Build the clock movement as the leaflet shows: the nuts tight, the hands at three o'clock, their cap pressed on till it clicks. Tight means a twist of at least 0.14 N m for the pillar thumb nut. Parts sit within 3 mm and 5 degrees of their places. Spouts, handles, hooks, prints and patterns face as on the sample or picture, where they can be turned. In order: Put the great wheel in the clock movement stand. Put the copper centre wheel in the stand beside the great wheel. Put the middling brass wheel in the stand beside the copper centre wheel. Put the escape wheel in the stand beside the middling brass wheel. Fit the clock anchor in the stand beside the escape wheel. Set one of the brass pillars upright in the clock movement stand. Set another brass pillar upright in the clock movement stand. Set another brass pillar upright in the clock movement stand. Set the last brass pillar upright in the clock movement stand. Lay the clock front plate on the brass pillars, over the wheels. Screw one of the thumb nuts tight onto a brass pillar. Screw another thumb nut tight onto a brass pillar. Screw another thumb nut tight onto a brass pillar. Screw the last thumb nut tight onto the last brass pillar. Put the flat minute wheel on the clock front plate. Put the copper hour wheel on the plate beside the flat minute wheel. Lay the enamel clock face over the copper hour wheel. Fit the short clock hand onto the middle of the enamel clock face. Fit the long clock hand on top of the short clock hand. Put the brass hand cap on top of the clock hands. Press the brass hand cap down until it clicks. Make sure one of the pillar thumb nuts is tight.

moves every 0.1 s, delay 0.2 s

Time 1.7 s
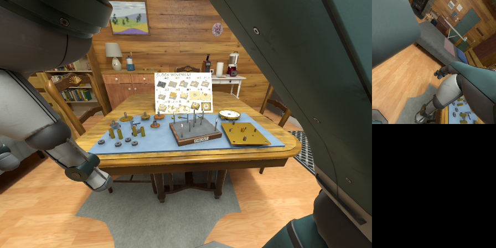C528 R464524272500600500401500512096t515488623i521606624m504606625e549540266

hold
R500499500
R500496500e500496500
R500493500e501492500
R500490500e501489500
R500486500e500486500
R500482500e500482500
R500479500e500480500
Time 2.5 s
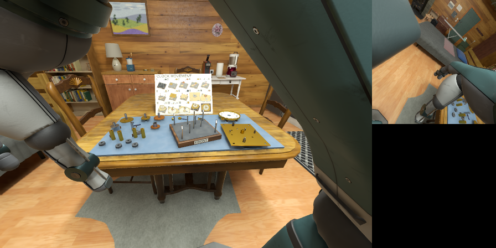C528 R464524272500600500401500512096t515488623i521606624m504606625e549540266

R500477500e498479500
R500474500e495478501
R500475500e496478500
R500478500e500479500
R501479500e500479500
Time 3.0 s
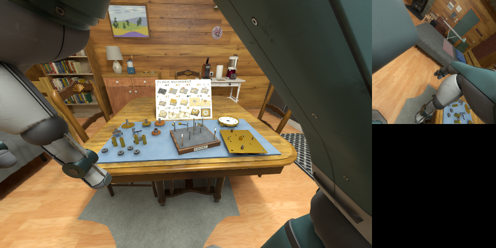C528 R464522272500600500401500512096t515488623i521606624m504606625e548540266

R500480500e501480500
R500480500e501479500
R500479500e501479500
R500478500e500479500
R500479500e500479500
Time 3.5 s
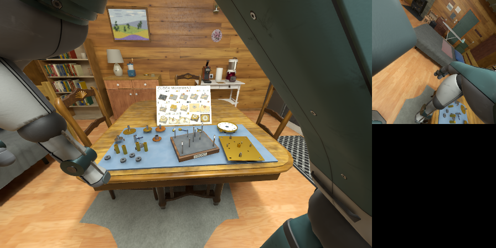C528 R464522272500600500401500512096t515488623i521606624m504606625e548540266

R500479500e500479500
R500479500e501479500
R500478500e500479500
R501479500e500479500
R500480500e500480500
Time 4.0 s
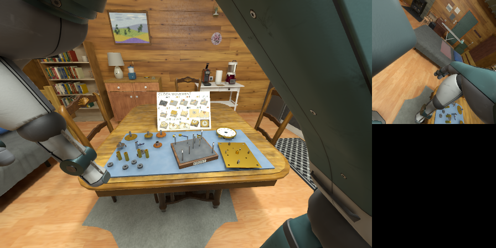C528 R464522272500600500401500512096t515488623i521606624m504606625e547540266

R500480500e500480500
R500480500e500480500
R500480500e501480500
R500480500e501479500
R500478500e500479500
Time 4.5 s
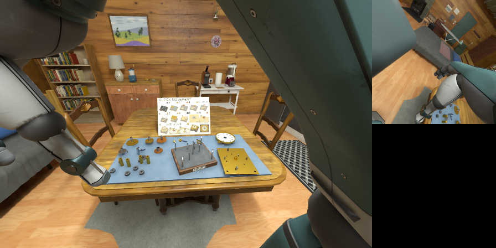C528 R464522272500600500401500512096t515488623i521606624m504606625e547540266

R500479500e501479500
R500479500e500479500
R501480500e501479500
R500479500e500479500
R500479500e500479500
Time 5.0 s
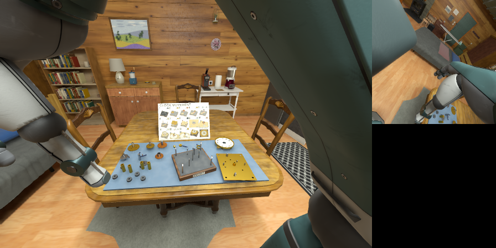C528 R464522272500600500401500512096t515488623i521606624m504606625e547540266

R500479500e500479500
R500479500e501479500
R500479500e500478500
R500479500e500479500
R500479500e500479500
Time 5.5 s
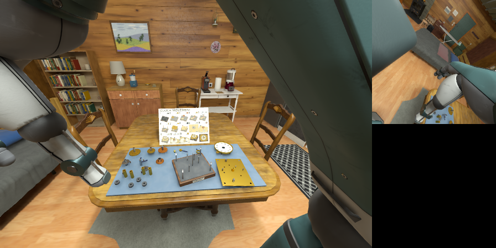C528 R464522272500600500401500512096t515488623i521606624m504606625e547540266

R500479500e501479500
R500479500e501479500
R500479500e501479500
R500480500e502479500
R500483500e505479499
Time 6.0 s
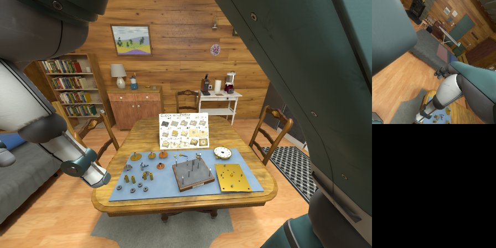C528 R464522272500600500401500512096t515488623i521606624m504606625e548540266

R501487500e505483499
R501490501e502489500
R500494501e500494500
hold
hold
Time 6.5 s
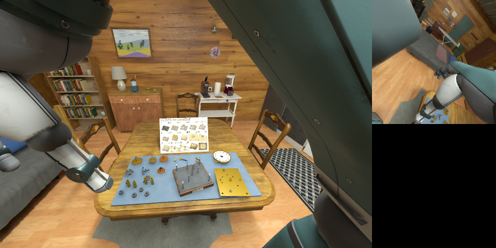C528 R464524272500600500401500512096t515488623i521606624m504606625e549540266

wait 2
Ri501500500
Ri502500500m501500500
Rm502500500
Rm502500500
hold
Ri501500500
hold
Rt500501500i500499500m500499500
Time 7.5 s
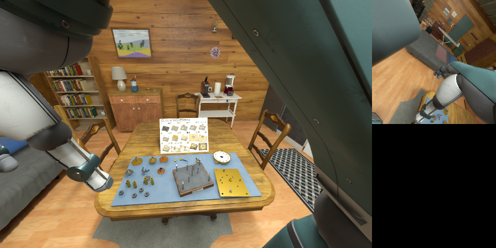C528 R464524272500600500401500512096t515488623i524605624m506606625e549540266

R493500503500501500500t500511501i500485501m500488500
R481502508500502500500t500512501i500485501
R467505515500504500500t500515501i500487500m500488500
R458507521500506501500t500513500i500489500m500488500
R454509526500506501500t500512500i500488500m500488500
R454511530501506501500t500512500i500488500m500488500
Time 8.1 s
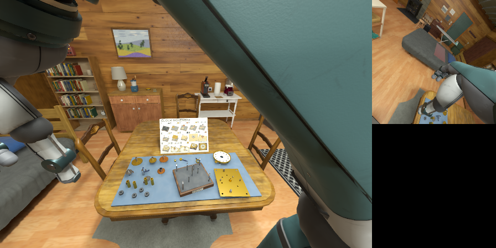C528 R454525276500600500401500516074t515502624i524589625m506593625e544539266

R455513533501506501500t500512500i500488500m500488500
R457515534500507502500t500510500i500490500m500488500
R459517536500507502500t500509500i500495500m500490500
R461518537501506501500t500502500i500497500m500495500
R463519539501506501500t500503500m500497500
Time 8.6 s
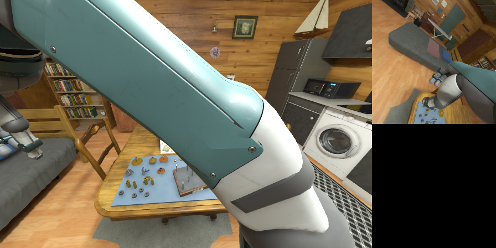C528 R432531290499600500404499526041t515518624i524572625m506576625e525539270

R465521540501506501500i500498499m500498499
R468522541501506501500t501510498i500494499m500494498
R470524542501506501500t500504499i500498499m500498499
R472526543501506501500t500509498i500496499m500496499
R474526543501506502500t499496501i500503501m500503501
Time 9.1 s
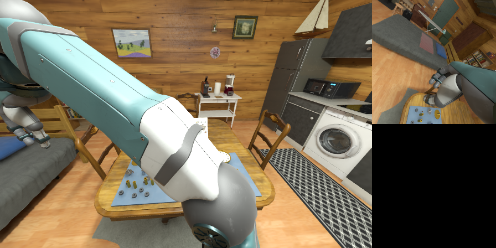C528 R410543313498600500408498538025t516527624i524567625m506567624e509542277

R477527544501506502500
R479529545501506501500
R481530545501505501500
R483531545501505501500
R486531545501506501500
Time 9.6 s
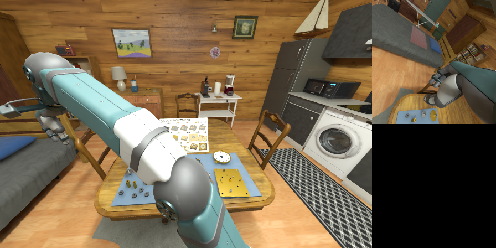C528 R397558336496600502412496548029t515525624i524569625m506569625e497549286

R488533545500506501500
R490534545501505501500
R492535545501505501500
R495535544501505501500
R496537543501505501500
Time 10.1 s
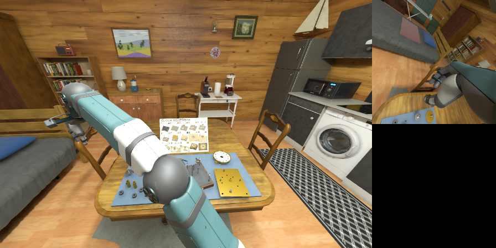C528 R390576359495600503417495556030t515524624i524569625m506569625e487558297

R498537543501505501500
R500538542501505501500
R503540541500505501500
R505541540500505500500
R506541539501505501500
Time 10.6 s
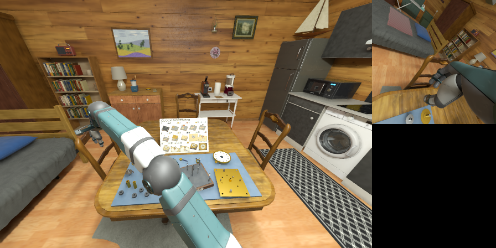C528 R389594380495600504423493563030t515524624i524569625m506569625e482568308

R507541539501505501500
R509542537501505501500
R510543536501505500500
R512544534501504500500
R513545533501504500500
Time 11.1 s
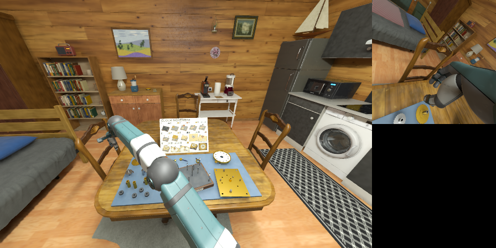C528 R392616400494600505429492570030t515524624i524569625m506569625e481579318

R514545532501505501500
R514546530501505501500
R515545528501504500500
R516544526501504500500
R515539523500504500500
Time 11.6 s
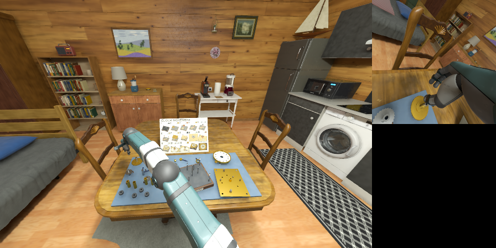C528 R399643419494600507436491576030t515524624i524569625m506569625e481591327

R512531517500503500500
R508520511
hold
R501501501
R500500500
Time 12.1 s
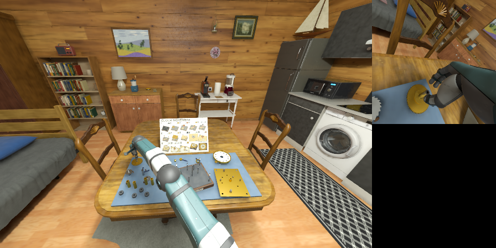C528 R405659427495600507439491579030t515524624i524569625m506569625e482603333

Rt500502500i500498500
R500503500t500506500i500495500m500496500
R501509501i500495500
R501513501500500501500t500505500i500494500m500496500
R500513501t500504500i500494500m500496500
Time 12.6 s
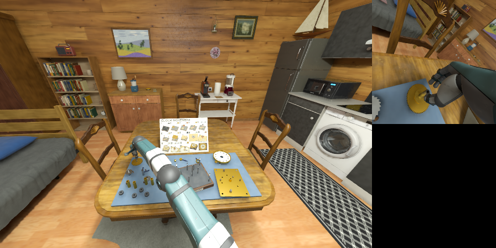C528 R405660428495600507439491579024t515528624i524566626m506568625e482603333

R500509500t500504500i500494500m500496500
R500504500500500500500t500504500i500494500m500496500
R501500500t500502500i500494500m500496500
Rt500499500i500494500m500496500
R500500500i500496500m500496501
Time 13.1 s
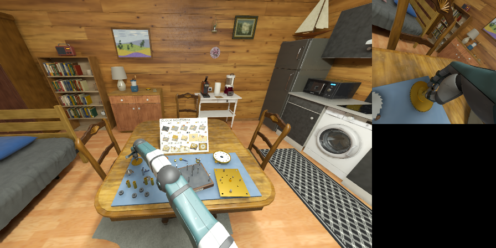C528 R405665428494600508440490579011t515533625i524557626m506561625e482604334

Ri500499499m500496500
Rm500495500
Rm500494500
hold
Rt501505499i499498500m500499499
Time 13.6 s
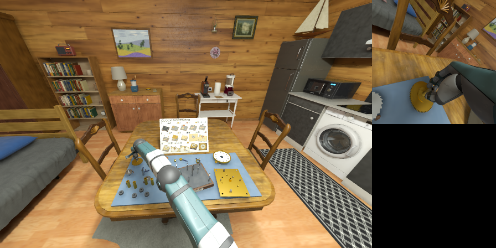C528 R405665428494600508440490579008t515532625i524555625m506555626e482604334

Rt501510498i499496499m500498498
Rt501511497i499495498m500498497
Ri499494498m500496498
hold
hold
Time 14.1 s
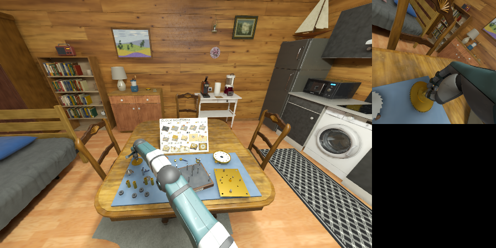C528 R405665428494600508440490579005t515534624i524554625m506554625e482604334

R500489500
R502479499
R515474493500501500500
R529477486500502500500t501512496i498493497m500495497
R539479481500503500500t501513496i498492497m499494497
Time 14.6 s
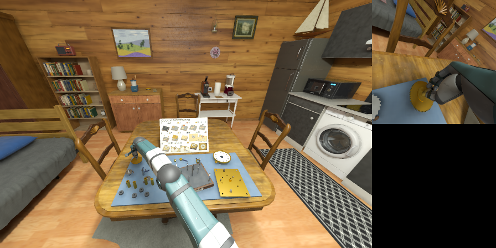C528 R406660428494600508440490579004t515534624i524554626m506554625e483602333

R543482478500503500500
R545484477500504500500
R546485477499504500500
R547486478499504499500
R547486478499504499500
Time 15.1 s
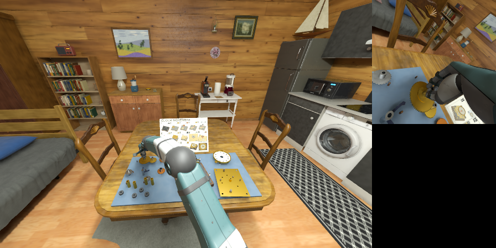C528 R427650417494599509445489583003t515534624i524553625m505553625e494572323

R547487477499505499500
R547488477499505499500
R547488478499505499500
R547488478499505499500
R548489478499506499500
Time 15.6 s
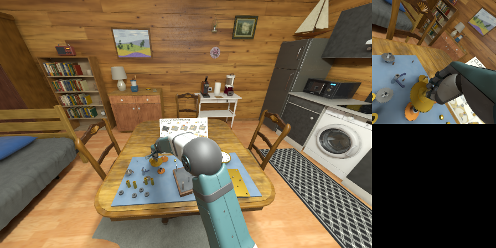C528 R452644404495599509452490587003t515534624i524553625m505553625e508554310

R548490478500506500500
R548491477500507500500
R548492478499507499500
R549494478499508499500m500496498
R549496478499508499500
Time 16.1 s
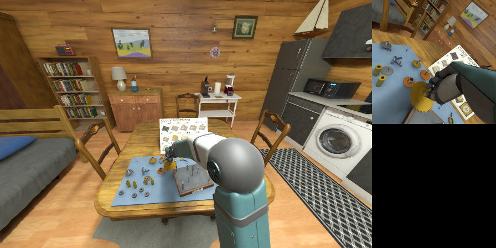C528 R476639392495599510462489592003t515534624i524553625m505553625e521544294

R547500479499508499500
R543504481499508499500
R532509487499506500500
R520512493500504500500
R511510498
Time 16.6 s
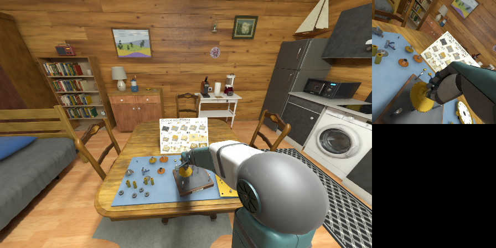C528 R499639380497599510475490596003t515535624i524553625m506553625e529539278

hold
R502500500499500499500
hold
hold
R500501499
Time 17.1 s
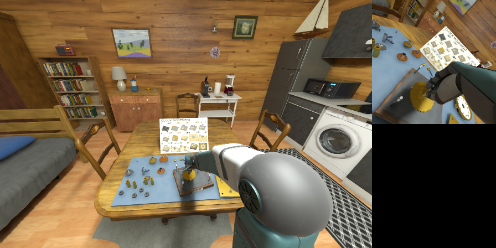C528 R503642379498600510478490597003t515535624i524553625m506553625e530539278

R500503498i497492497
R500504498
R500503499
R500503500
R500503500
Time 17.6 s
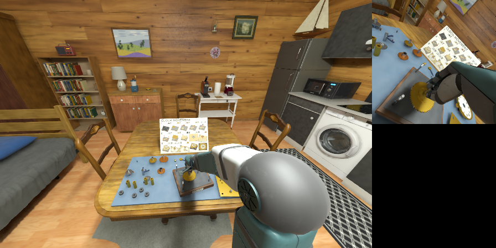C528 R503644378498600509478491597003t515535624i524553625m506553625e530539279

R500503500
hold
hold
R500508499
R500516499
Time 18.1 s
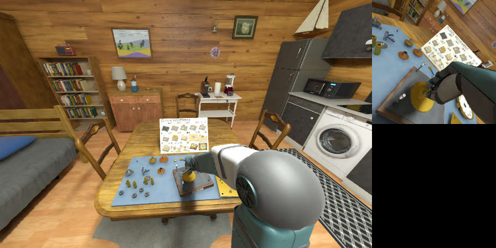C528 R503645378498600509478491597004t514535624i524553625m506553625e530540280

R500521500
R501521500
R501519500
R501515499
R500508499i498491496
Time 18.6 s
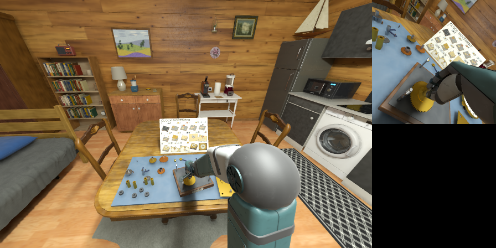C528 R503654378498600509478491597004t514535624i524553626m506553625e528541286

Rm501496498
hold
hold
Rt501506498i499495498m499498499
R500497501t501500500i499500500m499499500
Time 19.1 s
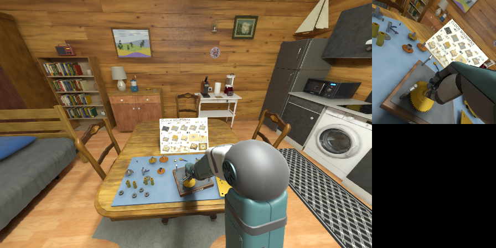C528 R503658378498600509478490597004t514535624i524553625m507554625e527542289

R497488503t500498500i500502500m499502500
R493478508500499500500t500496500i500504500m500504500
R483475519501497500500t500491500i500513500m500513500
R474478531500496500500t500488500i500515500m500514500
R467485538500495500500t501494500m500510500
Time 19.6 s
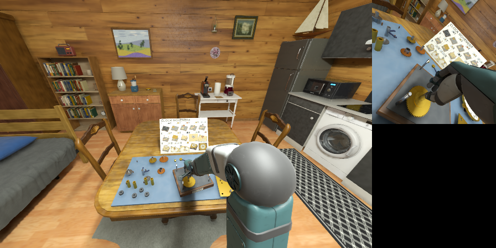C528 R501651381498600509476490597010t514531624i524556625m506557625e528541287

R464491540500495500500t501499500i500505500
R462497541501495501500
R462501542501496501500
R462505541501496501500
R463508541501496500500
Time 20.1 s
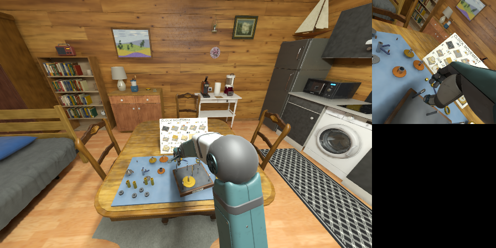C528 R483646401497600509468490594030t515524624i524569625m506569626e522546300

R463511541501496500500
R464513540501497501500
R466517537501498501500
R471520532501498501500
R480521523
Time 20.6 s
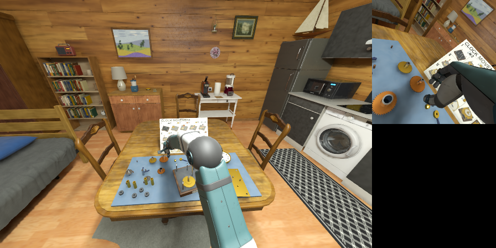C528 R464651423496600509462490592030t515524624i524569625m506569626e512559319

R488519513
R495511505
hold
R500500500
hold
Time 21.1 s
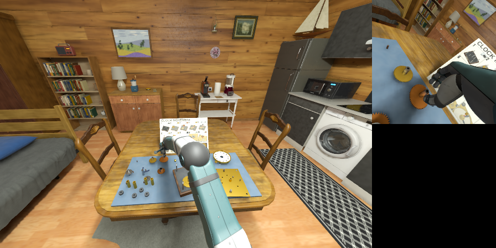C528 R457659432495599509461490591030t515524624i524569625m506569626e506571329

R500502500t500506500i500495500m500495500
R500506501500499499500
R499511501t500506500i500495500m500494500
R499513501t500505500i500495500m500494500
R499511500t500504500i500495500m500494500
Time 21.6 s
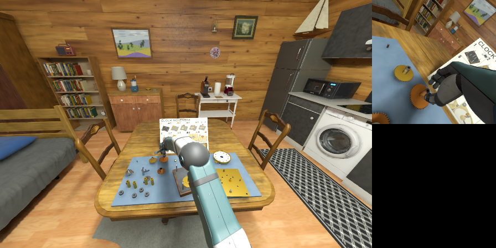C528 R456661432496599510460490591021t515529625i524565625m506565626e505572330

R500506500t500504500i500495500m500494500
Rt500505500i500495500m500494500
Rt500505500i500495500m501494500
Rt499500500i500494500m501494500
Rt500504499i499498499m500498499
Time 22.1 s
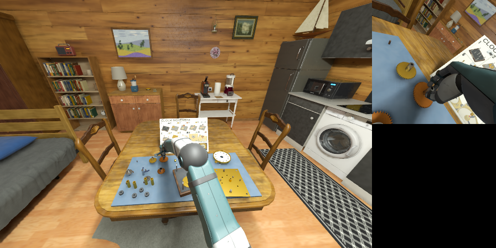C528 R456665432496599510460490591008t515534625i524558626m506556626e505574331

Rt501510497i499497498m499497497
Rt502516495i498496498m499496497
Rt502515495i499494498m500495497
Ri498492497
Ri498490497
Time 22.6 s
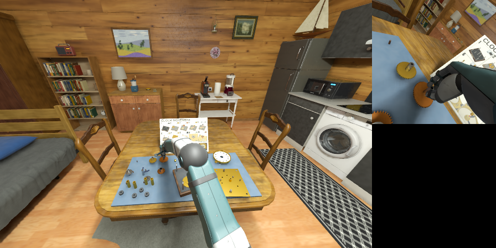C528 R456665432496599510460490591004t515537624i524558626m506553625e505574331

R500498500t501512496
R500489500
R502479499
R513471490500502500500
R526469479500503500500
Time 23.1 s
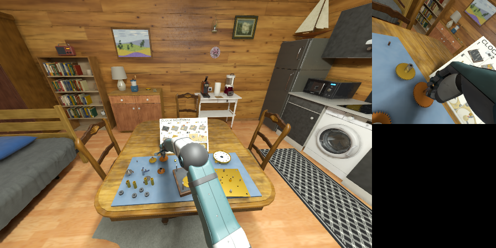C528 R456662432496599510460490591003t515537624i524558626m507552624e505573330

R535470472500503500500
R538474469500504500500
R540476468500505500500i498490496m499498500
R541477467499505500500
R542478467499505499500
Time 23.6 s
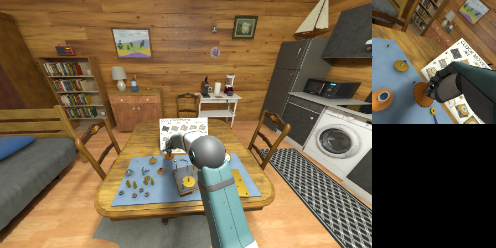C528 R471647420496599511465489593003t515537624i524558626m507552624e513558318

R542479468499505499500
R543480467499506500500
R543481467499507500500
R541482469499506499500
R538485472499506499500
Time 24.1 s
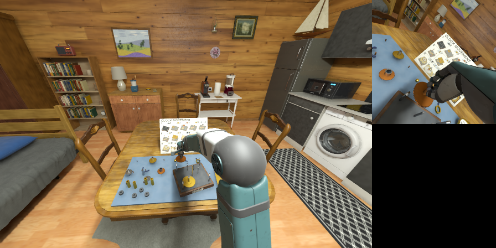C528 R493636402497599511475489596002t515538624i525557626m506552625e524544297

R531490478500505500500
R522495484500504500500
R512499492
Rt503512496
R502499500
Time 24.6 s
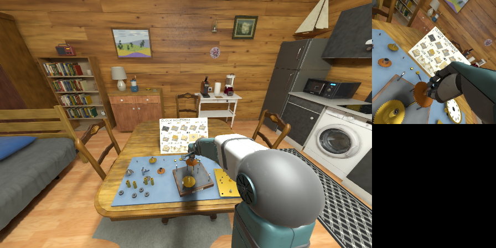C528 R508631390498599511484489598002t515538624i525557626m506552625e530540280

hold
R501500500
R501502500
R501504500
R501504500500500500500
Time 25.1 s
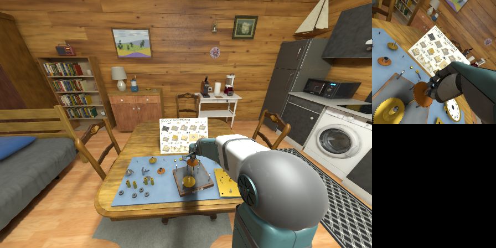C528 R509631389498599511484489598002t516538624i525557626m506552625e530540280

R501504500i497490496
R501504500
R500504500
hold
hold
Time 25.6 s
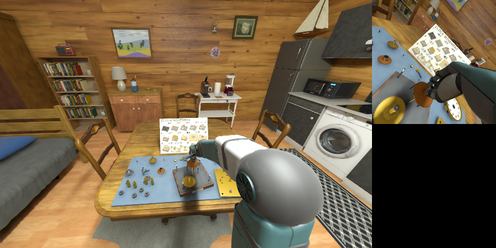C528 R509633389499599511484489598002t516538624i525557626m506552625e530540281

hold
R500511500
R500522499
R500529499
R500530499m501500500
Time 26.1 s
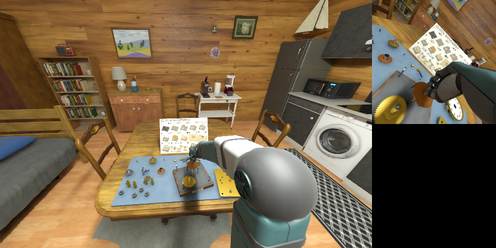C528 R509637390499599511484489598002t516537624i525557626m506552625e530540282

R500530500
R501529500
R501527500
R500522500
R500512500
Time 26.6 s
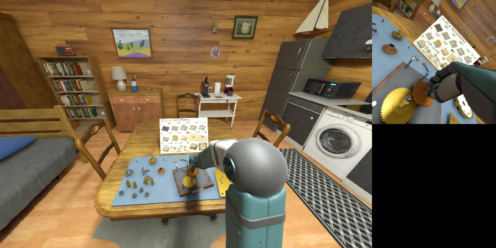C528 R509653389499599511484489598002t516537624i525557626m506552625e529542292

hold
hold
hold
Rt501506498i498495498
R499497500t500501500i500499500
R496489502t500498500i500502500m500502500
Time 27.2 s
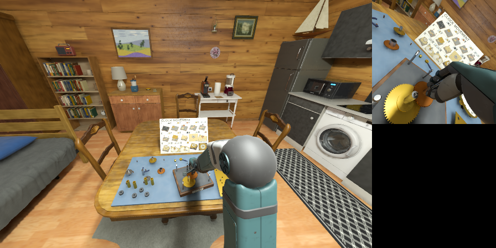C528 R509657389499599511484489598002t516537624i525557626m506552625e528544296

R491479505499498500500t500496500i500504500m500505500
R478475512499496500500t500491499i501510499m500515500
R465477518499493500500t500490500i500511500m500516500
R456485523498492500500t499492500i499507500m500512500
R452491525498491500500m500505500
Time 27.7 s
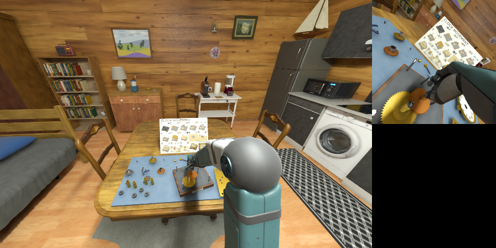C528 R507651391498599510482490598010t516533625i525560626m506556625e527543294

R450498525498492499500
R450502525498492500500
R450504525499493500500
R449506525499493500500
R450508525499494500500
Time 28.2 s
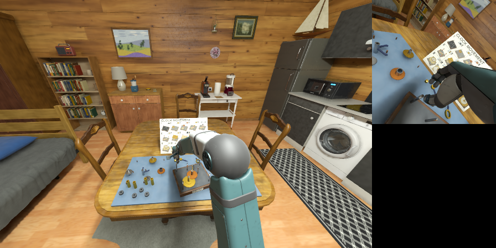C528 R481646405498600505467494594030t515524624i524569626m506570625e519548305

R451510525498494500500
R451512525499494499500
R451514525499495500500
R455515523499496500500
R460516520499496500500
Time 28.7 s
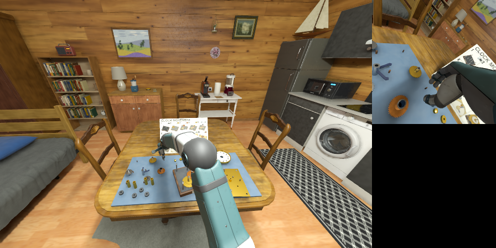C528 R455651418500600502456498590030t515524624i524569626m506570625e506562321

R470516515500497500500
R480514510500498500500
R491507505
hold
hold
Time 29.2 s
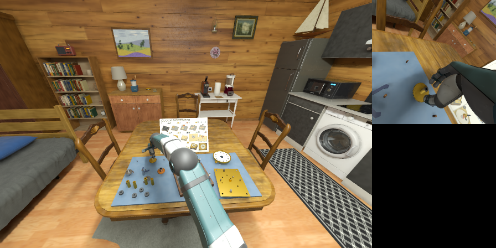C528 R437659428501600499450501587030t515524624i524569626m506570625e496580331

hold
R500506500t500505500i500495500m500496500
R499512500
R499514500t500505500i500494500m500496500
R500511500t500504500i500494500m500496500
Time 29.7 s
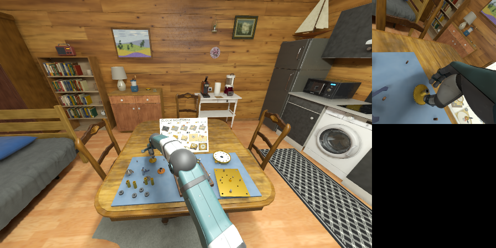C528 R436659428500600500450500587030t515524624i524569626m506570625e496581332

R501506500t500504500i500494500m500496500
Rt500504500i500494500m500496500
R500500500t500504500i500494500m500496500
Rt500504500i500494500m500496500
Rt500502500i500494499m500495500
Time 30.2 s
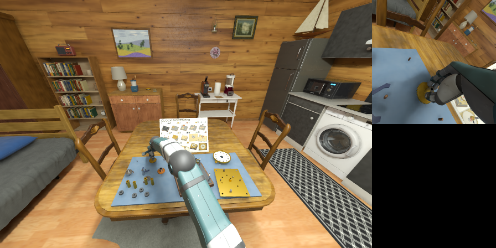C528 R436665428500600500450500587015t515531624i524560626m506563625e495583333

R500500500t500499500i500499499m500495500
Rm500495500
Rm500495500
Rm500495500
Rt500507498i499498499m500499499
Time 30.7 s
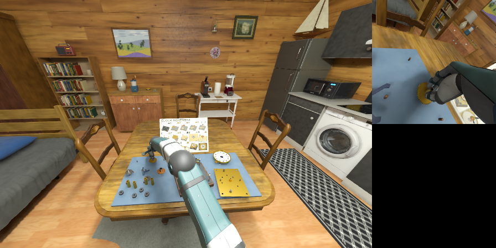C528 R436665428500600500450500587008t515532625i524555625m506556625e495583333

Rt500509497i499497499
hold
Rt501508498i499496499m500497498
Rt501508498i499495498m499495497
hold
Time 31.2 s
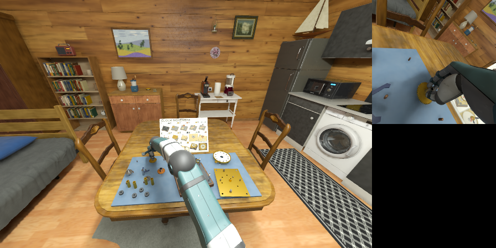C528 R436665428500600500450500587005t515535624i524555625m507555625e495583333

Rm499496498
Rm500497499
R500498500
R500489500
R503478499
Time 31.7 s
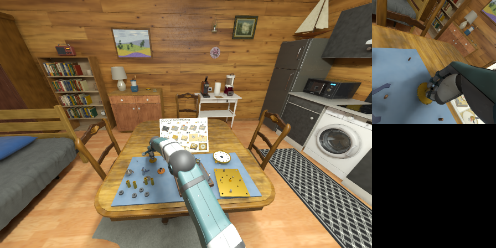C528 R436665428500600500450500587004t515535624i524555625m506554624e495583333

R518473493501502500500
R534473487500504500500
R544474483500505500500t501510497i498494498m500496498
R546476481500505500500t501511497m500495498
R549478481500506500500t501512497i498493498
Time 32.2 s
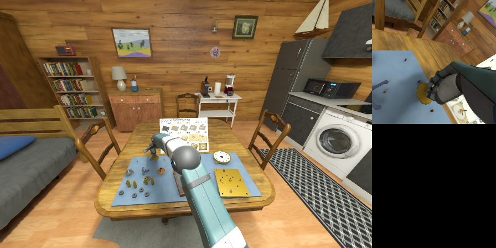C528 R443655426500600500453500588004t515535624i524555625m506554625e500573328

R550479481499506500500
R550480481499506499500m499494497
R551481481499507499500t501511496
R552482481499507500500
R552484481499508500500
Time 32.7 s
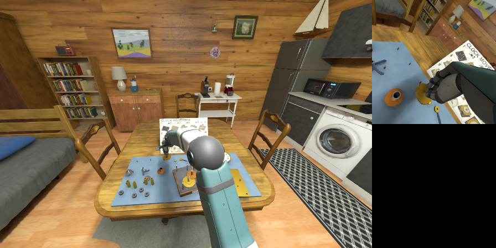C528 R465645416499600501461499592004t515536624i524555625m506554625e513555315

R552486481499508500500
R553487481499508499500
R554490480500509499500
R553495480500510500500
R551503482499510500500
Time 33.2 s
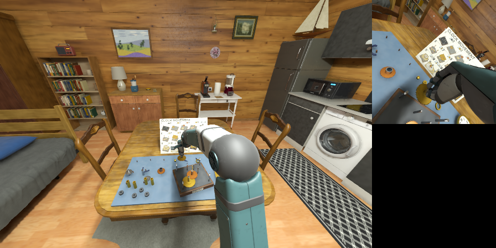C528 R492636405500600500475499597004t515536624i524555625m505554625e524545300

R545511485499508499500
R531517490500505499500
R517518495500503500500
R507512499
hold
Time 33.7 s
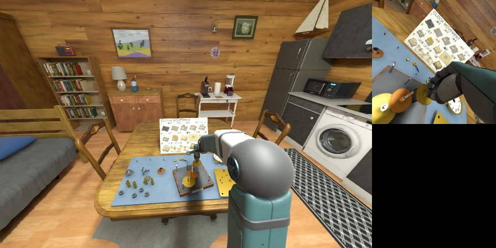C528 R517639395500600501491499600004t515536624i524555625m505554625e530542291

hold
R501500500
hold
hold
R500501502
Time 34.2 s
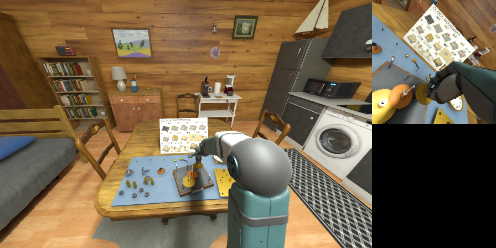C528 R519642395500600501492499600004t515536624i524555625m505554625e530542292

R500502504
R500503504
R501505501t500510497i498492497m500495498
R501506500499500500500
R500507499
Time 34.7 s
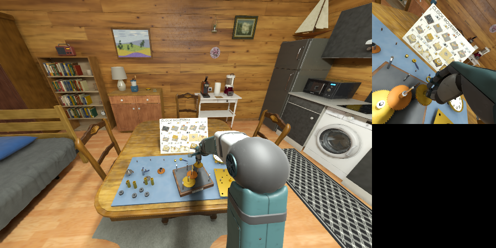C528 R519642396500600501492499600003t515536624i524555625m505554625e530543293

hold
R500505499500500500500
hold
hold
R499503500
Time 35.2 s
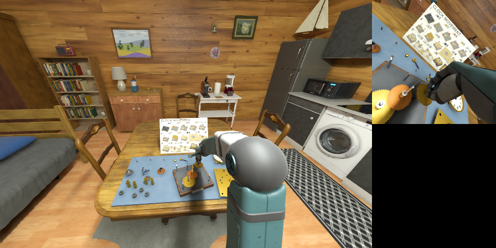C528 R519643397500600500492500600003t514535624i523554625m505554625e530543294

R499502501
R499502500
R499502499
R499502497
R500502497
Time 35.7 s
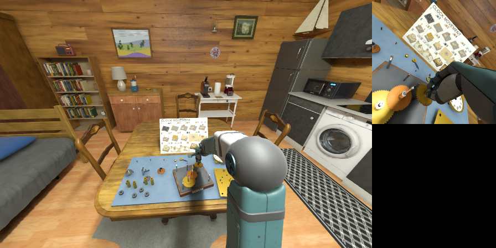C528 R519643397500600500492500600004t514535624i523554625m505554625e530543294

R502502498
R502502500
R501502502
hold
R500502501
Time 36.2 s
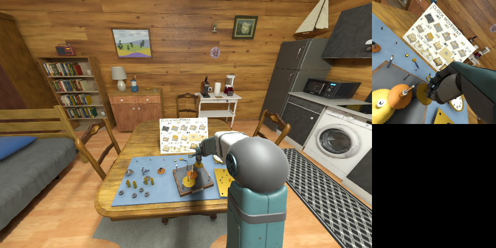C528 R519643396500600500492500600004t514535624i523554625m505554625e530543293

R499502501
R499504500
R499505498
R500505498
hold
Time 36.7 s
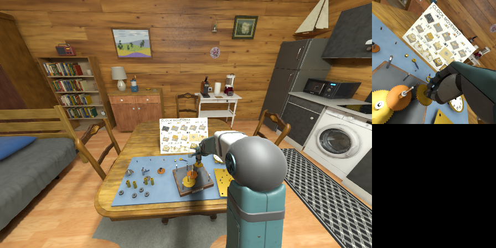C528 R519643397500600500492500600004t514535624i523554625m505554625e530543294

hold
hold
R499498499
R500493499
R500494500
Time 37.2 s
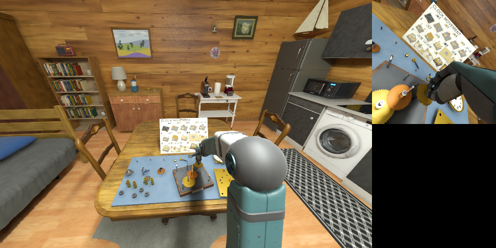C528 R519643397500600501492499600003t514535624i523554625m505554625e530543294

hold
hold
R500499500
R500499499501500500500
R499501496506498500500
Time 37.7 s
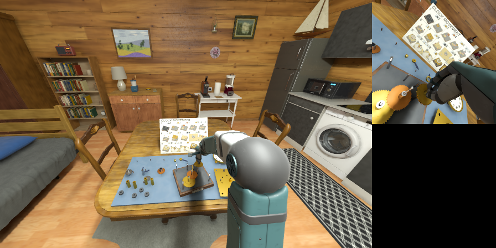C528 R519642396500600500492500600004t514535624i523554625m505554625e530543293

R498503493510497499500
R498504494508498499500
R499504498
R499504500
R500503500500500500500
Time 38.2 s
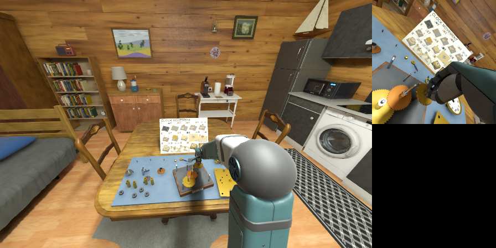C528 R518642395501600509490491599004t514535624i523554625m505554625e531542290

R500502500
hold
hold
hold
R500508500
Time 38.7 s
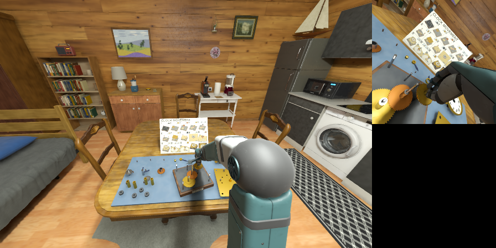C528 R518644395501599511490489599004t514535624i523554625m505554625e530542291

R500516500
R500522500
R500522500
R500519500
R500514500t503510497m500494497
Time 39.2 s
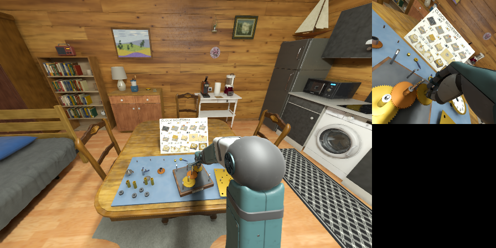C528 R518651395501599511490490599004t514535624i523554625m505554625e530543295

R500508499
hold
hold
Rt501508498i499494498m500496498
R500498500t500503499i500498499m500499499
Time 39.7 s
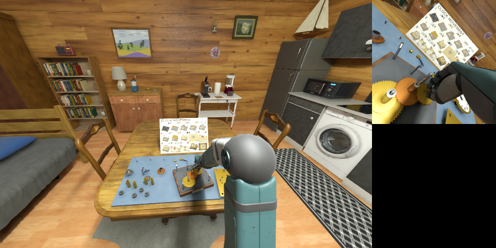C528 R518657395501599511490489599004t515535624i523554625m506554625e530545299

R500494500t500499500i500501500m500501500
R499487500t500497500i500503500m500503500
R496474500500499500500t500495500i500505500m500505500
R490463500500498500500t500489500i500515500m500514500
R477461501500495500500t500492500i500513500
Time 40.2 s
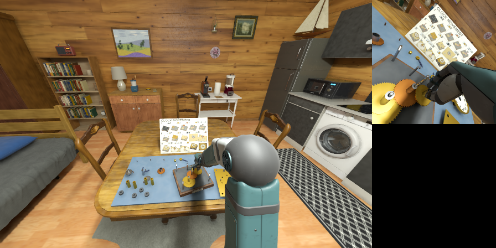C528 R518653395501599511489490599008t515533624i524556625m506556625e530544297

R464465501499492500500
R454475502498490500500m501503500
R448484502498490500500
R445493501498489500500
R443498501499489500500
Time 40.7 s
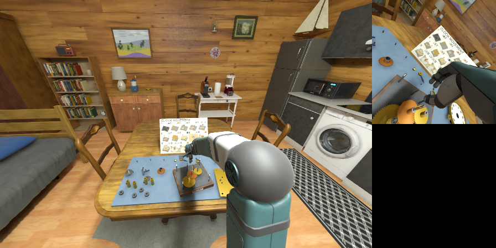C528 R501635396500600509477491597030t515524624i524569625m506569625e528541289

R442503501499490501500
R442506501499490501500
R442508501499490500500
R443510500499490500500
R444513500498491500500
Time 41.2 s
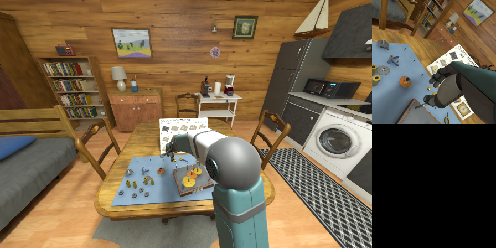C528 R475635396499600507460493592030t515524624i524569625m507569625e521544296

R444514501499492500500
R444515501499492500500
R445515500499492500500
R446516500499493500500
R446518501499493500500
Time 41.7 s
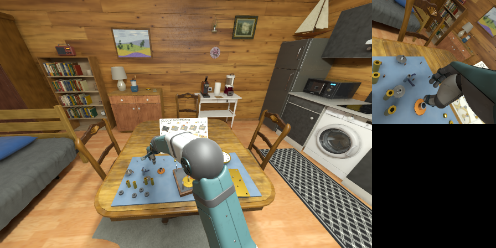C528 R443643397499600503444497583030t515524624i524569625m507569625e508552306

R447519501499494500500
R448520501499494500500
R451520501500494500500
R455520500500495500500
R467517500500497500500
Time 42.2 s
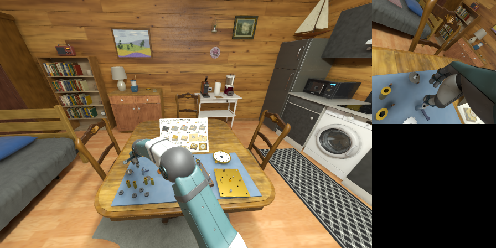C528 R418651398500600501435500576030t515524624i524569625m507569625e492566316

R478513500500498501500
R488507500
hold
R500500500500500500500
hold
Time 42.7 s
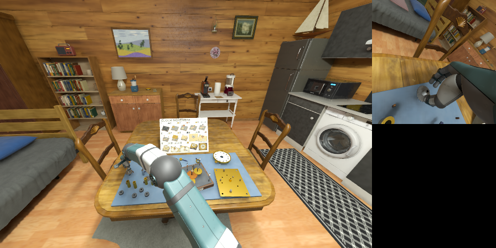C528 R402659399500600500431500572030t515524624i524569625m507569625e483578320

hold
R500505500t500506500i500496500m500495500
R500510500
R500512500i500496500
R501510500t500505500i500496500m500495500
Ri500496500m500495500
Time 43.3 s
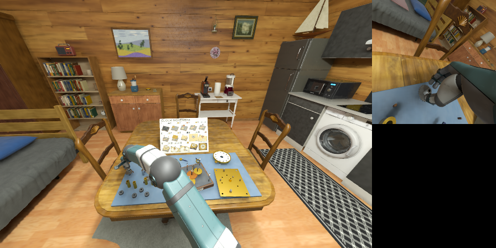C528 R402662399500600500431500572022t515528624i524566625m507565625e482579320

R500502500t500504500i500496500m500495500
Rt500504500i500495500m500495500
Rt500504500i500495500m500495500
Rt500504500i500495500m500495500
Rt500499500i500495500m500499500
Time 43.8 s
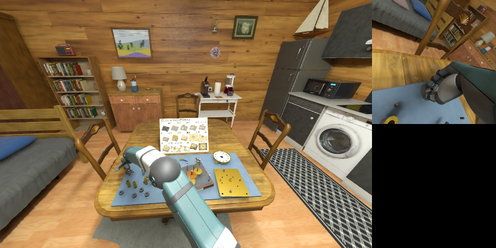C528 R402664399500600500431500572010t515534624i524560625m507558625e482580321

Rm500501500
Rt501506498i499498499m500497498
Rt501512497i499498499m499495498
Rt501509498i500500499m499496499
Rt501509498i499498499
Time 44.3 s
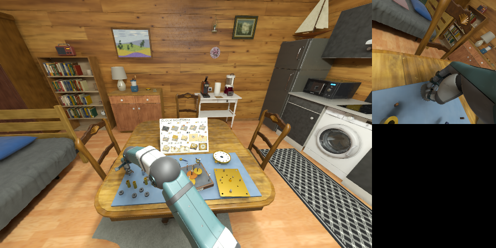C528 R402664399500600500431500572007t515534624i524556625m507556625e482580321

Rt500509497i499496498m500495498
Rt500508497
hold
hold
R500489500
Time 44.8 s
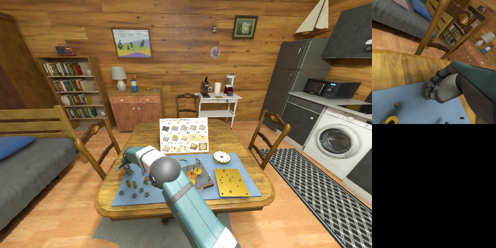C528 R402664399500600500431500572005t516537624i524557625m506556626e482580321

R503478500
R517473501500502500500
R533475501500504500500
R544477501500506500500t499510497i499495499m500494497
R549480501500506500500t499511497
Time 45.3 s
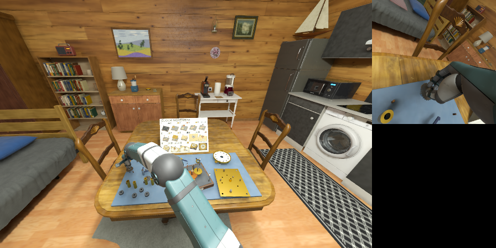C528 R407656399500600500432500574005t516536624i524557625m506556625e485576319

R551483502500507500500t499512496i499494498m499493496
R552485503500507500500t500512496m499493497
R552486503499507499500
R553487503499508499500i499495498
R554487503500508500500
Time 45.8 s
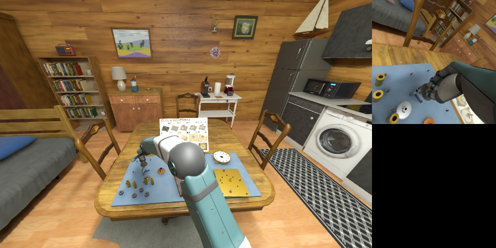C528 R433647399499600501442499581004t515537624i524556625m506555625e499560313

R553487503500508500500
R553489503499508499500
R554490503499509499500
R554490503500509500500
R554491503500509500500
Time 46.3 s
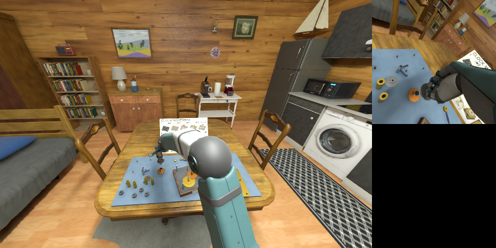C528 R461641400500600500455500589004t515537624i524556625m506555625e512550306

R554493504500510499500
R555494504500510499500
R555495503500510499500
R555498502500511500500
R552502503500510500500
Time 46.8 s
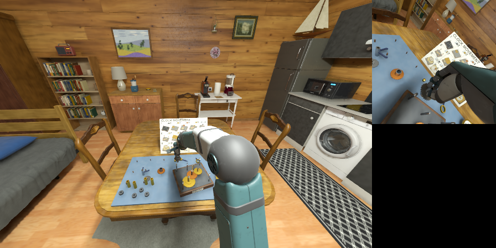C528 R488637401500600500472500596004t515537624i524556625m506555625e522545299

R546506503499509499500
R534510502499506499500
R521513501500504500500
R510509501
R504503500
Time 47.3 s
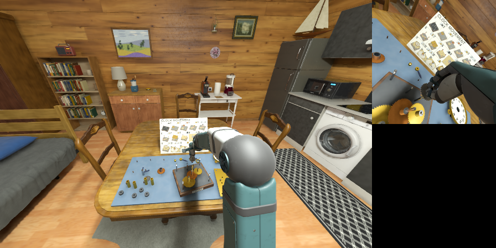C528 R510640402500600500487500599004t515537624i524556625m506555625e528544297

hold
hold
R501502500
R502505499500500500500
R501505499t499511496m500493496
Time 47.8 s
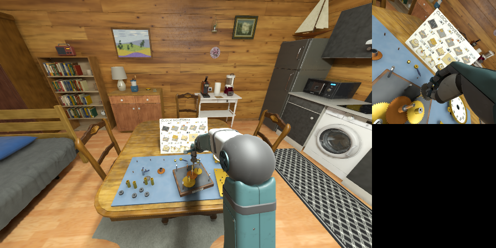C528 R512642402500600500488500599004t515537624i524556625m506555625e529544298

R500504500
R500503500
R500503500
R500502500
hold
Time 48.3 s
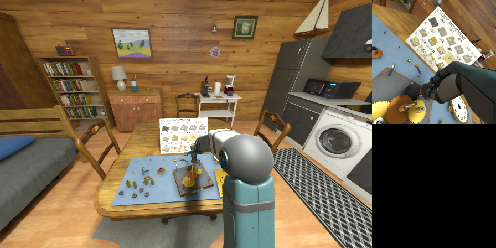C528 R512644402500600500488500599004t515536624i524556625m507555625e529545299

hold
hold
R500508500
R500516499
R500521499
R499522498
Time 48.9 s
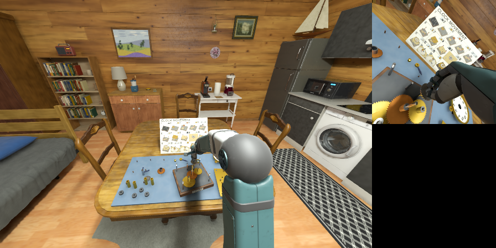C528 R512645402500600500488500599004t515536624i524556625m507555625e528545300

R499520499
R500515499
R500508499
hold
hold
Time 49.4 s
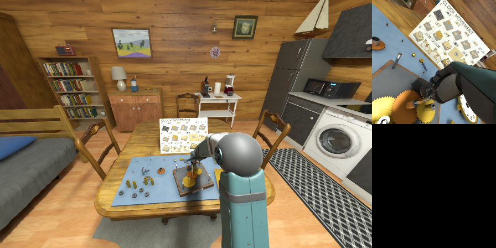C528 R512656401500600500488500599004t515536624i524556625m507555625e528548305

hold
Rt500506498i499498499m500496498
R500498500t501500500i500499500m500499500
R500491500t500498500i500502500m500502500
R500483500t500496500i500504500m500504500
R500474500t500491500i501510500m500511500
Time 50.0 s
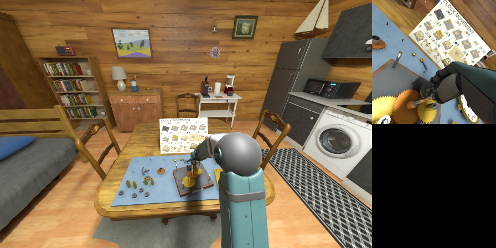C528 R512656401500600500488500599006t515535624i524557625m507556625e528548306

R497468500500499499500i500510500m500511500
R485466499501493497500i500507500m500507500
R474469498501489496500t500498500
R480480499501492497500
hold
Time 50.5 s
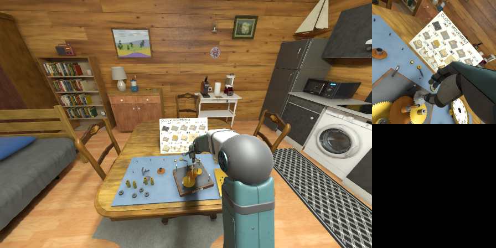C528 R508641401502600501481499598026t515526624i524567625m507568625e528545298

R498500500500499500500
hold
R499500500
Rt500496501i499505502m499496498
Rt500485502i497518503m498484486
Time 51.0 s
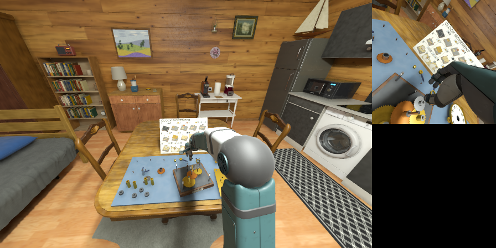C528 R505638401504600502476499597026t515526624i524568625m507568625e527544296

Rt500472501i494530501m499476467
Rt500467498i495530497m500481456
Rt500475497i494520496m501493466
Ri496509497
Rm500501494
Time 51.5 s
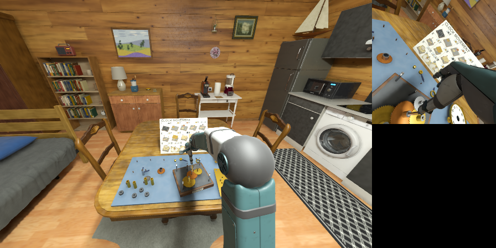C528 R504638401504600502476499597059t515496625i519599626m506543586e527544296

Rm500500497
R498500500t500510501i499495501
R488501499500496499500t500516501i499489501
R475502499500492498500t500515501i500488501
R461506499501488497500t500512500i500487500
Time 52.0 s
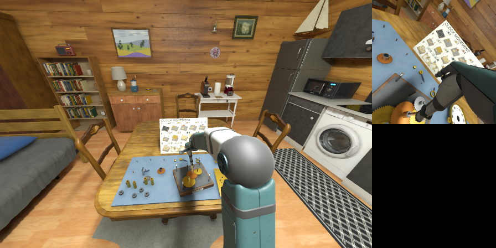C528 R504638401504600502475499597064t515493624i515602625m506544574e527544296

R451509498502486497500t500513500i500487500
R445512497502484497500t500514500i500487500
R443513497502484497500t500513500i500487500
R443514496502484497500t500510500i500488500
R443515496502484497500t500508500i500489500
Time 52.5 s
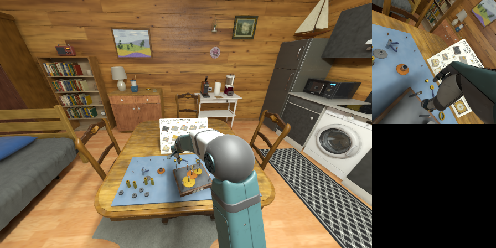C528 R481643400509599506453499588032t515515624i515581625m506544574e521546301

R443515496503485497500t500500499i500497500
R442515496503485498500t500501500i500496500
R442515496503486498500t500501500
R444516496503486497500t501507499i501492498m500500498
R447517496503487497500t500501500i500498500m500500501
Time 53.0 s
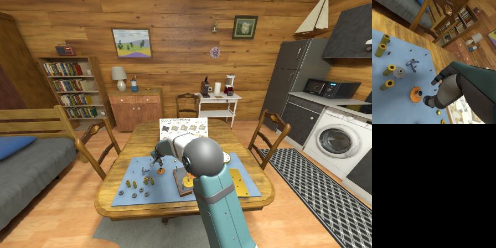C528 R452650399513598513430500571020t515522624i515570625m506544574e509553309

R451516496503489498500t500505499i500495499m500500499
R462514497502492499500t500498501i500503501m500500501
R475510498502494499500t500504500i500497500
R487506498t500499501i500503501m500500501
Rt500499500
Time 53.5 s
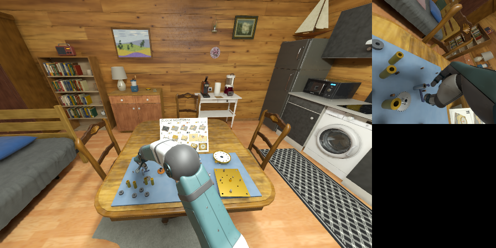C528 R428658399514597520417501555014t515526624i516567625m506543573e496563315

hold
hold
R499505500t500505500i500494500
R499510500t500505500
R499512500500500500500i500494500
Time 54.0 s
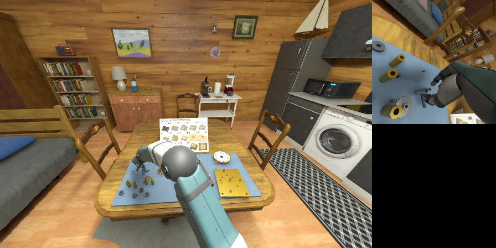C528 R426660398513597521416500554015t515525624i516568626m506543574e494565315

R500511499t500504500i500494500
Rt500504500i500494500
R500502500i501493500
Rt500504500i501493500
Rt500502499i500496498
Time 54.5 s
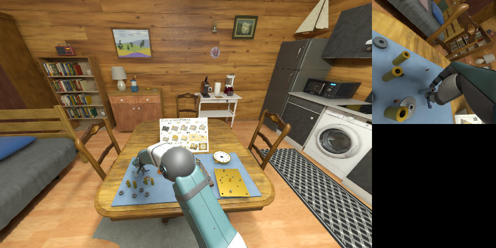C528 R425665398513597521416500554005t515532624i516559626m506543574e492567316

Rt501507498i501493497m500500498
Rt501509497i501493496m500500497
Rt501510497i501492497m500500497
Rt500504499m500500497
Rm500500497
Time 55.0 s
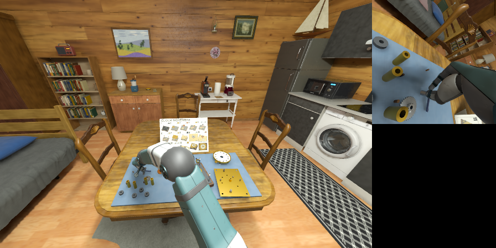C528 R425665398513597521416500554000t516538623i517551624m506544572e492567317

Rt499499502i499501502m500500504
Rt499500502
Rt500502501i500499501m500500504
Rt500505500
Rt500502499i500497499
Rt500506498i501493498m500500499
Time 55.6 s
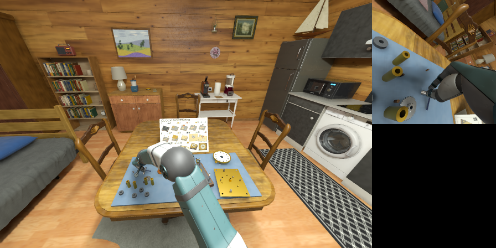C528 R425665398513597521416500554000t515538625i516552626m506543574e492567317

Rt500505498i501495498m500500497
hold
Rm500500497
Rm500500497
hold
Rt501504499m500500498
Ri501496499
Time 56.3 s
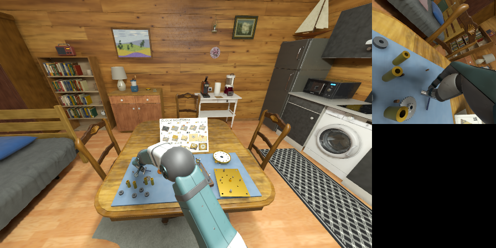C528 R425665398513597521416500554000t515540624i517551625m506544570e492567317

hold
Rt500503499
hold
hold
hold
Ri500497499
hold
hold
hold
hold
hold
hold
Rt500503499
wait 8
R500489500t500501499i500499500
R500480500499501500500t500494500i500508501m500500503
R501482501496505501500t500486500i499517501m500500505
R501492503492510502500t500484500i499519500m500500505
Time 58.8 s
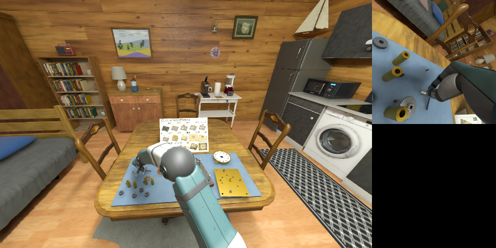C528 R425663398513597521416500554000t515539624i517551626m506544568e493566316

R501497505489513503500t500489500i499514499
R502498506489514503500i499507499
R503498506489515503500m500500501
R503499507489515503500
R504500508490515502500
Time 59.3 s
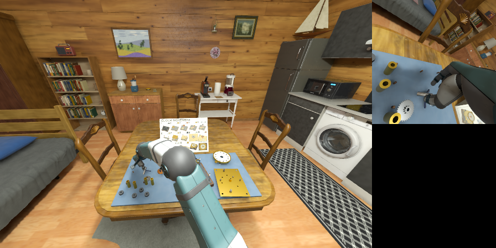C528 R426658399512599504426506567018t515524624i516570626m506544574e493567317

R504500509490515502500
R504501508490515502500t500501500
R504501508491515502500
R505502509491515501500
R505502509491516501500
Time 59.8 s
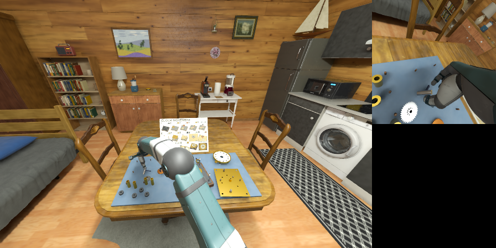C528 R427658402506598483448518583019t515523624i515571626m506543574e492572322

R504503509491516501500
R504503508492516501500
R504504508492516501500
R504504507492516500500
R504504506492516500500
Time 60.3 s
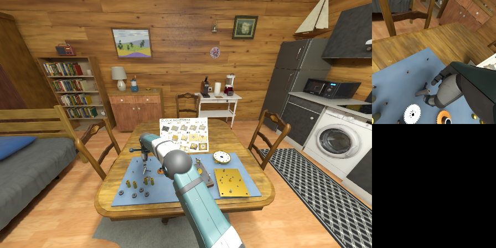C528 R429659406497595468471530591018t515524624i515571626m506543574e491579328

R504504506492516499500
R503504505492515499500
R502504503493514499500
R501503501495511499500
R501502501497508500500
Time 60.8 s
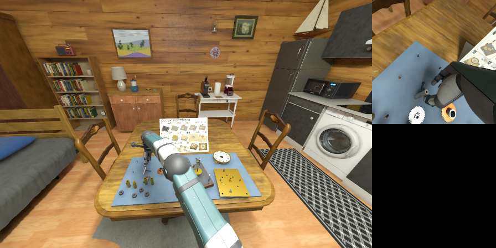C528 R430661409486589456498544590018t515524624i515571626m506543574e490589333

R501501501498504500500
hold
R500500500500500500500
hold
R500501499
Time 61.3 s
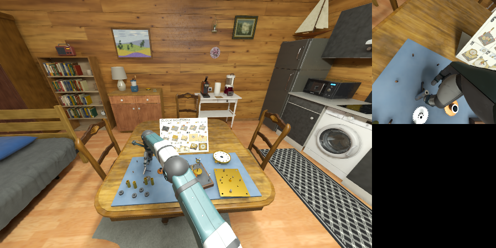C528 R431662409480586453512550586018t515524624i515571626m506543574e489593334

R499505497500501500500
R498509494
R498511493500501501500
R499510493
R500506496500501501500
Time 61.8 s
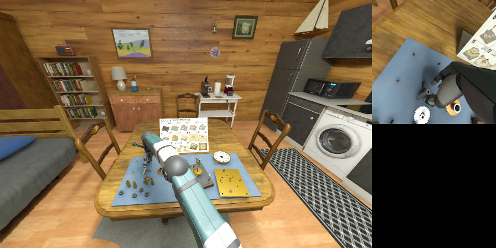C528 R430664408479586453513550585018t515524624i515571626m506543574e489591334

hold
R500500500500500500500
hold
Rt500504501i500494500
hold
Rt500504500i500494500
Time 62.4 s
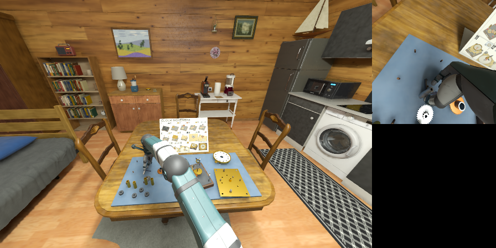C528 R430667406478586453514550586018t515524624i515570626m506543574e489589333

Rt500506500i500494500
Rt500506500i500494500
Rt500505500i501494500
Rt500500499i501494500
Rt500500499i501494499
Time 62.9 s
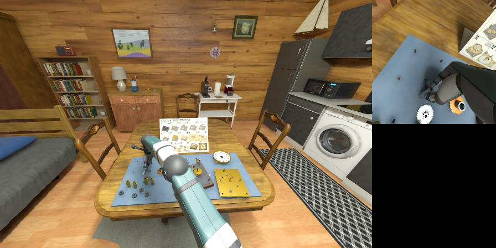C528 R430667406478586453513550586006t515531625i516561626m506543574e489589333

Ri501494499
Rt500505499i500496498
Rt501510498i501493498m500500497
Rt501512497i501492497
Ri501491497m500500497
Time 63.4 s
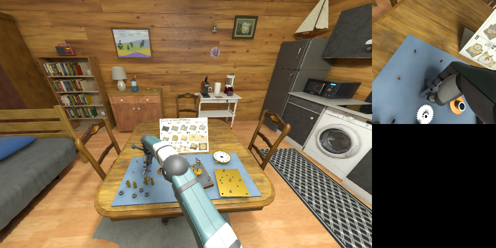C528 R430667406478586453513550586004t515531624i516556626m506543574e489589333

Ri502490496m500500497
Rm500500497
Rm500500497
hold
R500499500i501490497m500500497
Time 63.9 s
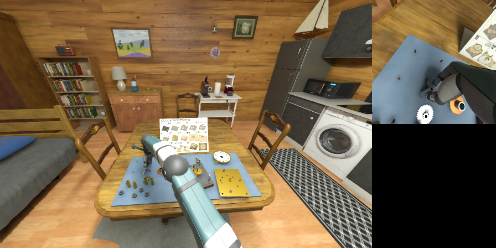C528 R430667406478586453513550586002t515533624i517556626m506544569e489589333

R500496500
R500491500
R500487500m500500497
R501485500501499500500
R504485500504495501500
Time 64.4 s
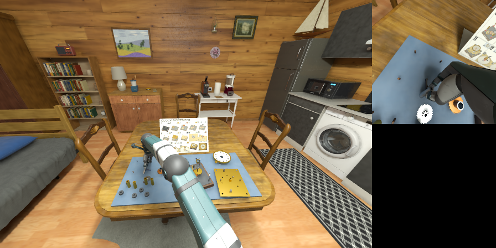C528 R430664406478586453513550586002t515533624i517556626m506544566e489589332

R510486499507491502500m500501498
R523482497510489502500
R536477496512489502500
R545473496512490501500
R548474496511492500500
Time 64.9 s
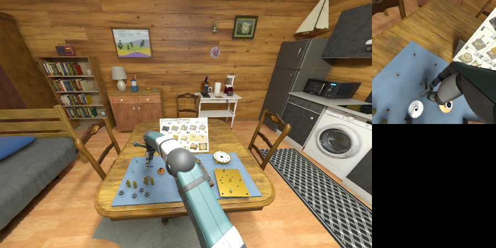C528 R437656406481590461500540592002t515533624i517556626m506545563e494577328

R549476496510494499500
R550477496509496499500
R551478496509496498500
R551479496510496498500
R552481496510497497500
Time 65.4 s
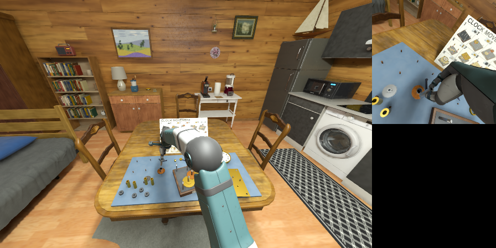C528 R462643404485596478489521597002t515533624i517556626m506545562e510556315

R553484496510497496500
R553489496512496495500
R551494496513495493500
R542503496513494492500
R530512497512493492500
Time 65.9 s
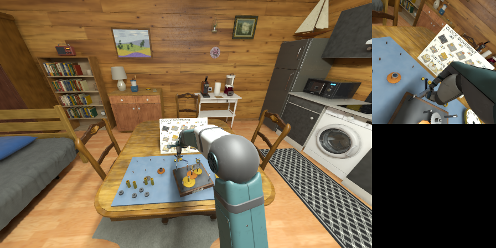C528 R487636402492600495484503599002t515533624i517556626m506545562e523546300

R517515498509494494500
R508513499506495496500
R503508500503497497500
hold
hold
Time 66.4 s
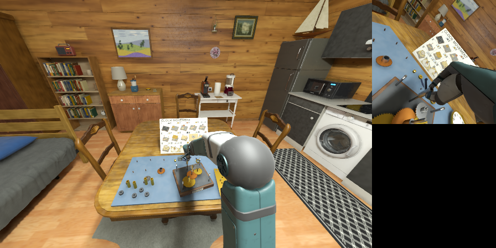C528 R501641401503599515472487595002t515533624i517556626m506545562e526544295

Rt502509497
hold
R500502501
R500505502
R500506502
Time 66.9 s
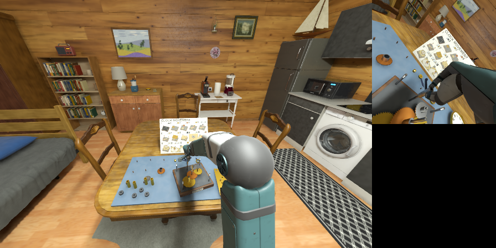C528 R501642402504599515471487595003t516533624i517556626m506545562e526544296

R500504501
R500503500
R500503499
R500502499
hold
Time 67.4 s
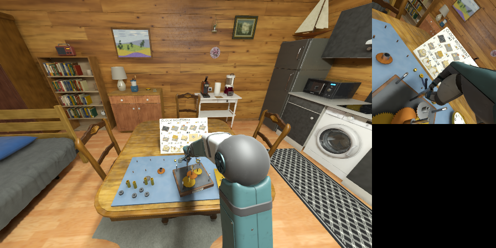C528 R501644402504599515471487595003t516533624i517556626m506545562e526544298

R500500500
hold
R500502500
R500513500500501501500
R500523499499503502500
R501519500496507506500
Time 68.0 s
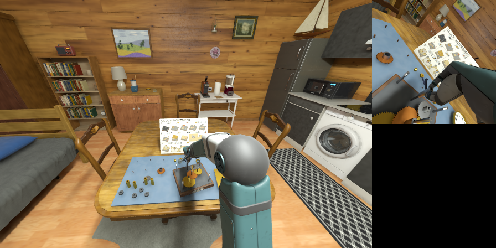C528 R501646402503599515471487595003t516533624i517556626m506545562e526545298

R502509500494512509500
R503503501493514511500
R502503501494514511500
R502503500494515511500
R502502500495515511500
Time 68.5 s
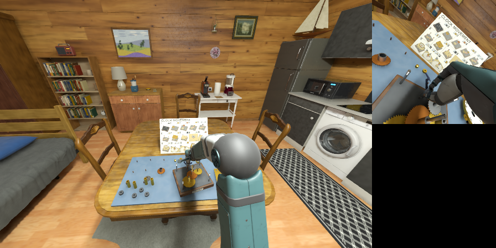C528 R501653402493599508488492599003t516533624i517556626m506545562e525547303

R502503500497515511500
R502503499499514511500
R502506499500511509500
R502508499500508507500
R501506499
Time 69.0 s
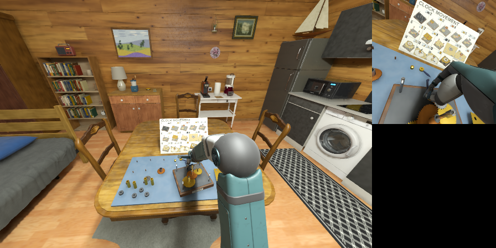C528 R502655402472596506518499598003t515533624i517555626m506545562e526547304

R500502500500501501500
R500500500
hold
Rt502507498i501493497
Rt500502499i500498499
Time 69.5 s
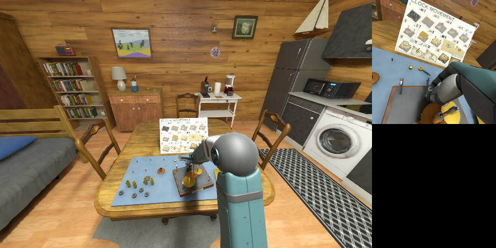C528 R502657402469595507523500597003t515532624i517555626m506545562e526548305

R500499500500499499500t500499500i500501500
R499499500499495495500t500497500i500503500
R498499501499489491500t500495500i500505500
R497499501499486489500t500494500i499510499m500499505
R497499501499485488500t500497500i498508500m500499504
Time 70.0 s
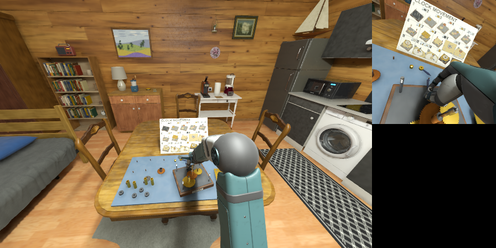C528 R502657402473596505518500598006t515530624i517558626m506545562e526548305

R497499500500485489500t500501500i499504500m500499508
R497500500500485489500m500500504
R498500500501484489500
R498500500502484489500m500500502
R497499499502485489500m500500502
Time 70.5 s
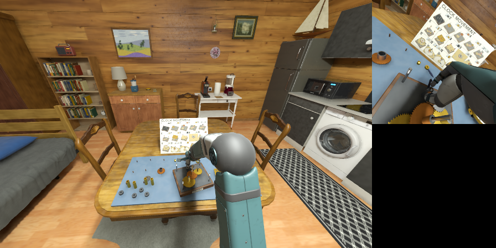C528 R501656402491600500493500600012t515527624i516566625m506543569e525548307

R497499499502485490500m500500502
R498500499503485490500m500500502
R498500499504485490500m500500502
R497500499505485490500m500500502
R497501498506485490500m500500502
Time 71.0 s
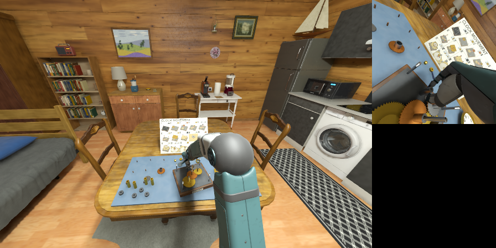C528 R501656402512599505462500592011t515528624i516565625m506543572e524549307

R498501498506485490500
R499500498507485490500
R499501498507486490500
R498501497508487491500
R498501497509488491500
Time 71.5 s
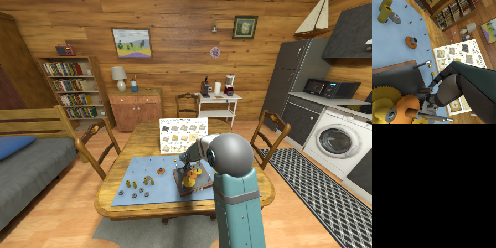C528 R501656401526595520440500580011t515528624i516565625m506543574e523548305

R499500498508489492500
R500500499505493495500
hold
hold
Rt500504500i500495500
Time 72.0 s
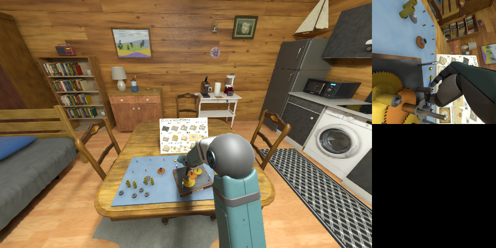C528 R500656401533586539425500566011t515528624i516565625m506543574e523547304

R500501500
Ri500495500
R500500500t500503500i500495500
Rt500503500i500495500
Rt500498500i501494500
Rt499500500i500498500
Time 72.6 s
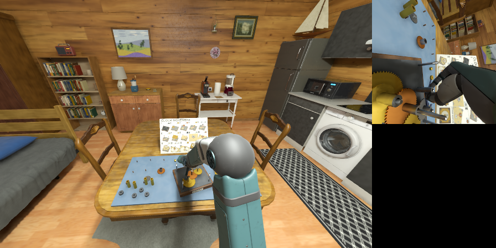C528 R500657401533586538425500566005t515531624i516560626m506543574e523547304

Rt500505499i501495498m500500499
Rt501510498i501492497m500500497
Rt501510497
R500497500t501510497i501491497m500500497
R500484500m500500497
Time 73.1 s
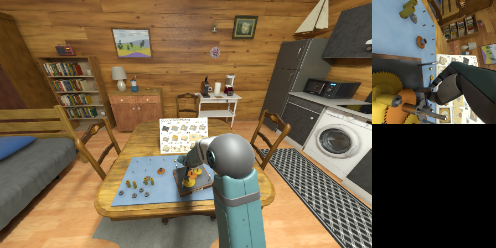C528 R500656401533586538425500566002t515532624i516556626m506543573e523547304

R500471500499501501500i502490497m500500497
R501475500495506505500t501509498m500500497
R501488502492511508500
R501497503491514510500m500500497
R501498503491514510500
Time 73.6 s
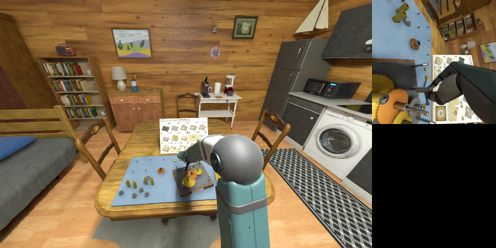C528 R500648401532588535427500569002t515533624i516556626m507543569e524545299

R502498502492515510500m500500497
R502499502493515510500
R502499502494515510500m500501498
R502499502495515510500
R502499501495516511500
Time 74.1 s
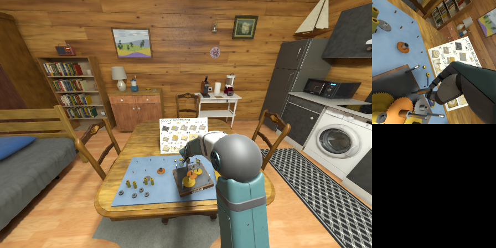C528 R500648401521597513448500585002t515533624i517556626m507544565e524546301

R502499501496516511500
R502500501497516511500
R502500500497516511500
R502499500498516511500
R503499500499516511500
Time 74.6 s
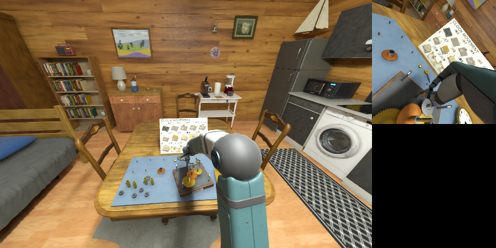C528 R501648402503600501475499597002t515533624i517556626m507545564e525546302

R503500500499516511500
R503500500500515511500
R502500499501515512500
R502500499501515512500t503509497m500501499
R502500499501513510500
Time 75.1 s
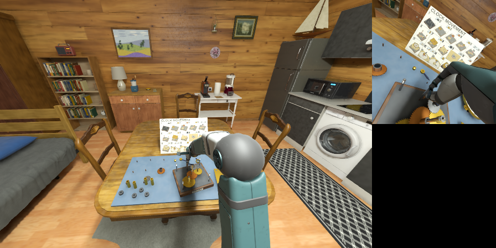C528 R501648402482598501504500600002t515533624i517556626m507545564e526546301

R502500499502509508500
R501499500501505504500
hold
hold
R500500499500500500500
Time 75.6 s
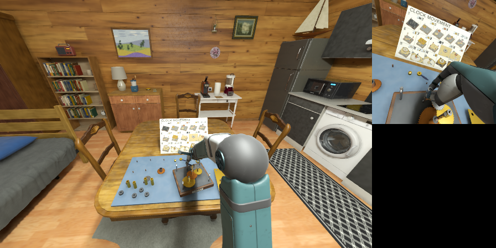C528 R501648402468594508524500597003t516533624i517556626m507546563e527545300

R500501499
R500508500501501501500
R500517500501502502500
R500521500
R500519500
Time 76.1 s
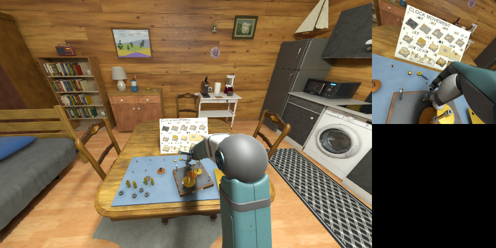C528 R501649402467594509525500597003t516533624i517556626m507546563e527545301

R500511500
R500504500
hold
hold
Rt501505499i500496499
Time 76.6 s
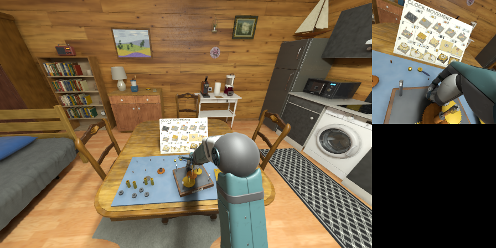C528 R502656402466594510526500596003t516533624i517556626m507546563e526548305

R499499500500499499500t499500500i500500501
R499499501499495495500t500498500i500502500
R499500501498490491500t500496500i500504499
R499500501498487489500t500493500i499509499m500500502
R498499501498486488500i499509499m500498507
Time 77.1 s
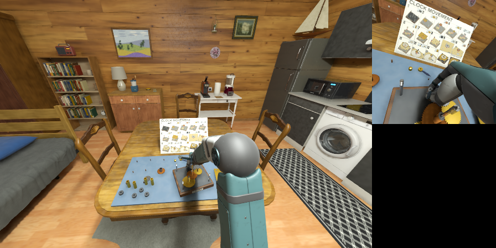C528 R501656402467594509525500597004t515532624i516558627m507546563e526548305

R498500500499485488500t500499500i499505500m500499504
R497500500500485489500t500502500m500499507
R497500500501485489500m500500505
R497499500501485489500
R498500500501486490500
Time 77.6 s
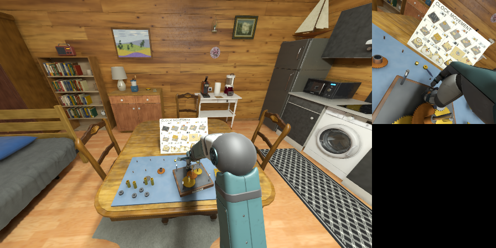C528 R501656402488599500497500600013t515527624i515566626m507544569e525548306

R498500500502488492500m499500502
R498500500501492495500
hold
R500500500500500500500
hold
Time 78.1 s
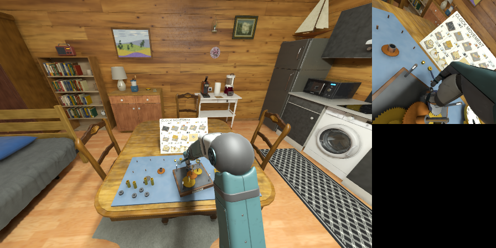C528 R501656402503600501475500597012t515528624i515566626m506544574e524549307

Rt500505500i500494500
hold
Ri500494500
Rt500504500i501493500
Rt500499500i501494500
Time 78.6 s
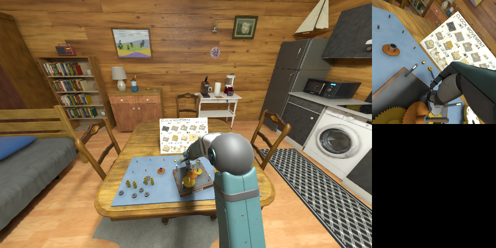C528 R501656402504600501474500597006t515532624i515561626m506544574e524549307

Ri501493500
Rt501505499i501495498
Rt501510498i501492497m501500497
Rt501511497i501493496
R501499500499504503500t501511497i501491497m500500497
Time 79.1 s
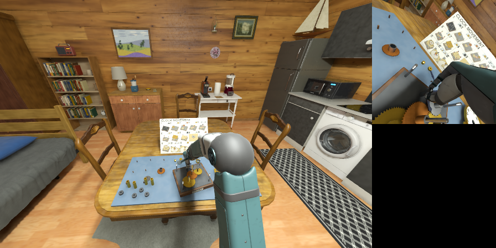C528 R501656402504600501474500597003t515532625i516556626m506544574e524549307

R501499500499508505500m500500497
R501501500499509506500i502489497m500500497
R501503500499507505500m500500497
R501502500500504503500m500500497
Rt502511497m500500497
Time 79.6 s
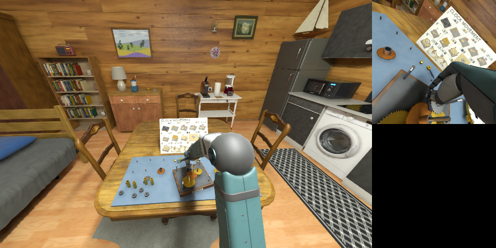C528 R501656402498600500483500599002t515533624i516557626m506544570e524549307

Rm500500497
hold
Rt501508498i501492497m500500498
R500501500t500503499i500497499m500500501
Rt500499500i500501500
R500501500t500497500i500503500
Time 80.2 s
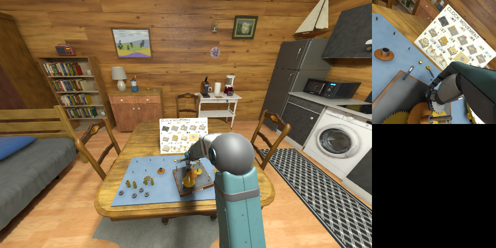C528 R501657402495600500486499599002t515533624i516557626m506544565e525549307

Rt500495500i500505500
Rt500491500i499511499m500500502
Rt501495500i499509499m500501504
Rt501499500i499505500
Rm500501503
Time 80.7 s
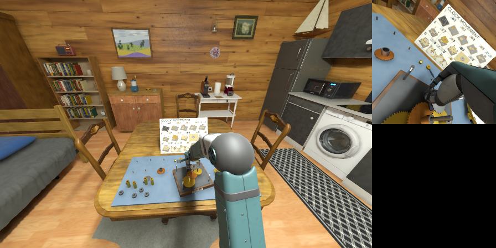C528 R501657402495600500486499599010t514528625i516562626m506544567e524549307

R499498500t500499500i500502500m500500502
R497489499m500500502
R492478497500498500500
R479474492500494499500m500500502
R464477486500491499500
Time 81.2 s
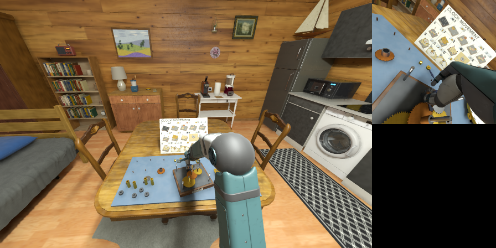C528 R501657402495600500486500599016t515526624i515568626m507545571e525548306

R454487482500489499500m500499501
R449496481500487499500m500499501
R447504480500487499500
R446508480500487499500
R446512480500487499500
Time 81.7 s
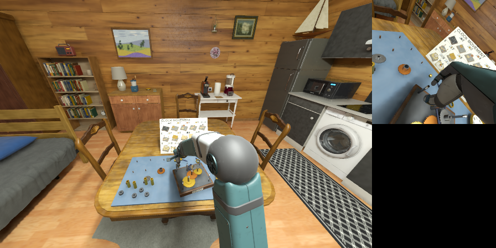C528 R482646395497600500470500595017t515524624i515570625m507544573e521546299

R448515480500488499500
R451517481500489500500
R456518483501490500500
R467517487501492500500
R478514490500495500500
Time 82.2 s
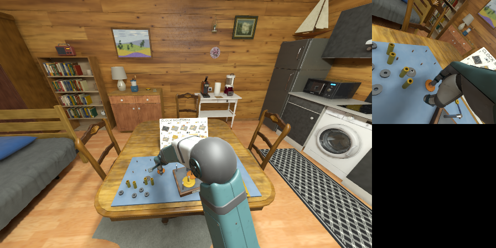C528 R456653385500600499449500586017t515524624i515570625m507544574e512548302

R489508494
R496503498
hold
hold
R499506500t500506500i500495500
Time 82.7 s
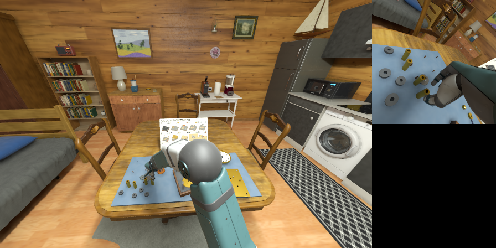C528 R446659381500600500442500581017t515524624i515570625m507544574e506551304

R499513500
R499516500501499500500i500495500
R500514499t500505500i500495500
R501507500500500500500t500499500i500495500
Ri500495500
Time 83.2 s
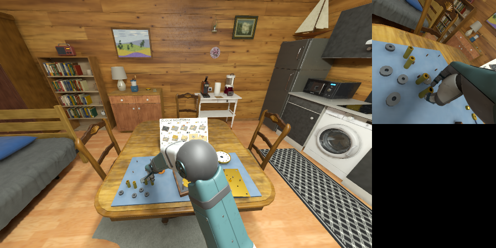C528 R445664381500600500441499581009t515530625i515565625m507544574e505553306

R500500500i500495500
Ri500495500
Ri501494500
Rt501505499i501496499
Rt501508498i501495498m500500497
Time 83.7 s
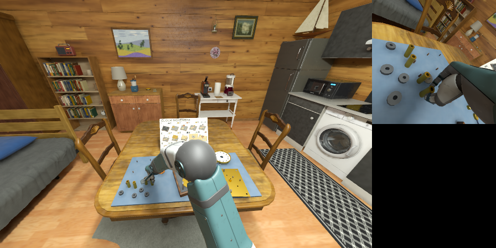C528 R446665381500600500441500581008t515528625i516558626m507544574e504554307

Rt501509498
Rt501509498i501494498m500500497
Ri501493498m500500497
R500498500m500500497
R500489500t500506499i501494498m500500497
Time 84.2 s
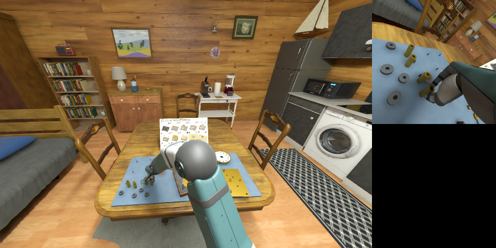C528 R446665381500600500441500581005t515530624i516558626m507544571e504553307

R502478501t500503500i500497499
R509467504500502500500t500501500
R516463507500504500500t500501501i500501502m500499507
R513475505t500502501i500499502
R506492502t499503501i500497501
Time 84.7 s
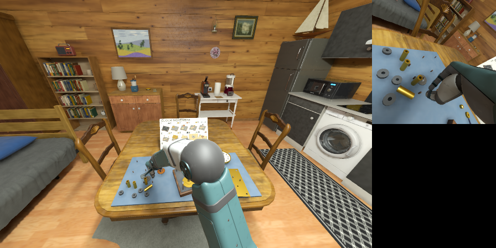C528 R448655382500600500443500582000t515536623i517552624m507544568e507550303

R501500501t500504500i500497499
Rt500505500
Rt500502500i500499500
Rt500504499i501495499m500500499
Rt500501499i500499500m499500500
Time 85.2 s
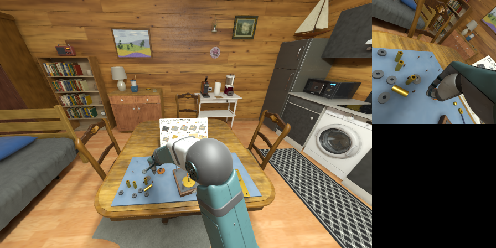C528 R450650383500600500444500583000t515539625i517552625m507543575e510548300

Rt500487502i499515503m499501514
Rt500474503i502536503m498518538
Rt501462501i504547499m500549548
Rt501463498i507537497m501559535
Rt500471495i506521496m502547513
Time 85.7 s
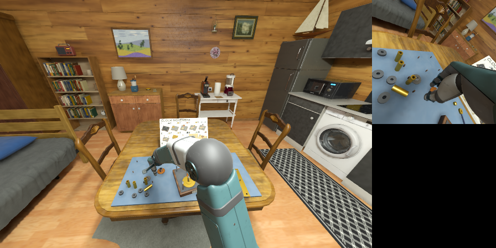C528 R450651383500600500444500583012t515529627i516566629m505544591e510548300

Ri504512497m501522501
Rm500508499
hold
Rt500499500
R498500499t500510502i500494501m500494500
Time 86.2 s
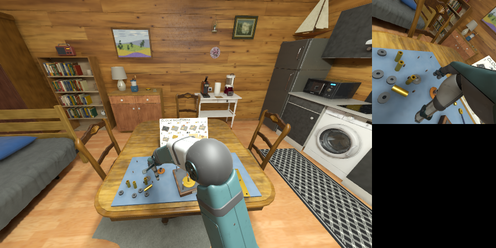C528 R450651383500600500444500583096t515488623i524605625m506606625e510548300

R490501499500498500500t500518502i500488501m500487500
R481504498500497500500t500515501i500487500m500487500
R474511497500495500500t500510500i500489500m500488500
R471517496500495500500t500510499i500489499m500488500
R475517497500496500500t500512500i500488500m500488500
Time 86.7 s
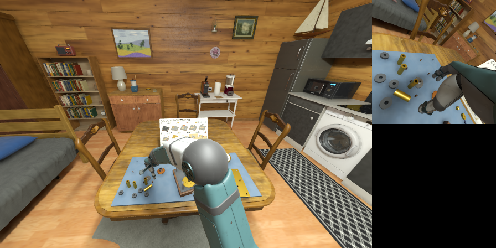C528 R445652382500600500442500581074t515504625i524592625m506594625e509549301

R483514498500497500500t500512500i500488500m500488500
R492509498t500511500i500488500m500488500
Rt500499500i500499500m500499500
Rt500503500i500498500m500498500
Rt500502500i500496500m500495500
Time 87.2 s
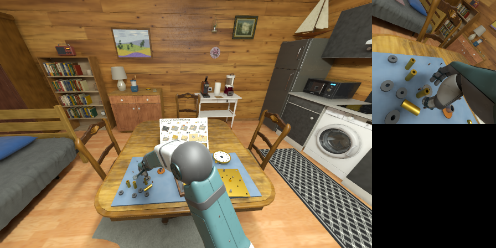C528 R436659381500600500437500578044t515518625i524576625m506577625e502554306

Ri500495500m500495500
Rt500504500i500496500m500495500
Rt500504500i500499500m500499500
Rt500501500i500499500m500499500
Rt500501500
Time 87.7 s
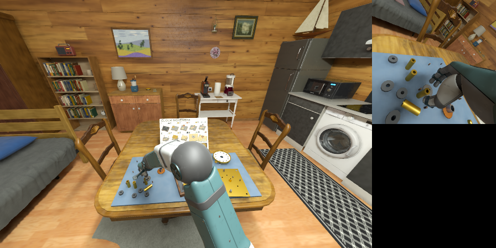C528 R436659381500600500437500578034t515522625i524571625m506571625e502554306

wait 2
R500506500t500506500i500495500m500495500
R500513500
R500515500t500506500i500495500m500495500
R500513500t500505500i500495500m500495500
R500508500t500505500i500495500m500495500
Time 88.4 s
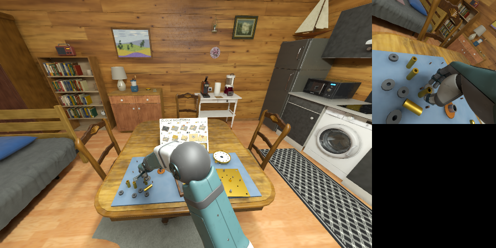C528 R436662381500600500437500578024t515528625i524566625m506567625e501555307

Rt500505500i500495500m500495500
Rt500505500i500495500m500495500
Rt500501500i500495500m500495500
Ri500500499m500495500
Rt500500499i500501499m500495500
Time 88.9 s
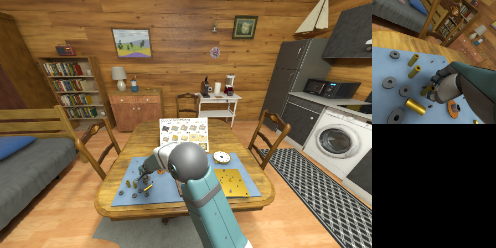C528 R436665381500600500437500578012t515533625i524560626m506559625e500556308

Rt500508498i499497499m500499499
Rt501513497i499494499m500498498
Rt500510498i499495500m500500499
Ri499494499m500497499
R500498500t501510497i499493498m500496498
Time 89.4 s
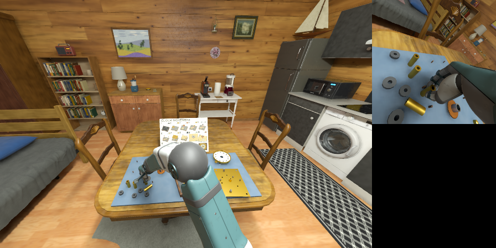C528 R436665381500600500437500578009t515535625i524560626m506558625e500556308

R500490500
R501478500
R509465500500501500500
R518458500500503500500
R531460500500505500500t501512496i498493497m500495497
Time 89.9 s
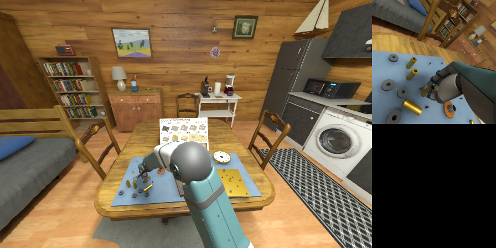C528 R436659381500600500437500578008t515535625i524559626m506558625e501555306

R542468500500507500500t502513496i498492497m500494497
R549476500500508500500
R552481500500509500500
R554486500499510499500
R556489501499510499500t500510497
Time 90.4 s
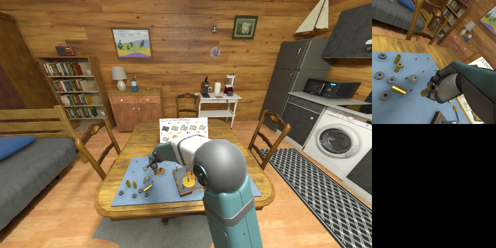C528 R456642381499600500447499584008t515535625i524559626m506558625e514545295

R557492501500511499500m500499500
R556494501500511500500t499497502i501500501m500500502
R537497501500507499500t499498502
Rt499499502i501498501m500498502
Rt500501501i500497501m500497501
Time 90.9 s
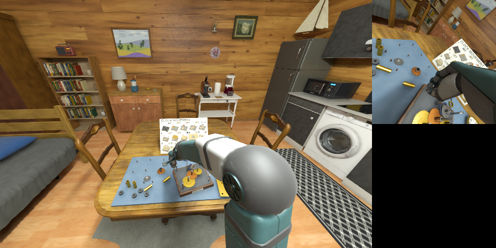C528 R483636380499600500464499593000t516543623i524554625m506553624e525541284

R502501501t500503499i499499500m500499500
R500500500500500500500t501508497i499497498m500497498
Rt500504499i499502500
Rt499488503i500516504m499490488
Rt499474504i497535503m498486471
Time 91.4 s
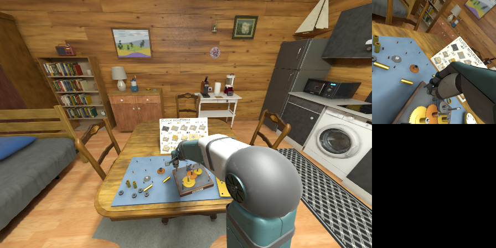C528 R485637380500600500464500593000t516543624i524553625m506551625e526540283

Rt497455501i494544499m499491458
Rt500459497i492536495m501501463
Rt501469495i495521495m501505479
Rt502483496i497509497m501504492
hold
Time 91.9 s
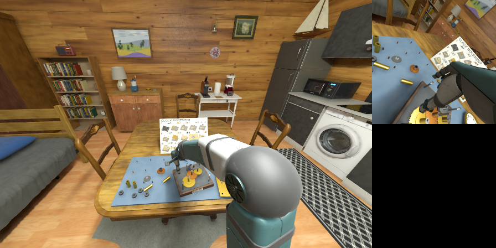C528 R485637380500600500464500593056t514499626i517600626m506541579e526540283

Rm501501499
Rt500499500
Rt500506501i500497501
R498501501501497499500t500518502i500488502
R496504502502494497500
R489515506503490495500t500513500i500487500
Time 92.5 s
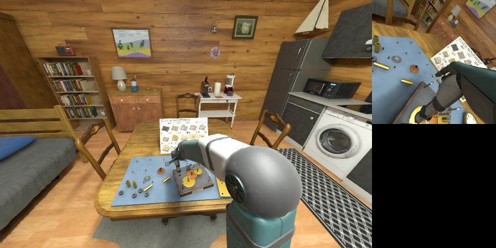C528 R485637380500600500464500593071t516489623i516605624m507544575e526540283

R482529510504487494500t499511500i499489500
R477540513504486493500t499513500i499489500
R476545514504486494500t500514500i500488500
R477545512505487494500t500511500i500489500
R479542511505487494500t500508500i500488500
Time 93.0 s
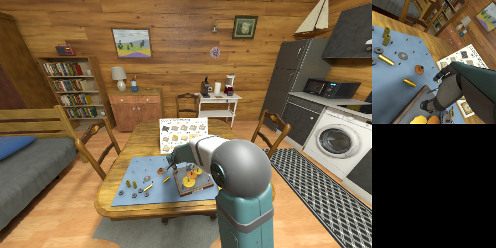C528 R478647385509599506447499585038t515512625i515585626m507544575e521543293

R486530506504489495500t500500499i500497500
R492518503503492496500t500499500i500497500
R496508500502496498500t500501499i500496499
Rt501507499i501490498m500500498
Rt501500500i500498500m499500500
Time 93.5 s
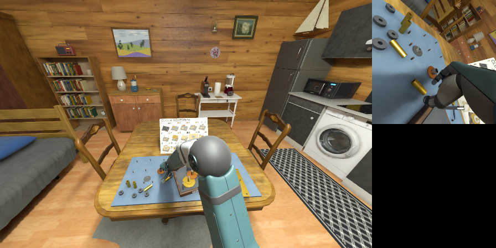C528 R470665390517597515431500573022t515522624i515573626m507544575e512551307

Rt500504500i500496500m500500499
R500500500t500498501i500502501m500500501
R500505500t499500500i500501500
R501511501
R501514501
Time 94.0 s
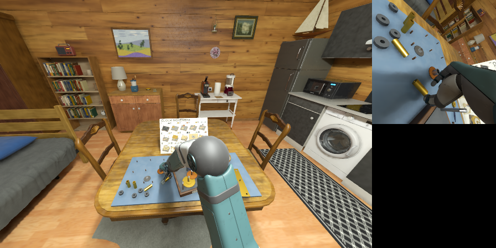C528 R469667390517597517430500571015t516525624i515567625m506544574e512552308

R500513500
R500509499
hold
hold
Rt500503500i499498500
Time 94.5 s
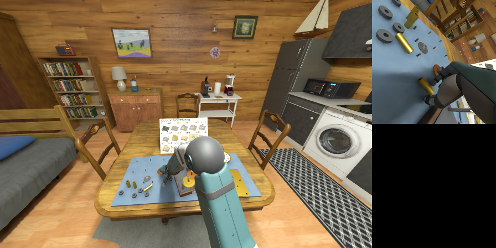C528 R470673390517597517430500571017t515524624i516569625m506544574e510554311

Rt500504500i499496500
Ri500496500
Rt500503500i500495500
Rt500503500i500495500
Rt500503500i500495500
Rt500503500i501495500
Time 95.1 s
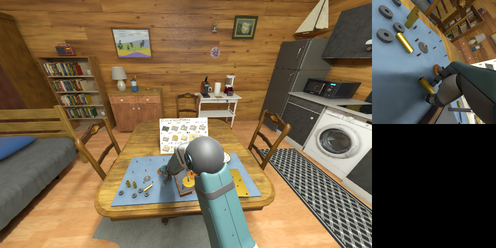C528 R470673390517597517430500571012t515528624i515565625m506544574e510554311

Rt500503500i501495500
Rt500503500i501495500
Rt500499500i500498499
Rt500503499i500495498m500500498
Rm500500497
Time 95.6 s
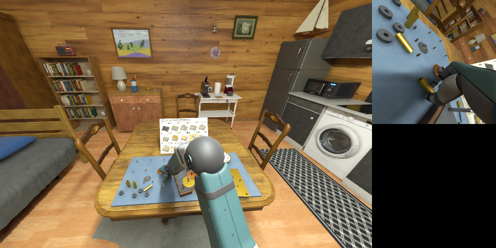C528 R470672390517597517430500571006t515531624i516560626m506544574e510554311

Rt501505499i501496499
Rt500505499m500500497
Rm500500497
Rt500504499m500500497
hold
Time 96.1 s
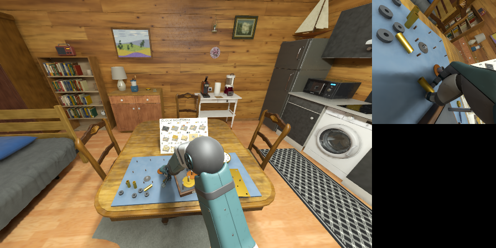C528 R470672390517597517430500571005t515531624i516559625m507544571e510554311

hold
R500494500
R499486500500501501500
R499481499498505504500i500496499
R498481498495509506500
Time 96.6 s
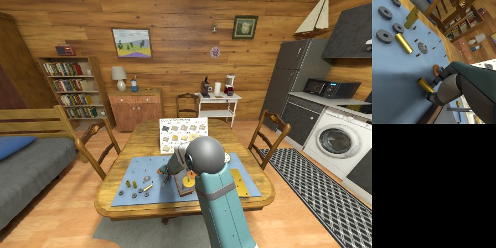C528 R470672390517597517430500571005t515531624i516559625m507544569e510554311

R498484498494512508500
R497488497493514509500
R497490497493514509500
R497491497494513508500
R499494498496509506500
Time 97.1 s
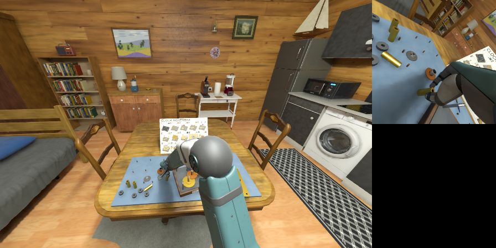C528 R468663388508599507443499582005t515531624i516559626m507544568e513550306

hold
R500500500
hold
hold
hold
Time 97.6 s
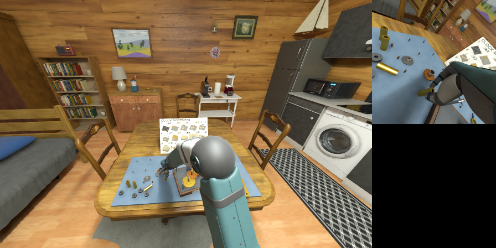C528 R467661387500600500455500589005t515531624i516559626m507544568e514549305

hold
hold
R500496500t501504499i501495499
R500492500t501505499
R500488500i501494498m500500499
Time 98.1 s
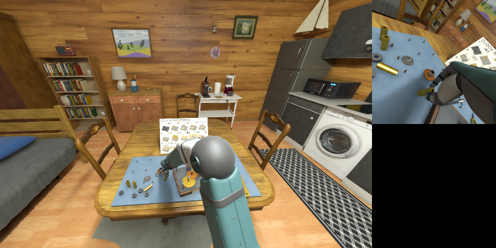C528 R467661387500600500455500589005t515531624i516559626m507544568e513550305

R501485501
R505481504502496497500t501506499m500500498
R509478506504493495500
R512476509505494495500
R515476511504496495500
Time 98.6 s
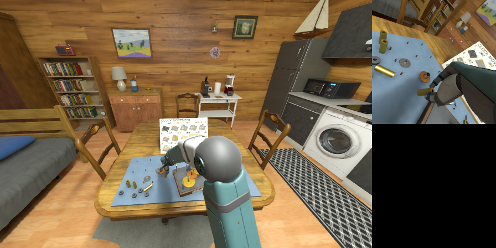C528 R469653389503600502451499587005t515531624i516558625m507544567e515548302

R516477512504497495500
R516478513504497495500
R518480513504496495500
R518482513504496494500
R514490510504495494500
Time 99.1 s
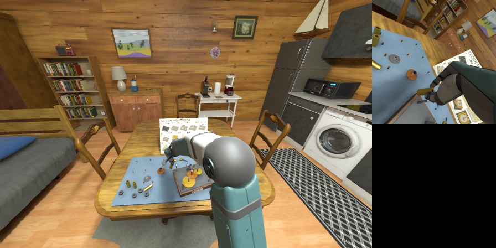C528 R476642394510599509445498584005t516531624i516559625m507544566e519545297

R510497508504494494500
R505501504503496496500
hold
R501500500
hold
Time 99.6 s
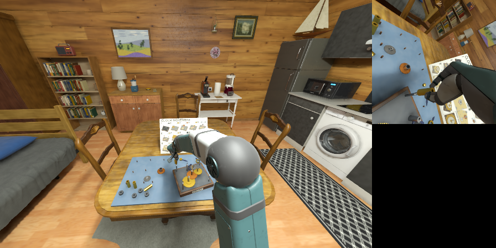C528 R482638399518597518437498578005t516531624i516559625m507544566e521545297

R500500500500499499500
R500501500501496497500
R499502500502493495500
R499503499503491494500
R499503499503491494500
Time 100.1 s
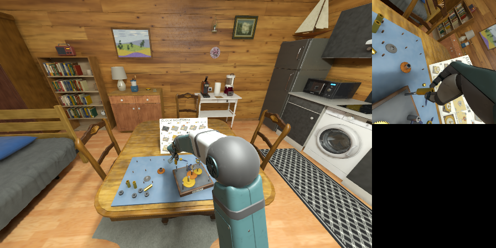C528 R482638399520596519435499576005t516531624i516559625m507544566e521545297

R499503500502495496500
R500503500
R500504500
R500503499500500500500
R500502500
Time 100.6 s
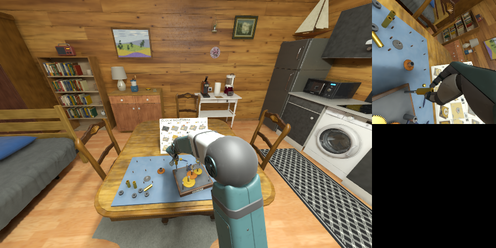C528 R482640399525594525427501569005t516531624i516559625m507544566e521545298

hold
R500500500
hold
R500501500
R500510500
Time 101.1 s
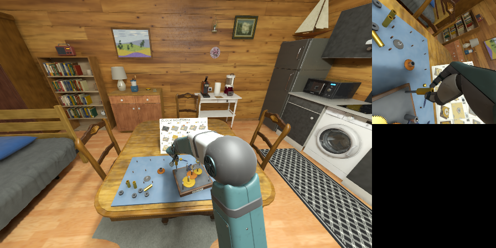C528 R482641399525594525427501569005t516531624i516559625m507544566e520545298

R500520500
R500527500
R500528500t499506498i500496499
R500525500
R500520500
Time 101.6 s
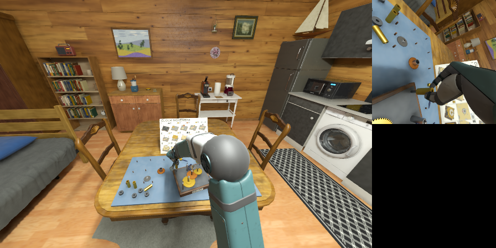C528 R482648399525594525427501569005t516531625i516558625m507544566e519547302

R500511500
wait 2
Rt500505499i501497499
R500499501t500501500i500499500
R500493501t500499500i500501500
R498488499t500497500i499503500
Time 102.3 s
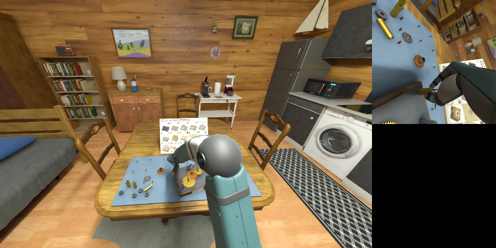C528 R482656399525594525427501569005t516531624i516558625m507544566e517549306

R489487492498503504500t500496500i500504500
R477490485495505507500t500497500
R465494478494503507500t500501500i500504500m500499503
R457497473495500506500m500498504
R454501470495498506500m500498504
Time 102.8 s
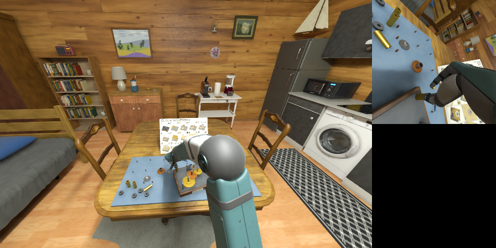C528 R477652396521596521430500571011t516527624i516562626m507544566e517547302

R453505469495498505500t499500500m500499503
R453510470495498505500m500500502
R454514471495498505500m500500502
R460521474494500505500m500501502
R467526478494502505500
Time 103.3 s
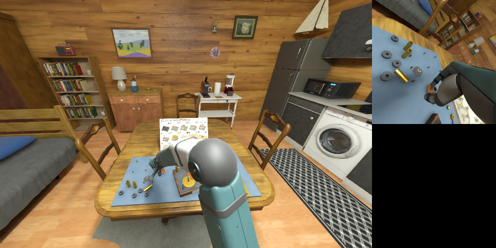C528 R454653381510599512428499570010t515528624i516565626m507542571e511548299

R478526486495503504500
R488521492497503503500m499501501
R496513497498502502500
hold
hold
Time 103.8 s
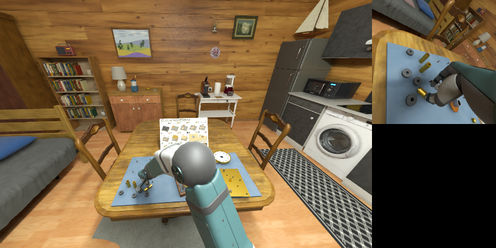C528 R440664372504600503430500572011t515528624i516565626m507543573e502552303

R500499499
R500501499
R500506500500501501500
R500511500
R500514500
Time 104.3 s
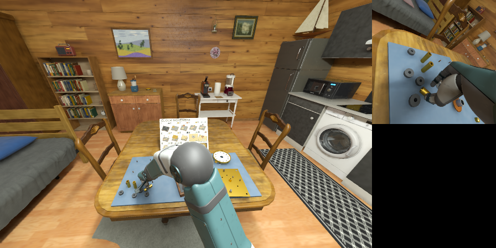C528 R439667371503600502431500573011t515528624i516565626m506543574e502553303

R500513500
R500507500
hold
hold
R500500500
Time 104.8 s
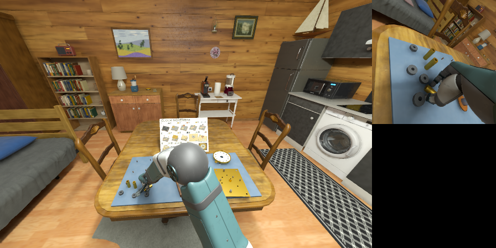C528 R439672371502600502432500573011t515528624i516565626m506543574e499555306

Rt500505500i500495500
hold
Rt500505500i500494500
Rt500499500i500494500
Rt500503499i500497499
Rt501505498i501496498m500500498
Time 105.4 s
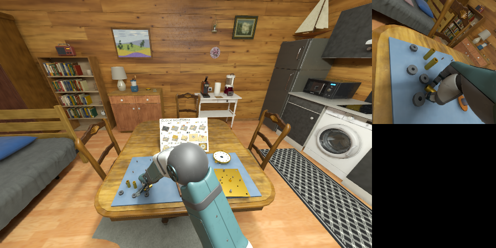C528 R439672371502600502432500573006t515531625i516561626m506543574e499555306

Rt501508498i501496498m500500497
hold
Rt500506499m500500497
Rm500500497
hold
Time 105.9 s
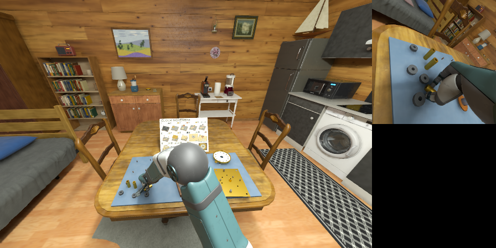C528 R439672371502600502432500573004t515532624i516560625m506544572e499555306

hold
R500492500
R500484500499501500500t500505499
R502480501499502501500
R503480503499503501500i500496499
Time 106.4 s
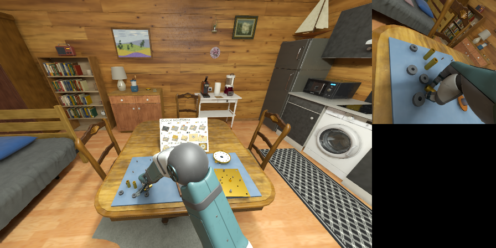C528 R439671371502600502432500573004t515532624i516560625m506544569e500555305

R505482505499503501500t501505499
R506484506499504501500
R504490504
hold
hold
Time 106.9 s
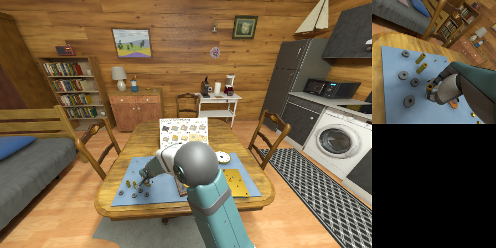C528 R441662373500600500436500577005t515532625i516560626m506544569e504551302

hold
hold
hold
hold
R501490500t500507498i501493498
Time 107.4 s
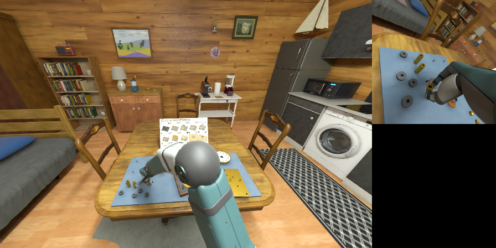C528 R441661373500600500436500577005t515532625i516560626m506544569e504551302

R502481501500501501500t500508498i501492498m500500498
R509481504499507504500m500500497
R518487508498513507500t501508498
R528490513498517508500m500501498
R536490517498518508500
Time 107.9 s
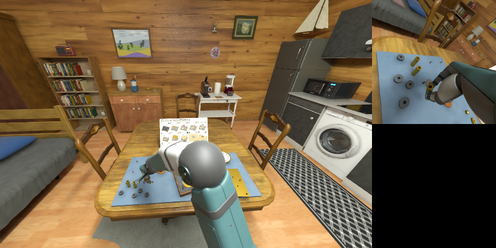C528 R442655374498600500440499580004t515532625i516559626m506544567e507549299

R541490519498518507500
R543491520499517506500
R544491520499516505500
R544491521499516505500
R545491521500516505500
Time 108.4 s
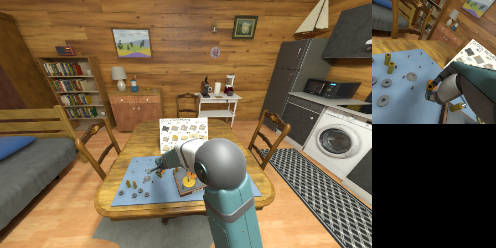C528 R460650382483599499468495595005t515532625i516559626m506545566e516545296

R545491520500516505500
R545491520500516505500
R545492520500516505500
R545493520501516505500
R545492520501515505500
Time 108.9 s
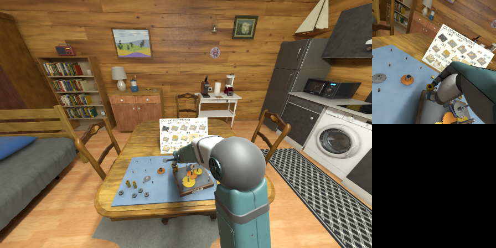C528 R482645392474596505498494600005t515532625i516559626m506545566e523544295

R545492520501515505500
R545493520501516506500
R545494519502516506500
R544495519502516507500
R541496517502516508500
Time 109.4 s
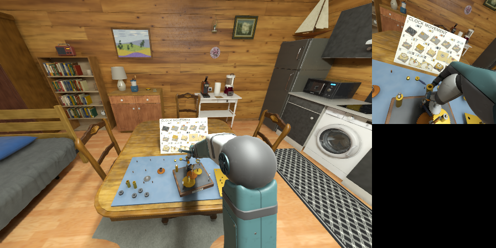C528 R502642402467594514524494597005t515532625i516559626m506545566e528544296

R537497515503516508500
R527499510503513508500
R516501505503509506500
R508502502
R503500500500502501500
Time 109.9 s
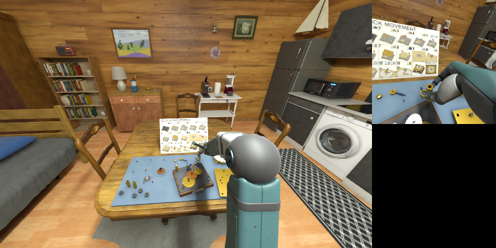C528 R523639412459587529553497585005t515532625i516559626m506545566e532545299

hold
hold
R500503499505503503500
R500506499509506507500
R500506499506505506500
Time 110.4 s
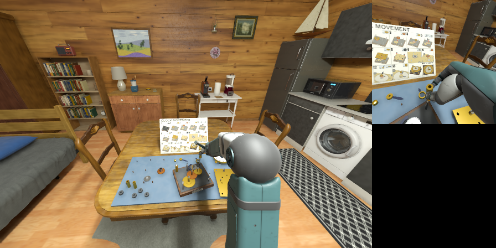C528 R525640412458585532557498582005t515532625i516559626m506545566e533545300

R500505499
R500504499
R500505500500500500500
R500505500
hold
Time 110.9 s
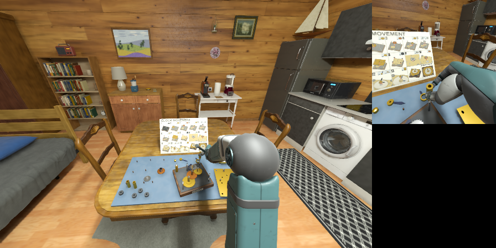C528 R524642412454579541562495578004t515533625i516559626m506545566e533545301

hold
hold
R500501501
R499500502
R499500501
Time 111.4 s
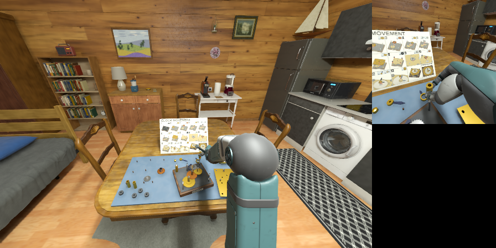C528 R524642412454578541562495578004t516533625i516559626m506545566e533546301

R499500499
R500500497
hold
R501500499
R502500500
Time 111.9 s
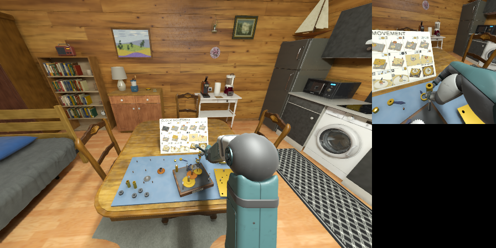C528 R524642412454579541562496578005t516533625i516560626m506545566e532545301

R502499501
R501499502
R500499502
R499500501
R499502500
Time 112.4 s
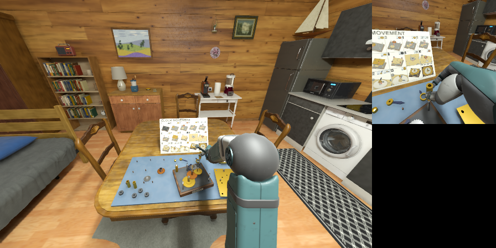C528 R525642412454579541562496578005t515533625i516560626m506545566e533545301

R500503499
hold
hold
R500500500
hold
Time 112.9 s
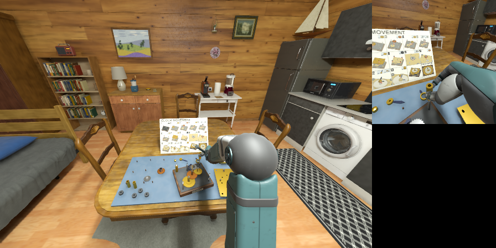C528 R524643412454579541562496578005t515533625i516560626m506545566e533546302

R500502500
R500510500
R500520500t499508498m500500499
R500526500
R500527500
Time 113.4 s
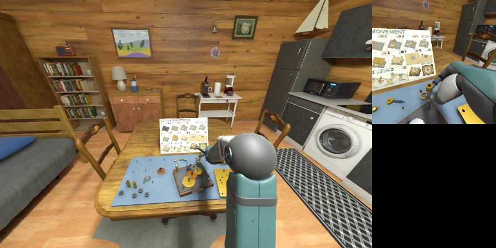C528 R524645412454579541562496578005t515533625i516560626m506545566e533546303

R500525500
R500520500
R501511500
R501504500
hold
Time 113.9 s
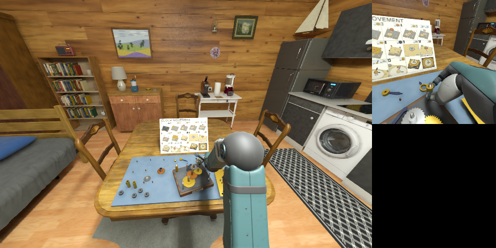C528 R524658412454579541562496578005t514532625i516559626m506545565e533551312

hold
Rt501504499i501496499
R500498500t500501500i500500501
R500494500t500498500i500502500
R500489500t500496500i499504500
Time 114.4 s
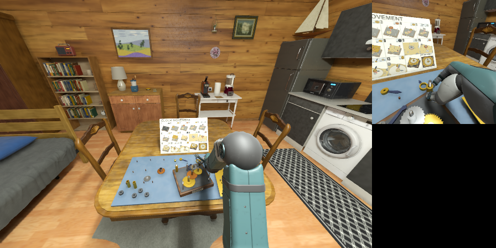C528 R524659412454579541562496578005t514532625i516560626m506545565e533551312

R500484500t500493500i499508499m500500502
R498480500499499499500t501494500m500499505
R490476498498494495500t501497499i500504499m500500504
R480475495497489491500t501500500m500499506
R467480491496485490500t501501500m500499505
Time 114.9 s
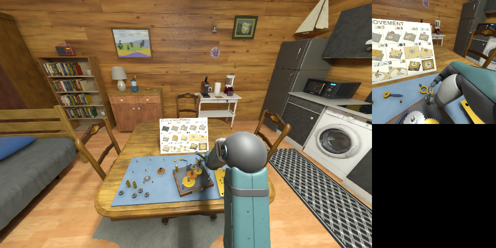C528 R524653412454579540562496579015t514526625i515567626m506544567e532549308

R461487489497485491500
R473494492498490494500m500500502
R489498497499496498500i500499500
hold
Rm500500501
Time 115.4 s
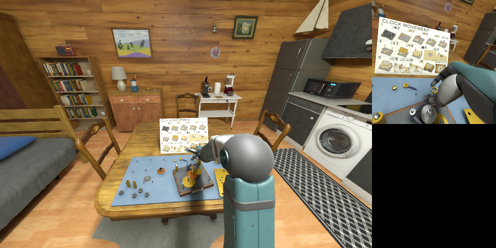C528 R511644408459587527542492590015t515526625i515568625m506543573e529545300

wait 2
Rt500499500i500502501
Rt500491501i500511502m499501511
Rt500478502i503523502m498515535
Rt500469500i506531499m499537547
Rt500470497m499558538
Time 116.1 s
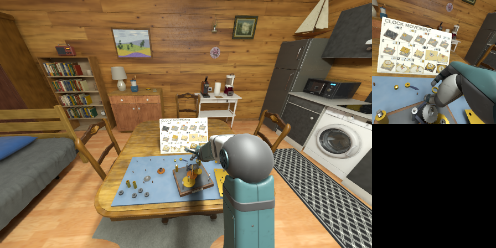C528 R510644408459588526541492591018t515524625i515571626m506543576e529545300

Ri506516496m502545517
Ri504507498m502527502
Rm501512499
hold
Rm500504500
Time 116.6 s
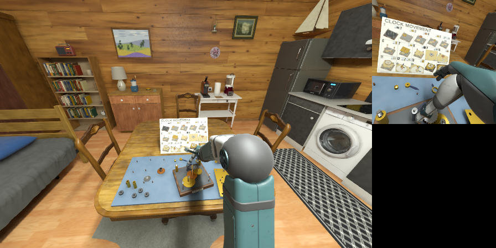C528 R510644408459587526541492591096t515489623i522603625m506597626e529545300

R497500500500498499500t500511501i500484501m500487500
R493499499499495496500m500487500
R483499496498491494500t500515501i500487500m500488500
R471499492498487492500t500512500i500488500m500488500
R459502488498484492500t500513500i500487500m500488500
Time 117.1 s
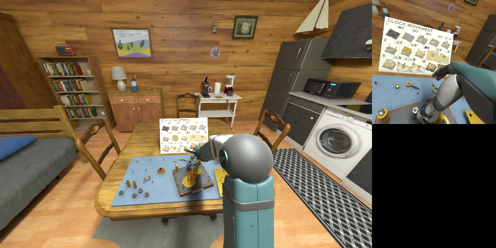C528 R509644408460588525540492591089t515493624i524596626m506599625e529545300

R451504485498483493500t500513500i500487500m500488500
R446506484499483493500t500512500i500488500m500488500
R445506484499482494500t500510500i500495500m500488500
R444506484499483494500t500509500i500495500m500495500
R443507483500483495500t500502500i500497500m500495500
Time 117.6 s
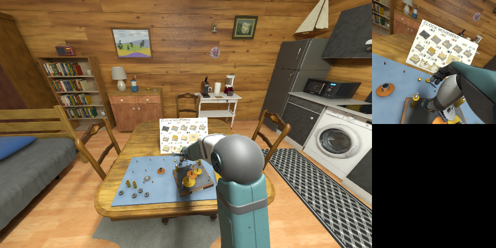C528 R491645402468594513513491599051t515513624i524577625m506580625e523545299

R443507482500483495500t500503500
R444507482500484495500t500501500i500499500m500499500
R444507483500484496500t501506499i500497499m500498499
R444508482501484495500t500502500i500499500m500499500
R444508482501484495500t501505499i500497499m500497499
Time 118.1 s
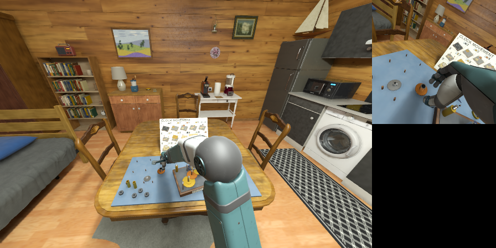C528 R459649392477597502478493597033t515522624i524570625m506570625e514548302

R444509481501484495500t500501500i500501500m501500500
R444509482501484495500t500499500
R444510482502483494500i500502501m500501501
R448510483502484494500
R455509484502485494500
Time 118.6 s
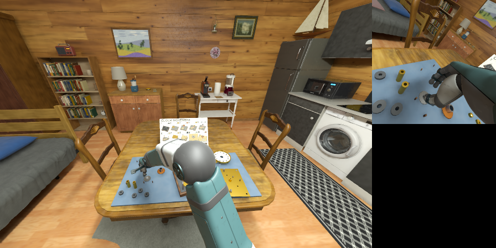C528 R431654383487599498449495586028t515526624i524568625m507569625e502554305

R466507488502487494500
R479505492502490495500
R491504496501494497500
R497501498
hold
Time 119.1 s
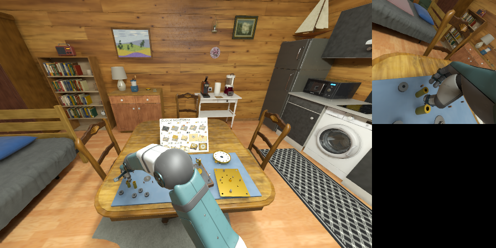C528 R411659377499600499428500570030t515524624i524569626m506569625e490561308

hold
hold
R500506500t500504500i500494500m500495500
R500512500
R500514500i500494500m500495500
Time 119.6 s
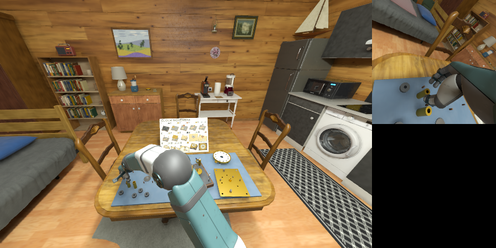C528 R410659377500600500427500568030t515524624i524569626m506569625e490562308

R500511500t500503501i500494500m500495500
R500507500t500503501i500494500m500495500
Rt500504500i500494500m500494500
Rt500506500i500494500m500494500
Rt500506500i500494500m500494500
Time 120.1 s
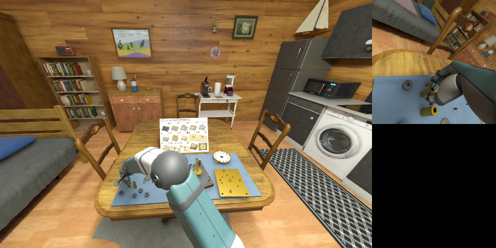C528 R410664377500600500427500568017t515529625i524560626m506562626e488564309

Rt500502499i500496499m500499499
Rt500506498i499497498m500498498
Rt501509497i498497498m500497498
Rt501507498m500498499
Rt501505498i499497499
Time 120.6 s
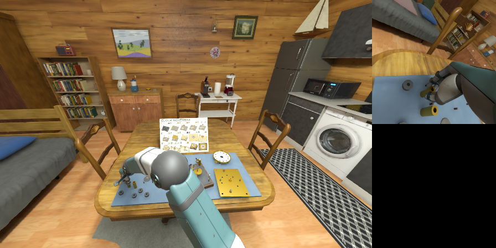C528 R410665377500600500427500568010t515532625i525555626m506557625e488564309

Rt501505499
R501498500
R501489500
R502478500
R510467500501501500500t501506498
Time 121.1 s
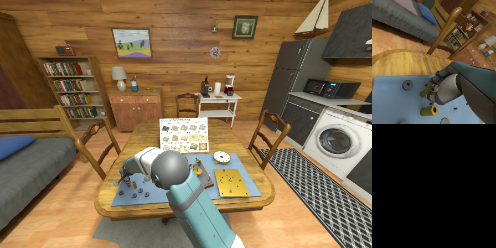C528 R410664377500600500427500568010t515532625i524556626m506557625e488564309

R522462501500502500500
R535465501500504500500t501507498i499496499m500497499
R545472501500506500500
R551479502500507500500
R553484503499508500500
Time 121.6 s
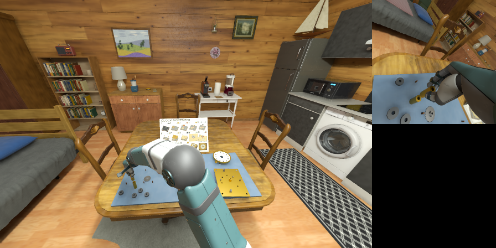C528 R419649377500600500429500571009t515532624i524556626m506557625e497555303

R554487503499508499500
R556489502500509499500
R557491503500509500500
R557493503500510499500
R556494504499510499500
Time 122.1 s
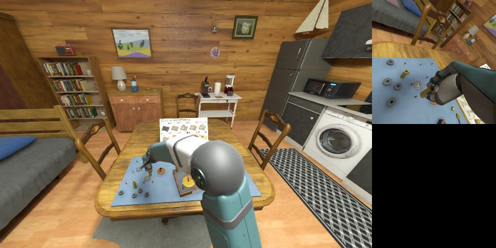C528 R449640377499600501442499581009t515532624i524556626m506557625e513545294

R557495503500511499500
R558496503500512500500
R558496503500512500500
R558497504500512499500
R559498504500512499500
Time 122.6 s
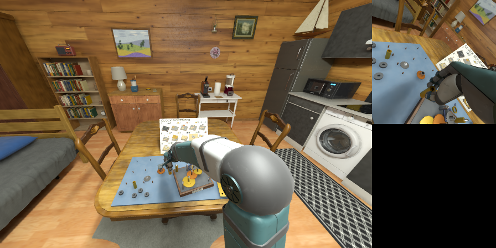C528 R475637378499600501457499590009t515532624i524556626m506557625e524541284

R559499503499513499500
R559500503499514499500
R559500503500514499500
R559501503500514499500
R556502503500513499500
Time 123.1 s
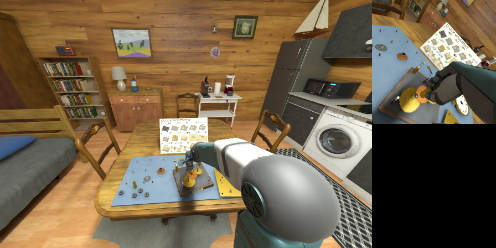C528 R507636379500600500482500598009t515532624i524556626m506557625e530539277

R551503503500512499500t502507498
R541504502500510499500
R530504501500507500500
R517502501
R508501501500501499500
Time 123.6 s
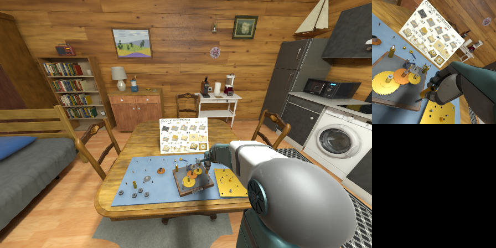C528 R531638379500600500503500600009t516532624i524556626m506557625e532539275

hold
hold
R501499500
hold
hold
hold
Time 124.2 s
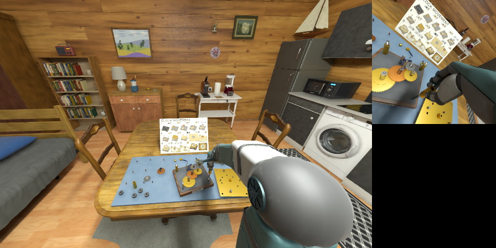C528 R534638380500600500504500600009t516532624i524556626m506557625e533539276

hold
R500502502
R500504503
R500504502
R500503501
R500504500
R500504500
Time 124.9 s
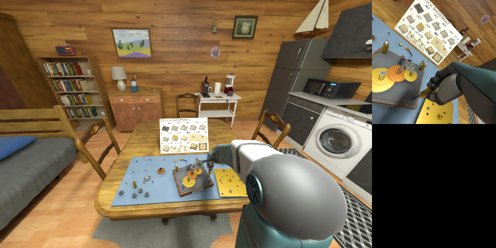C528 R534640380500600500504500600009t516532624i524556626m506557625e533539277

hold
hold
R500500500
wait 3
R501510500
R501521499
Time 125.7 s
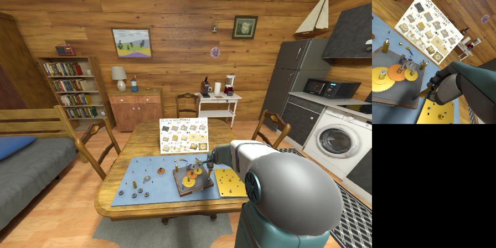C528 R534641381500600500504500600009t516532624i524556626m506557625e533539278

R500528499
R500528499
R500525499
R500520499
R500511499
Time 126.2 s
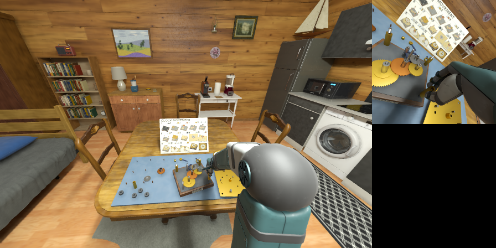C528 R534653380500600500504500600009t516532624i524556626m506557625e533540285

hold
R500500500
hold
R500500500
Rt501506499i499495498
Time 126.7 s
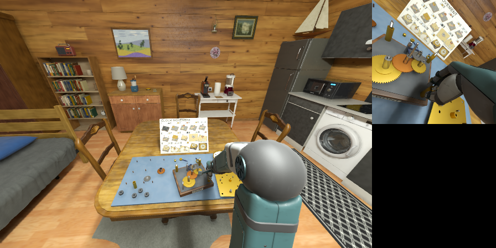C528 R534657380500600500504500600009t516532624i524556626m506557625e533541289

hold
R500500500
hold
hold
hold
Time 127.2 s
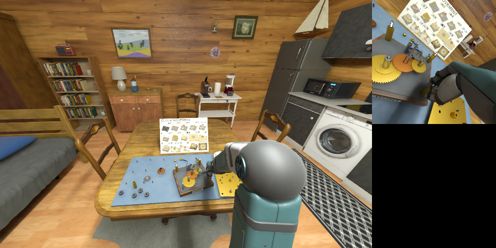C528 R534657380500600500504500600009t516532625i524556626m506557625e533541289

Rt500504499i499498499m500499499
R500497500t500500499i500499500m500499500
R497488499t500498500i500502500m500502500
R493478499500499500500t500496500i500504500m500504500
R480472499500495500500t500490500i500513500m500512499
R467471499500492500500t500493500m500512500
R456477498500489500500t500497500m500508500
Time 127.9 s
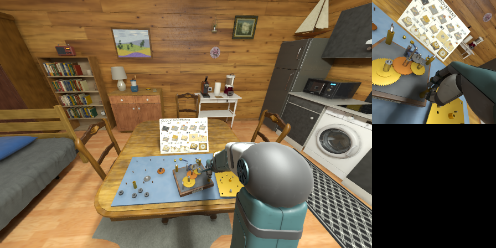C528 R533654380500600500504500600013t515530624i524557626m506559626e533541285

R449484497500487500500m500502500
R445491498500487500500i499501500
R444496497500487501500
R443500497500487501500
R442503497500487500500
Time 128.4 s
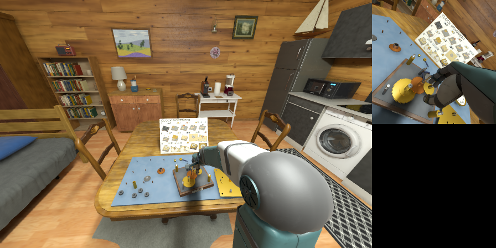C528 R511642379501600500484500599030t515524625i524569626m506570625e531539279

R442505497500487500500
R442507496500488501500
R442508496500488501500
R443509496500489501500
R443511496500489501500
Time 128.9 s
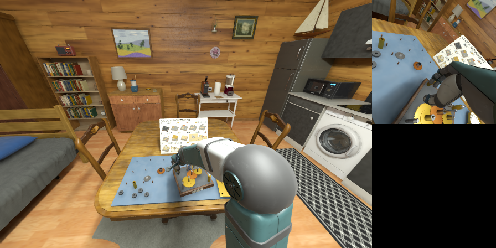C528 R482643378500600500461500592030t515524625i523569626m506570625e525541285

R443512495500489500500
R444513496500490500500
R445514496500491501500
R445514496500491501500
R446515496500492501500
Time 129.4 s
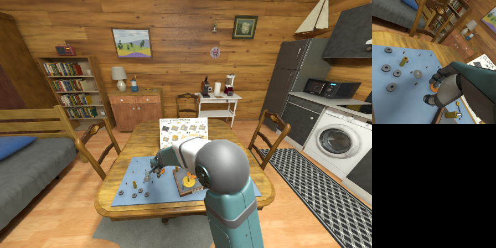C528 R456647377501600500445500583030t515524625i523569626m506570625e514545295

R450516496500493501500
R454516496500493501500
R465514497500495500500
R476511498500497501500
R488506499501498501500
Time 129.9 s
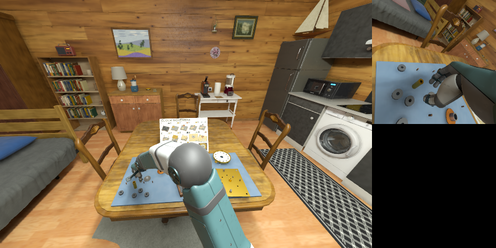C528 R427656375500600500432500573030t515524625i523569626m506570625e499554303

hold
hold
R500500499
R500501499t500506500i500494500m500495500
R500506500
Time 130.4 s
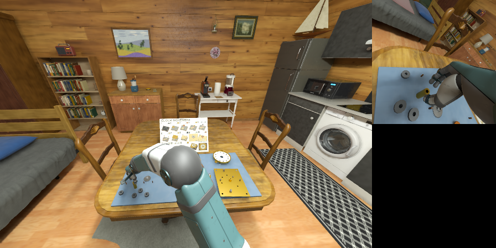C528 R421659375500600500429500571030t515524625i523569626m506570625e495557305

R500512500i500494500m500495500
R500514500t500505500i500493500m500495500
R500511500i500494500m500495500
R500507500t499505500i500493500m500495500
Rt499503500i500493499m500495500
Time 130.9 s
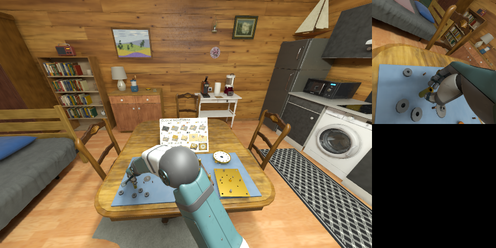C528 R421663375500600500429500571016t516531625i524561626m506563625e494558306

Rt500500499i500499499m500495500
Rt501504499i500497499m500499500
Rt501509497i499496498m500499498
Rt501508498i499497499
Rm500499499
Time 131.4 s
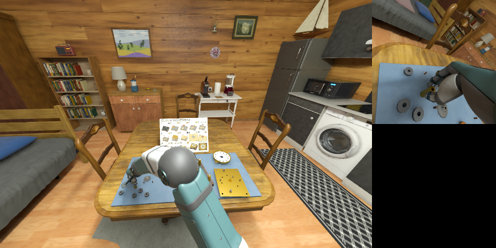C528 R421665375500600500429500571011t515532625i524557626m506558626e493559307

Rt501505499
Ri499496499
hold
R500498500t501506499m500497499
R500489500
R503480499500501500500
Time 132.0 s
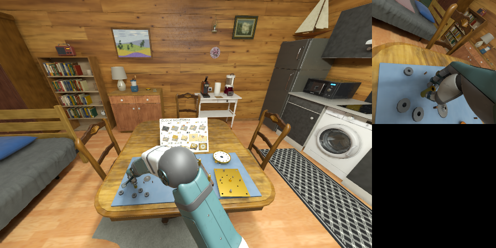C528 R421665375500600500429500571010t515533624i524557626m507559625e493559307

R518477498500503500500
R534479496500504500500t501507498
R544481496500506500500i499495499
R547483495500506500500
R549484495499507499500
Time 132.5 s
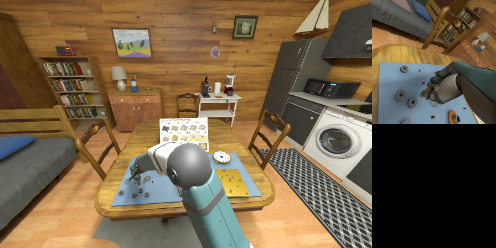C528 R428656374499600500432499573010t515533625i524557626m507559625e500553302

R550484495499507499500
R550485496500508499500
R550486496500508500500
R551486496500509499500
R551486496499509499500
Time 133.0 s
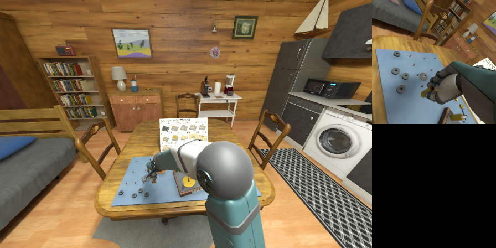C528 R455647371499600500443499582010t515533625i524557626m507559625e515544291

R552487496499510499500
R551488497500510499500
R548489497500510499500
R544491497500509499500
R535495498500508499500
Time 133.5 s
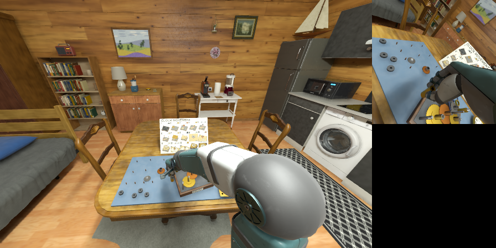C528 R479641368499600500457499590010t515533625i524557626m507559625e528539277

R525498499500506499500
R514499500
hold
hold
R501500501
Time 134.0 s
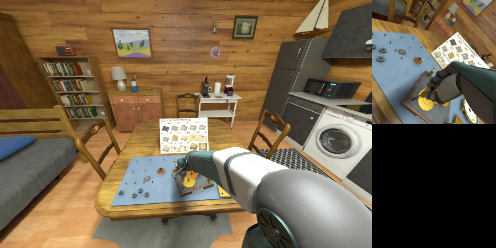C528 R494638366500600500467500595010t515533625i524557626m507559625e532539270

hold
hold
R499502500500500500500
R498505499
R498506499
R499504500
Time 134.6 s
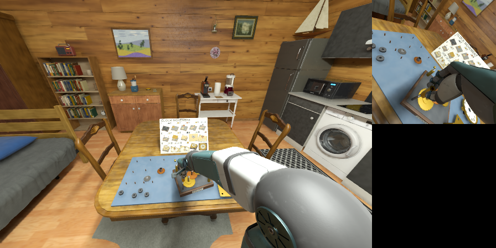C528 R494639367500600500467500595010t515533625i524557626m507559625e532539270

R500503500t502507498i499495498
R500503500
R500502500
hold
R500500500
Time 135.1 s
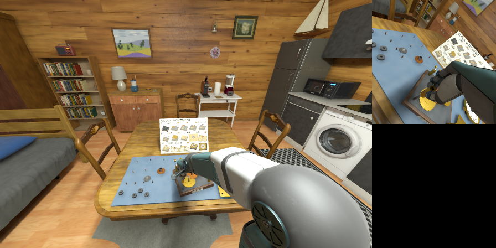C528 R494641366500600500467500594009t515533625i524557626m507559625e531539271

hold
R500501500
R500510500
R501520500
R501527500
R501528500
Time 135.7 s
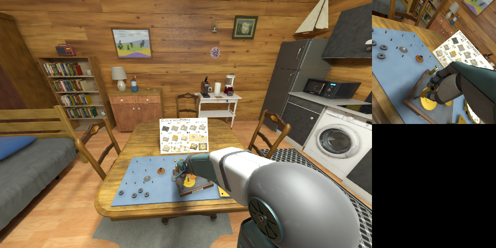C528 R494644367500600500467500594009t516533625i524557626m507559625e530539273

R501525500
R501520500
R501511500
hold
hold
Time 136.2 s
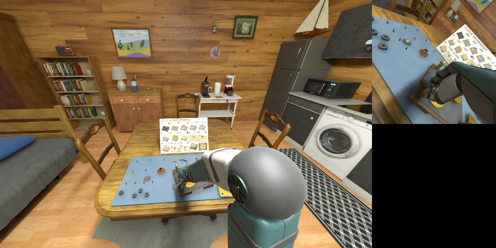C528 R494657366500600500467500595009t516533625i524556626m507559625e527540282

R500500500
Rt501506499i499497499
Rt500502500i500499500m500499500
R500498500t500499500i500501500m500501500
R500493500t500497500i500503500m500503500
R501485500t500495500i500505500m500505500
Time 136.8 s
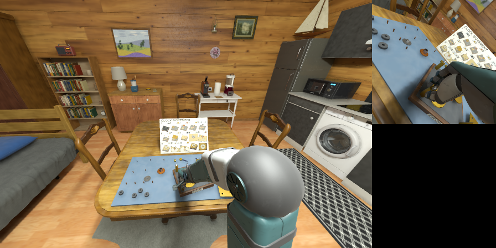C528 R494657366500600500467500595010t516533625i524557626m507559625e527540283

R506474502503497497500t500492499i500513499m500509500
R510467503505493494500t500496499i500509499m500506500
R508477501i500505499
R503492500
hold
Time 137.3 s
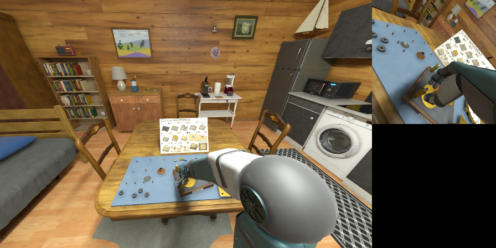C528 R496649367503600503464498593024t516526625i524565626m507566625e530539275

hold
hold
Rt499496501i499505502m499496498
Rt499485503i497518503m498484486
Rt499472501i495527501m499476467
Rt500468498i495531497m501481456
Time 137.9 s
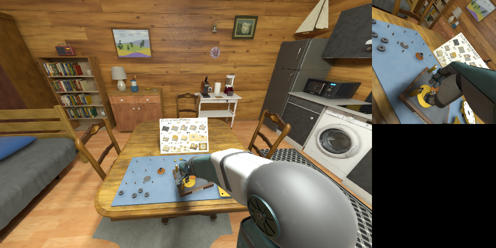C528 R497645367505600505462497592027t516526624i524568625m507567625e531539273

Rt501476497i494521496m501493466
hold
Rm500501494
hold
R501499500501499499500t499509501i499495501
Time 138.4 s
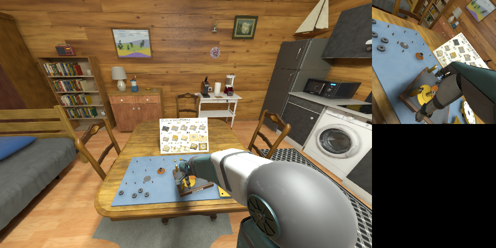C528 R497645367505600505462497592070t515489623i516605624m506544577e531539273

R503495501502497498500t500516501i500489501
R508491502503496496500t500515501i500488501
R522490506505496493500t500512500i500487500
R536493509506498492500t500512500i500487500
R544498511506500491500t500514500i500487500
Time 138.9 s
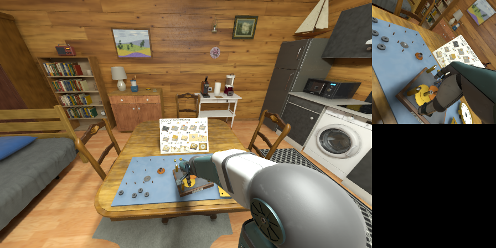C528 R499643368508599508458496591052t515502624i515595625m506544575e531539272

R548503512505502492500t500513500i500487500
R550507512504504492500t500510500i500488500
R551509512503505493500t500499500i500498500m500500499
R552511511503505493500t500504499i500495499m500500497
R552512510503505492500t500503500i500497500m501500500
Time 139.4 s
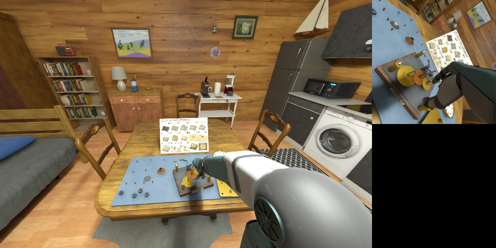C528 R521643373522596517458494591025t515519625i515575625m506544575e532539271

R551513509502505492500m500500501
R551515509502504492500t500501500i500499500m500500501
R550517509502503491500t500506499i500494499m500500498
R549519507502502490500t500502500i500498500m499500500
R544521506502500489500t500505499i500496499m500500498
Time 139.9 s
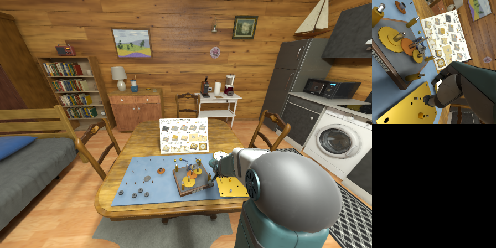C528 R547649379536591518466495594019t515523624i516571625m506544574e534540280

R536521504502498489500t500498501i500502501m500500502
R523517502501497490500m500500501
R512512500501496493500
R504506499500498496500
R502502500
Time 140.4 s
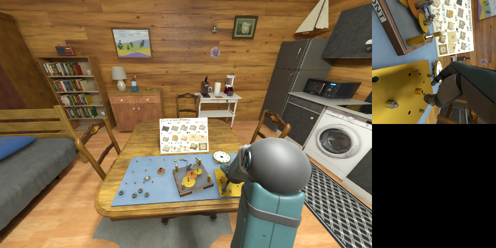C528 R567659382552583521464499593017t515525625i516570625m506543574e539543293

hold
R500500500500500500500
R500501500t500507500i500494500
R500507500
R499514500t500507500i500494500
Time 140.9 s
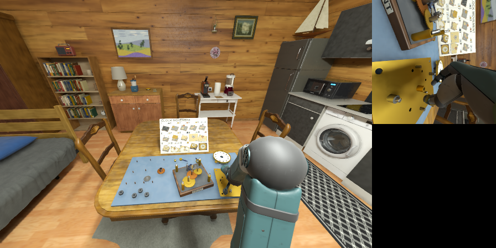C528 R568660382554581522462500592018t515524625i516570626m506543574e540544295

R499516501t500506500i500494500
R500514500t500506500i500494500
R500508500t500501499i500493499
Ri500493499
Rt500505499i500497499
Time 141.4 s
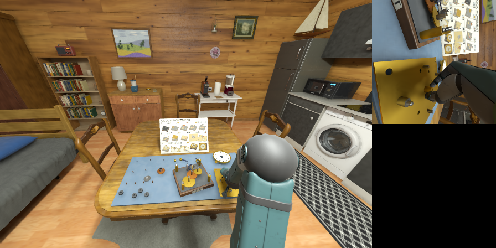C528 R568666382554581522462500592006t515532625i516561626m506543574e541546301

Rt501513497i501492497m500500498
Rt501518495i502487495m500500497
Rt502519494i503485495
Ri503485494m500500497
Rm500500497
Rm500500497
Rm500500497
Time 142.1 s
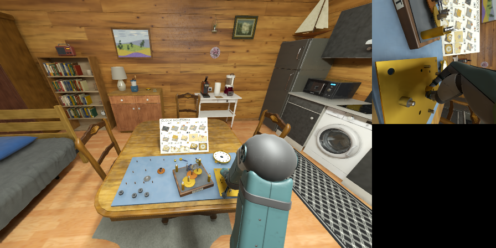C528 R568667382554581522462500592002t515534625i517558625m506544570e541546301

hold
R502497500499503503500m500500497
R505494500497507507500
R508494500497510510500m500500497
R510495500497512511500
R511496500497513512500
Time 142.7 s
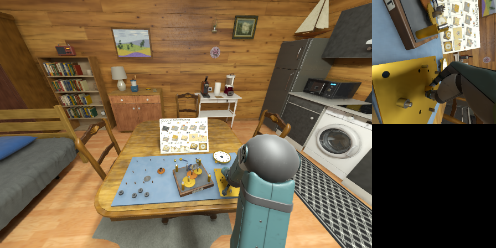C528 R569666381550585517468500595001t516535625i517559625m506544565e542546300

R512497499498514512500m500501498
R512498498499515512500
R510499497499515511500t502509496
R509499498499515511500t501506498i500492498
R508500499500515511500t500498502i499502502m500499512
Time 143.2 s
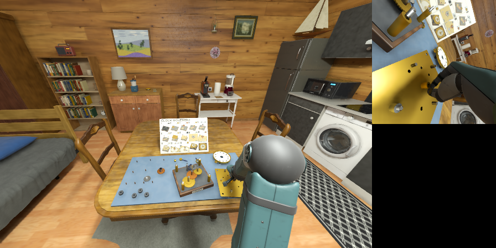C528 R573665381535594504491499600000t515543622i517553623m506545563e543546299

R505500500501514511500i499501502
R503500500501509507500t500500501i500499501
Rt500502500i500496500
Rt501506498i501493498m500500499
R500500500500500500500t501513496i502487495m500500497
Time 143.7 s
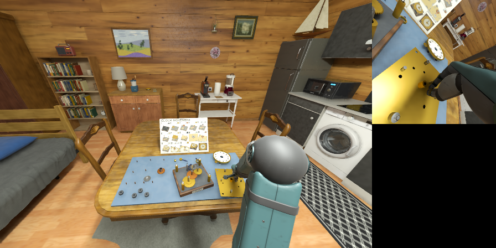C528 R576665380517599498516500599000t515541624i516554626m506544574e545546299

R500495500t502510497i502490496
R500488500t501504499i501497499m500500497
R498484500501503502500t501503499i501498499m500500497
R496486501501506505500m500500497
R496492501501506505500m500500497
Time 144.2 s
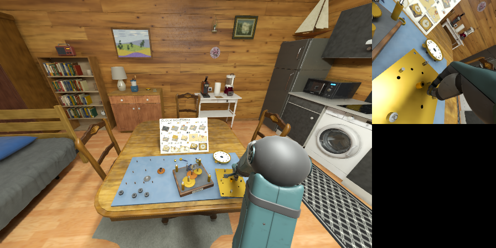C528 R576662380516599498516499599000t515542624i517553626m506544571e544545298

Rm500500499
R500499500
hold
Rt500502499
R498497501500502502500t501499500i500500499m500500501
R496494501501505504500t500490500i499509500m500500504
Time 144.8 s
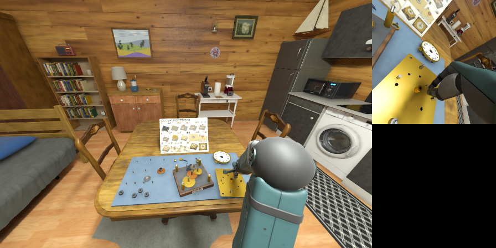C528 R574659381511599498523499597000t515542624i517553626m506544568e543544295

R495495501502508506500t500483500i498517500m500500506
R494500501502510508500t500483500i498517501
R494504501502510508500
R495507501502508506500
R497507501501504504500
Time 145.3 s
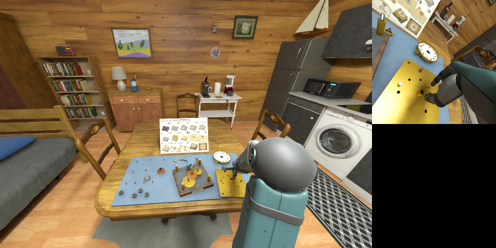C528 R572658381501600500535500594016t515526624i515569626m506544574e542543294

hold
hold
R500499499500500500500
Rt500502500i500496499
R500505500t500504500i500494499
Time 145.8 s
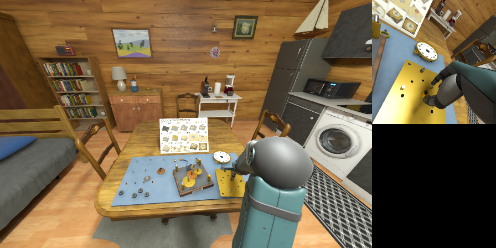C528 R570660382496600501540500592020t515523624i515571626m506544574e543544296

R500512500i500495500
R500516500t500504500i500497500
R500515500t500503500i500497500
R500510500t500503500i500496500
Rt500503500i500496500
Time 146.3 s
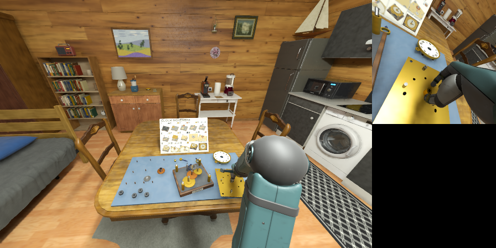C528 R570664381496600501540500592013t515526624i515566626m506544574e544545298

Rt500503500i500496500
R500500500t500503500i500496500
Rt500504500i501496500
Rt500499500i501496500
Ri501495500
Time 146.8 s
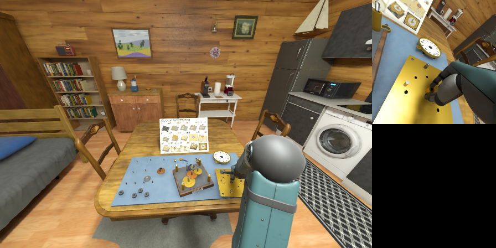C528 R570667381496600501540500592007t515530624i516560626m506544574e545546300

Ri500497500
Rt500506499i500496498
Rt501512497i501491496m500500497
Rt501516496i502486494
Rm500500497
Rm500500497
Rm500500497
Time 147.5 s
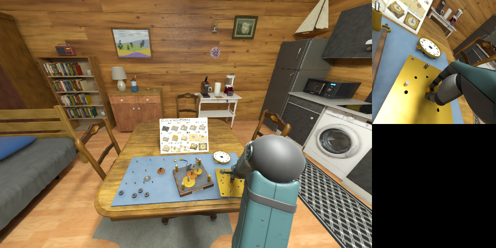C528 R570667381496600501540500592003t515532624i516556625m506544571e545546301

Rm500500497
hold
Rm500500497
hold
R500498500
R500496500m500500497
R500495500
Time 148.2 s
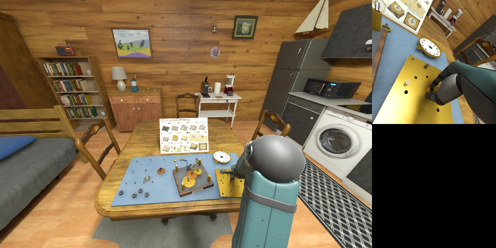C528 R570667381496600501540500592003t515532624i516556625m506544566e545546300

R500494501
R500494501
hold
hold
R500498500t501513496i502489496m500501499
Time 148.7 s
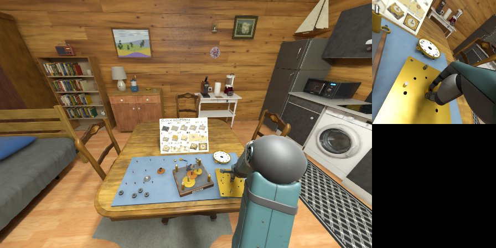C528 R570665381496600501540500592004t515532624i516556625m507544564e544546299

R500500500t500506498i501495498
R500504500t500499500i500501500m500499500
R500507500t500497500i500503500m500499501
Rt500496500i499505500
R500503499
hold
Rt500501500i499503500m500498503
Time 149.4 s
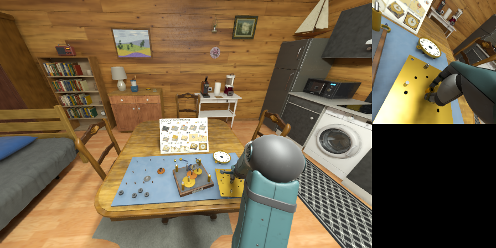C528 R570667382496600501540500592008t515528625i516559625m507544564e545546301

Rt500507500i500497501m500499511
R500499500
Rt500506500i501495500
Rt500500499i501493500
R500501501
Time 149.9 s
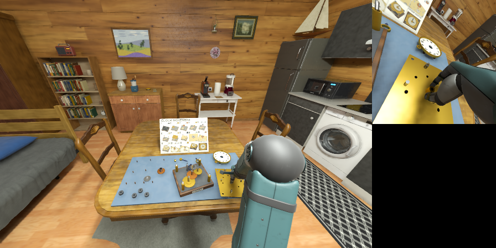C528 R570667381496600501540500592007t515530625i515561626m507542570e545546301

Rt501511497i502490496m500500499
Rt502522493i503482491m500500497
Rt503530489i504476487
Rm500500497
Rm500500497
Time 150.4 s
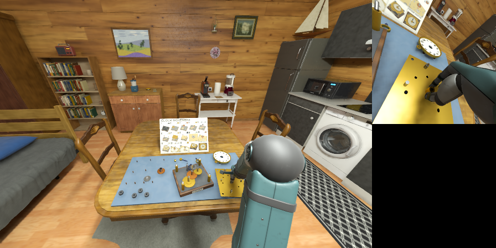C528 R570667382496600501540500592003t515531624i516556626m507543573e545546301

Rm500500497
R500499501t503526489i503476488m500500497
R500498501
R500496501m500500497
R500493501
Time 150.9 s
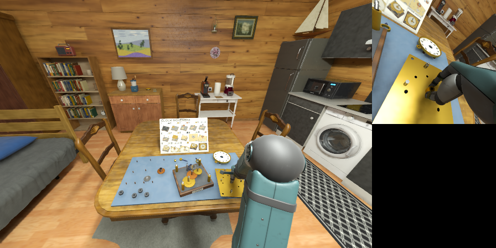C528 R571667381496600501540501592002t516533624i517556625m507543568e545546301

R500492501t503527490m500500497
R500493500
Rm500501498
R500495500
hold
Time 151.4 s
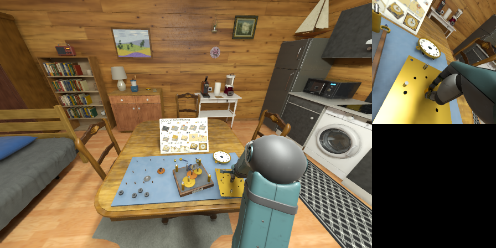C528 R570666381496600501540500592002t516532624i516556625m507543565e544546299

Rt503527489m500501498
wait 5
Rt502522492i504481492
R500502500t500509498i501492498
R500505500t500499500i499501500
R500507500t500497500i498503500
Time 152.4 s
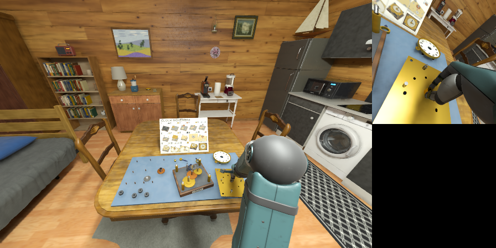C528 R571665381496600501540500592003t516532625i517556625m507545562e544546299

R500507500t500495499i499505499
Ri499507499m500500502
Rt499498500i499505500m500499507
Rt499501500m500499505
Rt499506500i500497500m499499510
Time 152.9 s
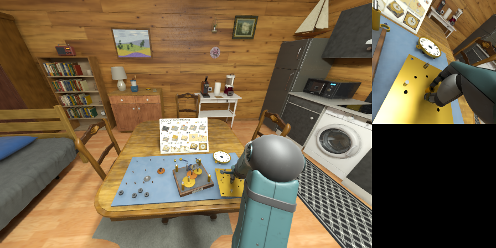C528 R571667382496600501540500592010t516528624i516561625m507545563e545547301

Rt500506500i501495500
Rt500505500
Rt500499500i500496500
R500500500t500499500i500495500
Ri500495500
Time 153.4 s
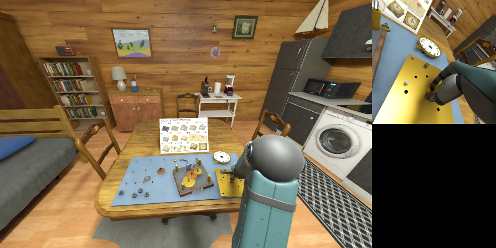C528 R571667382496600501540500592006t515531625i516561625m506543574e545546301

Rt501507498i501495498
Rt502521493i503482492m500500497
Rt504533486i506471484
Rt504535484i507467481m500500497
Rt504535484m500500497
Rm500500497
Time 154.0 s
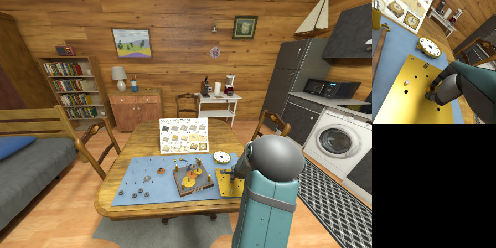C528 R571667382496600501540500592003t515532624i516556625m506544573e545546301

Rm500500497
Rm500500497
hold
Rm500500497
hold
Rm500500497
hold
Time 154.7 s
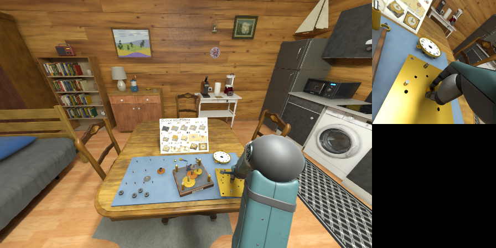C528 R571667382496600501540500592002t515533624i516556625m506544566e545546301

R500498500m500500497
R500496500
R500494500
R500492500
hold
hold
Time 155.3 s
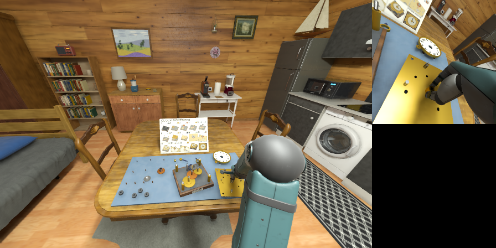C528 R571667381496600501540501592002t515533624i516556625m506544563e545546300

hold
Rt504536482i507466480m500501500
R499496500
hold
hold
hold
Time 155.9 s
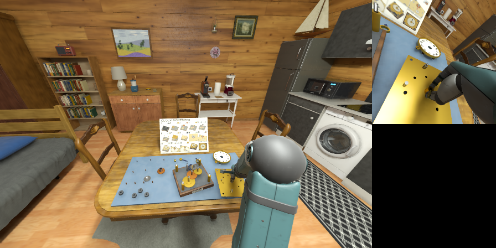C528 R571666381496600501540500592002t515533624i516556625m506545563e544546300

hold
Rt505536481i507466479
hold
hold
R500496500
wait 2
R500495500
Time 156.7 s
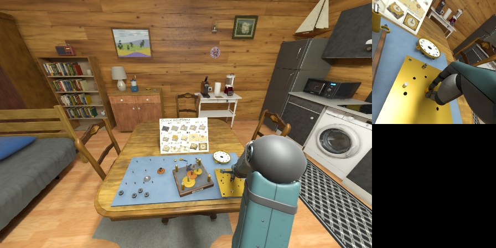C528 R571666382496600501540500592002t515534624i516556625m506545563e544546300

hold
hold
hold
hold
hold
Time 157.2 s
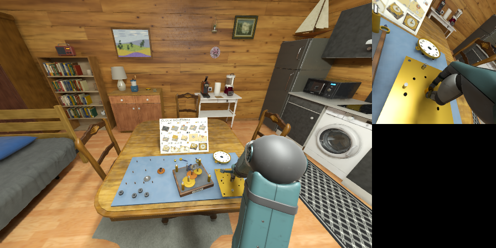C528 R571665382496600501540500592002t514534624i516556625m506545563e544546299

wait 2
R500497499
R500499499
R500500500
R499499500t506536481
R499499500
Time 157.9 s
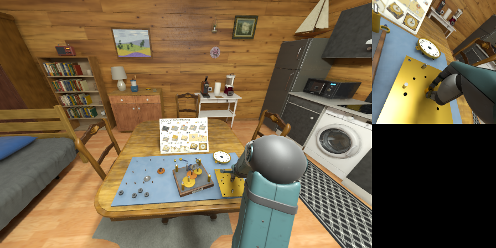C528 R571666381496600501540500592002t514534624i516556625m506545563e544546300

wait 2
R500500499t503519493i503481492
R500501500t500499500i500499500
R500503500500501501500t500498500i500502500
R500505500500502501500t500497500i500504500
R500505500t500497500i500504500
Ri500503500
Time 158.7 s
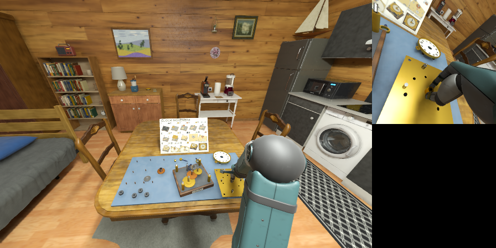C528 R571666382496600502540500591005t514531624i516558625m506545563e545546301

hold
Ri500502500
Rt501505500i499497500m500498512
R500500500500500500500
Ri500497500
Rt501499500i501496500
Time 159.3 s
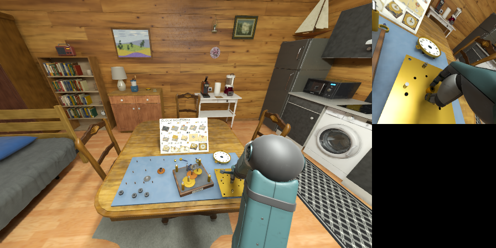C528 R571668382495600502541500591008t514529624i516561625m506544565e545547301

Rt501506498i501494498
Rt503521493i504480492m500500497
Rt504535485i506469483
Rt505537482i506466480m500500497
Rt505537481m500500497
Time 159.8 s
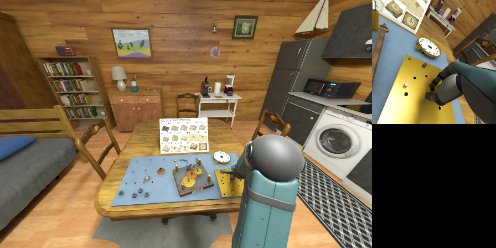C528 R571668382495600502541500591003t515532624i517557625m506543574e545547301

Ri506466479m500500497
Rm500500497
Rm500500497
hold
Rm500500497
hold
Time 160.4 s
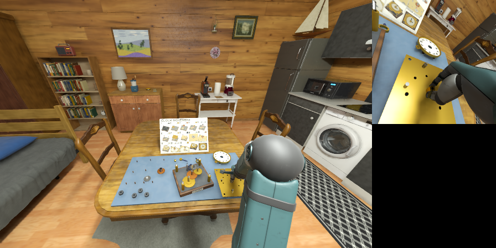C528 R571668382495600502541500591001t514534624i516557625m506544567e545547301

Rm500500497
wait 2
R500499500m500501498
R500498500
R500497500
R500496500
R500495500
R501494500
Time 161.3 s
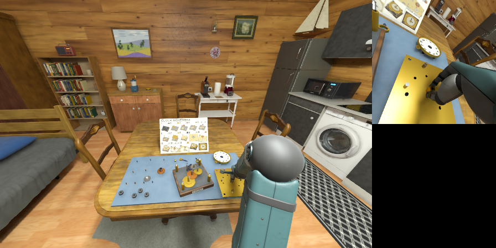C528 R571667382495600502541500591001t514534624i516557625m506545562e545546301

R503492499
R505492499501501500500
R508492498501502500500
R509490497500502500500
R509490497500502500500
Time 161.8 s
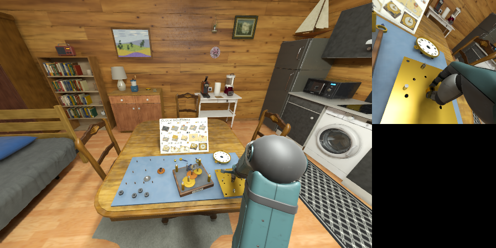C528 R572666382496600502542500591001t514534624i517557625m506545562e545546300

R508493497500502500500t509536482i507466480
R506498496t506530484
R505499498500501500500
R503499498
hold
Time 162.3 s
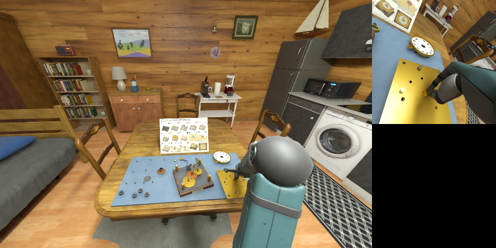C528 R576663380496600502545500589000t514539622i517551623m506545562e545545298

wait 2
R500501500t505527486i505475485m500500501
R500501500499499500500t503513494i502490494m500500502
R498498500498494497500t501496501i499508501m500499507
R496496501497490494500t501489502i498514502m500499510
R497496501498492495500t501487503i498516503
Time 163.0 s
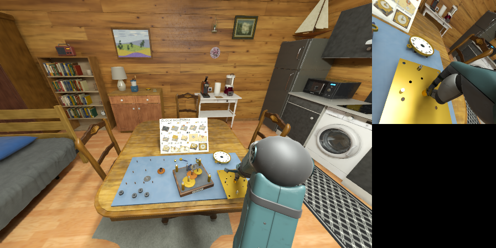C528 R576663380496600502545500589000t515539622i517551623m506545563e545545298

Rt500491502i499509502m500500505
Rt500497500
Rm500500501
hold
hold
R500506500t500501500i500498500
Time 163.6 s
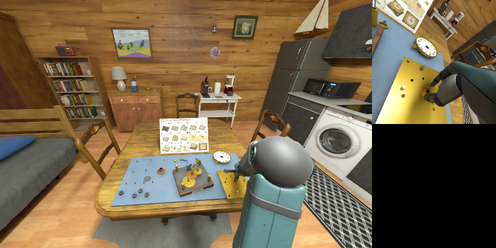C528 R576662380502600499536500593011t515528624i515566626m507543574e545545297

R500511500
R500513500i500499500
R500512499
R500507500
hold
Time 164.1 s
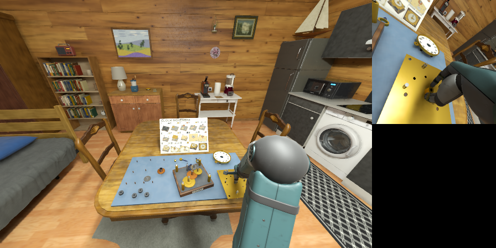C528 R576667380502600499536500593010t516529624i515564626m507543574e546546300

hold
Rt499504500i500495500
hold
Rt500499500
Ri501494500
Ri501494500
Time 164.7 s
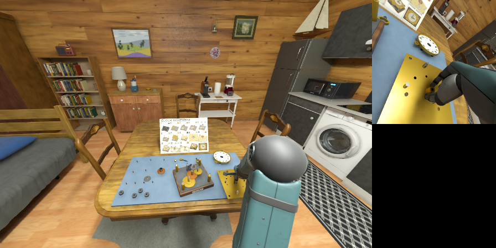C528 R576667381502600500536500593007t515530625i515561626m507543574e546547301

Ri501494500
Ri501493499
Rt501515496i503485494m500500499
Rt503529489i506472485m500500497
Rt505538482i508463476
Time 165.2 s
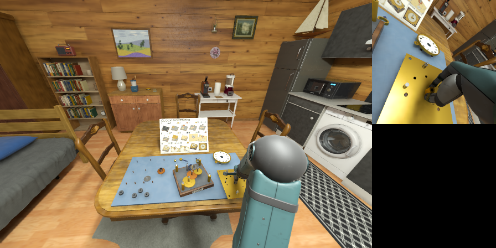C528 R576667381502600500536500593006t515528624i516556626m507543574e546547301

Rm500500497
Rm500500497
Ri508464478m500500497
Rm500500497
hold
Rm500500497
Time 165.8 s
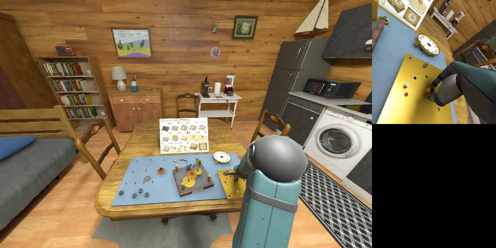C528 R576667381502600500536500593002t515532624i516554625m507544568e546547301

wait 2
R499500498m500501497
hold
R500499499500501501500
R500498498501505503500
R501498498502510506500
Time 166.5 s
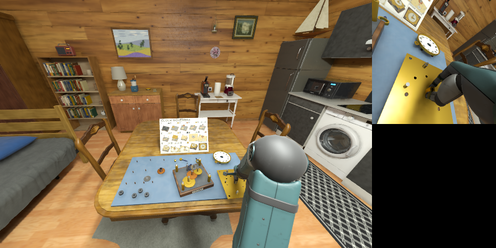C528 R576667380502600500536500593002t515532623i516555626m507545563e546547301

R501497497503512508500
R502497498504513508500
R502496498505513508500
R502496498505513508500
R501496497505512507500
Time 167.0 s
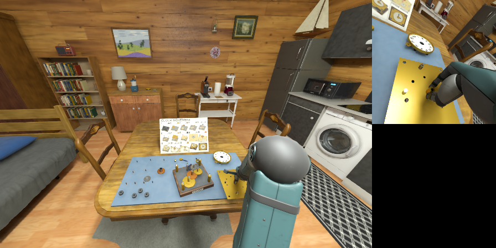C528 R576667380490599506553500585002t512532623i516554626m507545563e546546300

R501496497506512507500
R502495497507513507500t512536483i508464477
R502496497507513508500
R501496497508512507500
R501496497508511507500
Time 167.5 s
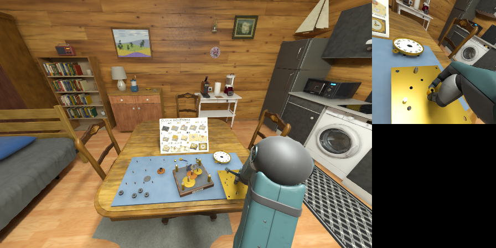C528 R576667379480596520571500570001t509533623i517554625m507545563e546546299

R501496498505507504500t515536483i508465478
R500497499502503502500
hold
R500497499t516536482
hold
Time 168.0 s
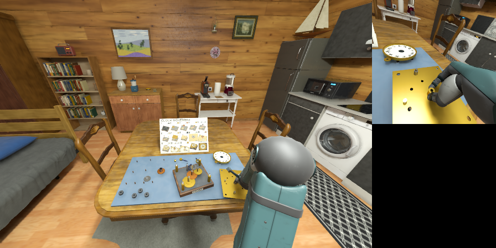C528 R576666379476592532580500560002t509532623i517554625m507545563e547546298

R500496498
R500497496
R501497495
R502496494500501500500t515537482i508466479
R502496494
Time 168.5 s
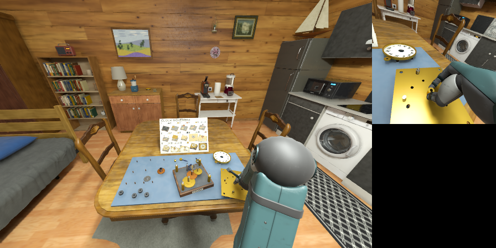C528 R576666378476592532580500560002t511532623i516554625m507545563e547546298

R501497494500501500500
R501499495
R501501497
R500501498
hold
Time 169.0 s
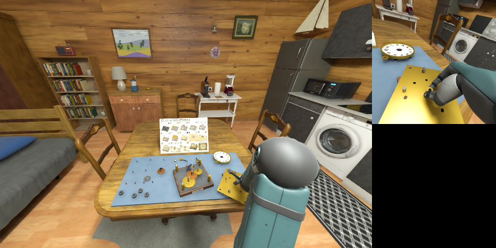C528 R577666376477592532581500559003t519531624i516554625m507545563e547545297

hold
Rt505537481
hold
Rt502520493i503481492
R500499500t501500500i500499500
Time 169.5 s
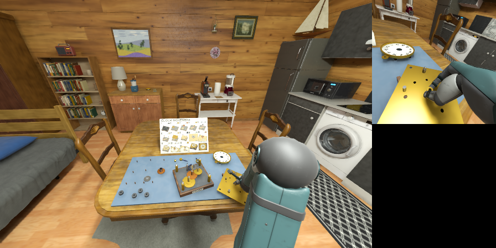C528 R577667375477592532581500559003t519531624i516554625m507545563e547545297

R500496500t500498500i499502500
R500490500t500496500i498503499
R500490500t499495500i498509499m500500502
R500494500t497497500i498510499m500497504
R500499500t496501500i498507500m500499507
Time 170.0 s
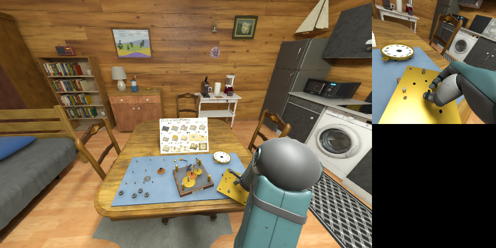C528 R577664375477592532581500559008t520528624i517557625m507545563e546544295

Rt497503500i500502500m500500504
Rt498503500i500499500m500500503
R500498500499498499500t499488500i500513500m500500502
R499494499498495496500t500477500i500523500
R498493498497491493500t500479500m500500502
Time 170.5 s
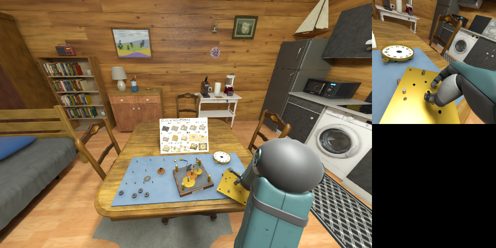C528 R577663375477592532581500559011t516528624i515565625m507543569e545544294

R497495496495488491500m499500504
R497498496494487490500
R496499497495486490500
R496500497495486490500
R496500496495486490500
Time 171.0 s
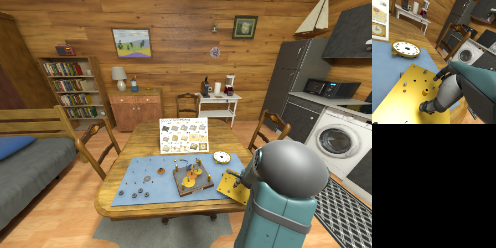C528 R576661373486597521568494573045t516506624i515588625m506543574e544543291

R496499496495486490500
R496499497495486490500
R497500497495486490500
R497500496495486490500
R496500496495486490500
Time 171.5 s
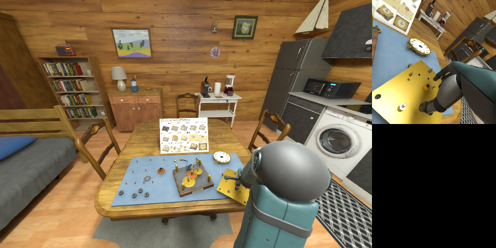C528 R574661371501600510545491589045t516505624i515588625m506543574e542542289

R496500496495486490500
R496501496495487490500
R496501496495487490500
R496500496495486490500
R496500496495487491500
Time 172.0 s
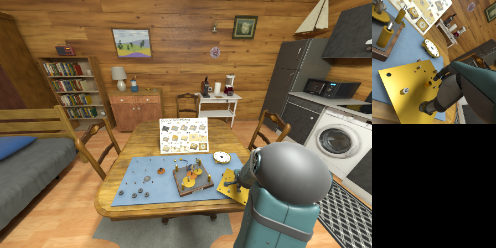C528 R573661368518598503520494598045t516505624i515588625m506543574e541542288

R496500496496488492500
R497501497497490493500
R498500498498493495500
R499500499
hold
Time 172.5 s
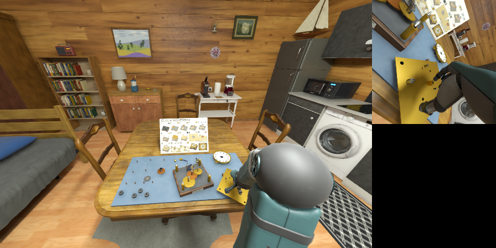C528 R572661366532595501497500600045t516505624i515588625m506543574e540541286

hold
R502498507500499499500
R505496514500497498500
R507497521500496497500
R508500525501496497500
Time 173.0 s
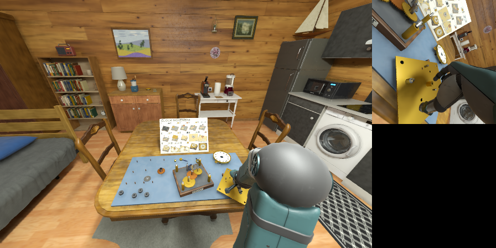C528 R572661367534594501495500600045t516505624i515588625m506543574e540541287

R508501527501496496500
R508502526501496496500
R507507521501497497500
R505514516500497498500
R502516509
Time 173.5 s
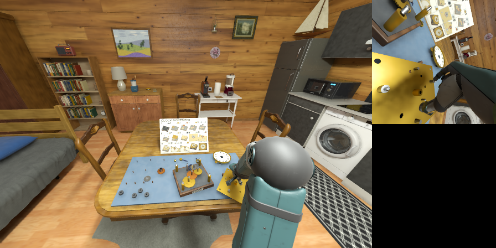C528 R577661381540592505487500599045t516505624i515588625m506543574e543544296

R500515503
R499509499501500500500
R500503499
R501500500500504504500
R503499501499508507500
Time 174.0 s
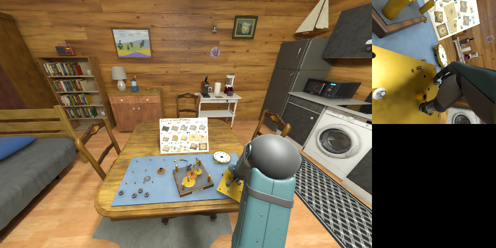C528 R578668384541591506486500599045t515505624i515588625m506543574e546548303

R504499500499511509500
R506499499500513510500
R508499498500515511500i499500500
R509500498501516512500
R509500497502517511500i498499500
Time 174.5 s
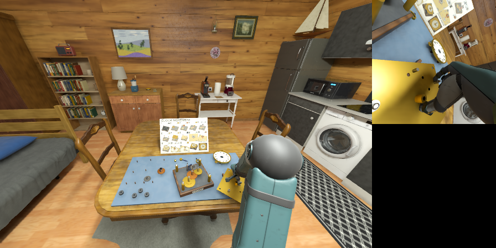C528 R579667384528596499503500600046t515505624i516589625m506543574e547548303

R509500497502517511500
R509500496502517511500i497498500
R509500495503517510500
R509500494504517510500t503503500
R509501493504518510500i497496500
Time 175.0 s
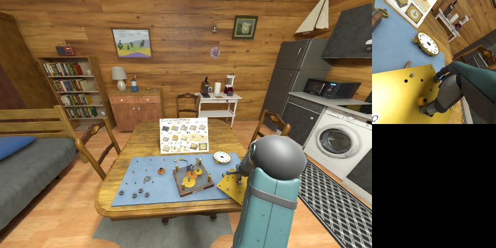C528 R581667383509600497529500596048t513503624i516590625m506543574e548548303

R508501493505518510500t503505501i499495501
R508500493506517509500t503508501i500492501m501500498
R509500493506517509500t502508501i500493500m501500497
R508500493507517509500t501507500
R506500493508516508500t500506500m500500497
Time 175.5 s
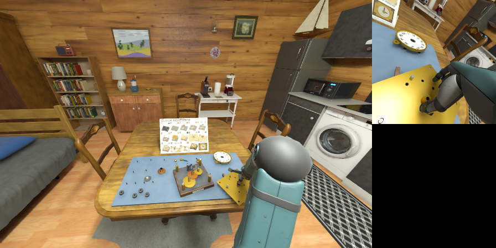C528 R584667381490599507559500580042t515506625i516583626m506543573e549548302

R505500493508516508500m500500497
R504501493509515508500t500496500i500508500m500500503
R503501493510515507500
R502501493510514507500t501494500
R502501493510513506500t500497500
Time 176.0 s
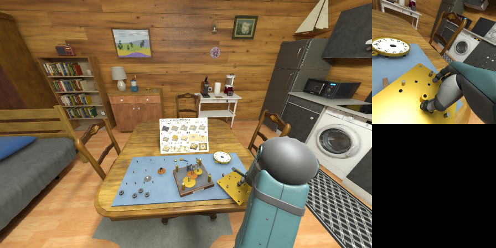C528 R585667378480595525579500562039t515509625i515582626m507543570e550547300

R501501494509510505500t500500499
R501501495507507504500t500501500
R501501498504504502500
R500501499
hold
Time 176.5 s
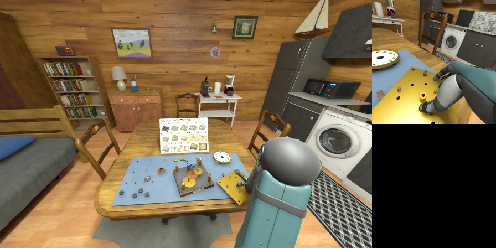C528 R586667376478587545590500544046t515505624i515588626m507543574e551547299

hold
R501490498499500500500
R504481497497500500500
R512483497491499501500
R521492498485498502500
R527497499482497504500
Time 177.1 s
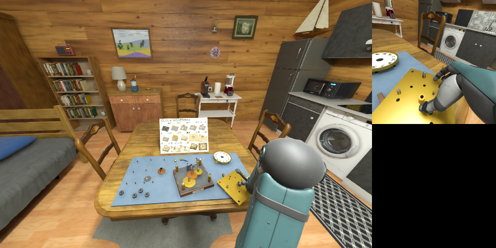C528 R587664375478587545590501543046t516505625i515588626m507543574e549545296

R528499498482497504500
R528503498483496505500
R525508498485496505500
R516514498490497503500
R506516498
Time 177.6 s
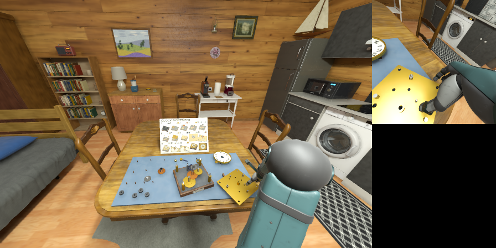C528 R599662373470594516587520544046t516505625i515588626m507543574e554547297

R498511497
R493504494
R490500493500499500500
R489500493
R488500493500499500500i500496500
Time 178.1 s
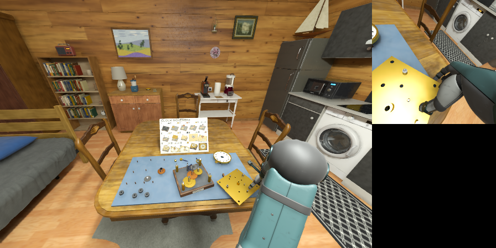C528 R601668371467594507585527545046t516505625i515589626m507543574e557550301

R487500493500499500500i500493501
R487500494500498500500i500490501
R487500494i501489501
R487500494500498500500i501488501
R488499495i502487501
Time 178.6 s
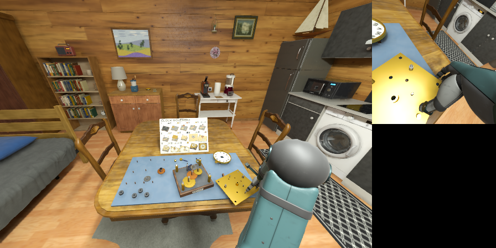C528 R596668368467594506584527547049t515505625i514595625m507543574e555548298

R491499497i502487501
hold
Ri502489500
Ri501490500
hold
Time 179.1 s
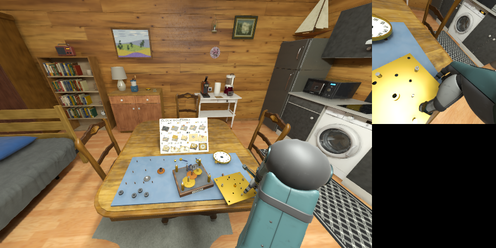C528 R592668365467594506583527548046t515505625i515589625m507543574e552546297

Ri501494500
Ri501496500
Ri501497500
R499500501i500499500
hold
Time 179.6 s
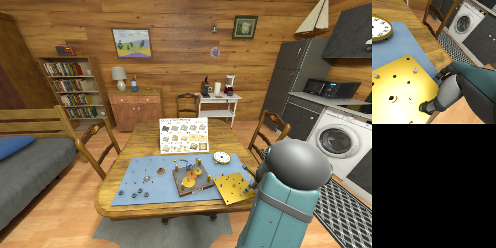C528 R592668365467594506583527548043t516505625i516583625m507543574e552546297

R500498501i500501500
R503492501i500502500
R504485501i500503500
R502479500i500504500
R499480500
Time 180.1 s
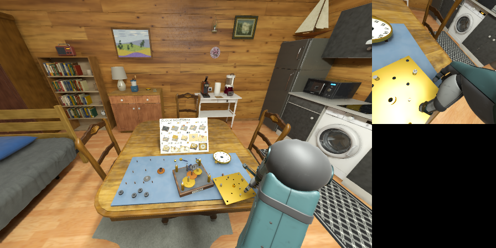C528 R592666366467594506583527548044t516505625i516584625m507543574e552546296

R499488500
R500497500
hold
hold
R493497503500494498500t500509500i500489500
R487494505500488496500t500510500i500488500
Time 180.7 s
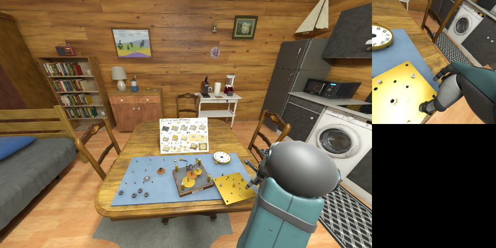C528 R592659366467594506583527548045t516505625i516588625m507543574e549544292

R484495506500485494500t500510500i500488500
R485499505500484493500t500509500i500488500
R485501505500483493500t500509500i500488500
R484501506500483493500t500509500i500495500
R484501506500483492500t500510500i500496500
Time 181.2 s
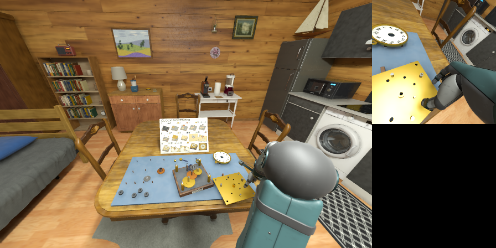C528 R588658368473596500576521562029t516515625i516575626m507543574e547543291

R485501505500483492500t500503499i500494499
R484501505500484492500t500504500i500498500
R484502505500484492500t500505499i500495499
R484502505500484492500t500511498i501492498m500500498
R484501505500484492500t499501500i499501500m499500501
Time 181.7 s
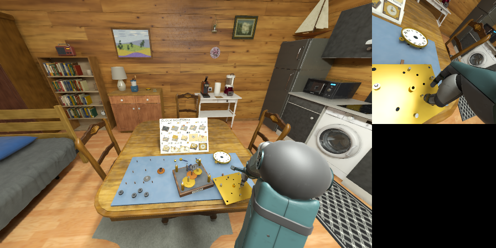C528 R580659370490599493553511584012t516526624i516563625m507543574e544543290

R484501504500484492500i499504501
R486502504501485492500t500496501
R489506503501489494500
R492509502500493496500
R495506501500496498500
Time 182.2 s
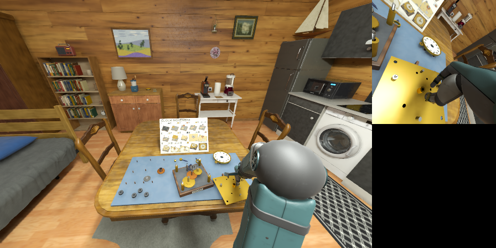C528 R573659372507600493527505596009t515529624i515564625m506543575e542542290

hold
hold
hold
R500506501
R500511500
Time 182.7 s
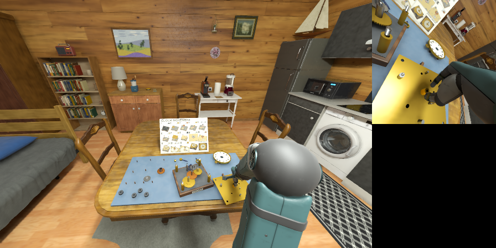C528 R571662373512599494520503598009t515529624i515564626m506543575e542543292

R499513500
R499511500
R500507500
hold
hold
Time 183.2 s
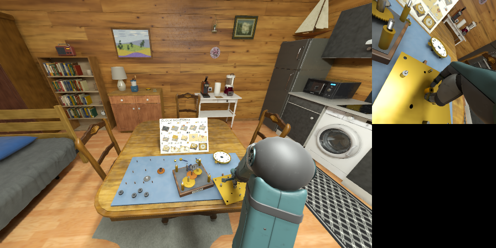C528 R571667373511599494520503598009t515529624i515564626m506543575e543544296

R500501500t500506500i501495500
hold
Rt500501500i501494500
R500502500i501494500
Ri500494500
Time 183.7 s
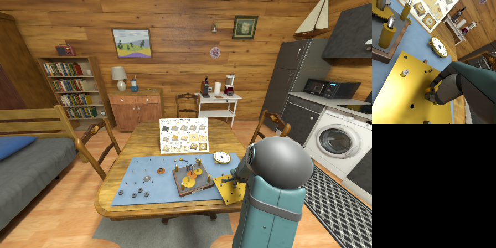C528 R571667373511599494520503598006t515531625i516560626m506543575e543544296

Ri500494500
Rt500503499i500494499
Rt501518495i503484493m500500498
Rt503532488i506472485m501500497
Rt505541480i508463476m501500497
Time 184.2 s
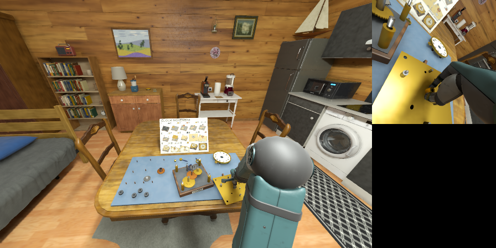C528 R571667373511599495520503598005t515529625i516556627m506543575e543544296

Ri508464477m500500497
Ri508463477m500500497
Rm500500497
Rm500500497
hold
Rm500500497
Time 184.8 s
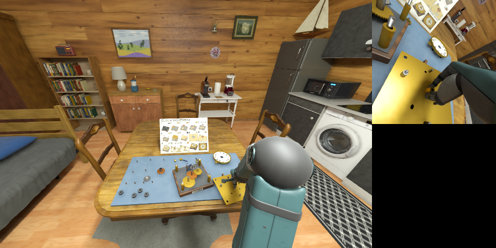C528 R571667373511599495520503598002t515532624i516554626m506543569e543544296

R500501500499500501500
R500500500497500501500m500500497
R500500500496500502500
R500499500495500502500
R500498500494500502500m500501498
R500498500494500502500
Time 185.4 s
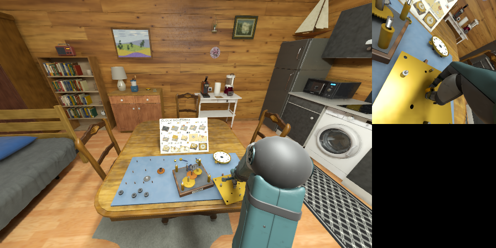C528 R571667373510599491520507598002t515532624i516555626m506544565e543544296

R500498500495500502500
R500497500
R500497501498500501500
R501496501497500501500
R501495501497500501500
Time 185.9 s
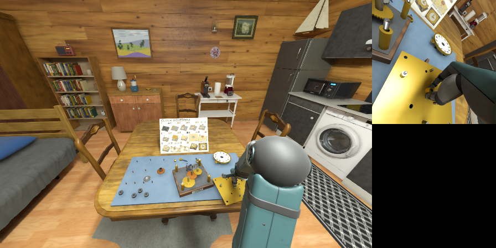C528 R571667373507598484520515597003t515532625i516555626m506545563e544545297

R501494501497500501500
R501494501496500502500
R501494502496500502500
R501493502496500502500
R501493502495500502500
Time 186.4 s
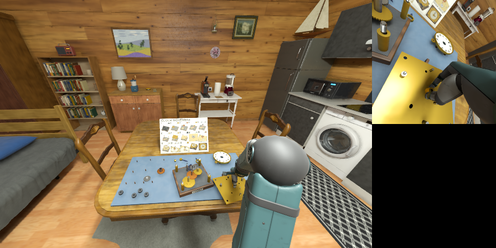C528 R571666373505597478520521596003t515532625i516555626m506545563e544545298

R501493501494501502500
R501490502494501503500
R501489503494500503500
R501491503493500503500
R501492503493500503500
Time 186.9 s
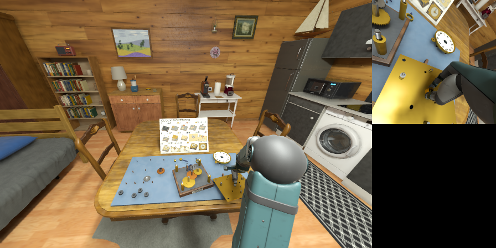C528 R571663374501595469520530593003t515532624i516555626m506545563e545546300

R501492504493501503500
R501491504493501503500
R501492504492500503500
R501491504492500503500
R501492504492501503500
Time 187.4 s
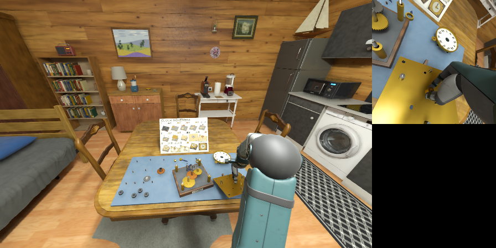C528 R571660375495591458519542589003t515532624i516555626m506545563e546548303

R501492504493501503500
R501493505493501503500
R502492505493501503500
R502493504493501503500
R501494504494501502500
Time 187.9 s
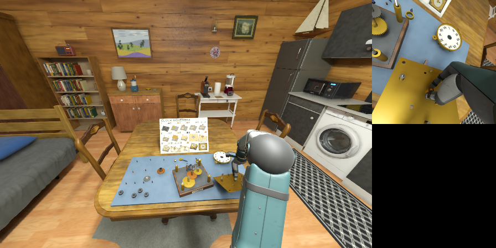C528 R572657377490584446517555582003t515532624i516555626m506545563e548551309

R500494504494500502500
R501494504495500502500
R501495503495501502500
R501496502496501501500
R500497502497500501500t506539481
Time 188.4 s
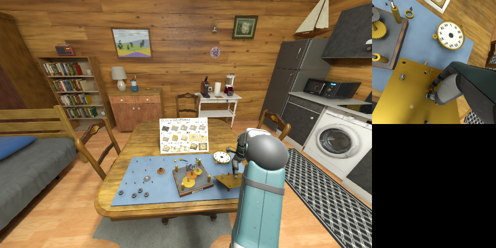C528 R572655378487578438516563576002t515532624i516555626m506545563e550555314

R500496502498500501500
hold
hold
hold
R500496500
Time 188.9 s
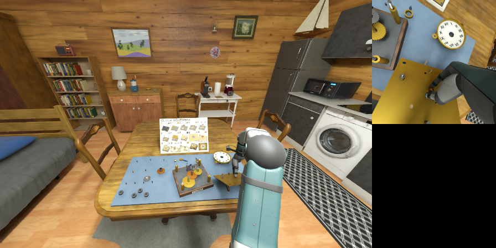C528 R572654379485575436515566574002t515533624i516556626m506545563e551556316

R500494500
R499491500
R499488501
R497486502
R495485502
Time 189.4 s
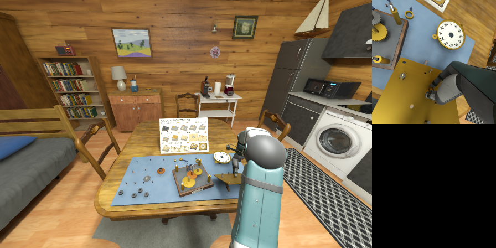C528 R572652379485575436515566574002t515533624i516556626m506545563e550556315

R492484502499499500500
R489485503
R488487504
R488489504500499500500
R489491503
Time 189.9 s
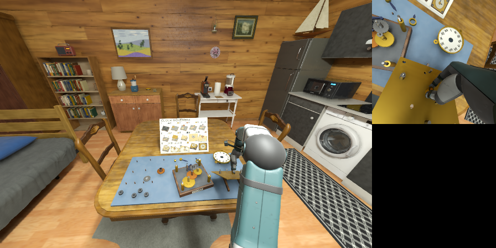C528 R568646380486575435515566573002t515534624i516556626m506545563e548554314

R490492502
R493494502
R496495502
R498496501
hold
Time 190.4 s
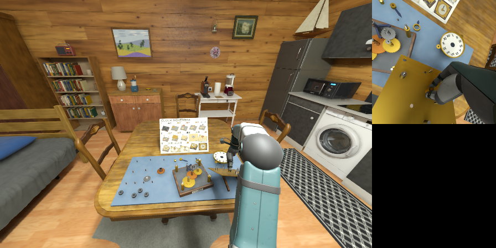C528 R563643382487575435514566574002t515534624i516557626m506545563e546553313

hold
hold
R499495500500499500500
R497493500501499500500
R494490500502499499500t507537481
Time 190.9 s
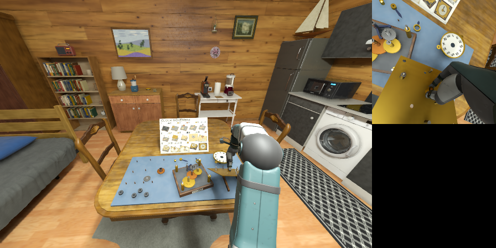C528 R563643382487575435514566574002t515534624i516557626m506545563e546553313

R491487500503500499500
R489485500503499499500
R486484500504499499500
R482483501505499499500
R477484500506499499500
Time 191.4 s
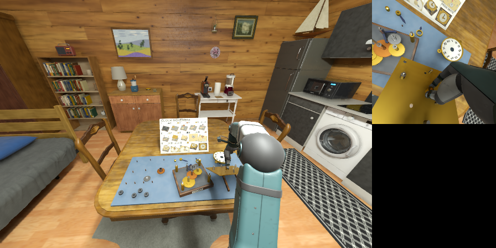C528 R558639382489579439514562577002t516534624i516556626m506545563e543551310

R474487501506499499500
R473490502506499499500
R472493504506499500500
R471495504505499500500
R471497503505499500500t503537481
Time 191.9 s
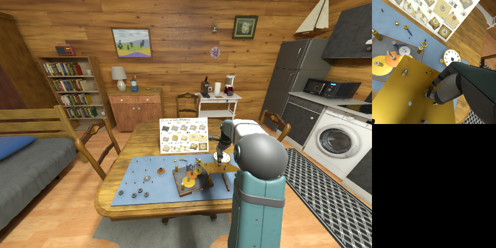C528 R547634383492585447513553584002t517534624i516556626m506545563e538546302

R471497503506499501500
R471496503506500501500
R471496503506500501500
R471496503506500502500
R471497504506500502500
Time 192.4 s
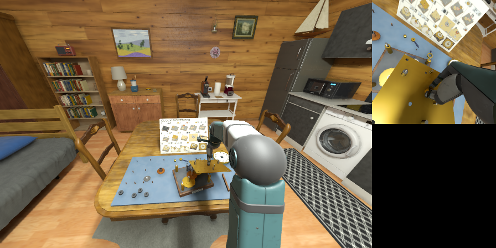C528 R531634385492590457512543589002t517534624i516556626m506545563e534544298

R472498505505500502500
R473499505505500502500
R476500505504501502500
R480501505504501502500
R484502506503501502500
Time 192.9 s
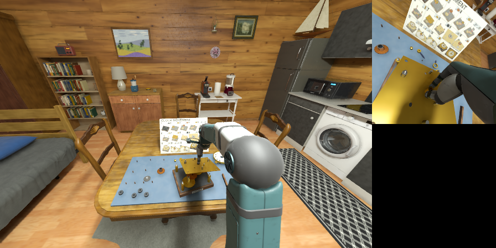C528 R517635388489594467510534593002t516534624i516556626m506545563e530543295

R487501504502500502500
R490499503502500501500i509460475
R493498502501500501500
hold
R499497501
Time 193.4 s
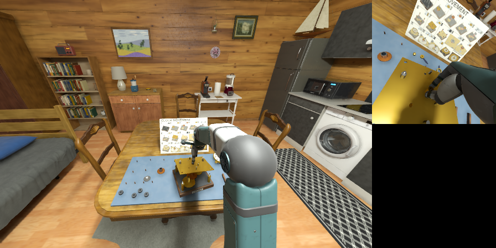C528 R510637390487595471510530595002t516534624i516556626m506545563e529544297

hold
hold
hold
hold
R499495499t503536482
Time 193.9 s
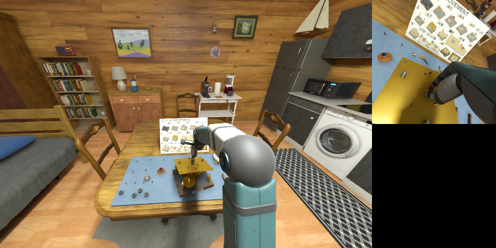C528 R509637391486595471510530595002t516534624i516556626m506545563e528544297

hold
hold
hold
R500497500501500500500
R501497500502500500500
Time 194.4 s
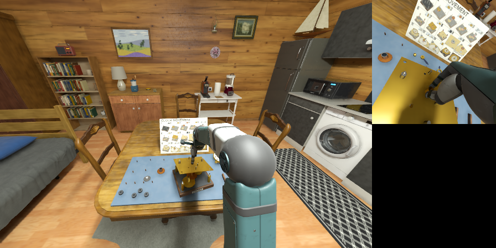C528 R509637391486595471510530595002t515534624i516556626m506545563e528544297

R501497500503500500500
R500497499504499501500
R500497498505499500500
R500497498505499500500
R500498498505499500500
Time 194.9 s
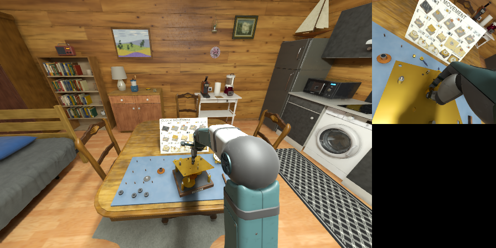C528 R509638391486596477510525596001t512534624i516556626m506545563e529543295

R500498498506499500500t509536482
R500498498506499500500
R500498497506499500500
R500500497506499500500
R500500497506499500500
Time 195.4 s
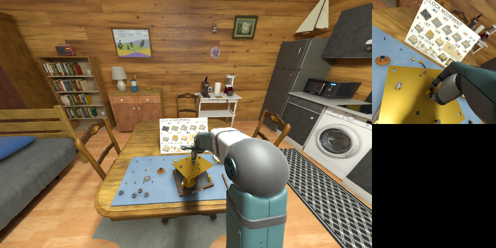C528 R509638390486598485508516598001t510534624i516556626m506545563e529542291

R500501497505499500500t512536482
R500503498505500501500
R501502498504500501500
R501500498504500501500
R501499499504500500500
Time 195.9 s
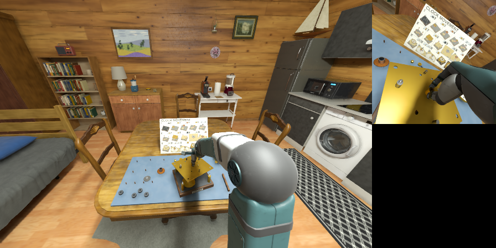C528 R509640390485599497506504600001t511534624i516556626m506545563e529541288

R501499499503500500500
R501498499502500500500
hold
R500496499501500500500
hold
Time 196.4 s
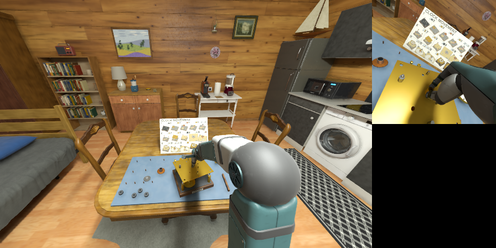C528 R509642389485599501506500600002t514534624i516556626m506545563e530541287

hold
R500497500500501501500
hold
R500498499500501501500
R500499499501502502500
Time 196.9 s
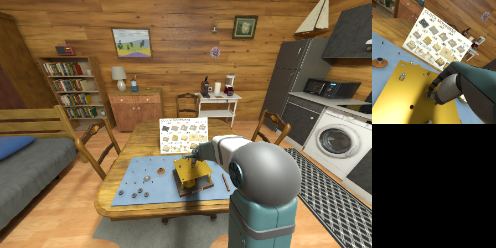C528 R509642389484599502507499600002t516533624i516556626m506545563e530541287

R500500499
R500500499500502501500
R500500499
R500500499500501501500
R500499500
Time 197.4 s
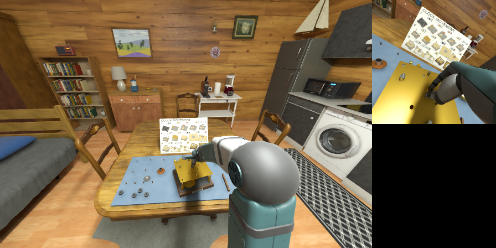C528 R509644389482598503510498600002t516533624i516556626m506545563e530541287

R500499500
hold
hold
hold
R500497499
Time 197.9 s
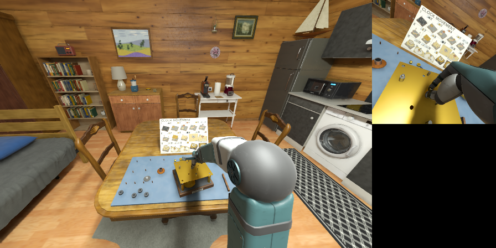C528 R509645389481598503510498599002t516533624i516556626m506545563e529541288

R500498499501500500500
R500499499502500500500
R500500499
R500501499501500500500
R500502499501500500500
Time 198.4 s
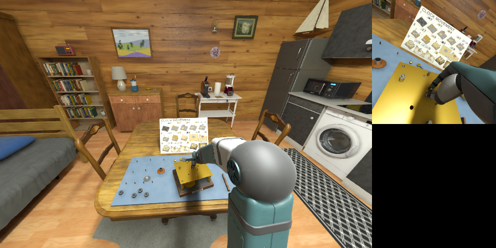C528 R509646389481598505510497599002t516533624i516556626m506545563e529541289

R500502499
R500502499
R500502499
R500501500
R500500500
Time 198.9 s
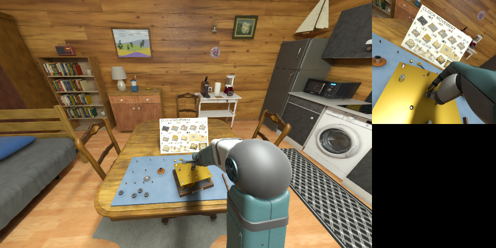C528 R509649389481598506510496599002t516533624i516556626m506545563e529542290

R500500499
R500500499
R500500499500500500500
hold
hold
R500503499t502520493i504478490
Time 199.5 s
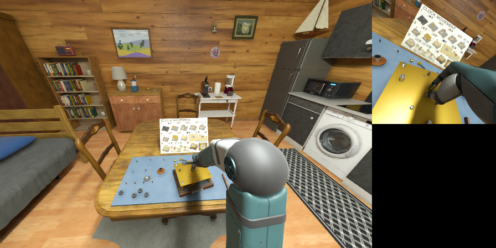C528 R509650389481598507510495599002t516533624i516556626m506545563e529542292

R499500499t500499500i500499500
R495491497500498500500t500498500i500502500
R488482495500496499500t500496500i499503500
R473481489499491498500t500491500i499510499m500500502
R458488484499485496500t500486500i499518499m500497504
R449499481499482496500t499490500i499515499m500499507
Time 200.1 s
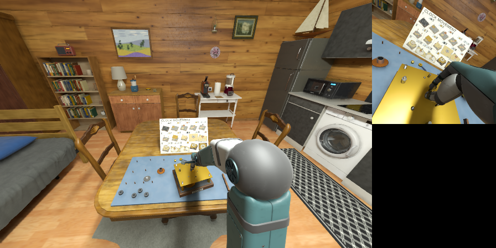C528 R508648389481598506508495600005t516532624i516559627m506545563e529541289

R446507479500482496500i500508500m500500504
R445513478500481496500i500502500m500501506
R445516478500481496500m500500505
R445519479500482496500
R446521478500482496500
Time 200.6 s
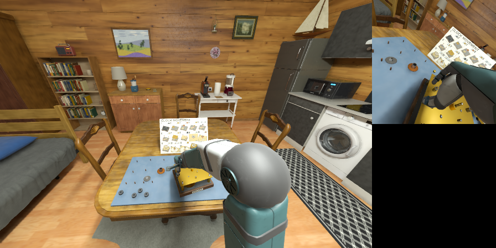C528 R483647379489599501476496597025t515519624i515575626m506543570e525541287

R447523478500482496500
R448524479501483497500
R451527480501485497500
R456526481500486497500
R468523485500490498500
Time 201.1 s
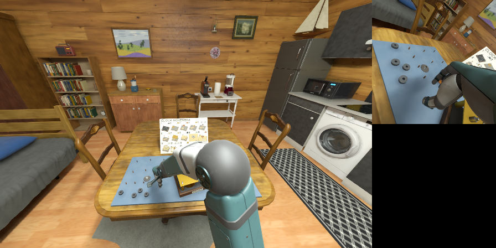C528 R456658369497600499446499584025t515519624i515575626m506543574e514545294

R479518490501494499500
R489511495501497500500
R495504497
hold
hold
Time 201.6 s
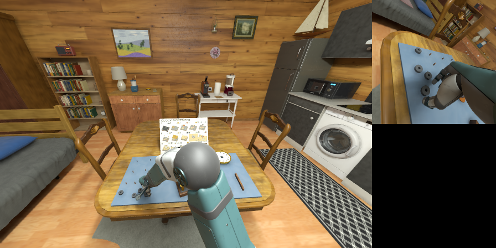C528 R442668363501600500433501574025t515519624i515575626m506543574e504550300

R499504500498503502500t500506500i500494500
R499509500497506503500
R499512500498505503500i500494500
R500511499t500504500i500494500
R500507499t500504500i500494500
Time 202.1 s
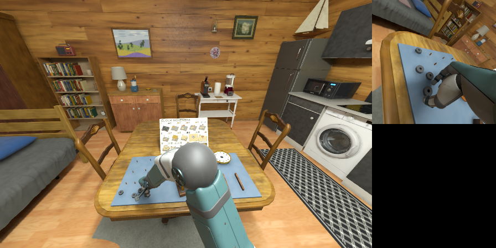C528 R441669362499600498435501576021t515521624i515572626m506543574e503551301

Rt500504500i500494500
Rt500505500i501493500
Rt500501500i501492500
Rt500503499i501494498
Rt500507498i501490497m500500499
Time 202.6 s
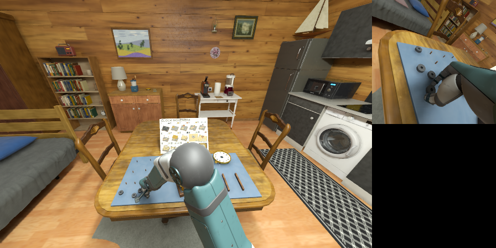C528 R441673362496600498438499578012t515527625i515566626m506543574e501552302

Rt501511497i502487495m500500497
Ri502486496
Rt500510497i502486496m500500497
Rm500500497
R502502499m500500497
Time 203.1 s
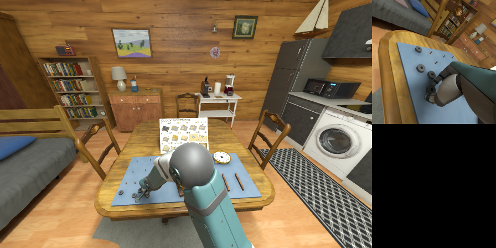C528 R441673362496600498438499578010t516529624i515565626m507543572e501552302

R502501499t500510498m500500497
R501499499
R501496500m500500497
R500493500
Ri502488497m500500497
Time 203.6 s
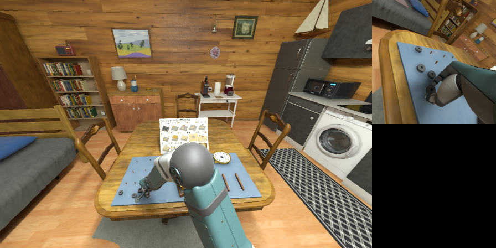C528 R441673362496600497438500578010t515528624i515564626m507543567e502552302

R500498500
hold
Rt501512497m500501499
hold
hold
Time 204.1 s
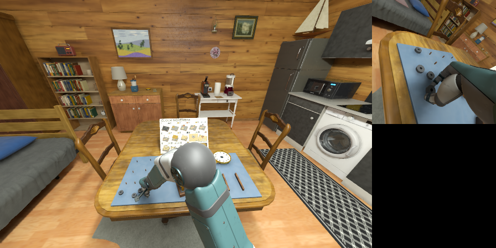C528 R441671362497600497438500578011t515528625i515563626m507544564e502551301

hold
R500500501
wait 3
R500490500
R502480501500501500500
R511470505500503500500
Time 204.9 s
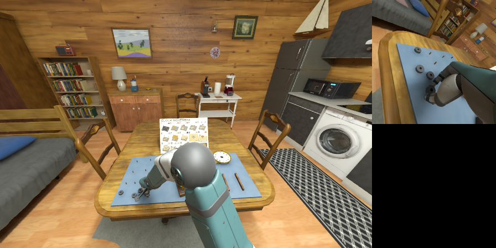C528 R441671362497600497438500578011t516528625i515563626m507544563e502551301

R520467512500505500500
R530469519500508500500
R538474524499510500500
R543480526499511499500
R544483528500511499500
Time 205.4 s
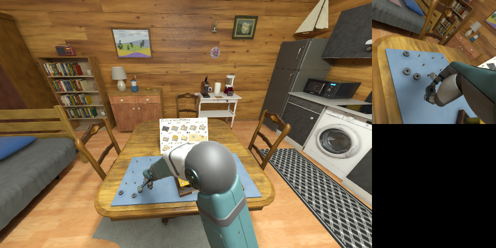C528 R449657367496600497443500582011t516528625i515563626m507544563e511546295

R545486529501511500500
R546487529500511500500
R547489529500512500500
R548490529500512500500
R548491529500511499500
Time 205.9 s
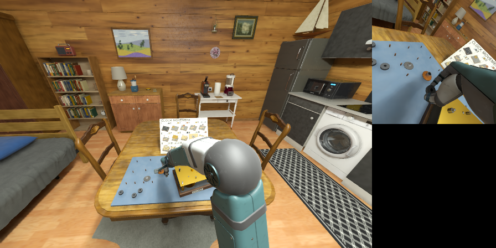C528 R469648379496600498460500591011t516528625i515563626m507544563e520543293

R548492529500511499500
R548495529500511500500
R548496529500511500500
R548498529501510500500
R548500528501510499500
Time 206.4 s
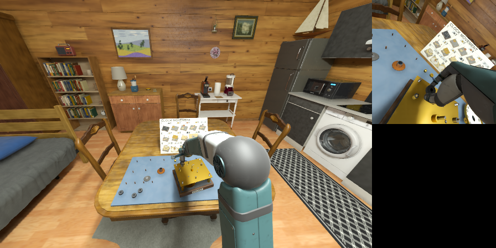C528 R495643396495600498482501598011t516528625i515563626m507544563e525544296

R545503526500509499500
R540506524500508500500
R530510517501506500500
R519512510501503500500
R509508505
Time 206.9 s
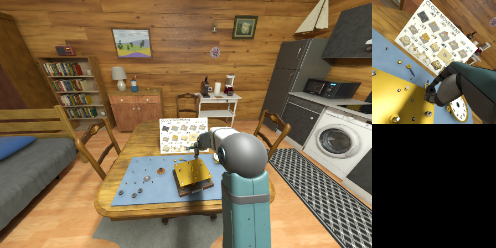C528 R516643409495600499498501600011t516528625i515563626m507544563e530547305

R504503502500501500500
hold
hold
R501502499
R501504499
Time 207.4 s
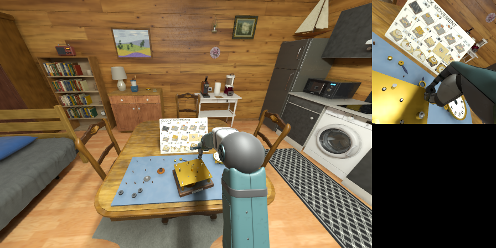C528 R523647413495600500503501600011t516528625i515563626m507544563e531549308

R500504500
R500504500
R500504500
R500504500
hold
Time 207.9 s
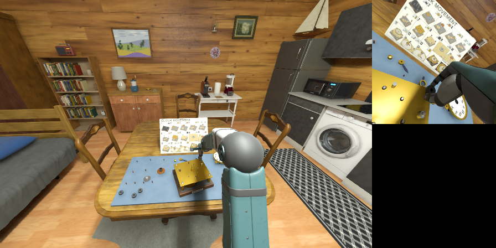C528 R523649412495600500503500600011t516528625i515563626m507544563e531549309

hold
hold
R500503500
R500506500
R500505500
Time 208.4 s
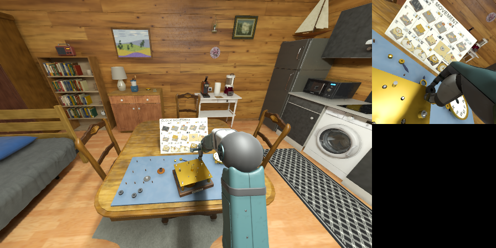C528 R523650412495600500503500600011t516528625i515563626m507544563e531550309

R500502499
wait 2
R500502500t501509498i501492498
R498503498500499499500t500503499i500497499
R488503486500494497500t500499500i500501500
R481504478500490495500t500496500i500503500
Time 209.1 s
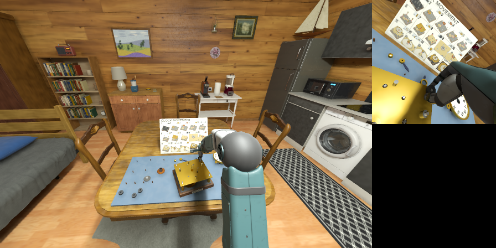C528 R523651413495600500503500600011t516528624i515563626m507544563e531550310

R495502492i501499499
R515501510499501498500t500496500
R529502504499506500500t500499500
R532501490500506500500
R522501508500504500500i499495499
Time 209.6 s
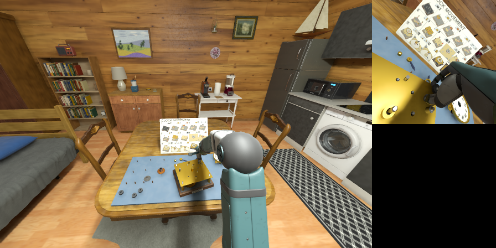C528 R520652409500600500494500600016t516525624i516569626m507544563e530549309

R507501533t499502500i500493499m499499511
R490502522499498500500t499501500i500499500m499499507
R477501495500495500500m500500506
R468499495501494500500m500500502
R466500505500494500500t506496502m500500502
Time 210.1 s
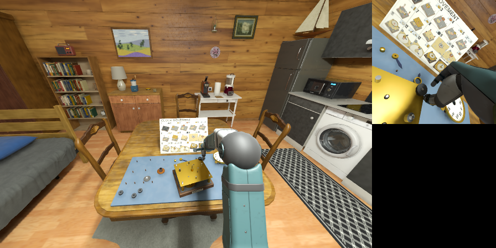C528 R528653416500600499500501600013t514527624i515566625m506543570e532552313

R479501490500496500500t509503501m500500502
R496501468t509508500m500500502
R512501479500502500500t508504500m500501502
R522502505500505500500
R529502504500506500500t499500500
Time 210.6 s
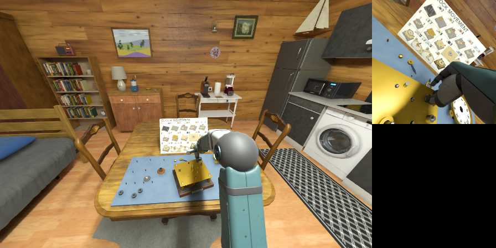C528 R517652409500600499492501600014t515526625i515568626m506543573e529549309

R533501490500506500500t496499499
R524501507500505500500t494498500
R508501533500502500500i500496499
R490502522500498500500
R477500495500495500500
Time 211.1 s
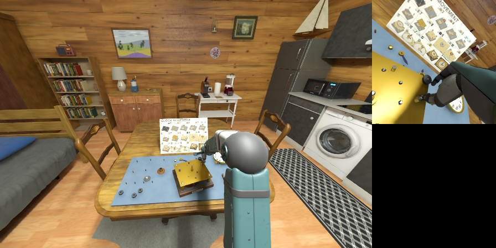C528 R529652411500600500501500600015t516526624i515569626m506544574e532549310

R468498494500494500500t501500500
R465500505500494500500t506496501i500501500
R478501490500496500500t509503500
R496501468t509509499
R512501478501502500500t508504500
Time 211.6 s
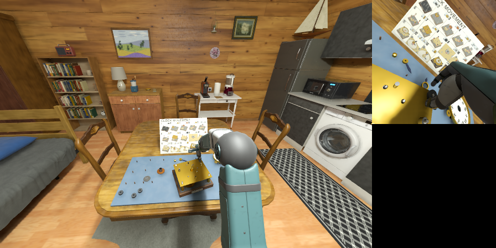C528 R518652416500600499493501600023t509518625i515567625m506544574e529552314

R522501505501505500500t505502500
R530502505499506500500t499500500
R534501491499507500500i499498500
R523501507t495498500
R507501533t496498501
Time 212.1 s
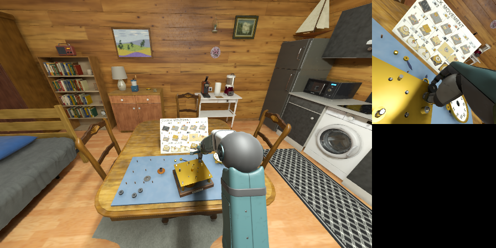C528 R523652410500600500496500600015t520527624i516570626m506544574e532549308

R490502522500498500500
R477500495500495500500t499500500
R469497495501494500500t501500500
R466500506500494500500t506496501
R478501490500496500500t509503500
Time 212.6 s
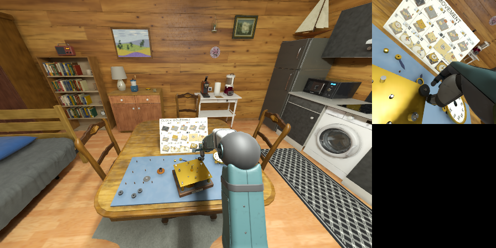C528 R525652415500600499498501600011t507530623i515568626m506544574e531551312

R495501467t510510499
R512501478500502500500t508505500
R522501505500505500500
R530502505500507500500t499500500
R534501491500507500500t497499500
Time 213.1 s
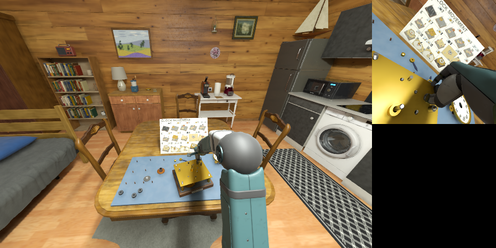C528 R518652408500600500492500600015t516526624i515569626m506544574e529549308

R524501508500505500500t495498500i499495499
R508501533
R490502522500498500500
R477499495500495500500t500499500i501500500
R468498495500493500500i501500500
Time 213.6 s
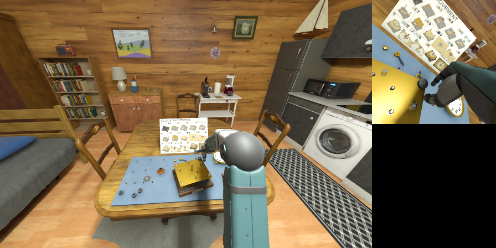C528 R530653415500600499501501600014t515526624i515568625m506544574e533551312

R466500506500494500500
R479501490500496500500t509504501
R496501467t507509500i499500500
R512501478501502500500t505505500
R523501505501505500500t503502500
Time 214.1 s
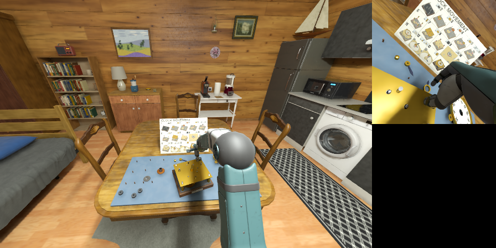C528 R517652414500600499492501600017t513523624i516568625m506544574e529551311

R530502504499507500500t499500500
R534502491499507500500
R524501508t496498500i500495499
R508501533t496497500
R490502521500498500500t498498500i500499500
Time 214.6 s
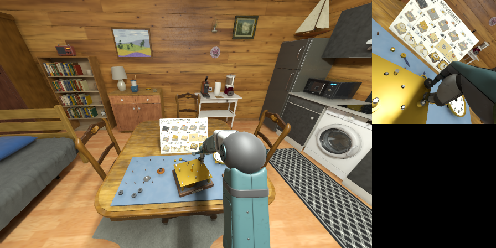C528 R527652408500600499500501600014t518528624i515571626m506544574e532549308

R477500494501495500500
R468497495501494500500
R466500506500494500500t506496501
R479501490t509502501
R496501468t509509500
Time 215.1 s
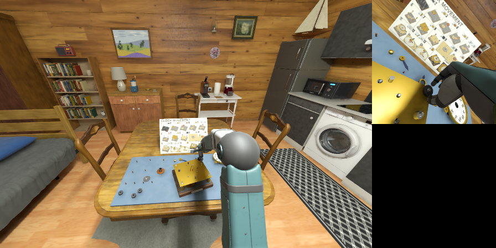C528 R522652415500600500495500600018t507523624i515568626m506544574e530551313

R513502480500503500500t508505500
R521503510500505500500
R517503518t501502500
hold
R504503501t497501500
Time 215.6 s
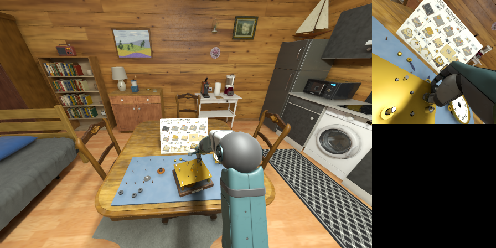C528 R520652410500600500494500600015t519526625i516568626m506544574e530550310

R502503500t496500500
R500503498500500500500t495498500i500502500
R488502487500497500500t494498500
R479502478500495500500t494496500i500501500
R493502492500498500500
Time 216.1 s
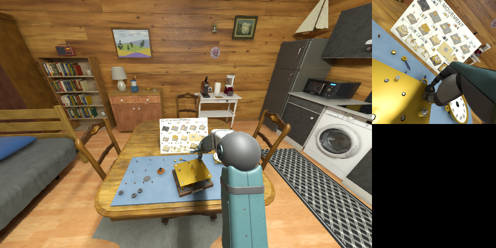C528 R523652412500600499496501600013t519528624i515568626m506544574e531550311

R515502510500503500500t498495500
R529502505500506500500t500498500
R531502491500506500500t501500500i500497499
R521502508500504500500i500496499
R507502532
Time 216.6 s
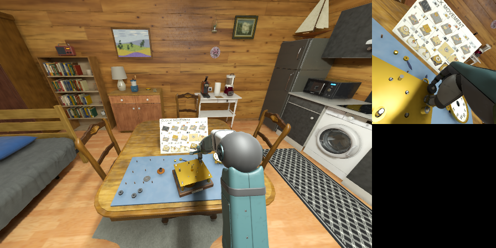C528 R524652410500600500497500600019t514524624i515572626m506544574e531549309

R490502522500498500500i499500500
R477502495500495500500i500501500
R468499495501494500500
R465500505500494500500t511496502
R477501489500496500500t515501501
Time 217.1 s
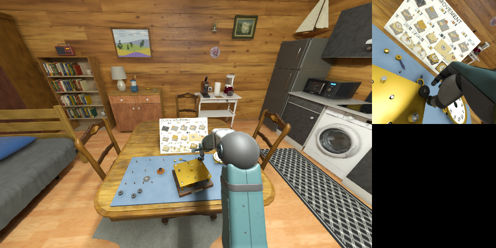C528 R526653416500600499498501600016t509525624i515569625m506544574e531552312

R495501468t514510500
R513502480500503501500t510505500
R522503510500505501500
R517503518500504500500t499500500
Rt494502500i500498500
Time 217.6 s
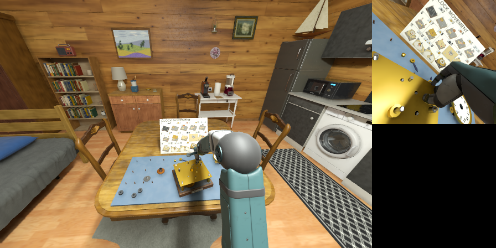C528 R517652409500600500491500600017t518525624i515570625m506544574e529549309

Rt493506499i500494499m500500498
Rt494499500i499500500m500499500
R500500501500500500500t494498500
R500500501t494497500i500503501m500500501
Rt494498500
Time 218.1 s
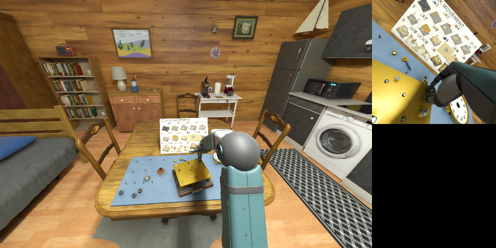C528 R522652413500600499496501600014t519526624i516567625m506544573e531551311

Rt496499500
hold
Rt499498500i499501500
R500502500501497498500t500497501
R501503499502491494500i500502500
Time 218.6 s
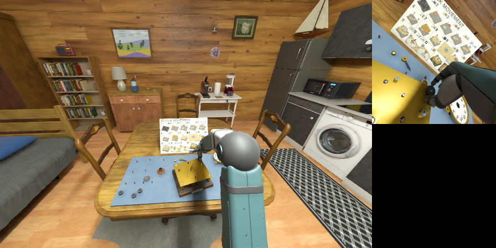C528 R522652413500600499496501600018t513524624i515570626m506543574e530551311

R500504499503487491500t501497501
R499504499503486490500t500497500
R499505499502486490500
R498505498503486489500
R498505498504485489500t497498500
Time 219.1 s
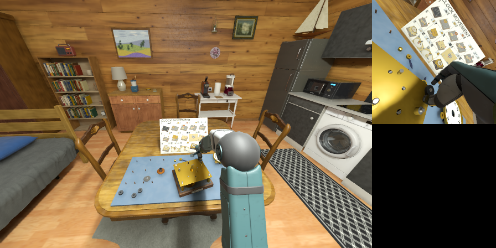C528 R522652413511599504480498598020t516523625i515571626m506544574e530550311

R498505498504486489500
R498505499504487490500t497497500
R498505499505488491500
R499505499504491493500
hold
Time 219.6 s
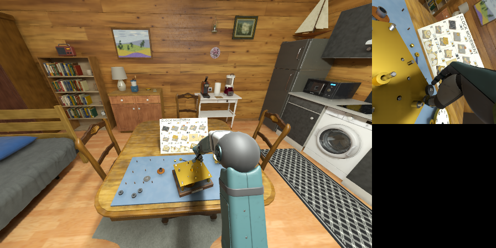C528 R522652413528595515454499589020t516522624i515572626m506544574e529550310

hold
Rt502498501i500498500
Rt503504501i500494500
hold
Rt503505500i500494500
Rt503507500i500494500
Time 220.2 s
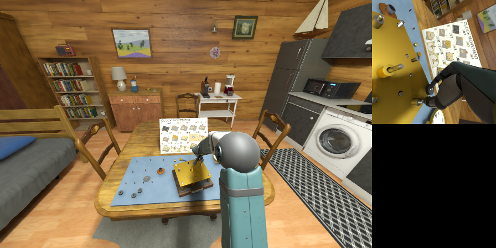C528 R522652413532593519449499586019t512521624i515568626m506544574e529549309

Ri500494500
Rt503507500i500499500
Rt503508499
Rt503508499i500500499
Ri500499499
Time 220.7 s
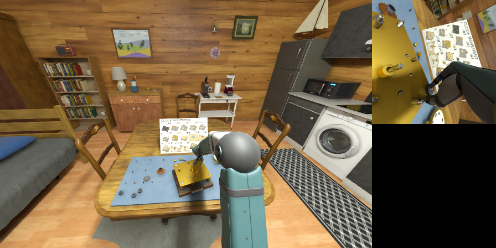C528 R523652413532593519449499586014t512525625i515564626m506544574e529549309

Rt503506500
Rt503506500
Rt504508498i501492498
Rt505519494i503480494m500500497
Rt506529488i505471487
R498503500499503503500t506530488i505471487m500500497
R498502500497507506500t506530488i505471487m500500497
R498502500496511509500t508529488m500500497
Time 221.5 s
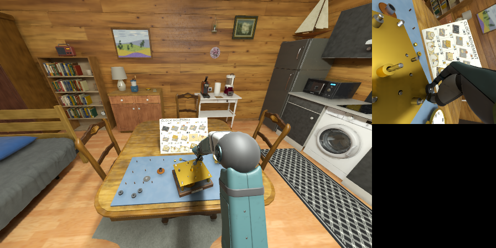C528 R523652413532593520449499586008t512530624i515562625m506544573e529550309

R499502500496512510500m500500497
R499501500496512510500t511529488m500500497
R499501499496513510500
R500501499496513510500t514529488m500500497
R500502499497513509500
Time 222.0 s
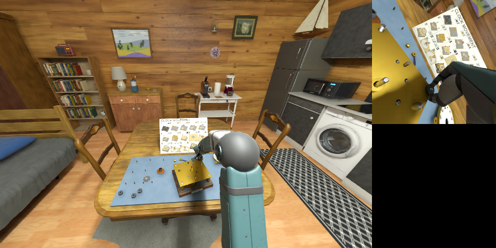C528 R522653413520597510466498594005t507532623i516560625m507544568e529550310

R500502499498512509500t516529489m500500497
R500502499498512509500
R500502499498509506500t518528489m500501498
R499502499499504503500
hold
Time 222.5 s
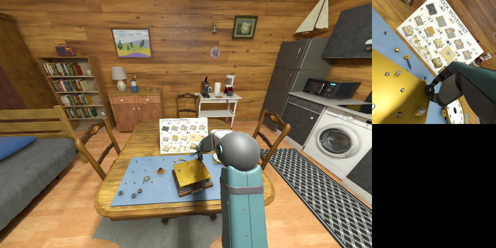C528 R522653413505600503489498599003t504534622i517560625m507544564e530550311

R499502498t520528489
Rt517527489i504474488
Rt510513497i501487496
R499502499t499500500i501500500
R499501499t499497500i501502500
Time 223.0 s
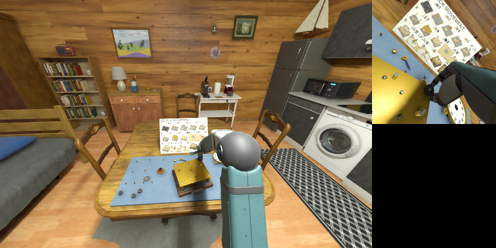C528 R523652413503600502492498600003t505534623i517560625m507545563e530550311

Rt500496500i501504500
Rt505489501i500509500m500499503
Rt510488502i499511500m500499506
Rt512488502i498506500
Rt513490501m500500506
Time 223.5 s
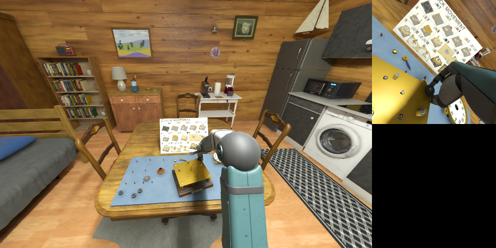C528 R523652413503600502492499600010t504530622i517565625m507545563e530550311

Rt511493501m500500506
R499503500500497498500
R498503499501491494500t507496501
R497503498502487491500t507497501
R497504498502486490500t505498501
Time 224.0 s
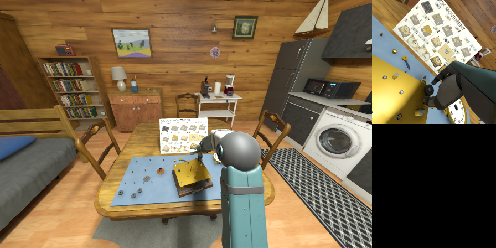C528 R523652413504600502490499600023t516520624i515572625m507544573e530550311

R497504498503486490500
R497505498503486489500t502498501
R498505498504486489500t500498501
R499506499505486489500t498498501
R499507498506486489500t496498501
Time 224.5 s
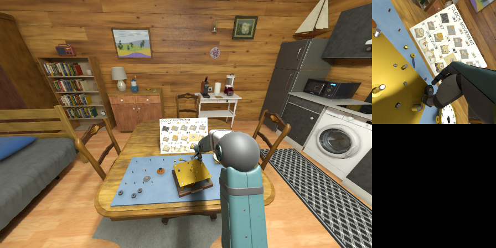C528 R522652413519598508468499595022t520521624i515572625m507544574e529550310

R499507498506486489500t494498501
R499507498507487490500t495498500
R498507499507489491500t495497500
R499507500506492493500t494497500
hold
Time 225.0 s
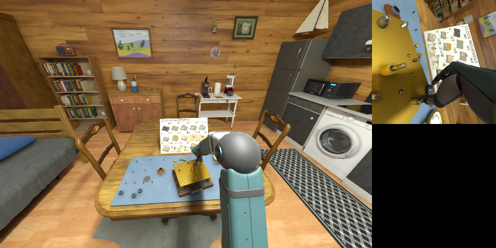C528 R522651413535591524444499583020t519523625i515572625m507544574e529549308

Rt500501500
hold
Rt501502500
R498500500t502506500i500496500
hold
Rt502506500i500496500
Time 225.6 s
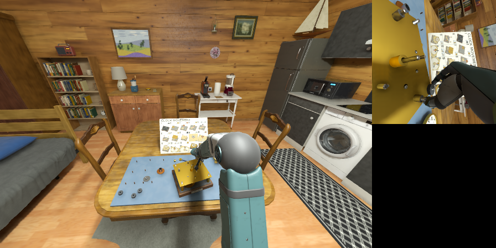C528 R522653412538587531438499579022t513520624i515572625m507544574e529549308

Rt502506500i500496500
R499501500500500500500t503507500i500496500
Rt503507499i500496500
Rt503508499i500498500
Rt503508499i500501500
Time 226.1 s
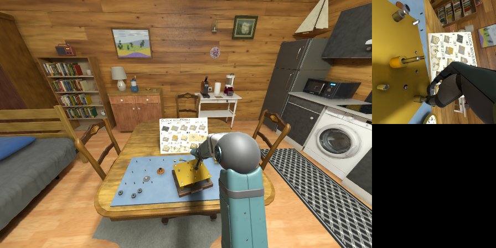C528 R521653412538587532438499578015t512525625i515566625m507544574e528549308

Ri500501500
R500500500t504507500
Rt504508500
R500500501t504504499i500498499
Rt505515495i502487496m500500499
Rt506526490i504476491m500500497
Rt507533486i505472488
Rt507532487m500500497
R499500500498503502500m500500497
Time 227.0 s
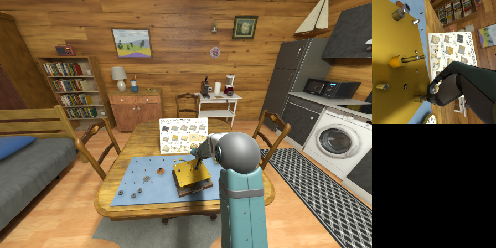C528 R522653412538587531438499578009t512530624i516564625m507544573e528549308

R499499500495507506500i505474489m500500497
R499499501494510509500m500500497
R499499501494512510500
R500499501494513510500m500500497
R500499501494513510500
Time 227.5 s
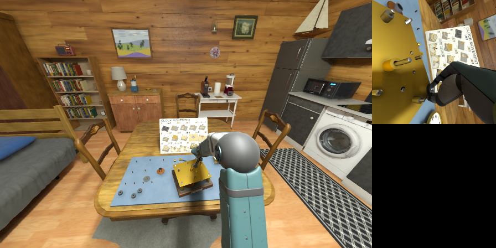C528 R522653413535590525443499582007t511531624i515562624m507544568e529549309

R500499500495513510500t511530488m500500497
R501499500496514510500
R501499500496513510500
R501499500497512509500t515529489m500501498
R500500499498509507500
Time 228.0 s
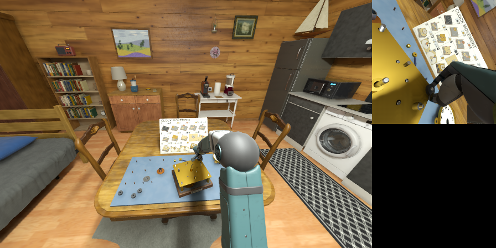C528 R522653413522597510464498593004t505533623i516560624m507544565e529550310

Rt518528489
R500500499
hold
Rt519527489i504477490
R499500498499504503500
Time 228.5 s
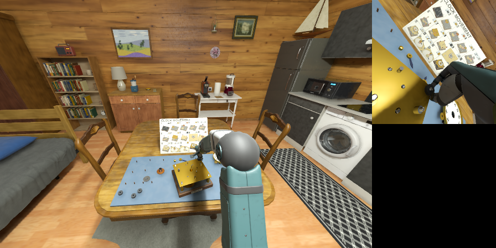C528 R522653413512599505478498598002t504535622i516560624m507545562e530551311

R499501499498508506500t519527489
R499501499498511508500t519526489i501476489
R498501498498511508500t520525489i500475488
R498501498499508506500
Rt512523490i504476489
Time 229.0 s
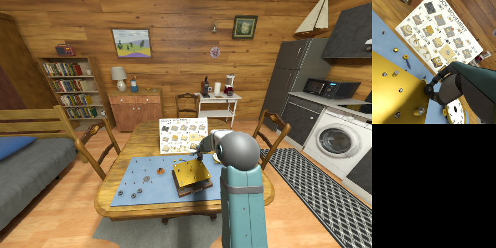C528 R523653413504600502490498600000t505539621i517558624m507545562e530551311

R497501497499501501500
hold
hold
Rt507506498i502478489
R503496495t506500501i501482492
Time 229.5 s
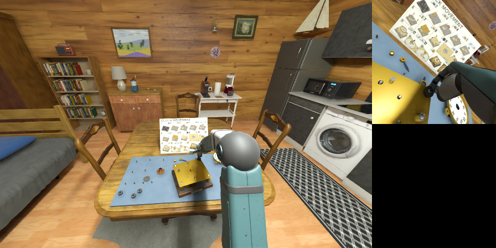C528 R522653414500600502496498600000t511557614i519555623m507546562e531551311

R504492495499501500500t505497503i500486494
R504489495t506495504i501488496
R504489496t507495504i502490496
R502493497t507496503i501492497
R501497499t506486507i498505502m499499503
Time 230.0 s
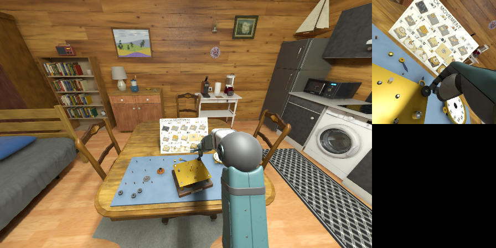C528 R523650413500600501497499600000t509553617i517554624m507545562e531550310

Rt506490506m499498512
hold
R500499500t504483502i499508500m500500505
R500497500t501480501i499513500m500500502
R500496500m500500501
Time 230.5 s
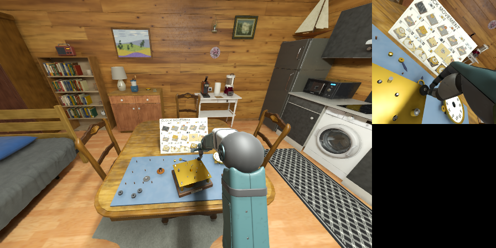C528 R524649413500600501497499600000t515542624i516559626m506543573e531549309

hold
hold
hold
hold
R498500499501494496500
R495500499502488492500
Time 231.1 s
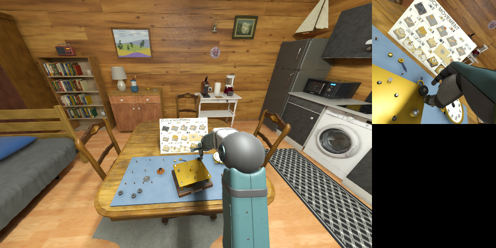C528 R524647413500600501497499600020t515523625i515571626m506543574e531549308

R494500499503485490500
R494501498503485489500
R494501498503485489500
R494501498503485489500
R494502498504485489500
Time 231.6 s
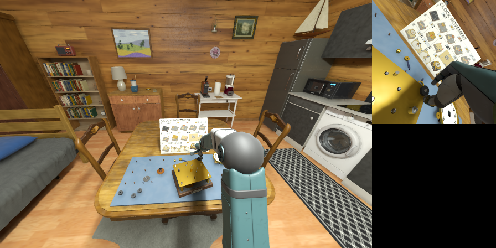C528 R522648412513599506477497597020t515522625i515571626m506543574e530549308

R495503498504486489500
R496506498505486489500
R497508498506487489500
R498509498505489491500
R498508498504491493500
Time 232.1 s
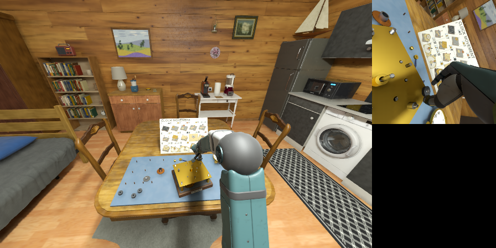C528 R520649412530594519451498587020t515522625i515571626m506543574e529548307

R499505499503495496500
hold
R500500500500500500500
hold
Rt500507500i500493500
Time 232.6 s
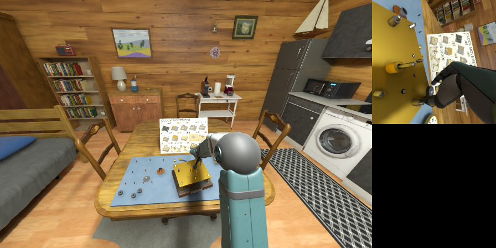C528 R520652412536588529439498580020t515522625i515571626m506543574e528549307

R502501500
R503501501i500492500
Rt501500500i501492500
R501501501500500500500t500499500i501493500
Rt501512497i502488496m500500499
Rt502525492i503478491m500500497
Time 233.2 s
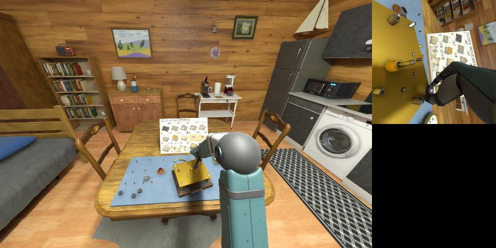C528 R521652412537588529440499580012t515527625i515564626m506543574e528549307

Rt504534487i506470485
Rt504532487i506471486m500500497
R500500500t503526491i504476490m500500497
Rt502518495i503483494m500500497
R500500500500501501500t502516496i503485495m500500497
R500500501498504504500m500500497
R501499501495508507500i502485495m500500497
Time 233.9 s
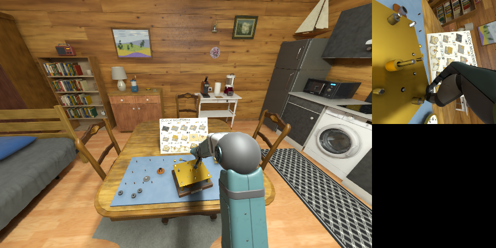C528 R521652412537588529440499580009t515528624i515562626m506544569e528549307

R501499501494510508500
R501500502495511509500m500500497
R501500502495511509500
R501500501495512509500m500501498
R501500501496511509500t504517495
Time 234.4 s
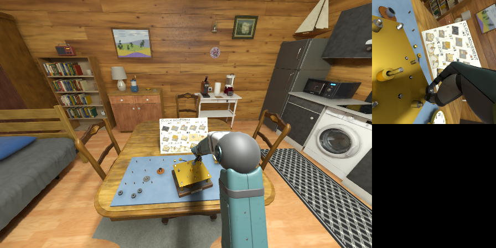C528 R521652412529594518452498587010t514528625i515562626m506544565e529549309

R501500501498509507500m500501499
R500500500499506504500t505518495i503484495
R500500500t505521493i503481493
Rt506524492i504478491
R500500500500500500500t506527490i505475489
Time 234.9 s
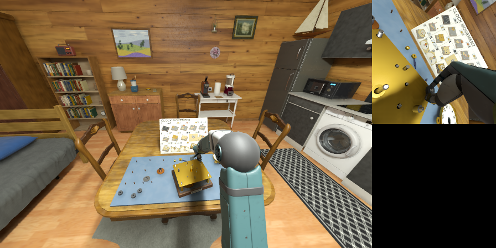C528 R521652412519598508467498594010t513528625i515562626m506545563e529550310

R500500500500501501500t506531488i506471487
R500500501499505503500t506532487i506470486
R501500501498509506500
R501500501498511508500
R501500501499512509500
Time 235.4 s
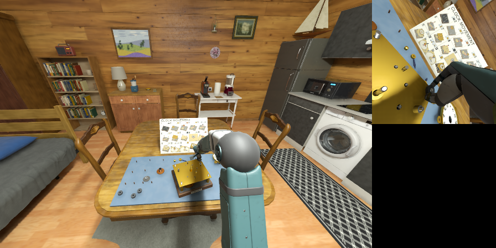C528 R521652412516598507471498596010t514529624i515562625m506545563e529550310

R501500501499512509500t506529489i505473488
R501500501499512509500t506532487i506470486
R501500501499511508500
R501500501500510507500
R501500501500506504500t507532487
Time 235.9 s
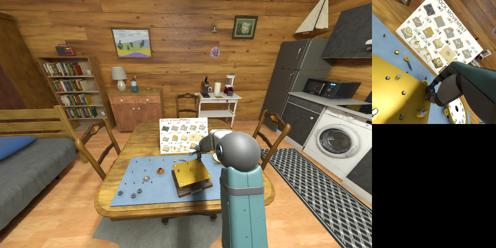C528 R521652412502600502492498600010t514529624i516562626m506545563e530550310

hold
hold
R501500500501506504500
R502500500501512509500
R502500500501514511500
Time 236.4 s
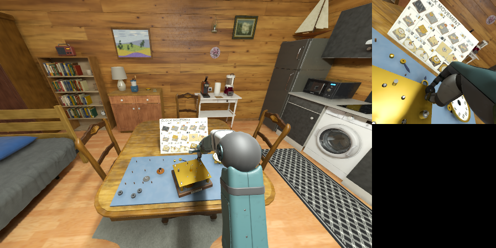C528 R521652412495600501501499600010t514529624i515562625m506545563e530550310

R502500500502514511500
R502500500503514511500
R503501500503514511500
R503501499503513511500
R503501499504513511500
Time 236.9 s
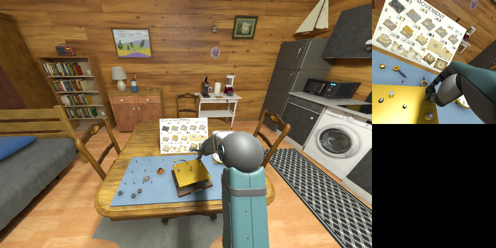C528 R521652412478597508525498597009t512529624i515562625m506545563e531549309

R503502499505512511500t511532487
R503502499505511510500
hold
R502502501502502502500
hold
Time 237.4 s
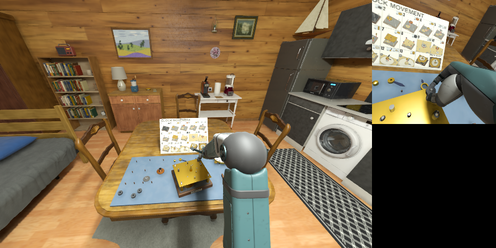C528 R521652412464591519545499589009t511529624i515562626m506545563e531548308

Rt513532487
Rt510525492i504477491
R502501501t504509498i501492498
R502501501500500499500t500499500i500501500
R501501502498495495500t500497500i499503500
R500501502496490491500t500495500i499505500
R499501502496488489500t502492500i499509499m500499505
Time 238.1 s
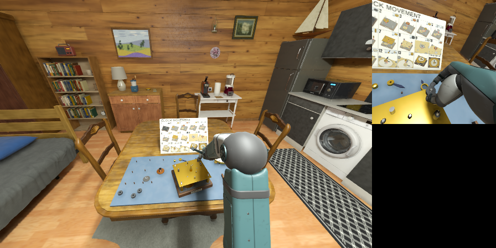C528 R521652412462590522548499588011t511528624i516563626m506545563e532548307

R499501501496487489500t503493500i500506499m500499504
R498500501496486488500t504494500m500499508
R498500501497486489500m500500506
R498500501498486489500t502499500m500500506
R498500500499485489500t500502500
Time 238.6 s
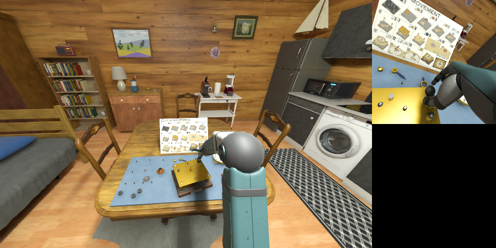C528 R521652412477597508528499596022t514520624i515571625m506544568e531549309

R498499500499485489500t499503500
R498499501499486489500m500500501
R498500501500486490500
R497500500501485490500
R497500499502485489500
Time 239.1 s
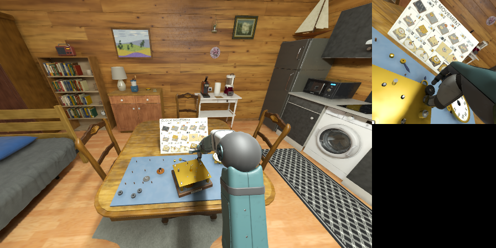C528 R521652412498600501498499600021t515522624i515572625m507544574e530550310

R498500499502485489500
R498500499502486490500
R498500499503486490500
R498500499504486490500
R498501499504486489500
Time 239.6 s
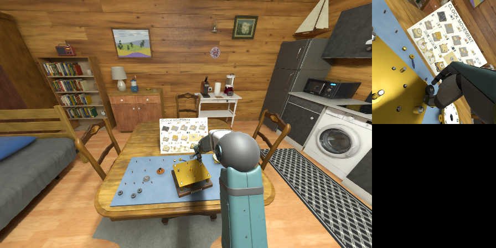C528 R521652412516598507471498596020t515522624i515572625m507544574e529550310

R499501498504487490500
R499501498504489491500
R499501499503493495500
hold
hold
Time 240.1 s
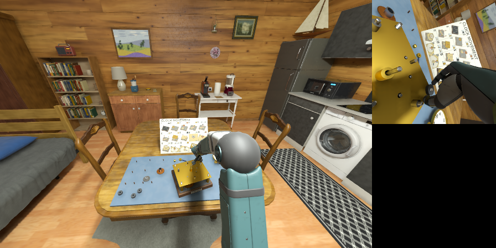C528 R521652412530594519450499587020t515522624i515572625m507544574e529549309

hold
Rt500504500i500496500
R499500500
hold
R500500500500501501500t500503500i499496500
R501500501498506505500t500503500
R501499502496510508500t500503500i500496500
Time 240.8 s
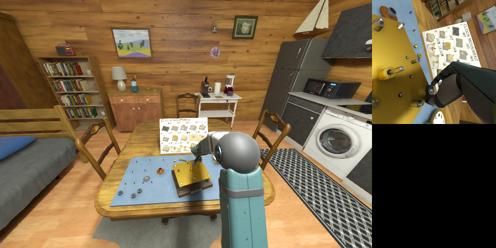C528 R520652412531593520449499586015t515526624i516568625m507544574e529549308

R501500502495513510500t500501500i500496500
R501500501495514511500t500499500i500496500
R501499501496515511500t501501500i500499500
R502500501497515511500t503513497i502489497m500500499
R502500501498514510500t504524493i504479492m500500497
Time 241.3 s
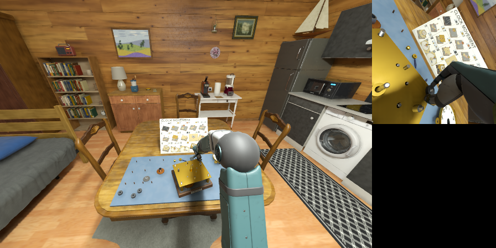C528 R520652412518598508468499595013t514526624i515564626m507544574e529550310

R502500501498512509500t503520494i503483494
R501500501499507505500t503521494i502482494m500500497
R501500500500503502500t503514496i501489496m500500497
R501500500t502517495i501486495m500500497
Rt503520494i503483494m500500497
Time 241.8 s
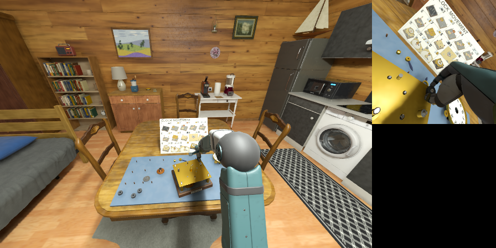C528 R520652412505600502487498599010t514528624i516562625m507544571e530550310

Rt502516495i502486495
R501499500t501505499i501495499m500500501
R501499501500499499500t500499500i500501500
R501499500501494495500t500496500i500503500
R502500500502489492500t500496500i500505500
R501500500502487490500t499497500
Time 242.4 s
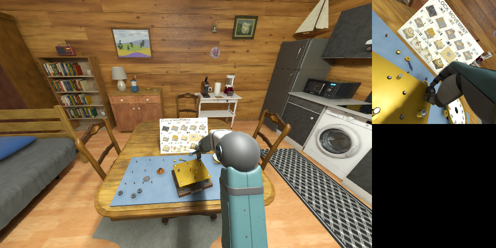C528 R521652412506600502486498599013t515526624i516564625m507544569e530550310

R500500500502486490500
R499500499503486489500i500502500m500500503
R499500499504487490500i499502500m500500504
R500501499505488490500
R500501499504489491500m499500503
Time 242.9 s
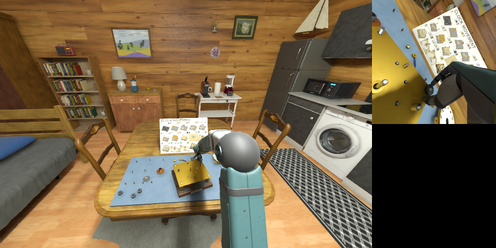C528 R521652412523597511462499593018t515523624i516569625m507544571e529550310

R499500500502494495500
R499501500501498498500
R500501500
hold
Rt509499500
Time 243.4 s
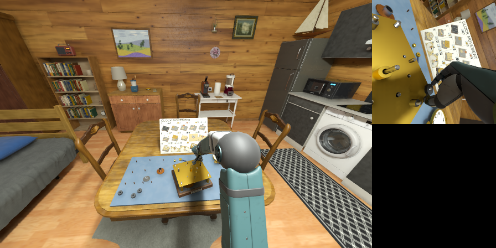C528 R522652413530593519451498587019t515523624i515570625m506543574e529549309

Rt512499500
Rt512499500
Rt511499500
Rt511499500
Rt511499499
Rt510499499
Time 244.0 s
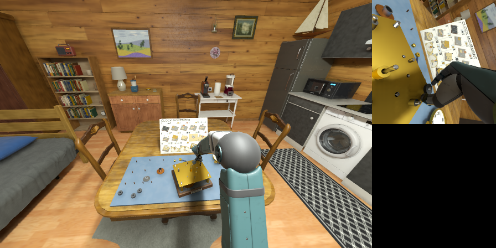C528 R522651413530593519450498587020t523522624i515570625m506543574e529549309

Rt510499499
Rt510499499
hold
Rt510499499
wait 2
Rt493500501
Rt492501501
hold
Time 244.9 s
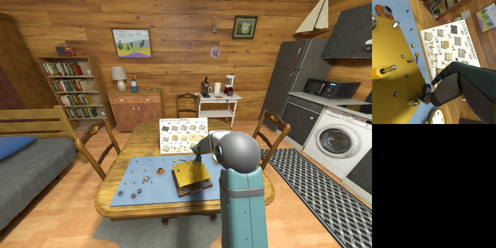C528 R522651413530593519450499587021t531521624i515570625m506543574e529549309

hold
Rt497500500
Rt497500500
Rt497499500
hold
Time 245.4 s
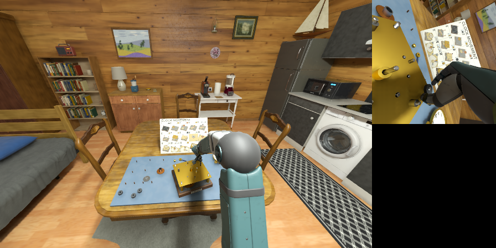C528 R522651413530593519451499587019t523523625i515570625m506543574e529549309

Rt498499500
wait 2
R499501500496497498500
R498500501493495495500
R498500501495496496500
R499499500
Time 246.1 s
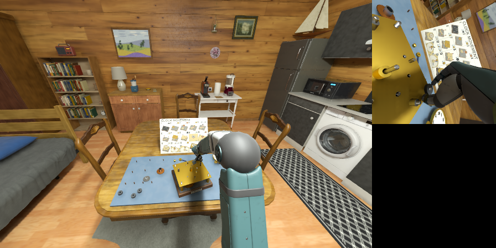C528 R522651413531593518450499587019t520523624i515570625m506543574e529549309

R500499500500500500500
hold
hold
hold
Rt501513501i505493501
Rt501517499i504486497
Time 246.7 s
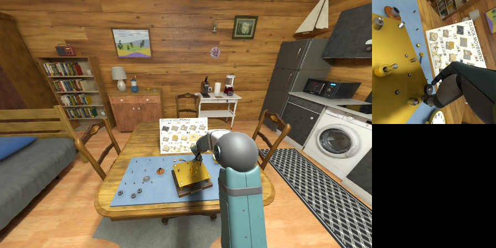C528 R521651413534593514446507584020t520522624i515570625m506543574e529550310

Rt502518498i504485496
Rt501525493i502485495
Rt500526493i502485495
hold
Ri501485495
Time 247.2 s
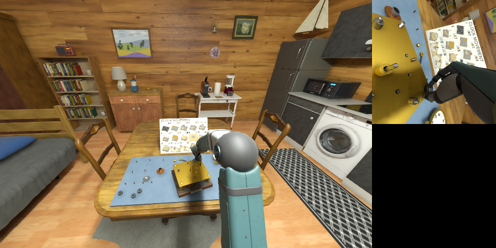C528 R521651413534593514446507584009t520529626i521564625m506544574e529550310

hold
hold
Rt500512497i498492498
R498500500t500500499i498500500
R498501500502500501500t500498500i499502500
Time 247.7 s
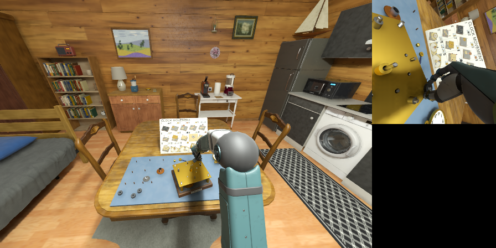C528 R522651413534593514447506584008t519530626i526564625m506544574e529550310

R498501499504501501500t500496500i500504500
R499501499503501501500t500492499i499508500
Rt499493498i496507500
Rt498497498i494503500
Rt497501499i493498500
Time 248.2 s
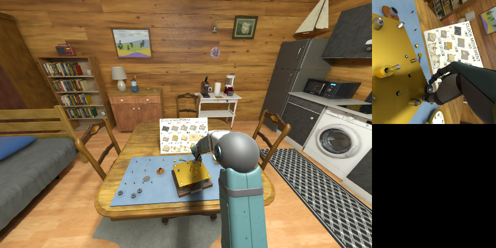C528 R521652413532593518447502585018t518523626i524570625m506544574e529549309

hold
Rt499502500i497498500
Rt499506500i498496500
Ri499496500
Rt500505500i500495500
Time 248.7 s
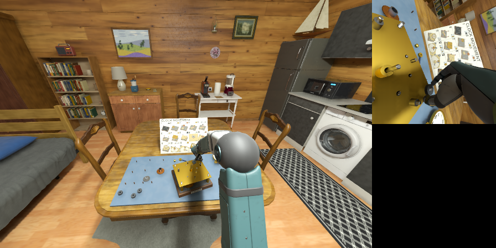C528 R521652413532593517447502585018t515523625i516569625m506544574e529550309

Rt500501500i500495500
R500500500501500500500t500499500i500495500
Rt500506498i500494498
Rt502518495i502485495m500500497
R500500500t502522493i503481493
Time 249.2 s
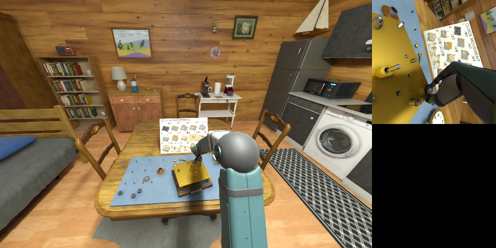C528 R521652413532593518447502585013t515526625i515564626m506544574e529549309

Rt502522493m500500497
Rt503523492i504479492m500500497
Rt503526491i505476490m500500497
Rt503529489i505473488m500500497
Rt503533486i502469485m500500497
Rt505535485i498469484m501500497
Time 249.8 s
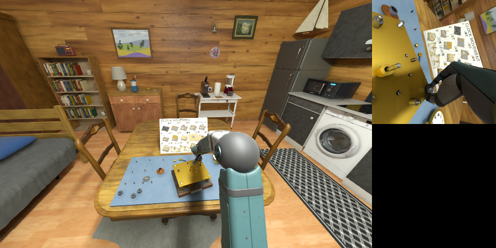C528 R521652413532593518447502585009t515529624i519563625m506544570e529549309

Rt508535484m501500497
Rm500500497
hold
Rm500501498
hold
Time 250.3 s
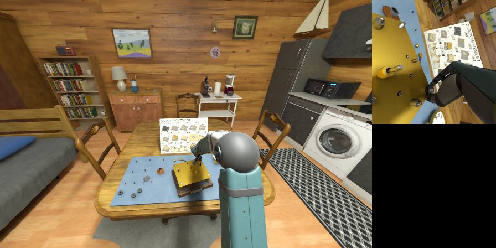C528 R521652412532593518447502585009t512529624i518562625m507544566e529549309

Rt514534485
Rt517534485
hold
hold
hold
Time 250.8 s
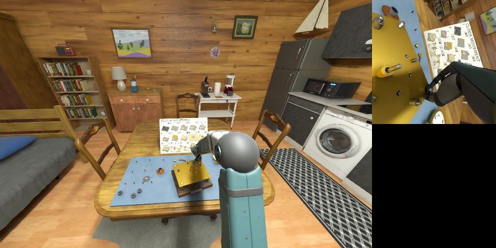C528 R521652412532593518447502585009t517529624i517562625m507545563e528549309

hold
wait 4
R501500500498506505500
R502499501496512509500
R503499502496514511500
R503499502497515510500
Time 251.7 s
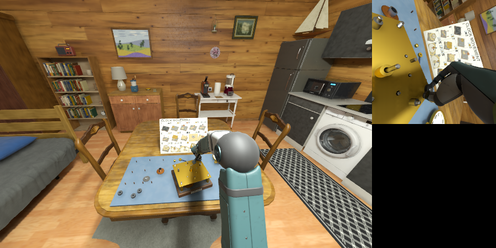C528 R521652413531594516449502586010t520529624i517562625m507545563e529550309

R503499501498513510500
R503499501499512508500
R502499501500507505500
R502499501500503502500
hold
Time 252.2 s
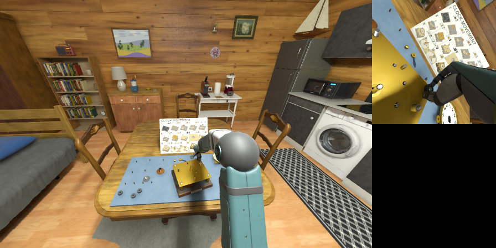C528 R521652413518598505469501595010t521529624i517562625m507545563e529550310

hold
R502499501500507505500
R503499501500512509500
R504499501500514510500
R504499501500514510500
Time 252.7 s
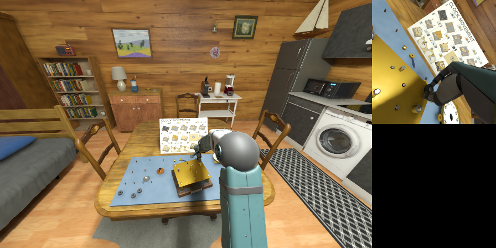C528 R521652413514599503475500597010t521528624i517562625m507545563e530550311

R504499500500514510500
R503499500500512508500
R503499501500507505500
hold
hold
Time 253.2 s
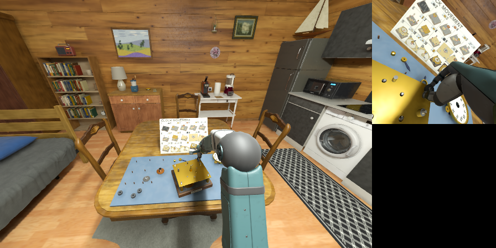C528 R522652412498600501498499600010t522529624i517562625m507545563e530550310

R503498500501507505500
R504498500502513509500
R505498500503514510500
R505498500502512509500
R504498500501508506500
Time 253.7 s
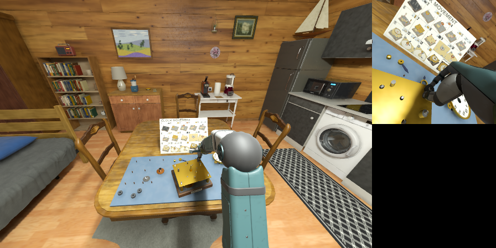C528 R522652412493600502506498600010t521528624i517562625m507545563e531550310

hold
hold
Rt508527490i502476490
R503497500t503510498i500491498
Rt500499500i501501500
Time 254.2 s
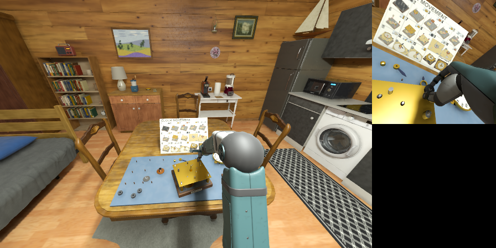C528 R522652412483598506519497598010t520528625i518562625m507545563e531549309

Rt500497500i501503500
Rt501496500i501505500
Rt498495499i499508500m500499505
Rt497497499i499506500m500498507
Rt496499499i498503500m500498508
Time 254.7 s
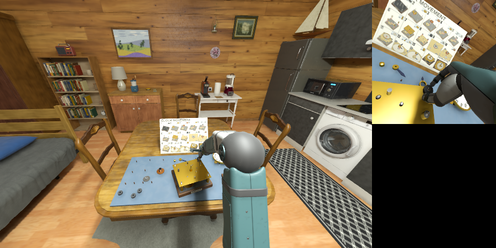C528 R523651412483598506519497598016t520524625i517565625m507545563e531549309

Rt497501500m500500506
hold
R498495499t499497500i500503500m499501502
R493485497500498500500
R483479492500495499500m500500501
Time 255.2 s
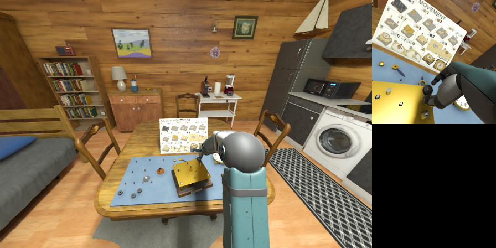C528 R523651412483598506520497598020t516522624i515571625m507543573e531549309

R469480485500491498500t500499500m500500501
R458487480500488498500
R452493478499487497500
R450498478499486497500
R449502477500486497500
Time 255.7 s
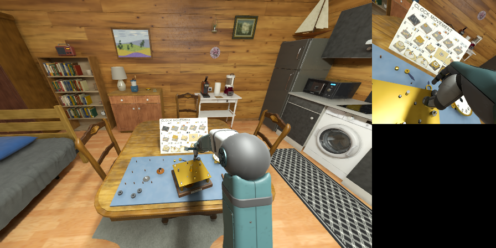C528 R511643407485599505508496600025t515519624i515574625m506544574e529546301

R449505476500486498500
R449507476500485498500
R449508477500485497500
R449510476500485497500
R449512476500486498500
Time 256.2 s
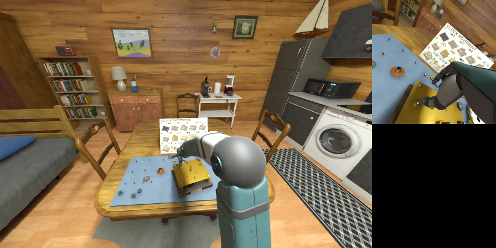C528 R486644395490599501481497598025t515519624i515574625m506544574e523544297

R449514476500486498500
R449515476500485498500
R450515476500486498500
R451517477500486498500
R452519477501486498500
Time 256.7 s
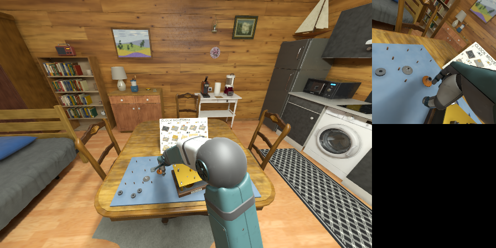C528 R460651383495600499455498589025t515519624i515574625m506544574e515546298

R455521478501487498500
R459522480501489499500
R467522483501491499500
R478520489501494500500
R489514494500497500500
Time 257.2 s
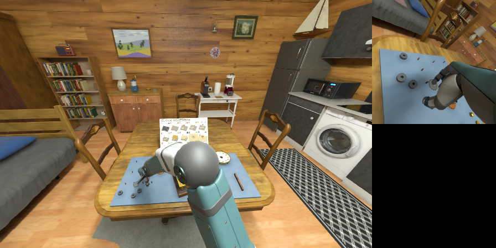C528 R439660373499600500436500577025t515519624i515574625m506544574e503552302

R496507497
hold
hold
hold
R498505499499502502500t500505500i500495500
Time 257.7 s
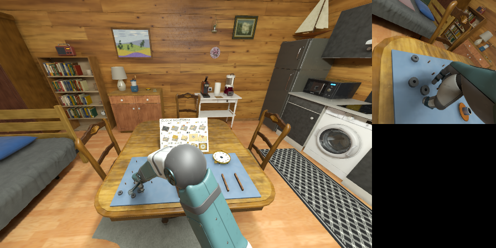C528 R431667369500600500431500572025t515519624i515574625m506544574e498555304

R496509499498504503500
R496512500498503502500
R498510500t500504500i500495500
R500506500i500495500
Rt500503500
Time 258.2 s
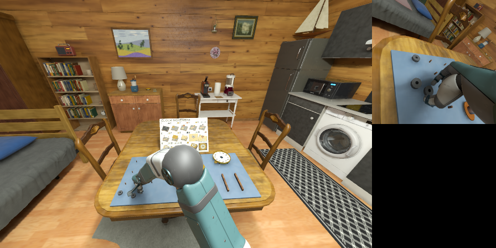C528 R429671368498600498434500575018t515524624i516570625m506544574e496556305

Rt500504500i500495500
Ri500495500
R500500500t500501500i500499500
Rt500504499i500496498m500500499
Rt501508498i501492497m500500497
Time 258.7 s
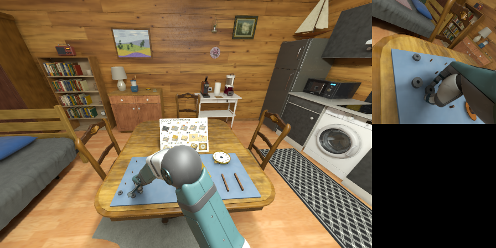C528 R429672368498600498434500575012t515527624i516565626m506544574e496557306

Rt501510497i501490497
Rm500500497
Rt500510498m500500497
R500498500m500500497
R500489500t501510498m500500497
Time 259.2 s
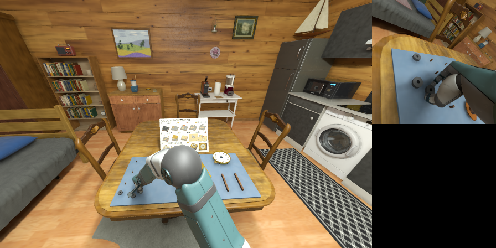C528 R429672368498600498434500575011t515528624i515563625m506544571e496557306

R503479500500501500500
R518476499500503500500m500500497
R534478499500505500500
R544479498500506500500m500500497
R547481499500507500500
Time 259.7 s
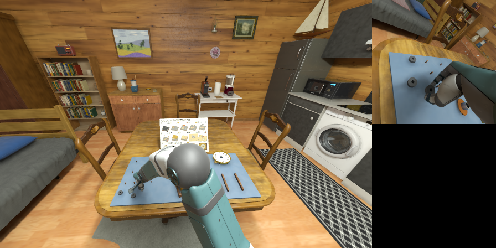C528 R434664368497600498436499577011t515528624i515564625m506544567e500553302

R549483499499508499500m500501498
R550483499499509499500
R550483499500509500500
R551484499500509500500
R551485500500510499500
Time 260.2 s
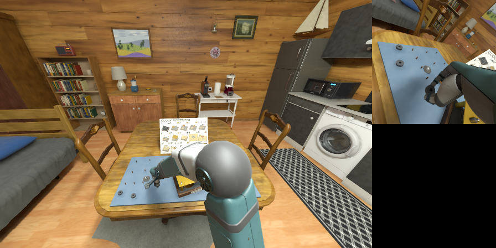C528 R457656367497600498446500584011t515528624i515564625m506545564e515544292

R551486500499510499500
R549487499499510499500
R544489500500510499500
R535493500500508500500
R525497501500506499500
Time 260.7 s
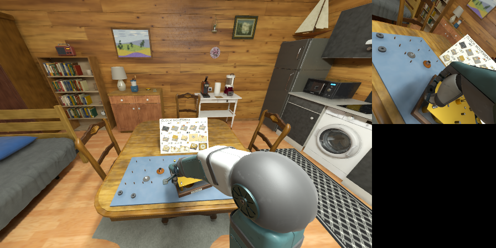C528 R484647366496600499464500593011t515528624i515564625m506545564e527540279

R514500501
hold
R502500501
hold
hold
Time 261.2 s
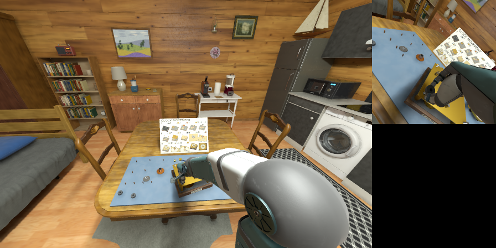C528 R493646366497600499470500596011t515528624i515564625m506545564e530539274

hold
R500502500
R499504500
R499505500500500500500
R499504500
R500504500
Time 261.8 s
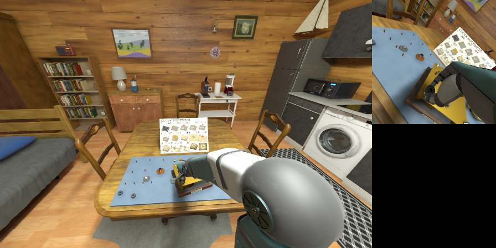C528 R493647366497600499470500595011t515528624i515564625m506545564e530539275

R500504500
hold
hold
hold
R500503500
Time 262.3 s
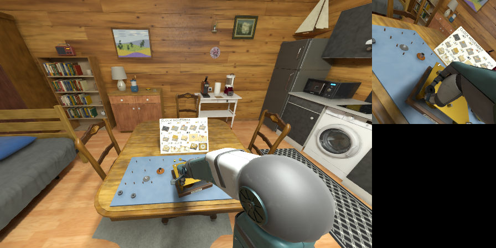C528 R492649366497600499470500595011t515528624i515564625m506545564e529539277

R500506500
R500505500
hold
hold
hold
R500501500t501505499i501495499
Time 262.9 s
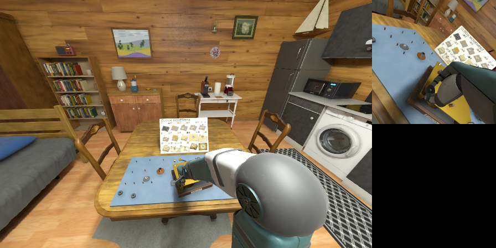C528 R492651366497600499470500595011t515528624i515564625m506545564e529539278

R499501498500499500500t499500500i500499500
R493502484501494498500t500498500i500502500
R489502473501490497500
R497502490501495498500
R511501514500503499500
R525500514499508500500
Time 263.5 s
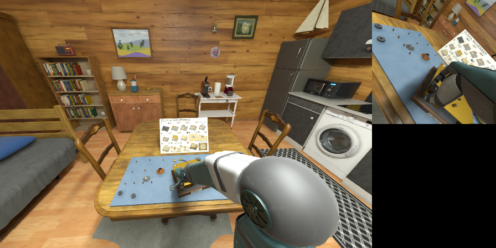C528 R490651360499600500463500593016t515527624i515572626m506545564e529539275

R534500501499509500500
R519499513i499494499
R497500534i500496499m500500501
R485502519500497499500i500500499m500501503
R481500489501494500500i500501500m500498507
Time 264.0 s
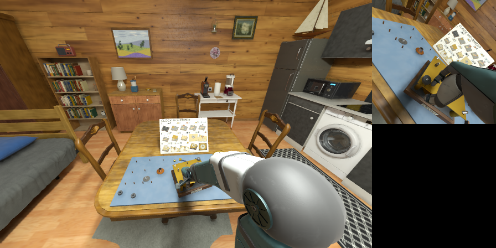C528 R499651364499600500471500596015t515526624i515568625m506545564e529539277

R472498485501492500500m500499504
R466499496500492500500i500501501m500500502
R483500485500495500500t505505500m500500502
R507499468t503507499m500500502
R518499483500503501500t501502500m500500502
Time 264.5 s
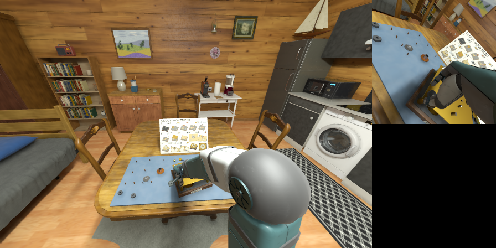C528 R489652368500600500463500593021t513520625i515568625m506543569e526540282

R518500512500506500500m500500502
R525502514499508500500t499499500m500500502
R534501501499509500500m500500502
R520499514500506500500i499495499m500500502
R498500535i500495499
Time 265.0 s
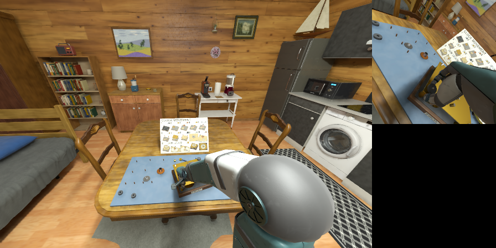C528 R495652363500600500467500594017t516526624i515572626m506544572e530539276

R485502520500497499500i500499500
R480500489500493500500m500500501
R471498485501492500500
R466500496500492500500
R483501484500495500500t504505500
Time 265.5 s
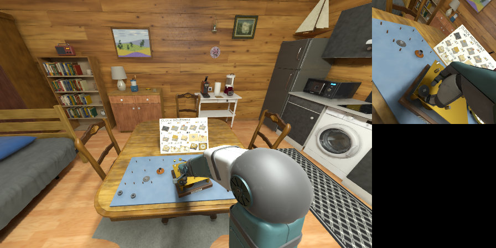C528 R495652370500600500469500595015t513526624i515568626m507543573e528540280

R507499467t502507500
R518498484500503501500t501503500
R518500514500507500500t500501500
R526502514499508500500t499499500
R534501500499508500500
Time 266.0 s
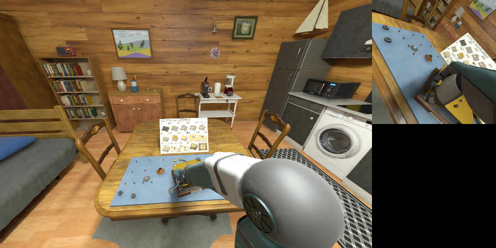C528 R489651360500600501461499592015t516526625i515568626m507543574e529539276

R519499514500506500500i500496499
R497500535500502500500i500496499
R485502519500497499500i500499500
R480500489500493500500
R472498486501492500500
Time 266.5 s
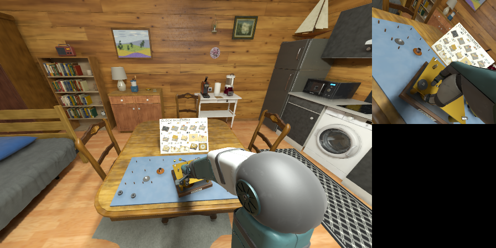C528 R498651370500600500472500596015t515526625i515568625m507543574e528540281

R466500496500492500500t504501500
R483500484500495500500t505506499
R506499467t503508499
R518499484500503501500t501502500
R519501513500507500500t499500500
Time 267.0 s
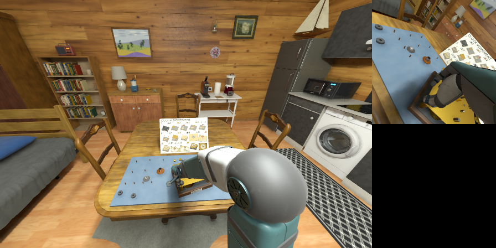C528 R487652365500600500460500592017t515524625i515568626m507543574e528540279

R526502514499508500500
R534501501499508500500i499498499
R519499514500506500500
R498500535500502500500i500496499
R485501519500497499500i500499500
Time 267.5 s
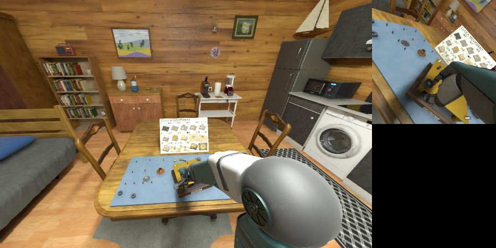C528 R498651363500600500470500595016t515526624i515571626m507543574e530539275

R480500489500493500500
R471498485501492500500
R466500496500492500500t504500500
R483501484500495500500t505505500
R507500468t504507499
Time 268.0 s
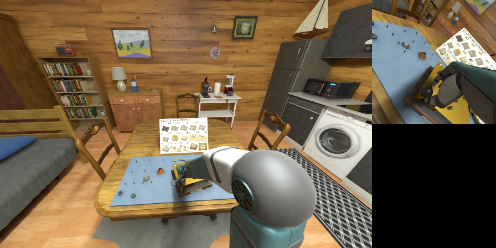C528 R490651368500600500464500593019t511522625i515568625m507543574e527540281

R518498484500503501500t501503500
R519500513500507500500t499500500
R526502514499508500500i499502500
R536501503499509500500i498505501
R523500515500506500500i498496499
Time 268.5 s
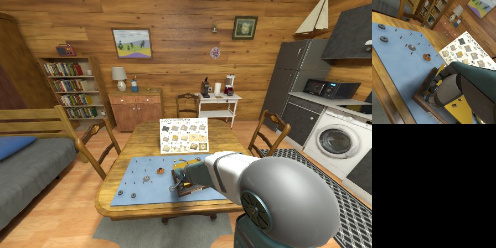C528 R491651363500600500464499593012t516526624i518564625m507543574e530539277

R498500534i499495499
R485502519500497499500i499498500
R481500490500494500500i500499500
R471498486500492500500
R465500496500492500500t504501500
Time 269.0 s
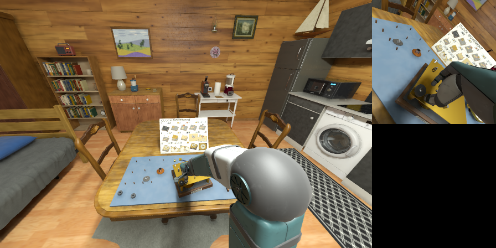C528 R496652370500600500470500595015t515526625i515569625m507543574e528540281

R483501484500494500500t505505499
R507499467t503507499
R518498484500503501500t500502500
R519500514500507501500
R526502514499509500500
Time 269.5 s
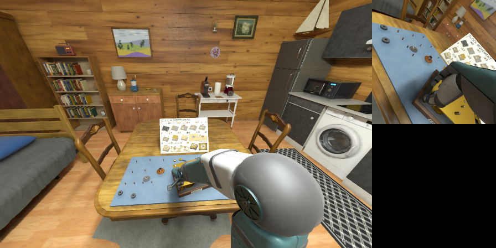C528 R488651361500600500460500592015t516525624i515568625m507543574e529539276

R535501501500509500500
R520499514i500494499
R497500534
R484503519499497499500i500499500
R482501488500494500500
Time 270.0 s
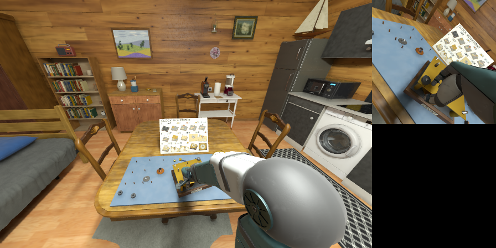C528 R499651366499600501471499596015t515526625i515569625m507543574e529539277

R488499480
R494500492500498500500t504500500
R498501499
Rt501500500
hold
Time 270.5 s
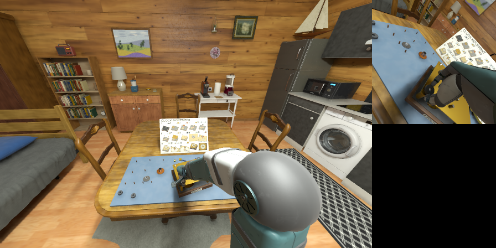C528 R493652366500600500466500594015t515526625i515568626m507543574e528540279

hold
R493499483500497500500
R488498471500494500500
R496499490500498500500
R510500516500505500500i501496499
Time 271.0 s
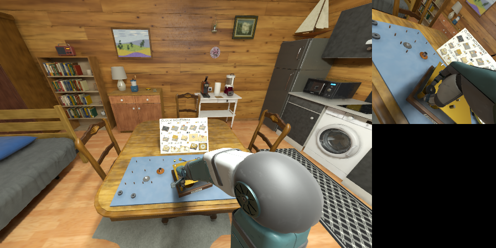C528 R491652363500600500464500593016t515525625i515569626m507543574e529539277

R525501514500508500500
R534500500500509500500i499497499
R519500513500506500500
R497500534
R485502519499497499500i499500500
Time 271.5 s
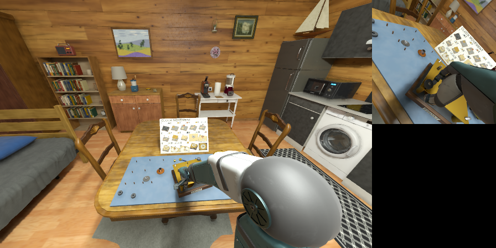C528 R498651363500600500470500595017t515526625i515571626m507543574e530539275

R482501487500494500500
R488499480501495500500
R494500492
hold
hold
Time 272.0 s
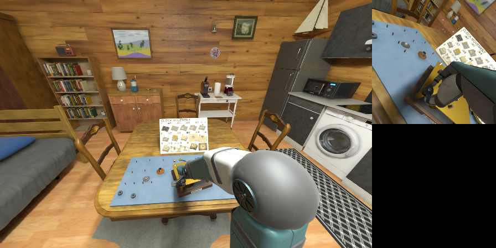C528 R493652367500600500466500594015t514525625i515568625m507543574e528540280

hold
hold
R500500500502494497500t500498499i500503500
R499499499504488493500t500497499
R498499499505485491500
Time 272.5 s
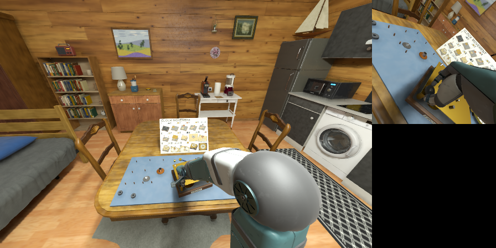C528 R492652366501600500465500594015t515525625i515568625m507543574e528540279

R498500499505485491500t500499500
R498501499505485491500
R498501498506485491500
R498500498507485491500
R499500498507486491500
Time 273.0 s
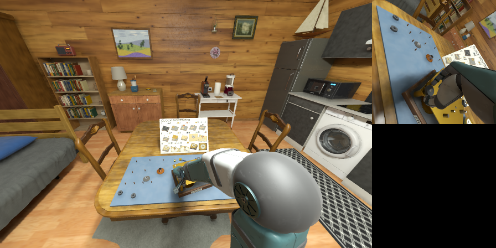C528 R492652366515598512441500581019t515523624i515570625m507543574e528540279

R499500498506487492500
R499501498506489493500
hold
R499500499501498499500
hold
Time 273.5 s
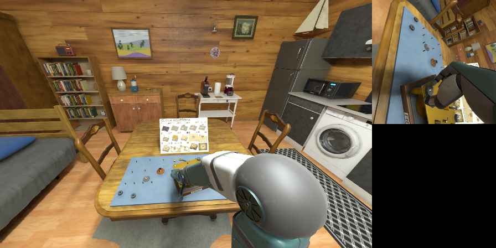C528 R492652366525593528424501565019t515523624i515570625m507543574e528539278

R500500500
Rt500504500i500496500
hold
Rt500504500i500496500
Rt500499500i500496500
Ri500496500
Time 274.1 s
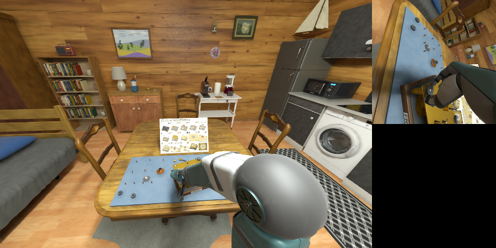C528 R492652366525593528423501564016t515525624i515568625m507543574e528539277

Ri500496500
Ri500496500
Ri500499500
Rt501512498i502489497m500500499
Rt502521495i503481493m500500497
Rt501516496i502485494
Rt501516496i503484495m500500497
Rt501519495i503481493m500500497
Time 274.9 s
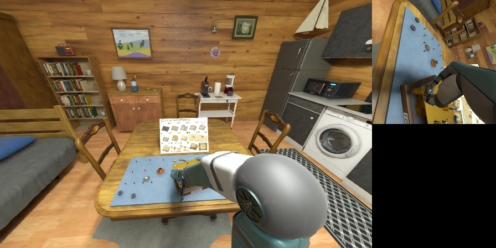C528 R492652366525593528424501564011t516527624i515562625m507543572e528539277

Rt501522493i504477491m500500497
Rt502526491i505474489m500500497
Rt502529489i505471487m500500497
Rt502532487i506468484m500500497
Rt503533486i507467483m500500497
Rm500500497
Rm500501498
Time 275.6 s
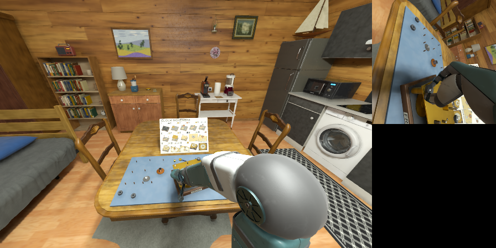C528 R492652366525593528424501565010t516528624i516562625m507544566e528539277

hold
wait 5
Rt512531487m500500499
Rt514531487
R499500499
Rt506529488
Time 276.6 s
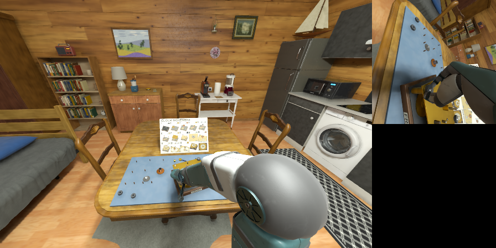C528 R492652366525593528424501564009t522529624i515561625m507545563e528539277

Rt504528488i506468484
R500500499t502527489i506469484
Rt494521492i506470485
Rt490521492
Rt486520492i505471485
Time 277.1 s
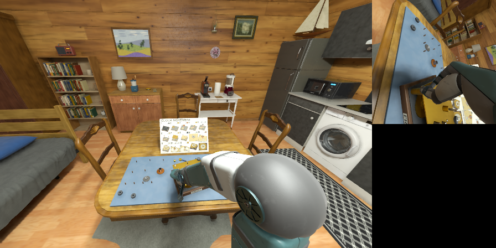C528 R492652366525593528423501564004t534533622i516559625m507545562e528539278

Rt483520493
Rt481519493
Rt480520493
R501500500500500500500t479520492i504471485
R502500501498505503500t479520492
R503499502495509506500t479520492i504472486
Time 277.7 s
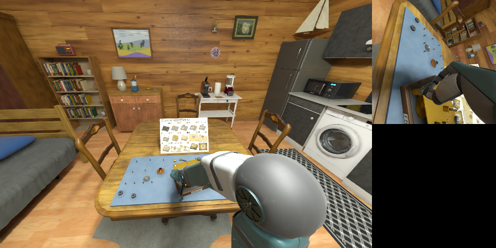C528 R492652366525593528424501565005t530532623i517560625m507545562e528539278

R503499503494512507500t484515495
R504499504494513507500t497529487i504469483
R505499504494512507500t501530487
R505499503496510506500t502530487
R504499502498506503500t501528488
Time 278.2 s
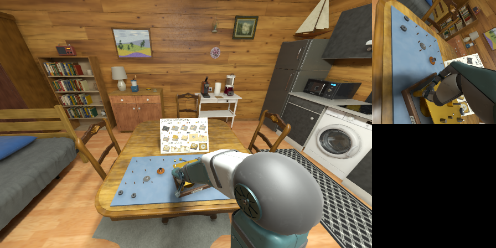C528 R492652366519597516436500576007t524530624i518559624m507545562e528539279

Rt498524490
hold
hold
R504498497t497506497i503480489
R503498494499500500500t502495502i501494498
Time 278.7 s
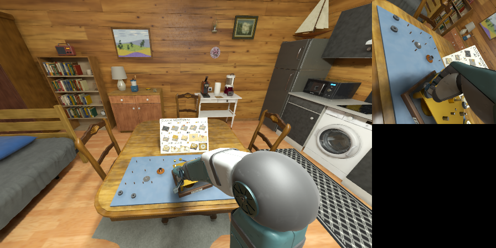C528 R492652367515598511442500582000t532545618i517556623m507545562e528540279

R502498494t504491504i500503501
R503499495t503489504i500504501
R502501497t502490503i500504500
R501503499t493477507i499509500m500499505
Rt487472508i498511500m500498507
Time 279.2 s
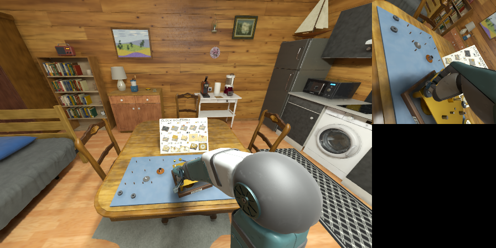C528 R492651366515598510443500582000t532550615i517560625m507545562e528539279

Rt483470508m500498508
Rt482473505i499504501m499500506
Rt486487501m499501505
R501500500500501500500t496504500i500501501
R502500500499504502500t501511500i500498500
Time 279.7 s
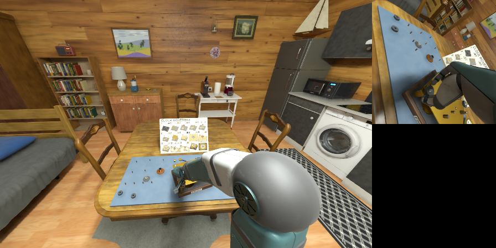C528 R492652366515598510443500582026t517516625i515572625m507542571e528540279

R503499501498508505500t504510500
R503499501497509505500
R502500501498508505500
Rt500501500
hold
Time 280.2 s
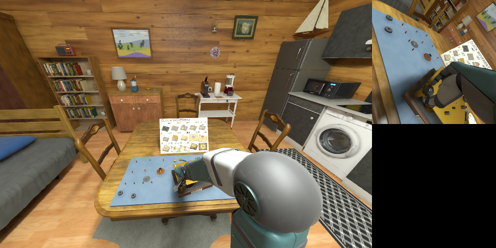C528 R493652366510599506450500587020t515522625i516571626m506543574e528540279

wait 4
R501499500
hold
hold
hold
Rt500507500i499495500
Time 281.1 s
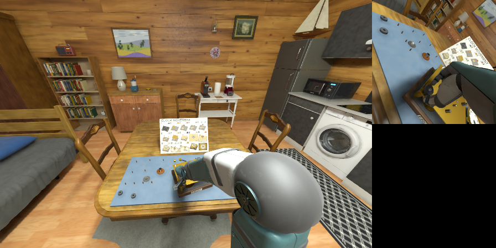C528 R493652366508600505454499589019t515523625i516571626m506543574e528539279

hold
Rt500507500i500494500
Rt500501499i500494500
R500500500i500494500
Rt500504499i500498499
Rt501518496i502487496m500500499
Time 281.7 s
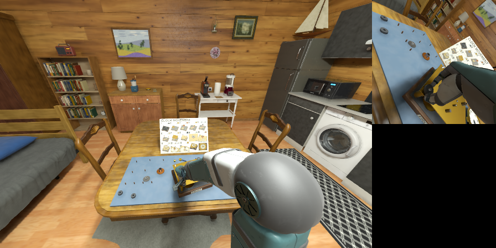C528 R493651366508600505454499589012t515527625i515564626m506543574e528539279

Rt503531489i504475489m500500497
Rt505538483i507466483
Rt505537484m500500497
Rm500500497
Rm500500497
Rm500500497
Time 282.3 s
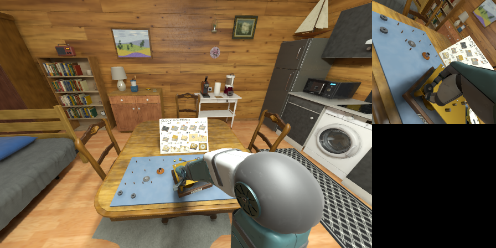C528 R493652366508600505454499589007t515530624i515562625m506544571e528539279

hold
Rm500500497
hold
hold
Rm500500497
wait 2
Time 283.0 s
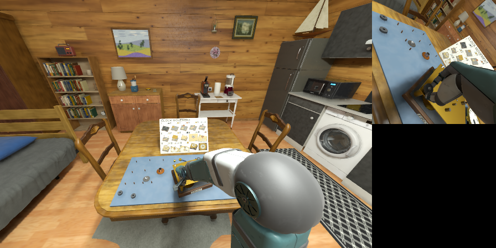C528 R493652366508600505454499589007t515531624i515562625m506544566e528540279

Rt502519494i503483494m500501500
R497499500500499500500t501500500i500499500m500500502
R496499499501495497500t500498500i500502500
R495500499502491495500t500497500i500504500
R496501498503490494500t500493499i500507499m500500502
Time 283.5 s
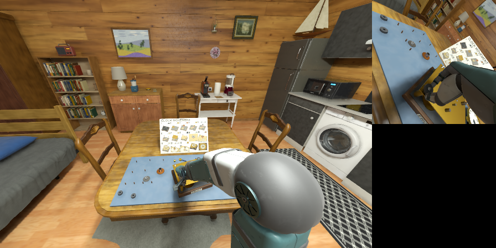C528 R493652366509599506453499588010t514528625i515563625m506544564e528539279

R497501499503491495500i500508500m500500502
R498500499502494497500t501496499i500504500m500498504
Rt501500500m500500506
Rm500500506
Rm500500502
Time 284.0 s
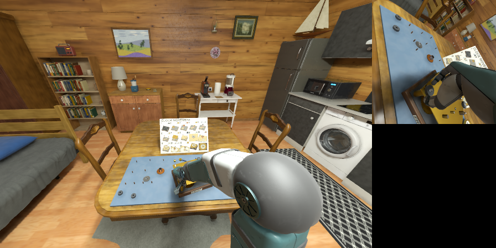C528 R492652366516598512441500581020t515522624i515571625m506543568e528540279

Rt500504500i500496500m500500503
R501500501t500504500
R501500501499501500500t500504500i500496500
Rt500503500i500496500
Rt500498500i500496500
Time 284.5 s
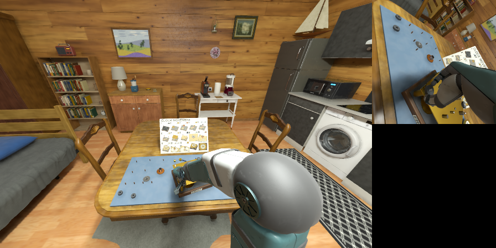C528 R492652366516598511441500581015t515525624i515568625m506543574e528540279

Rt500498500i500496500
Ri500496500
Ri500495500
Rt500506499i500495498
Rt502520495i503482493m500500498
Rt503532489i505471486m500500497
Rt504534486i506468484
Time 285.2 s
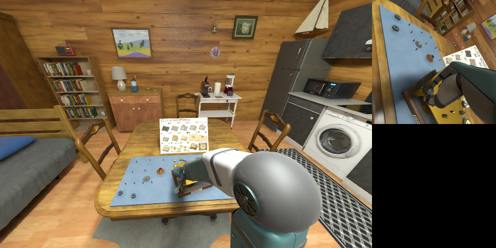C528 R492652366516598511442500581014t515524624i515563626m506543574e528540279

Rm500500497
R500500500500501501500t504533486i505467483m500500497
R501500501499505503500m500500497
R501500501497508505500m500500497
R501500501498507504500
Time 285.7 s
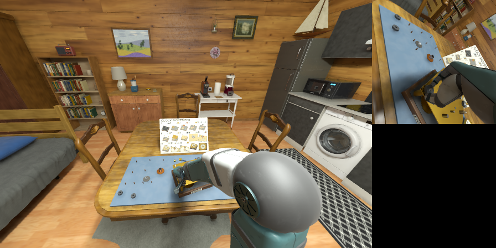C528 R492652366515598511442500582009t515528624i516561625m506543570e528540279

Rt506533486i506468484m500500497
hold
Rm500500497
hold
hold
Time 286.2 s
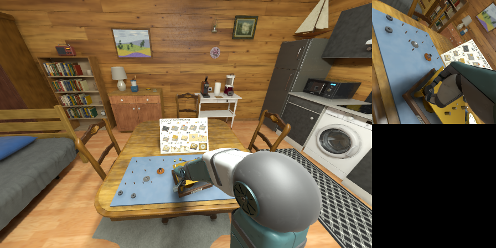C528 R492652366511599507449499586009t513528624i516561625m507543566e528540279

Rt516532486m500501499
hold
hold
Rt511533486
hold
Rt507532486
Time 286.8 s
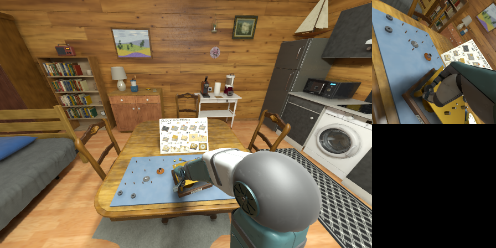C528 R492652366511599507449499586010t522527624i516560625m507544563e528540279

hold
hold
hold
R501499500498506504500
R502499500497511507500
R503500501497514509500
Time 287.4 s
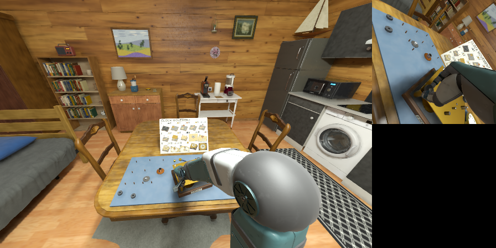C528 R492652366511599507449500586010t524527624i516560625m507544563e528540279

R503500501497514509500
R503499501498512508500
R503499500498510507500
R502499500499507504500
hold
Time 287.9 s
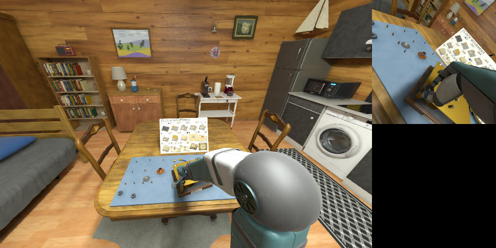C528 R493652366500600501466499594010t524527624i516560625m507544563e528540279

hold
R502499500500506504500
R503499500499511508500
R503499500499513509500
R504500500499513509500
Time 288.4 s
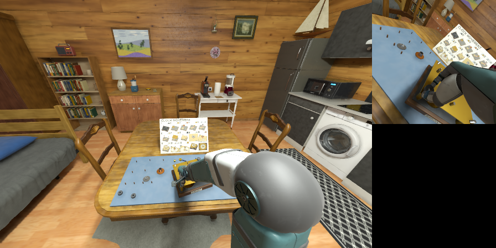C528 R493652366494600501474498596010t524527624i516560625m507544563e528539279

R506501497499511508500
R505500494499509507500t498506497i504478488
R504500493499506504500t499502499i503482491
hold
Ri502481490
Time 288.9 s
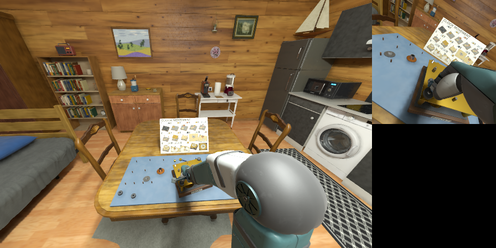C528 R493652367478598503496496600000t530558611i517554623m507544563e529539278

hold
R500499499500500500500
Ri502484492
Ri502485493
hold
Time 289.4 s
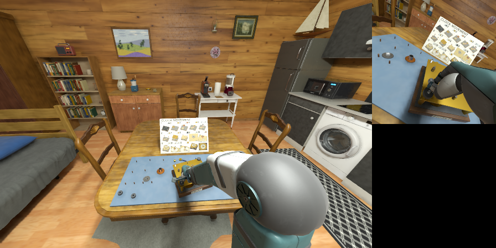C528 R494652368476597503498496600000t530559611i517554623m507544563e529539278

hold
R502496496
R502492496
R501494496
hold
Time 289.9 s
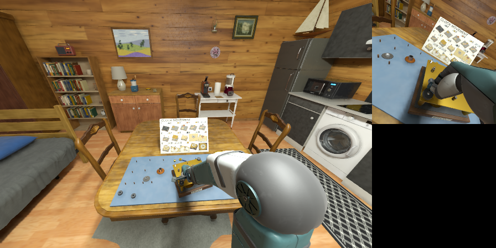C528 R494651368476597504498496600000t530559611i517552622m507544563e529539278

hold
hold
hold
hold
R500500502
hold
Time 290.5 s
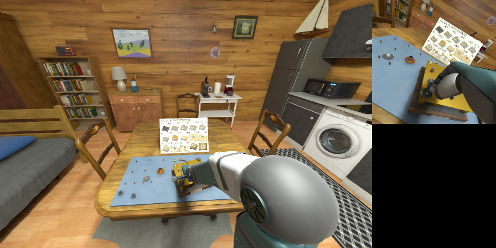C528 R494649367477597503498496600000t531557611i518544619m507544563e530539276

hold
hold
R500497500t490481510i498513505m500499508
R500496500t487468513i497527507
R500497500t487469512
R500499500500499499500t491478506
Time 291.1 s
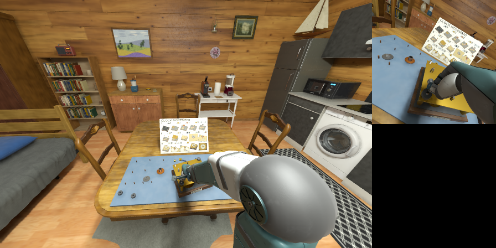C528 R494649368477597503498496600000t531557611i518544619m507544564e530539276

R499500498500496496500t495490501m500500502
R498500496500492493500
R498500496500490492500m500500502
R498500496500490492500m499500502
R499500497500493495500
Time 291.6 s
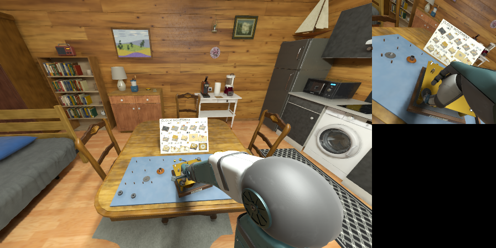C528 R493648367481598502491496600019t516523624i516571626m507543572e530539275

hold
hold
R500504500
R500507500
R500506500
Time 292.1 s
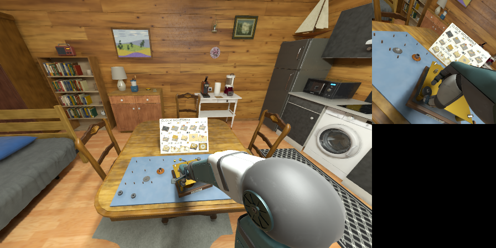C528 R493648366489599501481497598020t515523624i516571626m506543574e530539275

hold
hold
hold
R500502500t500501501i499499500
R500504500
R500504500t500501500
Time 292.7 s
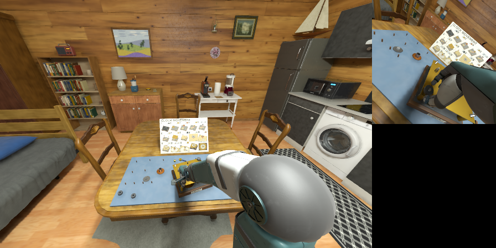C528 R493650366489599501481497598020t515523624i516571626m506543574e529539277

hold
hold
hold
R500500501t500505500i500493500
R499500502t500504500
R499500502t500504500i500493499
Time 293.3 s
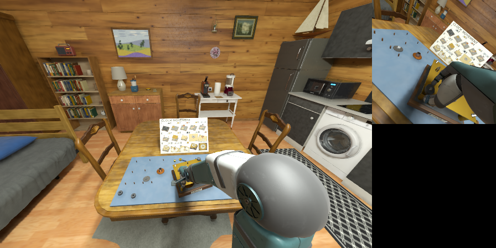C528 R493652366489599500481497598018t515524624i515571626m506543574e529539278

Rt500499500i501493499
Ri501494500
Rt501507499i501494499
Rt502521494i503483493m500500498
Rt504533488i505472486m501500497
Rt504536485i506468483
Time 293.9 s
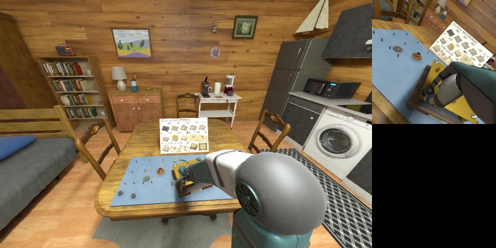C528 R493652366489599501481497598011t515526624i516562626m506543574e529539278

Rt504536485m500500497
Ri506468484m500500497
Rt505535485m500500497
R501499501500501500500m500500497
R501499500499504503500
R502499500499508506500m500500497
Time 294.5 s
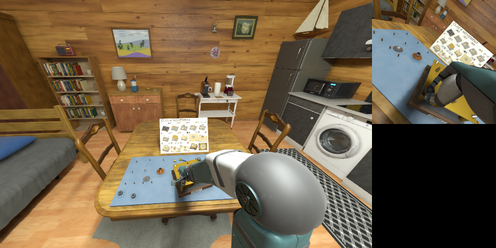C528 R493652366489599500481497598009t515528624i516561625m507543569e529539278

R503500500500509507500
R503500500500509506500m500500497
R503500501499506504500
R502500501
Rt508535485m500501498
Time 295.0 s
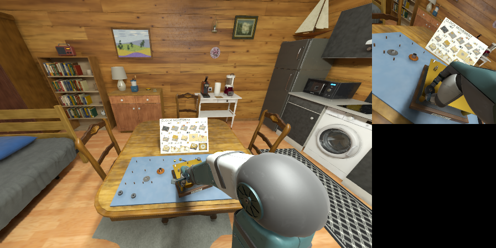C528 R493652366480598501493497600009t513528624i516561625m507544565e529539278

hold
Rt514534485
Rt517534485
hold
hold
hold
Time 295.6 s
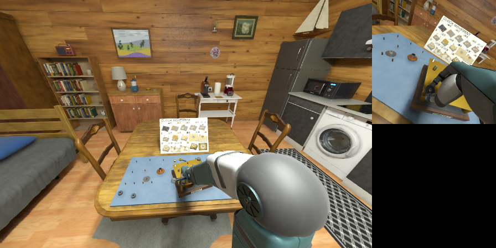C528 R493652366478598501495498600010t515528624i516561625m507545563e529539278

Ri506467483
hold
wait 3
R503499500500503502500
R505499500501505504500
R505500500501508506500
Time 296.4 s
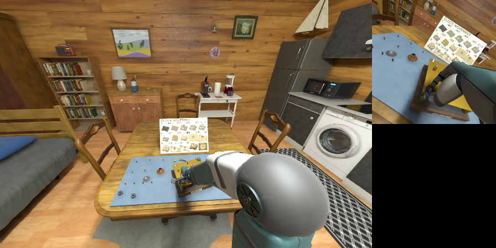C528 R493652366478598501495498600010t518528624i516561625m507545563e529539278

R505500500500510508500
R505500500500510508500
R505500499501509508500
R504499500501506505500
R504499500500503502500
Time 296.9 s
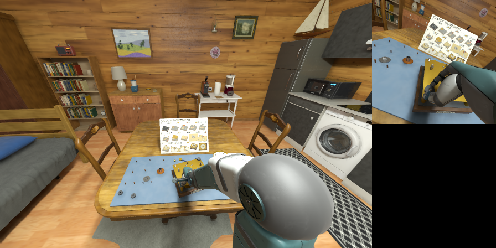C528 R494652366467594506509497599010t519528624i517561625m507545563e529539277

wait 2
Rt506518494i502482493
R503498500t499500500i500499500
Rt500498500i500502500
Rt500496500i500504500
Rt500494500i500507500m500499503
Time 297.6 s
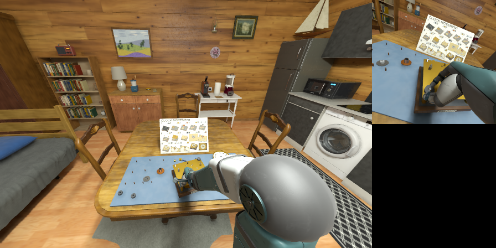C528 R494652366465593508513496599013t518526625i516563626m507545563e530539277

Rt498495500i499508500m500499506
Rt497499500i499505500
Ri499501500m500500506
R500499500m500500506
R500492500t499501500
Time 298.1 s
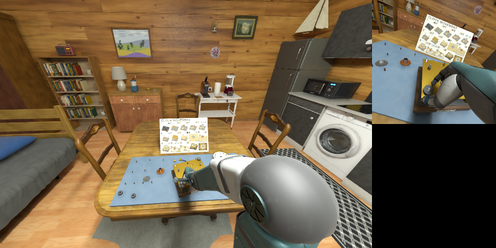C528 R494652366465593508514497599021t516521625i516571626m507543568e530539276

R499487500500499499500
R493490500500495497500m500500502
R487496500500491495500
R489499500500493496500
hold
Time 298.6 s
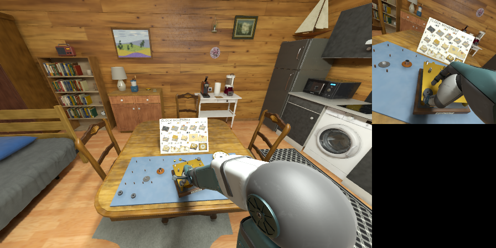C528 R493648366466594507511496599020t515522625i515571626m507543574e530539274

hold
hold
R495500500500496498500t500497500i500504500
R488500499500492496500
R476502499500488495500
R466506497500485494500
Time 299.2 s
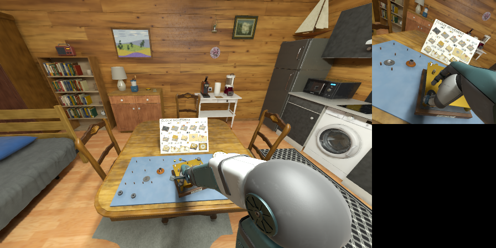C528 R490648366470595504502496600020t515522625i515571626m507543574e530539274

R456510497501482494500
R450512496501482495500
R445513495501482495500
R444515494501482496500
R443516494502483496500
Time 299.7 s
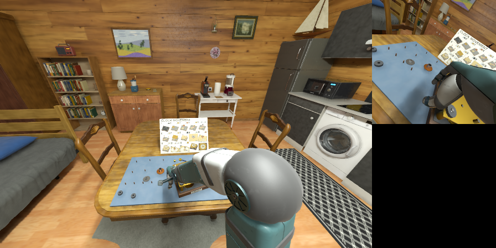C528 R472651365480598499474496597024t515520625i515575626m507543575e524540283

R443516494502483496500
R443516493502483496500
R444517493502484496500
R449517494502484495500
R455516495503485495500
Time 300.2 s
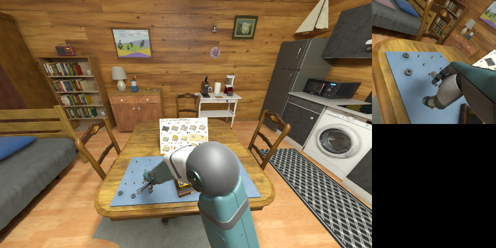C528 R444660362491599497445498583024t515520625i515575626m507543575e509547295

R469512496503489496500
R483508497502492497500
R493504497
hold
hold
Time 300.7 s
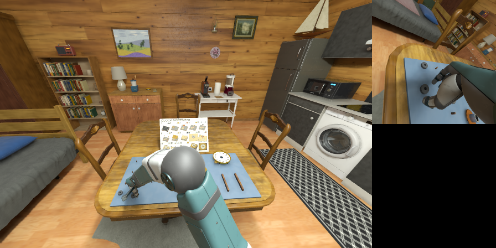C528 R425667361500600499427501568024t515520625i515575626m507543575e496554301

hold
R498503499503494498500t500506500i500494500
R496506499506489495500
R496511499506489496500t500506500i500494500
R497513499504492497500t500505500i500493500
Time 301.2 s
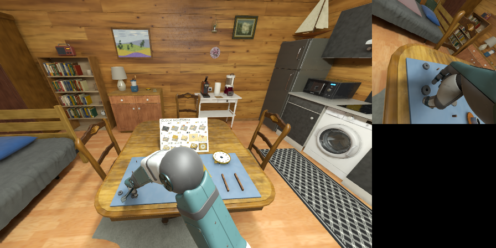C528 R424668360501600501424500565023t515520625i515574626m507543575e495555301

R499509499t500505500i500494500
Rt500504500i500493500
Rt500502499i500496499
R500500500500500500500t500505499i501493498m500500498
Rt501510497i502490496m500500497
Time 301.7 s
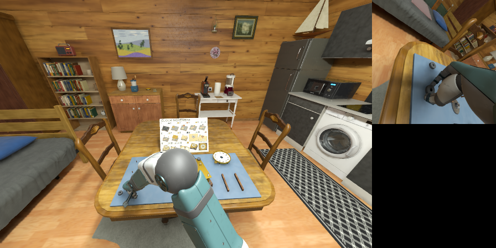C528 R423672360506600508417500556012t515528625i515565626m507543575e493557302

Rt501511497i502490497m500500497
R500500500t501513497i501490497m500500497
Rt501512497m500500497
Ri501489497m500500497
Rm500500497
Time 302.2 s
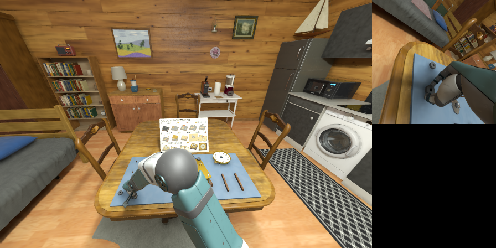C528 R423672360506600508417500556010t515528624i516564625m507543571e493557302

R500498500
R500489500t500511497m500500497
R503479500
R517474503500503500500m500500497
R532474506500505500500
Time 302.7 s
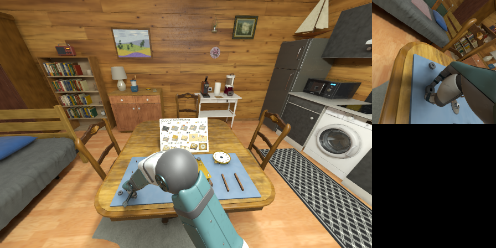C528 R423671360506600508417500556010t516529624i515564625m507544567e494556302

R543477508500507500500
R548481509500509500500m500501498
R551484510500509500500
R552486510500510499500
R553487511500510499500
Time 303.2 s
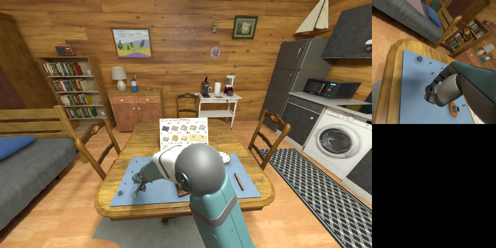C528 R437659362506600508422500562010t515529624i515564625m507544564e507547295

R553487511500511499500
R554488511500512499500
R555489511500512499500
R555489512500512499500
R555490511500513499500
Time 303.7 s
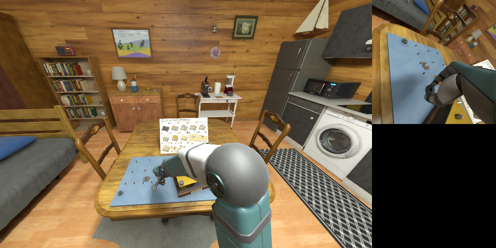C528 R467651367507600506437500577010t515529624i515564625m507545563e520542287

R555491511500513500500
R555491511500513499500
R556491512500514499500
R556493512500514499500
R557494511500514499500
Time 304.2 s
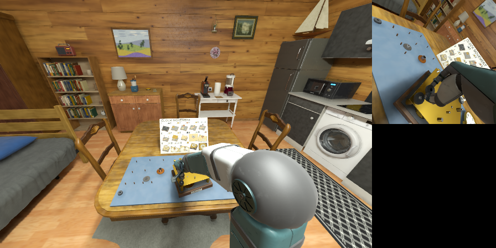C528 R494646372508600504456500590010t515529624i515564625m507545563e528540279

R557496511500514499500
R554498510500513499500
R549501509500512499500
R538506507500509499500
R526509505500506499500
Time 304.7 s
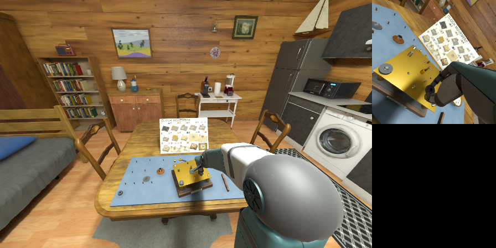C528 R519643377509600502478500597010t515529624i515564625m507545563e532539277

R514506503
R506502501
hold
hold
hold
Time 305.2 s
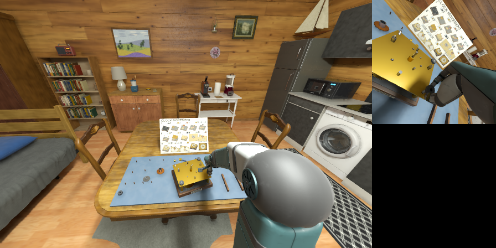C528 R532646379510599501489500599010t515529624i515564625m507545563e533540280

hold
R499502500
R499504500
R499504500
R499504500
R499504500
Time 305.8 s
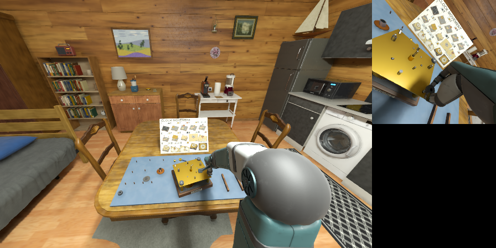C528 R533647379510599501489500599010t515529624i515564625m507545563e533540281

R500504500
hold
R500501500
hold
R500500500500500500500
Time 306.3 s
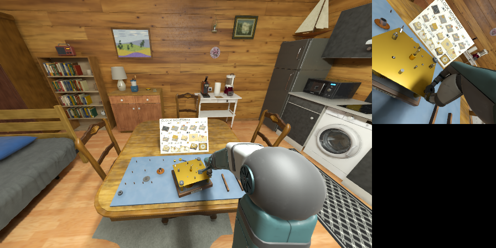C528 R532649379510599501489500599010t515529624i515564625m507545563e533540282

R500500500
R500503500
R500506500
hold
hold
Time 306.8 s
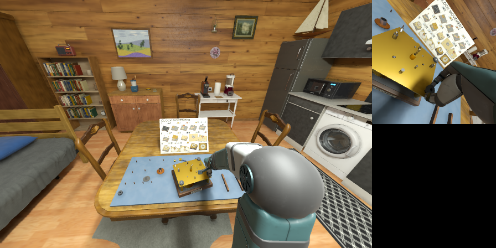C528 R532650379510599501489500599010t515529624i515564625m507545563e533540283

hold
R500501500t499505499i501494499
R498502498500501501500t500499500i500499500
R489502488500505506500t500498500i500502500
R482502480499509510500t501497500i500502500
R496501492499509507500
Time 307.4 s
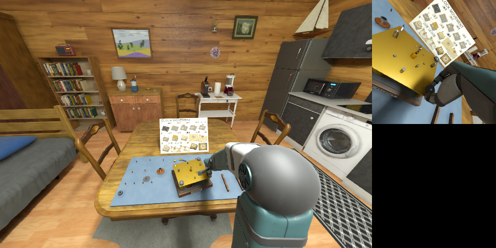C528 R532651379509600501489500599011t515529624i515565626m507545563e533540284

R517500510500509503500t500499500
R529501504500509501500i500499499
R532501488500508500500i499497499
R522499505500505500500
R510500532i500497499m500500501
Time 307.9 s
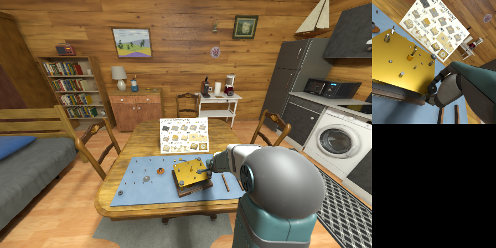C528 R532651377500600500504500600016t515526624i516570626m507545563e533540282

R494502523499497500500i500500499m500499506
R477500497500494499500i500501500m500498507
R468497497501492500500m499499507
R467499510501492500500m499500502
R478501492500495500500t504504500m500500502
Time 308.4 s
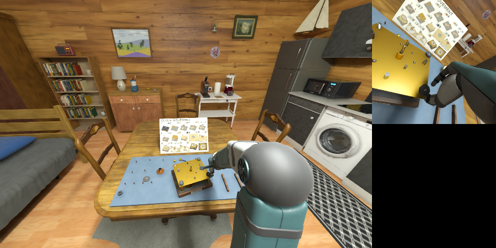C528 R536652382500600499507501600014t514526624i515567625m507544566e533541286

R494500467t502506499m500500502
R511498479500503500500t501502500
R522500505500506500500m500500502
R529502503500508500500t499500500m500501502
R532501488500508500500
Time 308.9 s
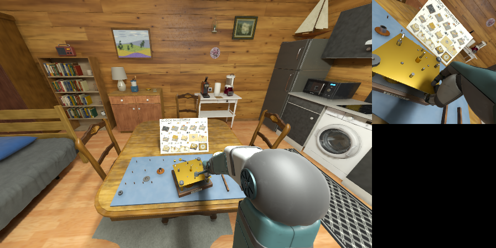C528 R528651376500600500499500600014t516526624i515568625m506543572e532540282

R523499506500506500500i500495499
R510500533499502500500i500495499
R493502523499497500500i500499500m500500501
R477500497500494500500
R468498497501492500500
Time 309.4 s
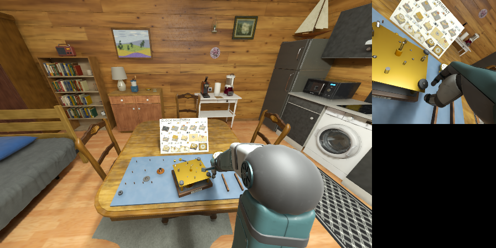C528 R539651381500600500510500600014t515526624i515568625m506543573e534541286

R468500510501492500500t504501500
R479501492500495500500
R494499467t503506499
R510498479501503500500t500502500
R522500505500506500500
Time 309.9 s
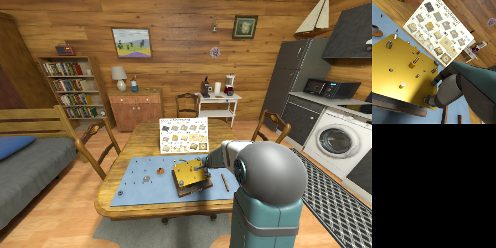C528 R527652383500600500498500600018t515523625i515568625m506543574e532541285

R529502504499508500500t499500500
R532501488499508500500
R523499506500506500500i499495499
R510500533500502500500
R493502523499497500500i500499500
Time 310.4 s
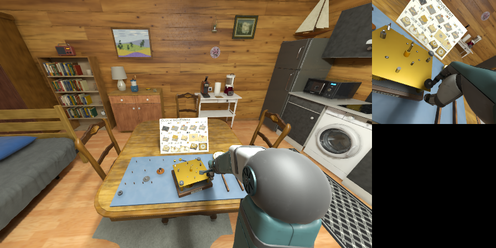C528 R536651375500600500508500600016t515526624i515571626m506543574e533540281

R477500497500494500500
R469498497501492500500
R468500510501492500500
R479501492500495500500t504504500
R493499467t502507500
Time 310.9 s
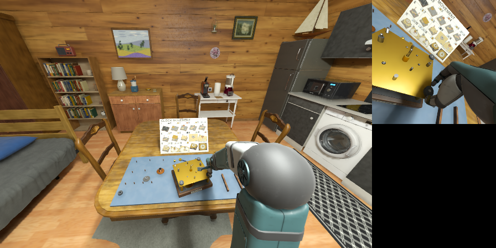C528 R531651382500600500502500600019t512522625i515568625m507543574e533541287

R510498478500503500500t501502500
R522500505500506500500
R529502504500508500500t500499500
R532501488500508500500t499499500
R523499506500506500500
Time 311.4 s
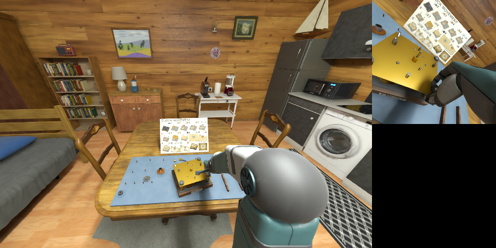C528 R531651377500600500502500600015t516526625i516570626m506543574e533540282

R511500533499502500500i500496499
R493502523499497500500i500499500
R477500497500494500500
R468498497501492500500
R468500510500492500500t503501500
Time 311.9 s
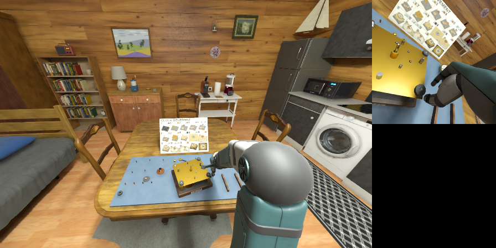C528 R537652382500600499508501600015t515526625i515568625m507543574e534541286

R479501492500495500500t504505500
R494500467t503507499
R510498478501503500500t501502500
R522500505500506500500
R529502504499508500500t499499500
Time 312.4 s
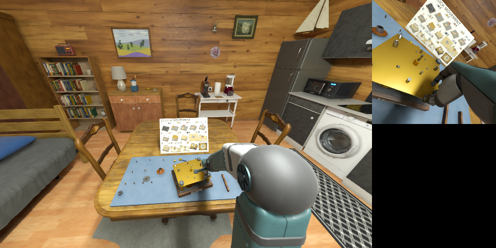C528 R527652378500600500498500600016t515525625i515568626m507543574e532540281

R532501489499508500500
R523499506500506500500i499495499
R511500532500502500500i500495499
R493502523499497500500i500499500
R477500497500494500500
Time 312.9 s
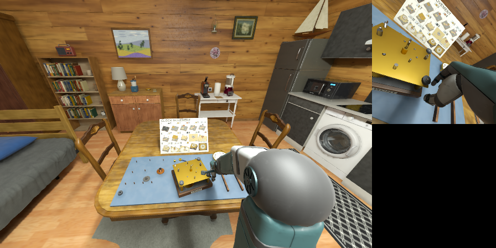C528 R538651377500600500509500600015t515525625i515569626m507543574e534540283

R468498498501492500500
R468500510501492500500
R479501492500495500500t503505500
R494500467t502507499
R510498478500503500500t501502500
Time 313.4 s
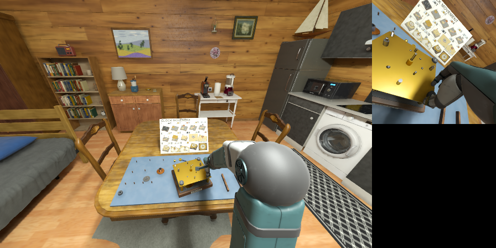C528 R528652383500600500499500600020t514521625i515568626m507543574e532541288

R522500505500506500500
R529502503500508500500t499499500
R535501489500509500500
R527499506
R511500533i500496499
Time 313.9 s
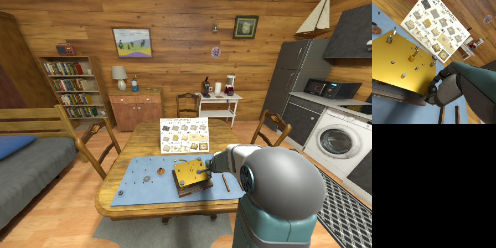C528 R534651376500600500505500600017t516526625i516573627m506543574e534540281

R493502523499497500500
R477500497500494500500
R468498497501492500500
R467500510500492500500t504501500
R479501492500495500500
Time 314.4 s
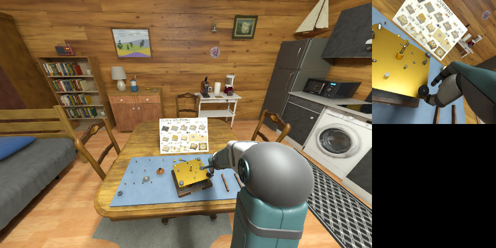C528 R535651381500600500505500600016t512525624i515568625m506543574e533541286

R494500467t503507499
R511499480501503501500t501502500
R521501511500506501500t500501500
R518502518499505500500t499500500
Ri499500500
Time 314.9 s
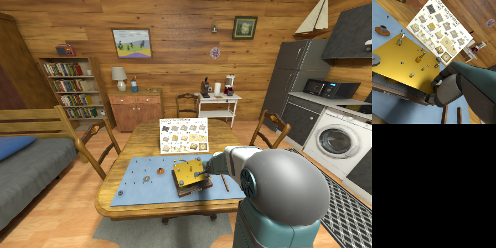C528 R527651375500600501498499600015t516526624i515568625m506543574e532540282

R503499500t499500500
hold
hold
R500500500
R499500501500497498500t500498500i500502500
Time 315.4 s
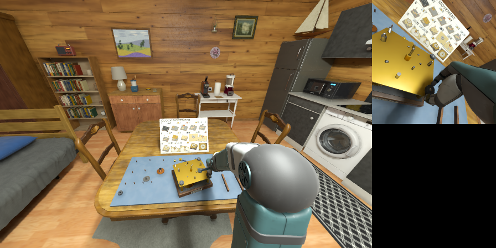C528 R533652379500600500504500600015t515526624i515568625m506543574e533540285

R499500501501492494500
R499499501501488492500t500498500
R499499500501487491500
R498500500500487491500
R498500500500488492500
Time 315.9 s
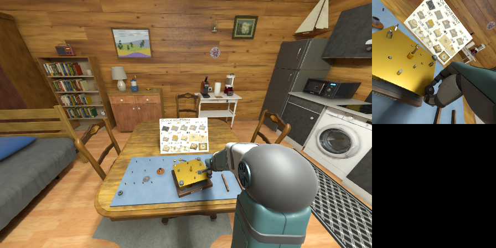C528 R533652380506600501496499600017t515524625i515570625m506543574e533540285

R499500500501492494500
hold
hold
R499500500t500506500i500495500
R498500499500499500500
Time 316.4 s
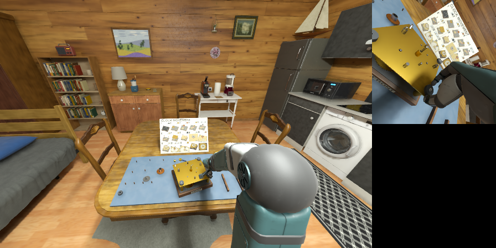C528 R533652380519598505477500597018t515523625i515570625m506543574e533540285

Rt500506500i500495500
Rt501500500i500494500
Ri500495500
Rt501502499i500498499
Rt501517496i502488496m500500499
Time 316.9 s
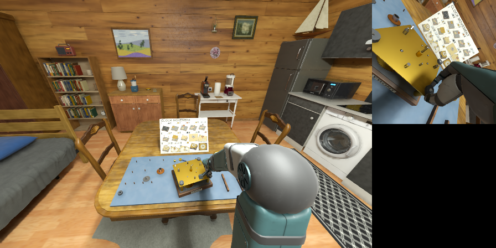C528 R532652380519598505476500597012t514527625i515564626m506543574e532540284

Rt503530490i505476490m500500497
Rt504538484i506467484
Rm500500497
Rt505536484i501467483m500500497
Rm500500497
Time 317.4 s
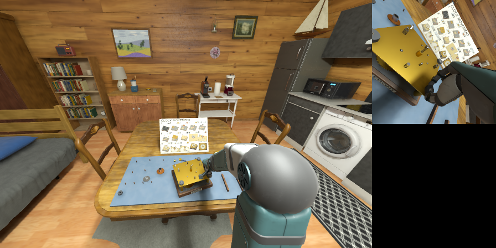C528 R532652380519598505476500597008t514529624i520562625m507543572e532540284

R501500501i505468484m500500497
R502500501499503502500
R503499501499507504500t507536484m500500497
R504499502500511507500
R505499502500512508500m500500497
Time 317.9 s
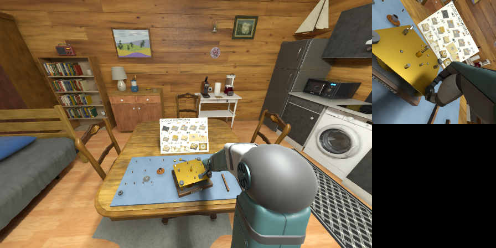C528 R532652379517598503478500598008t513529624i516562625m507544568e533540285

R505500501500509506500
R504500501
Rt510536484m500501498
hold
Rt516535484
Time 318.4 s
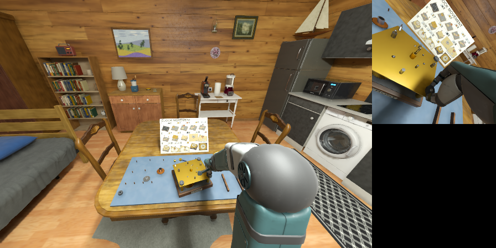C528 R532652380508600501491499600008t511529624i516562625m507544564e533540285

Rt517535484
hold
hold
Rt511535484
hold
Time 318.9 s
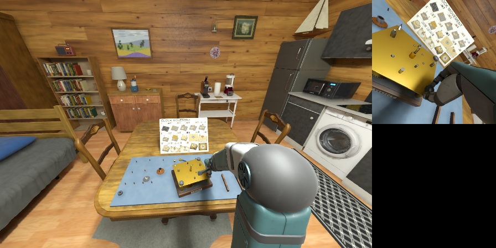C528 R532652380508600501491499600009t519529625i516562625m507545563e533540285

Rt508535484
hold
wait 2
R503500501500503502500
R504500500500506504500
R505500500501510507500
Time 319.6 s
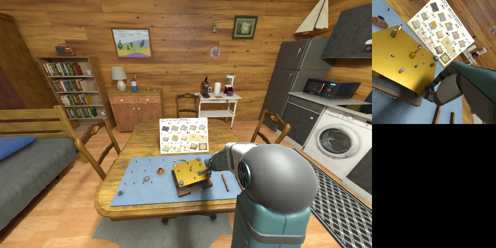C528 R532652380509600501491499600009t521529625i516561625m507545563e533540285

R505500500501514509500
R505500499502516511500
R505500499502515510500
R505500499501510506500
R505500499
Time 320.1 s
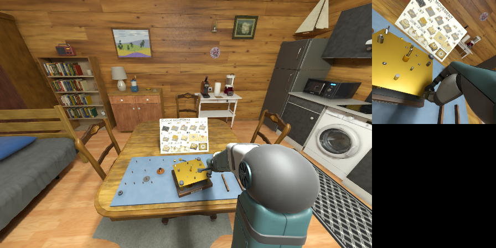C528 R533652380498600502507498600010t521528625i516561625m507545563e533540284

hold
Ri504481491
Rt500503498
hold
hold
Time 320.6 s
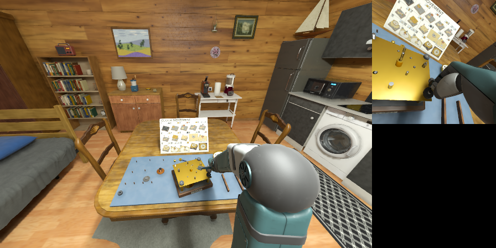C528 R534652381491599505519497598000t529561611i516555623m507545563e533540284

R500499499500500500500
Ri503484493
hold
hold
hold
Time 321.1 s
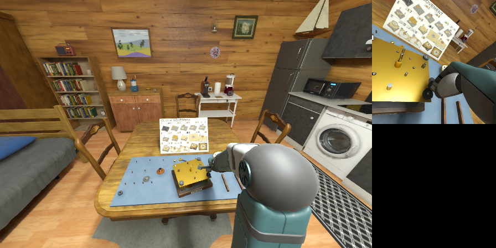C528 R533651381490599505519497598000t530561610i517552623m507545563e533540285

R500499497
R500495497
R500495497
hold
hold
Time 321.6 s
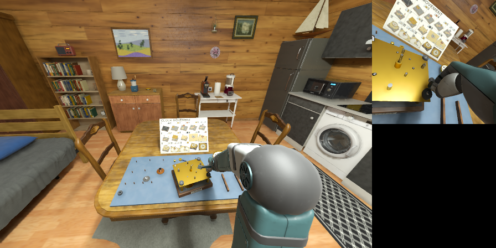C528 R533650381490599505519497598000t530561610i517551622m507545563e533540283

Ri501494497
R500499500t492481510i498513504m500499508
R500498500t486464514i497525506
R500498500t487468513i497524505
R500499498501496497500t491475507
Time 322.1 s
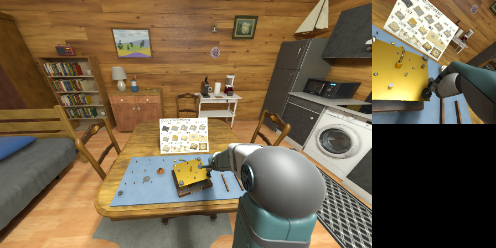C528 R533649381490599505519497598000t530558612i518548620m507544564e533540283

R499501496502492494500t495487502m499500502
R498502495502491493500t497494500i500501500
R498502496501491493500t498498499m500500502
Rm500500502
R499500499500498499500m500500502
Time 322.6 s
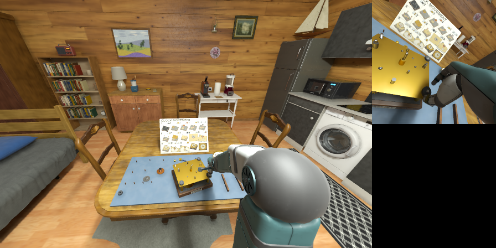C528 R533649379497600506509494599020t516523625i515571625m506543572e533540281

hold
R500501500
R500504500
R500506500
R500504500
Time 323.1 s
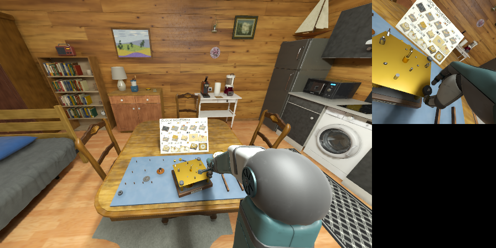C528 R533649379500600507504493600020t515522624i515571625m506543574e533540281

hold
hold
R500503500i500499500
R500506500t500504499i500495499
R500505500t500499500i500499500
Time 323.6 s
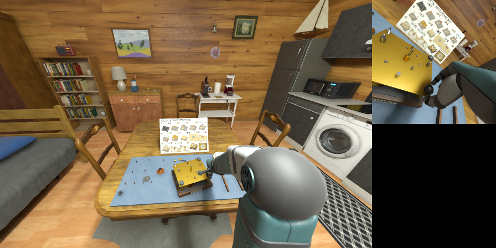C528 R533651379500600507504493600020t515522624i515571625m506543574e533540282

R500502500t501504499i501495499
Rt500499501i500501501
Ri500502501
R500501500500500500500t500502501i499497501
R500501502t500505500i499495500
R500501503500501501500i500494500
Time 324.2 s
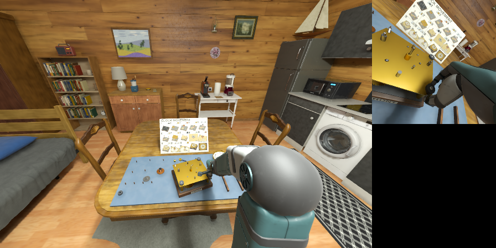C528 R533652379500600507504493600017t515524624i516568625m506543574e533540284

R500502502t500505500i501493500
Rt500501500i501493500
Rt500501500i501492500
Rt500503499i500495499
Rt502517495i503484494m500500499
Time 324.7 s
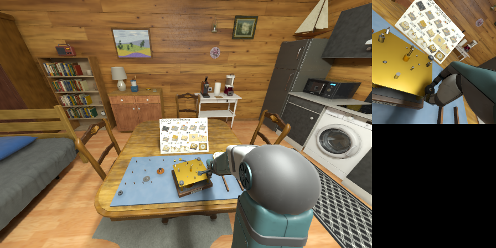C528 R533652380499600507505493600012t515526625i515563627m506543574e533540284

Rt503531489i505472487m500500497
Rt504539484i507464481
Rm500500497
Rm500500497
Rt505537484m500500497
Rm500500497
R500502500500502502500
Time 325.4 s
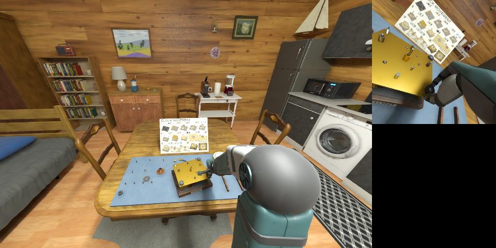C528 R533652380499600507505493600009t515528624i516560626m506544570e533540284

R501502499500506504500m500500497
R503502499501510507500
R504502499502512509500
R503502499501508506500m500500497
hold
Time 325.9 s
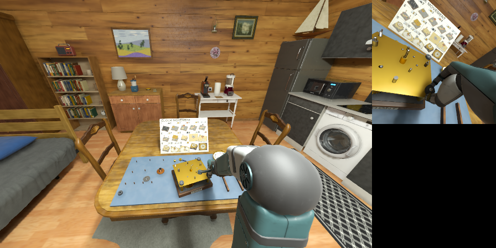C528 R533652380492599509516492598009t513528624i516561626m506544566e533540284

hold
Rt515535485m500501499
Rt517535485
hold
Rt515529489
hold
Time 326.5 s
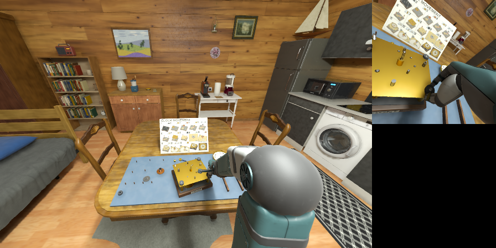C528 R533652380490599510520492598010t515528624i517561626m506545563e533540284

hold
Ri506465481
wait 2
R502502499501503502500
R503502499502506505500
R503502498503510508500
R504503498505513511500
R504503497506515512500
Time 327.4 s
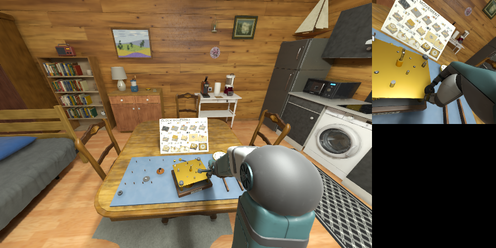C528 R533652380487599511523492597011t515527625i517560626m506545563e533540284

R504504497507514512500t521530489
R504504498505510508500t522529489
R504504498i504471486
hold
R497499502500500500500t519523493i505470486
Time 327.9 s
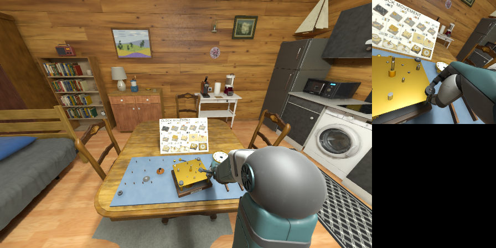C528 R533652379474594522543491590011t508527624i517561626m506545563e533540283

R496499503t519523492
R497499502501500500500t519523492
hold
hold
R498498501t511516496i503480492
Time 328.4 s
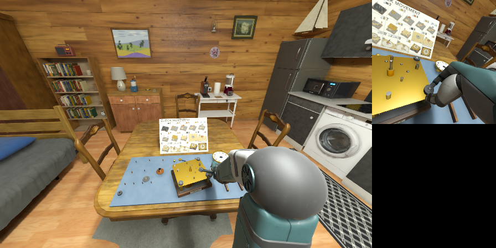C528 R533652379474594521543491590010t512527624i516560626m506545563e533540283

R499497501t503504500i501495499
R498497501501501501500t500498500i500502500
R497498501500500500500t501496500i500503500
R496499503497495497500t502494499i500507499m500500501
R496500504494491492500t503493500i500509499m500499505
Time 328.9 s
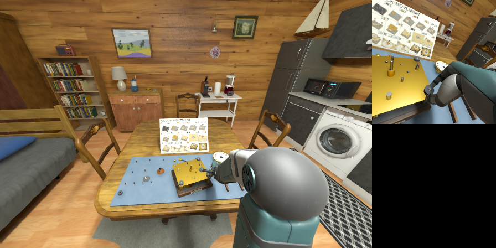C528 R533652379474594522543491590012t511526625i515563626m506545563e533540282

R497500503493487490500t503497500i500507499m500499504
R498500502495486489500t502501500i500503500m500498508
R498500501496486489500t501503500i500499500m500500506
R497500501497486489500m500500506
R497499501498488491500m500500502
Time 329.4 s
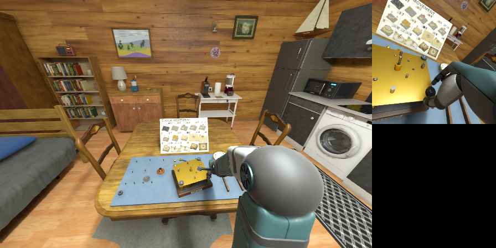C528 R532652380485598510526494596022t514520624i515572625m506543568e533540283

R498500500498491493500m500500502
R498500500499495496500
R498500500500498499500
hold
hold
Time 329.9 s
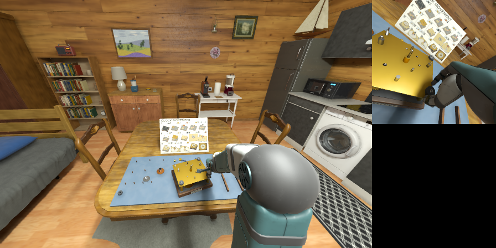C528 R532652380498600504506496600019t515523624i515571625m506543573e533540284

hold
hold
R501500500
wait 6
R502500499t500505500i500495500
R503500499
R503500500500500500500t500505500i500495500
R501500500t500499500i500495500
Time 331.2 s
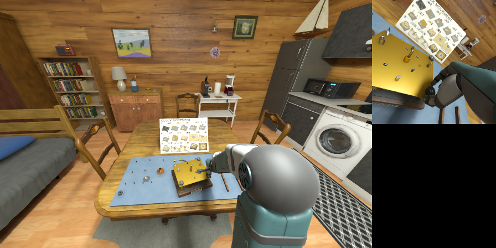C528 R532652380498600504506496600018t515524624i515570625m506543574e533540284

Rt500499500i500495500
Ri500495500
Rt500501500i500499500
Rt501515497i502487496m500500499
Rt503528491i505475489m500500497
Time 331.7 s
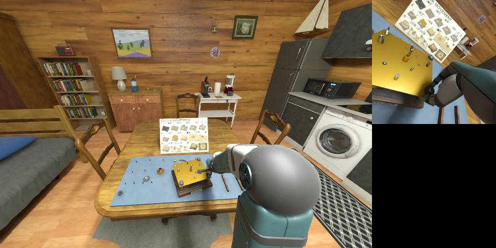C528 R532652380498600504506496600013t515525625i515563626m506543574e533540284

Rt504536485i507467483
Rm500500497
Rt504535485i507467483m500500497
R501499500500501501500m500500497
R502500500501506505500m500500497
R504500500502512509500
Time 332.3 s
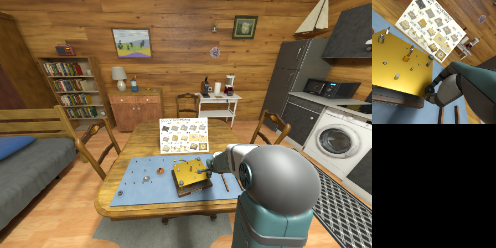C528 R532652379498600504506496600009t515528624i515561625m507543569e533540284

R505500499503515511500m500500497
R505500498503514510500
R505500498502509507500t507535485m500500497
R505500499
hold
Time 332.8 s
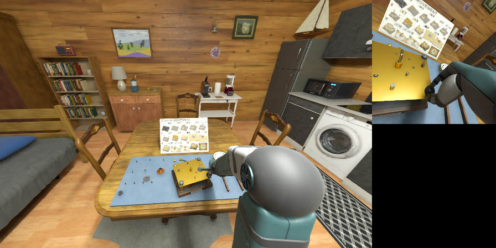C528 R533652379485598509526495597009t512528624i516561625m507544566e533540283

Rt509535485m500501498
Rt516534485
Rt517534485
hold
hold
R499500501t512534485
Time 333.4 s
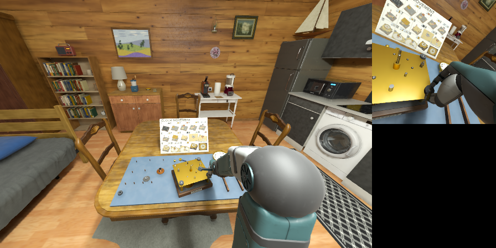C528 R533652379484598510529495596010t514528624i516561625m507545563e533540283

Ri506469484
Rt509534485
hold
hold
hold
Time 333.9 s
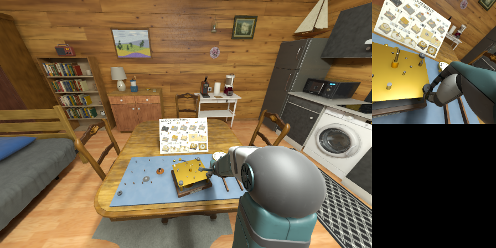C528 R534652379484598510529495596008t520529624i516559625m507544562e533540283

R497499502t506518495i503483494
R496498502500499500500t501500500i500499500
R495499502500495496500t501498500i500502500
R494500502499490492500t501497500i500503500
R495500501498487491500t500495499i500507499m500500502
R498500501498488491500t498496499i500507499m500499507
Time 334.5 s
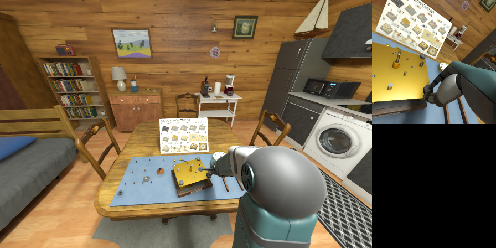C528 R533652379485598510526494596013t518526625i515562626m507544562e533540283

R499500501499490492500t497498500m500499506
R499500500499493494500t498501500i500503500m500500506
R499500500499496497500i500501501m499500506
Rt499501500i500500501
Rt499501500m500500502
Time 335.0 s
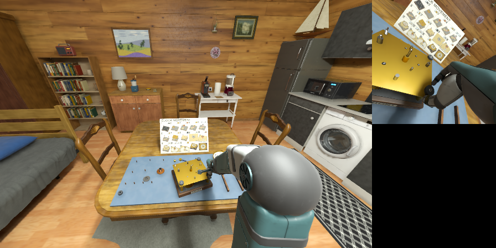C528 R533652379499600506506494600020t516522624i515570625m507544569e533540284

Rm500500501
Rt500504500i500494500m500500501
R499500500t500504500
Ri500494500
Rt500499500i500494500
Ri500494500
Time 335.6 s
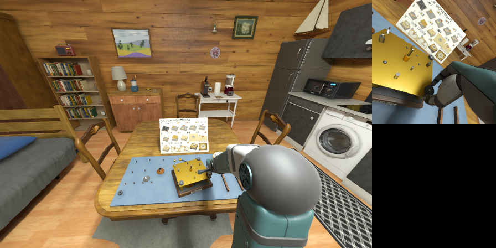C528 R533652380499600505505495600015t515525624i515567626m506543574e533540284

Ri500494500
Rt500507499i501492498
Rt502521495i504480492m500500498
Rt503532488i506469484m500500497
Rt504534486i507467482m500500497
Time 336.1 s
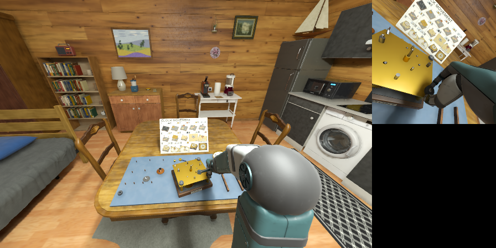C528 R532652380499600505505495600013t515525624i515562626m506543574e533540284

Rt504535486i506466482m500500497
Rm500500497
Rm500500497
Rm500500497
R501500499501504503500
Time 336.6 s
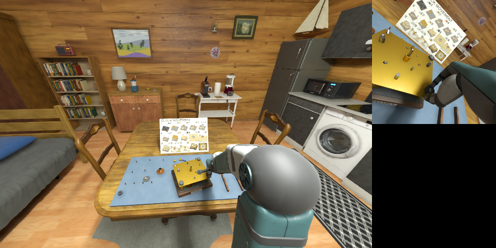C528 R532652380499600505505495600009t515527624i516560625m506544570e533540284

R502500499502509507500t505535485m500500497
R502500499502511509500
R503500499502511508500m500500497
R503500499501507505500
R502500499
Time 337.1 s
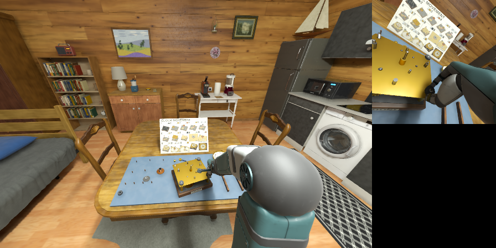C528 R532652380492599507515494599009t513528624i516560625m506544566e533540283

Rm500501498
hold
Rt515533486
Rt517533486
hold
Ri506466482
Rt514534485
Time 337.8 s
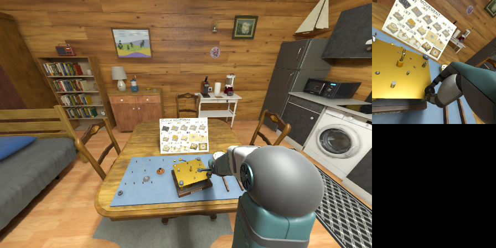C528 R533652379488599509521494597010t514528624i516561626m506545562e533540283

hold
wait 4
R503500499501503502500
R504500499502506504500
R504500498503509507500
R505500498503511508500
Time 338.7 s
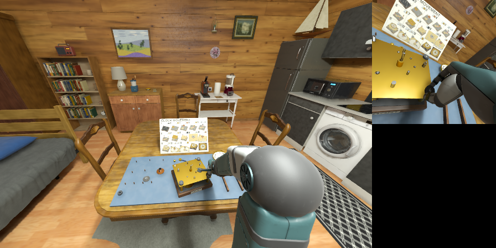C528 R532652379487599509522494597010t517527624i517561626m506545562e533540283

R505500498502508506500
R505500497501504503500
R503500494
Ri502482491
hold
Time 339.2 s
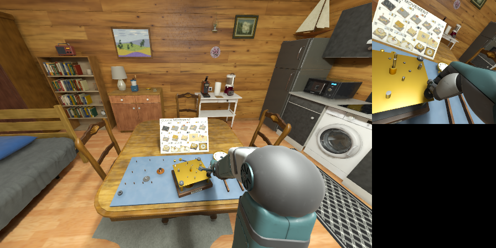C528 R533652380479596516535492593000t530558612i518554624m506545562e533540282

hold
hold
R500499499500500500500
Ri497483492
hold
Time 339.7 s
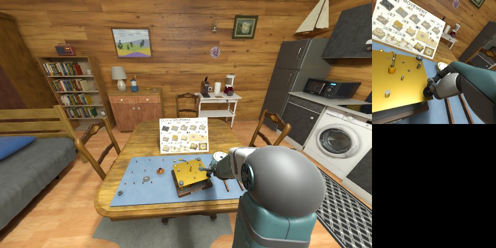C528 R534652380479596516536492593000t532558611i522556625m506545562e533540283

hold
hold
R499497497
R499494497
R499492497
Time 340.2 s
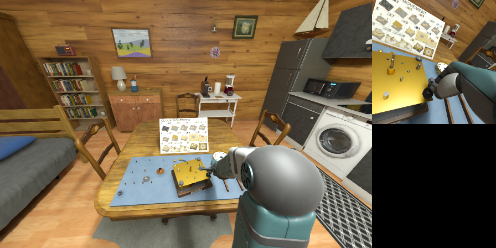C528 R534652381479596517536492593000t530560610i516554624m506545562e533540283

R499492497
R499493498
hold
hold
hold
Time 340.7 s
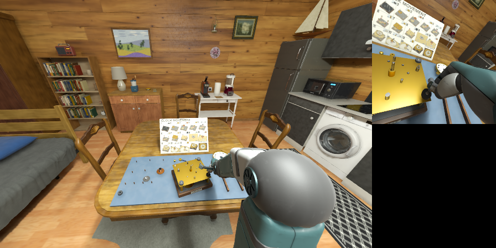C528 R534648380479596516536492593000t531559610i518544620m506545562e533540280

R500495500t491482510i499512504m500499508
R500491500t487464514i497530506
R500493500
Rt491472507
Rt495487501m500500502
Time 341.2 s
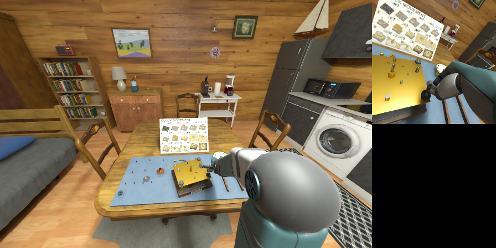C528 R534646380479596516536492593000t526547618i517555623m507543568e533539278

R500500500t497494500m500500504
R499498500t498498500
R493493500499496499500
R483488498499492497500
R468488497499488496500
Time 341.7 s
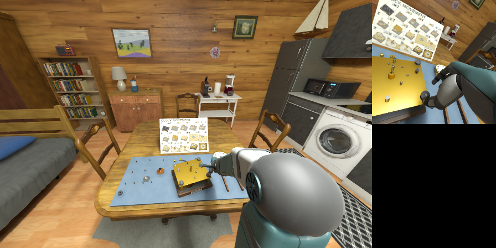C528 R534646380479596516536492593024t516519624i515574625m506543573e533539278

R456493496498485497500
R448499495498483497500
R444502494499482497500
R442505494499483498500
R442507494499483498500
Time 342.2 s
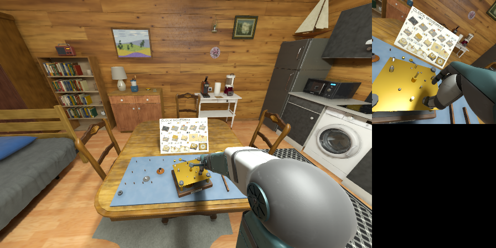C528 R516642378482598509513493599025t515519625i515574625m506544574e532539275

R441508494500483498500
R442509493500484499500
R442509493500485499500
R441510492500485499500
R442511492500485498500
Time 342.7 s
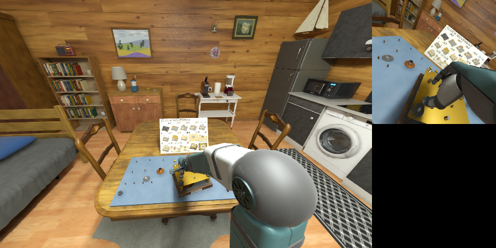C528 R488645375486599503482494598025t515519625i515574625m506544574e527540281

R442512492500485498500
R442513493500486499500
R443513492500487499500
R443513492500487499500
R443513492501487499500
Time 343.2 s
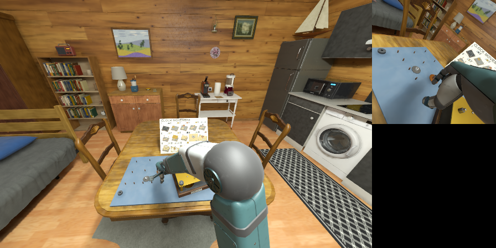C528 R459651372489599499457496590025t515519625i515574625m506544574e517543291

R443514492501488498500
R444515492500488498500
R444515492501489498500
R446515492501489498500
R449516492501489498500
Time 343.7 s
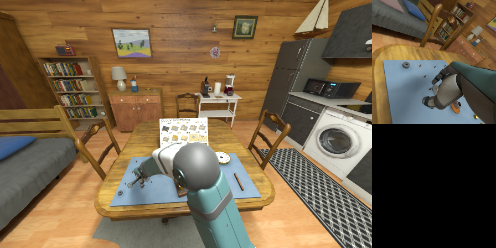C528 R433657369493600498439498579025t515519625i515574625m506544574e502551300

R453516493502490498500
R465513495502492498500
R478510496501493498500
R489506498501496499500
hold
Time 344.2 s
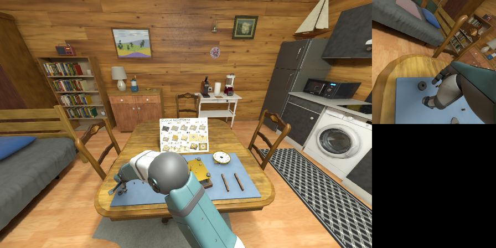C528 R408665366499600499424500565025t515519625i515574625m506544574e487562305

hold
hold
R498505499498503502500t500506500i500495500
R496510499497505503500
R496512499498504502500i500495500
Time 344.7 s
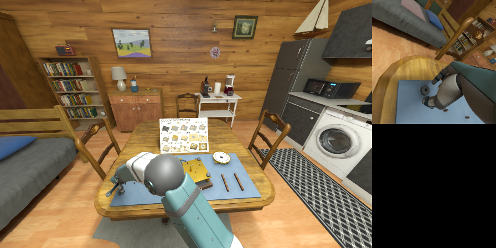C528 R403667366500600500421500562025t515519625i515574625m506544574e485564306

R499510500t500505500i500495500
R500506500t500504500i500495500
R500502500500500500500t500505500i500495500
Rt500505500i500495500
Rt500502499i500497499
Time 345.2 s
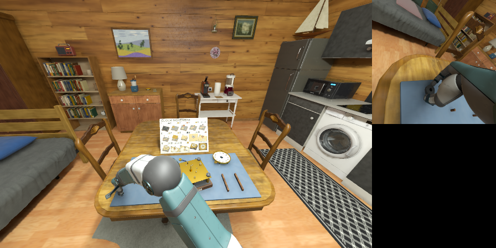C528 R402672365498600497425500566014t516527625i515567626m506544574e483567307

Rt500506498i501494498m500500499
Rt500510497i501490497m500500497
Rt501511497
Ri501490497m500500497
Rm500500497
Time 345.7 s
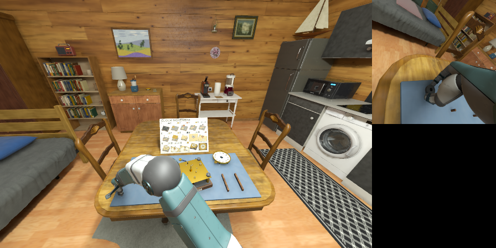C528 R402672365498600497425500566011t515528624i516565625m507544573e483567307

Rm500500497
R500498500m500500497
R500489500
R503480501500501500500m500500497
R517478507500503500500
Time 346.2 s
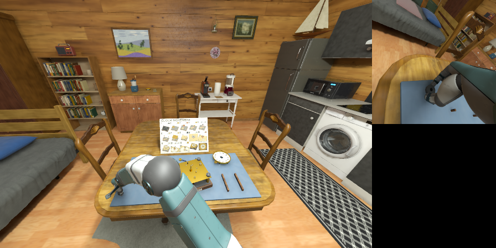C528 R402672365498600497425500566010t515529624i515564625m507544568e483567307

R532481514500506500500m500500497
R542483518500507500500
R545484519500508500500
R546486520500509500500m500501498
R547487521500509499500
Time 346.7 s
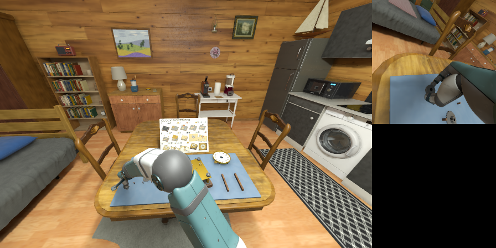C528 R411663369497600497429500570010t515529624i515564625m507544565e491559305

R547487521500509499500
R547487521500509499500
R548488521500509499500
R548488521500510499500
R548488521500510500500
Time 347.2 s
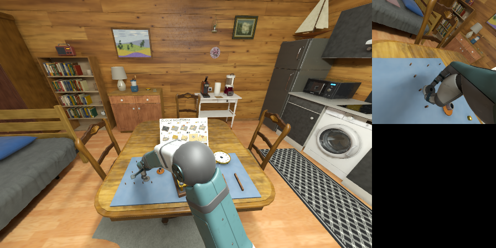C528 R438655380496600498442500582011t515529624i515564625m507545562e504552303

R548488522500510500500
R548490521500510499500
R548490521500510499500
R546491520500510500500
R541492518500509500500
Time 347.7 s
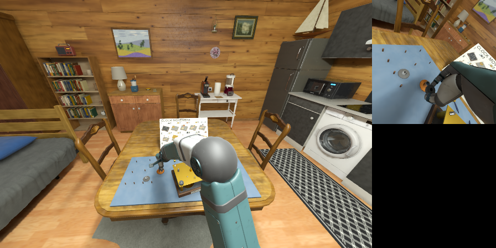C528 R462649390496600498458500591011t515529624i515564625m507545562e514548302

R532495514500506499500
R523499510500504499500
R513500505
R505500502500501500500
hold
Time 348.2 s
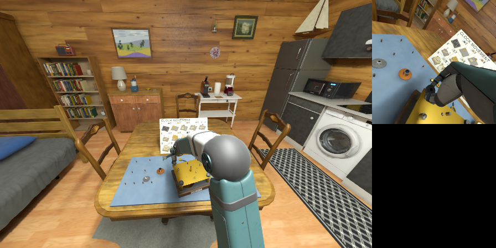C528 R480646398496600499471500596011t515529624i515564625m507545562e520547302

hold
hold
R500502499
R499504499
R499505499
R499504499
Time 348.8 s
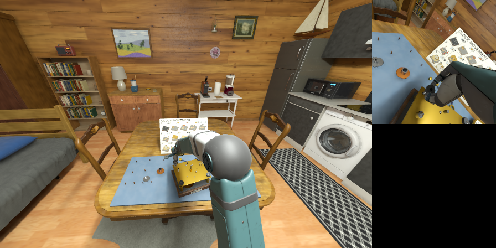C528 R482646399496600499472500596011t515529624i515564625m507545562e520547302

R500504500
R500504500
hold
hold
R500500500
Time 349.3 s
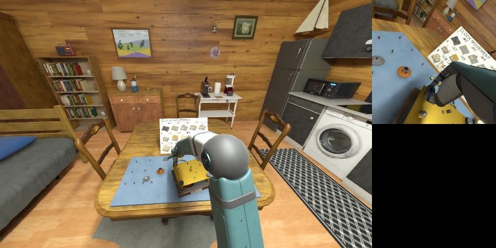C528 R481649398496600498472500596011t515529624i515564625m507545562e520547303

hold
hold
R500503500
R500506500
R500505500
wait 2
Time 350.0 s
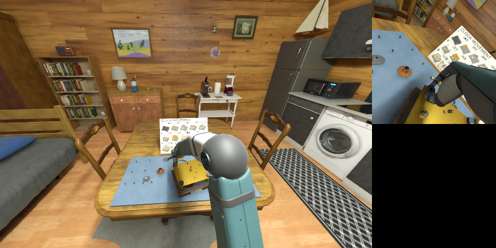C528 R481650398496600499472500596011t515529624i515564625m507545562e519548304

R500501500t501508498i501493498
R499501497500499500500t500503500i500498500
R492502484501494498500t500499500i500501500
R488502474502490496500t500497500i500501500
R497502491501494497500
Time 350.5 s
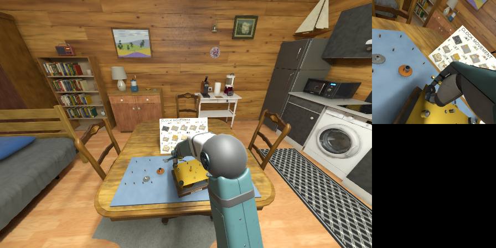C528 R481651397497600499470500595011t515530624i515567626m507545562e519548304

R512500515500502499500t500498500
R527501517499506500500m500499502
R537500507500508500500
R519499516i500496499
R495499530500501500500i500499499m500500504
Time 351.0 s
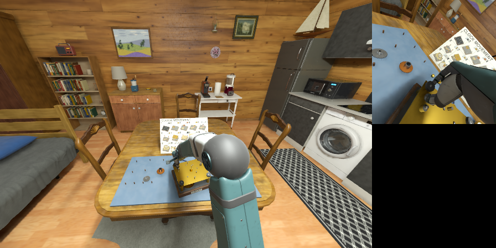C528 R485652397500600500468500595015t515527624i515569626m507544563e520548303

R483501513499497499500t500499500i500501500m500500505
R479500486500495500500m500500504
R471498486501494500500m500498504
R466500497500494500500t503501500m500499504
R483501484500496500500t505505500
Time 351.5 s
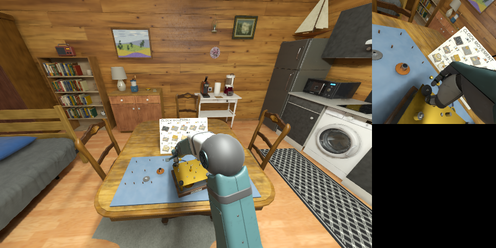C528 R482652401500600500467500594015t512525624i515568625m507544568e519549306

R506500467t503508500
R518498484501502501500t501502500m499501502
R520500514500505500500
R528502517499507500500t499499500
R537501507499508500500
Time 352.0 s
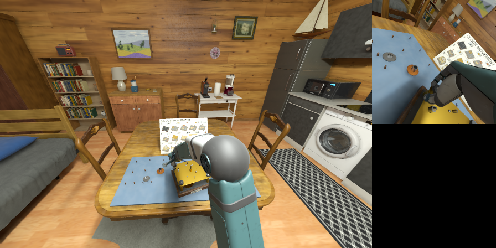C528 R479651395500600501464499593014t516526624i516568625m506543573e519547302

R519499516
R494500530500500500500m500500501
R482502514500497499500
R479500487500495500500
R472498486501494500500
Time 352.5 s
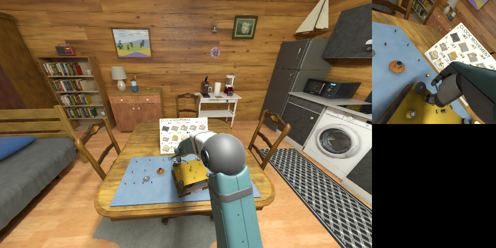C528 R485652404500600500470500595015t515526625i515568625m506543574e520549307

R466499496500494500500t504501500
R483501484500496500500t505506499
R506500468t503508499
R518498484500502500500t500502500
R520500513500505500500
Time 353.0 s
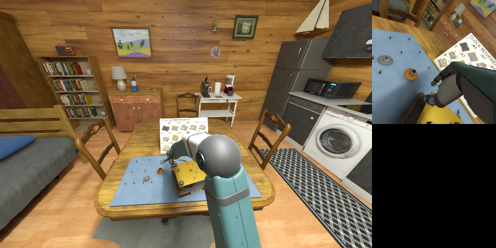C528 R476652396500600500461500592016t515525624i515568625m506543574e517549305

R528502517499507500500t499499500
R536500507499508500500
R519499516
R495500530500501500500
R483502513500497500500
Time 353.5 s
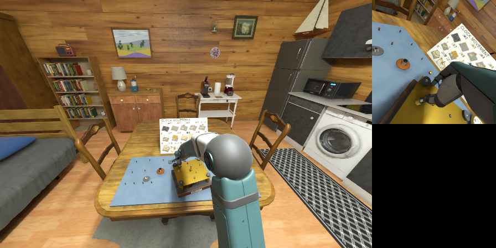C528 R488651398500600500471500596015t515526624i515569625m506543574e521547303

R479500487501495500500
R471498486501493500500
R466500497500493500500
R483501484t505506500
R506499467t502507499
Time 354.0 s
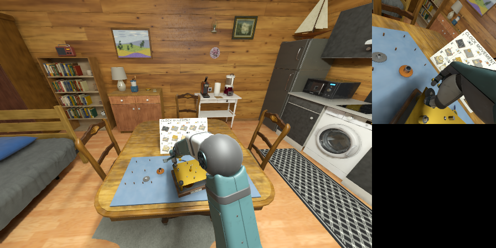C528 R477652400500600500464500593021t513519625i515568625m506543574e518549307

R518498484500502501500t501502500
R520500514500505500500t499500500
R528503518499507500500
R537501507499507500500
R519499516500504500500
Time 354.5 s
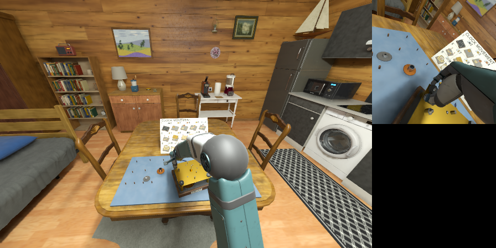C528 R482651397500600500466500594015t516526624i516570626m506543574e520547302

R494500530
R482502513500497500500
R479500486500495500500
R472498486501494500500
R466500497500494500500t504501500
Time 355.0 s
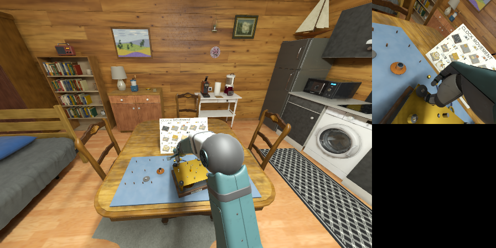C528 R484652403500600500469500595015t515526624i515568625m506543574e520550307

R483501485500496500500t505505499
R507500467t503507499
R518498484500502500500t501502500
R519500513499505500500
R528502517499507500500t499500500
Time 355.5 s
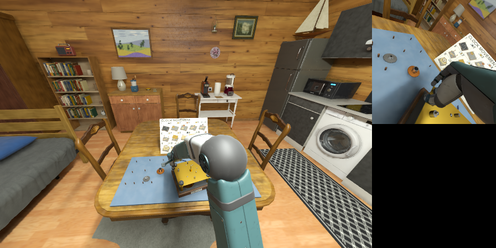C528 R477651393500600501462499592015t516526624i515568625m506543574e518547303

R537501507500508500500
R519499516
R494500530500500500500
R483501513500497499500
R479500487500495500500
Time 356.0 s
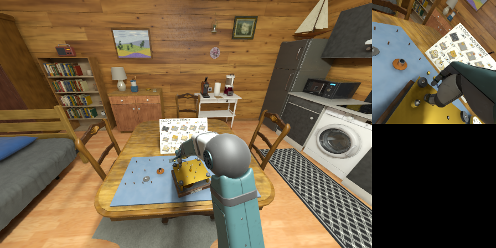C528 R488651400500600500471500596015t515526624i515568625m506543574e521548305

R471498486501494500500
R466500497500494500500
R483501485500496500500t506505500
R506500468t504508499
R518498483500502501500t501502500
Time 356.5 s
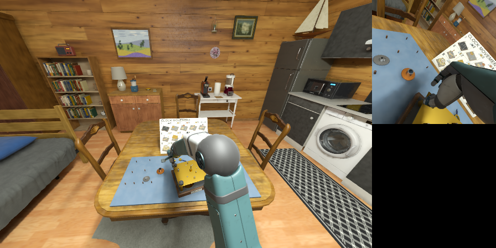C528 R475652400500600500462500592018t514522625i515568625m506543574e517550307

R520500513500505500500
R528502517499507500500t499499500
R537500507499508500500
R519499516
R494501531
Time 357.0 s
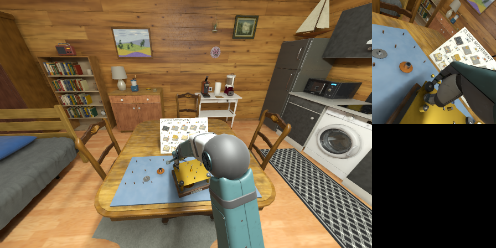C528 R484652397500600500467500594016t516526624i515571626m506543574e520547303

R483502514500497500500
R479499487501495500500
R471498485501493500500
R466501497500493500500
R483501485t504506500
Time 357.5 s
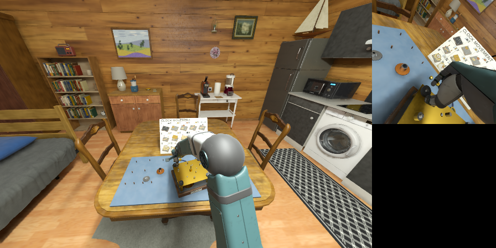C528 R481651401500600500466500594018t512523624i515568625m506543574e519549307

R507500467t502507499
R518499485500503500500t501502500
R517501517500505500500t499500500
R510503523
Rt499500500
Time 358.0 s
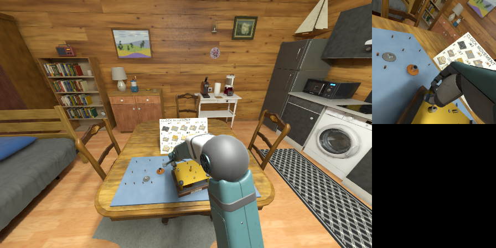C528 R478651394500600501463499593014t516526624i515568625m506543574e519547303

hold
hold
R501500501
hold
R500500501501497498500t500497500i500502500
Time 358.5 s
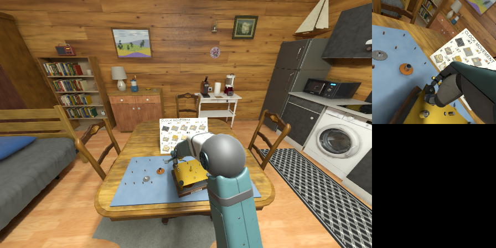C528 R481652399500600500466500594015t515526625i515568625m506543574e519548305

R500499500503492495500
R499499500505488492500
R498499499505486491500
R498500499505486491500
R499500499505486491500
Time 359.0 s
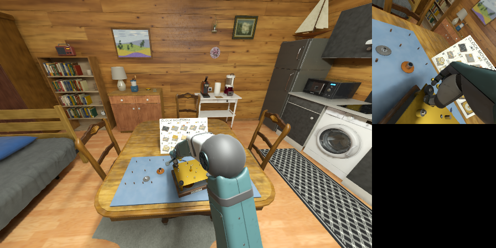C528 R481652399508600506454498589018t515523625i515570625m506543574e519548305

R499500499504488492500
R499500499504490494500
R499500499503493496500
R499500499501497498500
hold
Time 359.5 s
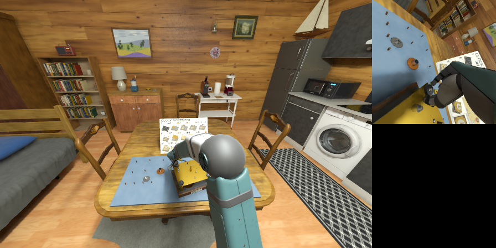C528 R481652399520597517435500576019t515523625i515570625m506543574e518548304

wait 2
Rt501506500i500495500
R499500499
Rt500506500i500495500
Rt500500499i500495500
Ri500495500
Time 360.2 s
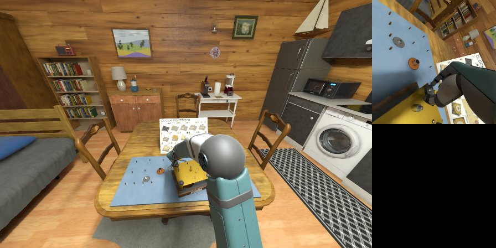C528 R481652399520596517434500575016t515525625i515568626m506543574e518548304

Rt501502500i500499500
Rt502516497i502488496m500500498
Rt503529491i504476490m500500497
Rt504538484i506467483m500500497
Rm500500497
Rm500500497
Ri506467484m500500497
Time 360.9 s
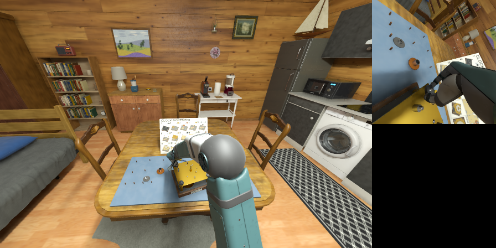C528 R481652399520596517434500575010t516528624i515562625m506544572e518548304

R500500501499501501500m500500497
R500500501497507504500
R501500502495512508500m500500497
R501500502495515510500t503533486i505470485m500500497
R501500502495514509500t503528490i504475489m500500497
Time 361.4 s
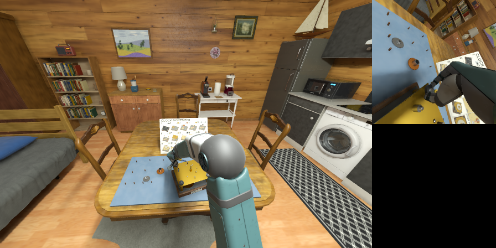C528 R481652399518597515438500578009t515529624i516562625m506544568e518548304

R501500501497509506500t505531488i504472487m500500497
R501500501t507535485i505469485m500501498
Rt508536484i505468484
Rt508530488i503474488m500501499
Rt515527490i503476490
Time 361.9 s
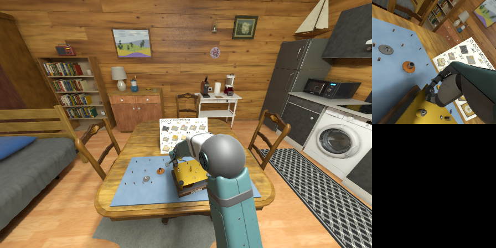C528 R481652399508600506454499589009t511529624i517561625m506544563e519548305

Rt517527490
hold
R498501499t513527490i494476489
Rt513527490
hold
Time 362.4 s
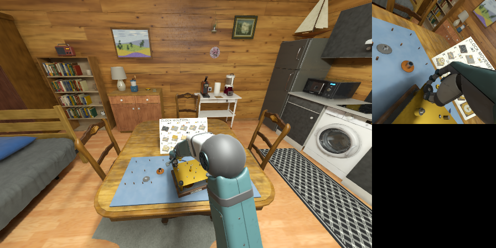C528 R481652399508600506454498589009t518528625i528560625m506545562e518548305

Rt508526490i503477490
hold
Rt494513495
Rt496505498
hold
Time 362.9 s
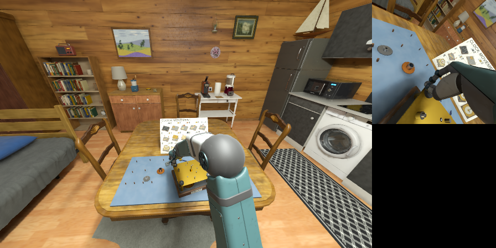C528 R481652399508600506454498589000t533549617i527553623m506545562e519548305

R503500497t496506497i494489494
hold
Rt496505498
R502496497t496505498i493488495
R502492497t494505498
R502492497t496505498
R501497498t498506497
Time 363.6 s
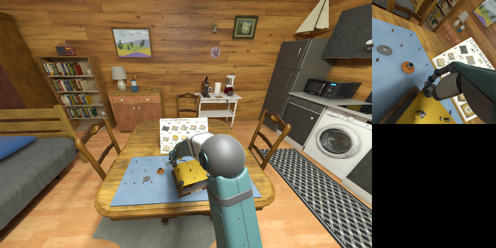C528 R481652399508600506454498589000t533550617i529553623m506545562e519548304

hold
hold
hold
R500498499t489477507i496495497m500499508
R500497499t488473507i493511502
R501497499501498499500i490519503
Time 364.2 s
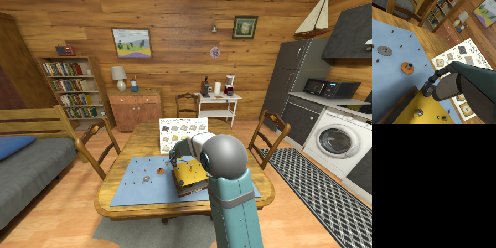C528 R481649399508600506454499589000t532548617i527553623m506545562e519548303

R501498500502497499500t490488502m500500506
Rt493497500i495510501
Ri496502500
R500503500500500500500i498500499
R500506500
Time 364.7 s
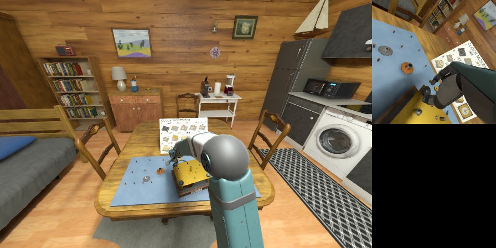C528 R481648399509599508451498587020t516522624i517571626m506544574e519547303

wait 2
R500500500
hold
Ri500499500
R500503500t500504500i500495499m500500499
R500506500t500499501i500499500m500500501
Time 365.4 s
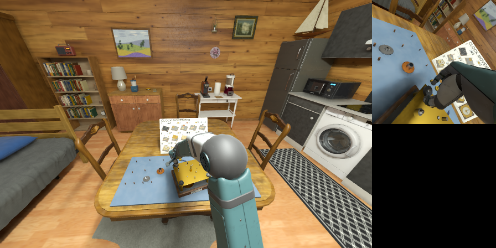C528 R481650399509599508451498587020t515522624i515571625m506544574e519548303

R500505500t500505499i500495499m500500499
Rt500499500i500502500m500500501
hold
hold
hold
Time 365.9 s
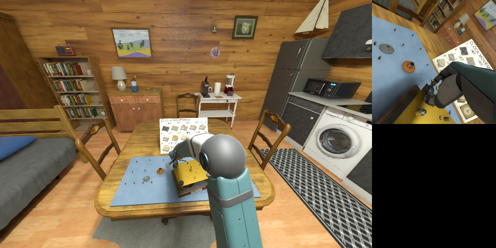C528 R481652399509599508451498587016t515525624i516567625m506544574e519548304

Rt500504500i500497500
R500500501
hold
Rt500499500i500497500
Ri500497500
Rt500499500
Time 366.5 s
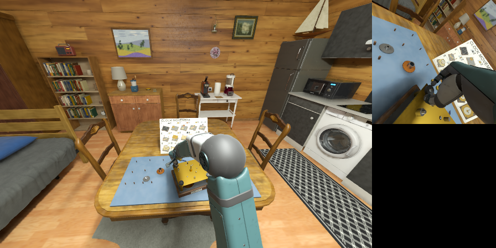C528 R481652399509599508451498587015t515525624i516567625m506544575e519548304

Ri500497500
Ri500497500
Ri500497500
Ri500497500
Rt500506499i500496499m500500499
Rt502520495i503483494m500500497
Rt503531489i505473487
Ri505473487m500500497
Rt502532487i505470485m500500497
Rt503533487i506470485m500500497
Rm500500497
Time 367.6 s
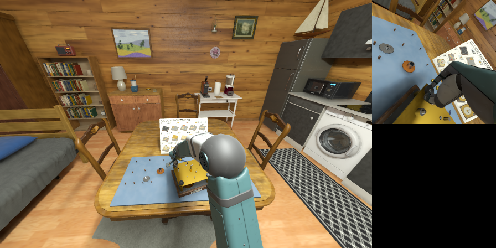C528 R481652399509599508452498587010t516527624i516561624m507544571e519548304

Rm500500497
hold
Rt502532487m500500497
hold
Rm500500497
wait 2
Rm500501499
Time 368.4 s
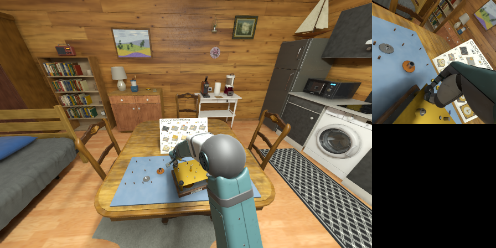C528 R481652399509599508452498587010t516527624i516561624m507544564e519548304

R499499500
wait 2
R500500500498506504500t500517495i503484494
R500500500497511508500t500501500i500499500
R501499500497513509500t501498500i500502500
R501500500498512509500t502496500i500504500
R502500500498510508500t501496500i500506500m500500502
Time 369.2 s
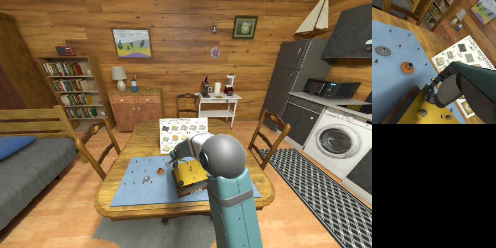C528 R481652399504600505459497591012t515526624i516561625m507545563e519548304

R502500500499508506500i500507500m500501504
R501500500499504503500t499499500m500498508
Rt499501500m500498508
R500500500500500500500m499499506
R500500500m499500503
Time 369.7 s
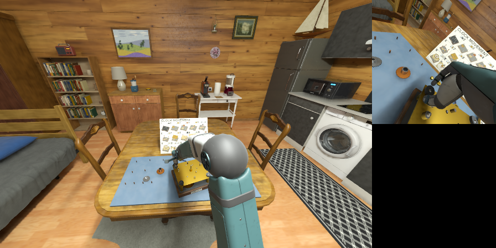C528 R481652399492600502475496597020t516522624i516570625m507545567e519548304

Rm500500502
hold
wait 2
R501501500t500504500i499497500
hold
Rt500504500
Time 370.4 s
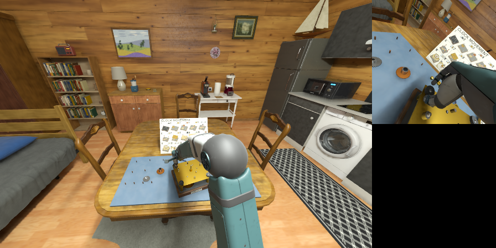C528 R481652399492600502475496597019t515523624i516571625m507543574e519548304

Rt500499500i500497500
Ri500497500
Ri500497500
Ri500497500
Ri500497500
Ri500496500
hold
Ri500498500
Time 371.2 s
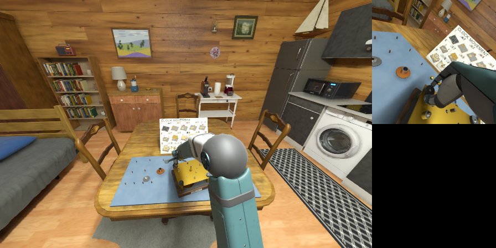C528 R481652399493600502475496597014t515525624i515564625m507543574e520548304

R501500500t501513497i502489496m500500499
Rt502526492i504477490m500500497
Rt503535486i506468484
Rm500500497
R501500500m500500497
Rt504533487m500500497
Rm500500497
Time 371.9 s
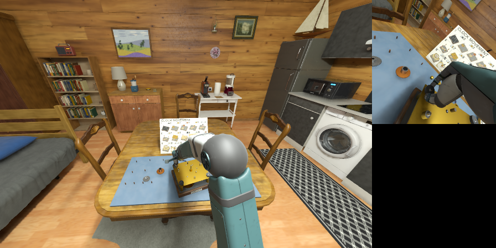C528 R481652399493600502475496597009t515528624i516561624m507543571e520548304

hold
Rm500500497
R501500500500503502500
R502500500499507506500m500500497
R502501500499511508500
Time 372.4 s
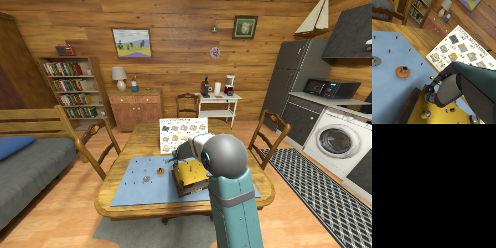C528 R482652399493600502475496597009t516528624i516561625m507543567e520548304

R503501500499511509500
R503500500500509508500m500501499
hold
hold
Rt508532487i505468484m500501499
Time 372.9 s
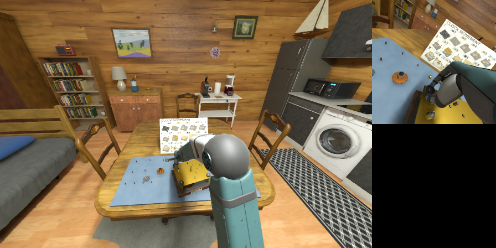C528 R482652399480598503492495600009t512529624i517561625m507544564e520547304

hold
Rt516531487
Rt516531487
hold
Rt513532486
hold
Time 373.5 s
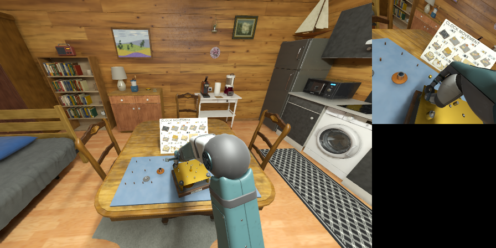C528 R482652399480598503492495600010t515528624i516561625m507545563e520547304

hold
hold
hold
hold
hold
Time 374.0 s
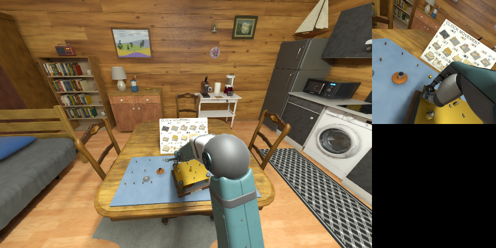C528 R482652399480598504492495600010t521528624i516561625m507545563e520548303

R503500500501504504500
R504501499501508507500
R504501499501509509500
R504501500502509509500
R505501500502509509500
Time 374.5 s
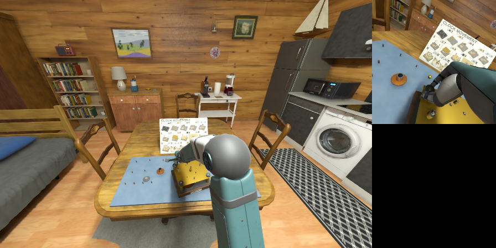C528 R482652399477597505495493600010t522528624i516561625m507545563e520547303

R505501500501508508500
R505501500501508508500
R506501499501507508500
R506501496500505505500t493515492
Rt497505498i504481491
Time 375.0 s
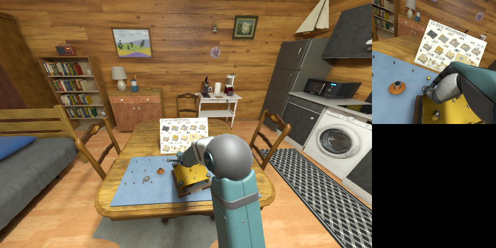C528 R482652399462592514513491599000t532545618i516557624m507545563e521547302

R503500494
Rt500502499
hold
R500499499500500500500
R500499499
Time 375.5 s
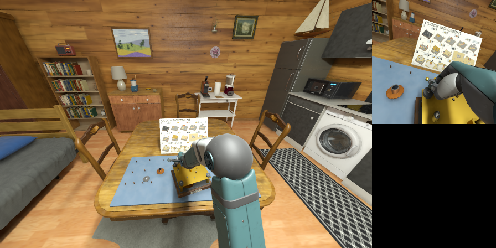C528 R483652399458590516518491598000t528559611i516556624m507545563e521547302

hold
hold
hold
R500496496
R500493496
R501491497
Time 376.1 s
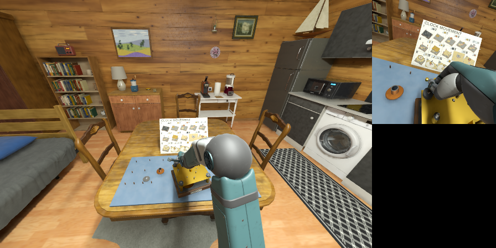C528 R482652400458589516518491598000t528558611i517554623m507545563e521547303

R501492497
R500493498
hold
hold
hold
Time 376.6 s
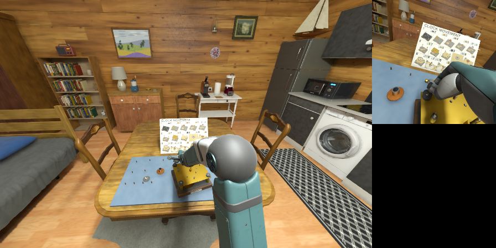C528 R483649400458590516518491598000t530557612i518544619m507545563e522546301

hold
hold
hold
R499500501
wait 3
R500493500t490483509i498511504m499499508
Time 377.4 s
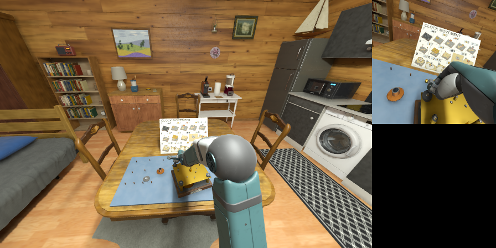C528 R482649400458590516518491598000t530557612i519544619m507545563e522546301

R500488500t488465513i496531507
R500490499t489467511m500499507
Rt492472507
Rt495488501m500500502
Rt496495500m500500502
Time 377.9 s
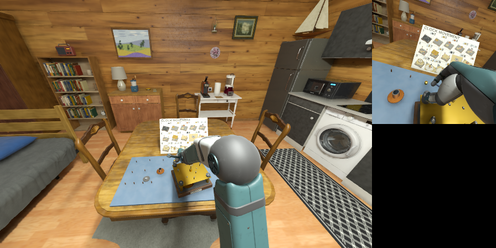C528 R482645400458590516518491598010t521531623i515568625m506544570e522545299

hold
Rt499496501i501505501m500500506
Rt500487502i501515501m499504523
Rt500477500i503523500m498526544
Rt500474498i506524498m499551546
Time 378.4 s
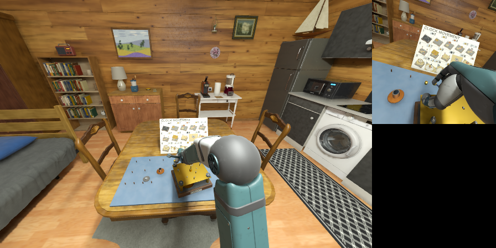C528 R482645400458590516518491598028t515517625i515578626m506543576e523545299

Rt500480497i508517497m500553528
Rm502539509
Rm502520500
Ri501501500
hold
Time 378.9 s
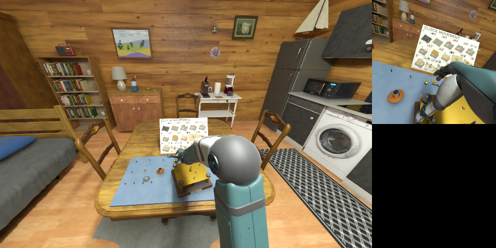C528 R482645400458590516518491598096t515489623i523605624m506601626e523545299

hold
hold
R497499500500497497500t500513501i500492501m500492500
R493499500500494494500t500516501i500488501m500488500
R484502498499490492500t500515501i500487501m500488500
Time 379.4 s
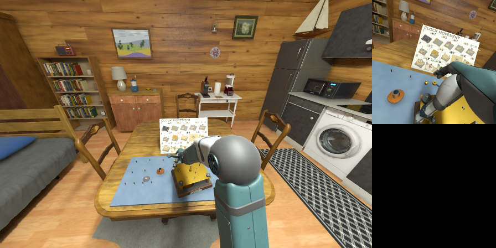C528 R482645400459590516517491598096t515488623i524606624m507606625e523545299

R476507496499487491500t500512500i500489500m500488500
R468511494499485491500t500513500i500489500m500488500
R462514493500484491500t500513500i500490500m500488500
R458516492500484492500t500512500i500489500m500488500
R455518492500484492500t500510500i500489500m500488500
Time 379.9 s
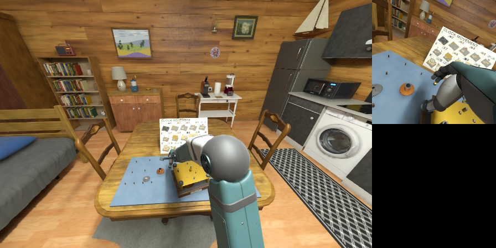C528 R471648398471595507494491599060t515511624i524586626m507587625e519547301

R454519491500483492500t500507500i500488500m500488500
R455519491501483492500t500501500i500498500m500498500
R457520491501484492500t500501500i500495500m500496500
R460520491501484492500t500501499
R465517492501485492500t500506499i500495499m500495499
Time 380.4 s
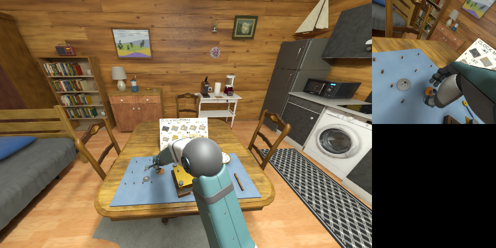C528 R449659394485599500462494593035t515522625i524573626m507573625e508553309

R472514493501487493500t500501500i500498500m500499500
R483510496501490494500t500505499i500497499m500498499
R491506498501493495500t500499500i500501500m500500501
hold
R499500499500499499500
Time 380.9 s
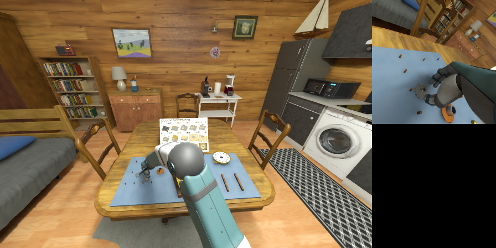C528 R435666391499600500441500581027t515526624i524567625m507569625e498560313

hold
hold
R497505499501500501500t500503500i500496500m500494499
R495510498501499501500
R496513499500499500500i500496500m500494499
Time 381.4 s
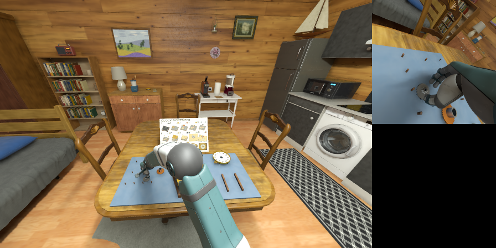C528 R435667390500600500440500580029t515525624i524569625m507569626e498561314

R498511500t500503501i500496500m500495500
R499506500i500496500m500496500
Rt500503500i500496500m500496500
Rt500505500i500495500m500495500
R501500500t500505500i500495500
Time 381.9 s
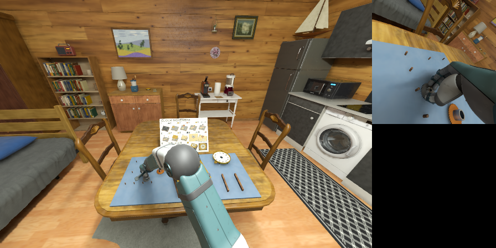C528 R433672390500600500439500579017t515529625i524562625m507560625e496563315

Rt500504500i500495500m500495500
Ri500495500m500495500
Rt499500500i500495500m499500500
Rt500502499i500499499m500499499
Rt500507498i499499499m500498499
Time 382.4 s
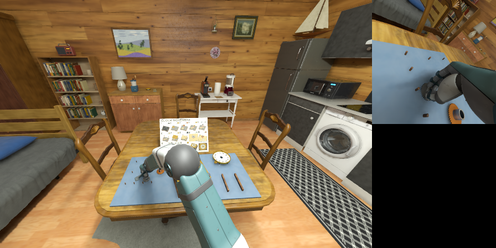C528 R433672390500600500439500579007t516533625i524556626m507554626e496563315

Rt501508498m500497499
hold
Ri500497499
Rt500505499
hold
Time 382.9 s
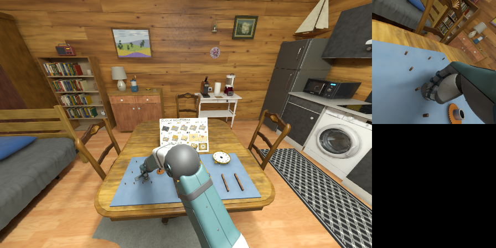C528 R433672390500600500439500579006t516535624i523556625m506555625e496563315

hold
R500489500
R502478500
R516471499500502500500
R531471498500505500500
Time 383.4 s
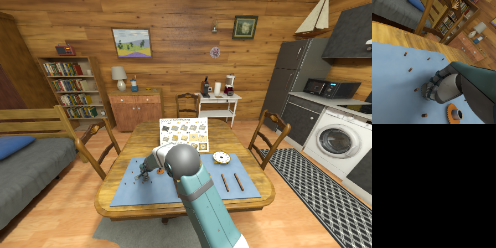C528 R433669390500600500439500579005t515535624i524556625m506555625e496563315

R541471498500506500500t501506498i499497499m500496498
R545472497500507500500t501507498i499496499
R547473497500507500500
R548474498499508499500t501507498
R549475499499508499500
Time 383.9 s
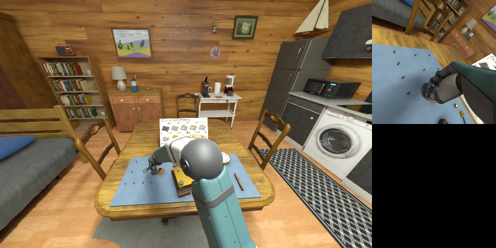C528 R451654388499600501447499585005t516535624i524556625m507554625e507552306

R550476499500509500500
R551477498500509500500
R551479498500509499500
R552482498499510499500
R554484498499511499500
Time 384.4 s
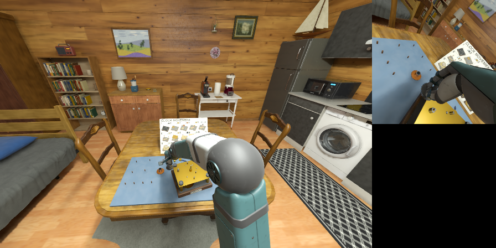C528 R477641387499600500461499592005t516535624i524556626m507554625e521544294

R555488498500511499500
R554494498500511499500
R552506498500511500500
R546517499500510500500
R531524500500507499500
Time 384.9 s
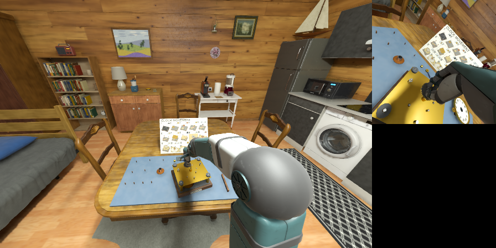C528 R501635385500600500478500597005t516535624i524556626m507554625e529540282

R517525500
R507518501t501506498
R503509501t501505499i499497499m500497499
hold
hold
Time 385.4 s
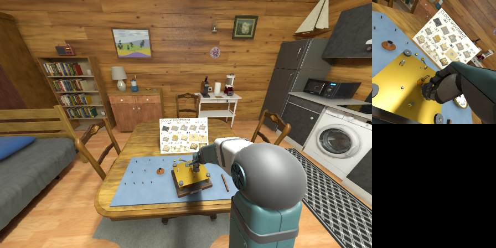C528 R514645385500600500488500599005t516535624i524556626m507554625e530541286

Rm499498499
hold
R500500500
R499502499
R499504498
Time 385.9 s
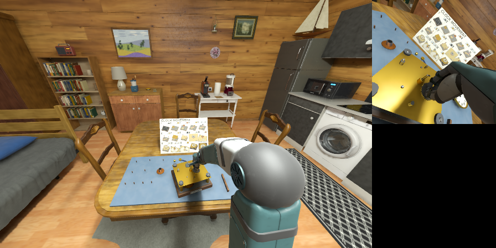C528 R515646385500600500488500599005t516535625i524556626m506554625e530541286

R499504499
R500504500
R500504500
R500504500
hold
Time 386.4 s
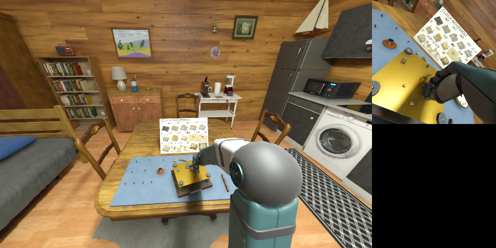C528 R514648384500600500488500599005t516535625i524556626m506554625e530541287

hold
hold
R500504500t499505498
R500507500
R500506500
hold
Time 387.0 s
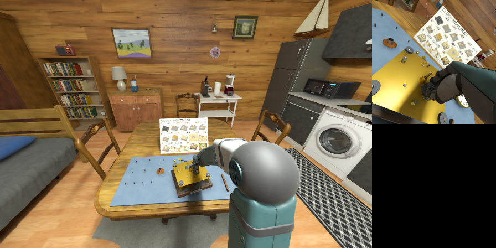C528 R514650384500600500488500599005t516535625i524556626m506554625e530541288

hold
hold
Rt500503499i500498499m500499499
R500498500t501500500i500501500m500499500
R500493500t500498500i500502500m500502500
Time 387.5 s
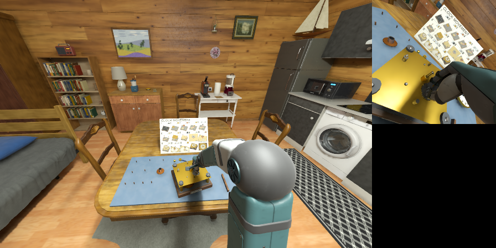C528 R514651384500600500488500599005t515535624i524556626m506554625e530542289

R499487500500500500500t500496500i500504500m500504500
R495477501500499500500t499489500i500512500m500514500
R488470504500497500500t500487500i500516500m500518500
R474474509500494500500t500490500
R461485514500492500500
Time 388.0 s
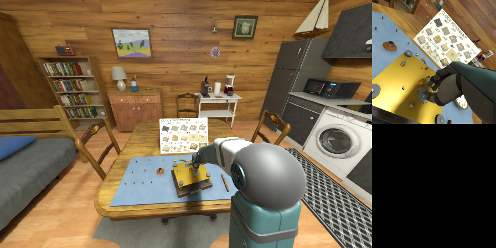C528 R513644385500600500486500599021t515527624i524564626m506563625e530541286

R453499516500491500500t500499500
R452508516500491500500
R452515515500491500500
R453519515500492501500
R454522514500493501500
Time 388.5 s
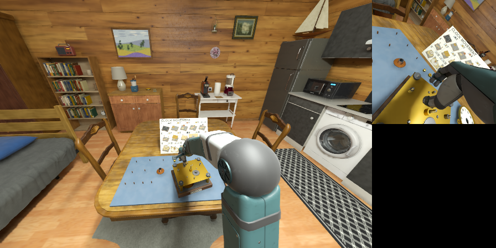C528 R492640393501600500471500596038t515520624i524573625m506574625e526542291

R455524514500493501500
R456526514501493500500
R458527513501494501500
R461527512500495501500
R466525511500496500500
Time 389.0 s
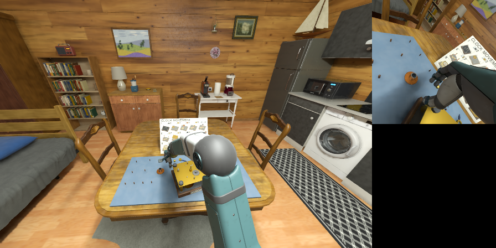C528 R471651400501600500460501592038t515520624i524574625m506574625e515550307

R476521508501497500500
R485516504501498501500
R493509501
hold
R499500500
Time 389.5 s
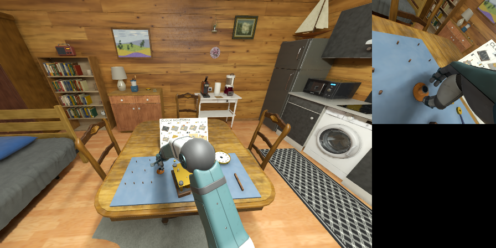C528 R456663405500600500454500589038t515520624i524574625m506574625e506560317

hold
R500501500t500505500i500495500m501495500
R498505499500499500500
R496510498t500505500i500495500m500495500
R496512498500499500500t500504500i500494500m500495500
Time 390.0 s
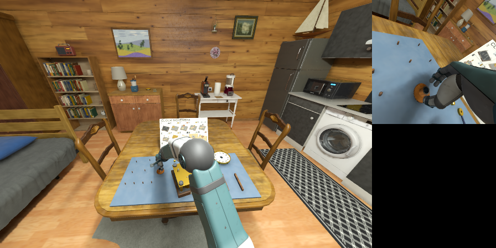C528 R455664405500600500454500589034t515523624i524571626m506571625e506560318

R499511499t500504500i500495500m500495500
R500507500t500504500i500494500m500495500
Rt500504500i500494500m500495500
Rt500504500i500494500m500495500
Rt500499500m500495500
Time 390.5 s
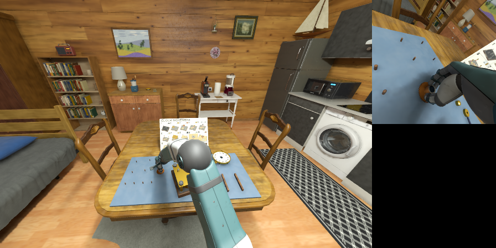C528 R454669404500600500453500588021t515528624i524564626m507565625e504562320

Rt500501499i499498499m500499499
Rt500506499i499497499m500499499
Rt501512497i499496498m500498498
Rt501513497i499494499m500496499
Ri499494498
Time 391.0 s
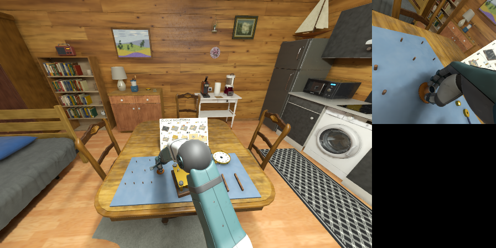C528 R454669404500600500453500588017t515529624i524560626m507561625e504562320

Rm499495498
R500498500
R500489500
R501478500
R507466498500501500500
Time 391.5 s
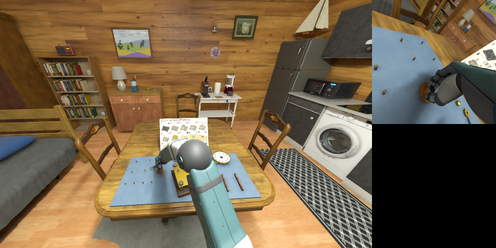C528 R454669404500600500453500588015t515530624i524560626m506560625e504562319

R515459495500502500500
R527459492500504500500
R536464489500505500500
R542470488499506500500
R545475487499507499500
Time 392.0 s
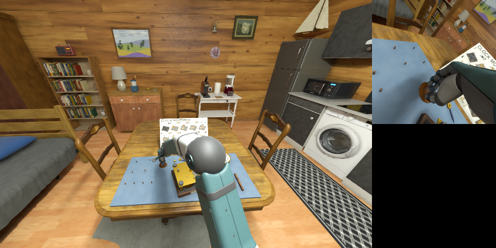C528 R462650402500600500456499590015t515530624i524560626m506560625e511554311

R548479486499507499500
R549482486500508500500
R550485486500509500500
R551488486499509500500
R550493486499509499500
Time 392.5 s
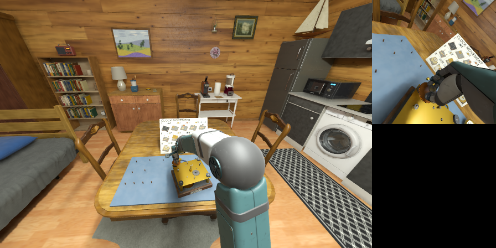C528 R486638394499600501469499595015t515530624i524560626m506560625e522544296

R546499488500509499500
R529508493
R512515498
R503515501
R502511500
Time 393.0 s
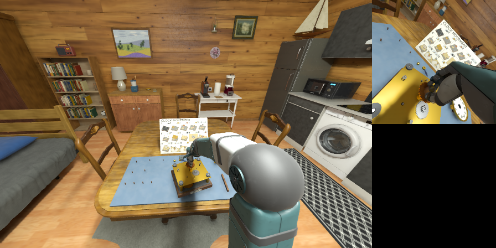C528 R506638388500600501481499598015t515530624i524560626m506560625e529541285

R501505500
hold
hold
hold
R500502500
R500505500t502511497i498493498m500497499
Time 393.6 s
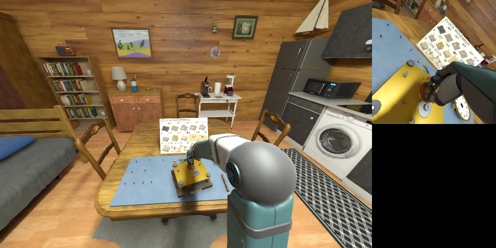C528 R506642388500600500481500598015t515530624i524560626m506560625e529541288

R499505500
R500504500
R500503500
R500503500
R500502499
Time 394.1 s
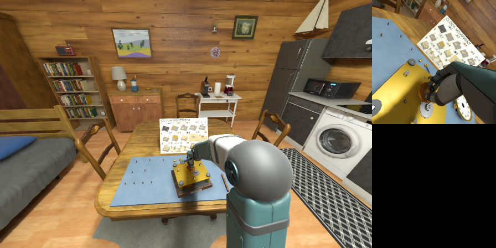C528 R506644388500600500481500598015t515530624i524560626m506560625e528541289

hold
R500500500
hold
R500501500
R500506500
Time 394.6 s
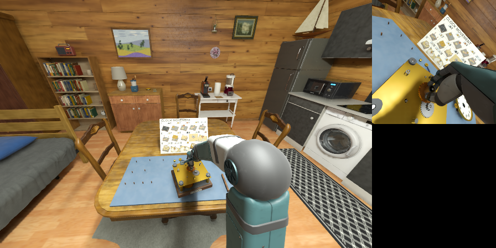C528 R506645388500600500481500598015t515530624i524560626m506560625e528542290

R500511500
R500509500
hold
hold
hold
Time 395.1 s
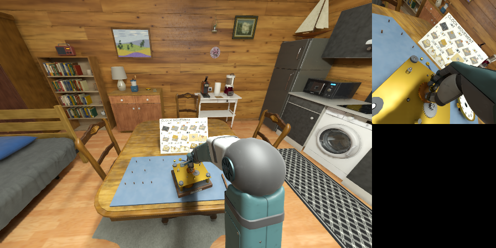C528 R506649388500600500481500598015t515530624i524560626m506560625e528542292

R500500500
Rt501505499i499496499m500498499
R500499500t500501500i500499500m500499500
R500495500t500498500i500502500m500502500
R500489500t500496500i500504500m500505500
R506486503501499498500t500491500i500512500m500511500
R516489509503495494500i500510500
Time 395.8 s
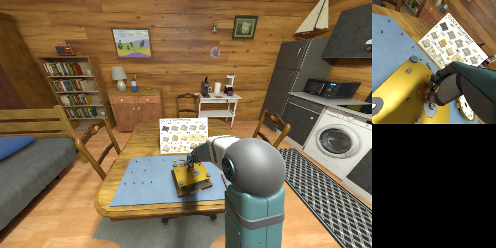C528 R506648388500600500481500598017t515529625i524561626m506561625e528542291

R517493510503494493500t500496500i500506499m500506500
R510497506
Rt501501500
hold
hold
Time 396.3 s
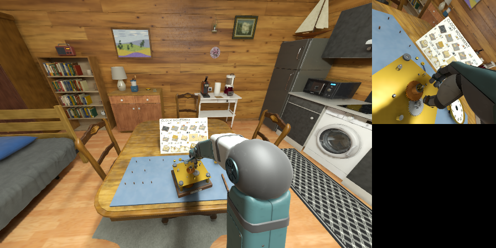C528 R511643392507600504475498597035t515521625i524571625m506572625e529542290

Rt500499500i500502501m500499500
Rt500492501i499510502m500492496
Rt500480502i496522502m499478479
Rt500472499i494527499m500473459
Rt500474497i493523496m501481459
hold
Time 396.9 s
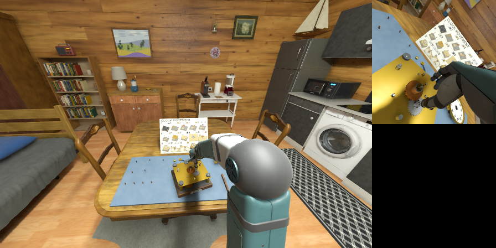C528 R512643392507600504476498597048t515509627i522588628m505555612e529542290

Ri497506498m501500488
Rm500501494
hold
hold
R505499503502498497500t500516502i500489502
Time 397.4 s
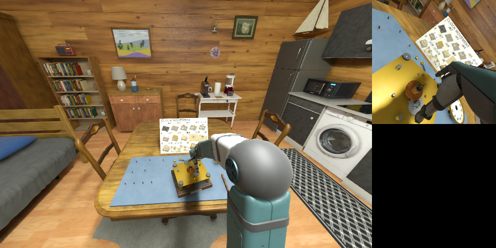C528 R512643392507600504476498597071t515488623i515606624m506543576e529542290

R513500507503496495500
R525504514503497493500t500514501i500487501
R535509520503498493500t500499500i500499500
R541512524503500493500t500502500i500494500m500500499
R544513525502501493500t500502499i500496499m500499500
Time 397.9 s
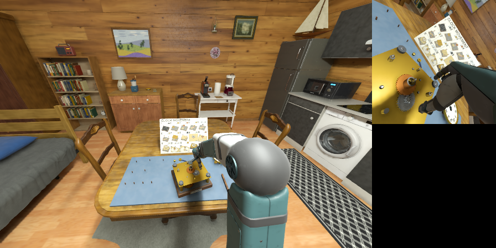C528 R519644396514599508471497596049t515504625i515592626m506544574e530542292

R546514526502502494500t500501499i500497499m500500501
R546515526502502494500t500502500i500498500m500500501
R545515525502502494500t500502500i500496500
R545515525502502494500i500498500
R545516525501501494500
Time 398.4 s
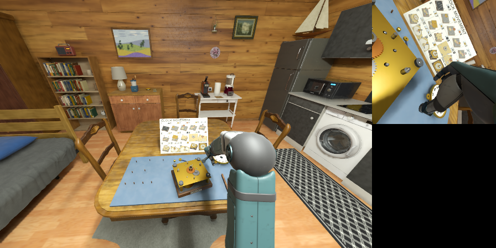C528 R542651410526596510473497596047t515504625i515589625m506544575e534547305

R544517525501500493500
R543518524501499492500
R539518522502498492500
R529516516502496492500
R518513509501495492500
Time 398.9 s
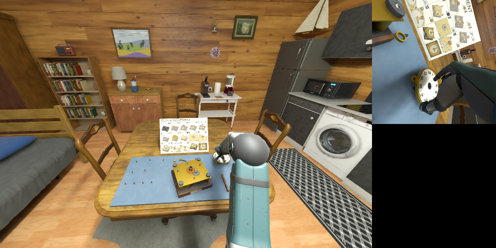C528 R565660423537592512473499596044t515507625i515587625m506544575e542557319

R508508504500496495500
R503505501
hold
hold
hold
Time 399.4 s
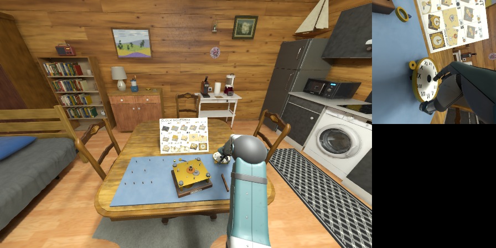C528 R572665426544588515468501595044t515507625i515587625m506544575e546562325

hold
R497505497t500504500i500494500
R496510495501500500500
R497512497i500494500
R498510499t500504500i500495500
R499506500i500495500
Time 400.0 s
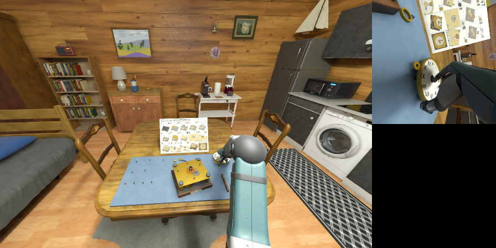C528 R571668425544588516468500595038t515510625i515582625m506544575e546563325

Rt500503500i500500501
Rt500499500i500499500
Rt500505500i500494500m500500498
Rt501511499i501487498m500500497
Rt501515498i501485498m500500497
Ri501487498m500500497
Rt501516498i502485498m500500497
Rm500500497
Rm500500497
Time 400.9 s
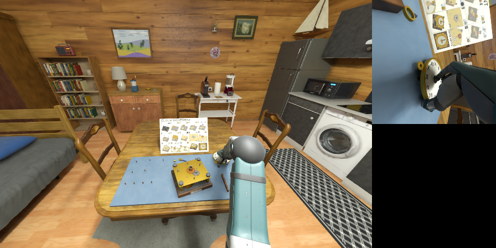C528 R571670425544588516468500595033t515513624i515578625m506544571e546564326

Rm500500497
R499500500498504505500
R498500500497509510500m500500497
R498499500497512512500
R498499500497513513500
R498499500498514513500m500501498
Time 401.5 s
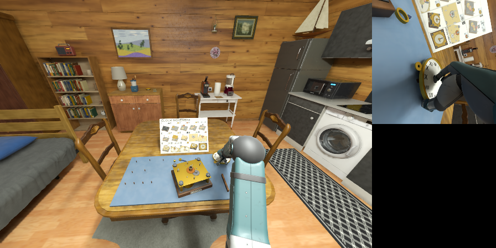C528 R570670425537592510476499597032t515513624i516578625m506544565e546564327

R498500500498515513500
R498500501499515513500
R498500501500515512500
R498500500501514511500
R498500500501513510500t504515498i500485497
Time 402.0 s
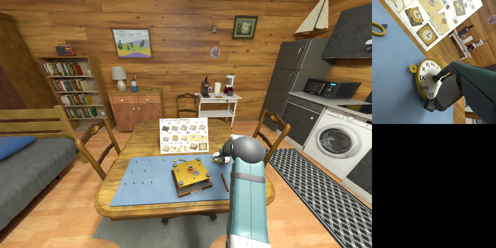C528 R568670425516599500503500600033t514513624i516577625m506545563e546565327

R499500500500508506500
R500500500
hold
hold
R499500500501505504500
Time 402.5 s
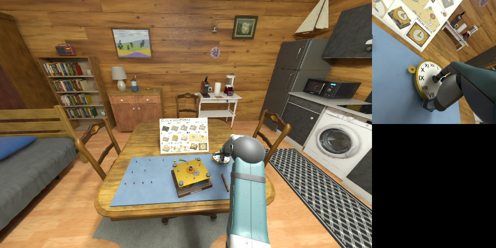C528 R567670425504600499517500598033t515513624i515577625m506545563e547565327

R497500500502510507500
R496500500502512509500
R496500500503513510500
R497500500504514510500
R498500500504513510500
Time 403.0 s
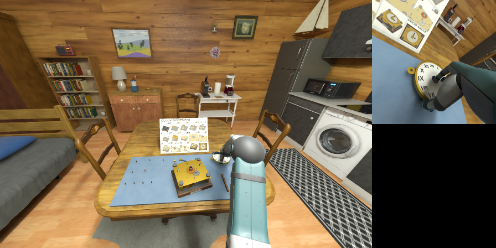C528 R565670425494600502531500595033t516513624i515577625m506545563e546565327

R498500501504513510500
R498501501505513510500
R498501500506513509500
R498500500506512509500
R498501500506512509500
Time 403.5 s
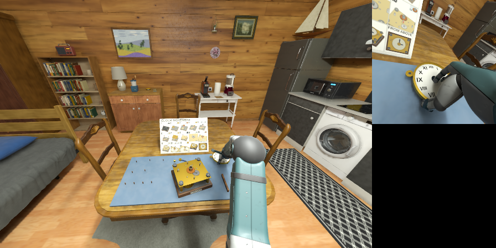C528 R563670426480597512551500586033t516513624i515577625m506545563e546564327

R498501500507512509500
R499501500507510508500
R499501500506508507500
hold
R500500500
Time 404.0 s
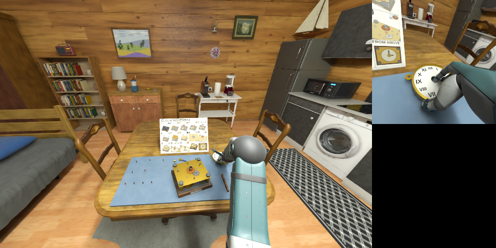C528 R561670427468590531569500572033t515513624i515577625m506545563e546563326

Rt501516498
hold
Rt500512499i501489499
R500499500t500504500i500496500
Rt500499500i500501500
R500499500496496497500t500497500i500503500
R500498499492491493500t500495500i500505500
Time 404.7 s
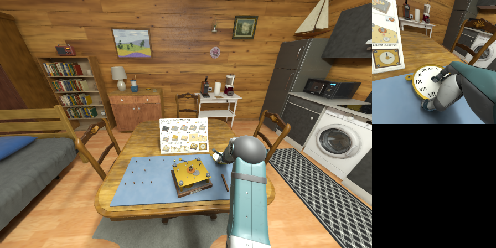C528 R561670427467588533571500571034t515512624i515578625m506545563e546563326

R501498499491488491500t500494500i500507500m500499505
R502499499492487491500t500497500m500498507
R502500500492487491500t500499500m500498508
R502500500493487491500t500501500m500500506
R503500499493486491500m500501504
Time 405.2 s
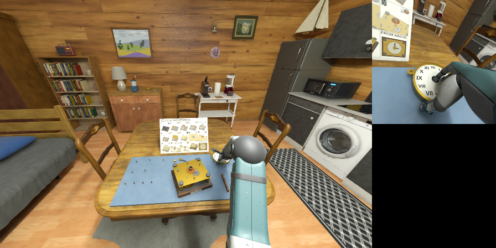C528 R562670426475596516557501582043t515506624i515586625m506543569e546563326

R503499499494486490500t500501500
R503499500495486491500
R502500500495486491500m500500501
R502500499496487492500
R502500499497490493500
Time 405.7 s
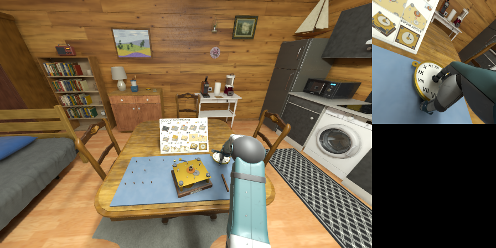C528 R564670425489599501537503593042t515507624i515586625m506544573e546565327

R501500500499494496500
hold
R500500500
hold
Rt500504500i501494500
R500499500
Rt500504500
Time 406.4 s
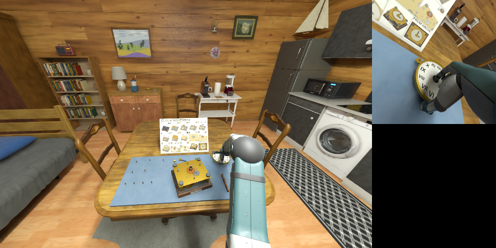C528 R565670425499600496523504597042t515507624i515586625m506544574e546565328

Rt500504500i500495500
Ri500495500
Rt500503500i499500500
Rt500504500i500495500
Rt501515498i502484498m500500497
Rt502526495i503473494
Rt502528494i503471493m500500497
Rt502530493i503470492m500500497
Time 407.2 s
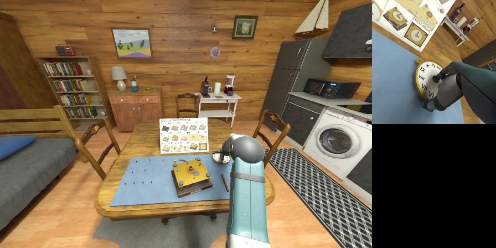C528 R565670425499600496523504597033t515513624i515579625m506544574e546565328

Rm500500497
R500498500m500500497
R500496500m500500497
R500494500
R500493500m500500497
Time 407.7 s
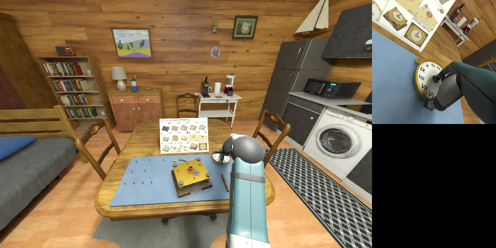C528 R565670425499600496523504597031t515515624i515578625m506544568e546565328

R501494500500500500500
Rm500500497
R500502500
hold
R500502499500500500500m500501499
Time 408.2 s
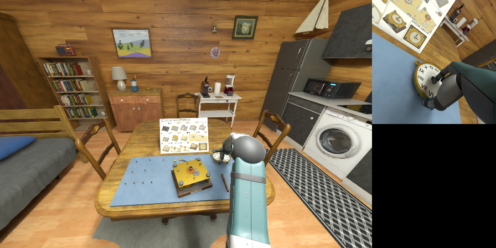C528 R565667425499600496523504597028t516516624i515575625m506544565e546564327

R500500498503500499500
R500498497506500499500
R500496497508500498500
R501494498508500498500t501525494
hold
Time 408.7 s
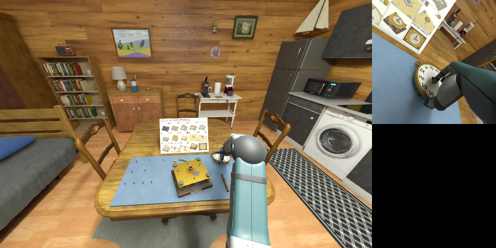C528 R565667424500600502523498597027t516518624i515576625m506545563e546563325

R500497499502500500500
hold
hold
R500495499505500499500
R500493498508500498500
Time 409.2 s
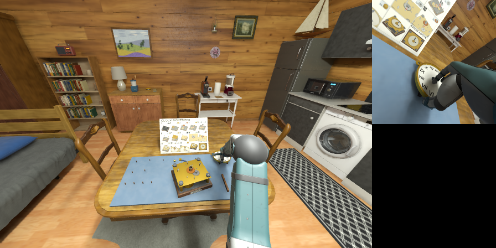C528 R565666424502600508523492597027t516518624i515576625m506545563e545561324

R500494498506500498500
R500498499503500499500
R500498500
hold
hold
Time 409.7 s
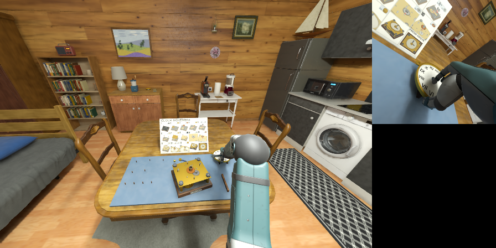C528 R565665424503599515523484596027t516518624i515576625m506545563e545560322

R500495500
R499491499
R493484494501499500500
R486479487501498499500
R479477481501496499500
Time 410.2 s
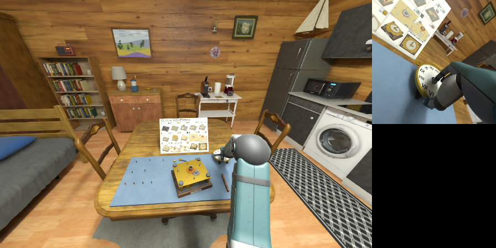C528 R565663424503599515523484596027t516518624i515576625m506545563e545559321

R474477478500495499500
R471478476500495499500
R470479475500495500500
R470480475500494499500
R469481475499494499500
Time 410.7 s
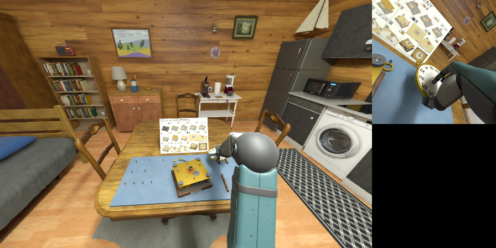C528 R552651413503599516515484598027t516518624i515576625m506545563e540550309

R469482474499494499500
R469483474500493499500
R468483474500493499500
R468484474500493500500
R468485473500492500500
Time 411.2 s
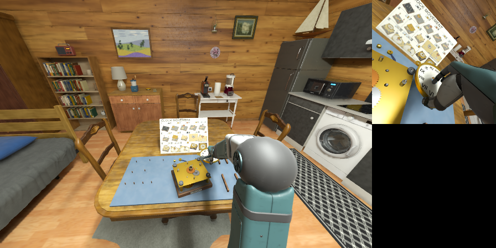C528 R538643401503599515504485599027t516518624i515576625m506545563e534543293

R467487473500492499500
R467488473500491499500
R467490473500491499500
R467494474500491500500
R469499476500492500500
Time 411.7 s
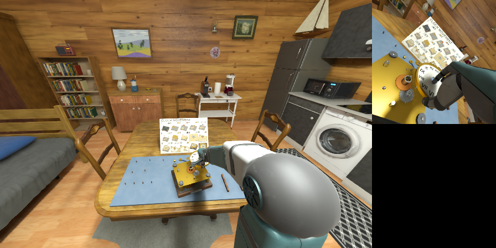C528 R520636385503599515487485598027t516518624i515576625m506545563e532539278

R477505482500494500500
R487508490500496500500
R494506496
R497502498
hold
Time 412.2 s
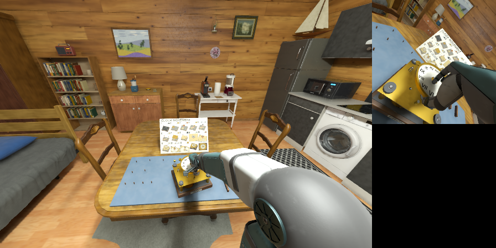C528 R509638376502599515476486596027t516518624i515576625m506545563e532539270

hold
R499501500
R499504499501501501500
R500506499
R500505500501501501500
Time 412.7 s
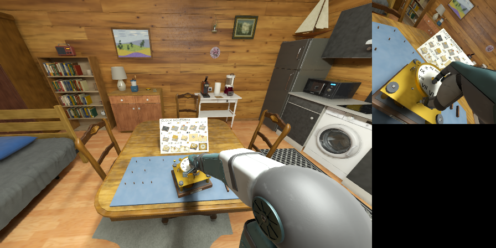C528 R508639376501599514476486596027t516518624i515576625m506545563e532539271

R500506499501501501500
R500507499503500501500t500524495
R501508498505500501500
R501508498507500501500
R501508498508500501500
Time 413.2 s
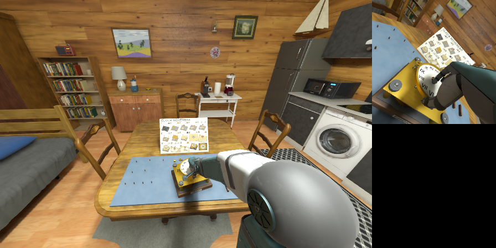C528 R508643375500599516478485596027t516518624i515576625m506545563e531539274

R501507498509499501500t502527493
R500507499509499501500t503523493i502484495
R500507501508499500500
R500504502t502520494i501494499
R500501503502500500500t502523492i501493498
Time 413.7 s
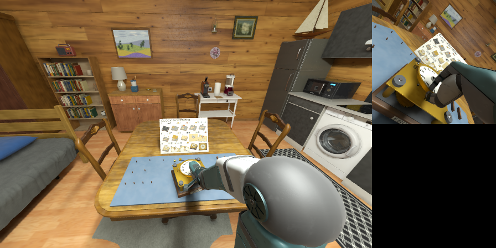C528 R508647375498595531477470593000t516532622i518548618m506545563e531539276

R499499503t502524491i501492497
Rt502525491i501490496
R499501504t501519494i501493497
R500500503t501507498i500498498
R499498502t500499500i497501500
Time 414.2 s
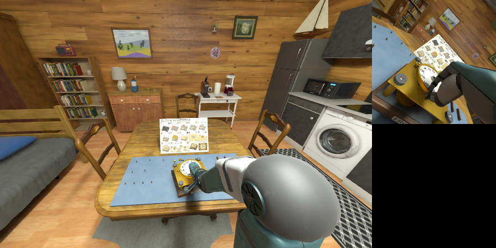C528 R508648374498594533477467592000t516532623i521547620m506545563e530539277

R500495501t500498499i499504500
R500493500t500497499i499505501
R500486500
R500480501499500500500
R500476504496501500500t500499501i499508503m500499504
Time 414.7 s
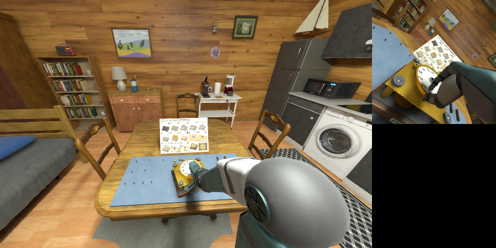C528 R508646374498594534477467591005t516528623i518550620m506545563e531539275

R499476509491502500500t499499501i498512504
R499481514487502500500i498512504m500499508
R499488517485503500500t499499501i498509502
R500494515486503500500i499506501
R500496512489502500500m500500502
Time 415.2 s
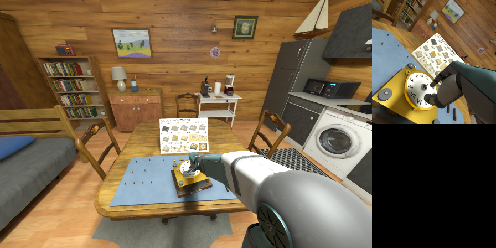C528 R508635378498597522479478595011t515526624i516562624m506543567e532539269

R500497506494501500500m500500502
R500499502m500500502
Rm500500502
hold
R499500502500500500500
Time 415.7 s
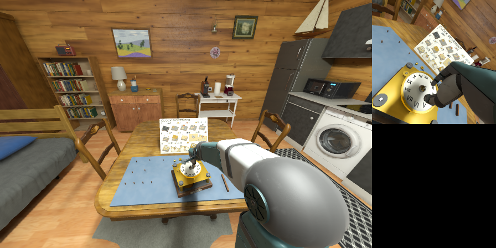C528 R508633382499600506482493598015t515525624i515568625m506543573e531539275

R495501512496500499500
R491503523491499498500
R487509534487498498500
R484515538486498497500
R484521537486498497500
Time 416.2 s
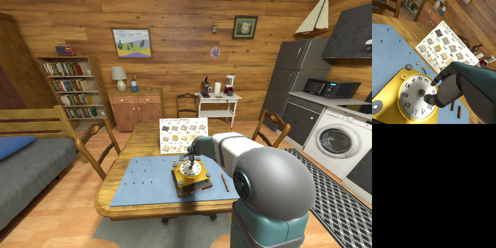C528 R506634387500600500482500598015t515525624i515568625m506543574e530540282

R487523532488499498500
R492519519493500499500
R497514506
R500507498
R501503497
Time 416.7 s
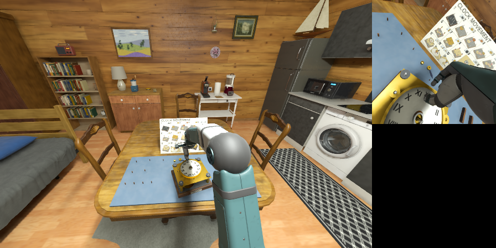C528 R499645403505597477480523595015t515525624i515568625m506543574e524550308

R501500498
R501499498
hold
R500500499
R500500499
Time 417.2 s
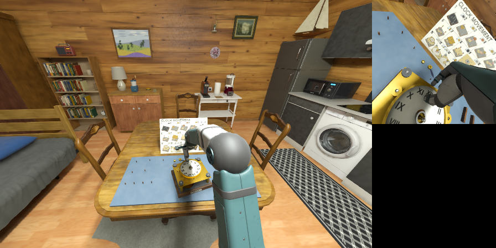C528 R500646402504597478480523595015t515525624i515568625m506543574e524550309

R500500498
hold
R501500499
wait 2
R500500499
hold
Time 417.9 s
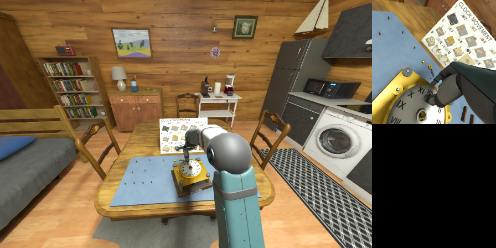C528 R500646401504597478480523595016t515525624i515569625m506543574e524549308

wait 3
R501500499
R501500498i499498500
hold
R501500499
R501500499i500498500
hold
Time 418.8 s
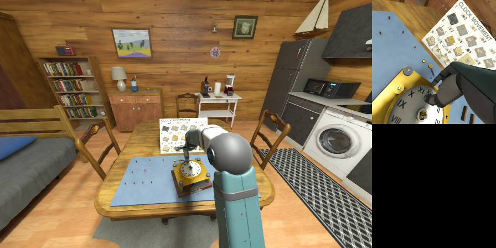C528 R500646400504597478480523595015t515525624i515569625m506543574e524549307

R500500499
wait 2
R499500502i501498500
R498498505
R498493507i501498500
R498489507i500500499
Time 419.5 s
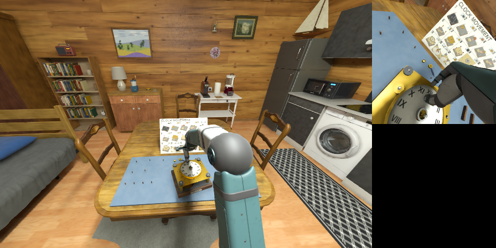C528 R500646400504597478480522595015t515525624i515568626m506543574e524549307

R499492504
Ri499501500
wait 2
Ri500501500
Rt500496501i501506501m500500504
Rt500485502i500518502m499505523
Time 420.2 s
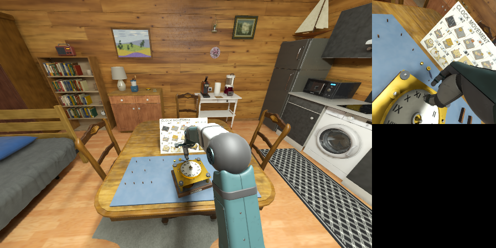C528 R499642403504597478480523595015t515525624i515568625m506543574e524549308

Rt500472501i505529501m498528544
Rt500469498i508530498m498549545
Rt500476496i506520496m500557527
Ri505509498m503535508
Rm502520500
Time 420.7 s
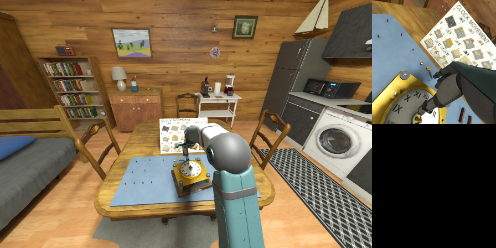C528 R499642403504597478480523595066t515500626i519597627m504566617e524549308

hold
hold
Ri500501500m500501500
hold
hold
R506495509502501500500t500516502i500488501m500489500
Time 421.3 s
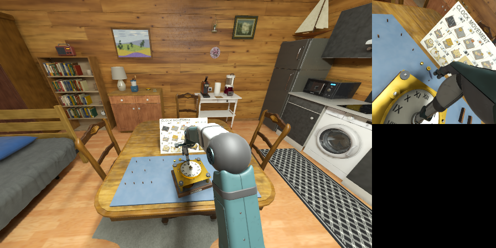C528 R499642403504597478480523595096t515488623i524605624m506606625e524549308

R514490519505503501500t500518502i500488501m500488500
R522491531507505501500t500516501i500488500m500489500
R527496539509506501500t500511500i500489500m500488500
R530504544510507501500t500511500i500488500m500488500
R531513543510507501500t500506500i500488500m500488500
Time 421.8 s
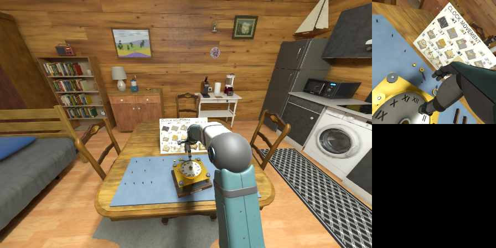C528 R504640410503599484484517597075t515504625i524593625m506595625e525551311

R528525539510506501500t500505500i500490500m500489500
R524536533509504501500t500503500i500495500m500495500
R518543524506503500500i500497500m500495500
R512546516504502500500t500503500
R506539508i500498500
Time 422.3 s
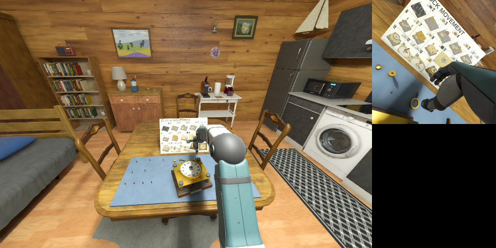C528 R519649432500600500494500600049t515514625i524577626m506579626e529559323

R503529503t501510498i499495499m500495498
R501515500501500500500t500501500i500500499m501500500
R501505500i500502500m500501500
hold
Rm500501500
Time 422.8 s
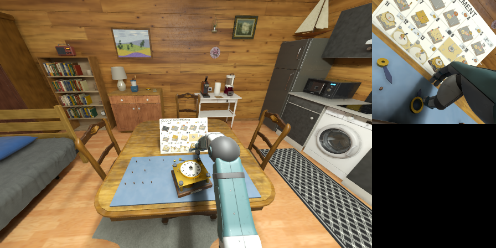C528 R522666437500600503496497600039t515520624i523574625m506574625e530568332

R499501499
R498506497
R496511496
R497513497500499500500
R498511499
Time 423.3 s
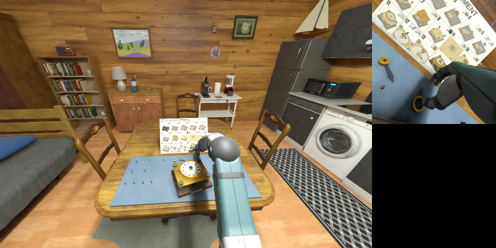C528 R522668436500600504496496600044t515517625i524577625m506576625e530568332

R499506504
R498502508
R496500510
R496500510
R498500507
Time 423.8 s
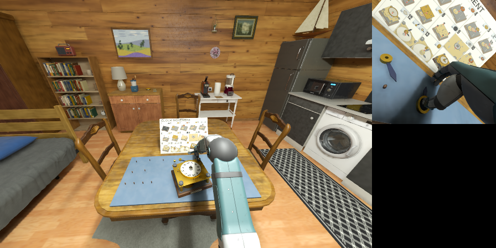C528 R520672437500600503495497600044t515517625i524577625m506576625e529570334

R499500503
hold
hold
R500491500
R499483498500499500500
R492483490499498500500
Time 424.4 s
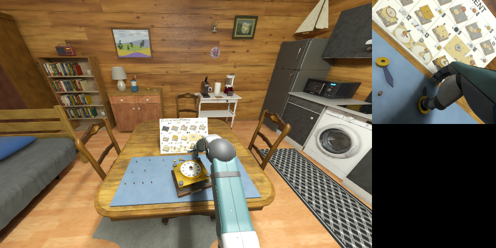C528 R519672440500600504495496600045t515517625i524577625m506576625e529572336

R484489482498497500500
R482498481497497500500
R486506484498497500500
R492509491
R496507496
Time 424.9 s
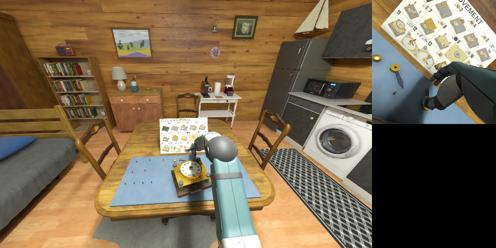C528 R515666435500600502492498600045t515517625i524577625m506576625e527567331

R499504499499500500500
hold
hold
hold
R510500501500502500500t501504500i500499500m500499500
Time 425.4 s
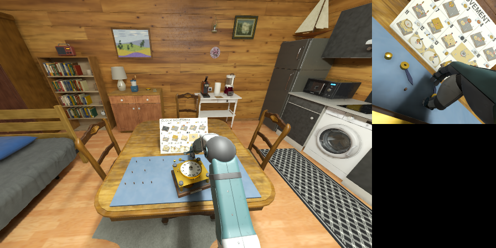C528 R512669431500600500490500599045t515517625i524577625m506576625e526567331

R519501501500503500500t501508499i500497500m500497500
R523501501500504500500t500504500i500499500m500499500
R522502501500504500500t500499500i500499500
R517506500500503500500
R509510500
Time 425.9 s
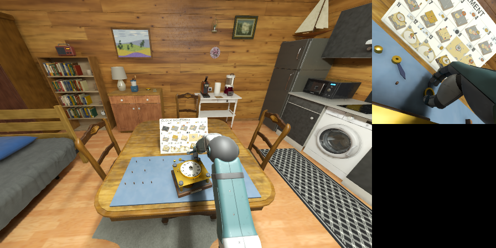C528 R519670432500600500495500600037t515522624i524575625m506574625e528567331

R497508499500499500500
R487504497500498500500
R483501496500497500500
R483500497500497500500
R489500498500498500500
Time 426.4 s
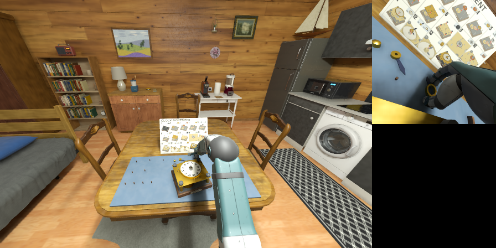C528 R519673431500600500494500600040t515519624i524575625m506575625e529568332

hold
R499500500
hold
hold
hold
R500490500t500498500i500501500m500501500
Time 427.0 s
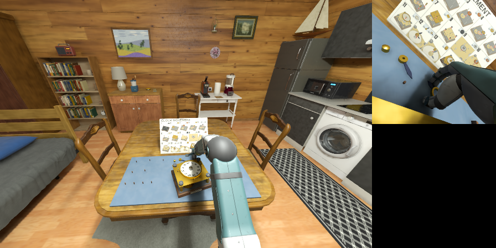C528 R515673430500600500492500600041t515519624i524575625m506575625e527567331

R501481500
R506481501500501500500
R512488503500502500500i500501500
R513499503500502500500
R510506502500502500500
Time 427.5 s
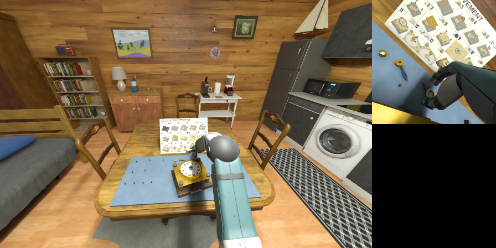C528 R517666431500600500493500600043t515518624i524576625m507576625e528565329

R506508502
R502507501
R501504500
hold
R500500500
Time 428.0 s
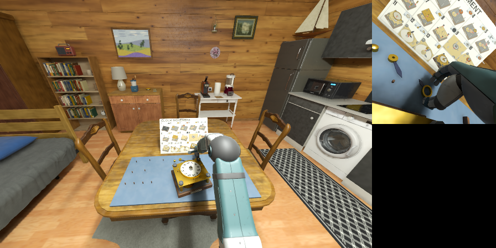C528 R520669432500600500495500600043t515518624i524576625m507576625e529566330

hold
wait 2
R500507502t500505500i500495500m500495500
R500513503
R500511502t500505500i500495500m500495500
Rt500504500i500495500m500495500
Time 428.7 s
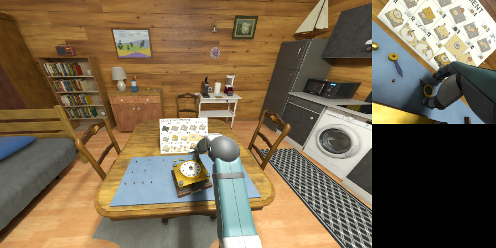C528 R520670432500600500495500600042t515518624i524575625m506575625e529567331

Rt500504500i500495500m500495500
Rt500505500i500495500m500495500
Rt500505500i500495500m500495500
Rt500506500i500495500m500499500
Rt500503500i500499500m500499500
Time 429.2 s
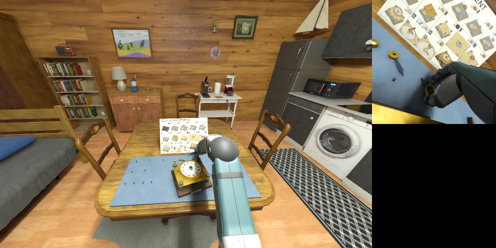C528 R520673432500600500495500600029t515523625i524566625m506567625e529568332

Rt500507498i500499499m500498499
Rt501510498i499498499m500496499
hold
Ri499496499
hold
Rm500496498
R501500501
R501499501
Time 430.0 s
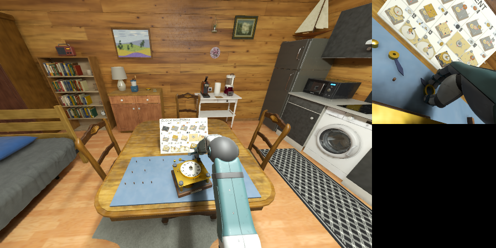C528 R520673432500600500495500600026t515524625i524565625m507565626e529568332

R500498500
R500496500
R500494500
R500492500
R500490500
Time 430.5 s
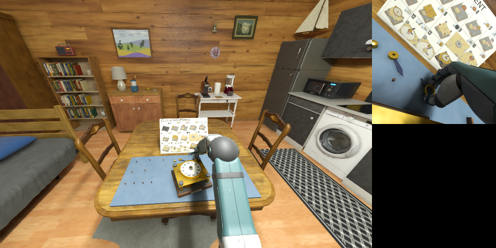C528 R520672432500600500495500600026t515524625i524565625m507565625e529568332

R500490500
R500493500
hold
hold
hold
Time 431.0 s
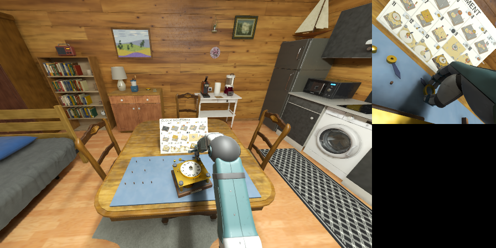C528 R520667432500600500495500600026t515524625i524565625m507565625e529566330

R500497500
R500493499
R499483497
R498473493
R495464484500499500500
R492461475500498500500
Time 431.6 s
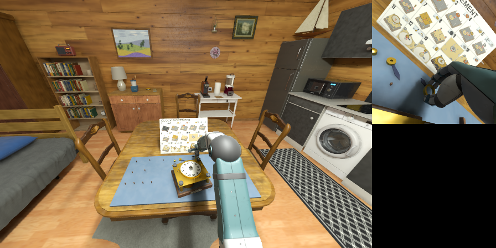C528 R520664432500600500495500600026t515524625i524565625m507565625e529564329

R489464466500497500500
R487470461500497500500
R486476457499497500500
R485480455499496500500
R484484453499495500500
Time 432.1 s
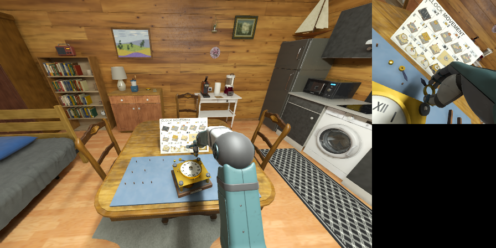C528 R516646418500600501492499600026t515524625i524565625m507565625e529551312

R484489453499495500500
R485496457499496500500
R487503464499496500500
R491509478
R496513492
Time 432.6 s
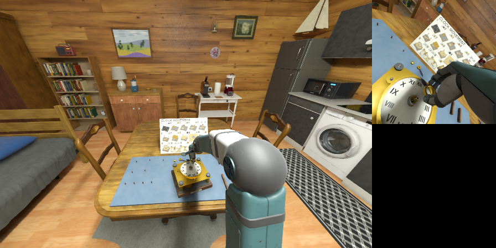C528 R508638394500600501484499599026t515524625i524565625m507565625e529542290

R498510499
hold
hold
hold
R500502501
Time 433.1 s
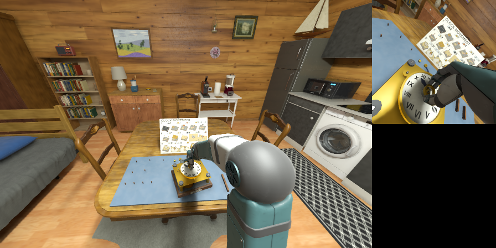C528 R506643388500600500482500598026t515524625i524565625m507565625e529541288

R500505500
R500506500
R500505500
R500505500
R500505500t500509498m500497499
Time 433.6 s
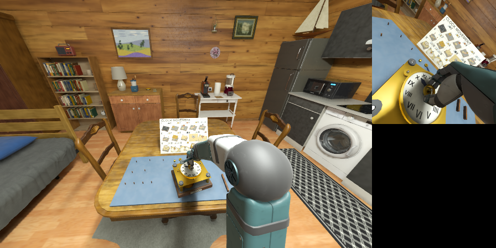C528 R506644388500600500482500598026t515524625i524565625m507565625e528542289

R500507500500500500500
R500507500
hold
hold
R500503499
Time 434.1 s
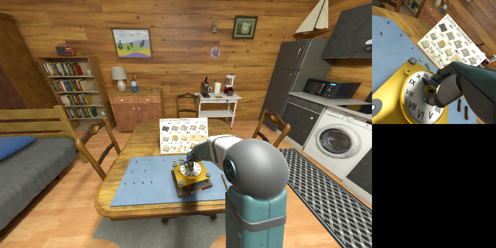C528 R506646389500600500482500598026t515524625i524565625m507565625e528542291

hold
Rt500507499i500498500m500498500
R500501500t500502500i500499500m500499500
R500499500t500499500i500501500m500501500
R500496500t500496500i500503500m500503500
R500493500
R500489500
R501488501t500501500i500502500m500502500
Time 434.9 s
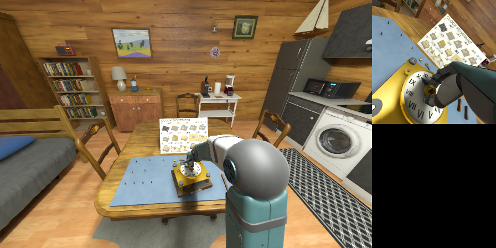C528 R506646388500600500482500598029t515522625i524567625m507567625e528542290

R501491501i500502500m500502500
Rt500502500
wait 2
R500500500t500506500i500494500m500495500
hold
R500503500t500506500i500494500m500495500
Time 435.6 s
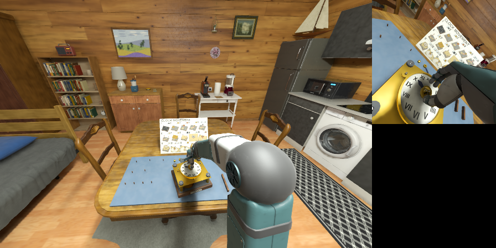C528 R506642389500600500482500598033t515522625i524570626m507570625e529541288

R500506500t500501500i500499500m500499500
R500508500t500505499i500497499m500498499
R500508500t500503500i500498500m500497500
R500508500t500504499i500497500m500498500
R500510501t501506498i499497499m500498499
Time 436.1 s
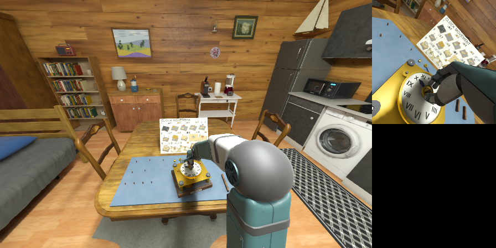C528 R506643389500600500482500598021t515528625i524564626m507565625e528541289

R500511500
R500511500t501507499i499496499m500497499
R500511500
hold
hold
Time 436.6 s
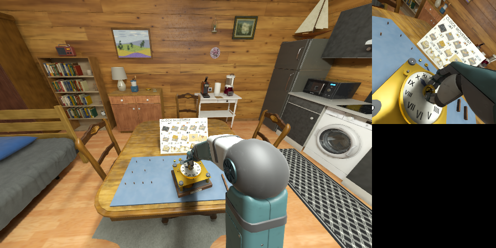C528 R506645389500600500482500598018t515530624i524563625m507563624e528542291

hold
R500504500
R500499500
R500494500
R500489500500500500500
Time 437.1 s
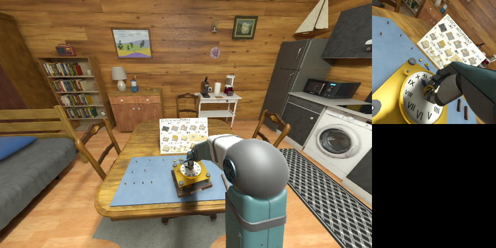C528 R506645389500600500482500598018t514530624i524563626m507562625e528542291

R499488499497500499500
R498492499494500499500t500497501i500502501m500502501
R499497500495500499500m500502501
R500499500
hold
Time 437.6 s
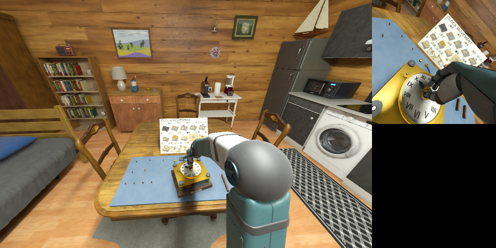C528 R506641388501600494482506598012t515534624i523561625m507561625e528541289

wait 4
R500499499t500502500i500498499m500498500
R500499498
R500500498
R500502499
R500504500
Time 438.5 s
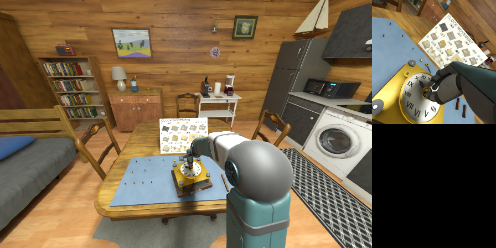C528 R506641388501600494482506598012t515533625i523560625m507561625e528541289

R500505500
R500504500
R500503500
R500503500
R500504500
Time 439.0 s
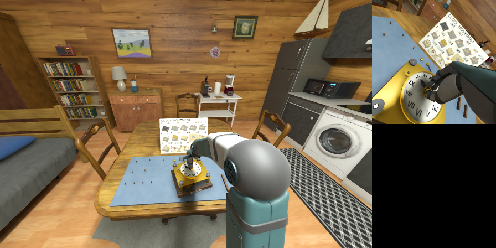C528 R506643388501600494481506598011t515533625i523560625m507560625e528542290

R500505500499500500500m500501501
R500506499
Rm500503502
hold
Ri501501501m500504503
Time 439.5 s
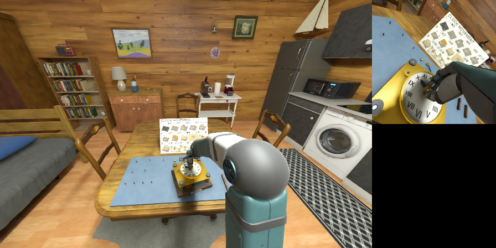C528 R506643388501600494481506598011t515533625i523560625m506558624e528542290

Rm500505503
R500504499m500505504
R500500499m500506504
R500497499500500500500i500499500
R501498499505500501500
R501500498511500502500
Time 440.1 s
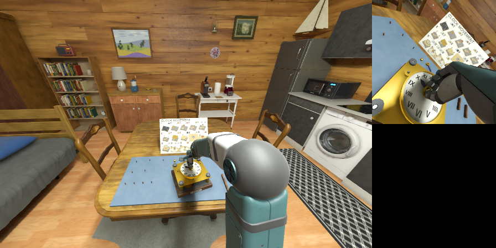C528 R506643388501600494482506598012t515533625i524561626m506559625e528542290

R502501498513500503500m500503501
R502502498513500503500m500502500
R501502499508500502500m500500499
Rm500497498
Rm500497498
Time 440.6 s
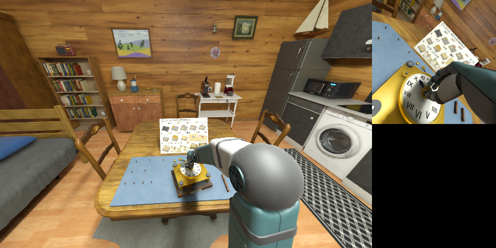C528 R506643388498599511482489598014t515534624i524560626m506564628e529541285

R500500501500500500500
Rt500494500i499505500m500504500
R500501500t500487500i499513500m500512500
R500502500
R500504500
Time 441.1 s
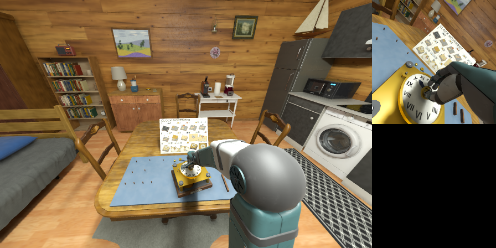C528 R506643388497599514482486597017t515531625i524563626m506564626e529541285

R500506500
R500507500
R500506500
hold
hold
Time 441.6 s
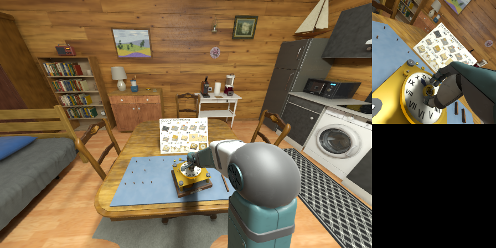C528 R506646388497599514482486597037t515521624i523573626m506573625e529541286

hold
R500501500t500506500i500493500m500495500
hold
Rt500506500i500493500m500495500
Rt500499500i500493500m500495500
Ri500498500m500495500
Ri500499499m500494500
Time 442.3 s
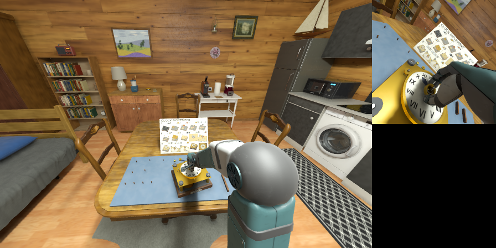C528 R506646388497599514482486597029t515524625i523568626m506569625e529541287

Rt500502500i500497499m500499500
Rt500507499i500493499m500499499
Rt501509499m500498499
Rm500498499
hold
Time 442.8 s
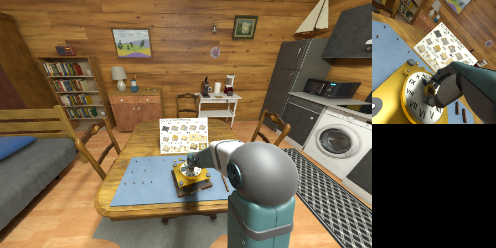C528 R506646388497599514482486597027t515522625i524565626m506565626e529541287

hold
R500500500498500500500t501508498i499494498m500497499
R500500501495500499500
R500500502493500499500
R500500502493500499500
R500499502492500498500
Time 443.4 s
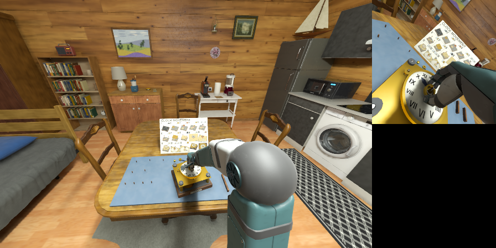C528 R506646388498600509482491598026t515523625i525564626m506565625e529541288

R500499503491500498500t501508499
R499500503491500498500t500506499
R500500502491500498500t500504499i499494499m500497499
R500500501492500498500t500506499i499494499
R500500501494500499500t500504499
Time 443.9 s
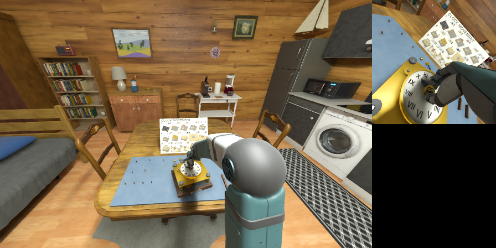C528 R506646389501600494482506598019t515529624i524562626m506563625e528542292

R500500500t500501500
R500500499499500500500
hold
hold
hold
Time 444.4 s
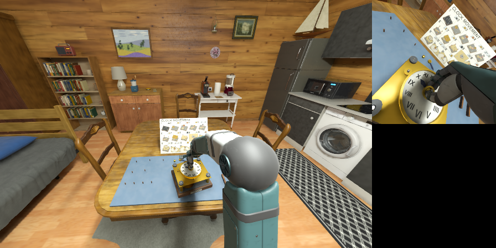C528 R506645389502599486482514597013t516533623i524561626m506561624e527543294

hold
R500500500
hold
Rt500502500i499494499m500497500
hold
hold
Rt500502499i499495498m500498499
Rt500503499i499495498
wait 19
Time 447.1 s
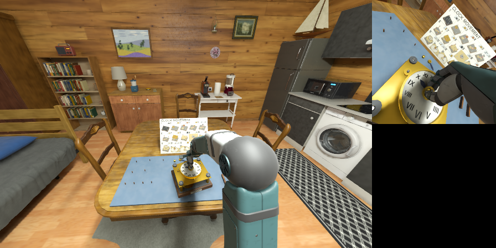C528 R506645389502599486482514597011t516534623i524559626m506560624e527543295

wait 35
R500498499i499496499
R500496499t500501500i500498500m500499500
R500493500t500499500i500501500m500501500
R500490501t500497500i500503500m500503500
R500489503t500495500i500505500m500505500
R499489503t500492501i500511500m500509501
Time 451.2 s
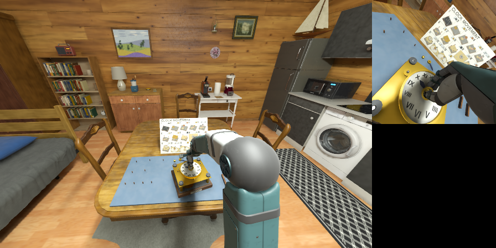C528 R506643389502599486482514597011t516533623i524559626m506560625e527543294

R499493502
Rt500495501
Rm500502500
hold
Rt500494500i499504500m500505500
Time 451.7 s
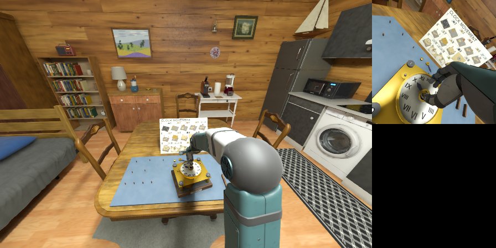C528 R506640390502599486482514597029t515525624i524570626m506569625e528543293

R500499500t500483500i499516500m500517500
R500498501t500472500i500527500m500528500
R500501504503500500500t500473500i500527500m500531500
R501506508506500501500t500479499i500518499
R501509510507500501500t500488498i500509498m500510499
R500508510506501501500i500504499
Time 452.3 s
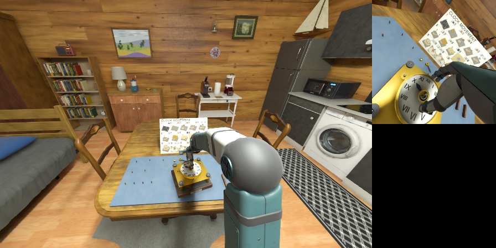C528 R506639391502599487482513597072t515504625i524591626m506591626e528543293

R500505506504501501500
hold
hold
hold
R500506500
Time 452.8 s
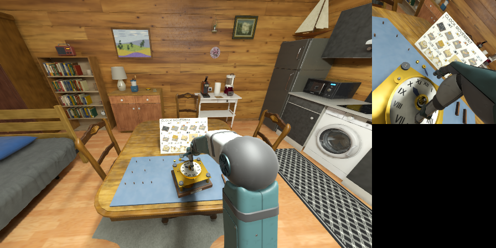C528 R506643395500600496483504598096t515487623i524605625m506606625e527543295

R500512500
R500514500
R500512500
R500507501
R500504502
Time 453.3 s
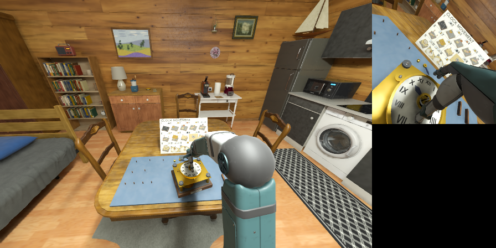C528 R506647395500600496483504598096t515487623i524605624m506606625e527544297

R499502502
R499501503
R499500503
R499500503t500502501
hold
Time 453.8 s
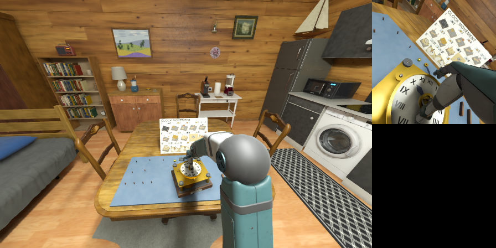C528 R505649396500600496483504598096t515486623i524605624m506606625e527545299

hold
hold
Rt501503501
hold
R501500498
R501498496
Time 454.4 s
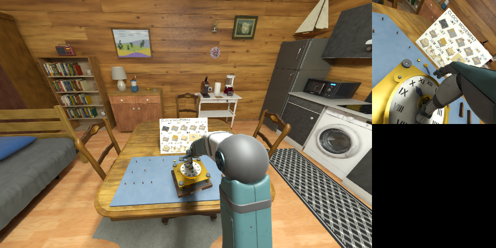C528 R505649397500600496483504598096t515487623i524605624m506606625e527545299

R501493497
R501488498
R501484498t499499500
R501483498
R501490499
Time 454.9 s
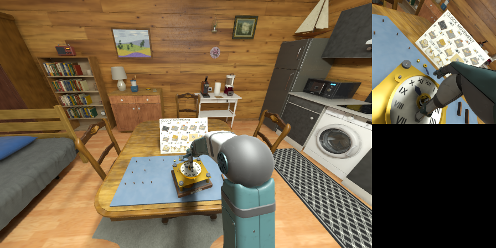C528 R506646395500600496483504598096t516490624i524605624m506606625e527544297

R500496500t500499500
Rt500499500
hold
Rt500505501i500494501m500494500
R502499496498500499500t500511501i500488501m500488500
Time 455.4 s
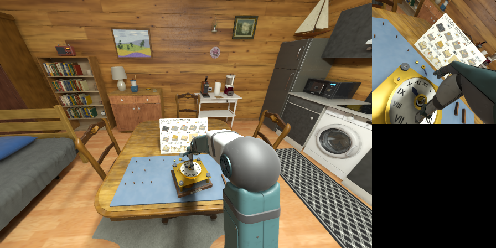C528 R506641395500600497483503598096t515488623i524605624m506606625e528543294

R504498492496500499500t500515501i500489500m500488500
R504496490496501499500t500513500i500493499m500488500
R504496490495501499500t500512500i500492499m500488500
R505496490495501499500t500513500i500489500m500488500
R504497492496500499500t500514500i500488500m500488500
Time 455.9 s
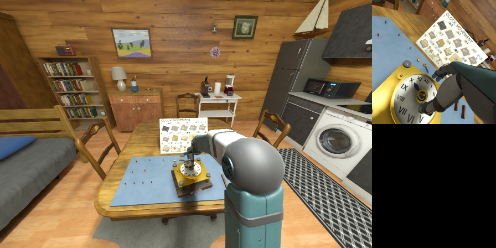C528 R507640391501600492483509598072t515504624i524592625m506591625e528542292

R502499495t500512500i500488500m500488500
R501500499499500500500t500510500i500488500m500488500
Rt500509500i500488500m500488500
Rt500509500i500487500m500488500
Rt500510500i500489500m500493500
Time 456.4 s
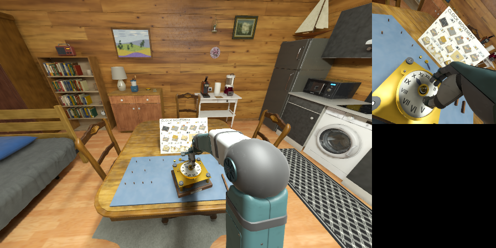C528 R508639388502599487484514598036t515522624i524573626m506572625e528542291

Rt500503500i500494500m500495500
Rt500504500i500497500m500496500
Rt500501499i500498499m500498499
Rt501506499i499496499m500497499
Rt500501500i500499500m500499500
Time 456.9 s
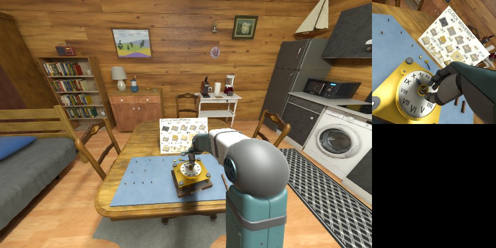C528 R509639388502599487484514598016t515531625i524561626m506561625e528542291

Rt500503500i500499500m500498500
Rt500500501i500502500m500500501
Ri500501500
Rm500501500
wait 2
R501503498
R501505498
R501505499
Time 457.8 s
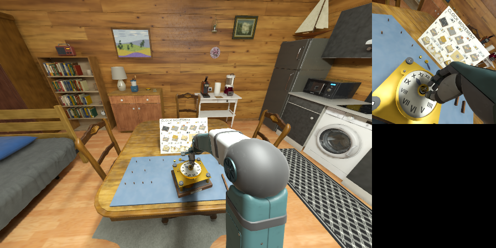C528 R509639388502599487484514598012t515534625i524560625m506560625e528542291

R500505499
R500504499
R500504500
R500503501
R499504501
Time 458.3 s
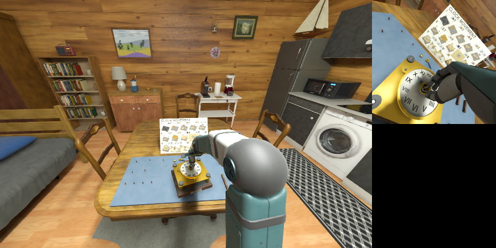C528 R509642388502599487484514598012t515534625i524560625m506560625e528542291

R499505501
Ri501502501
Ri501504501
Ri501505502
Ri501506502
hold
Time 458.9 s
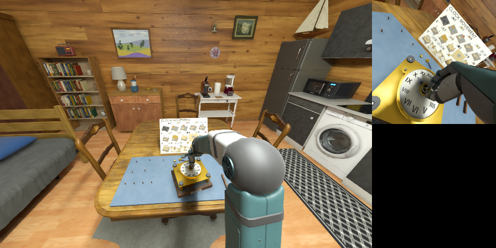C528 R508643389502599487484513598010t515534625i523557624m506560625e528542293

Ri502507502
R499504501
Ri502508502
R498503502i502509503
R498503502i502510503
R498503503i502511503
R498503503i502512503
Ri502513503
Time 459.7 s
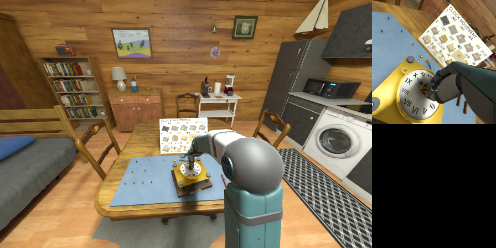C528 R508643389502599487484513598010t515534625i523556624m506560625e528543293

R499503502i503514504
Ri503515504
Ri503515504
hold
Ri499495498
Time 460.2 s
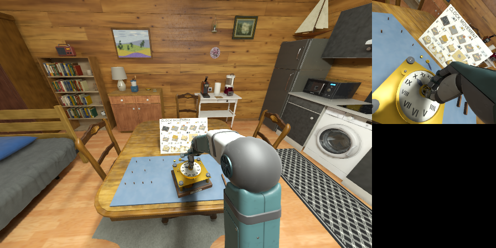C528 R507643390502599487484513598011t515534625i524559625m506560625e528543294

Rt500500499i498491498
Ri498491497
R500497500i499495499
R499493499500499500500
R498493496502499500500
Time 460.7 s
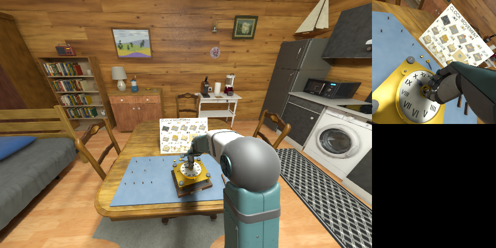C528 R507644390502599487484514598014t515533624i524564626m506560625e528543294

R497497493504499501500
R497500493504499501500
R498502496
R500504499
R500504500
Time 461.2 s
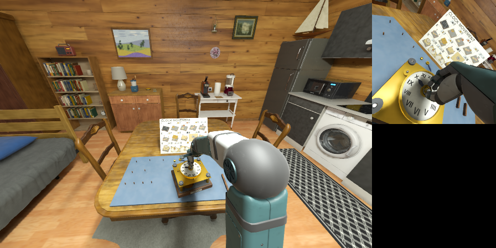C528 R506642388502600491482509598012t516534624i524560625m506560625e528542290

R500503500
R500503500
R500503500
R500504500500500500500
R500505500
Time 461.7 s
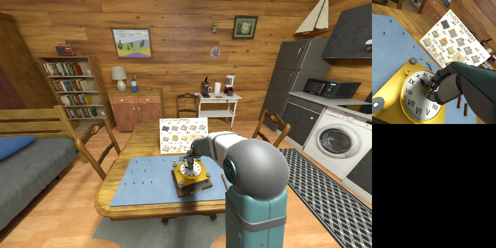C528 R506643388502600491482509598011t516534624i524560625m506560625e528542291

R500506500i500502500
R500507500
R501508500i501504501
hold
R501508499m500501501
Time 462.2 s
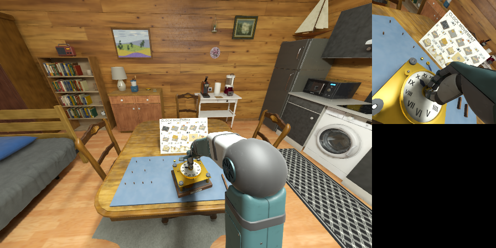C528 R506644388501600492482508598010t516534624i523558624m506560625e528542291

Ri501505502
Ri501506502
Ri501506503
Ri501507503
Rm500502501
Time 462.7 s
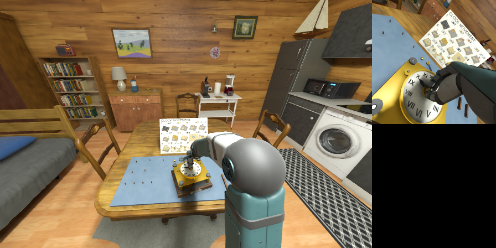C528 R506644389501600493482508598010t516534624i523558624m506560624e528542292

Ri501507502m500502501
hold
Ri502508502
R501507499501500500500
R501507498504500501500
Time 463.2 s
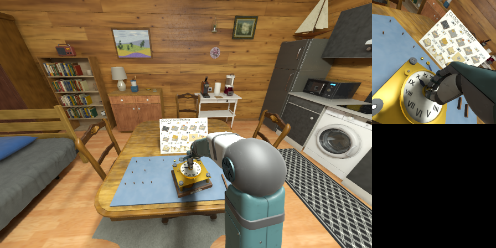C528 R506644388501600493482507598011t516534624i523559625m506560625e528542292

R501507497505500501500
R501508498505500501500m501501501
R501509498503500501500i501508501
R500510499502500500500
R500511500t499499501
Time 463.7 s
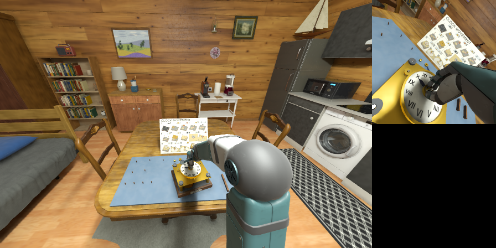C528 R506644388500600501482499598011t516534624i524560626m506560625e528541289

R500511499t499498501i500499500
R500511499t500503499i499493498m499499500
R500511499t500506498i498491498m499498499
R500511499
R500511499
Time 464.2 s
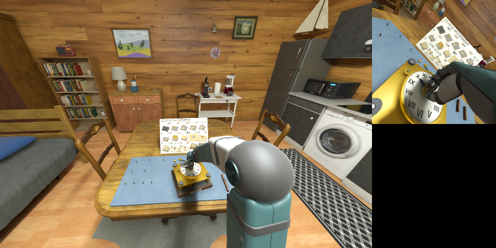C528 R506645388500600504482496598014t515533624i525565626m507559624e528541289

hold
hold
hold
R500505499
R500500499
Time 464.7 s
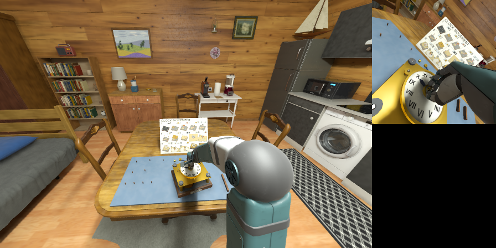C528 R506645388499600504482496598011t514534623i524562626m506557623e528541289

R501496499
R501492500500500500500
R500488500501500500500t501502500i500497499m500501501
R500488500503500501500t500495502i501501501m500503502
R500493500i501502501
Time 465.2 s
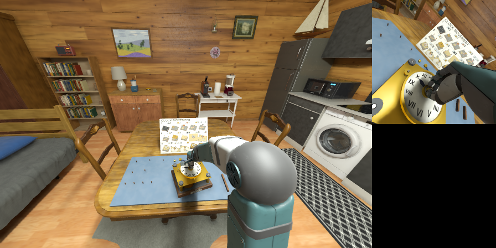C528 R506643388500600503482497598005t515538622i523559625m506558623e529541287

hold
R500500501
hold
hold
hold
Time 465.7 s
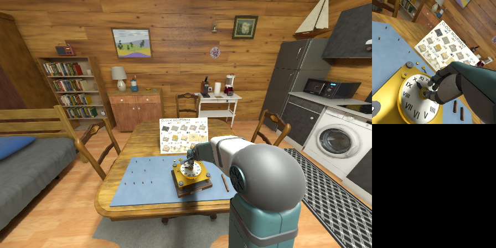C528 R506640388499600505482494598012t515534624i524560626m506560625e529541285

R500500501
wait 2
R500493500t500498500i500502500m500502500
R499488500t500486500i500514500m500514500
R493489503503498500500t500481500i500519500m500519500
R486496506507497501500
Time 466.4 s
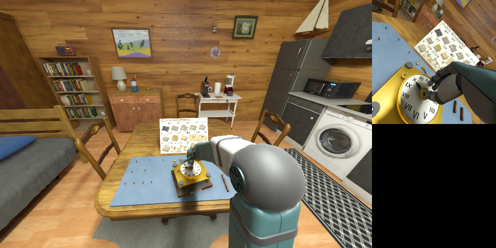C528 R506639388499600505482494598013t515533624i524561626m506561625e529540285

R484504507509497502500
R485509506509497502500
R488511505506498502500
R491511503504499501500
hold
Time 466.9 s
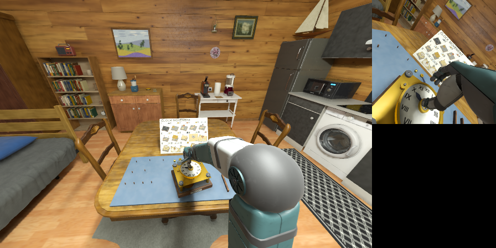C528 R500638391496599517478483596050t515515624i524579626m506579625e528541285

R499502500
R500500500500500500500
hold
R499501500
R499503501
R499506502
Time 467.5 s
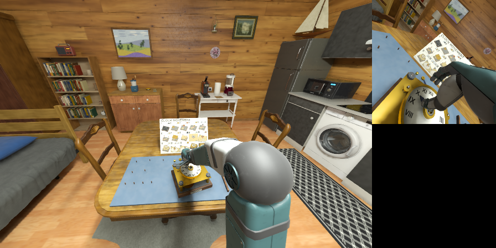C528 R498641392495598520477479595051t515514624i524580626m506580625e527541288

R500509501
R500510501
R499507505
R498503510
R500500514
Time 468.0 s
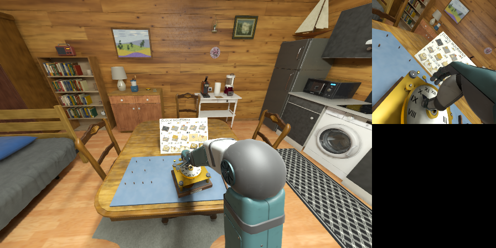C528 R498644393495598520477479595051t515514624i524580626m506580625e527542291

R503499518501502500500
R509500518500503500500
R514500516500504500500
R519500510500504500500
R521500505501504500500
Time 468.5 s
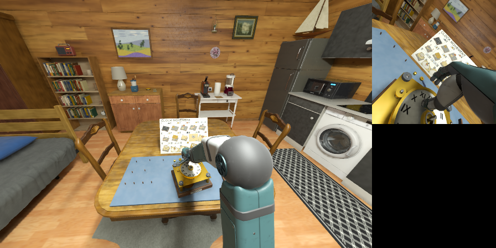C528 R499645400496598520479480596051t515514624i524580626m506580625e526544296

R521499500501504500500
R518500496500504500500
R514500494
R509500495
R505500497500501500500
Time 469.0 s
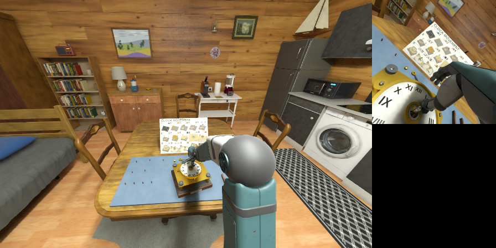C528 R508645403497598521485479597051t515514624i524580626m506580625e528544297

hold
hold
hold
R499499502
R498497503500499500500
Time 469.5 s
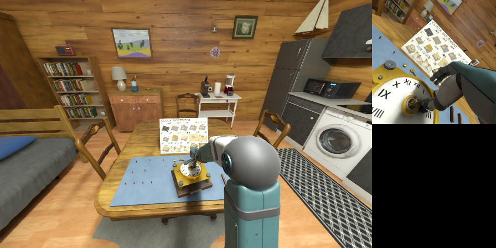C528 R511645401497598521488479597050t515514624i524580626m506580625e529543295

R497491502
R497486502
R499489501
R500496501
hold
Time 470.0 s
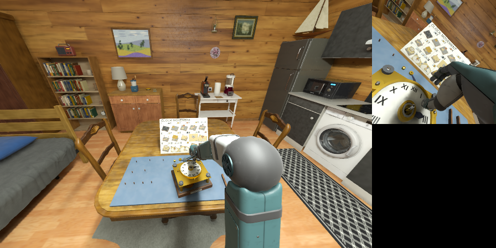C528 R510641402497598521487479597050t515514624i524580626m506580625e529543294

hold
R499500492499499499500
R498501485498499499500
R498503485498499500500
R498507489498499500500
R499507495
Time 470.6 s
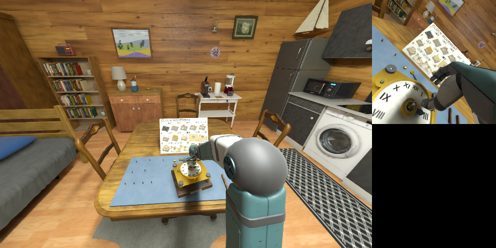C528 R510641399498598519486481597050t515514624i524580626m506580625e529542291

R499504498499500500500
R500504500
R500505500
R500507500
R500508500
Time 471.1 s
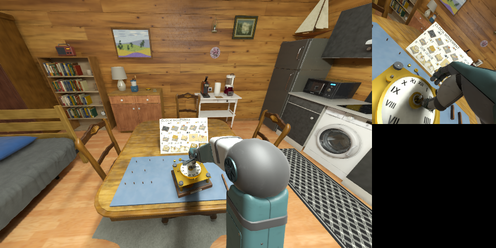C528 R509643396497598517485483597050t515514624i524580626m506580625e529542291

R500508500
R500508500t501499501
Rt502498501
hold
R500508501
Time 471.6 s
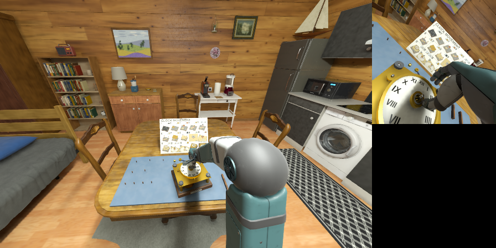C528 R509644396498599516485483597049t514516624i524580626m506580625e529542292

Rt503497500
R500507500
R501503500
R501498500
R500494500t503497501
R500490500
Rt499501500
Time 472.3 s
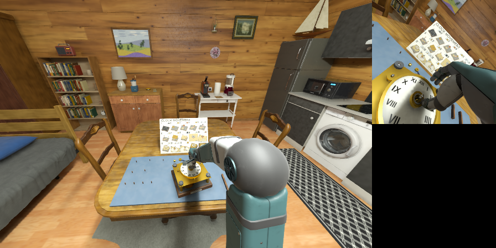C528 R509644396498599516485484598050t515515624i524580626m506580625e529542291

R500497501
hold
Rt499501500
R500499500
R498494500
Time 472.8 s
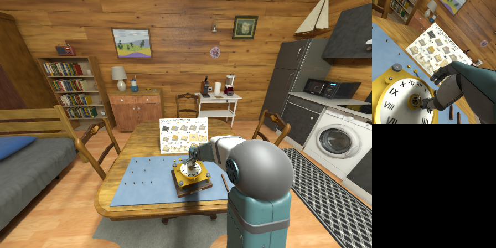C528 R509641396498599517485483597051t516514624i524580626m506580625e529542289

R496489500500499500500
R489491500500497500500
R484497500500496500500
R483504500500496500500
R486508499500497500500
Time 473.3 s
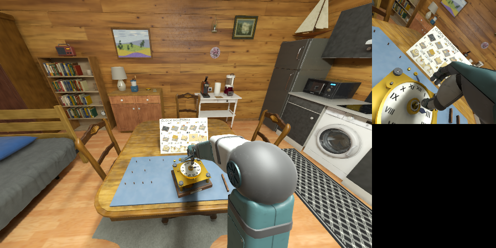C528 R507638396497599517483483597050t515514625i524580626m506580625e529541288

R491511500
R496512500
R499509499
R500506499
R500504500
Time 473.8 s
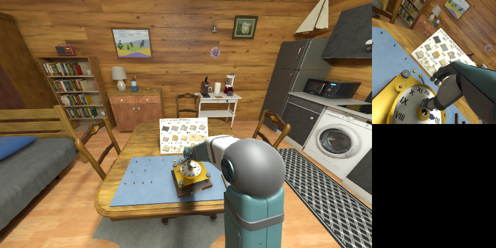C528 R501642396497599517479483596050t515514625i524580626m506580625e527542291

R500504500
R500504500
R500505500
Rt499499500
R500505501
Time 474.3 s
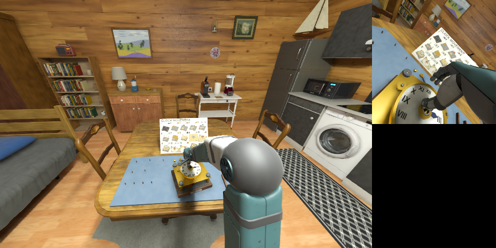C528 R501643396497599517479483596049t516515624i524580626m506580625e527542292

Rt499498500
hold
hold
R501501500t498498500
R501498500
R500495498
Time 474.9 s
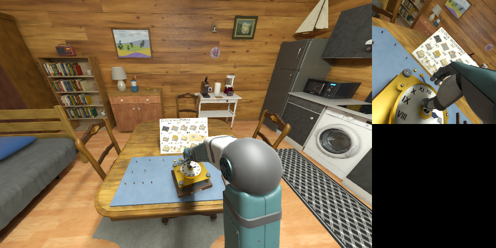C528 R501643396497599516479483596050t516515624i524580626m506580625e527542293

R500494496
R502497495t501501500
R503499495
R504501495
R504502496500501500500
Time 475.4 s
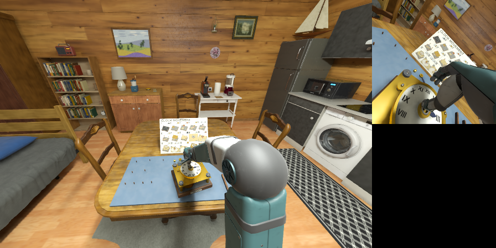C528 R501642395497599517479483596051t514513624i524580626m506580625e528542290

R503503499
R501504500
R500504500
R500504500
R500504500
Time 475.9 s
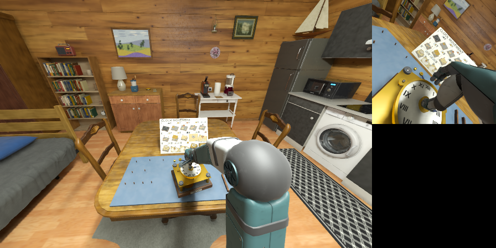C528 R503643393497599517480483596051t515514624i524580626m506580625e528542289

R500504500
R500504501
hold
R500504500
hold
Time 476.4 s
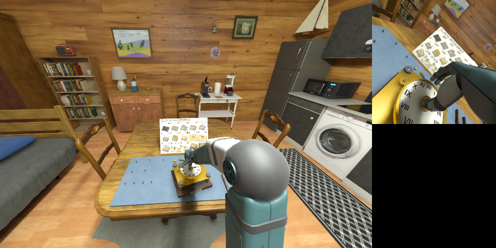C528 R503644393497599517480483596050t515515624i524580626m506580625e528542290

R500503500t500499501
R500500500
R500495500
R499490500
R498486500
R492486504500499500500
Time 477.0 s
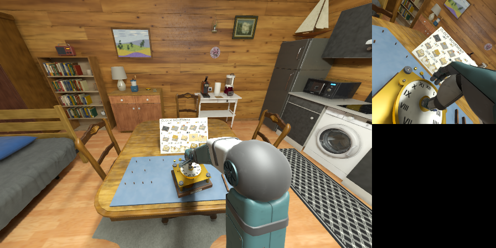C528 R503642393497599517480483596050t515514625i524580626m506580625e528542289

R487487508500497500500
R489492506
hold
hold
hold
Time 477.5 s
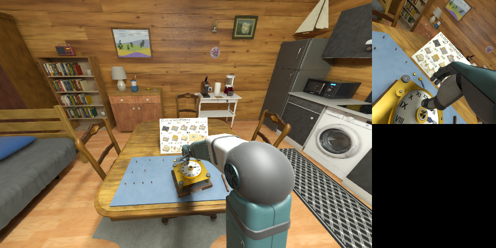C528 R499636395496599517477483596051t515514625i524580626m506580625e528541288

R498502510499500500500t500505500i500495500m500495500
R495505520498500500500
R492512531496500499500t500505500i500494500m500495500
R491517537495500499500t500503499i500498499m500499499
R490522541495500499500t501508498i499496499m500497499
R490525542496500499500t500501500i500499500m500499500
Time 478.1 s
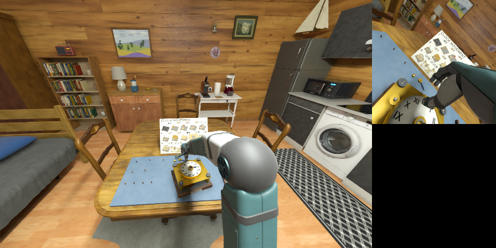C528 R497638401497599514477485596043t515518625i524576626m506575625e526544296

R490528541496500499500
R490530539496500499500
R491533536497500499500t500499500i500501500
R493534531497500499500
R495533521
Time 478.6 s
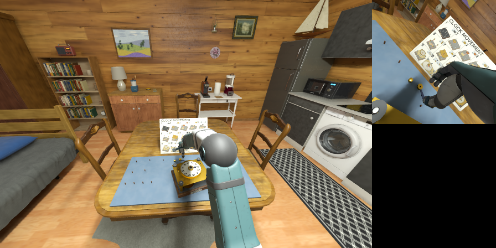C528 R491653424499600503477496597038t515520625i524573625m506573625e520558320

R497529512499500500500
R499519505
R500510502
hold
hold
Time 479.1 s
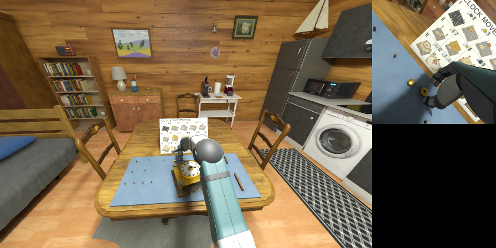C528 R489667434500600499477501597038t515520624i524574625m506573625e517571333

hold
R498508498500499500500t500505500i500495500m500495500
R496514496
R497511497t500505500i500495500m500495500
Rt500504500i500495500m500495500
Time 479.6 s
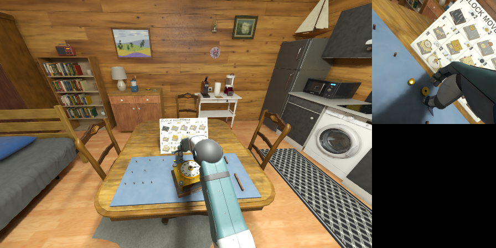C528 R489670434500600500477500597036t515521624i524573625m506573625e517572333

Rt500504500i500495500m501495500
Rt500505500i500495500m501495500
Rt500506500i500495500m500495500
Rt500507500i500495500m500495500
Rt500507499i500495500m500495500
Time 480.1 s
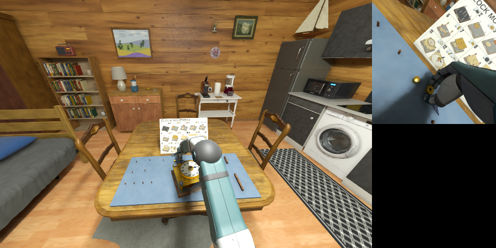C528 R488673433500600500476500597024t515526625i524564625m507564625e516572334

Rt500508499i500494500m500495500
Rt500505499i500499500m500499500
Rt501509498i499498499m500498499
Rt501511497i499498498m500497498
Rt501512497i499496498m499495498
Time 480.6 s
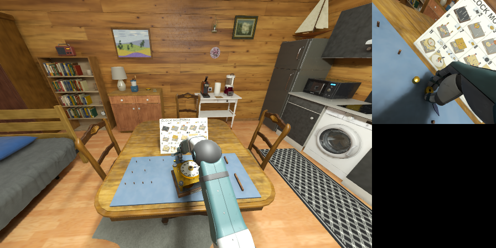C528 R488672433500600500476500597016t515528625i524559626m507559626e516572334

hold
R500500501t501510498i499495499
R500499501
R500498501
R500496500
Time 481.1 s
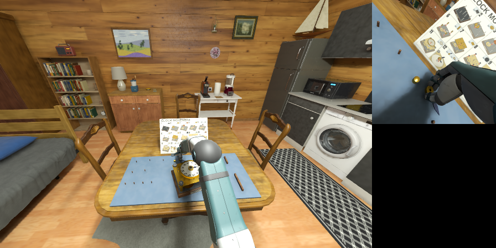C528 R488673433500600500476500597015t515529625i524560625m506559626e516572334

R500494500
R500492500
R500490500
R500489500
R500493500
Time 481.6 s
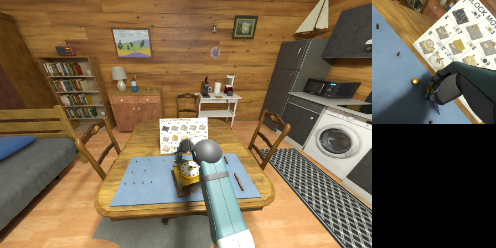C528 R488670433500600500476500597014t515530625i524560626m506559626e516571333

R500497500
hold
hold
R500498500
R500493499
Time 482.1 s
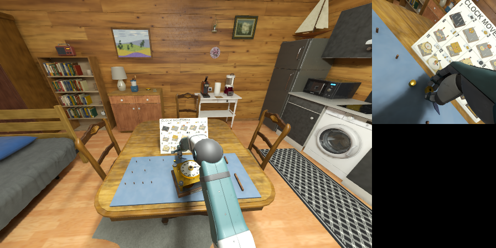C528 R488667433500600500476500597014t515530625i524560626m506559626e517570332

R502482494
R506472487
R511465476
R515463466500501500500
R517465459
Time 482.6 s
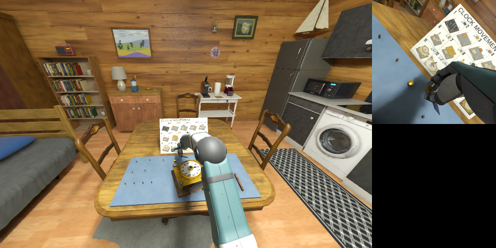C528 R490658429500600500476500597014t515530625i524560626m506559626e518565328

R519469456499502500500
R520473454499502500500
R520476453499502500500t500509498i499494498
R519479454
R518483457499502500500
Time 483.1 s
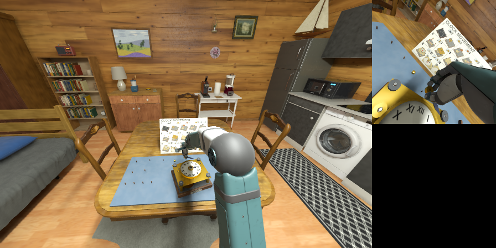C528 R499642407500600501479499598014t515530625i524560626m506559626e524548306

R515490466
R511496476499501500500
R506500488
hold
hold
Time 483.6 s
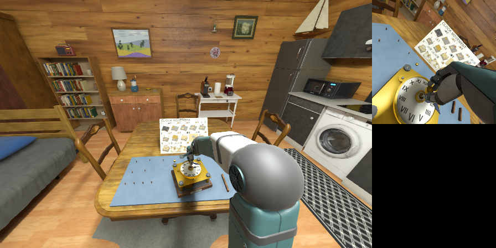C528 R506636389500600501482499598014t514530625i524559625m506559626e529541285

hold
R500503500
R500506501500500500500
R500507501
R500506500
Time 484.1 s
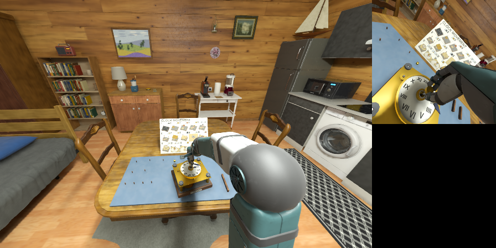C528 R506637388500600500482500598014t514530625i524559625m506559626e529540285

R500505500
R500505500
R500504500
R500503500
R500502500
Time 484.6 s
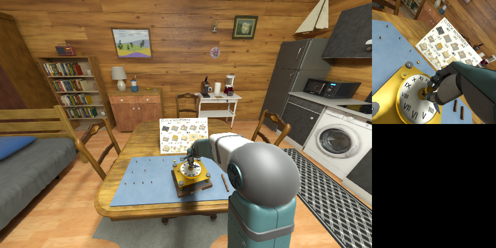C528 R506640389500600500482500598014t514530625i524559625m506559626e529541287

R500503500
hold
R500502500
hold
R500501500t503510498
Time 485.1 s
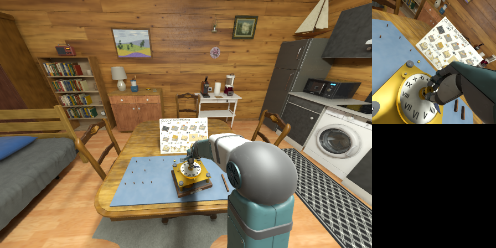C528 R506641389500600500482500598014t514530625i524559625m506559626e529541288

hold
hold
R500503500
R500506500
R500507500
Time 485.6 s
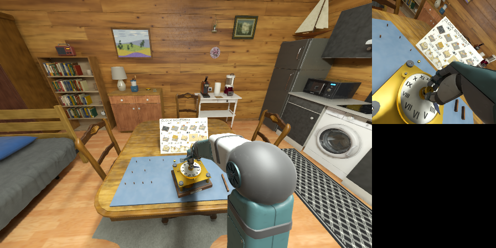C528 R506641389500600500482500598014t515530625i524559625m506559626e529541288

R500506500
R500504500
hold
hold
hold
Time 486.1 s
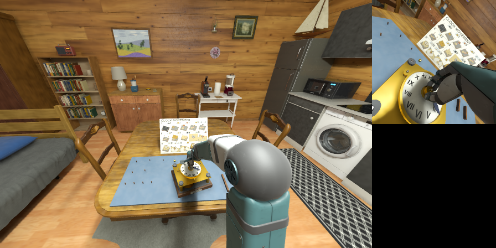C528 R506644389500600500482500598014t515530625i524559625m506559626e528542289

Rt500505499i499497499m500498499
R500498500t500501500i500499500m500499500
R500493500t500498500i500502500m500502500
R501487500501500500500t500496500i500504500m500505500
R505486499505501501500t501491499i500511499m500512499
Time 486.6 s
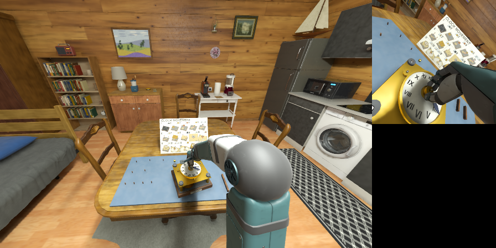C528 R506644389500600500482500598015t515529625i524560626m506559626e528542289

R510488498509502502500t501485499i500519500m500520500
R512493498511503502500t500488499i500516500m500516500
R512497498511503502500t500493499m500509500
R510503499508502501500t500498500i499502500
R507505499506501500500
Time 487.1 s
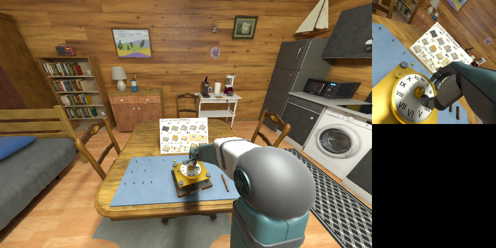C528 R510638389498599513485486598049t515515625i524578625m506579626e530540283

R504505500m501500500
Rt500501500
hold
hold
R503503503500501500500
R506506506500502500500
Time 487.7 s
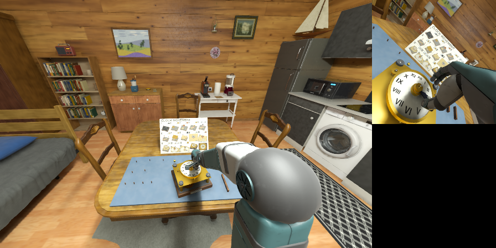C528 R512640388498598521487479597050t515514625i523579625m507580625e530540281

R504509505
R502510502
R503506504500501500500
R505502509
R505500515500502500500
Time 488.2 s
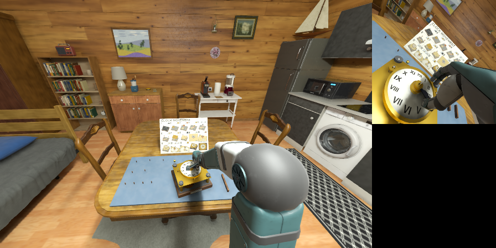C528 R514644390498598520488479597050t515514625i523579625m507580625e530540285

R504500519
R500500522
R495500522501499500500
R489500520501498500500
R486500517500497500500
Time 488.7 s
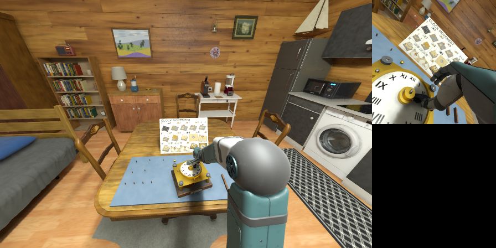C528 R515644400498598520490480597050t515514625i523579625m507580625e530542292

R483500512500497500500
R482500508500497500500
R484499504501497500500
R488500502
R494500500500499500500
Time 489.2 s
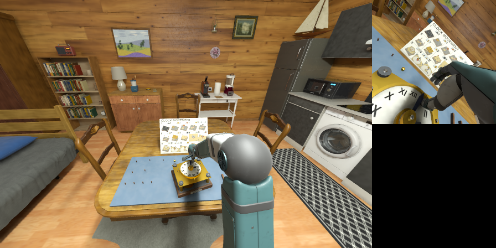C528 R508644407497598520485479597050t515514625i523579625m507580625e528545299

hold
hold
hold
R498500500
R497500500
R498500500500500500500
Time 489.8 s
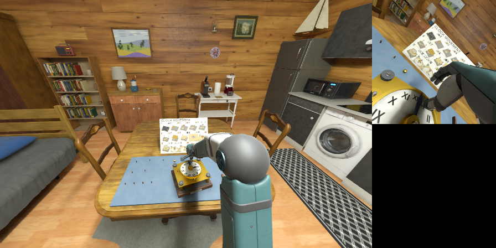C528 R505644407497598521483479596050t515514625i523579625m507580625e527545299

hold
hold
R502499500
R504497500500501500500
R506491499
R506486499500501500500
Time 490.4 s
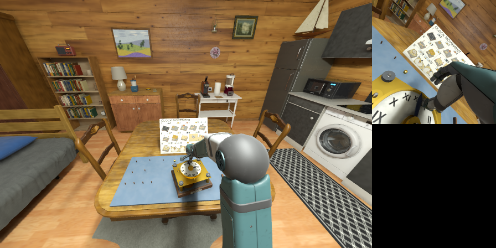C528 R505644407497598521483479596050t515514625i523579625m507580625e527545299

R503489500
hold
hold
hold
R493498506499499500500t500506500i500495500m500494500
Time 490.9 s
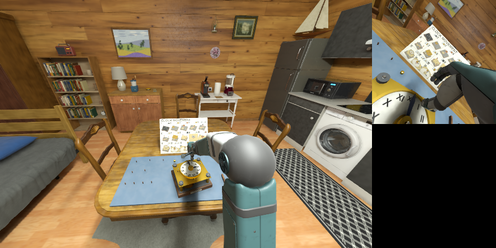C528 R507639407497598521485479597050t515514625i523579625m507580625e528544297

R485499513497498500500t500510500m500490500
R476506521495496499500t500505500i500495500m500495500
R470515525494495499500t500504500i500495500m500495500
R466522528493495499500t500499500i500499500m500499500
R466526527493495498500t500504499i500498499m500497499
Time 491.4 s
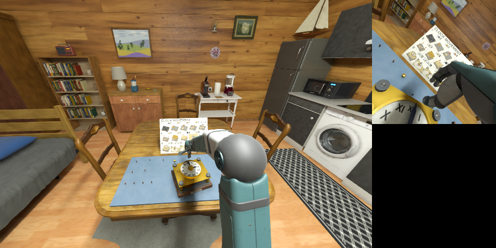C528 R501640412497599516482483597037t515521625i523574625m507572625e526546302

R467530526494495498500t500503500i500497500m500499500
R469533524495496499500t500503500i500498500m500498500
R474534520496497499500t500505499i500497500m500497500
R480533516497498499500t500501500i500499500m500499500
R488528510t500499500m500501500
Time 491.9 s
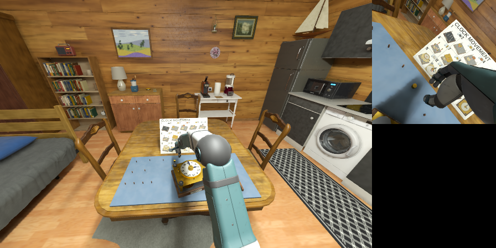C528 R484654425499600503473496596031t515524624i523570625m507570625e517560322

R494522504500500500500
R498511501500500500500
hold
R500500500
hold
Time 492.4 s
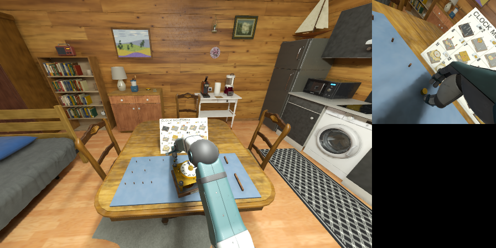C528 R478668430500600500471500596030t515525624i523569625m507569625e513570331

Rt500504500i500495500m500495500
R498504498
R497509497500499500500t500504500i500495500m500495500
R497512498t500504500i500495500m500495500
R498511499t500504500i500495500m500495500
R499507500i500495500m500495500
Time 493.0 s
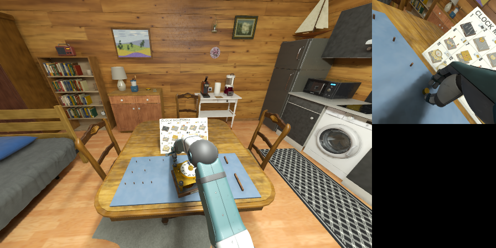C528 R478669429500600500470500595022t515528624i523564625m507565625e512571331

Rt500504500i500495500m500495500
Rt500504500i500495500m500495500
Rt500502500i500495500m500495500
Ri500499499m500499499
Rt500506498i499498498m499498498
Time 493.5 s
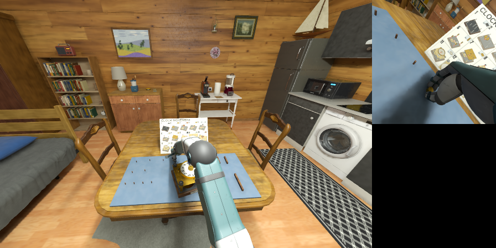C528 R477672429500600500470500595011t515532625i524558626m507558626e512572332

Rt501508498
Rt501508498i500497499m500497499
Ri500496499m500497499
hold
Rt500506498
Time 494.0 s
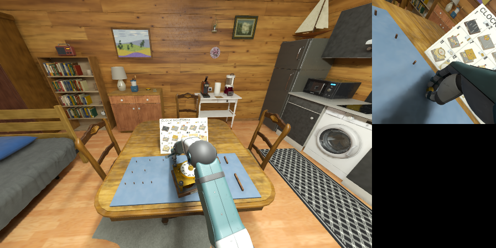C528 R477672429500600500470500595009t515533624i523557625m506557625e512572332

hold
R501498500
R501497500
R500494500
R500492500
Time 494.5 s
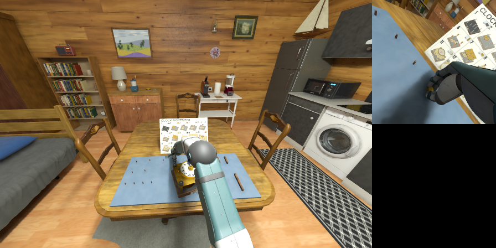C528 R477672429500600500470500595008t515533624i524557625m506557625e512572332

R500489500
R500488500
R500492500
R500497499
hold
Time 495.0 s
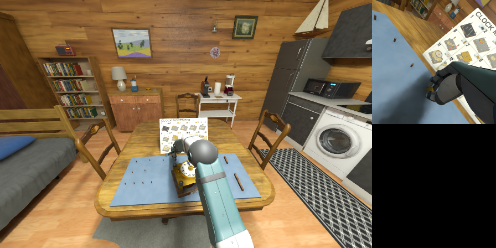C528 R477668429500600500470500595008t515533624i524557625m506557625e512570331

R500500500
hold
R500498500
R501493499t502507499i499496499
R505483494
R510473486500501500500
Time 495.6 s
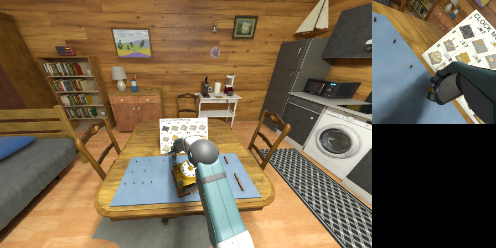C528 R477666429500600500470500595008t515533624i524557625m506557625e513569330

R517467476500502500500
R524467467500502500500
R528469462500503500500
R529471460500503500500
R530475459499503500500
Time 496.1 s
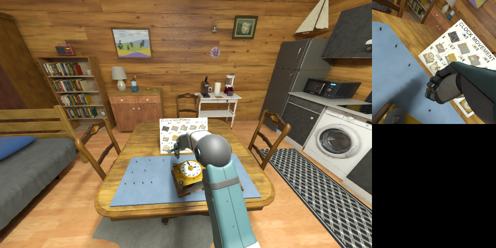C528 R485652418500600501472499596008t516534625i524557625m506557625e517557319

R531477458499504500500
R530480460499504500500
R528484463499504499500
R523491470499503499500
R517496479499502500500
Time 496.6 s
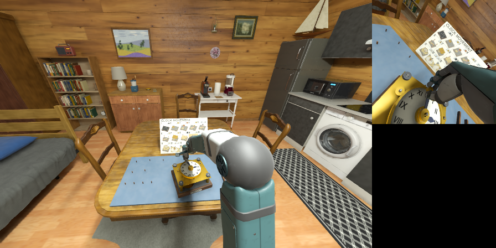C528 R500639396499600501479499598008t516534625i524557625m506557625e526544296

R509499490
R504500497499501500500
hold
hold
R501502500
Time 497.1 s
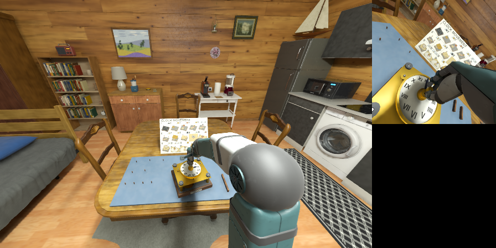C528 R506638388500600501482499598008t516534625i524557625m506557625e529541285

R501504500
R501505500
R500504500
R500504500t500507498i498495499
R500503500
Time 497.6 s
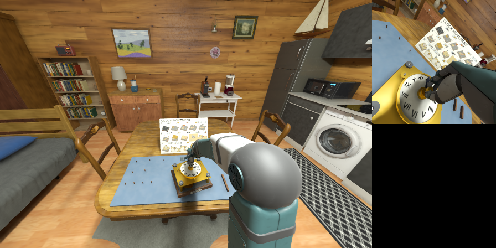C528 R507639388500600500482500598008t516534625i524557625m506557625e529541286

R500502500
R500502500
R500503500
hold
R500501500
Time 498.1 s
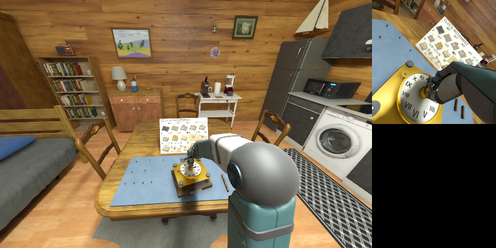C528 R507641388500600500482500598008t515534625i523557626m506557625e529541287

hold
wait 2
R500501500
R500502500
hold
hold
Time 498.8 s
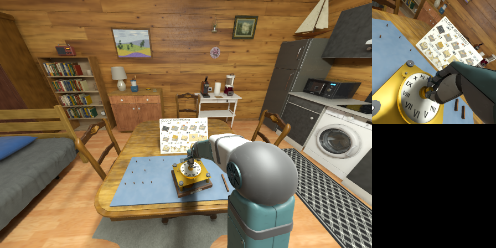C528 R506641388500600500482500598008t515534625i523557626m506557625e529541287

R500500500t500505498i500496498m500498499
R500498500t500502500i500499500m500499500
R500494500t500499500i500501500m500501500
R500489500t500497500i500504500m500503500
R500487500t500495500i500505500m500505500
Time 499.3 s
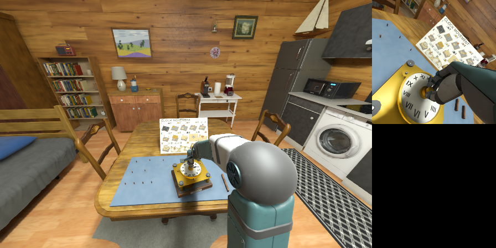C528 R506642388500600500482500598009t515533624i524557626m506557625e529541287

R500488502499500500500t500489500i499513500m500512500
R499493508495500499500t500493500i500510500m500510500
R497497515491500498500i500506499
R497503518489500498500t500500499m500502500
R498506515491500498500t500501500
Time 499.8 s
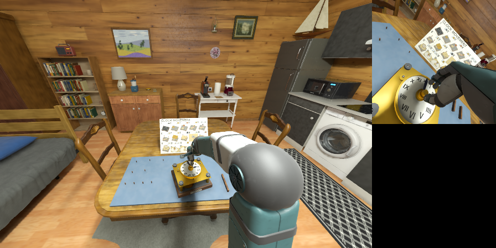C528 R506636390500600497482503598029t515524625i523569626m506567625e529541287

R499505509495500499500
hold
hold
hold
R500502500
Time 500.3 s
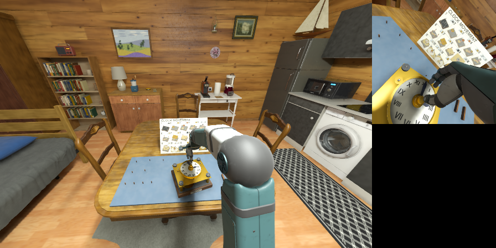C528 R505638395503599484482516597030t515524625i524570625m506569625e527544297

R500505500
R500506500
R500506500
R500506500
R500508500
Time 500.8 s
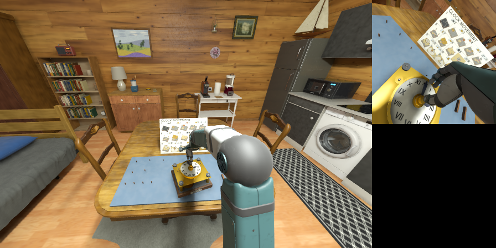C528 R505639395503599485482516597030t515524625i524570625m506569625e527544297

hold
R500508499
hold
R501508499
Rt501501499
R501510499
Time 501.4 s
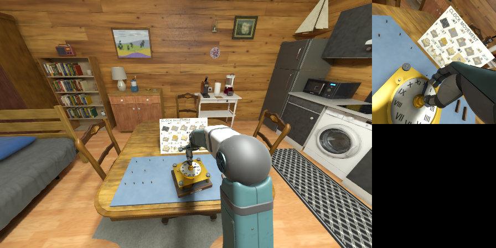C528 R505639396503599484483516597031t514524625i524570625m506569625e527544298

R501511499t501502500
R500512499
R500514499t502502501
R501514499t502503501
hold
hold
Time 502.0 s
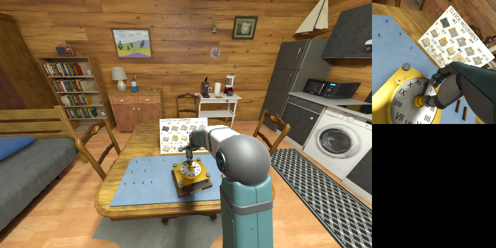C528 R505640396503599484483516597031t514523624i524570625m506569625e527545299

Rt502504500
hold
R501515499t502505500
R501516499
R501516500
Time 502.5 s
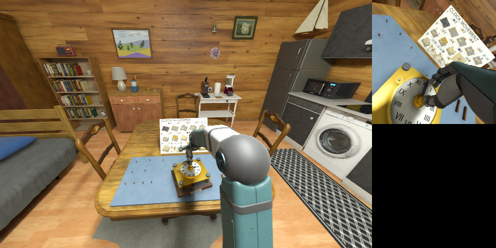C528 R505640396503599484483516597031t515523624i524570625m506569625e527545299

R501517500
Rt502506500
Rt502507500
hold
Rt502508500
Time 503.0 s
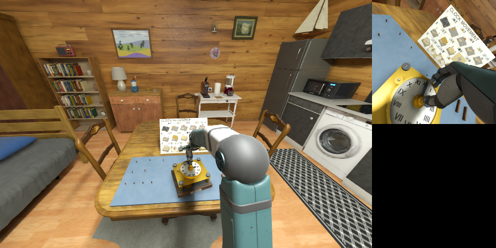C528 R505640396503599484483517597032t515522625i524570625m506569625e526545300

R501516498t502505500i500503500m500503500
R501513498
R501508499i500502500
R501504499
R501499499
R501492499t503502499
R501486500t501500499
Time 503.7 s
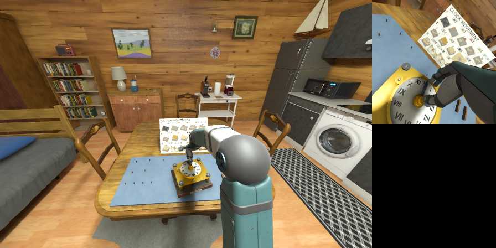C528 R505639396503599483482517597033t515524625i524572625m506572625e527545299

R501489500t499496500
R500496500
hold
Rt499498500
hold
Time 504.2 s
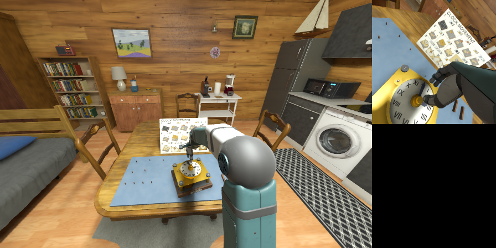C528 R506635395503599485483515597034t516523624i524572625m506572625e527544296

hold
R505492502502501500500t500488500i500511500m500511500
R512482503504502501500t500483500i500517500m500517500
R520476505507504501500
R524477506509505501500
R521484506509505501500
R516492504506504501500
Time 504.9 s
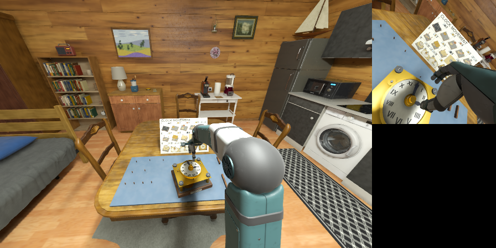C528 R510629397502600490486510598064t515508625i524587625m506587625e529542292

R510498502503502500500
hold
hold
hold
Rt500499500i500501500m500499500
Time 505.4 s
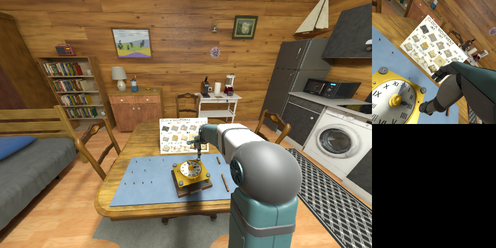C528 R517625399500600500491500600069t515504624i524589625m506589625e530541288

Rt500496500i498505501m499489498
Rt500490500i495511500m498466482
Rt500486499i494514499m499459463
Rt500488499i494511498m501468458
Rm501487470
Rt500497499m501496487
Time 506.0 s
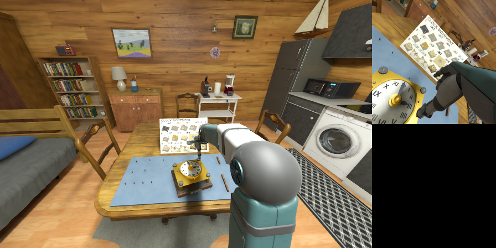C528 R517625399500600500491500600069t515493624i519603625m505550599e531541288

Ri499500500m500499494
Rm500500496
R502502497t500516502i499489502
R507506491500502500500t500517502
R512512484501503500500t500515501i500487501
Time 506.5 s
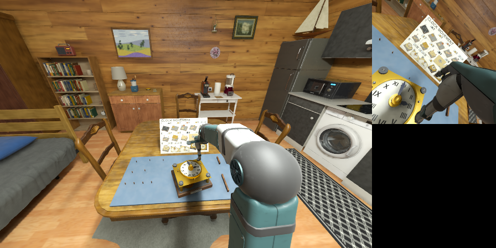C528 R517625399500600500491500600071t515488623i515605624m506543576e531541288

R517519479501503500500t500510500i500489500
R520526476500504500500t500510500i500490500
R521530475500505500500t500513500i500490500
R520530476501505500500t500511500i500490500
R518528478501504500500t500509500i500489500
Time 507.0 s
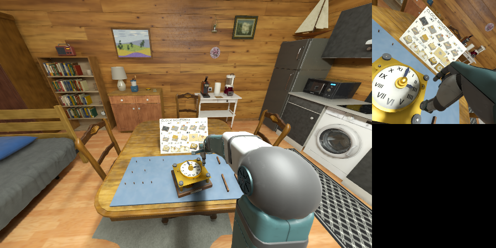C528 R524634389500600501497499600039t515510625i515586626m506544575e532540282

R515524483500503500500t500498500i500499500m500500499
R510518489499502500500t500504499i500494499m500500498
R507512493t500500499i500497499m501500500
Rt500505499i500493499m500500499
R501501499500500500500t500502500i500497500m500500501
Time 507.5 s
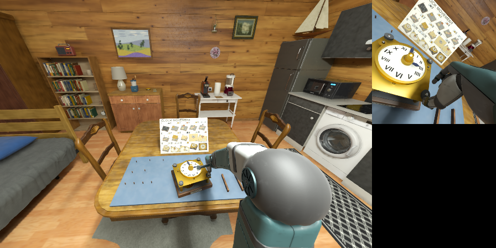C528 R532647380500600502503498600025t515519625i515575625m506544574e533540281

Rt500503500m500500499
Rt500501500m500500501
R500502501t500502500i500497500m500501500
R500507500i500498500m500500501
R500510500t500499500i500501500
R500510500i500502500
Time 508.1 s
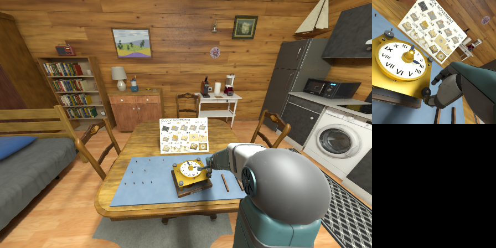C528 R532648379500600502503498600019t516523624i515571625m506543574e533540281

R500507500
hold
R500501499
hold
hold
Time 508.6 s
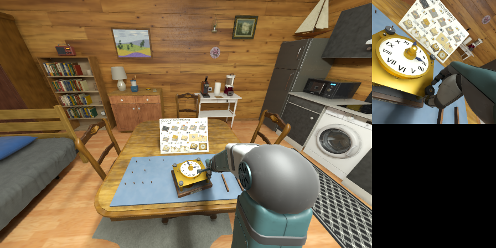C528 R532652379500600502503498600020t515522624i515572625m506543574e533540284

R500500499502499499500t500502500i500498500
R500499498504497498500t500506499i500494499m500500497
R500499499503497497500t500502500i500499500m500500499
R499500500501497498500t500505499i500496499m500500498
R499500500500498499500t500498501i500502501m500500502
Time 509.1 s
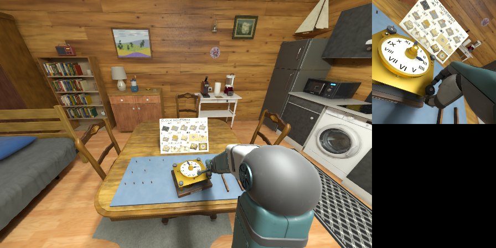C528 R532652379501600503502497600019t516523624i516571625m506543574e533540283

R500500500
Rt500497501
hold
Rt500506500i500494500
hold
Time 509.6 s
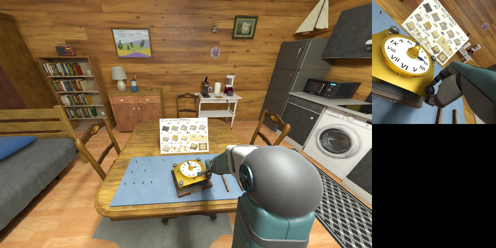C528 R532652379504600505498495600017t515524624i516570626m506543574e533540283

Rt500506500i500494500
R500500501500500500500t500500499i500494500
Ri500496500
Rt501515496i502487496m500500499
Rt503529491i504476490m500500497
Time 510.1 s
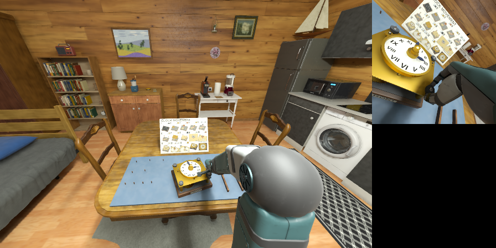C528 R532652379503600505498495600012t515527625i516564626m506543574e533540283

Rt504538484i506468483
Rm500500497
Rt504537484i506467483m500500497
Rm500500497
Rm500500497
hold
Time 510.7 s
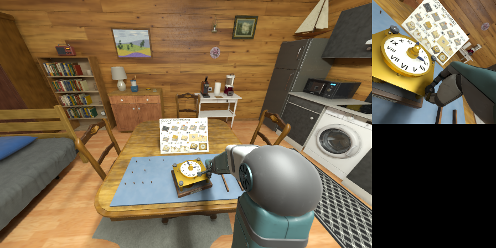C528 R532652379503600505498495600009t515529624i516561625m506544570e533540283

R501500500500501500500m500500497
R501500500500504503500
R502500500501508506500m500500497
R503500500501510508500
R503500500501510507500t506537484m500501498
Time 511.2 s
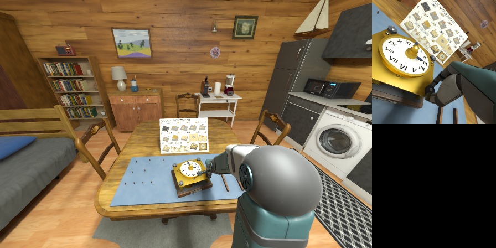C528 R532652379501600505502495600009t514528624i516561625m507544566e533540283

R502500500501506505500
hold
hold
R502500500t515536484m500501499
Rt516536484
Rt516536484m500500499
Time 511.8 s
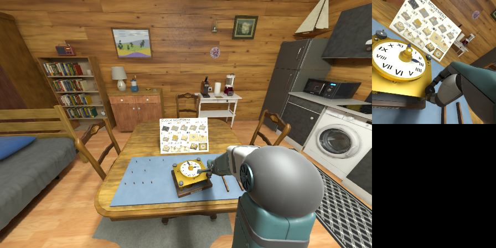C528 R532652379493600507514494599009t512529624i517561625m507545564e533540283

hold
hold
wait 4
R503500499501505504500
R504500499502510507500
R505500499503511508500
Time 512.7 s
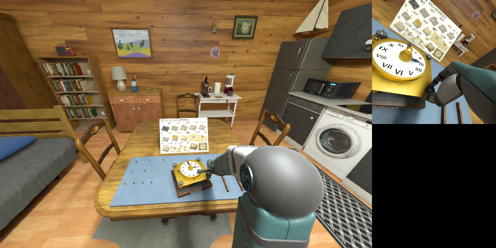C528 R532652379493600507514494599010t517528625i517561625m507545563e533540283

R505500498503511508500
R505500499502508505500
hold
Rt520536483i504471486
R504500499
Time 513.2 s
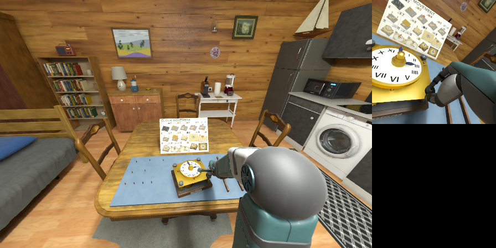C528 R532652379483598512528493596010t513528624i517562626m507545563e533540282

hold
hold
R500500500500500500500t519536484i504470486
hold
hold
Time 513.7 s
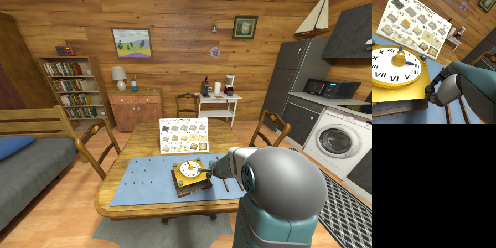C528 R532652378483598512528493596010t514528624i517562626m507545563e533540282

Rt512532485
Rt503513491
Rt498504497i503480490
R501498495t497502499
R502496496t496501500
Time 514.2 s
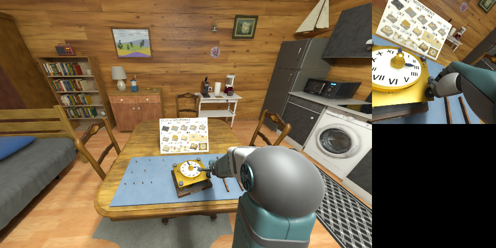C528 R532652379483598512528493596000t534562609i517556624m507545562e533540283

R501492497
R501488497
R501491497
hold
hold
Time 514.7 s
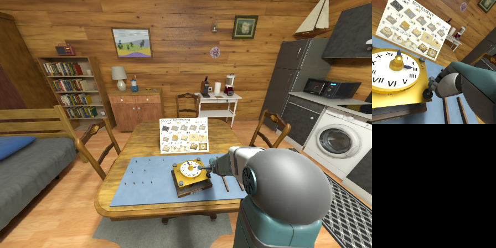C528 R533649380483598512528493596000t531562609i519545619m507545562e533540281

R499498501498496497500t495494505i500499500m500499505
R498495500496491493500t484457514i496535507m500499511
R497494500495488491500t485454515
R497494500495488491500t488465510i496531504
R498494501496488492500t495481502i499512500
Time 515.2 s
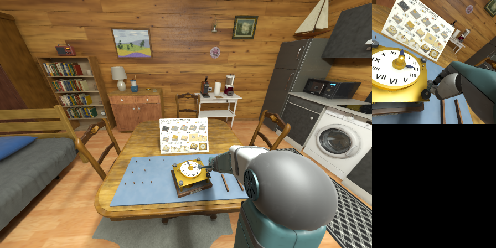C528 R532647379489599507520495598000t525543619i517559623m507544570e533539279

R498495500497490493500t498492500i500504500m500500501
R498497500498494496500t498495500
hold
hold
hold
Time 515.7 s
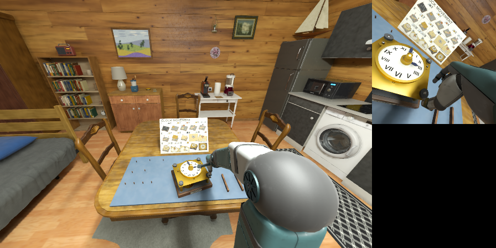C528 R532644379500600500503500600032t515514625i515580625m507544574e533539279

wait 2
R500493500
R498486501500499500500
R487484508502497500500
R473486518504493500500
R463490524506491500500
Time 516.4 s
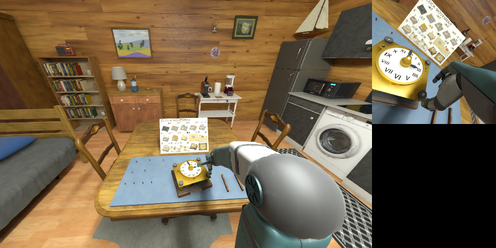C528 R531641380500600501502499600033t515514625i515580625m507544574e533539278

R458493526507491501500
R456495527508491501500
R456497528508491501500
R458501526507492502500
R462504522506493502500
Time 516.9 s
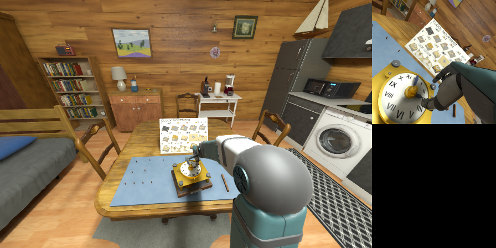C528 R511636393499599512486488598033t515514625i515580625m507544574e530540284

R471508516505495502500
R481510510503497501500
R491506505502499501500
R497502502
hold
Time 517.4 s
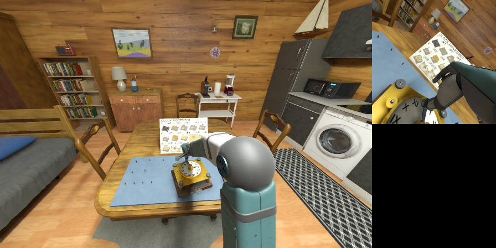C528 R497639402496598519478480595033t515514625i515580625m507544574e526543295

hold
hold
R500500499
hold
hold
hold
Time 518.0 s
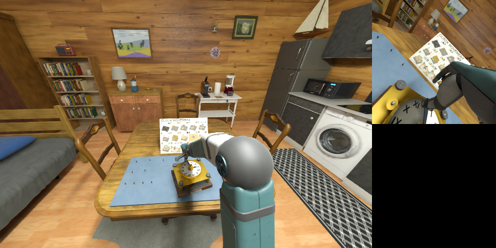C528 R496640403495598520478479595033t515514625i515580625m507544574e526544295

R500502499
R500505499
R500509500
R500510501
R502507502
R504502504
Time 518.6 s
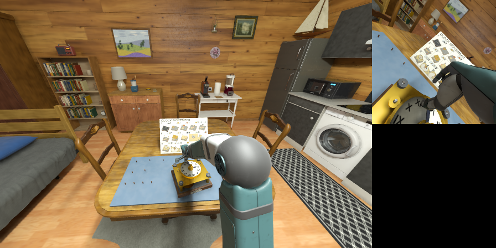C528 R496642403495598520478479595033t515514625i515580625m507544574e526544296

R505500504500501500500
R505500504500501500500
hold
hold
hold
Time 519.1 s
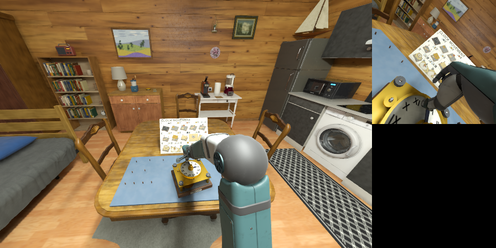C528 R498643404496598520479479596033t515514625i515580625m507544574e526545298

R498499498
R497497497500499500500
R496491496
R496486497500499500500
R498489498
R499496499
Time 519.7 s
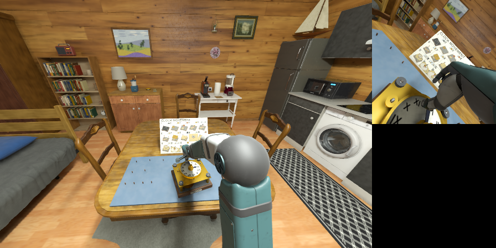C528 R497642403495598520478479595033t515514625i515580625m507544574e526544297

hold
hold
R500492500t500494500i500506501
R502485500t500485500i500515501
R509478496497502499500i500513500
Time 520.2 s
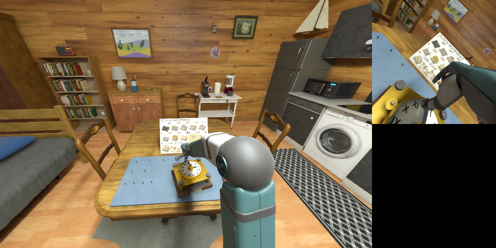C528 R497639403495598520477479595033t515514625i515580625m507544574e526543295

R517476492494503499500
R524473488492505499500
R528474486491505498500t500499500
R529477487491505498500
R526482489492505498500
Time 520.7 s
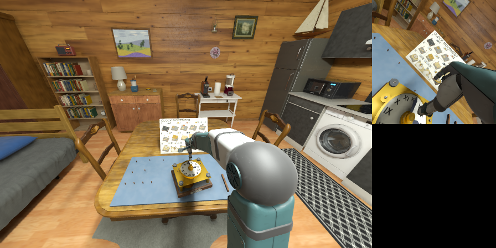C528 R504627399497599512483488598055t515499625i515594625m507544574e529541287

R521489492494504499500
R515495494495503499500
R508499497
R504500499
hold
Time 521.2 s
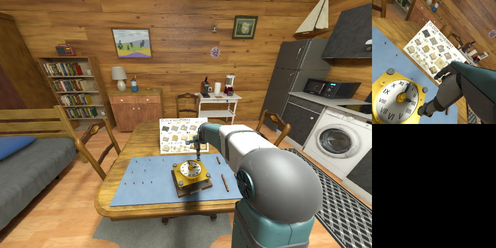C528 R515620393500600500489500599055t515499625i515594625m507544574e531540281

hold
hold
hold
hold
hold
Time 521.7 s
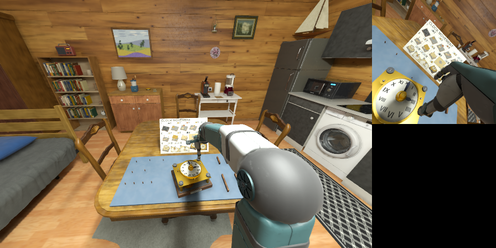C528 R515620393500600500489500599055t515499625i515594625m507544574e531540281

hold
hold
hold
hold
hold
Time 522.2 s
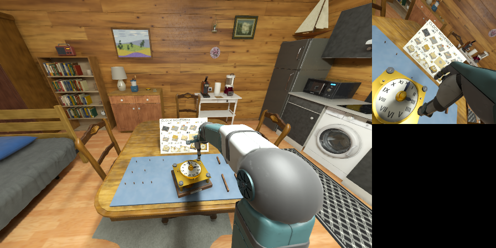C528 R515620393500600500489500599055t515499625i515594625m507544574e531540281

done
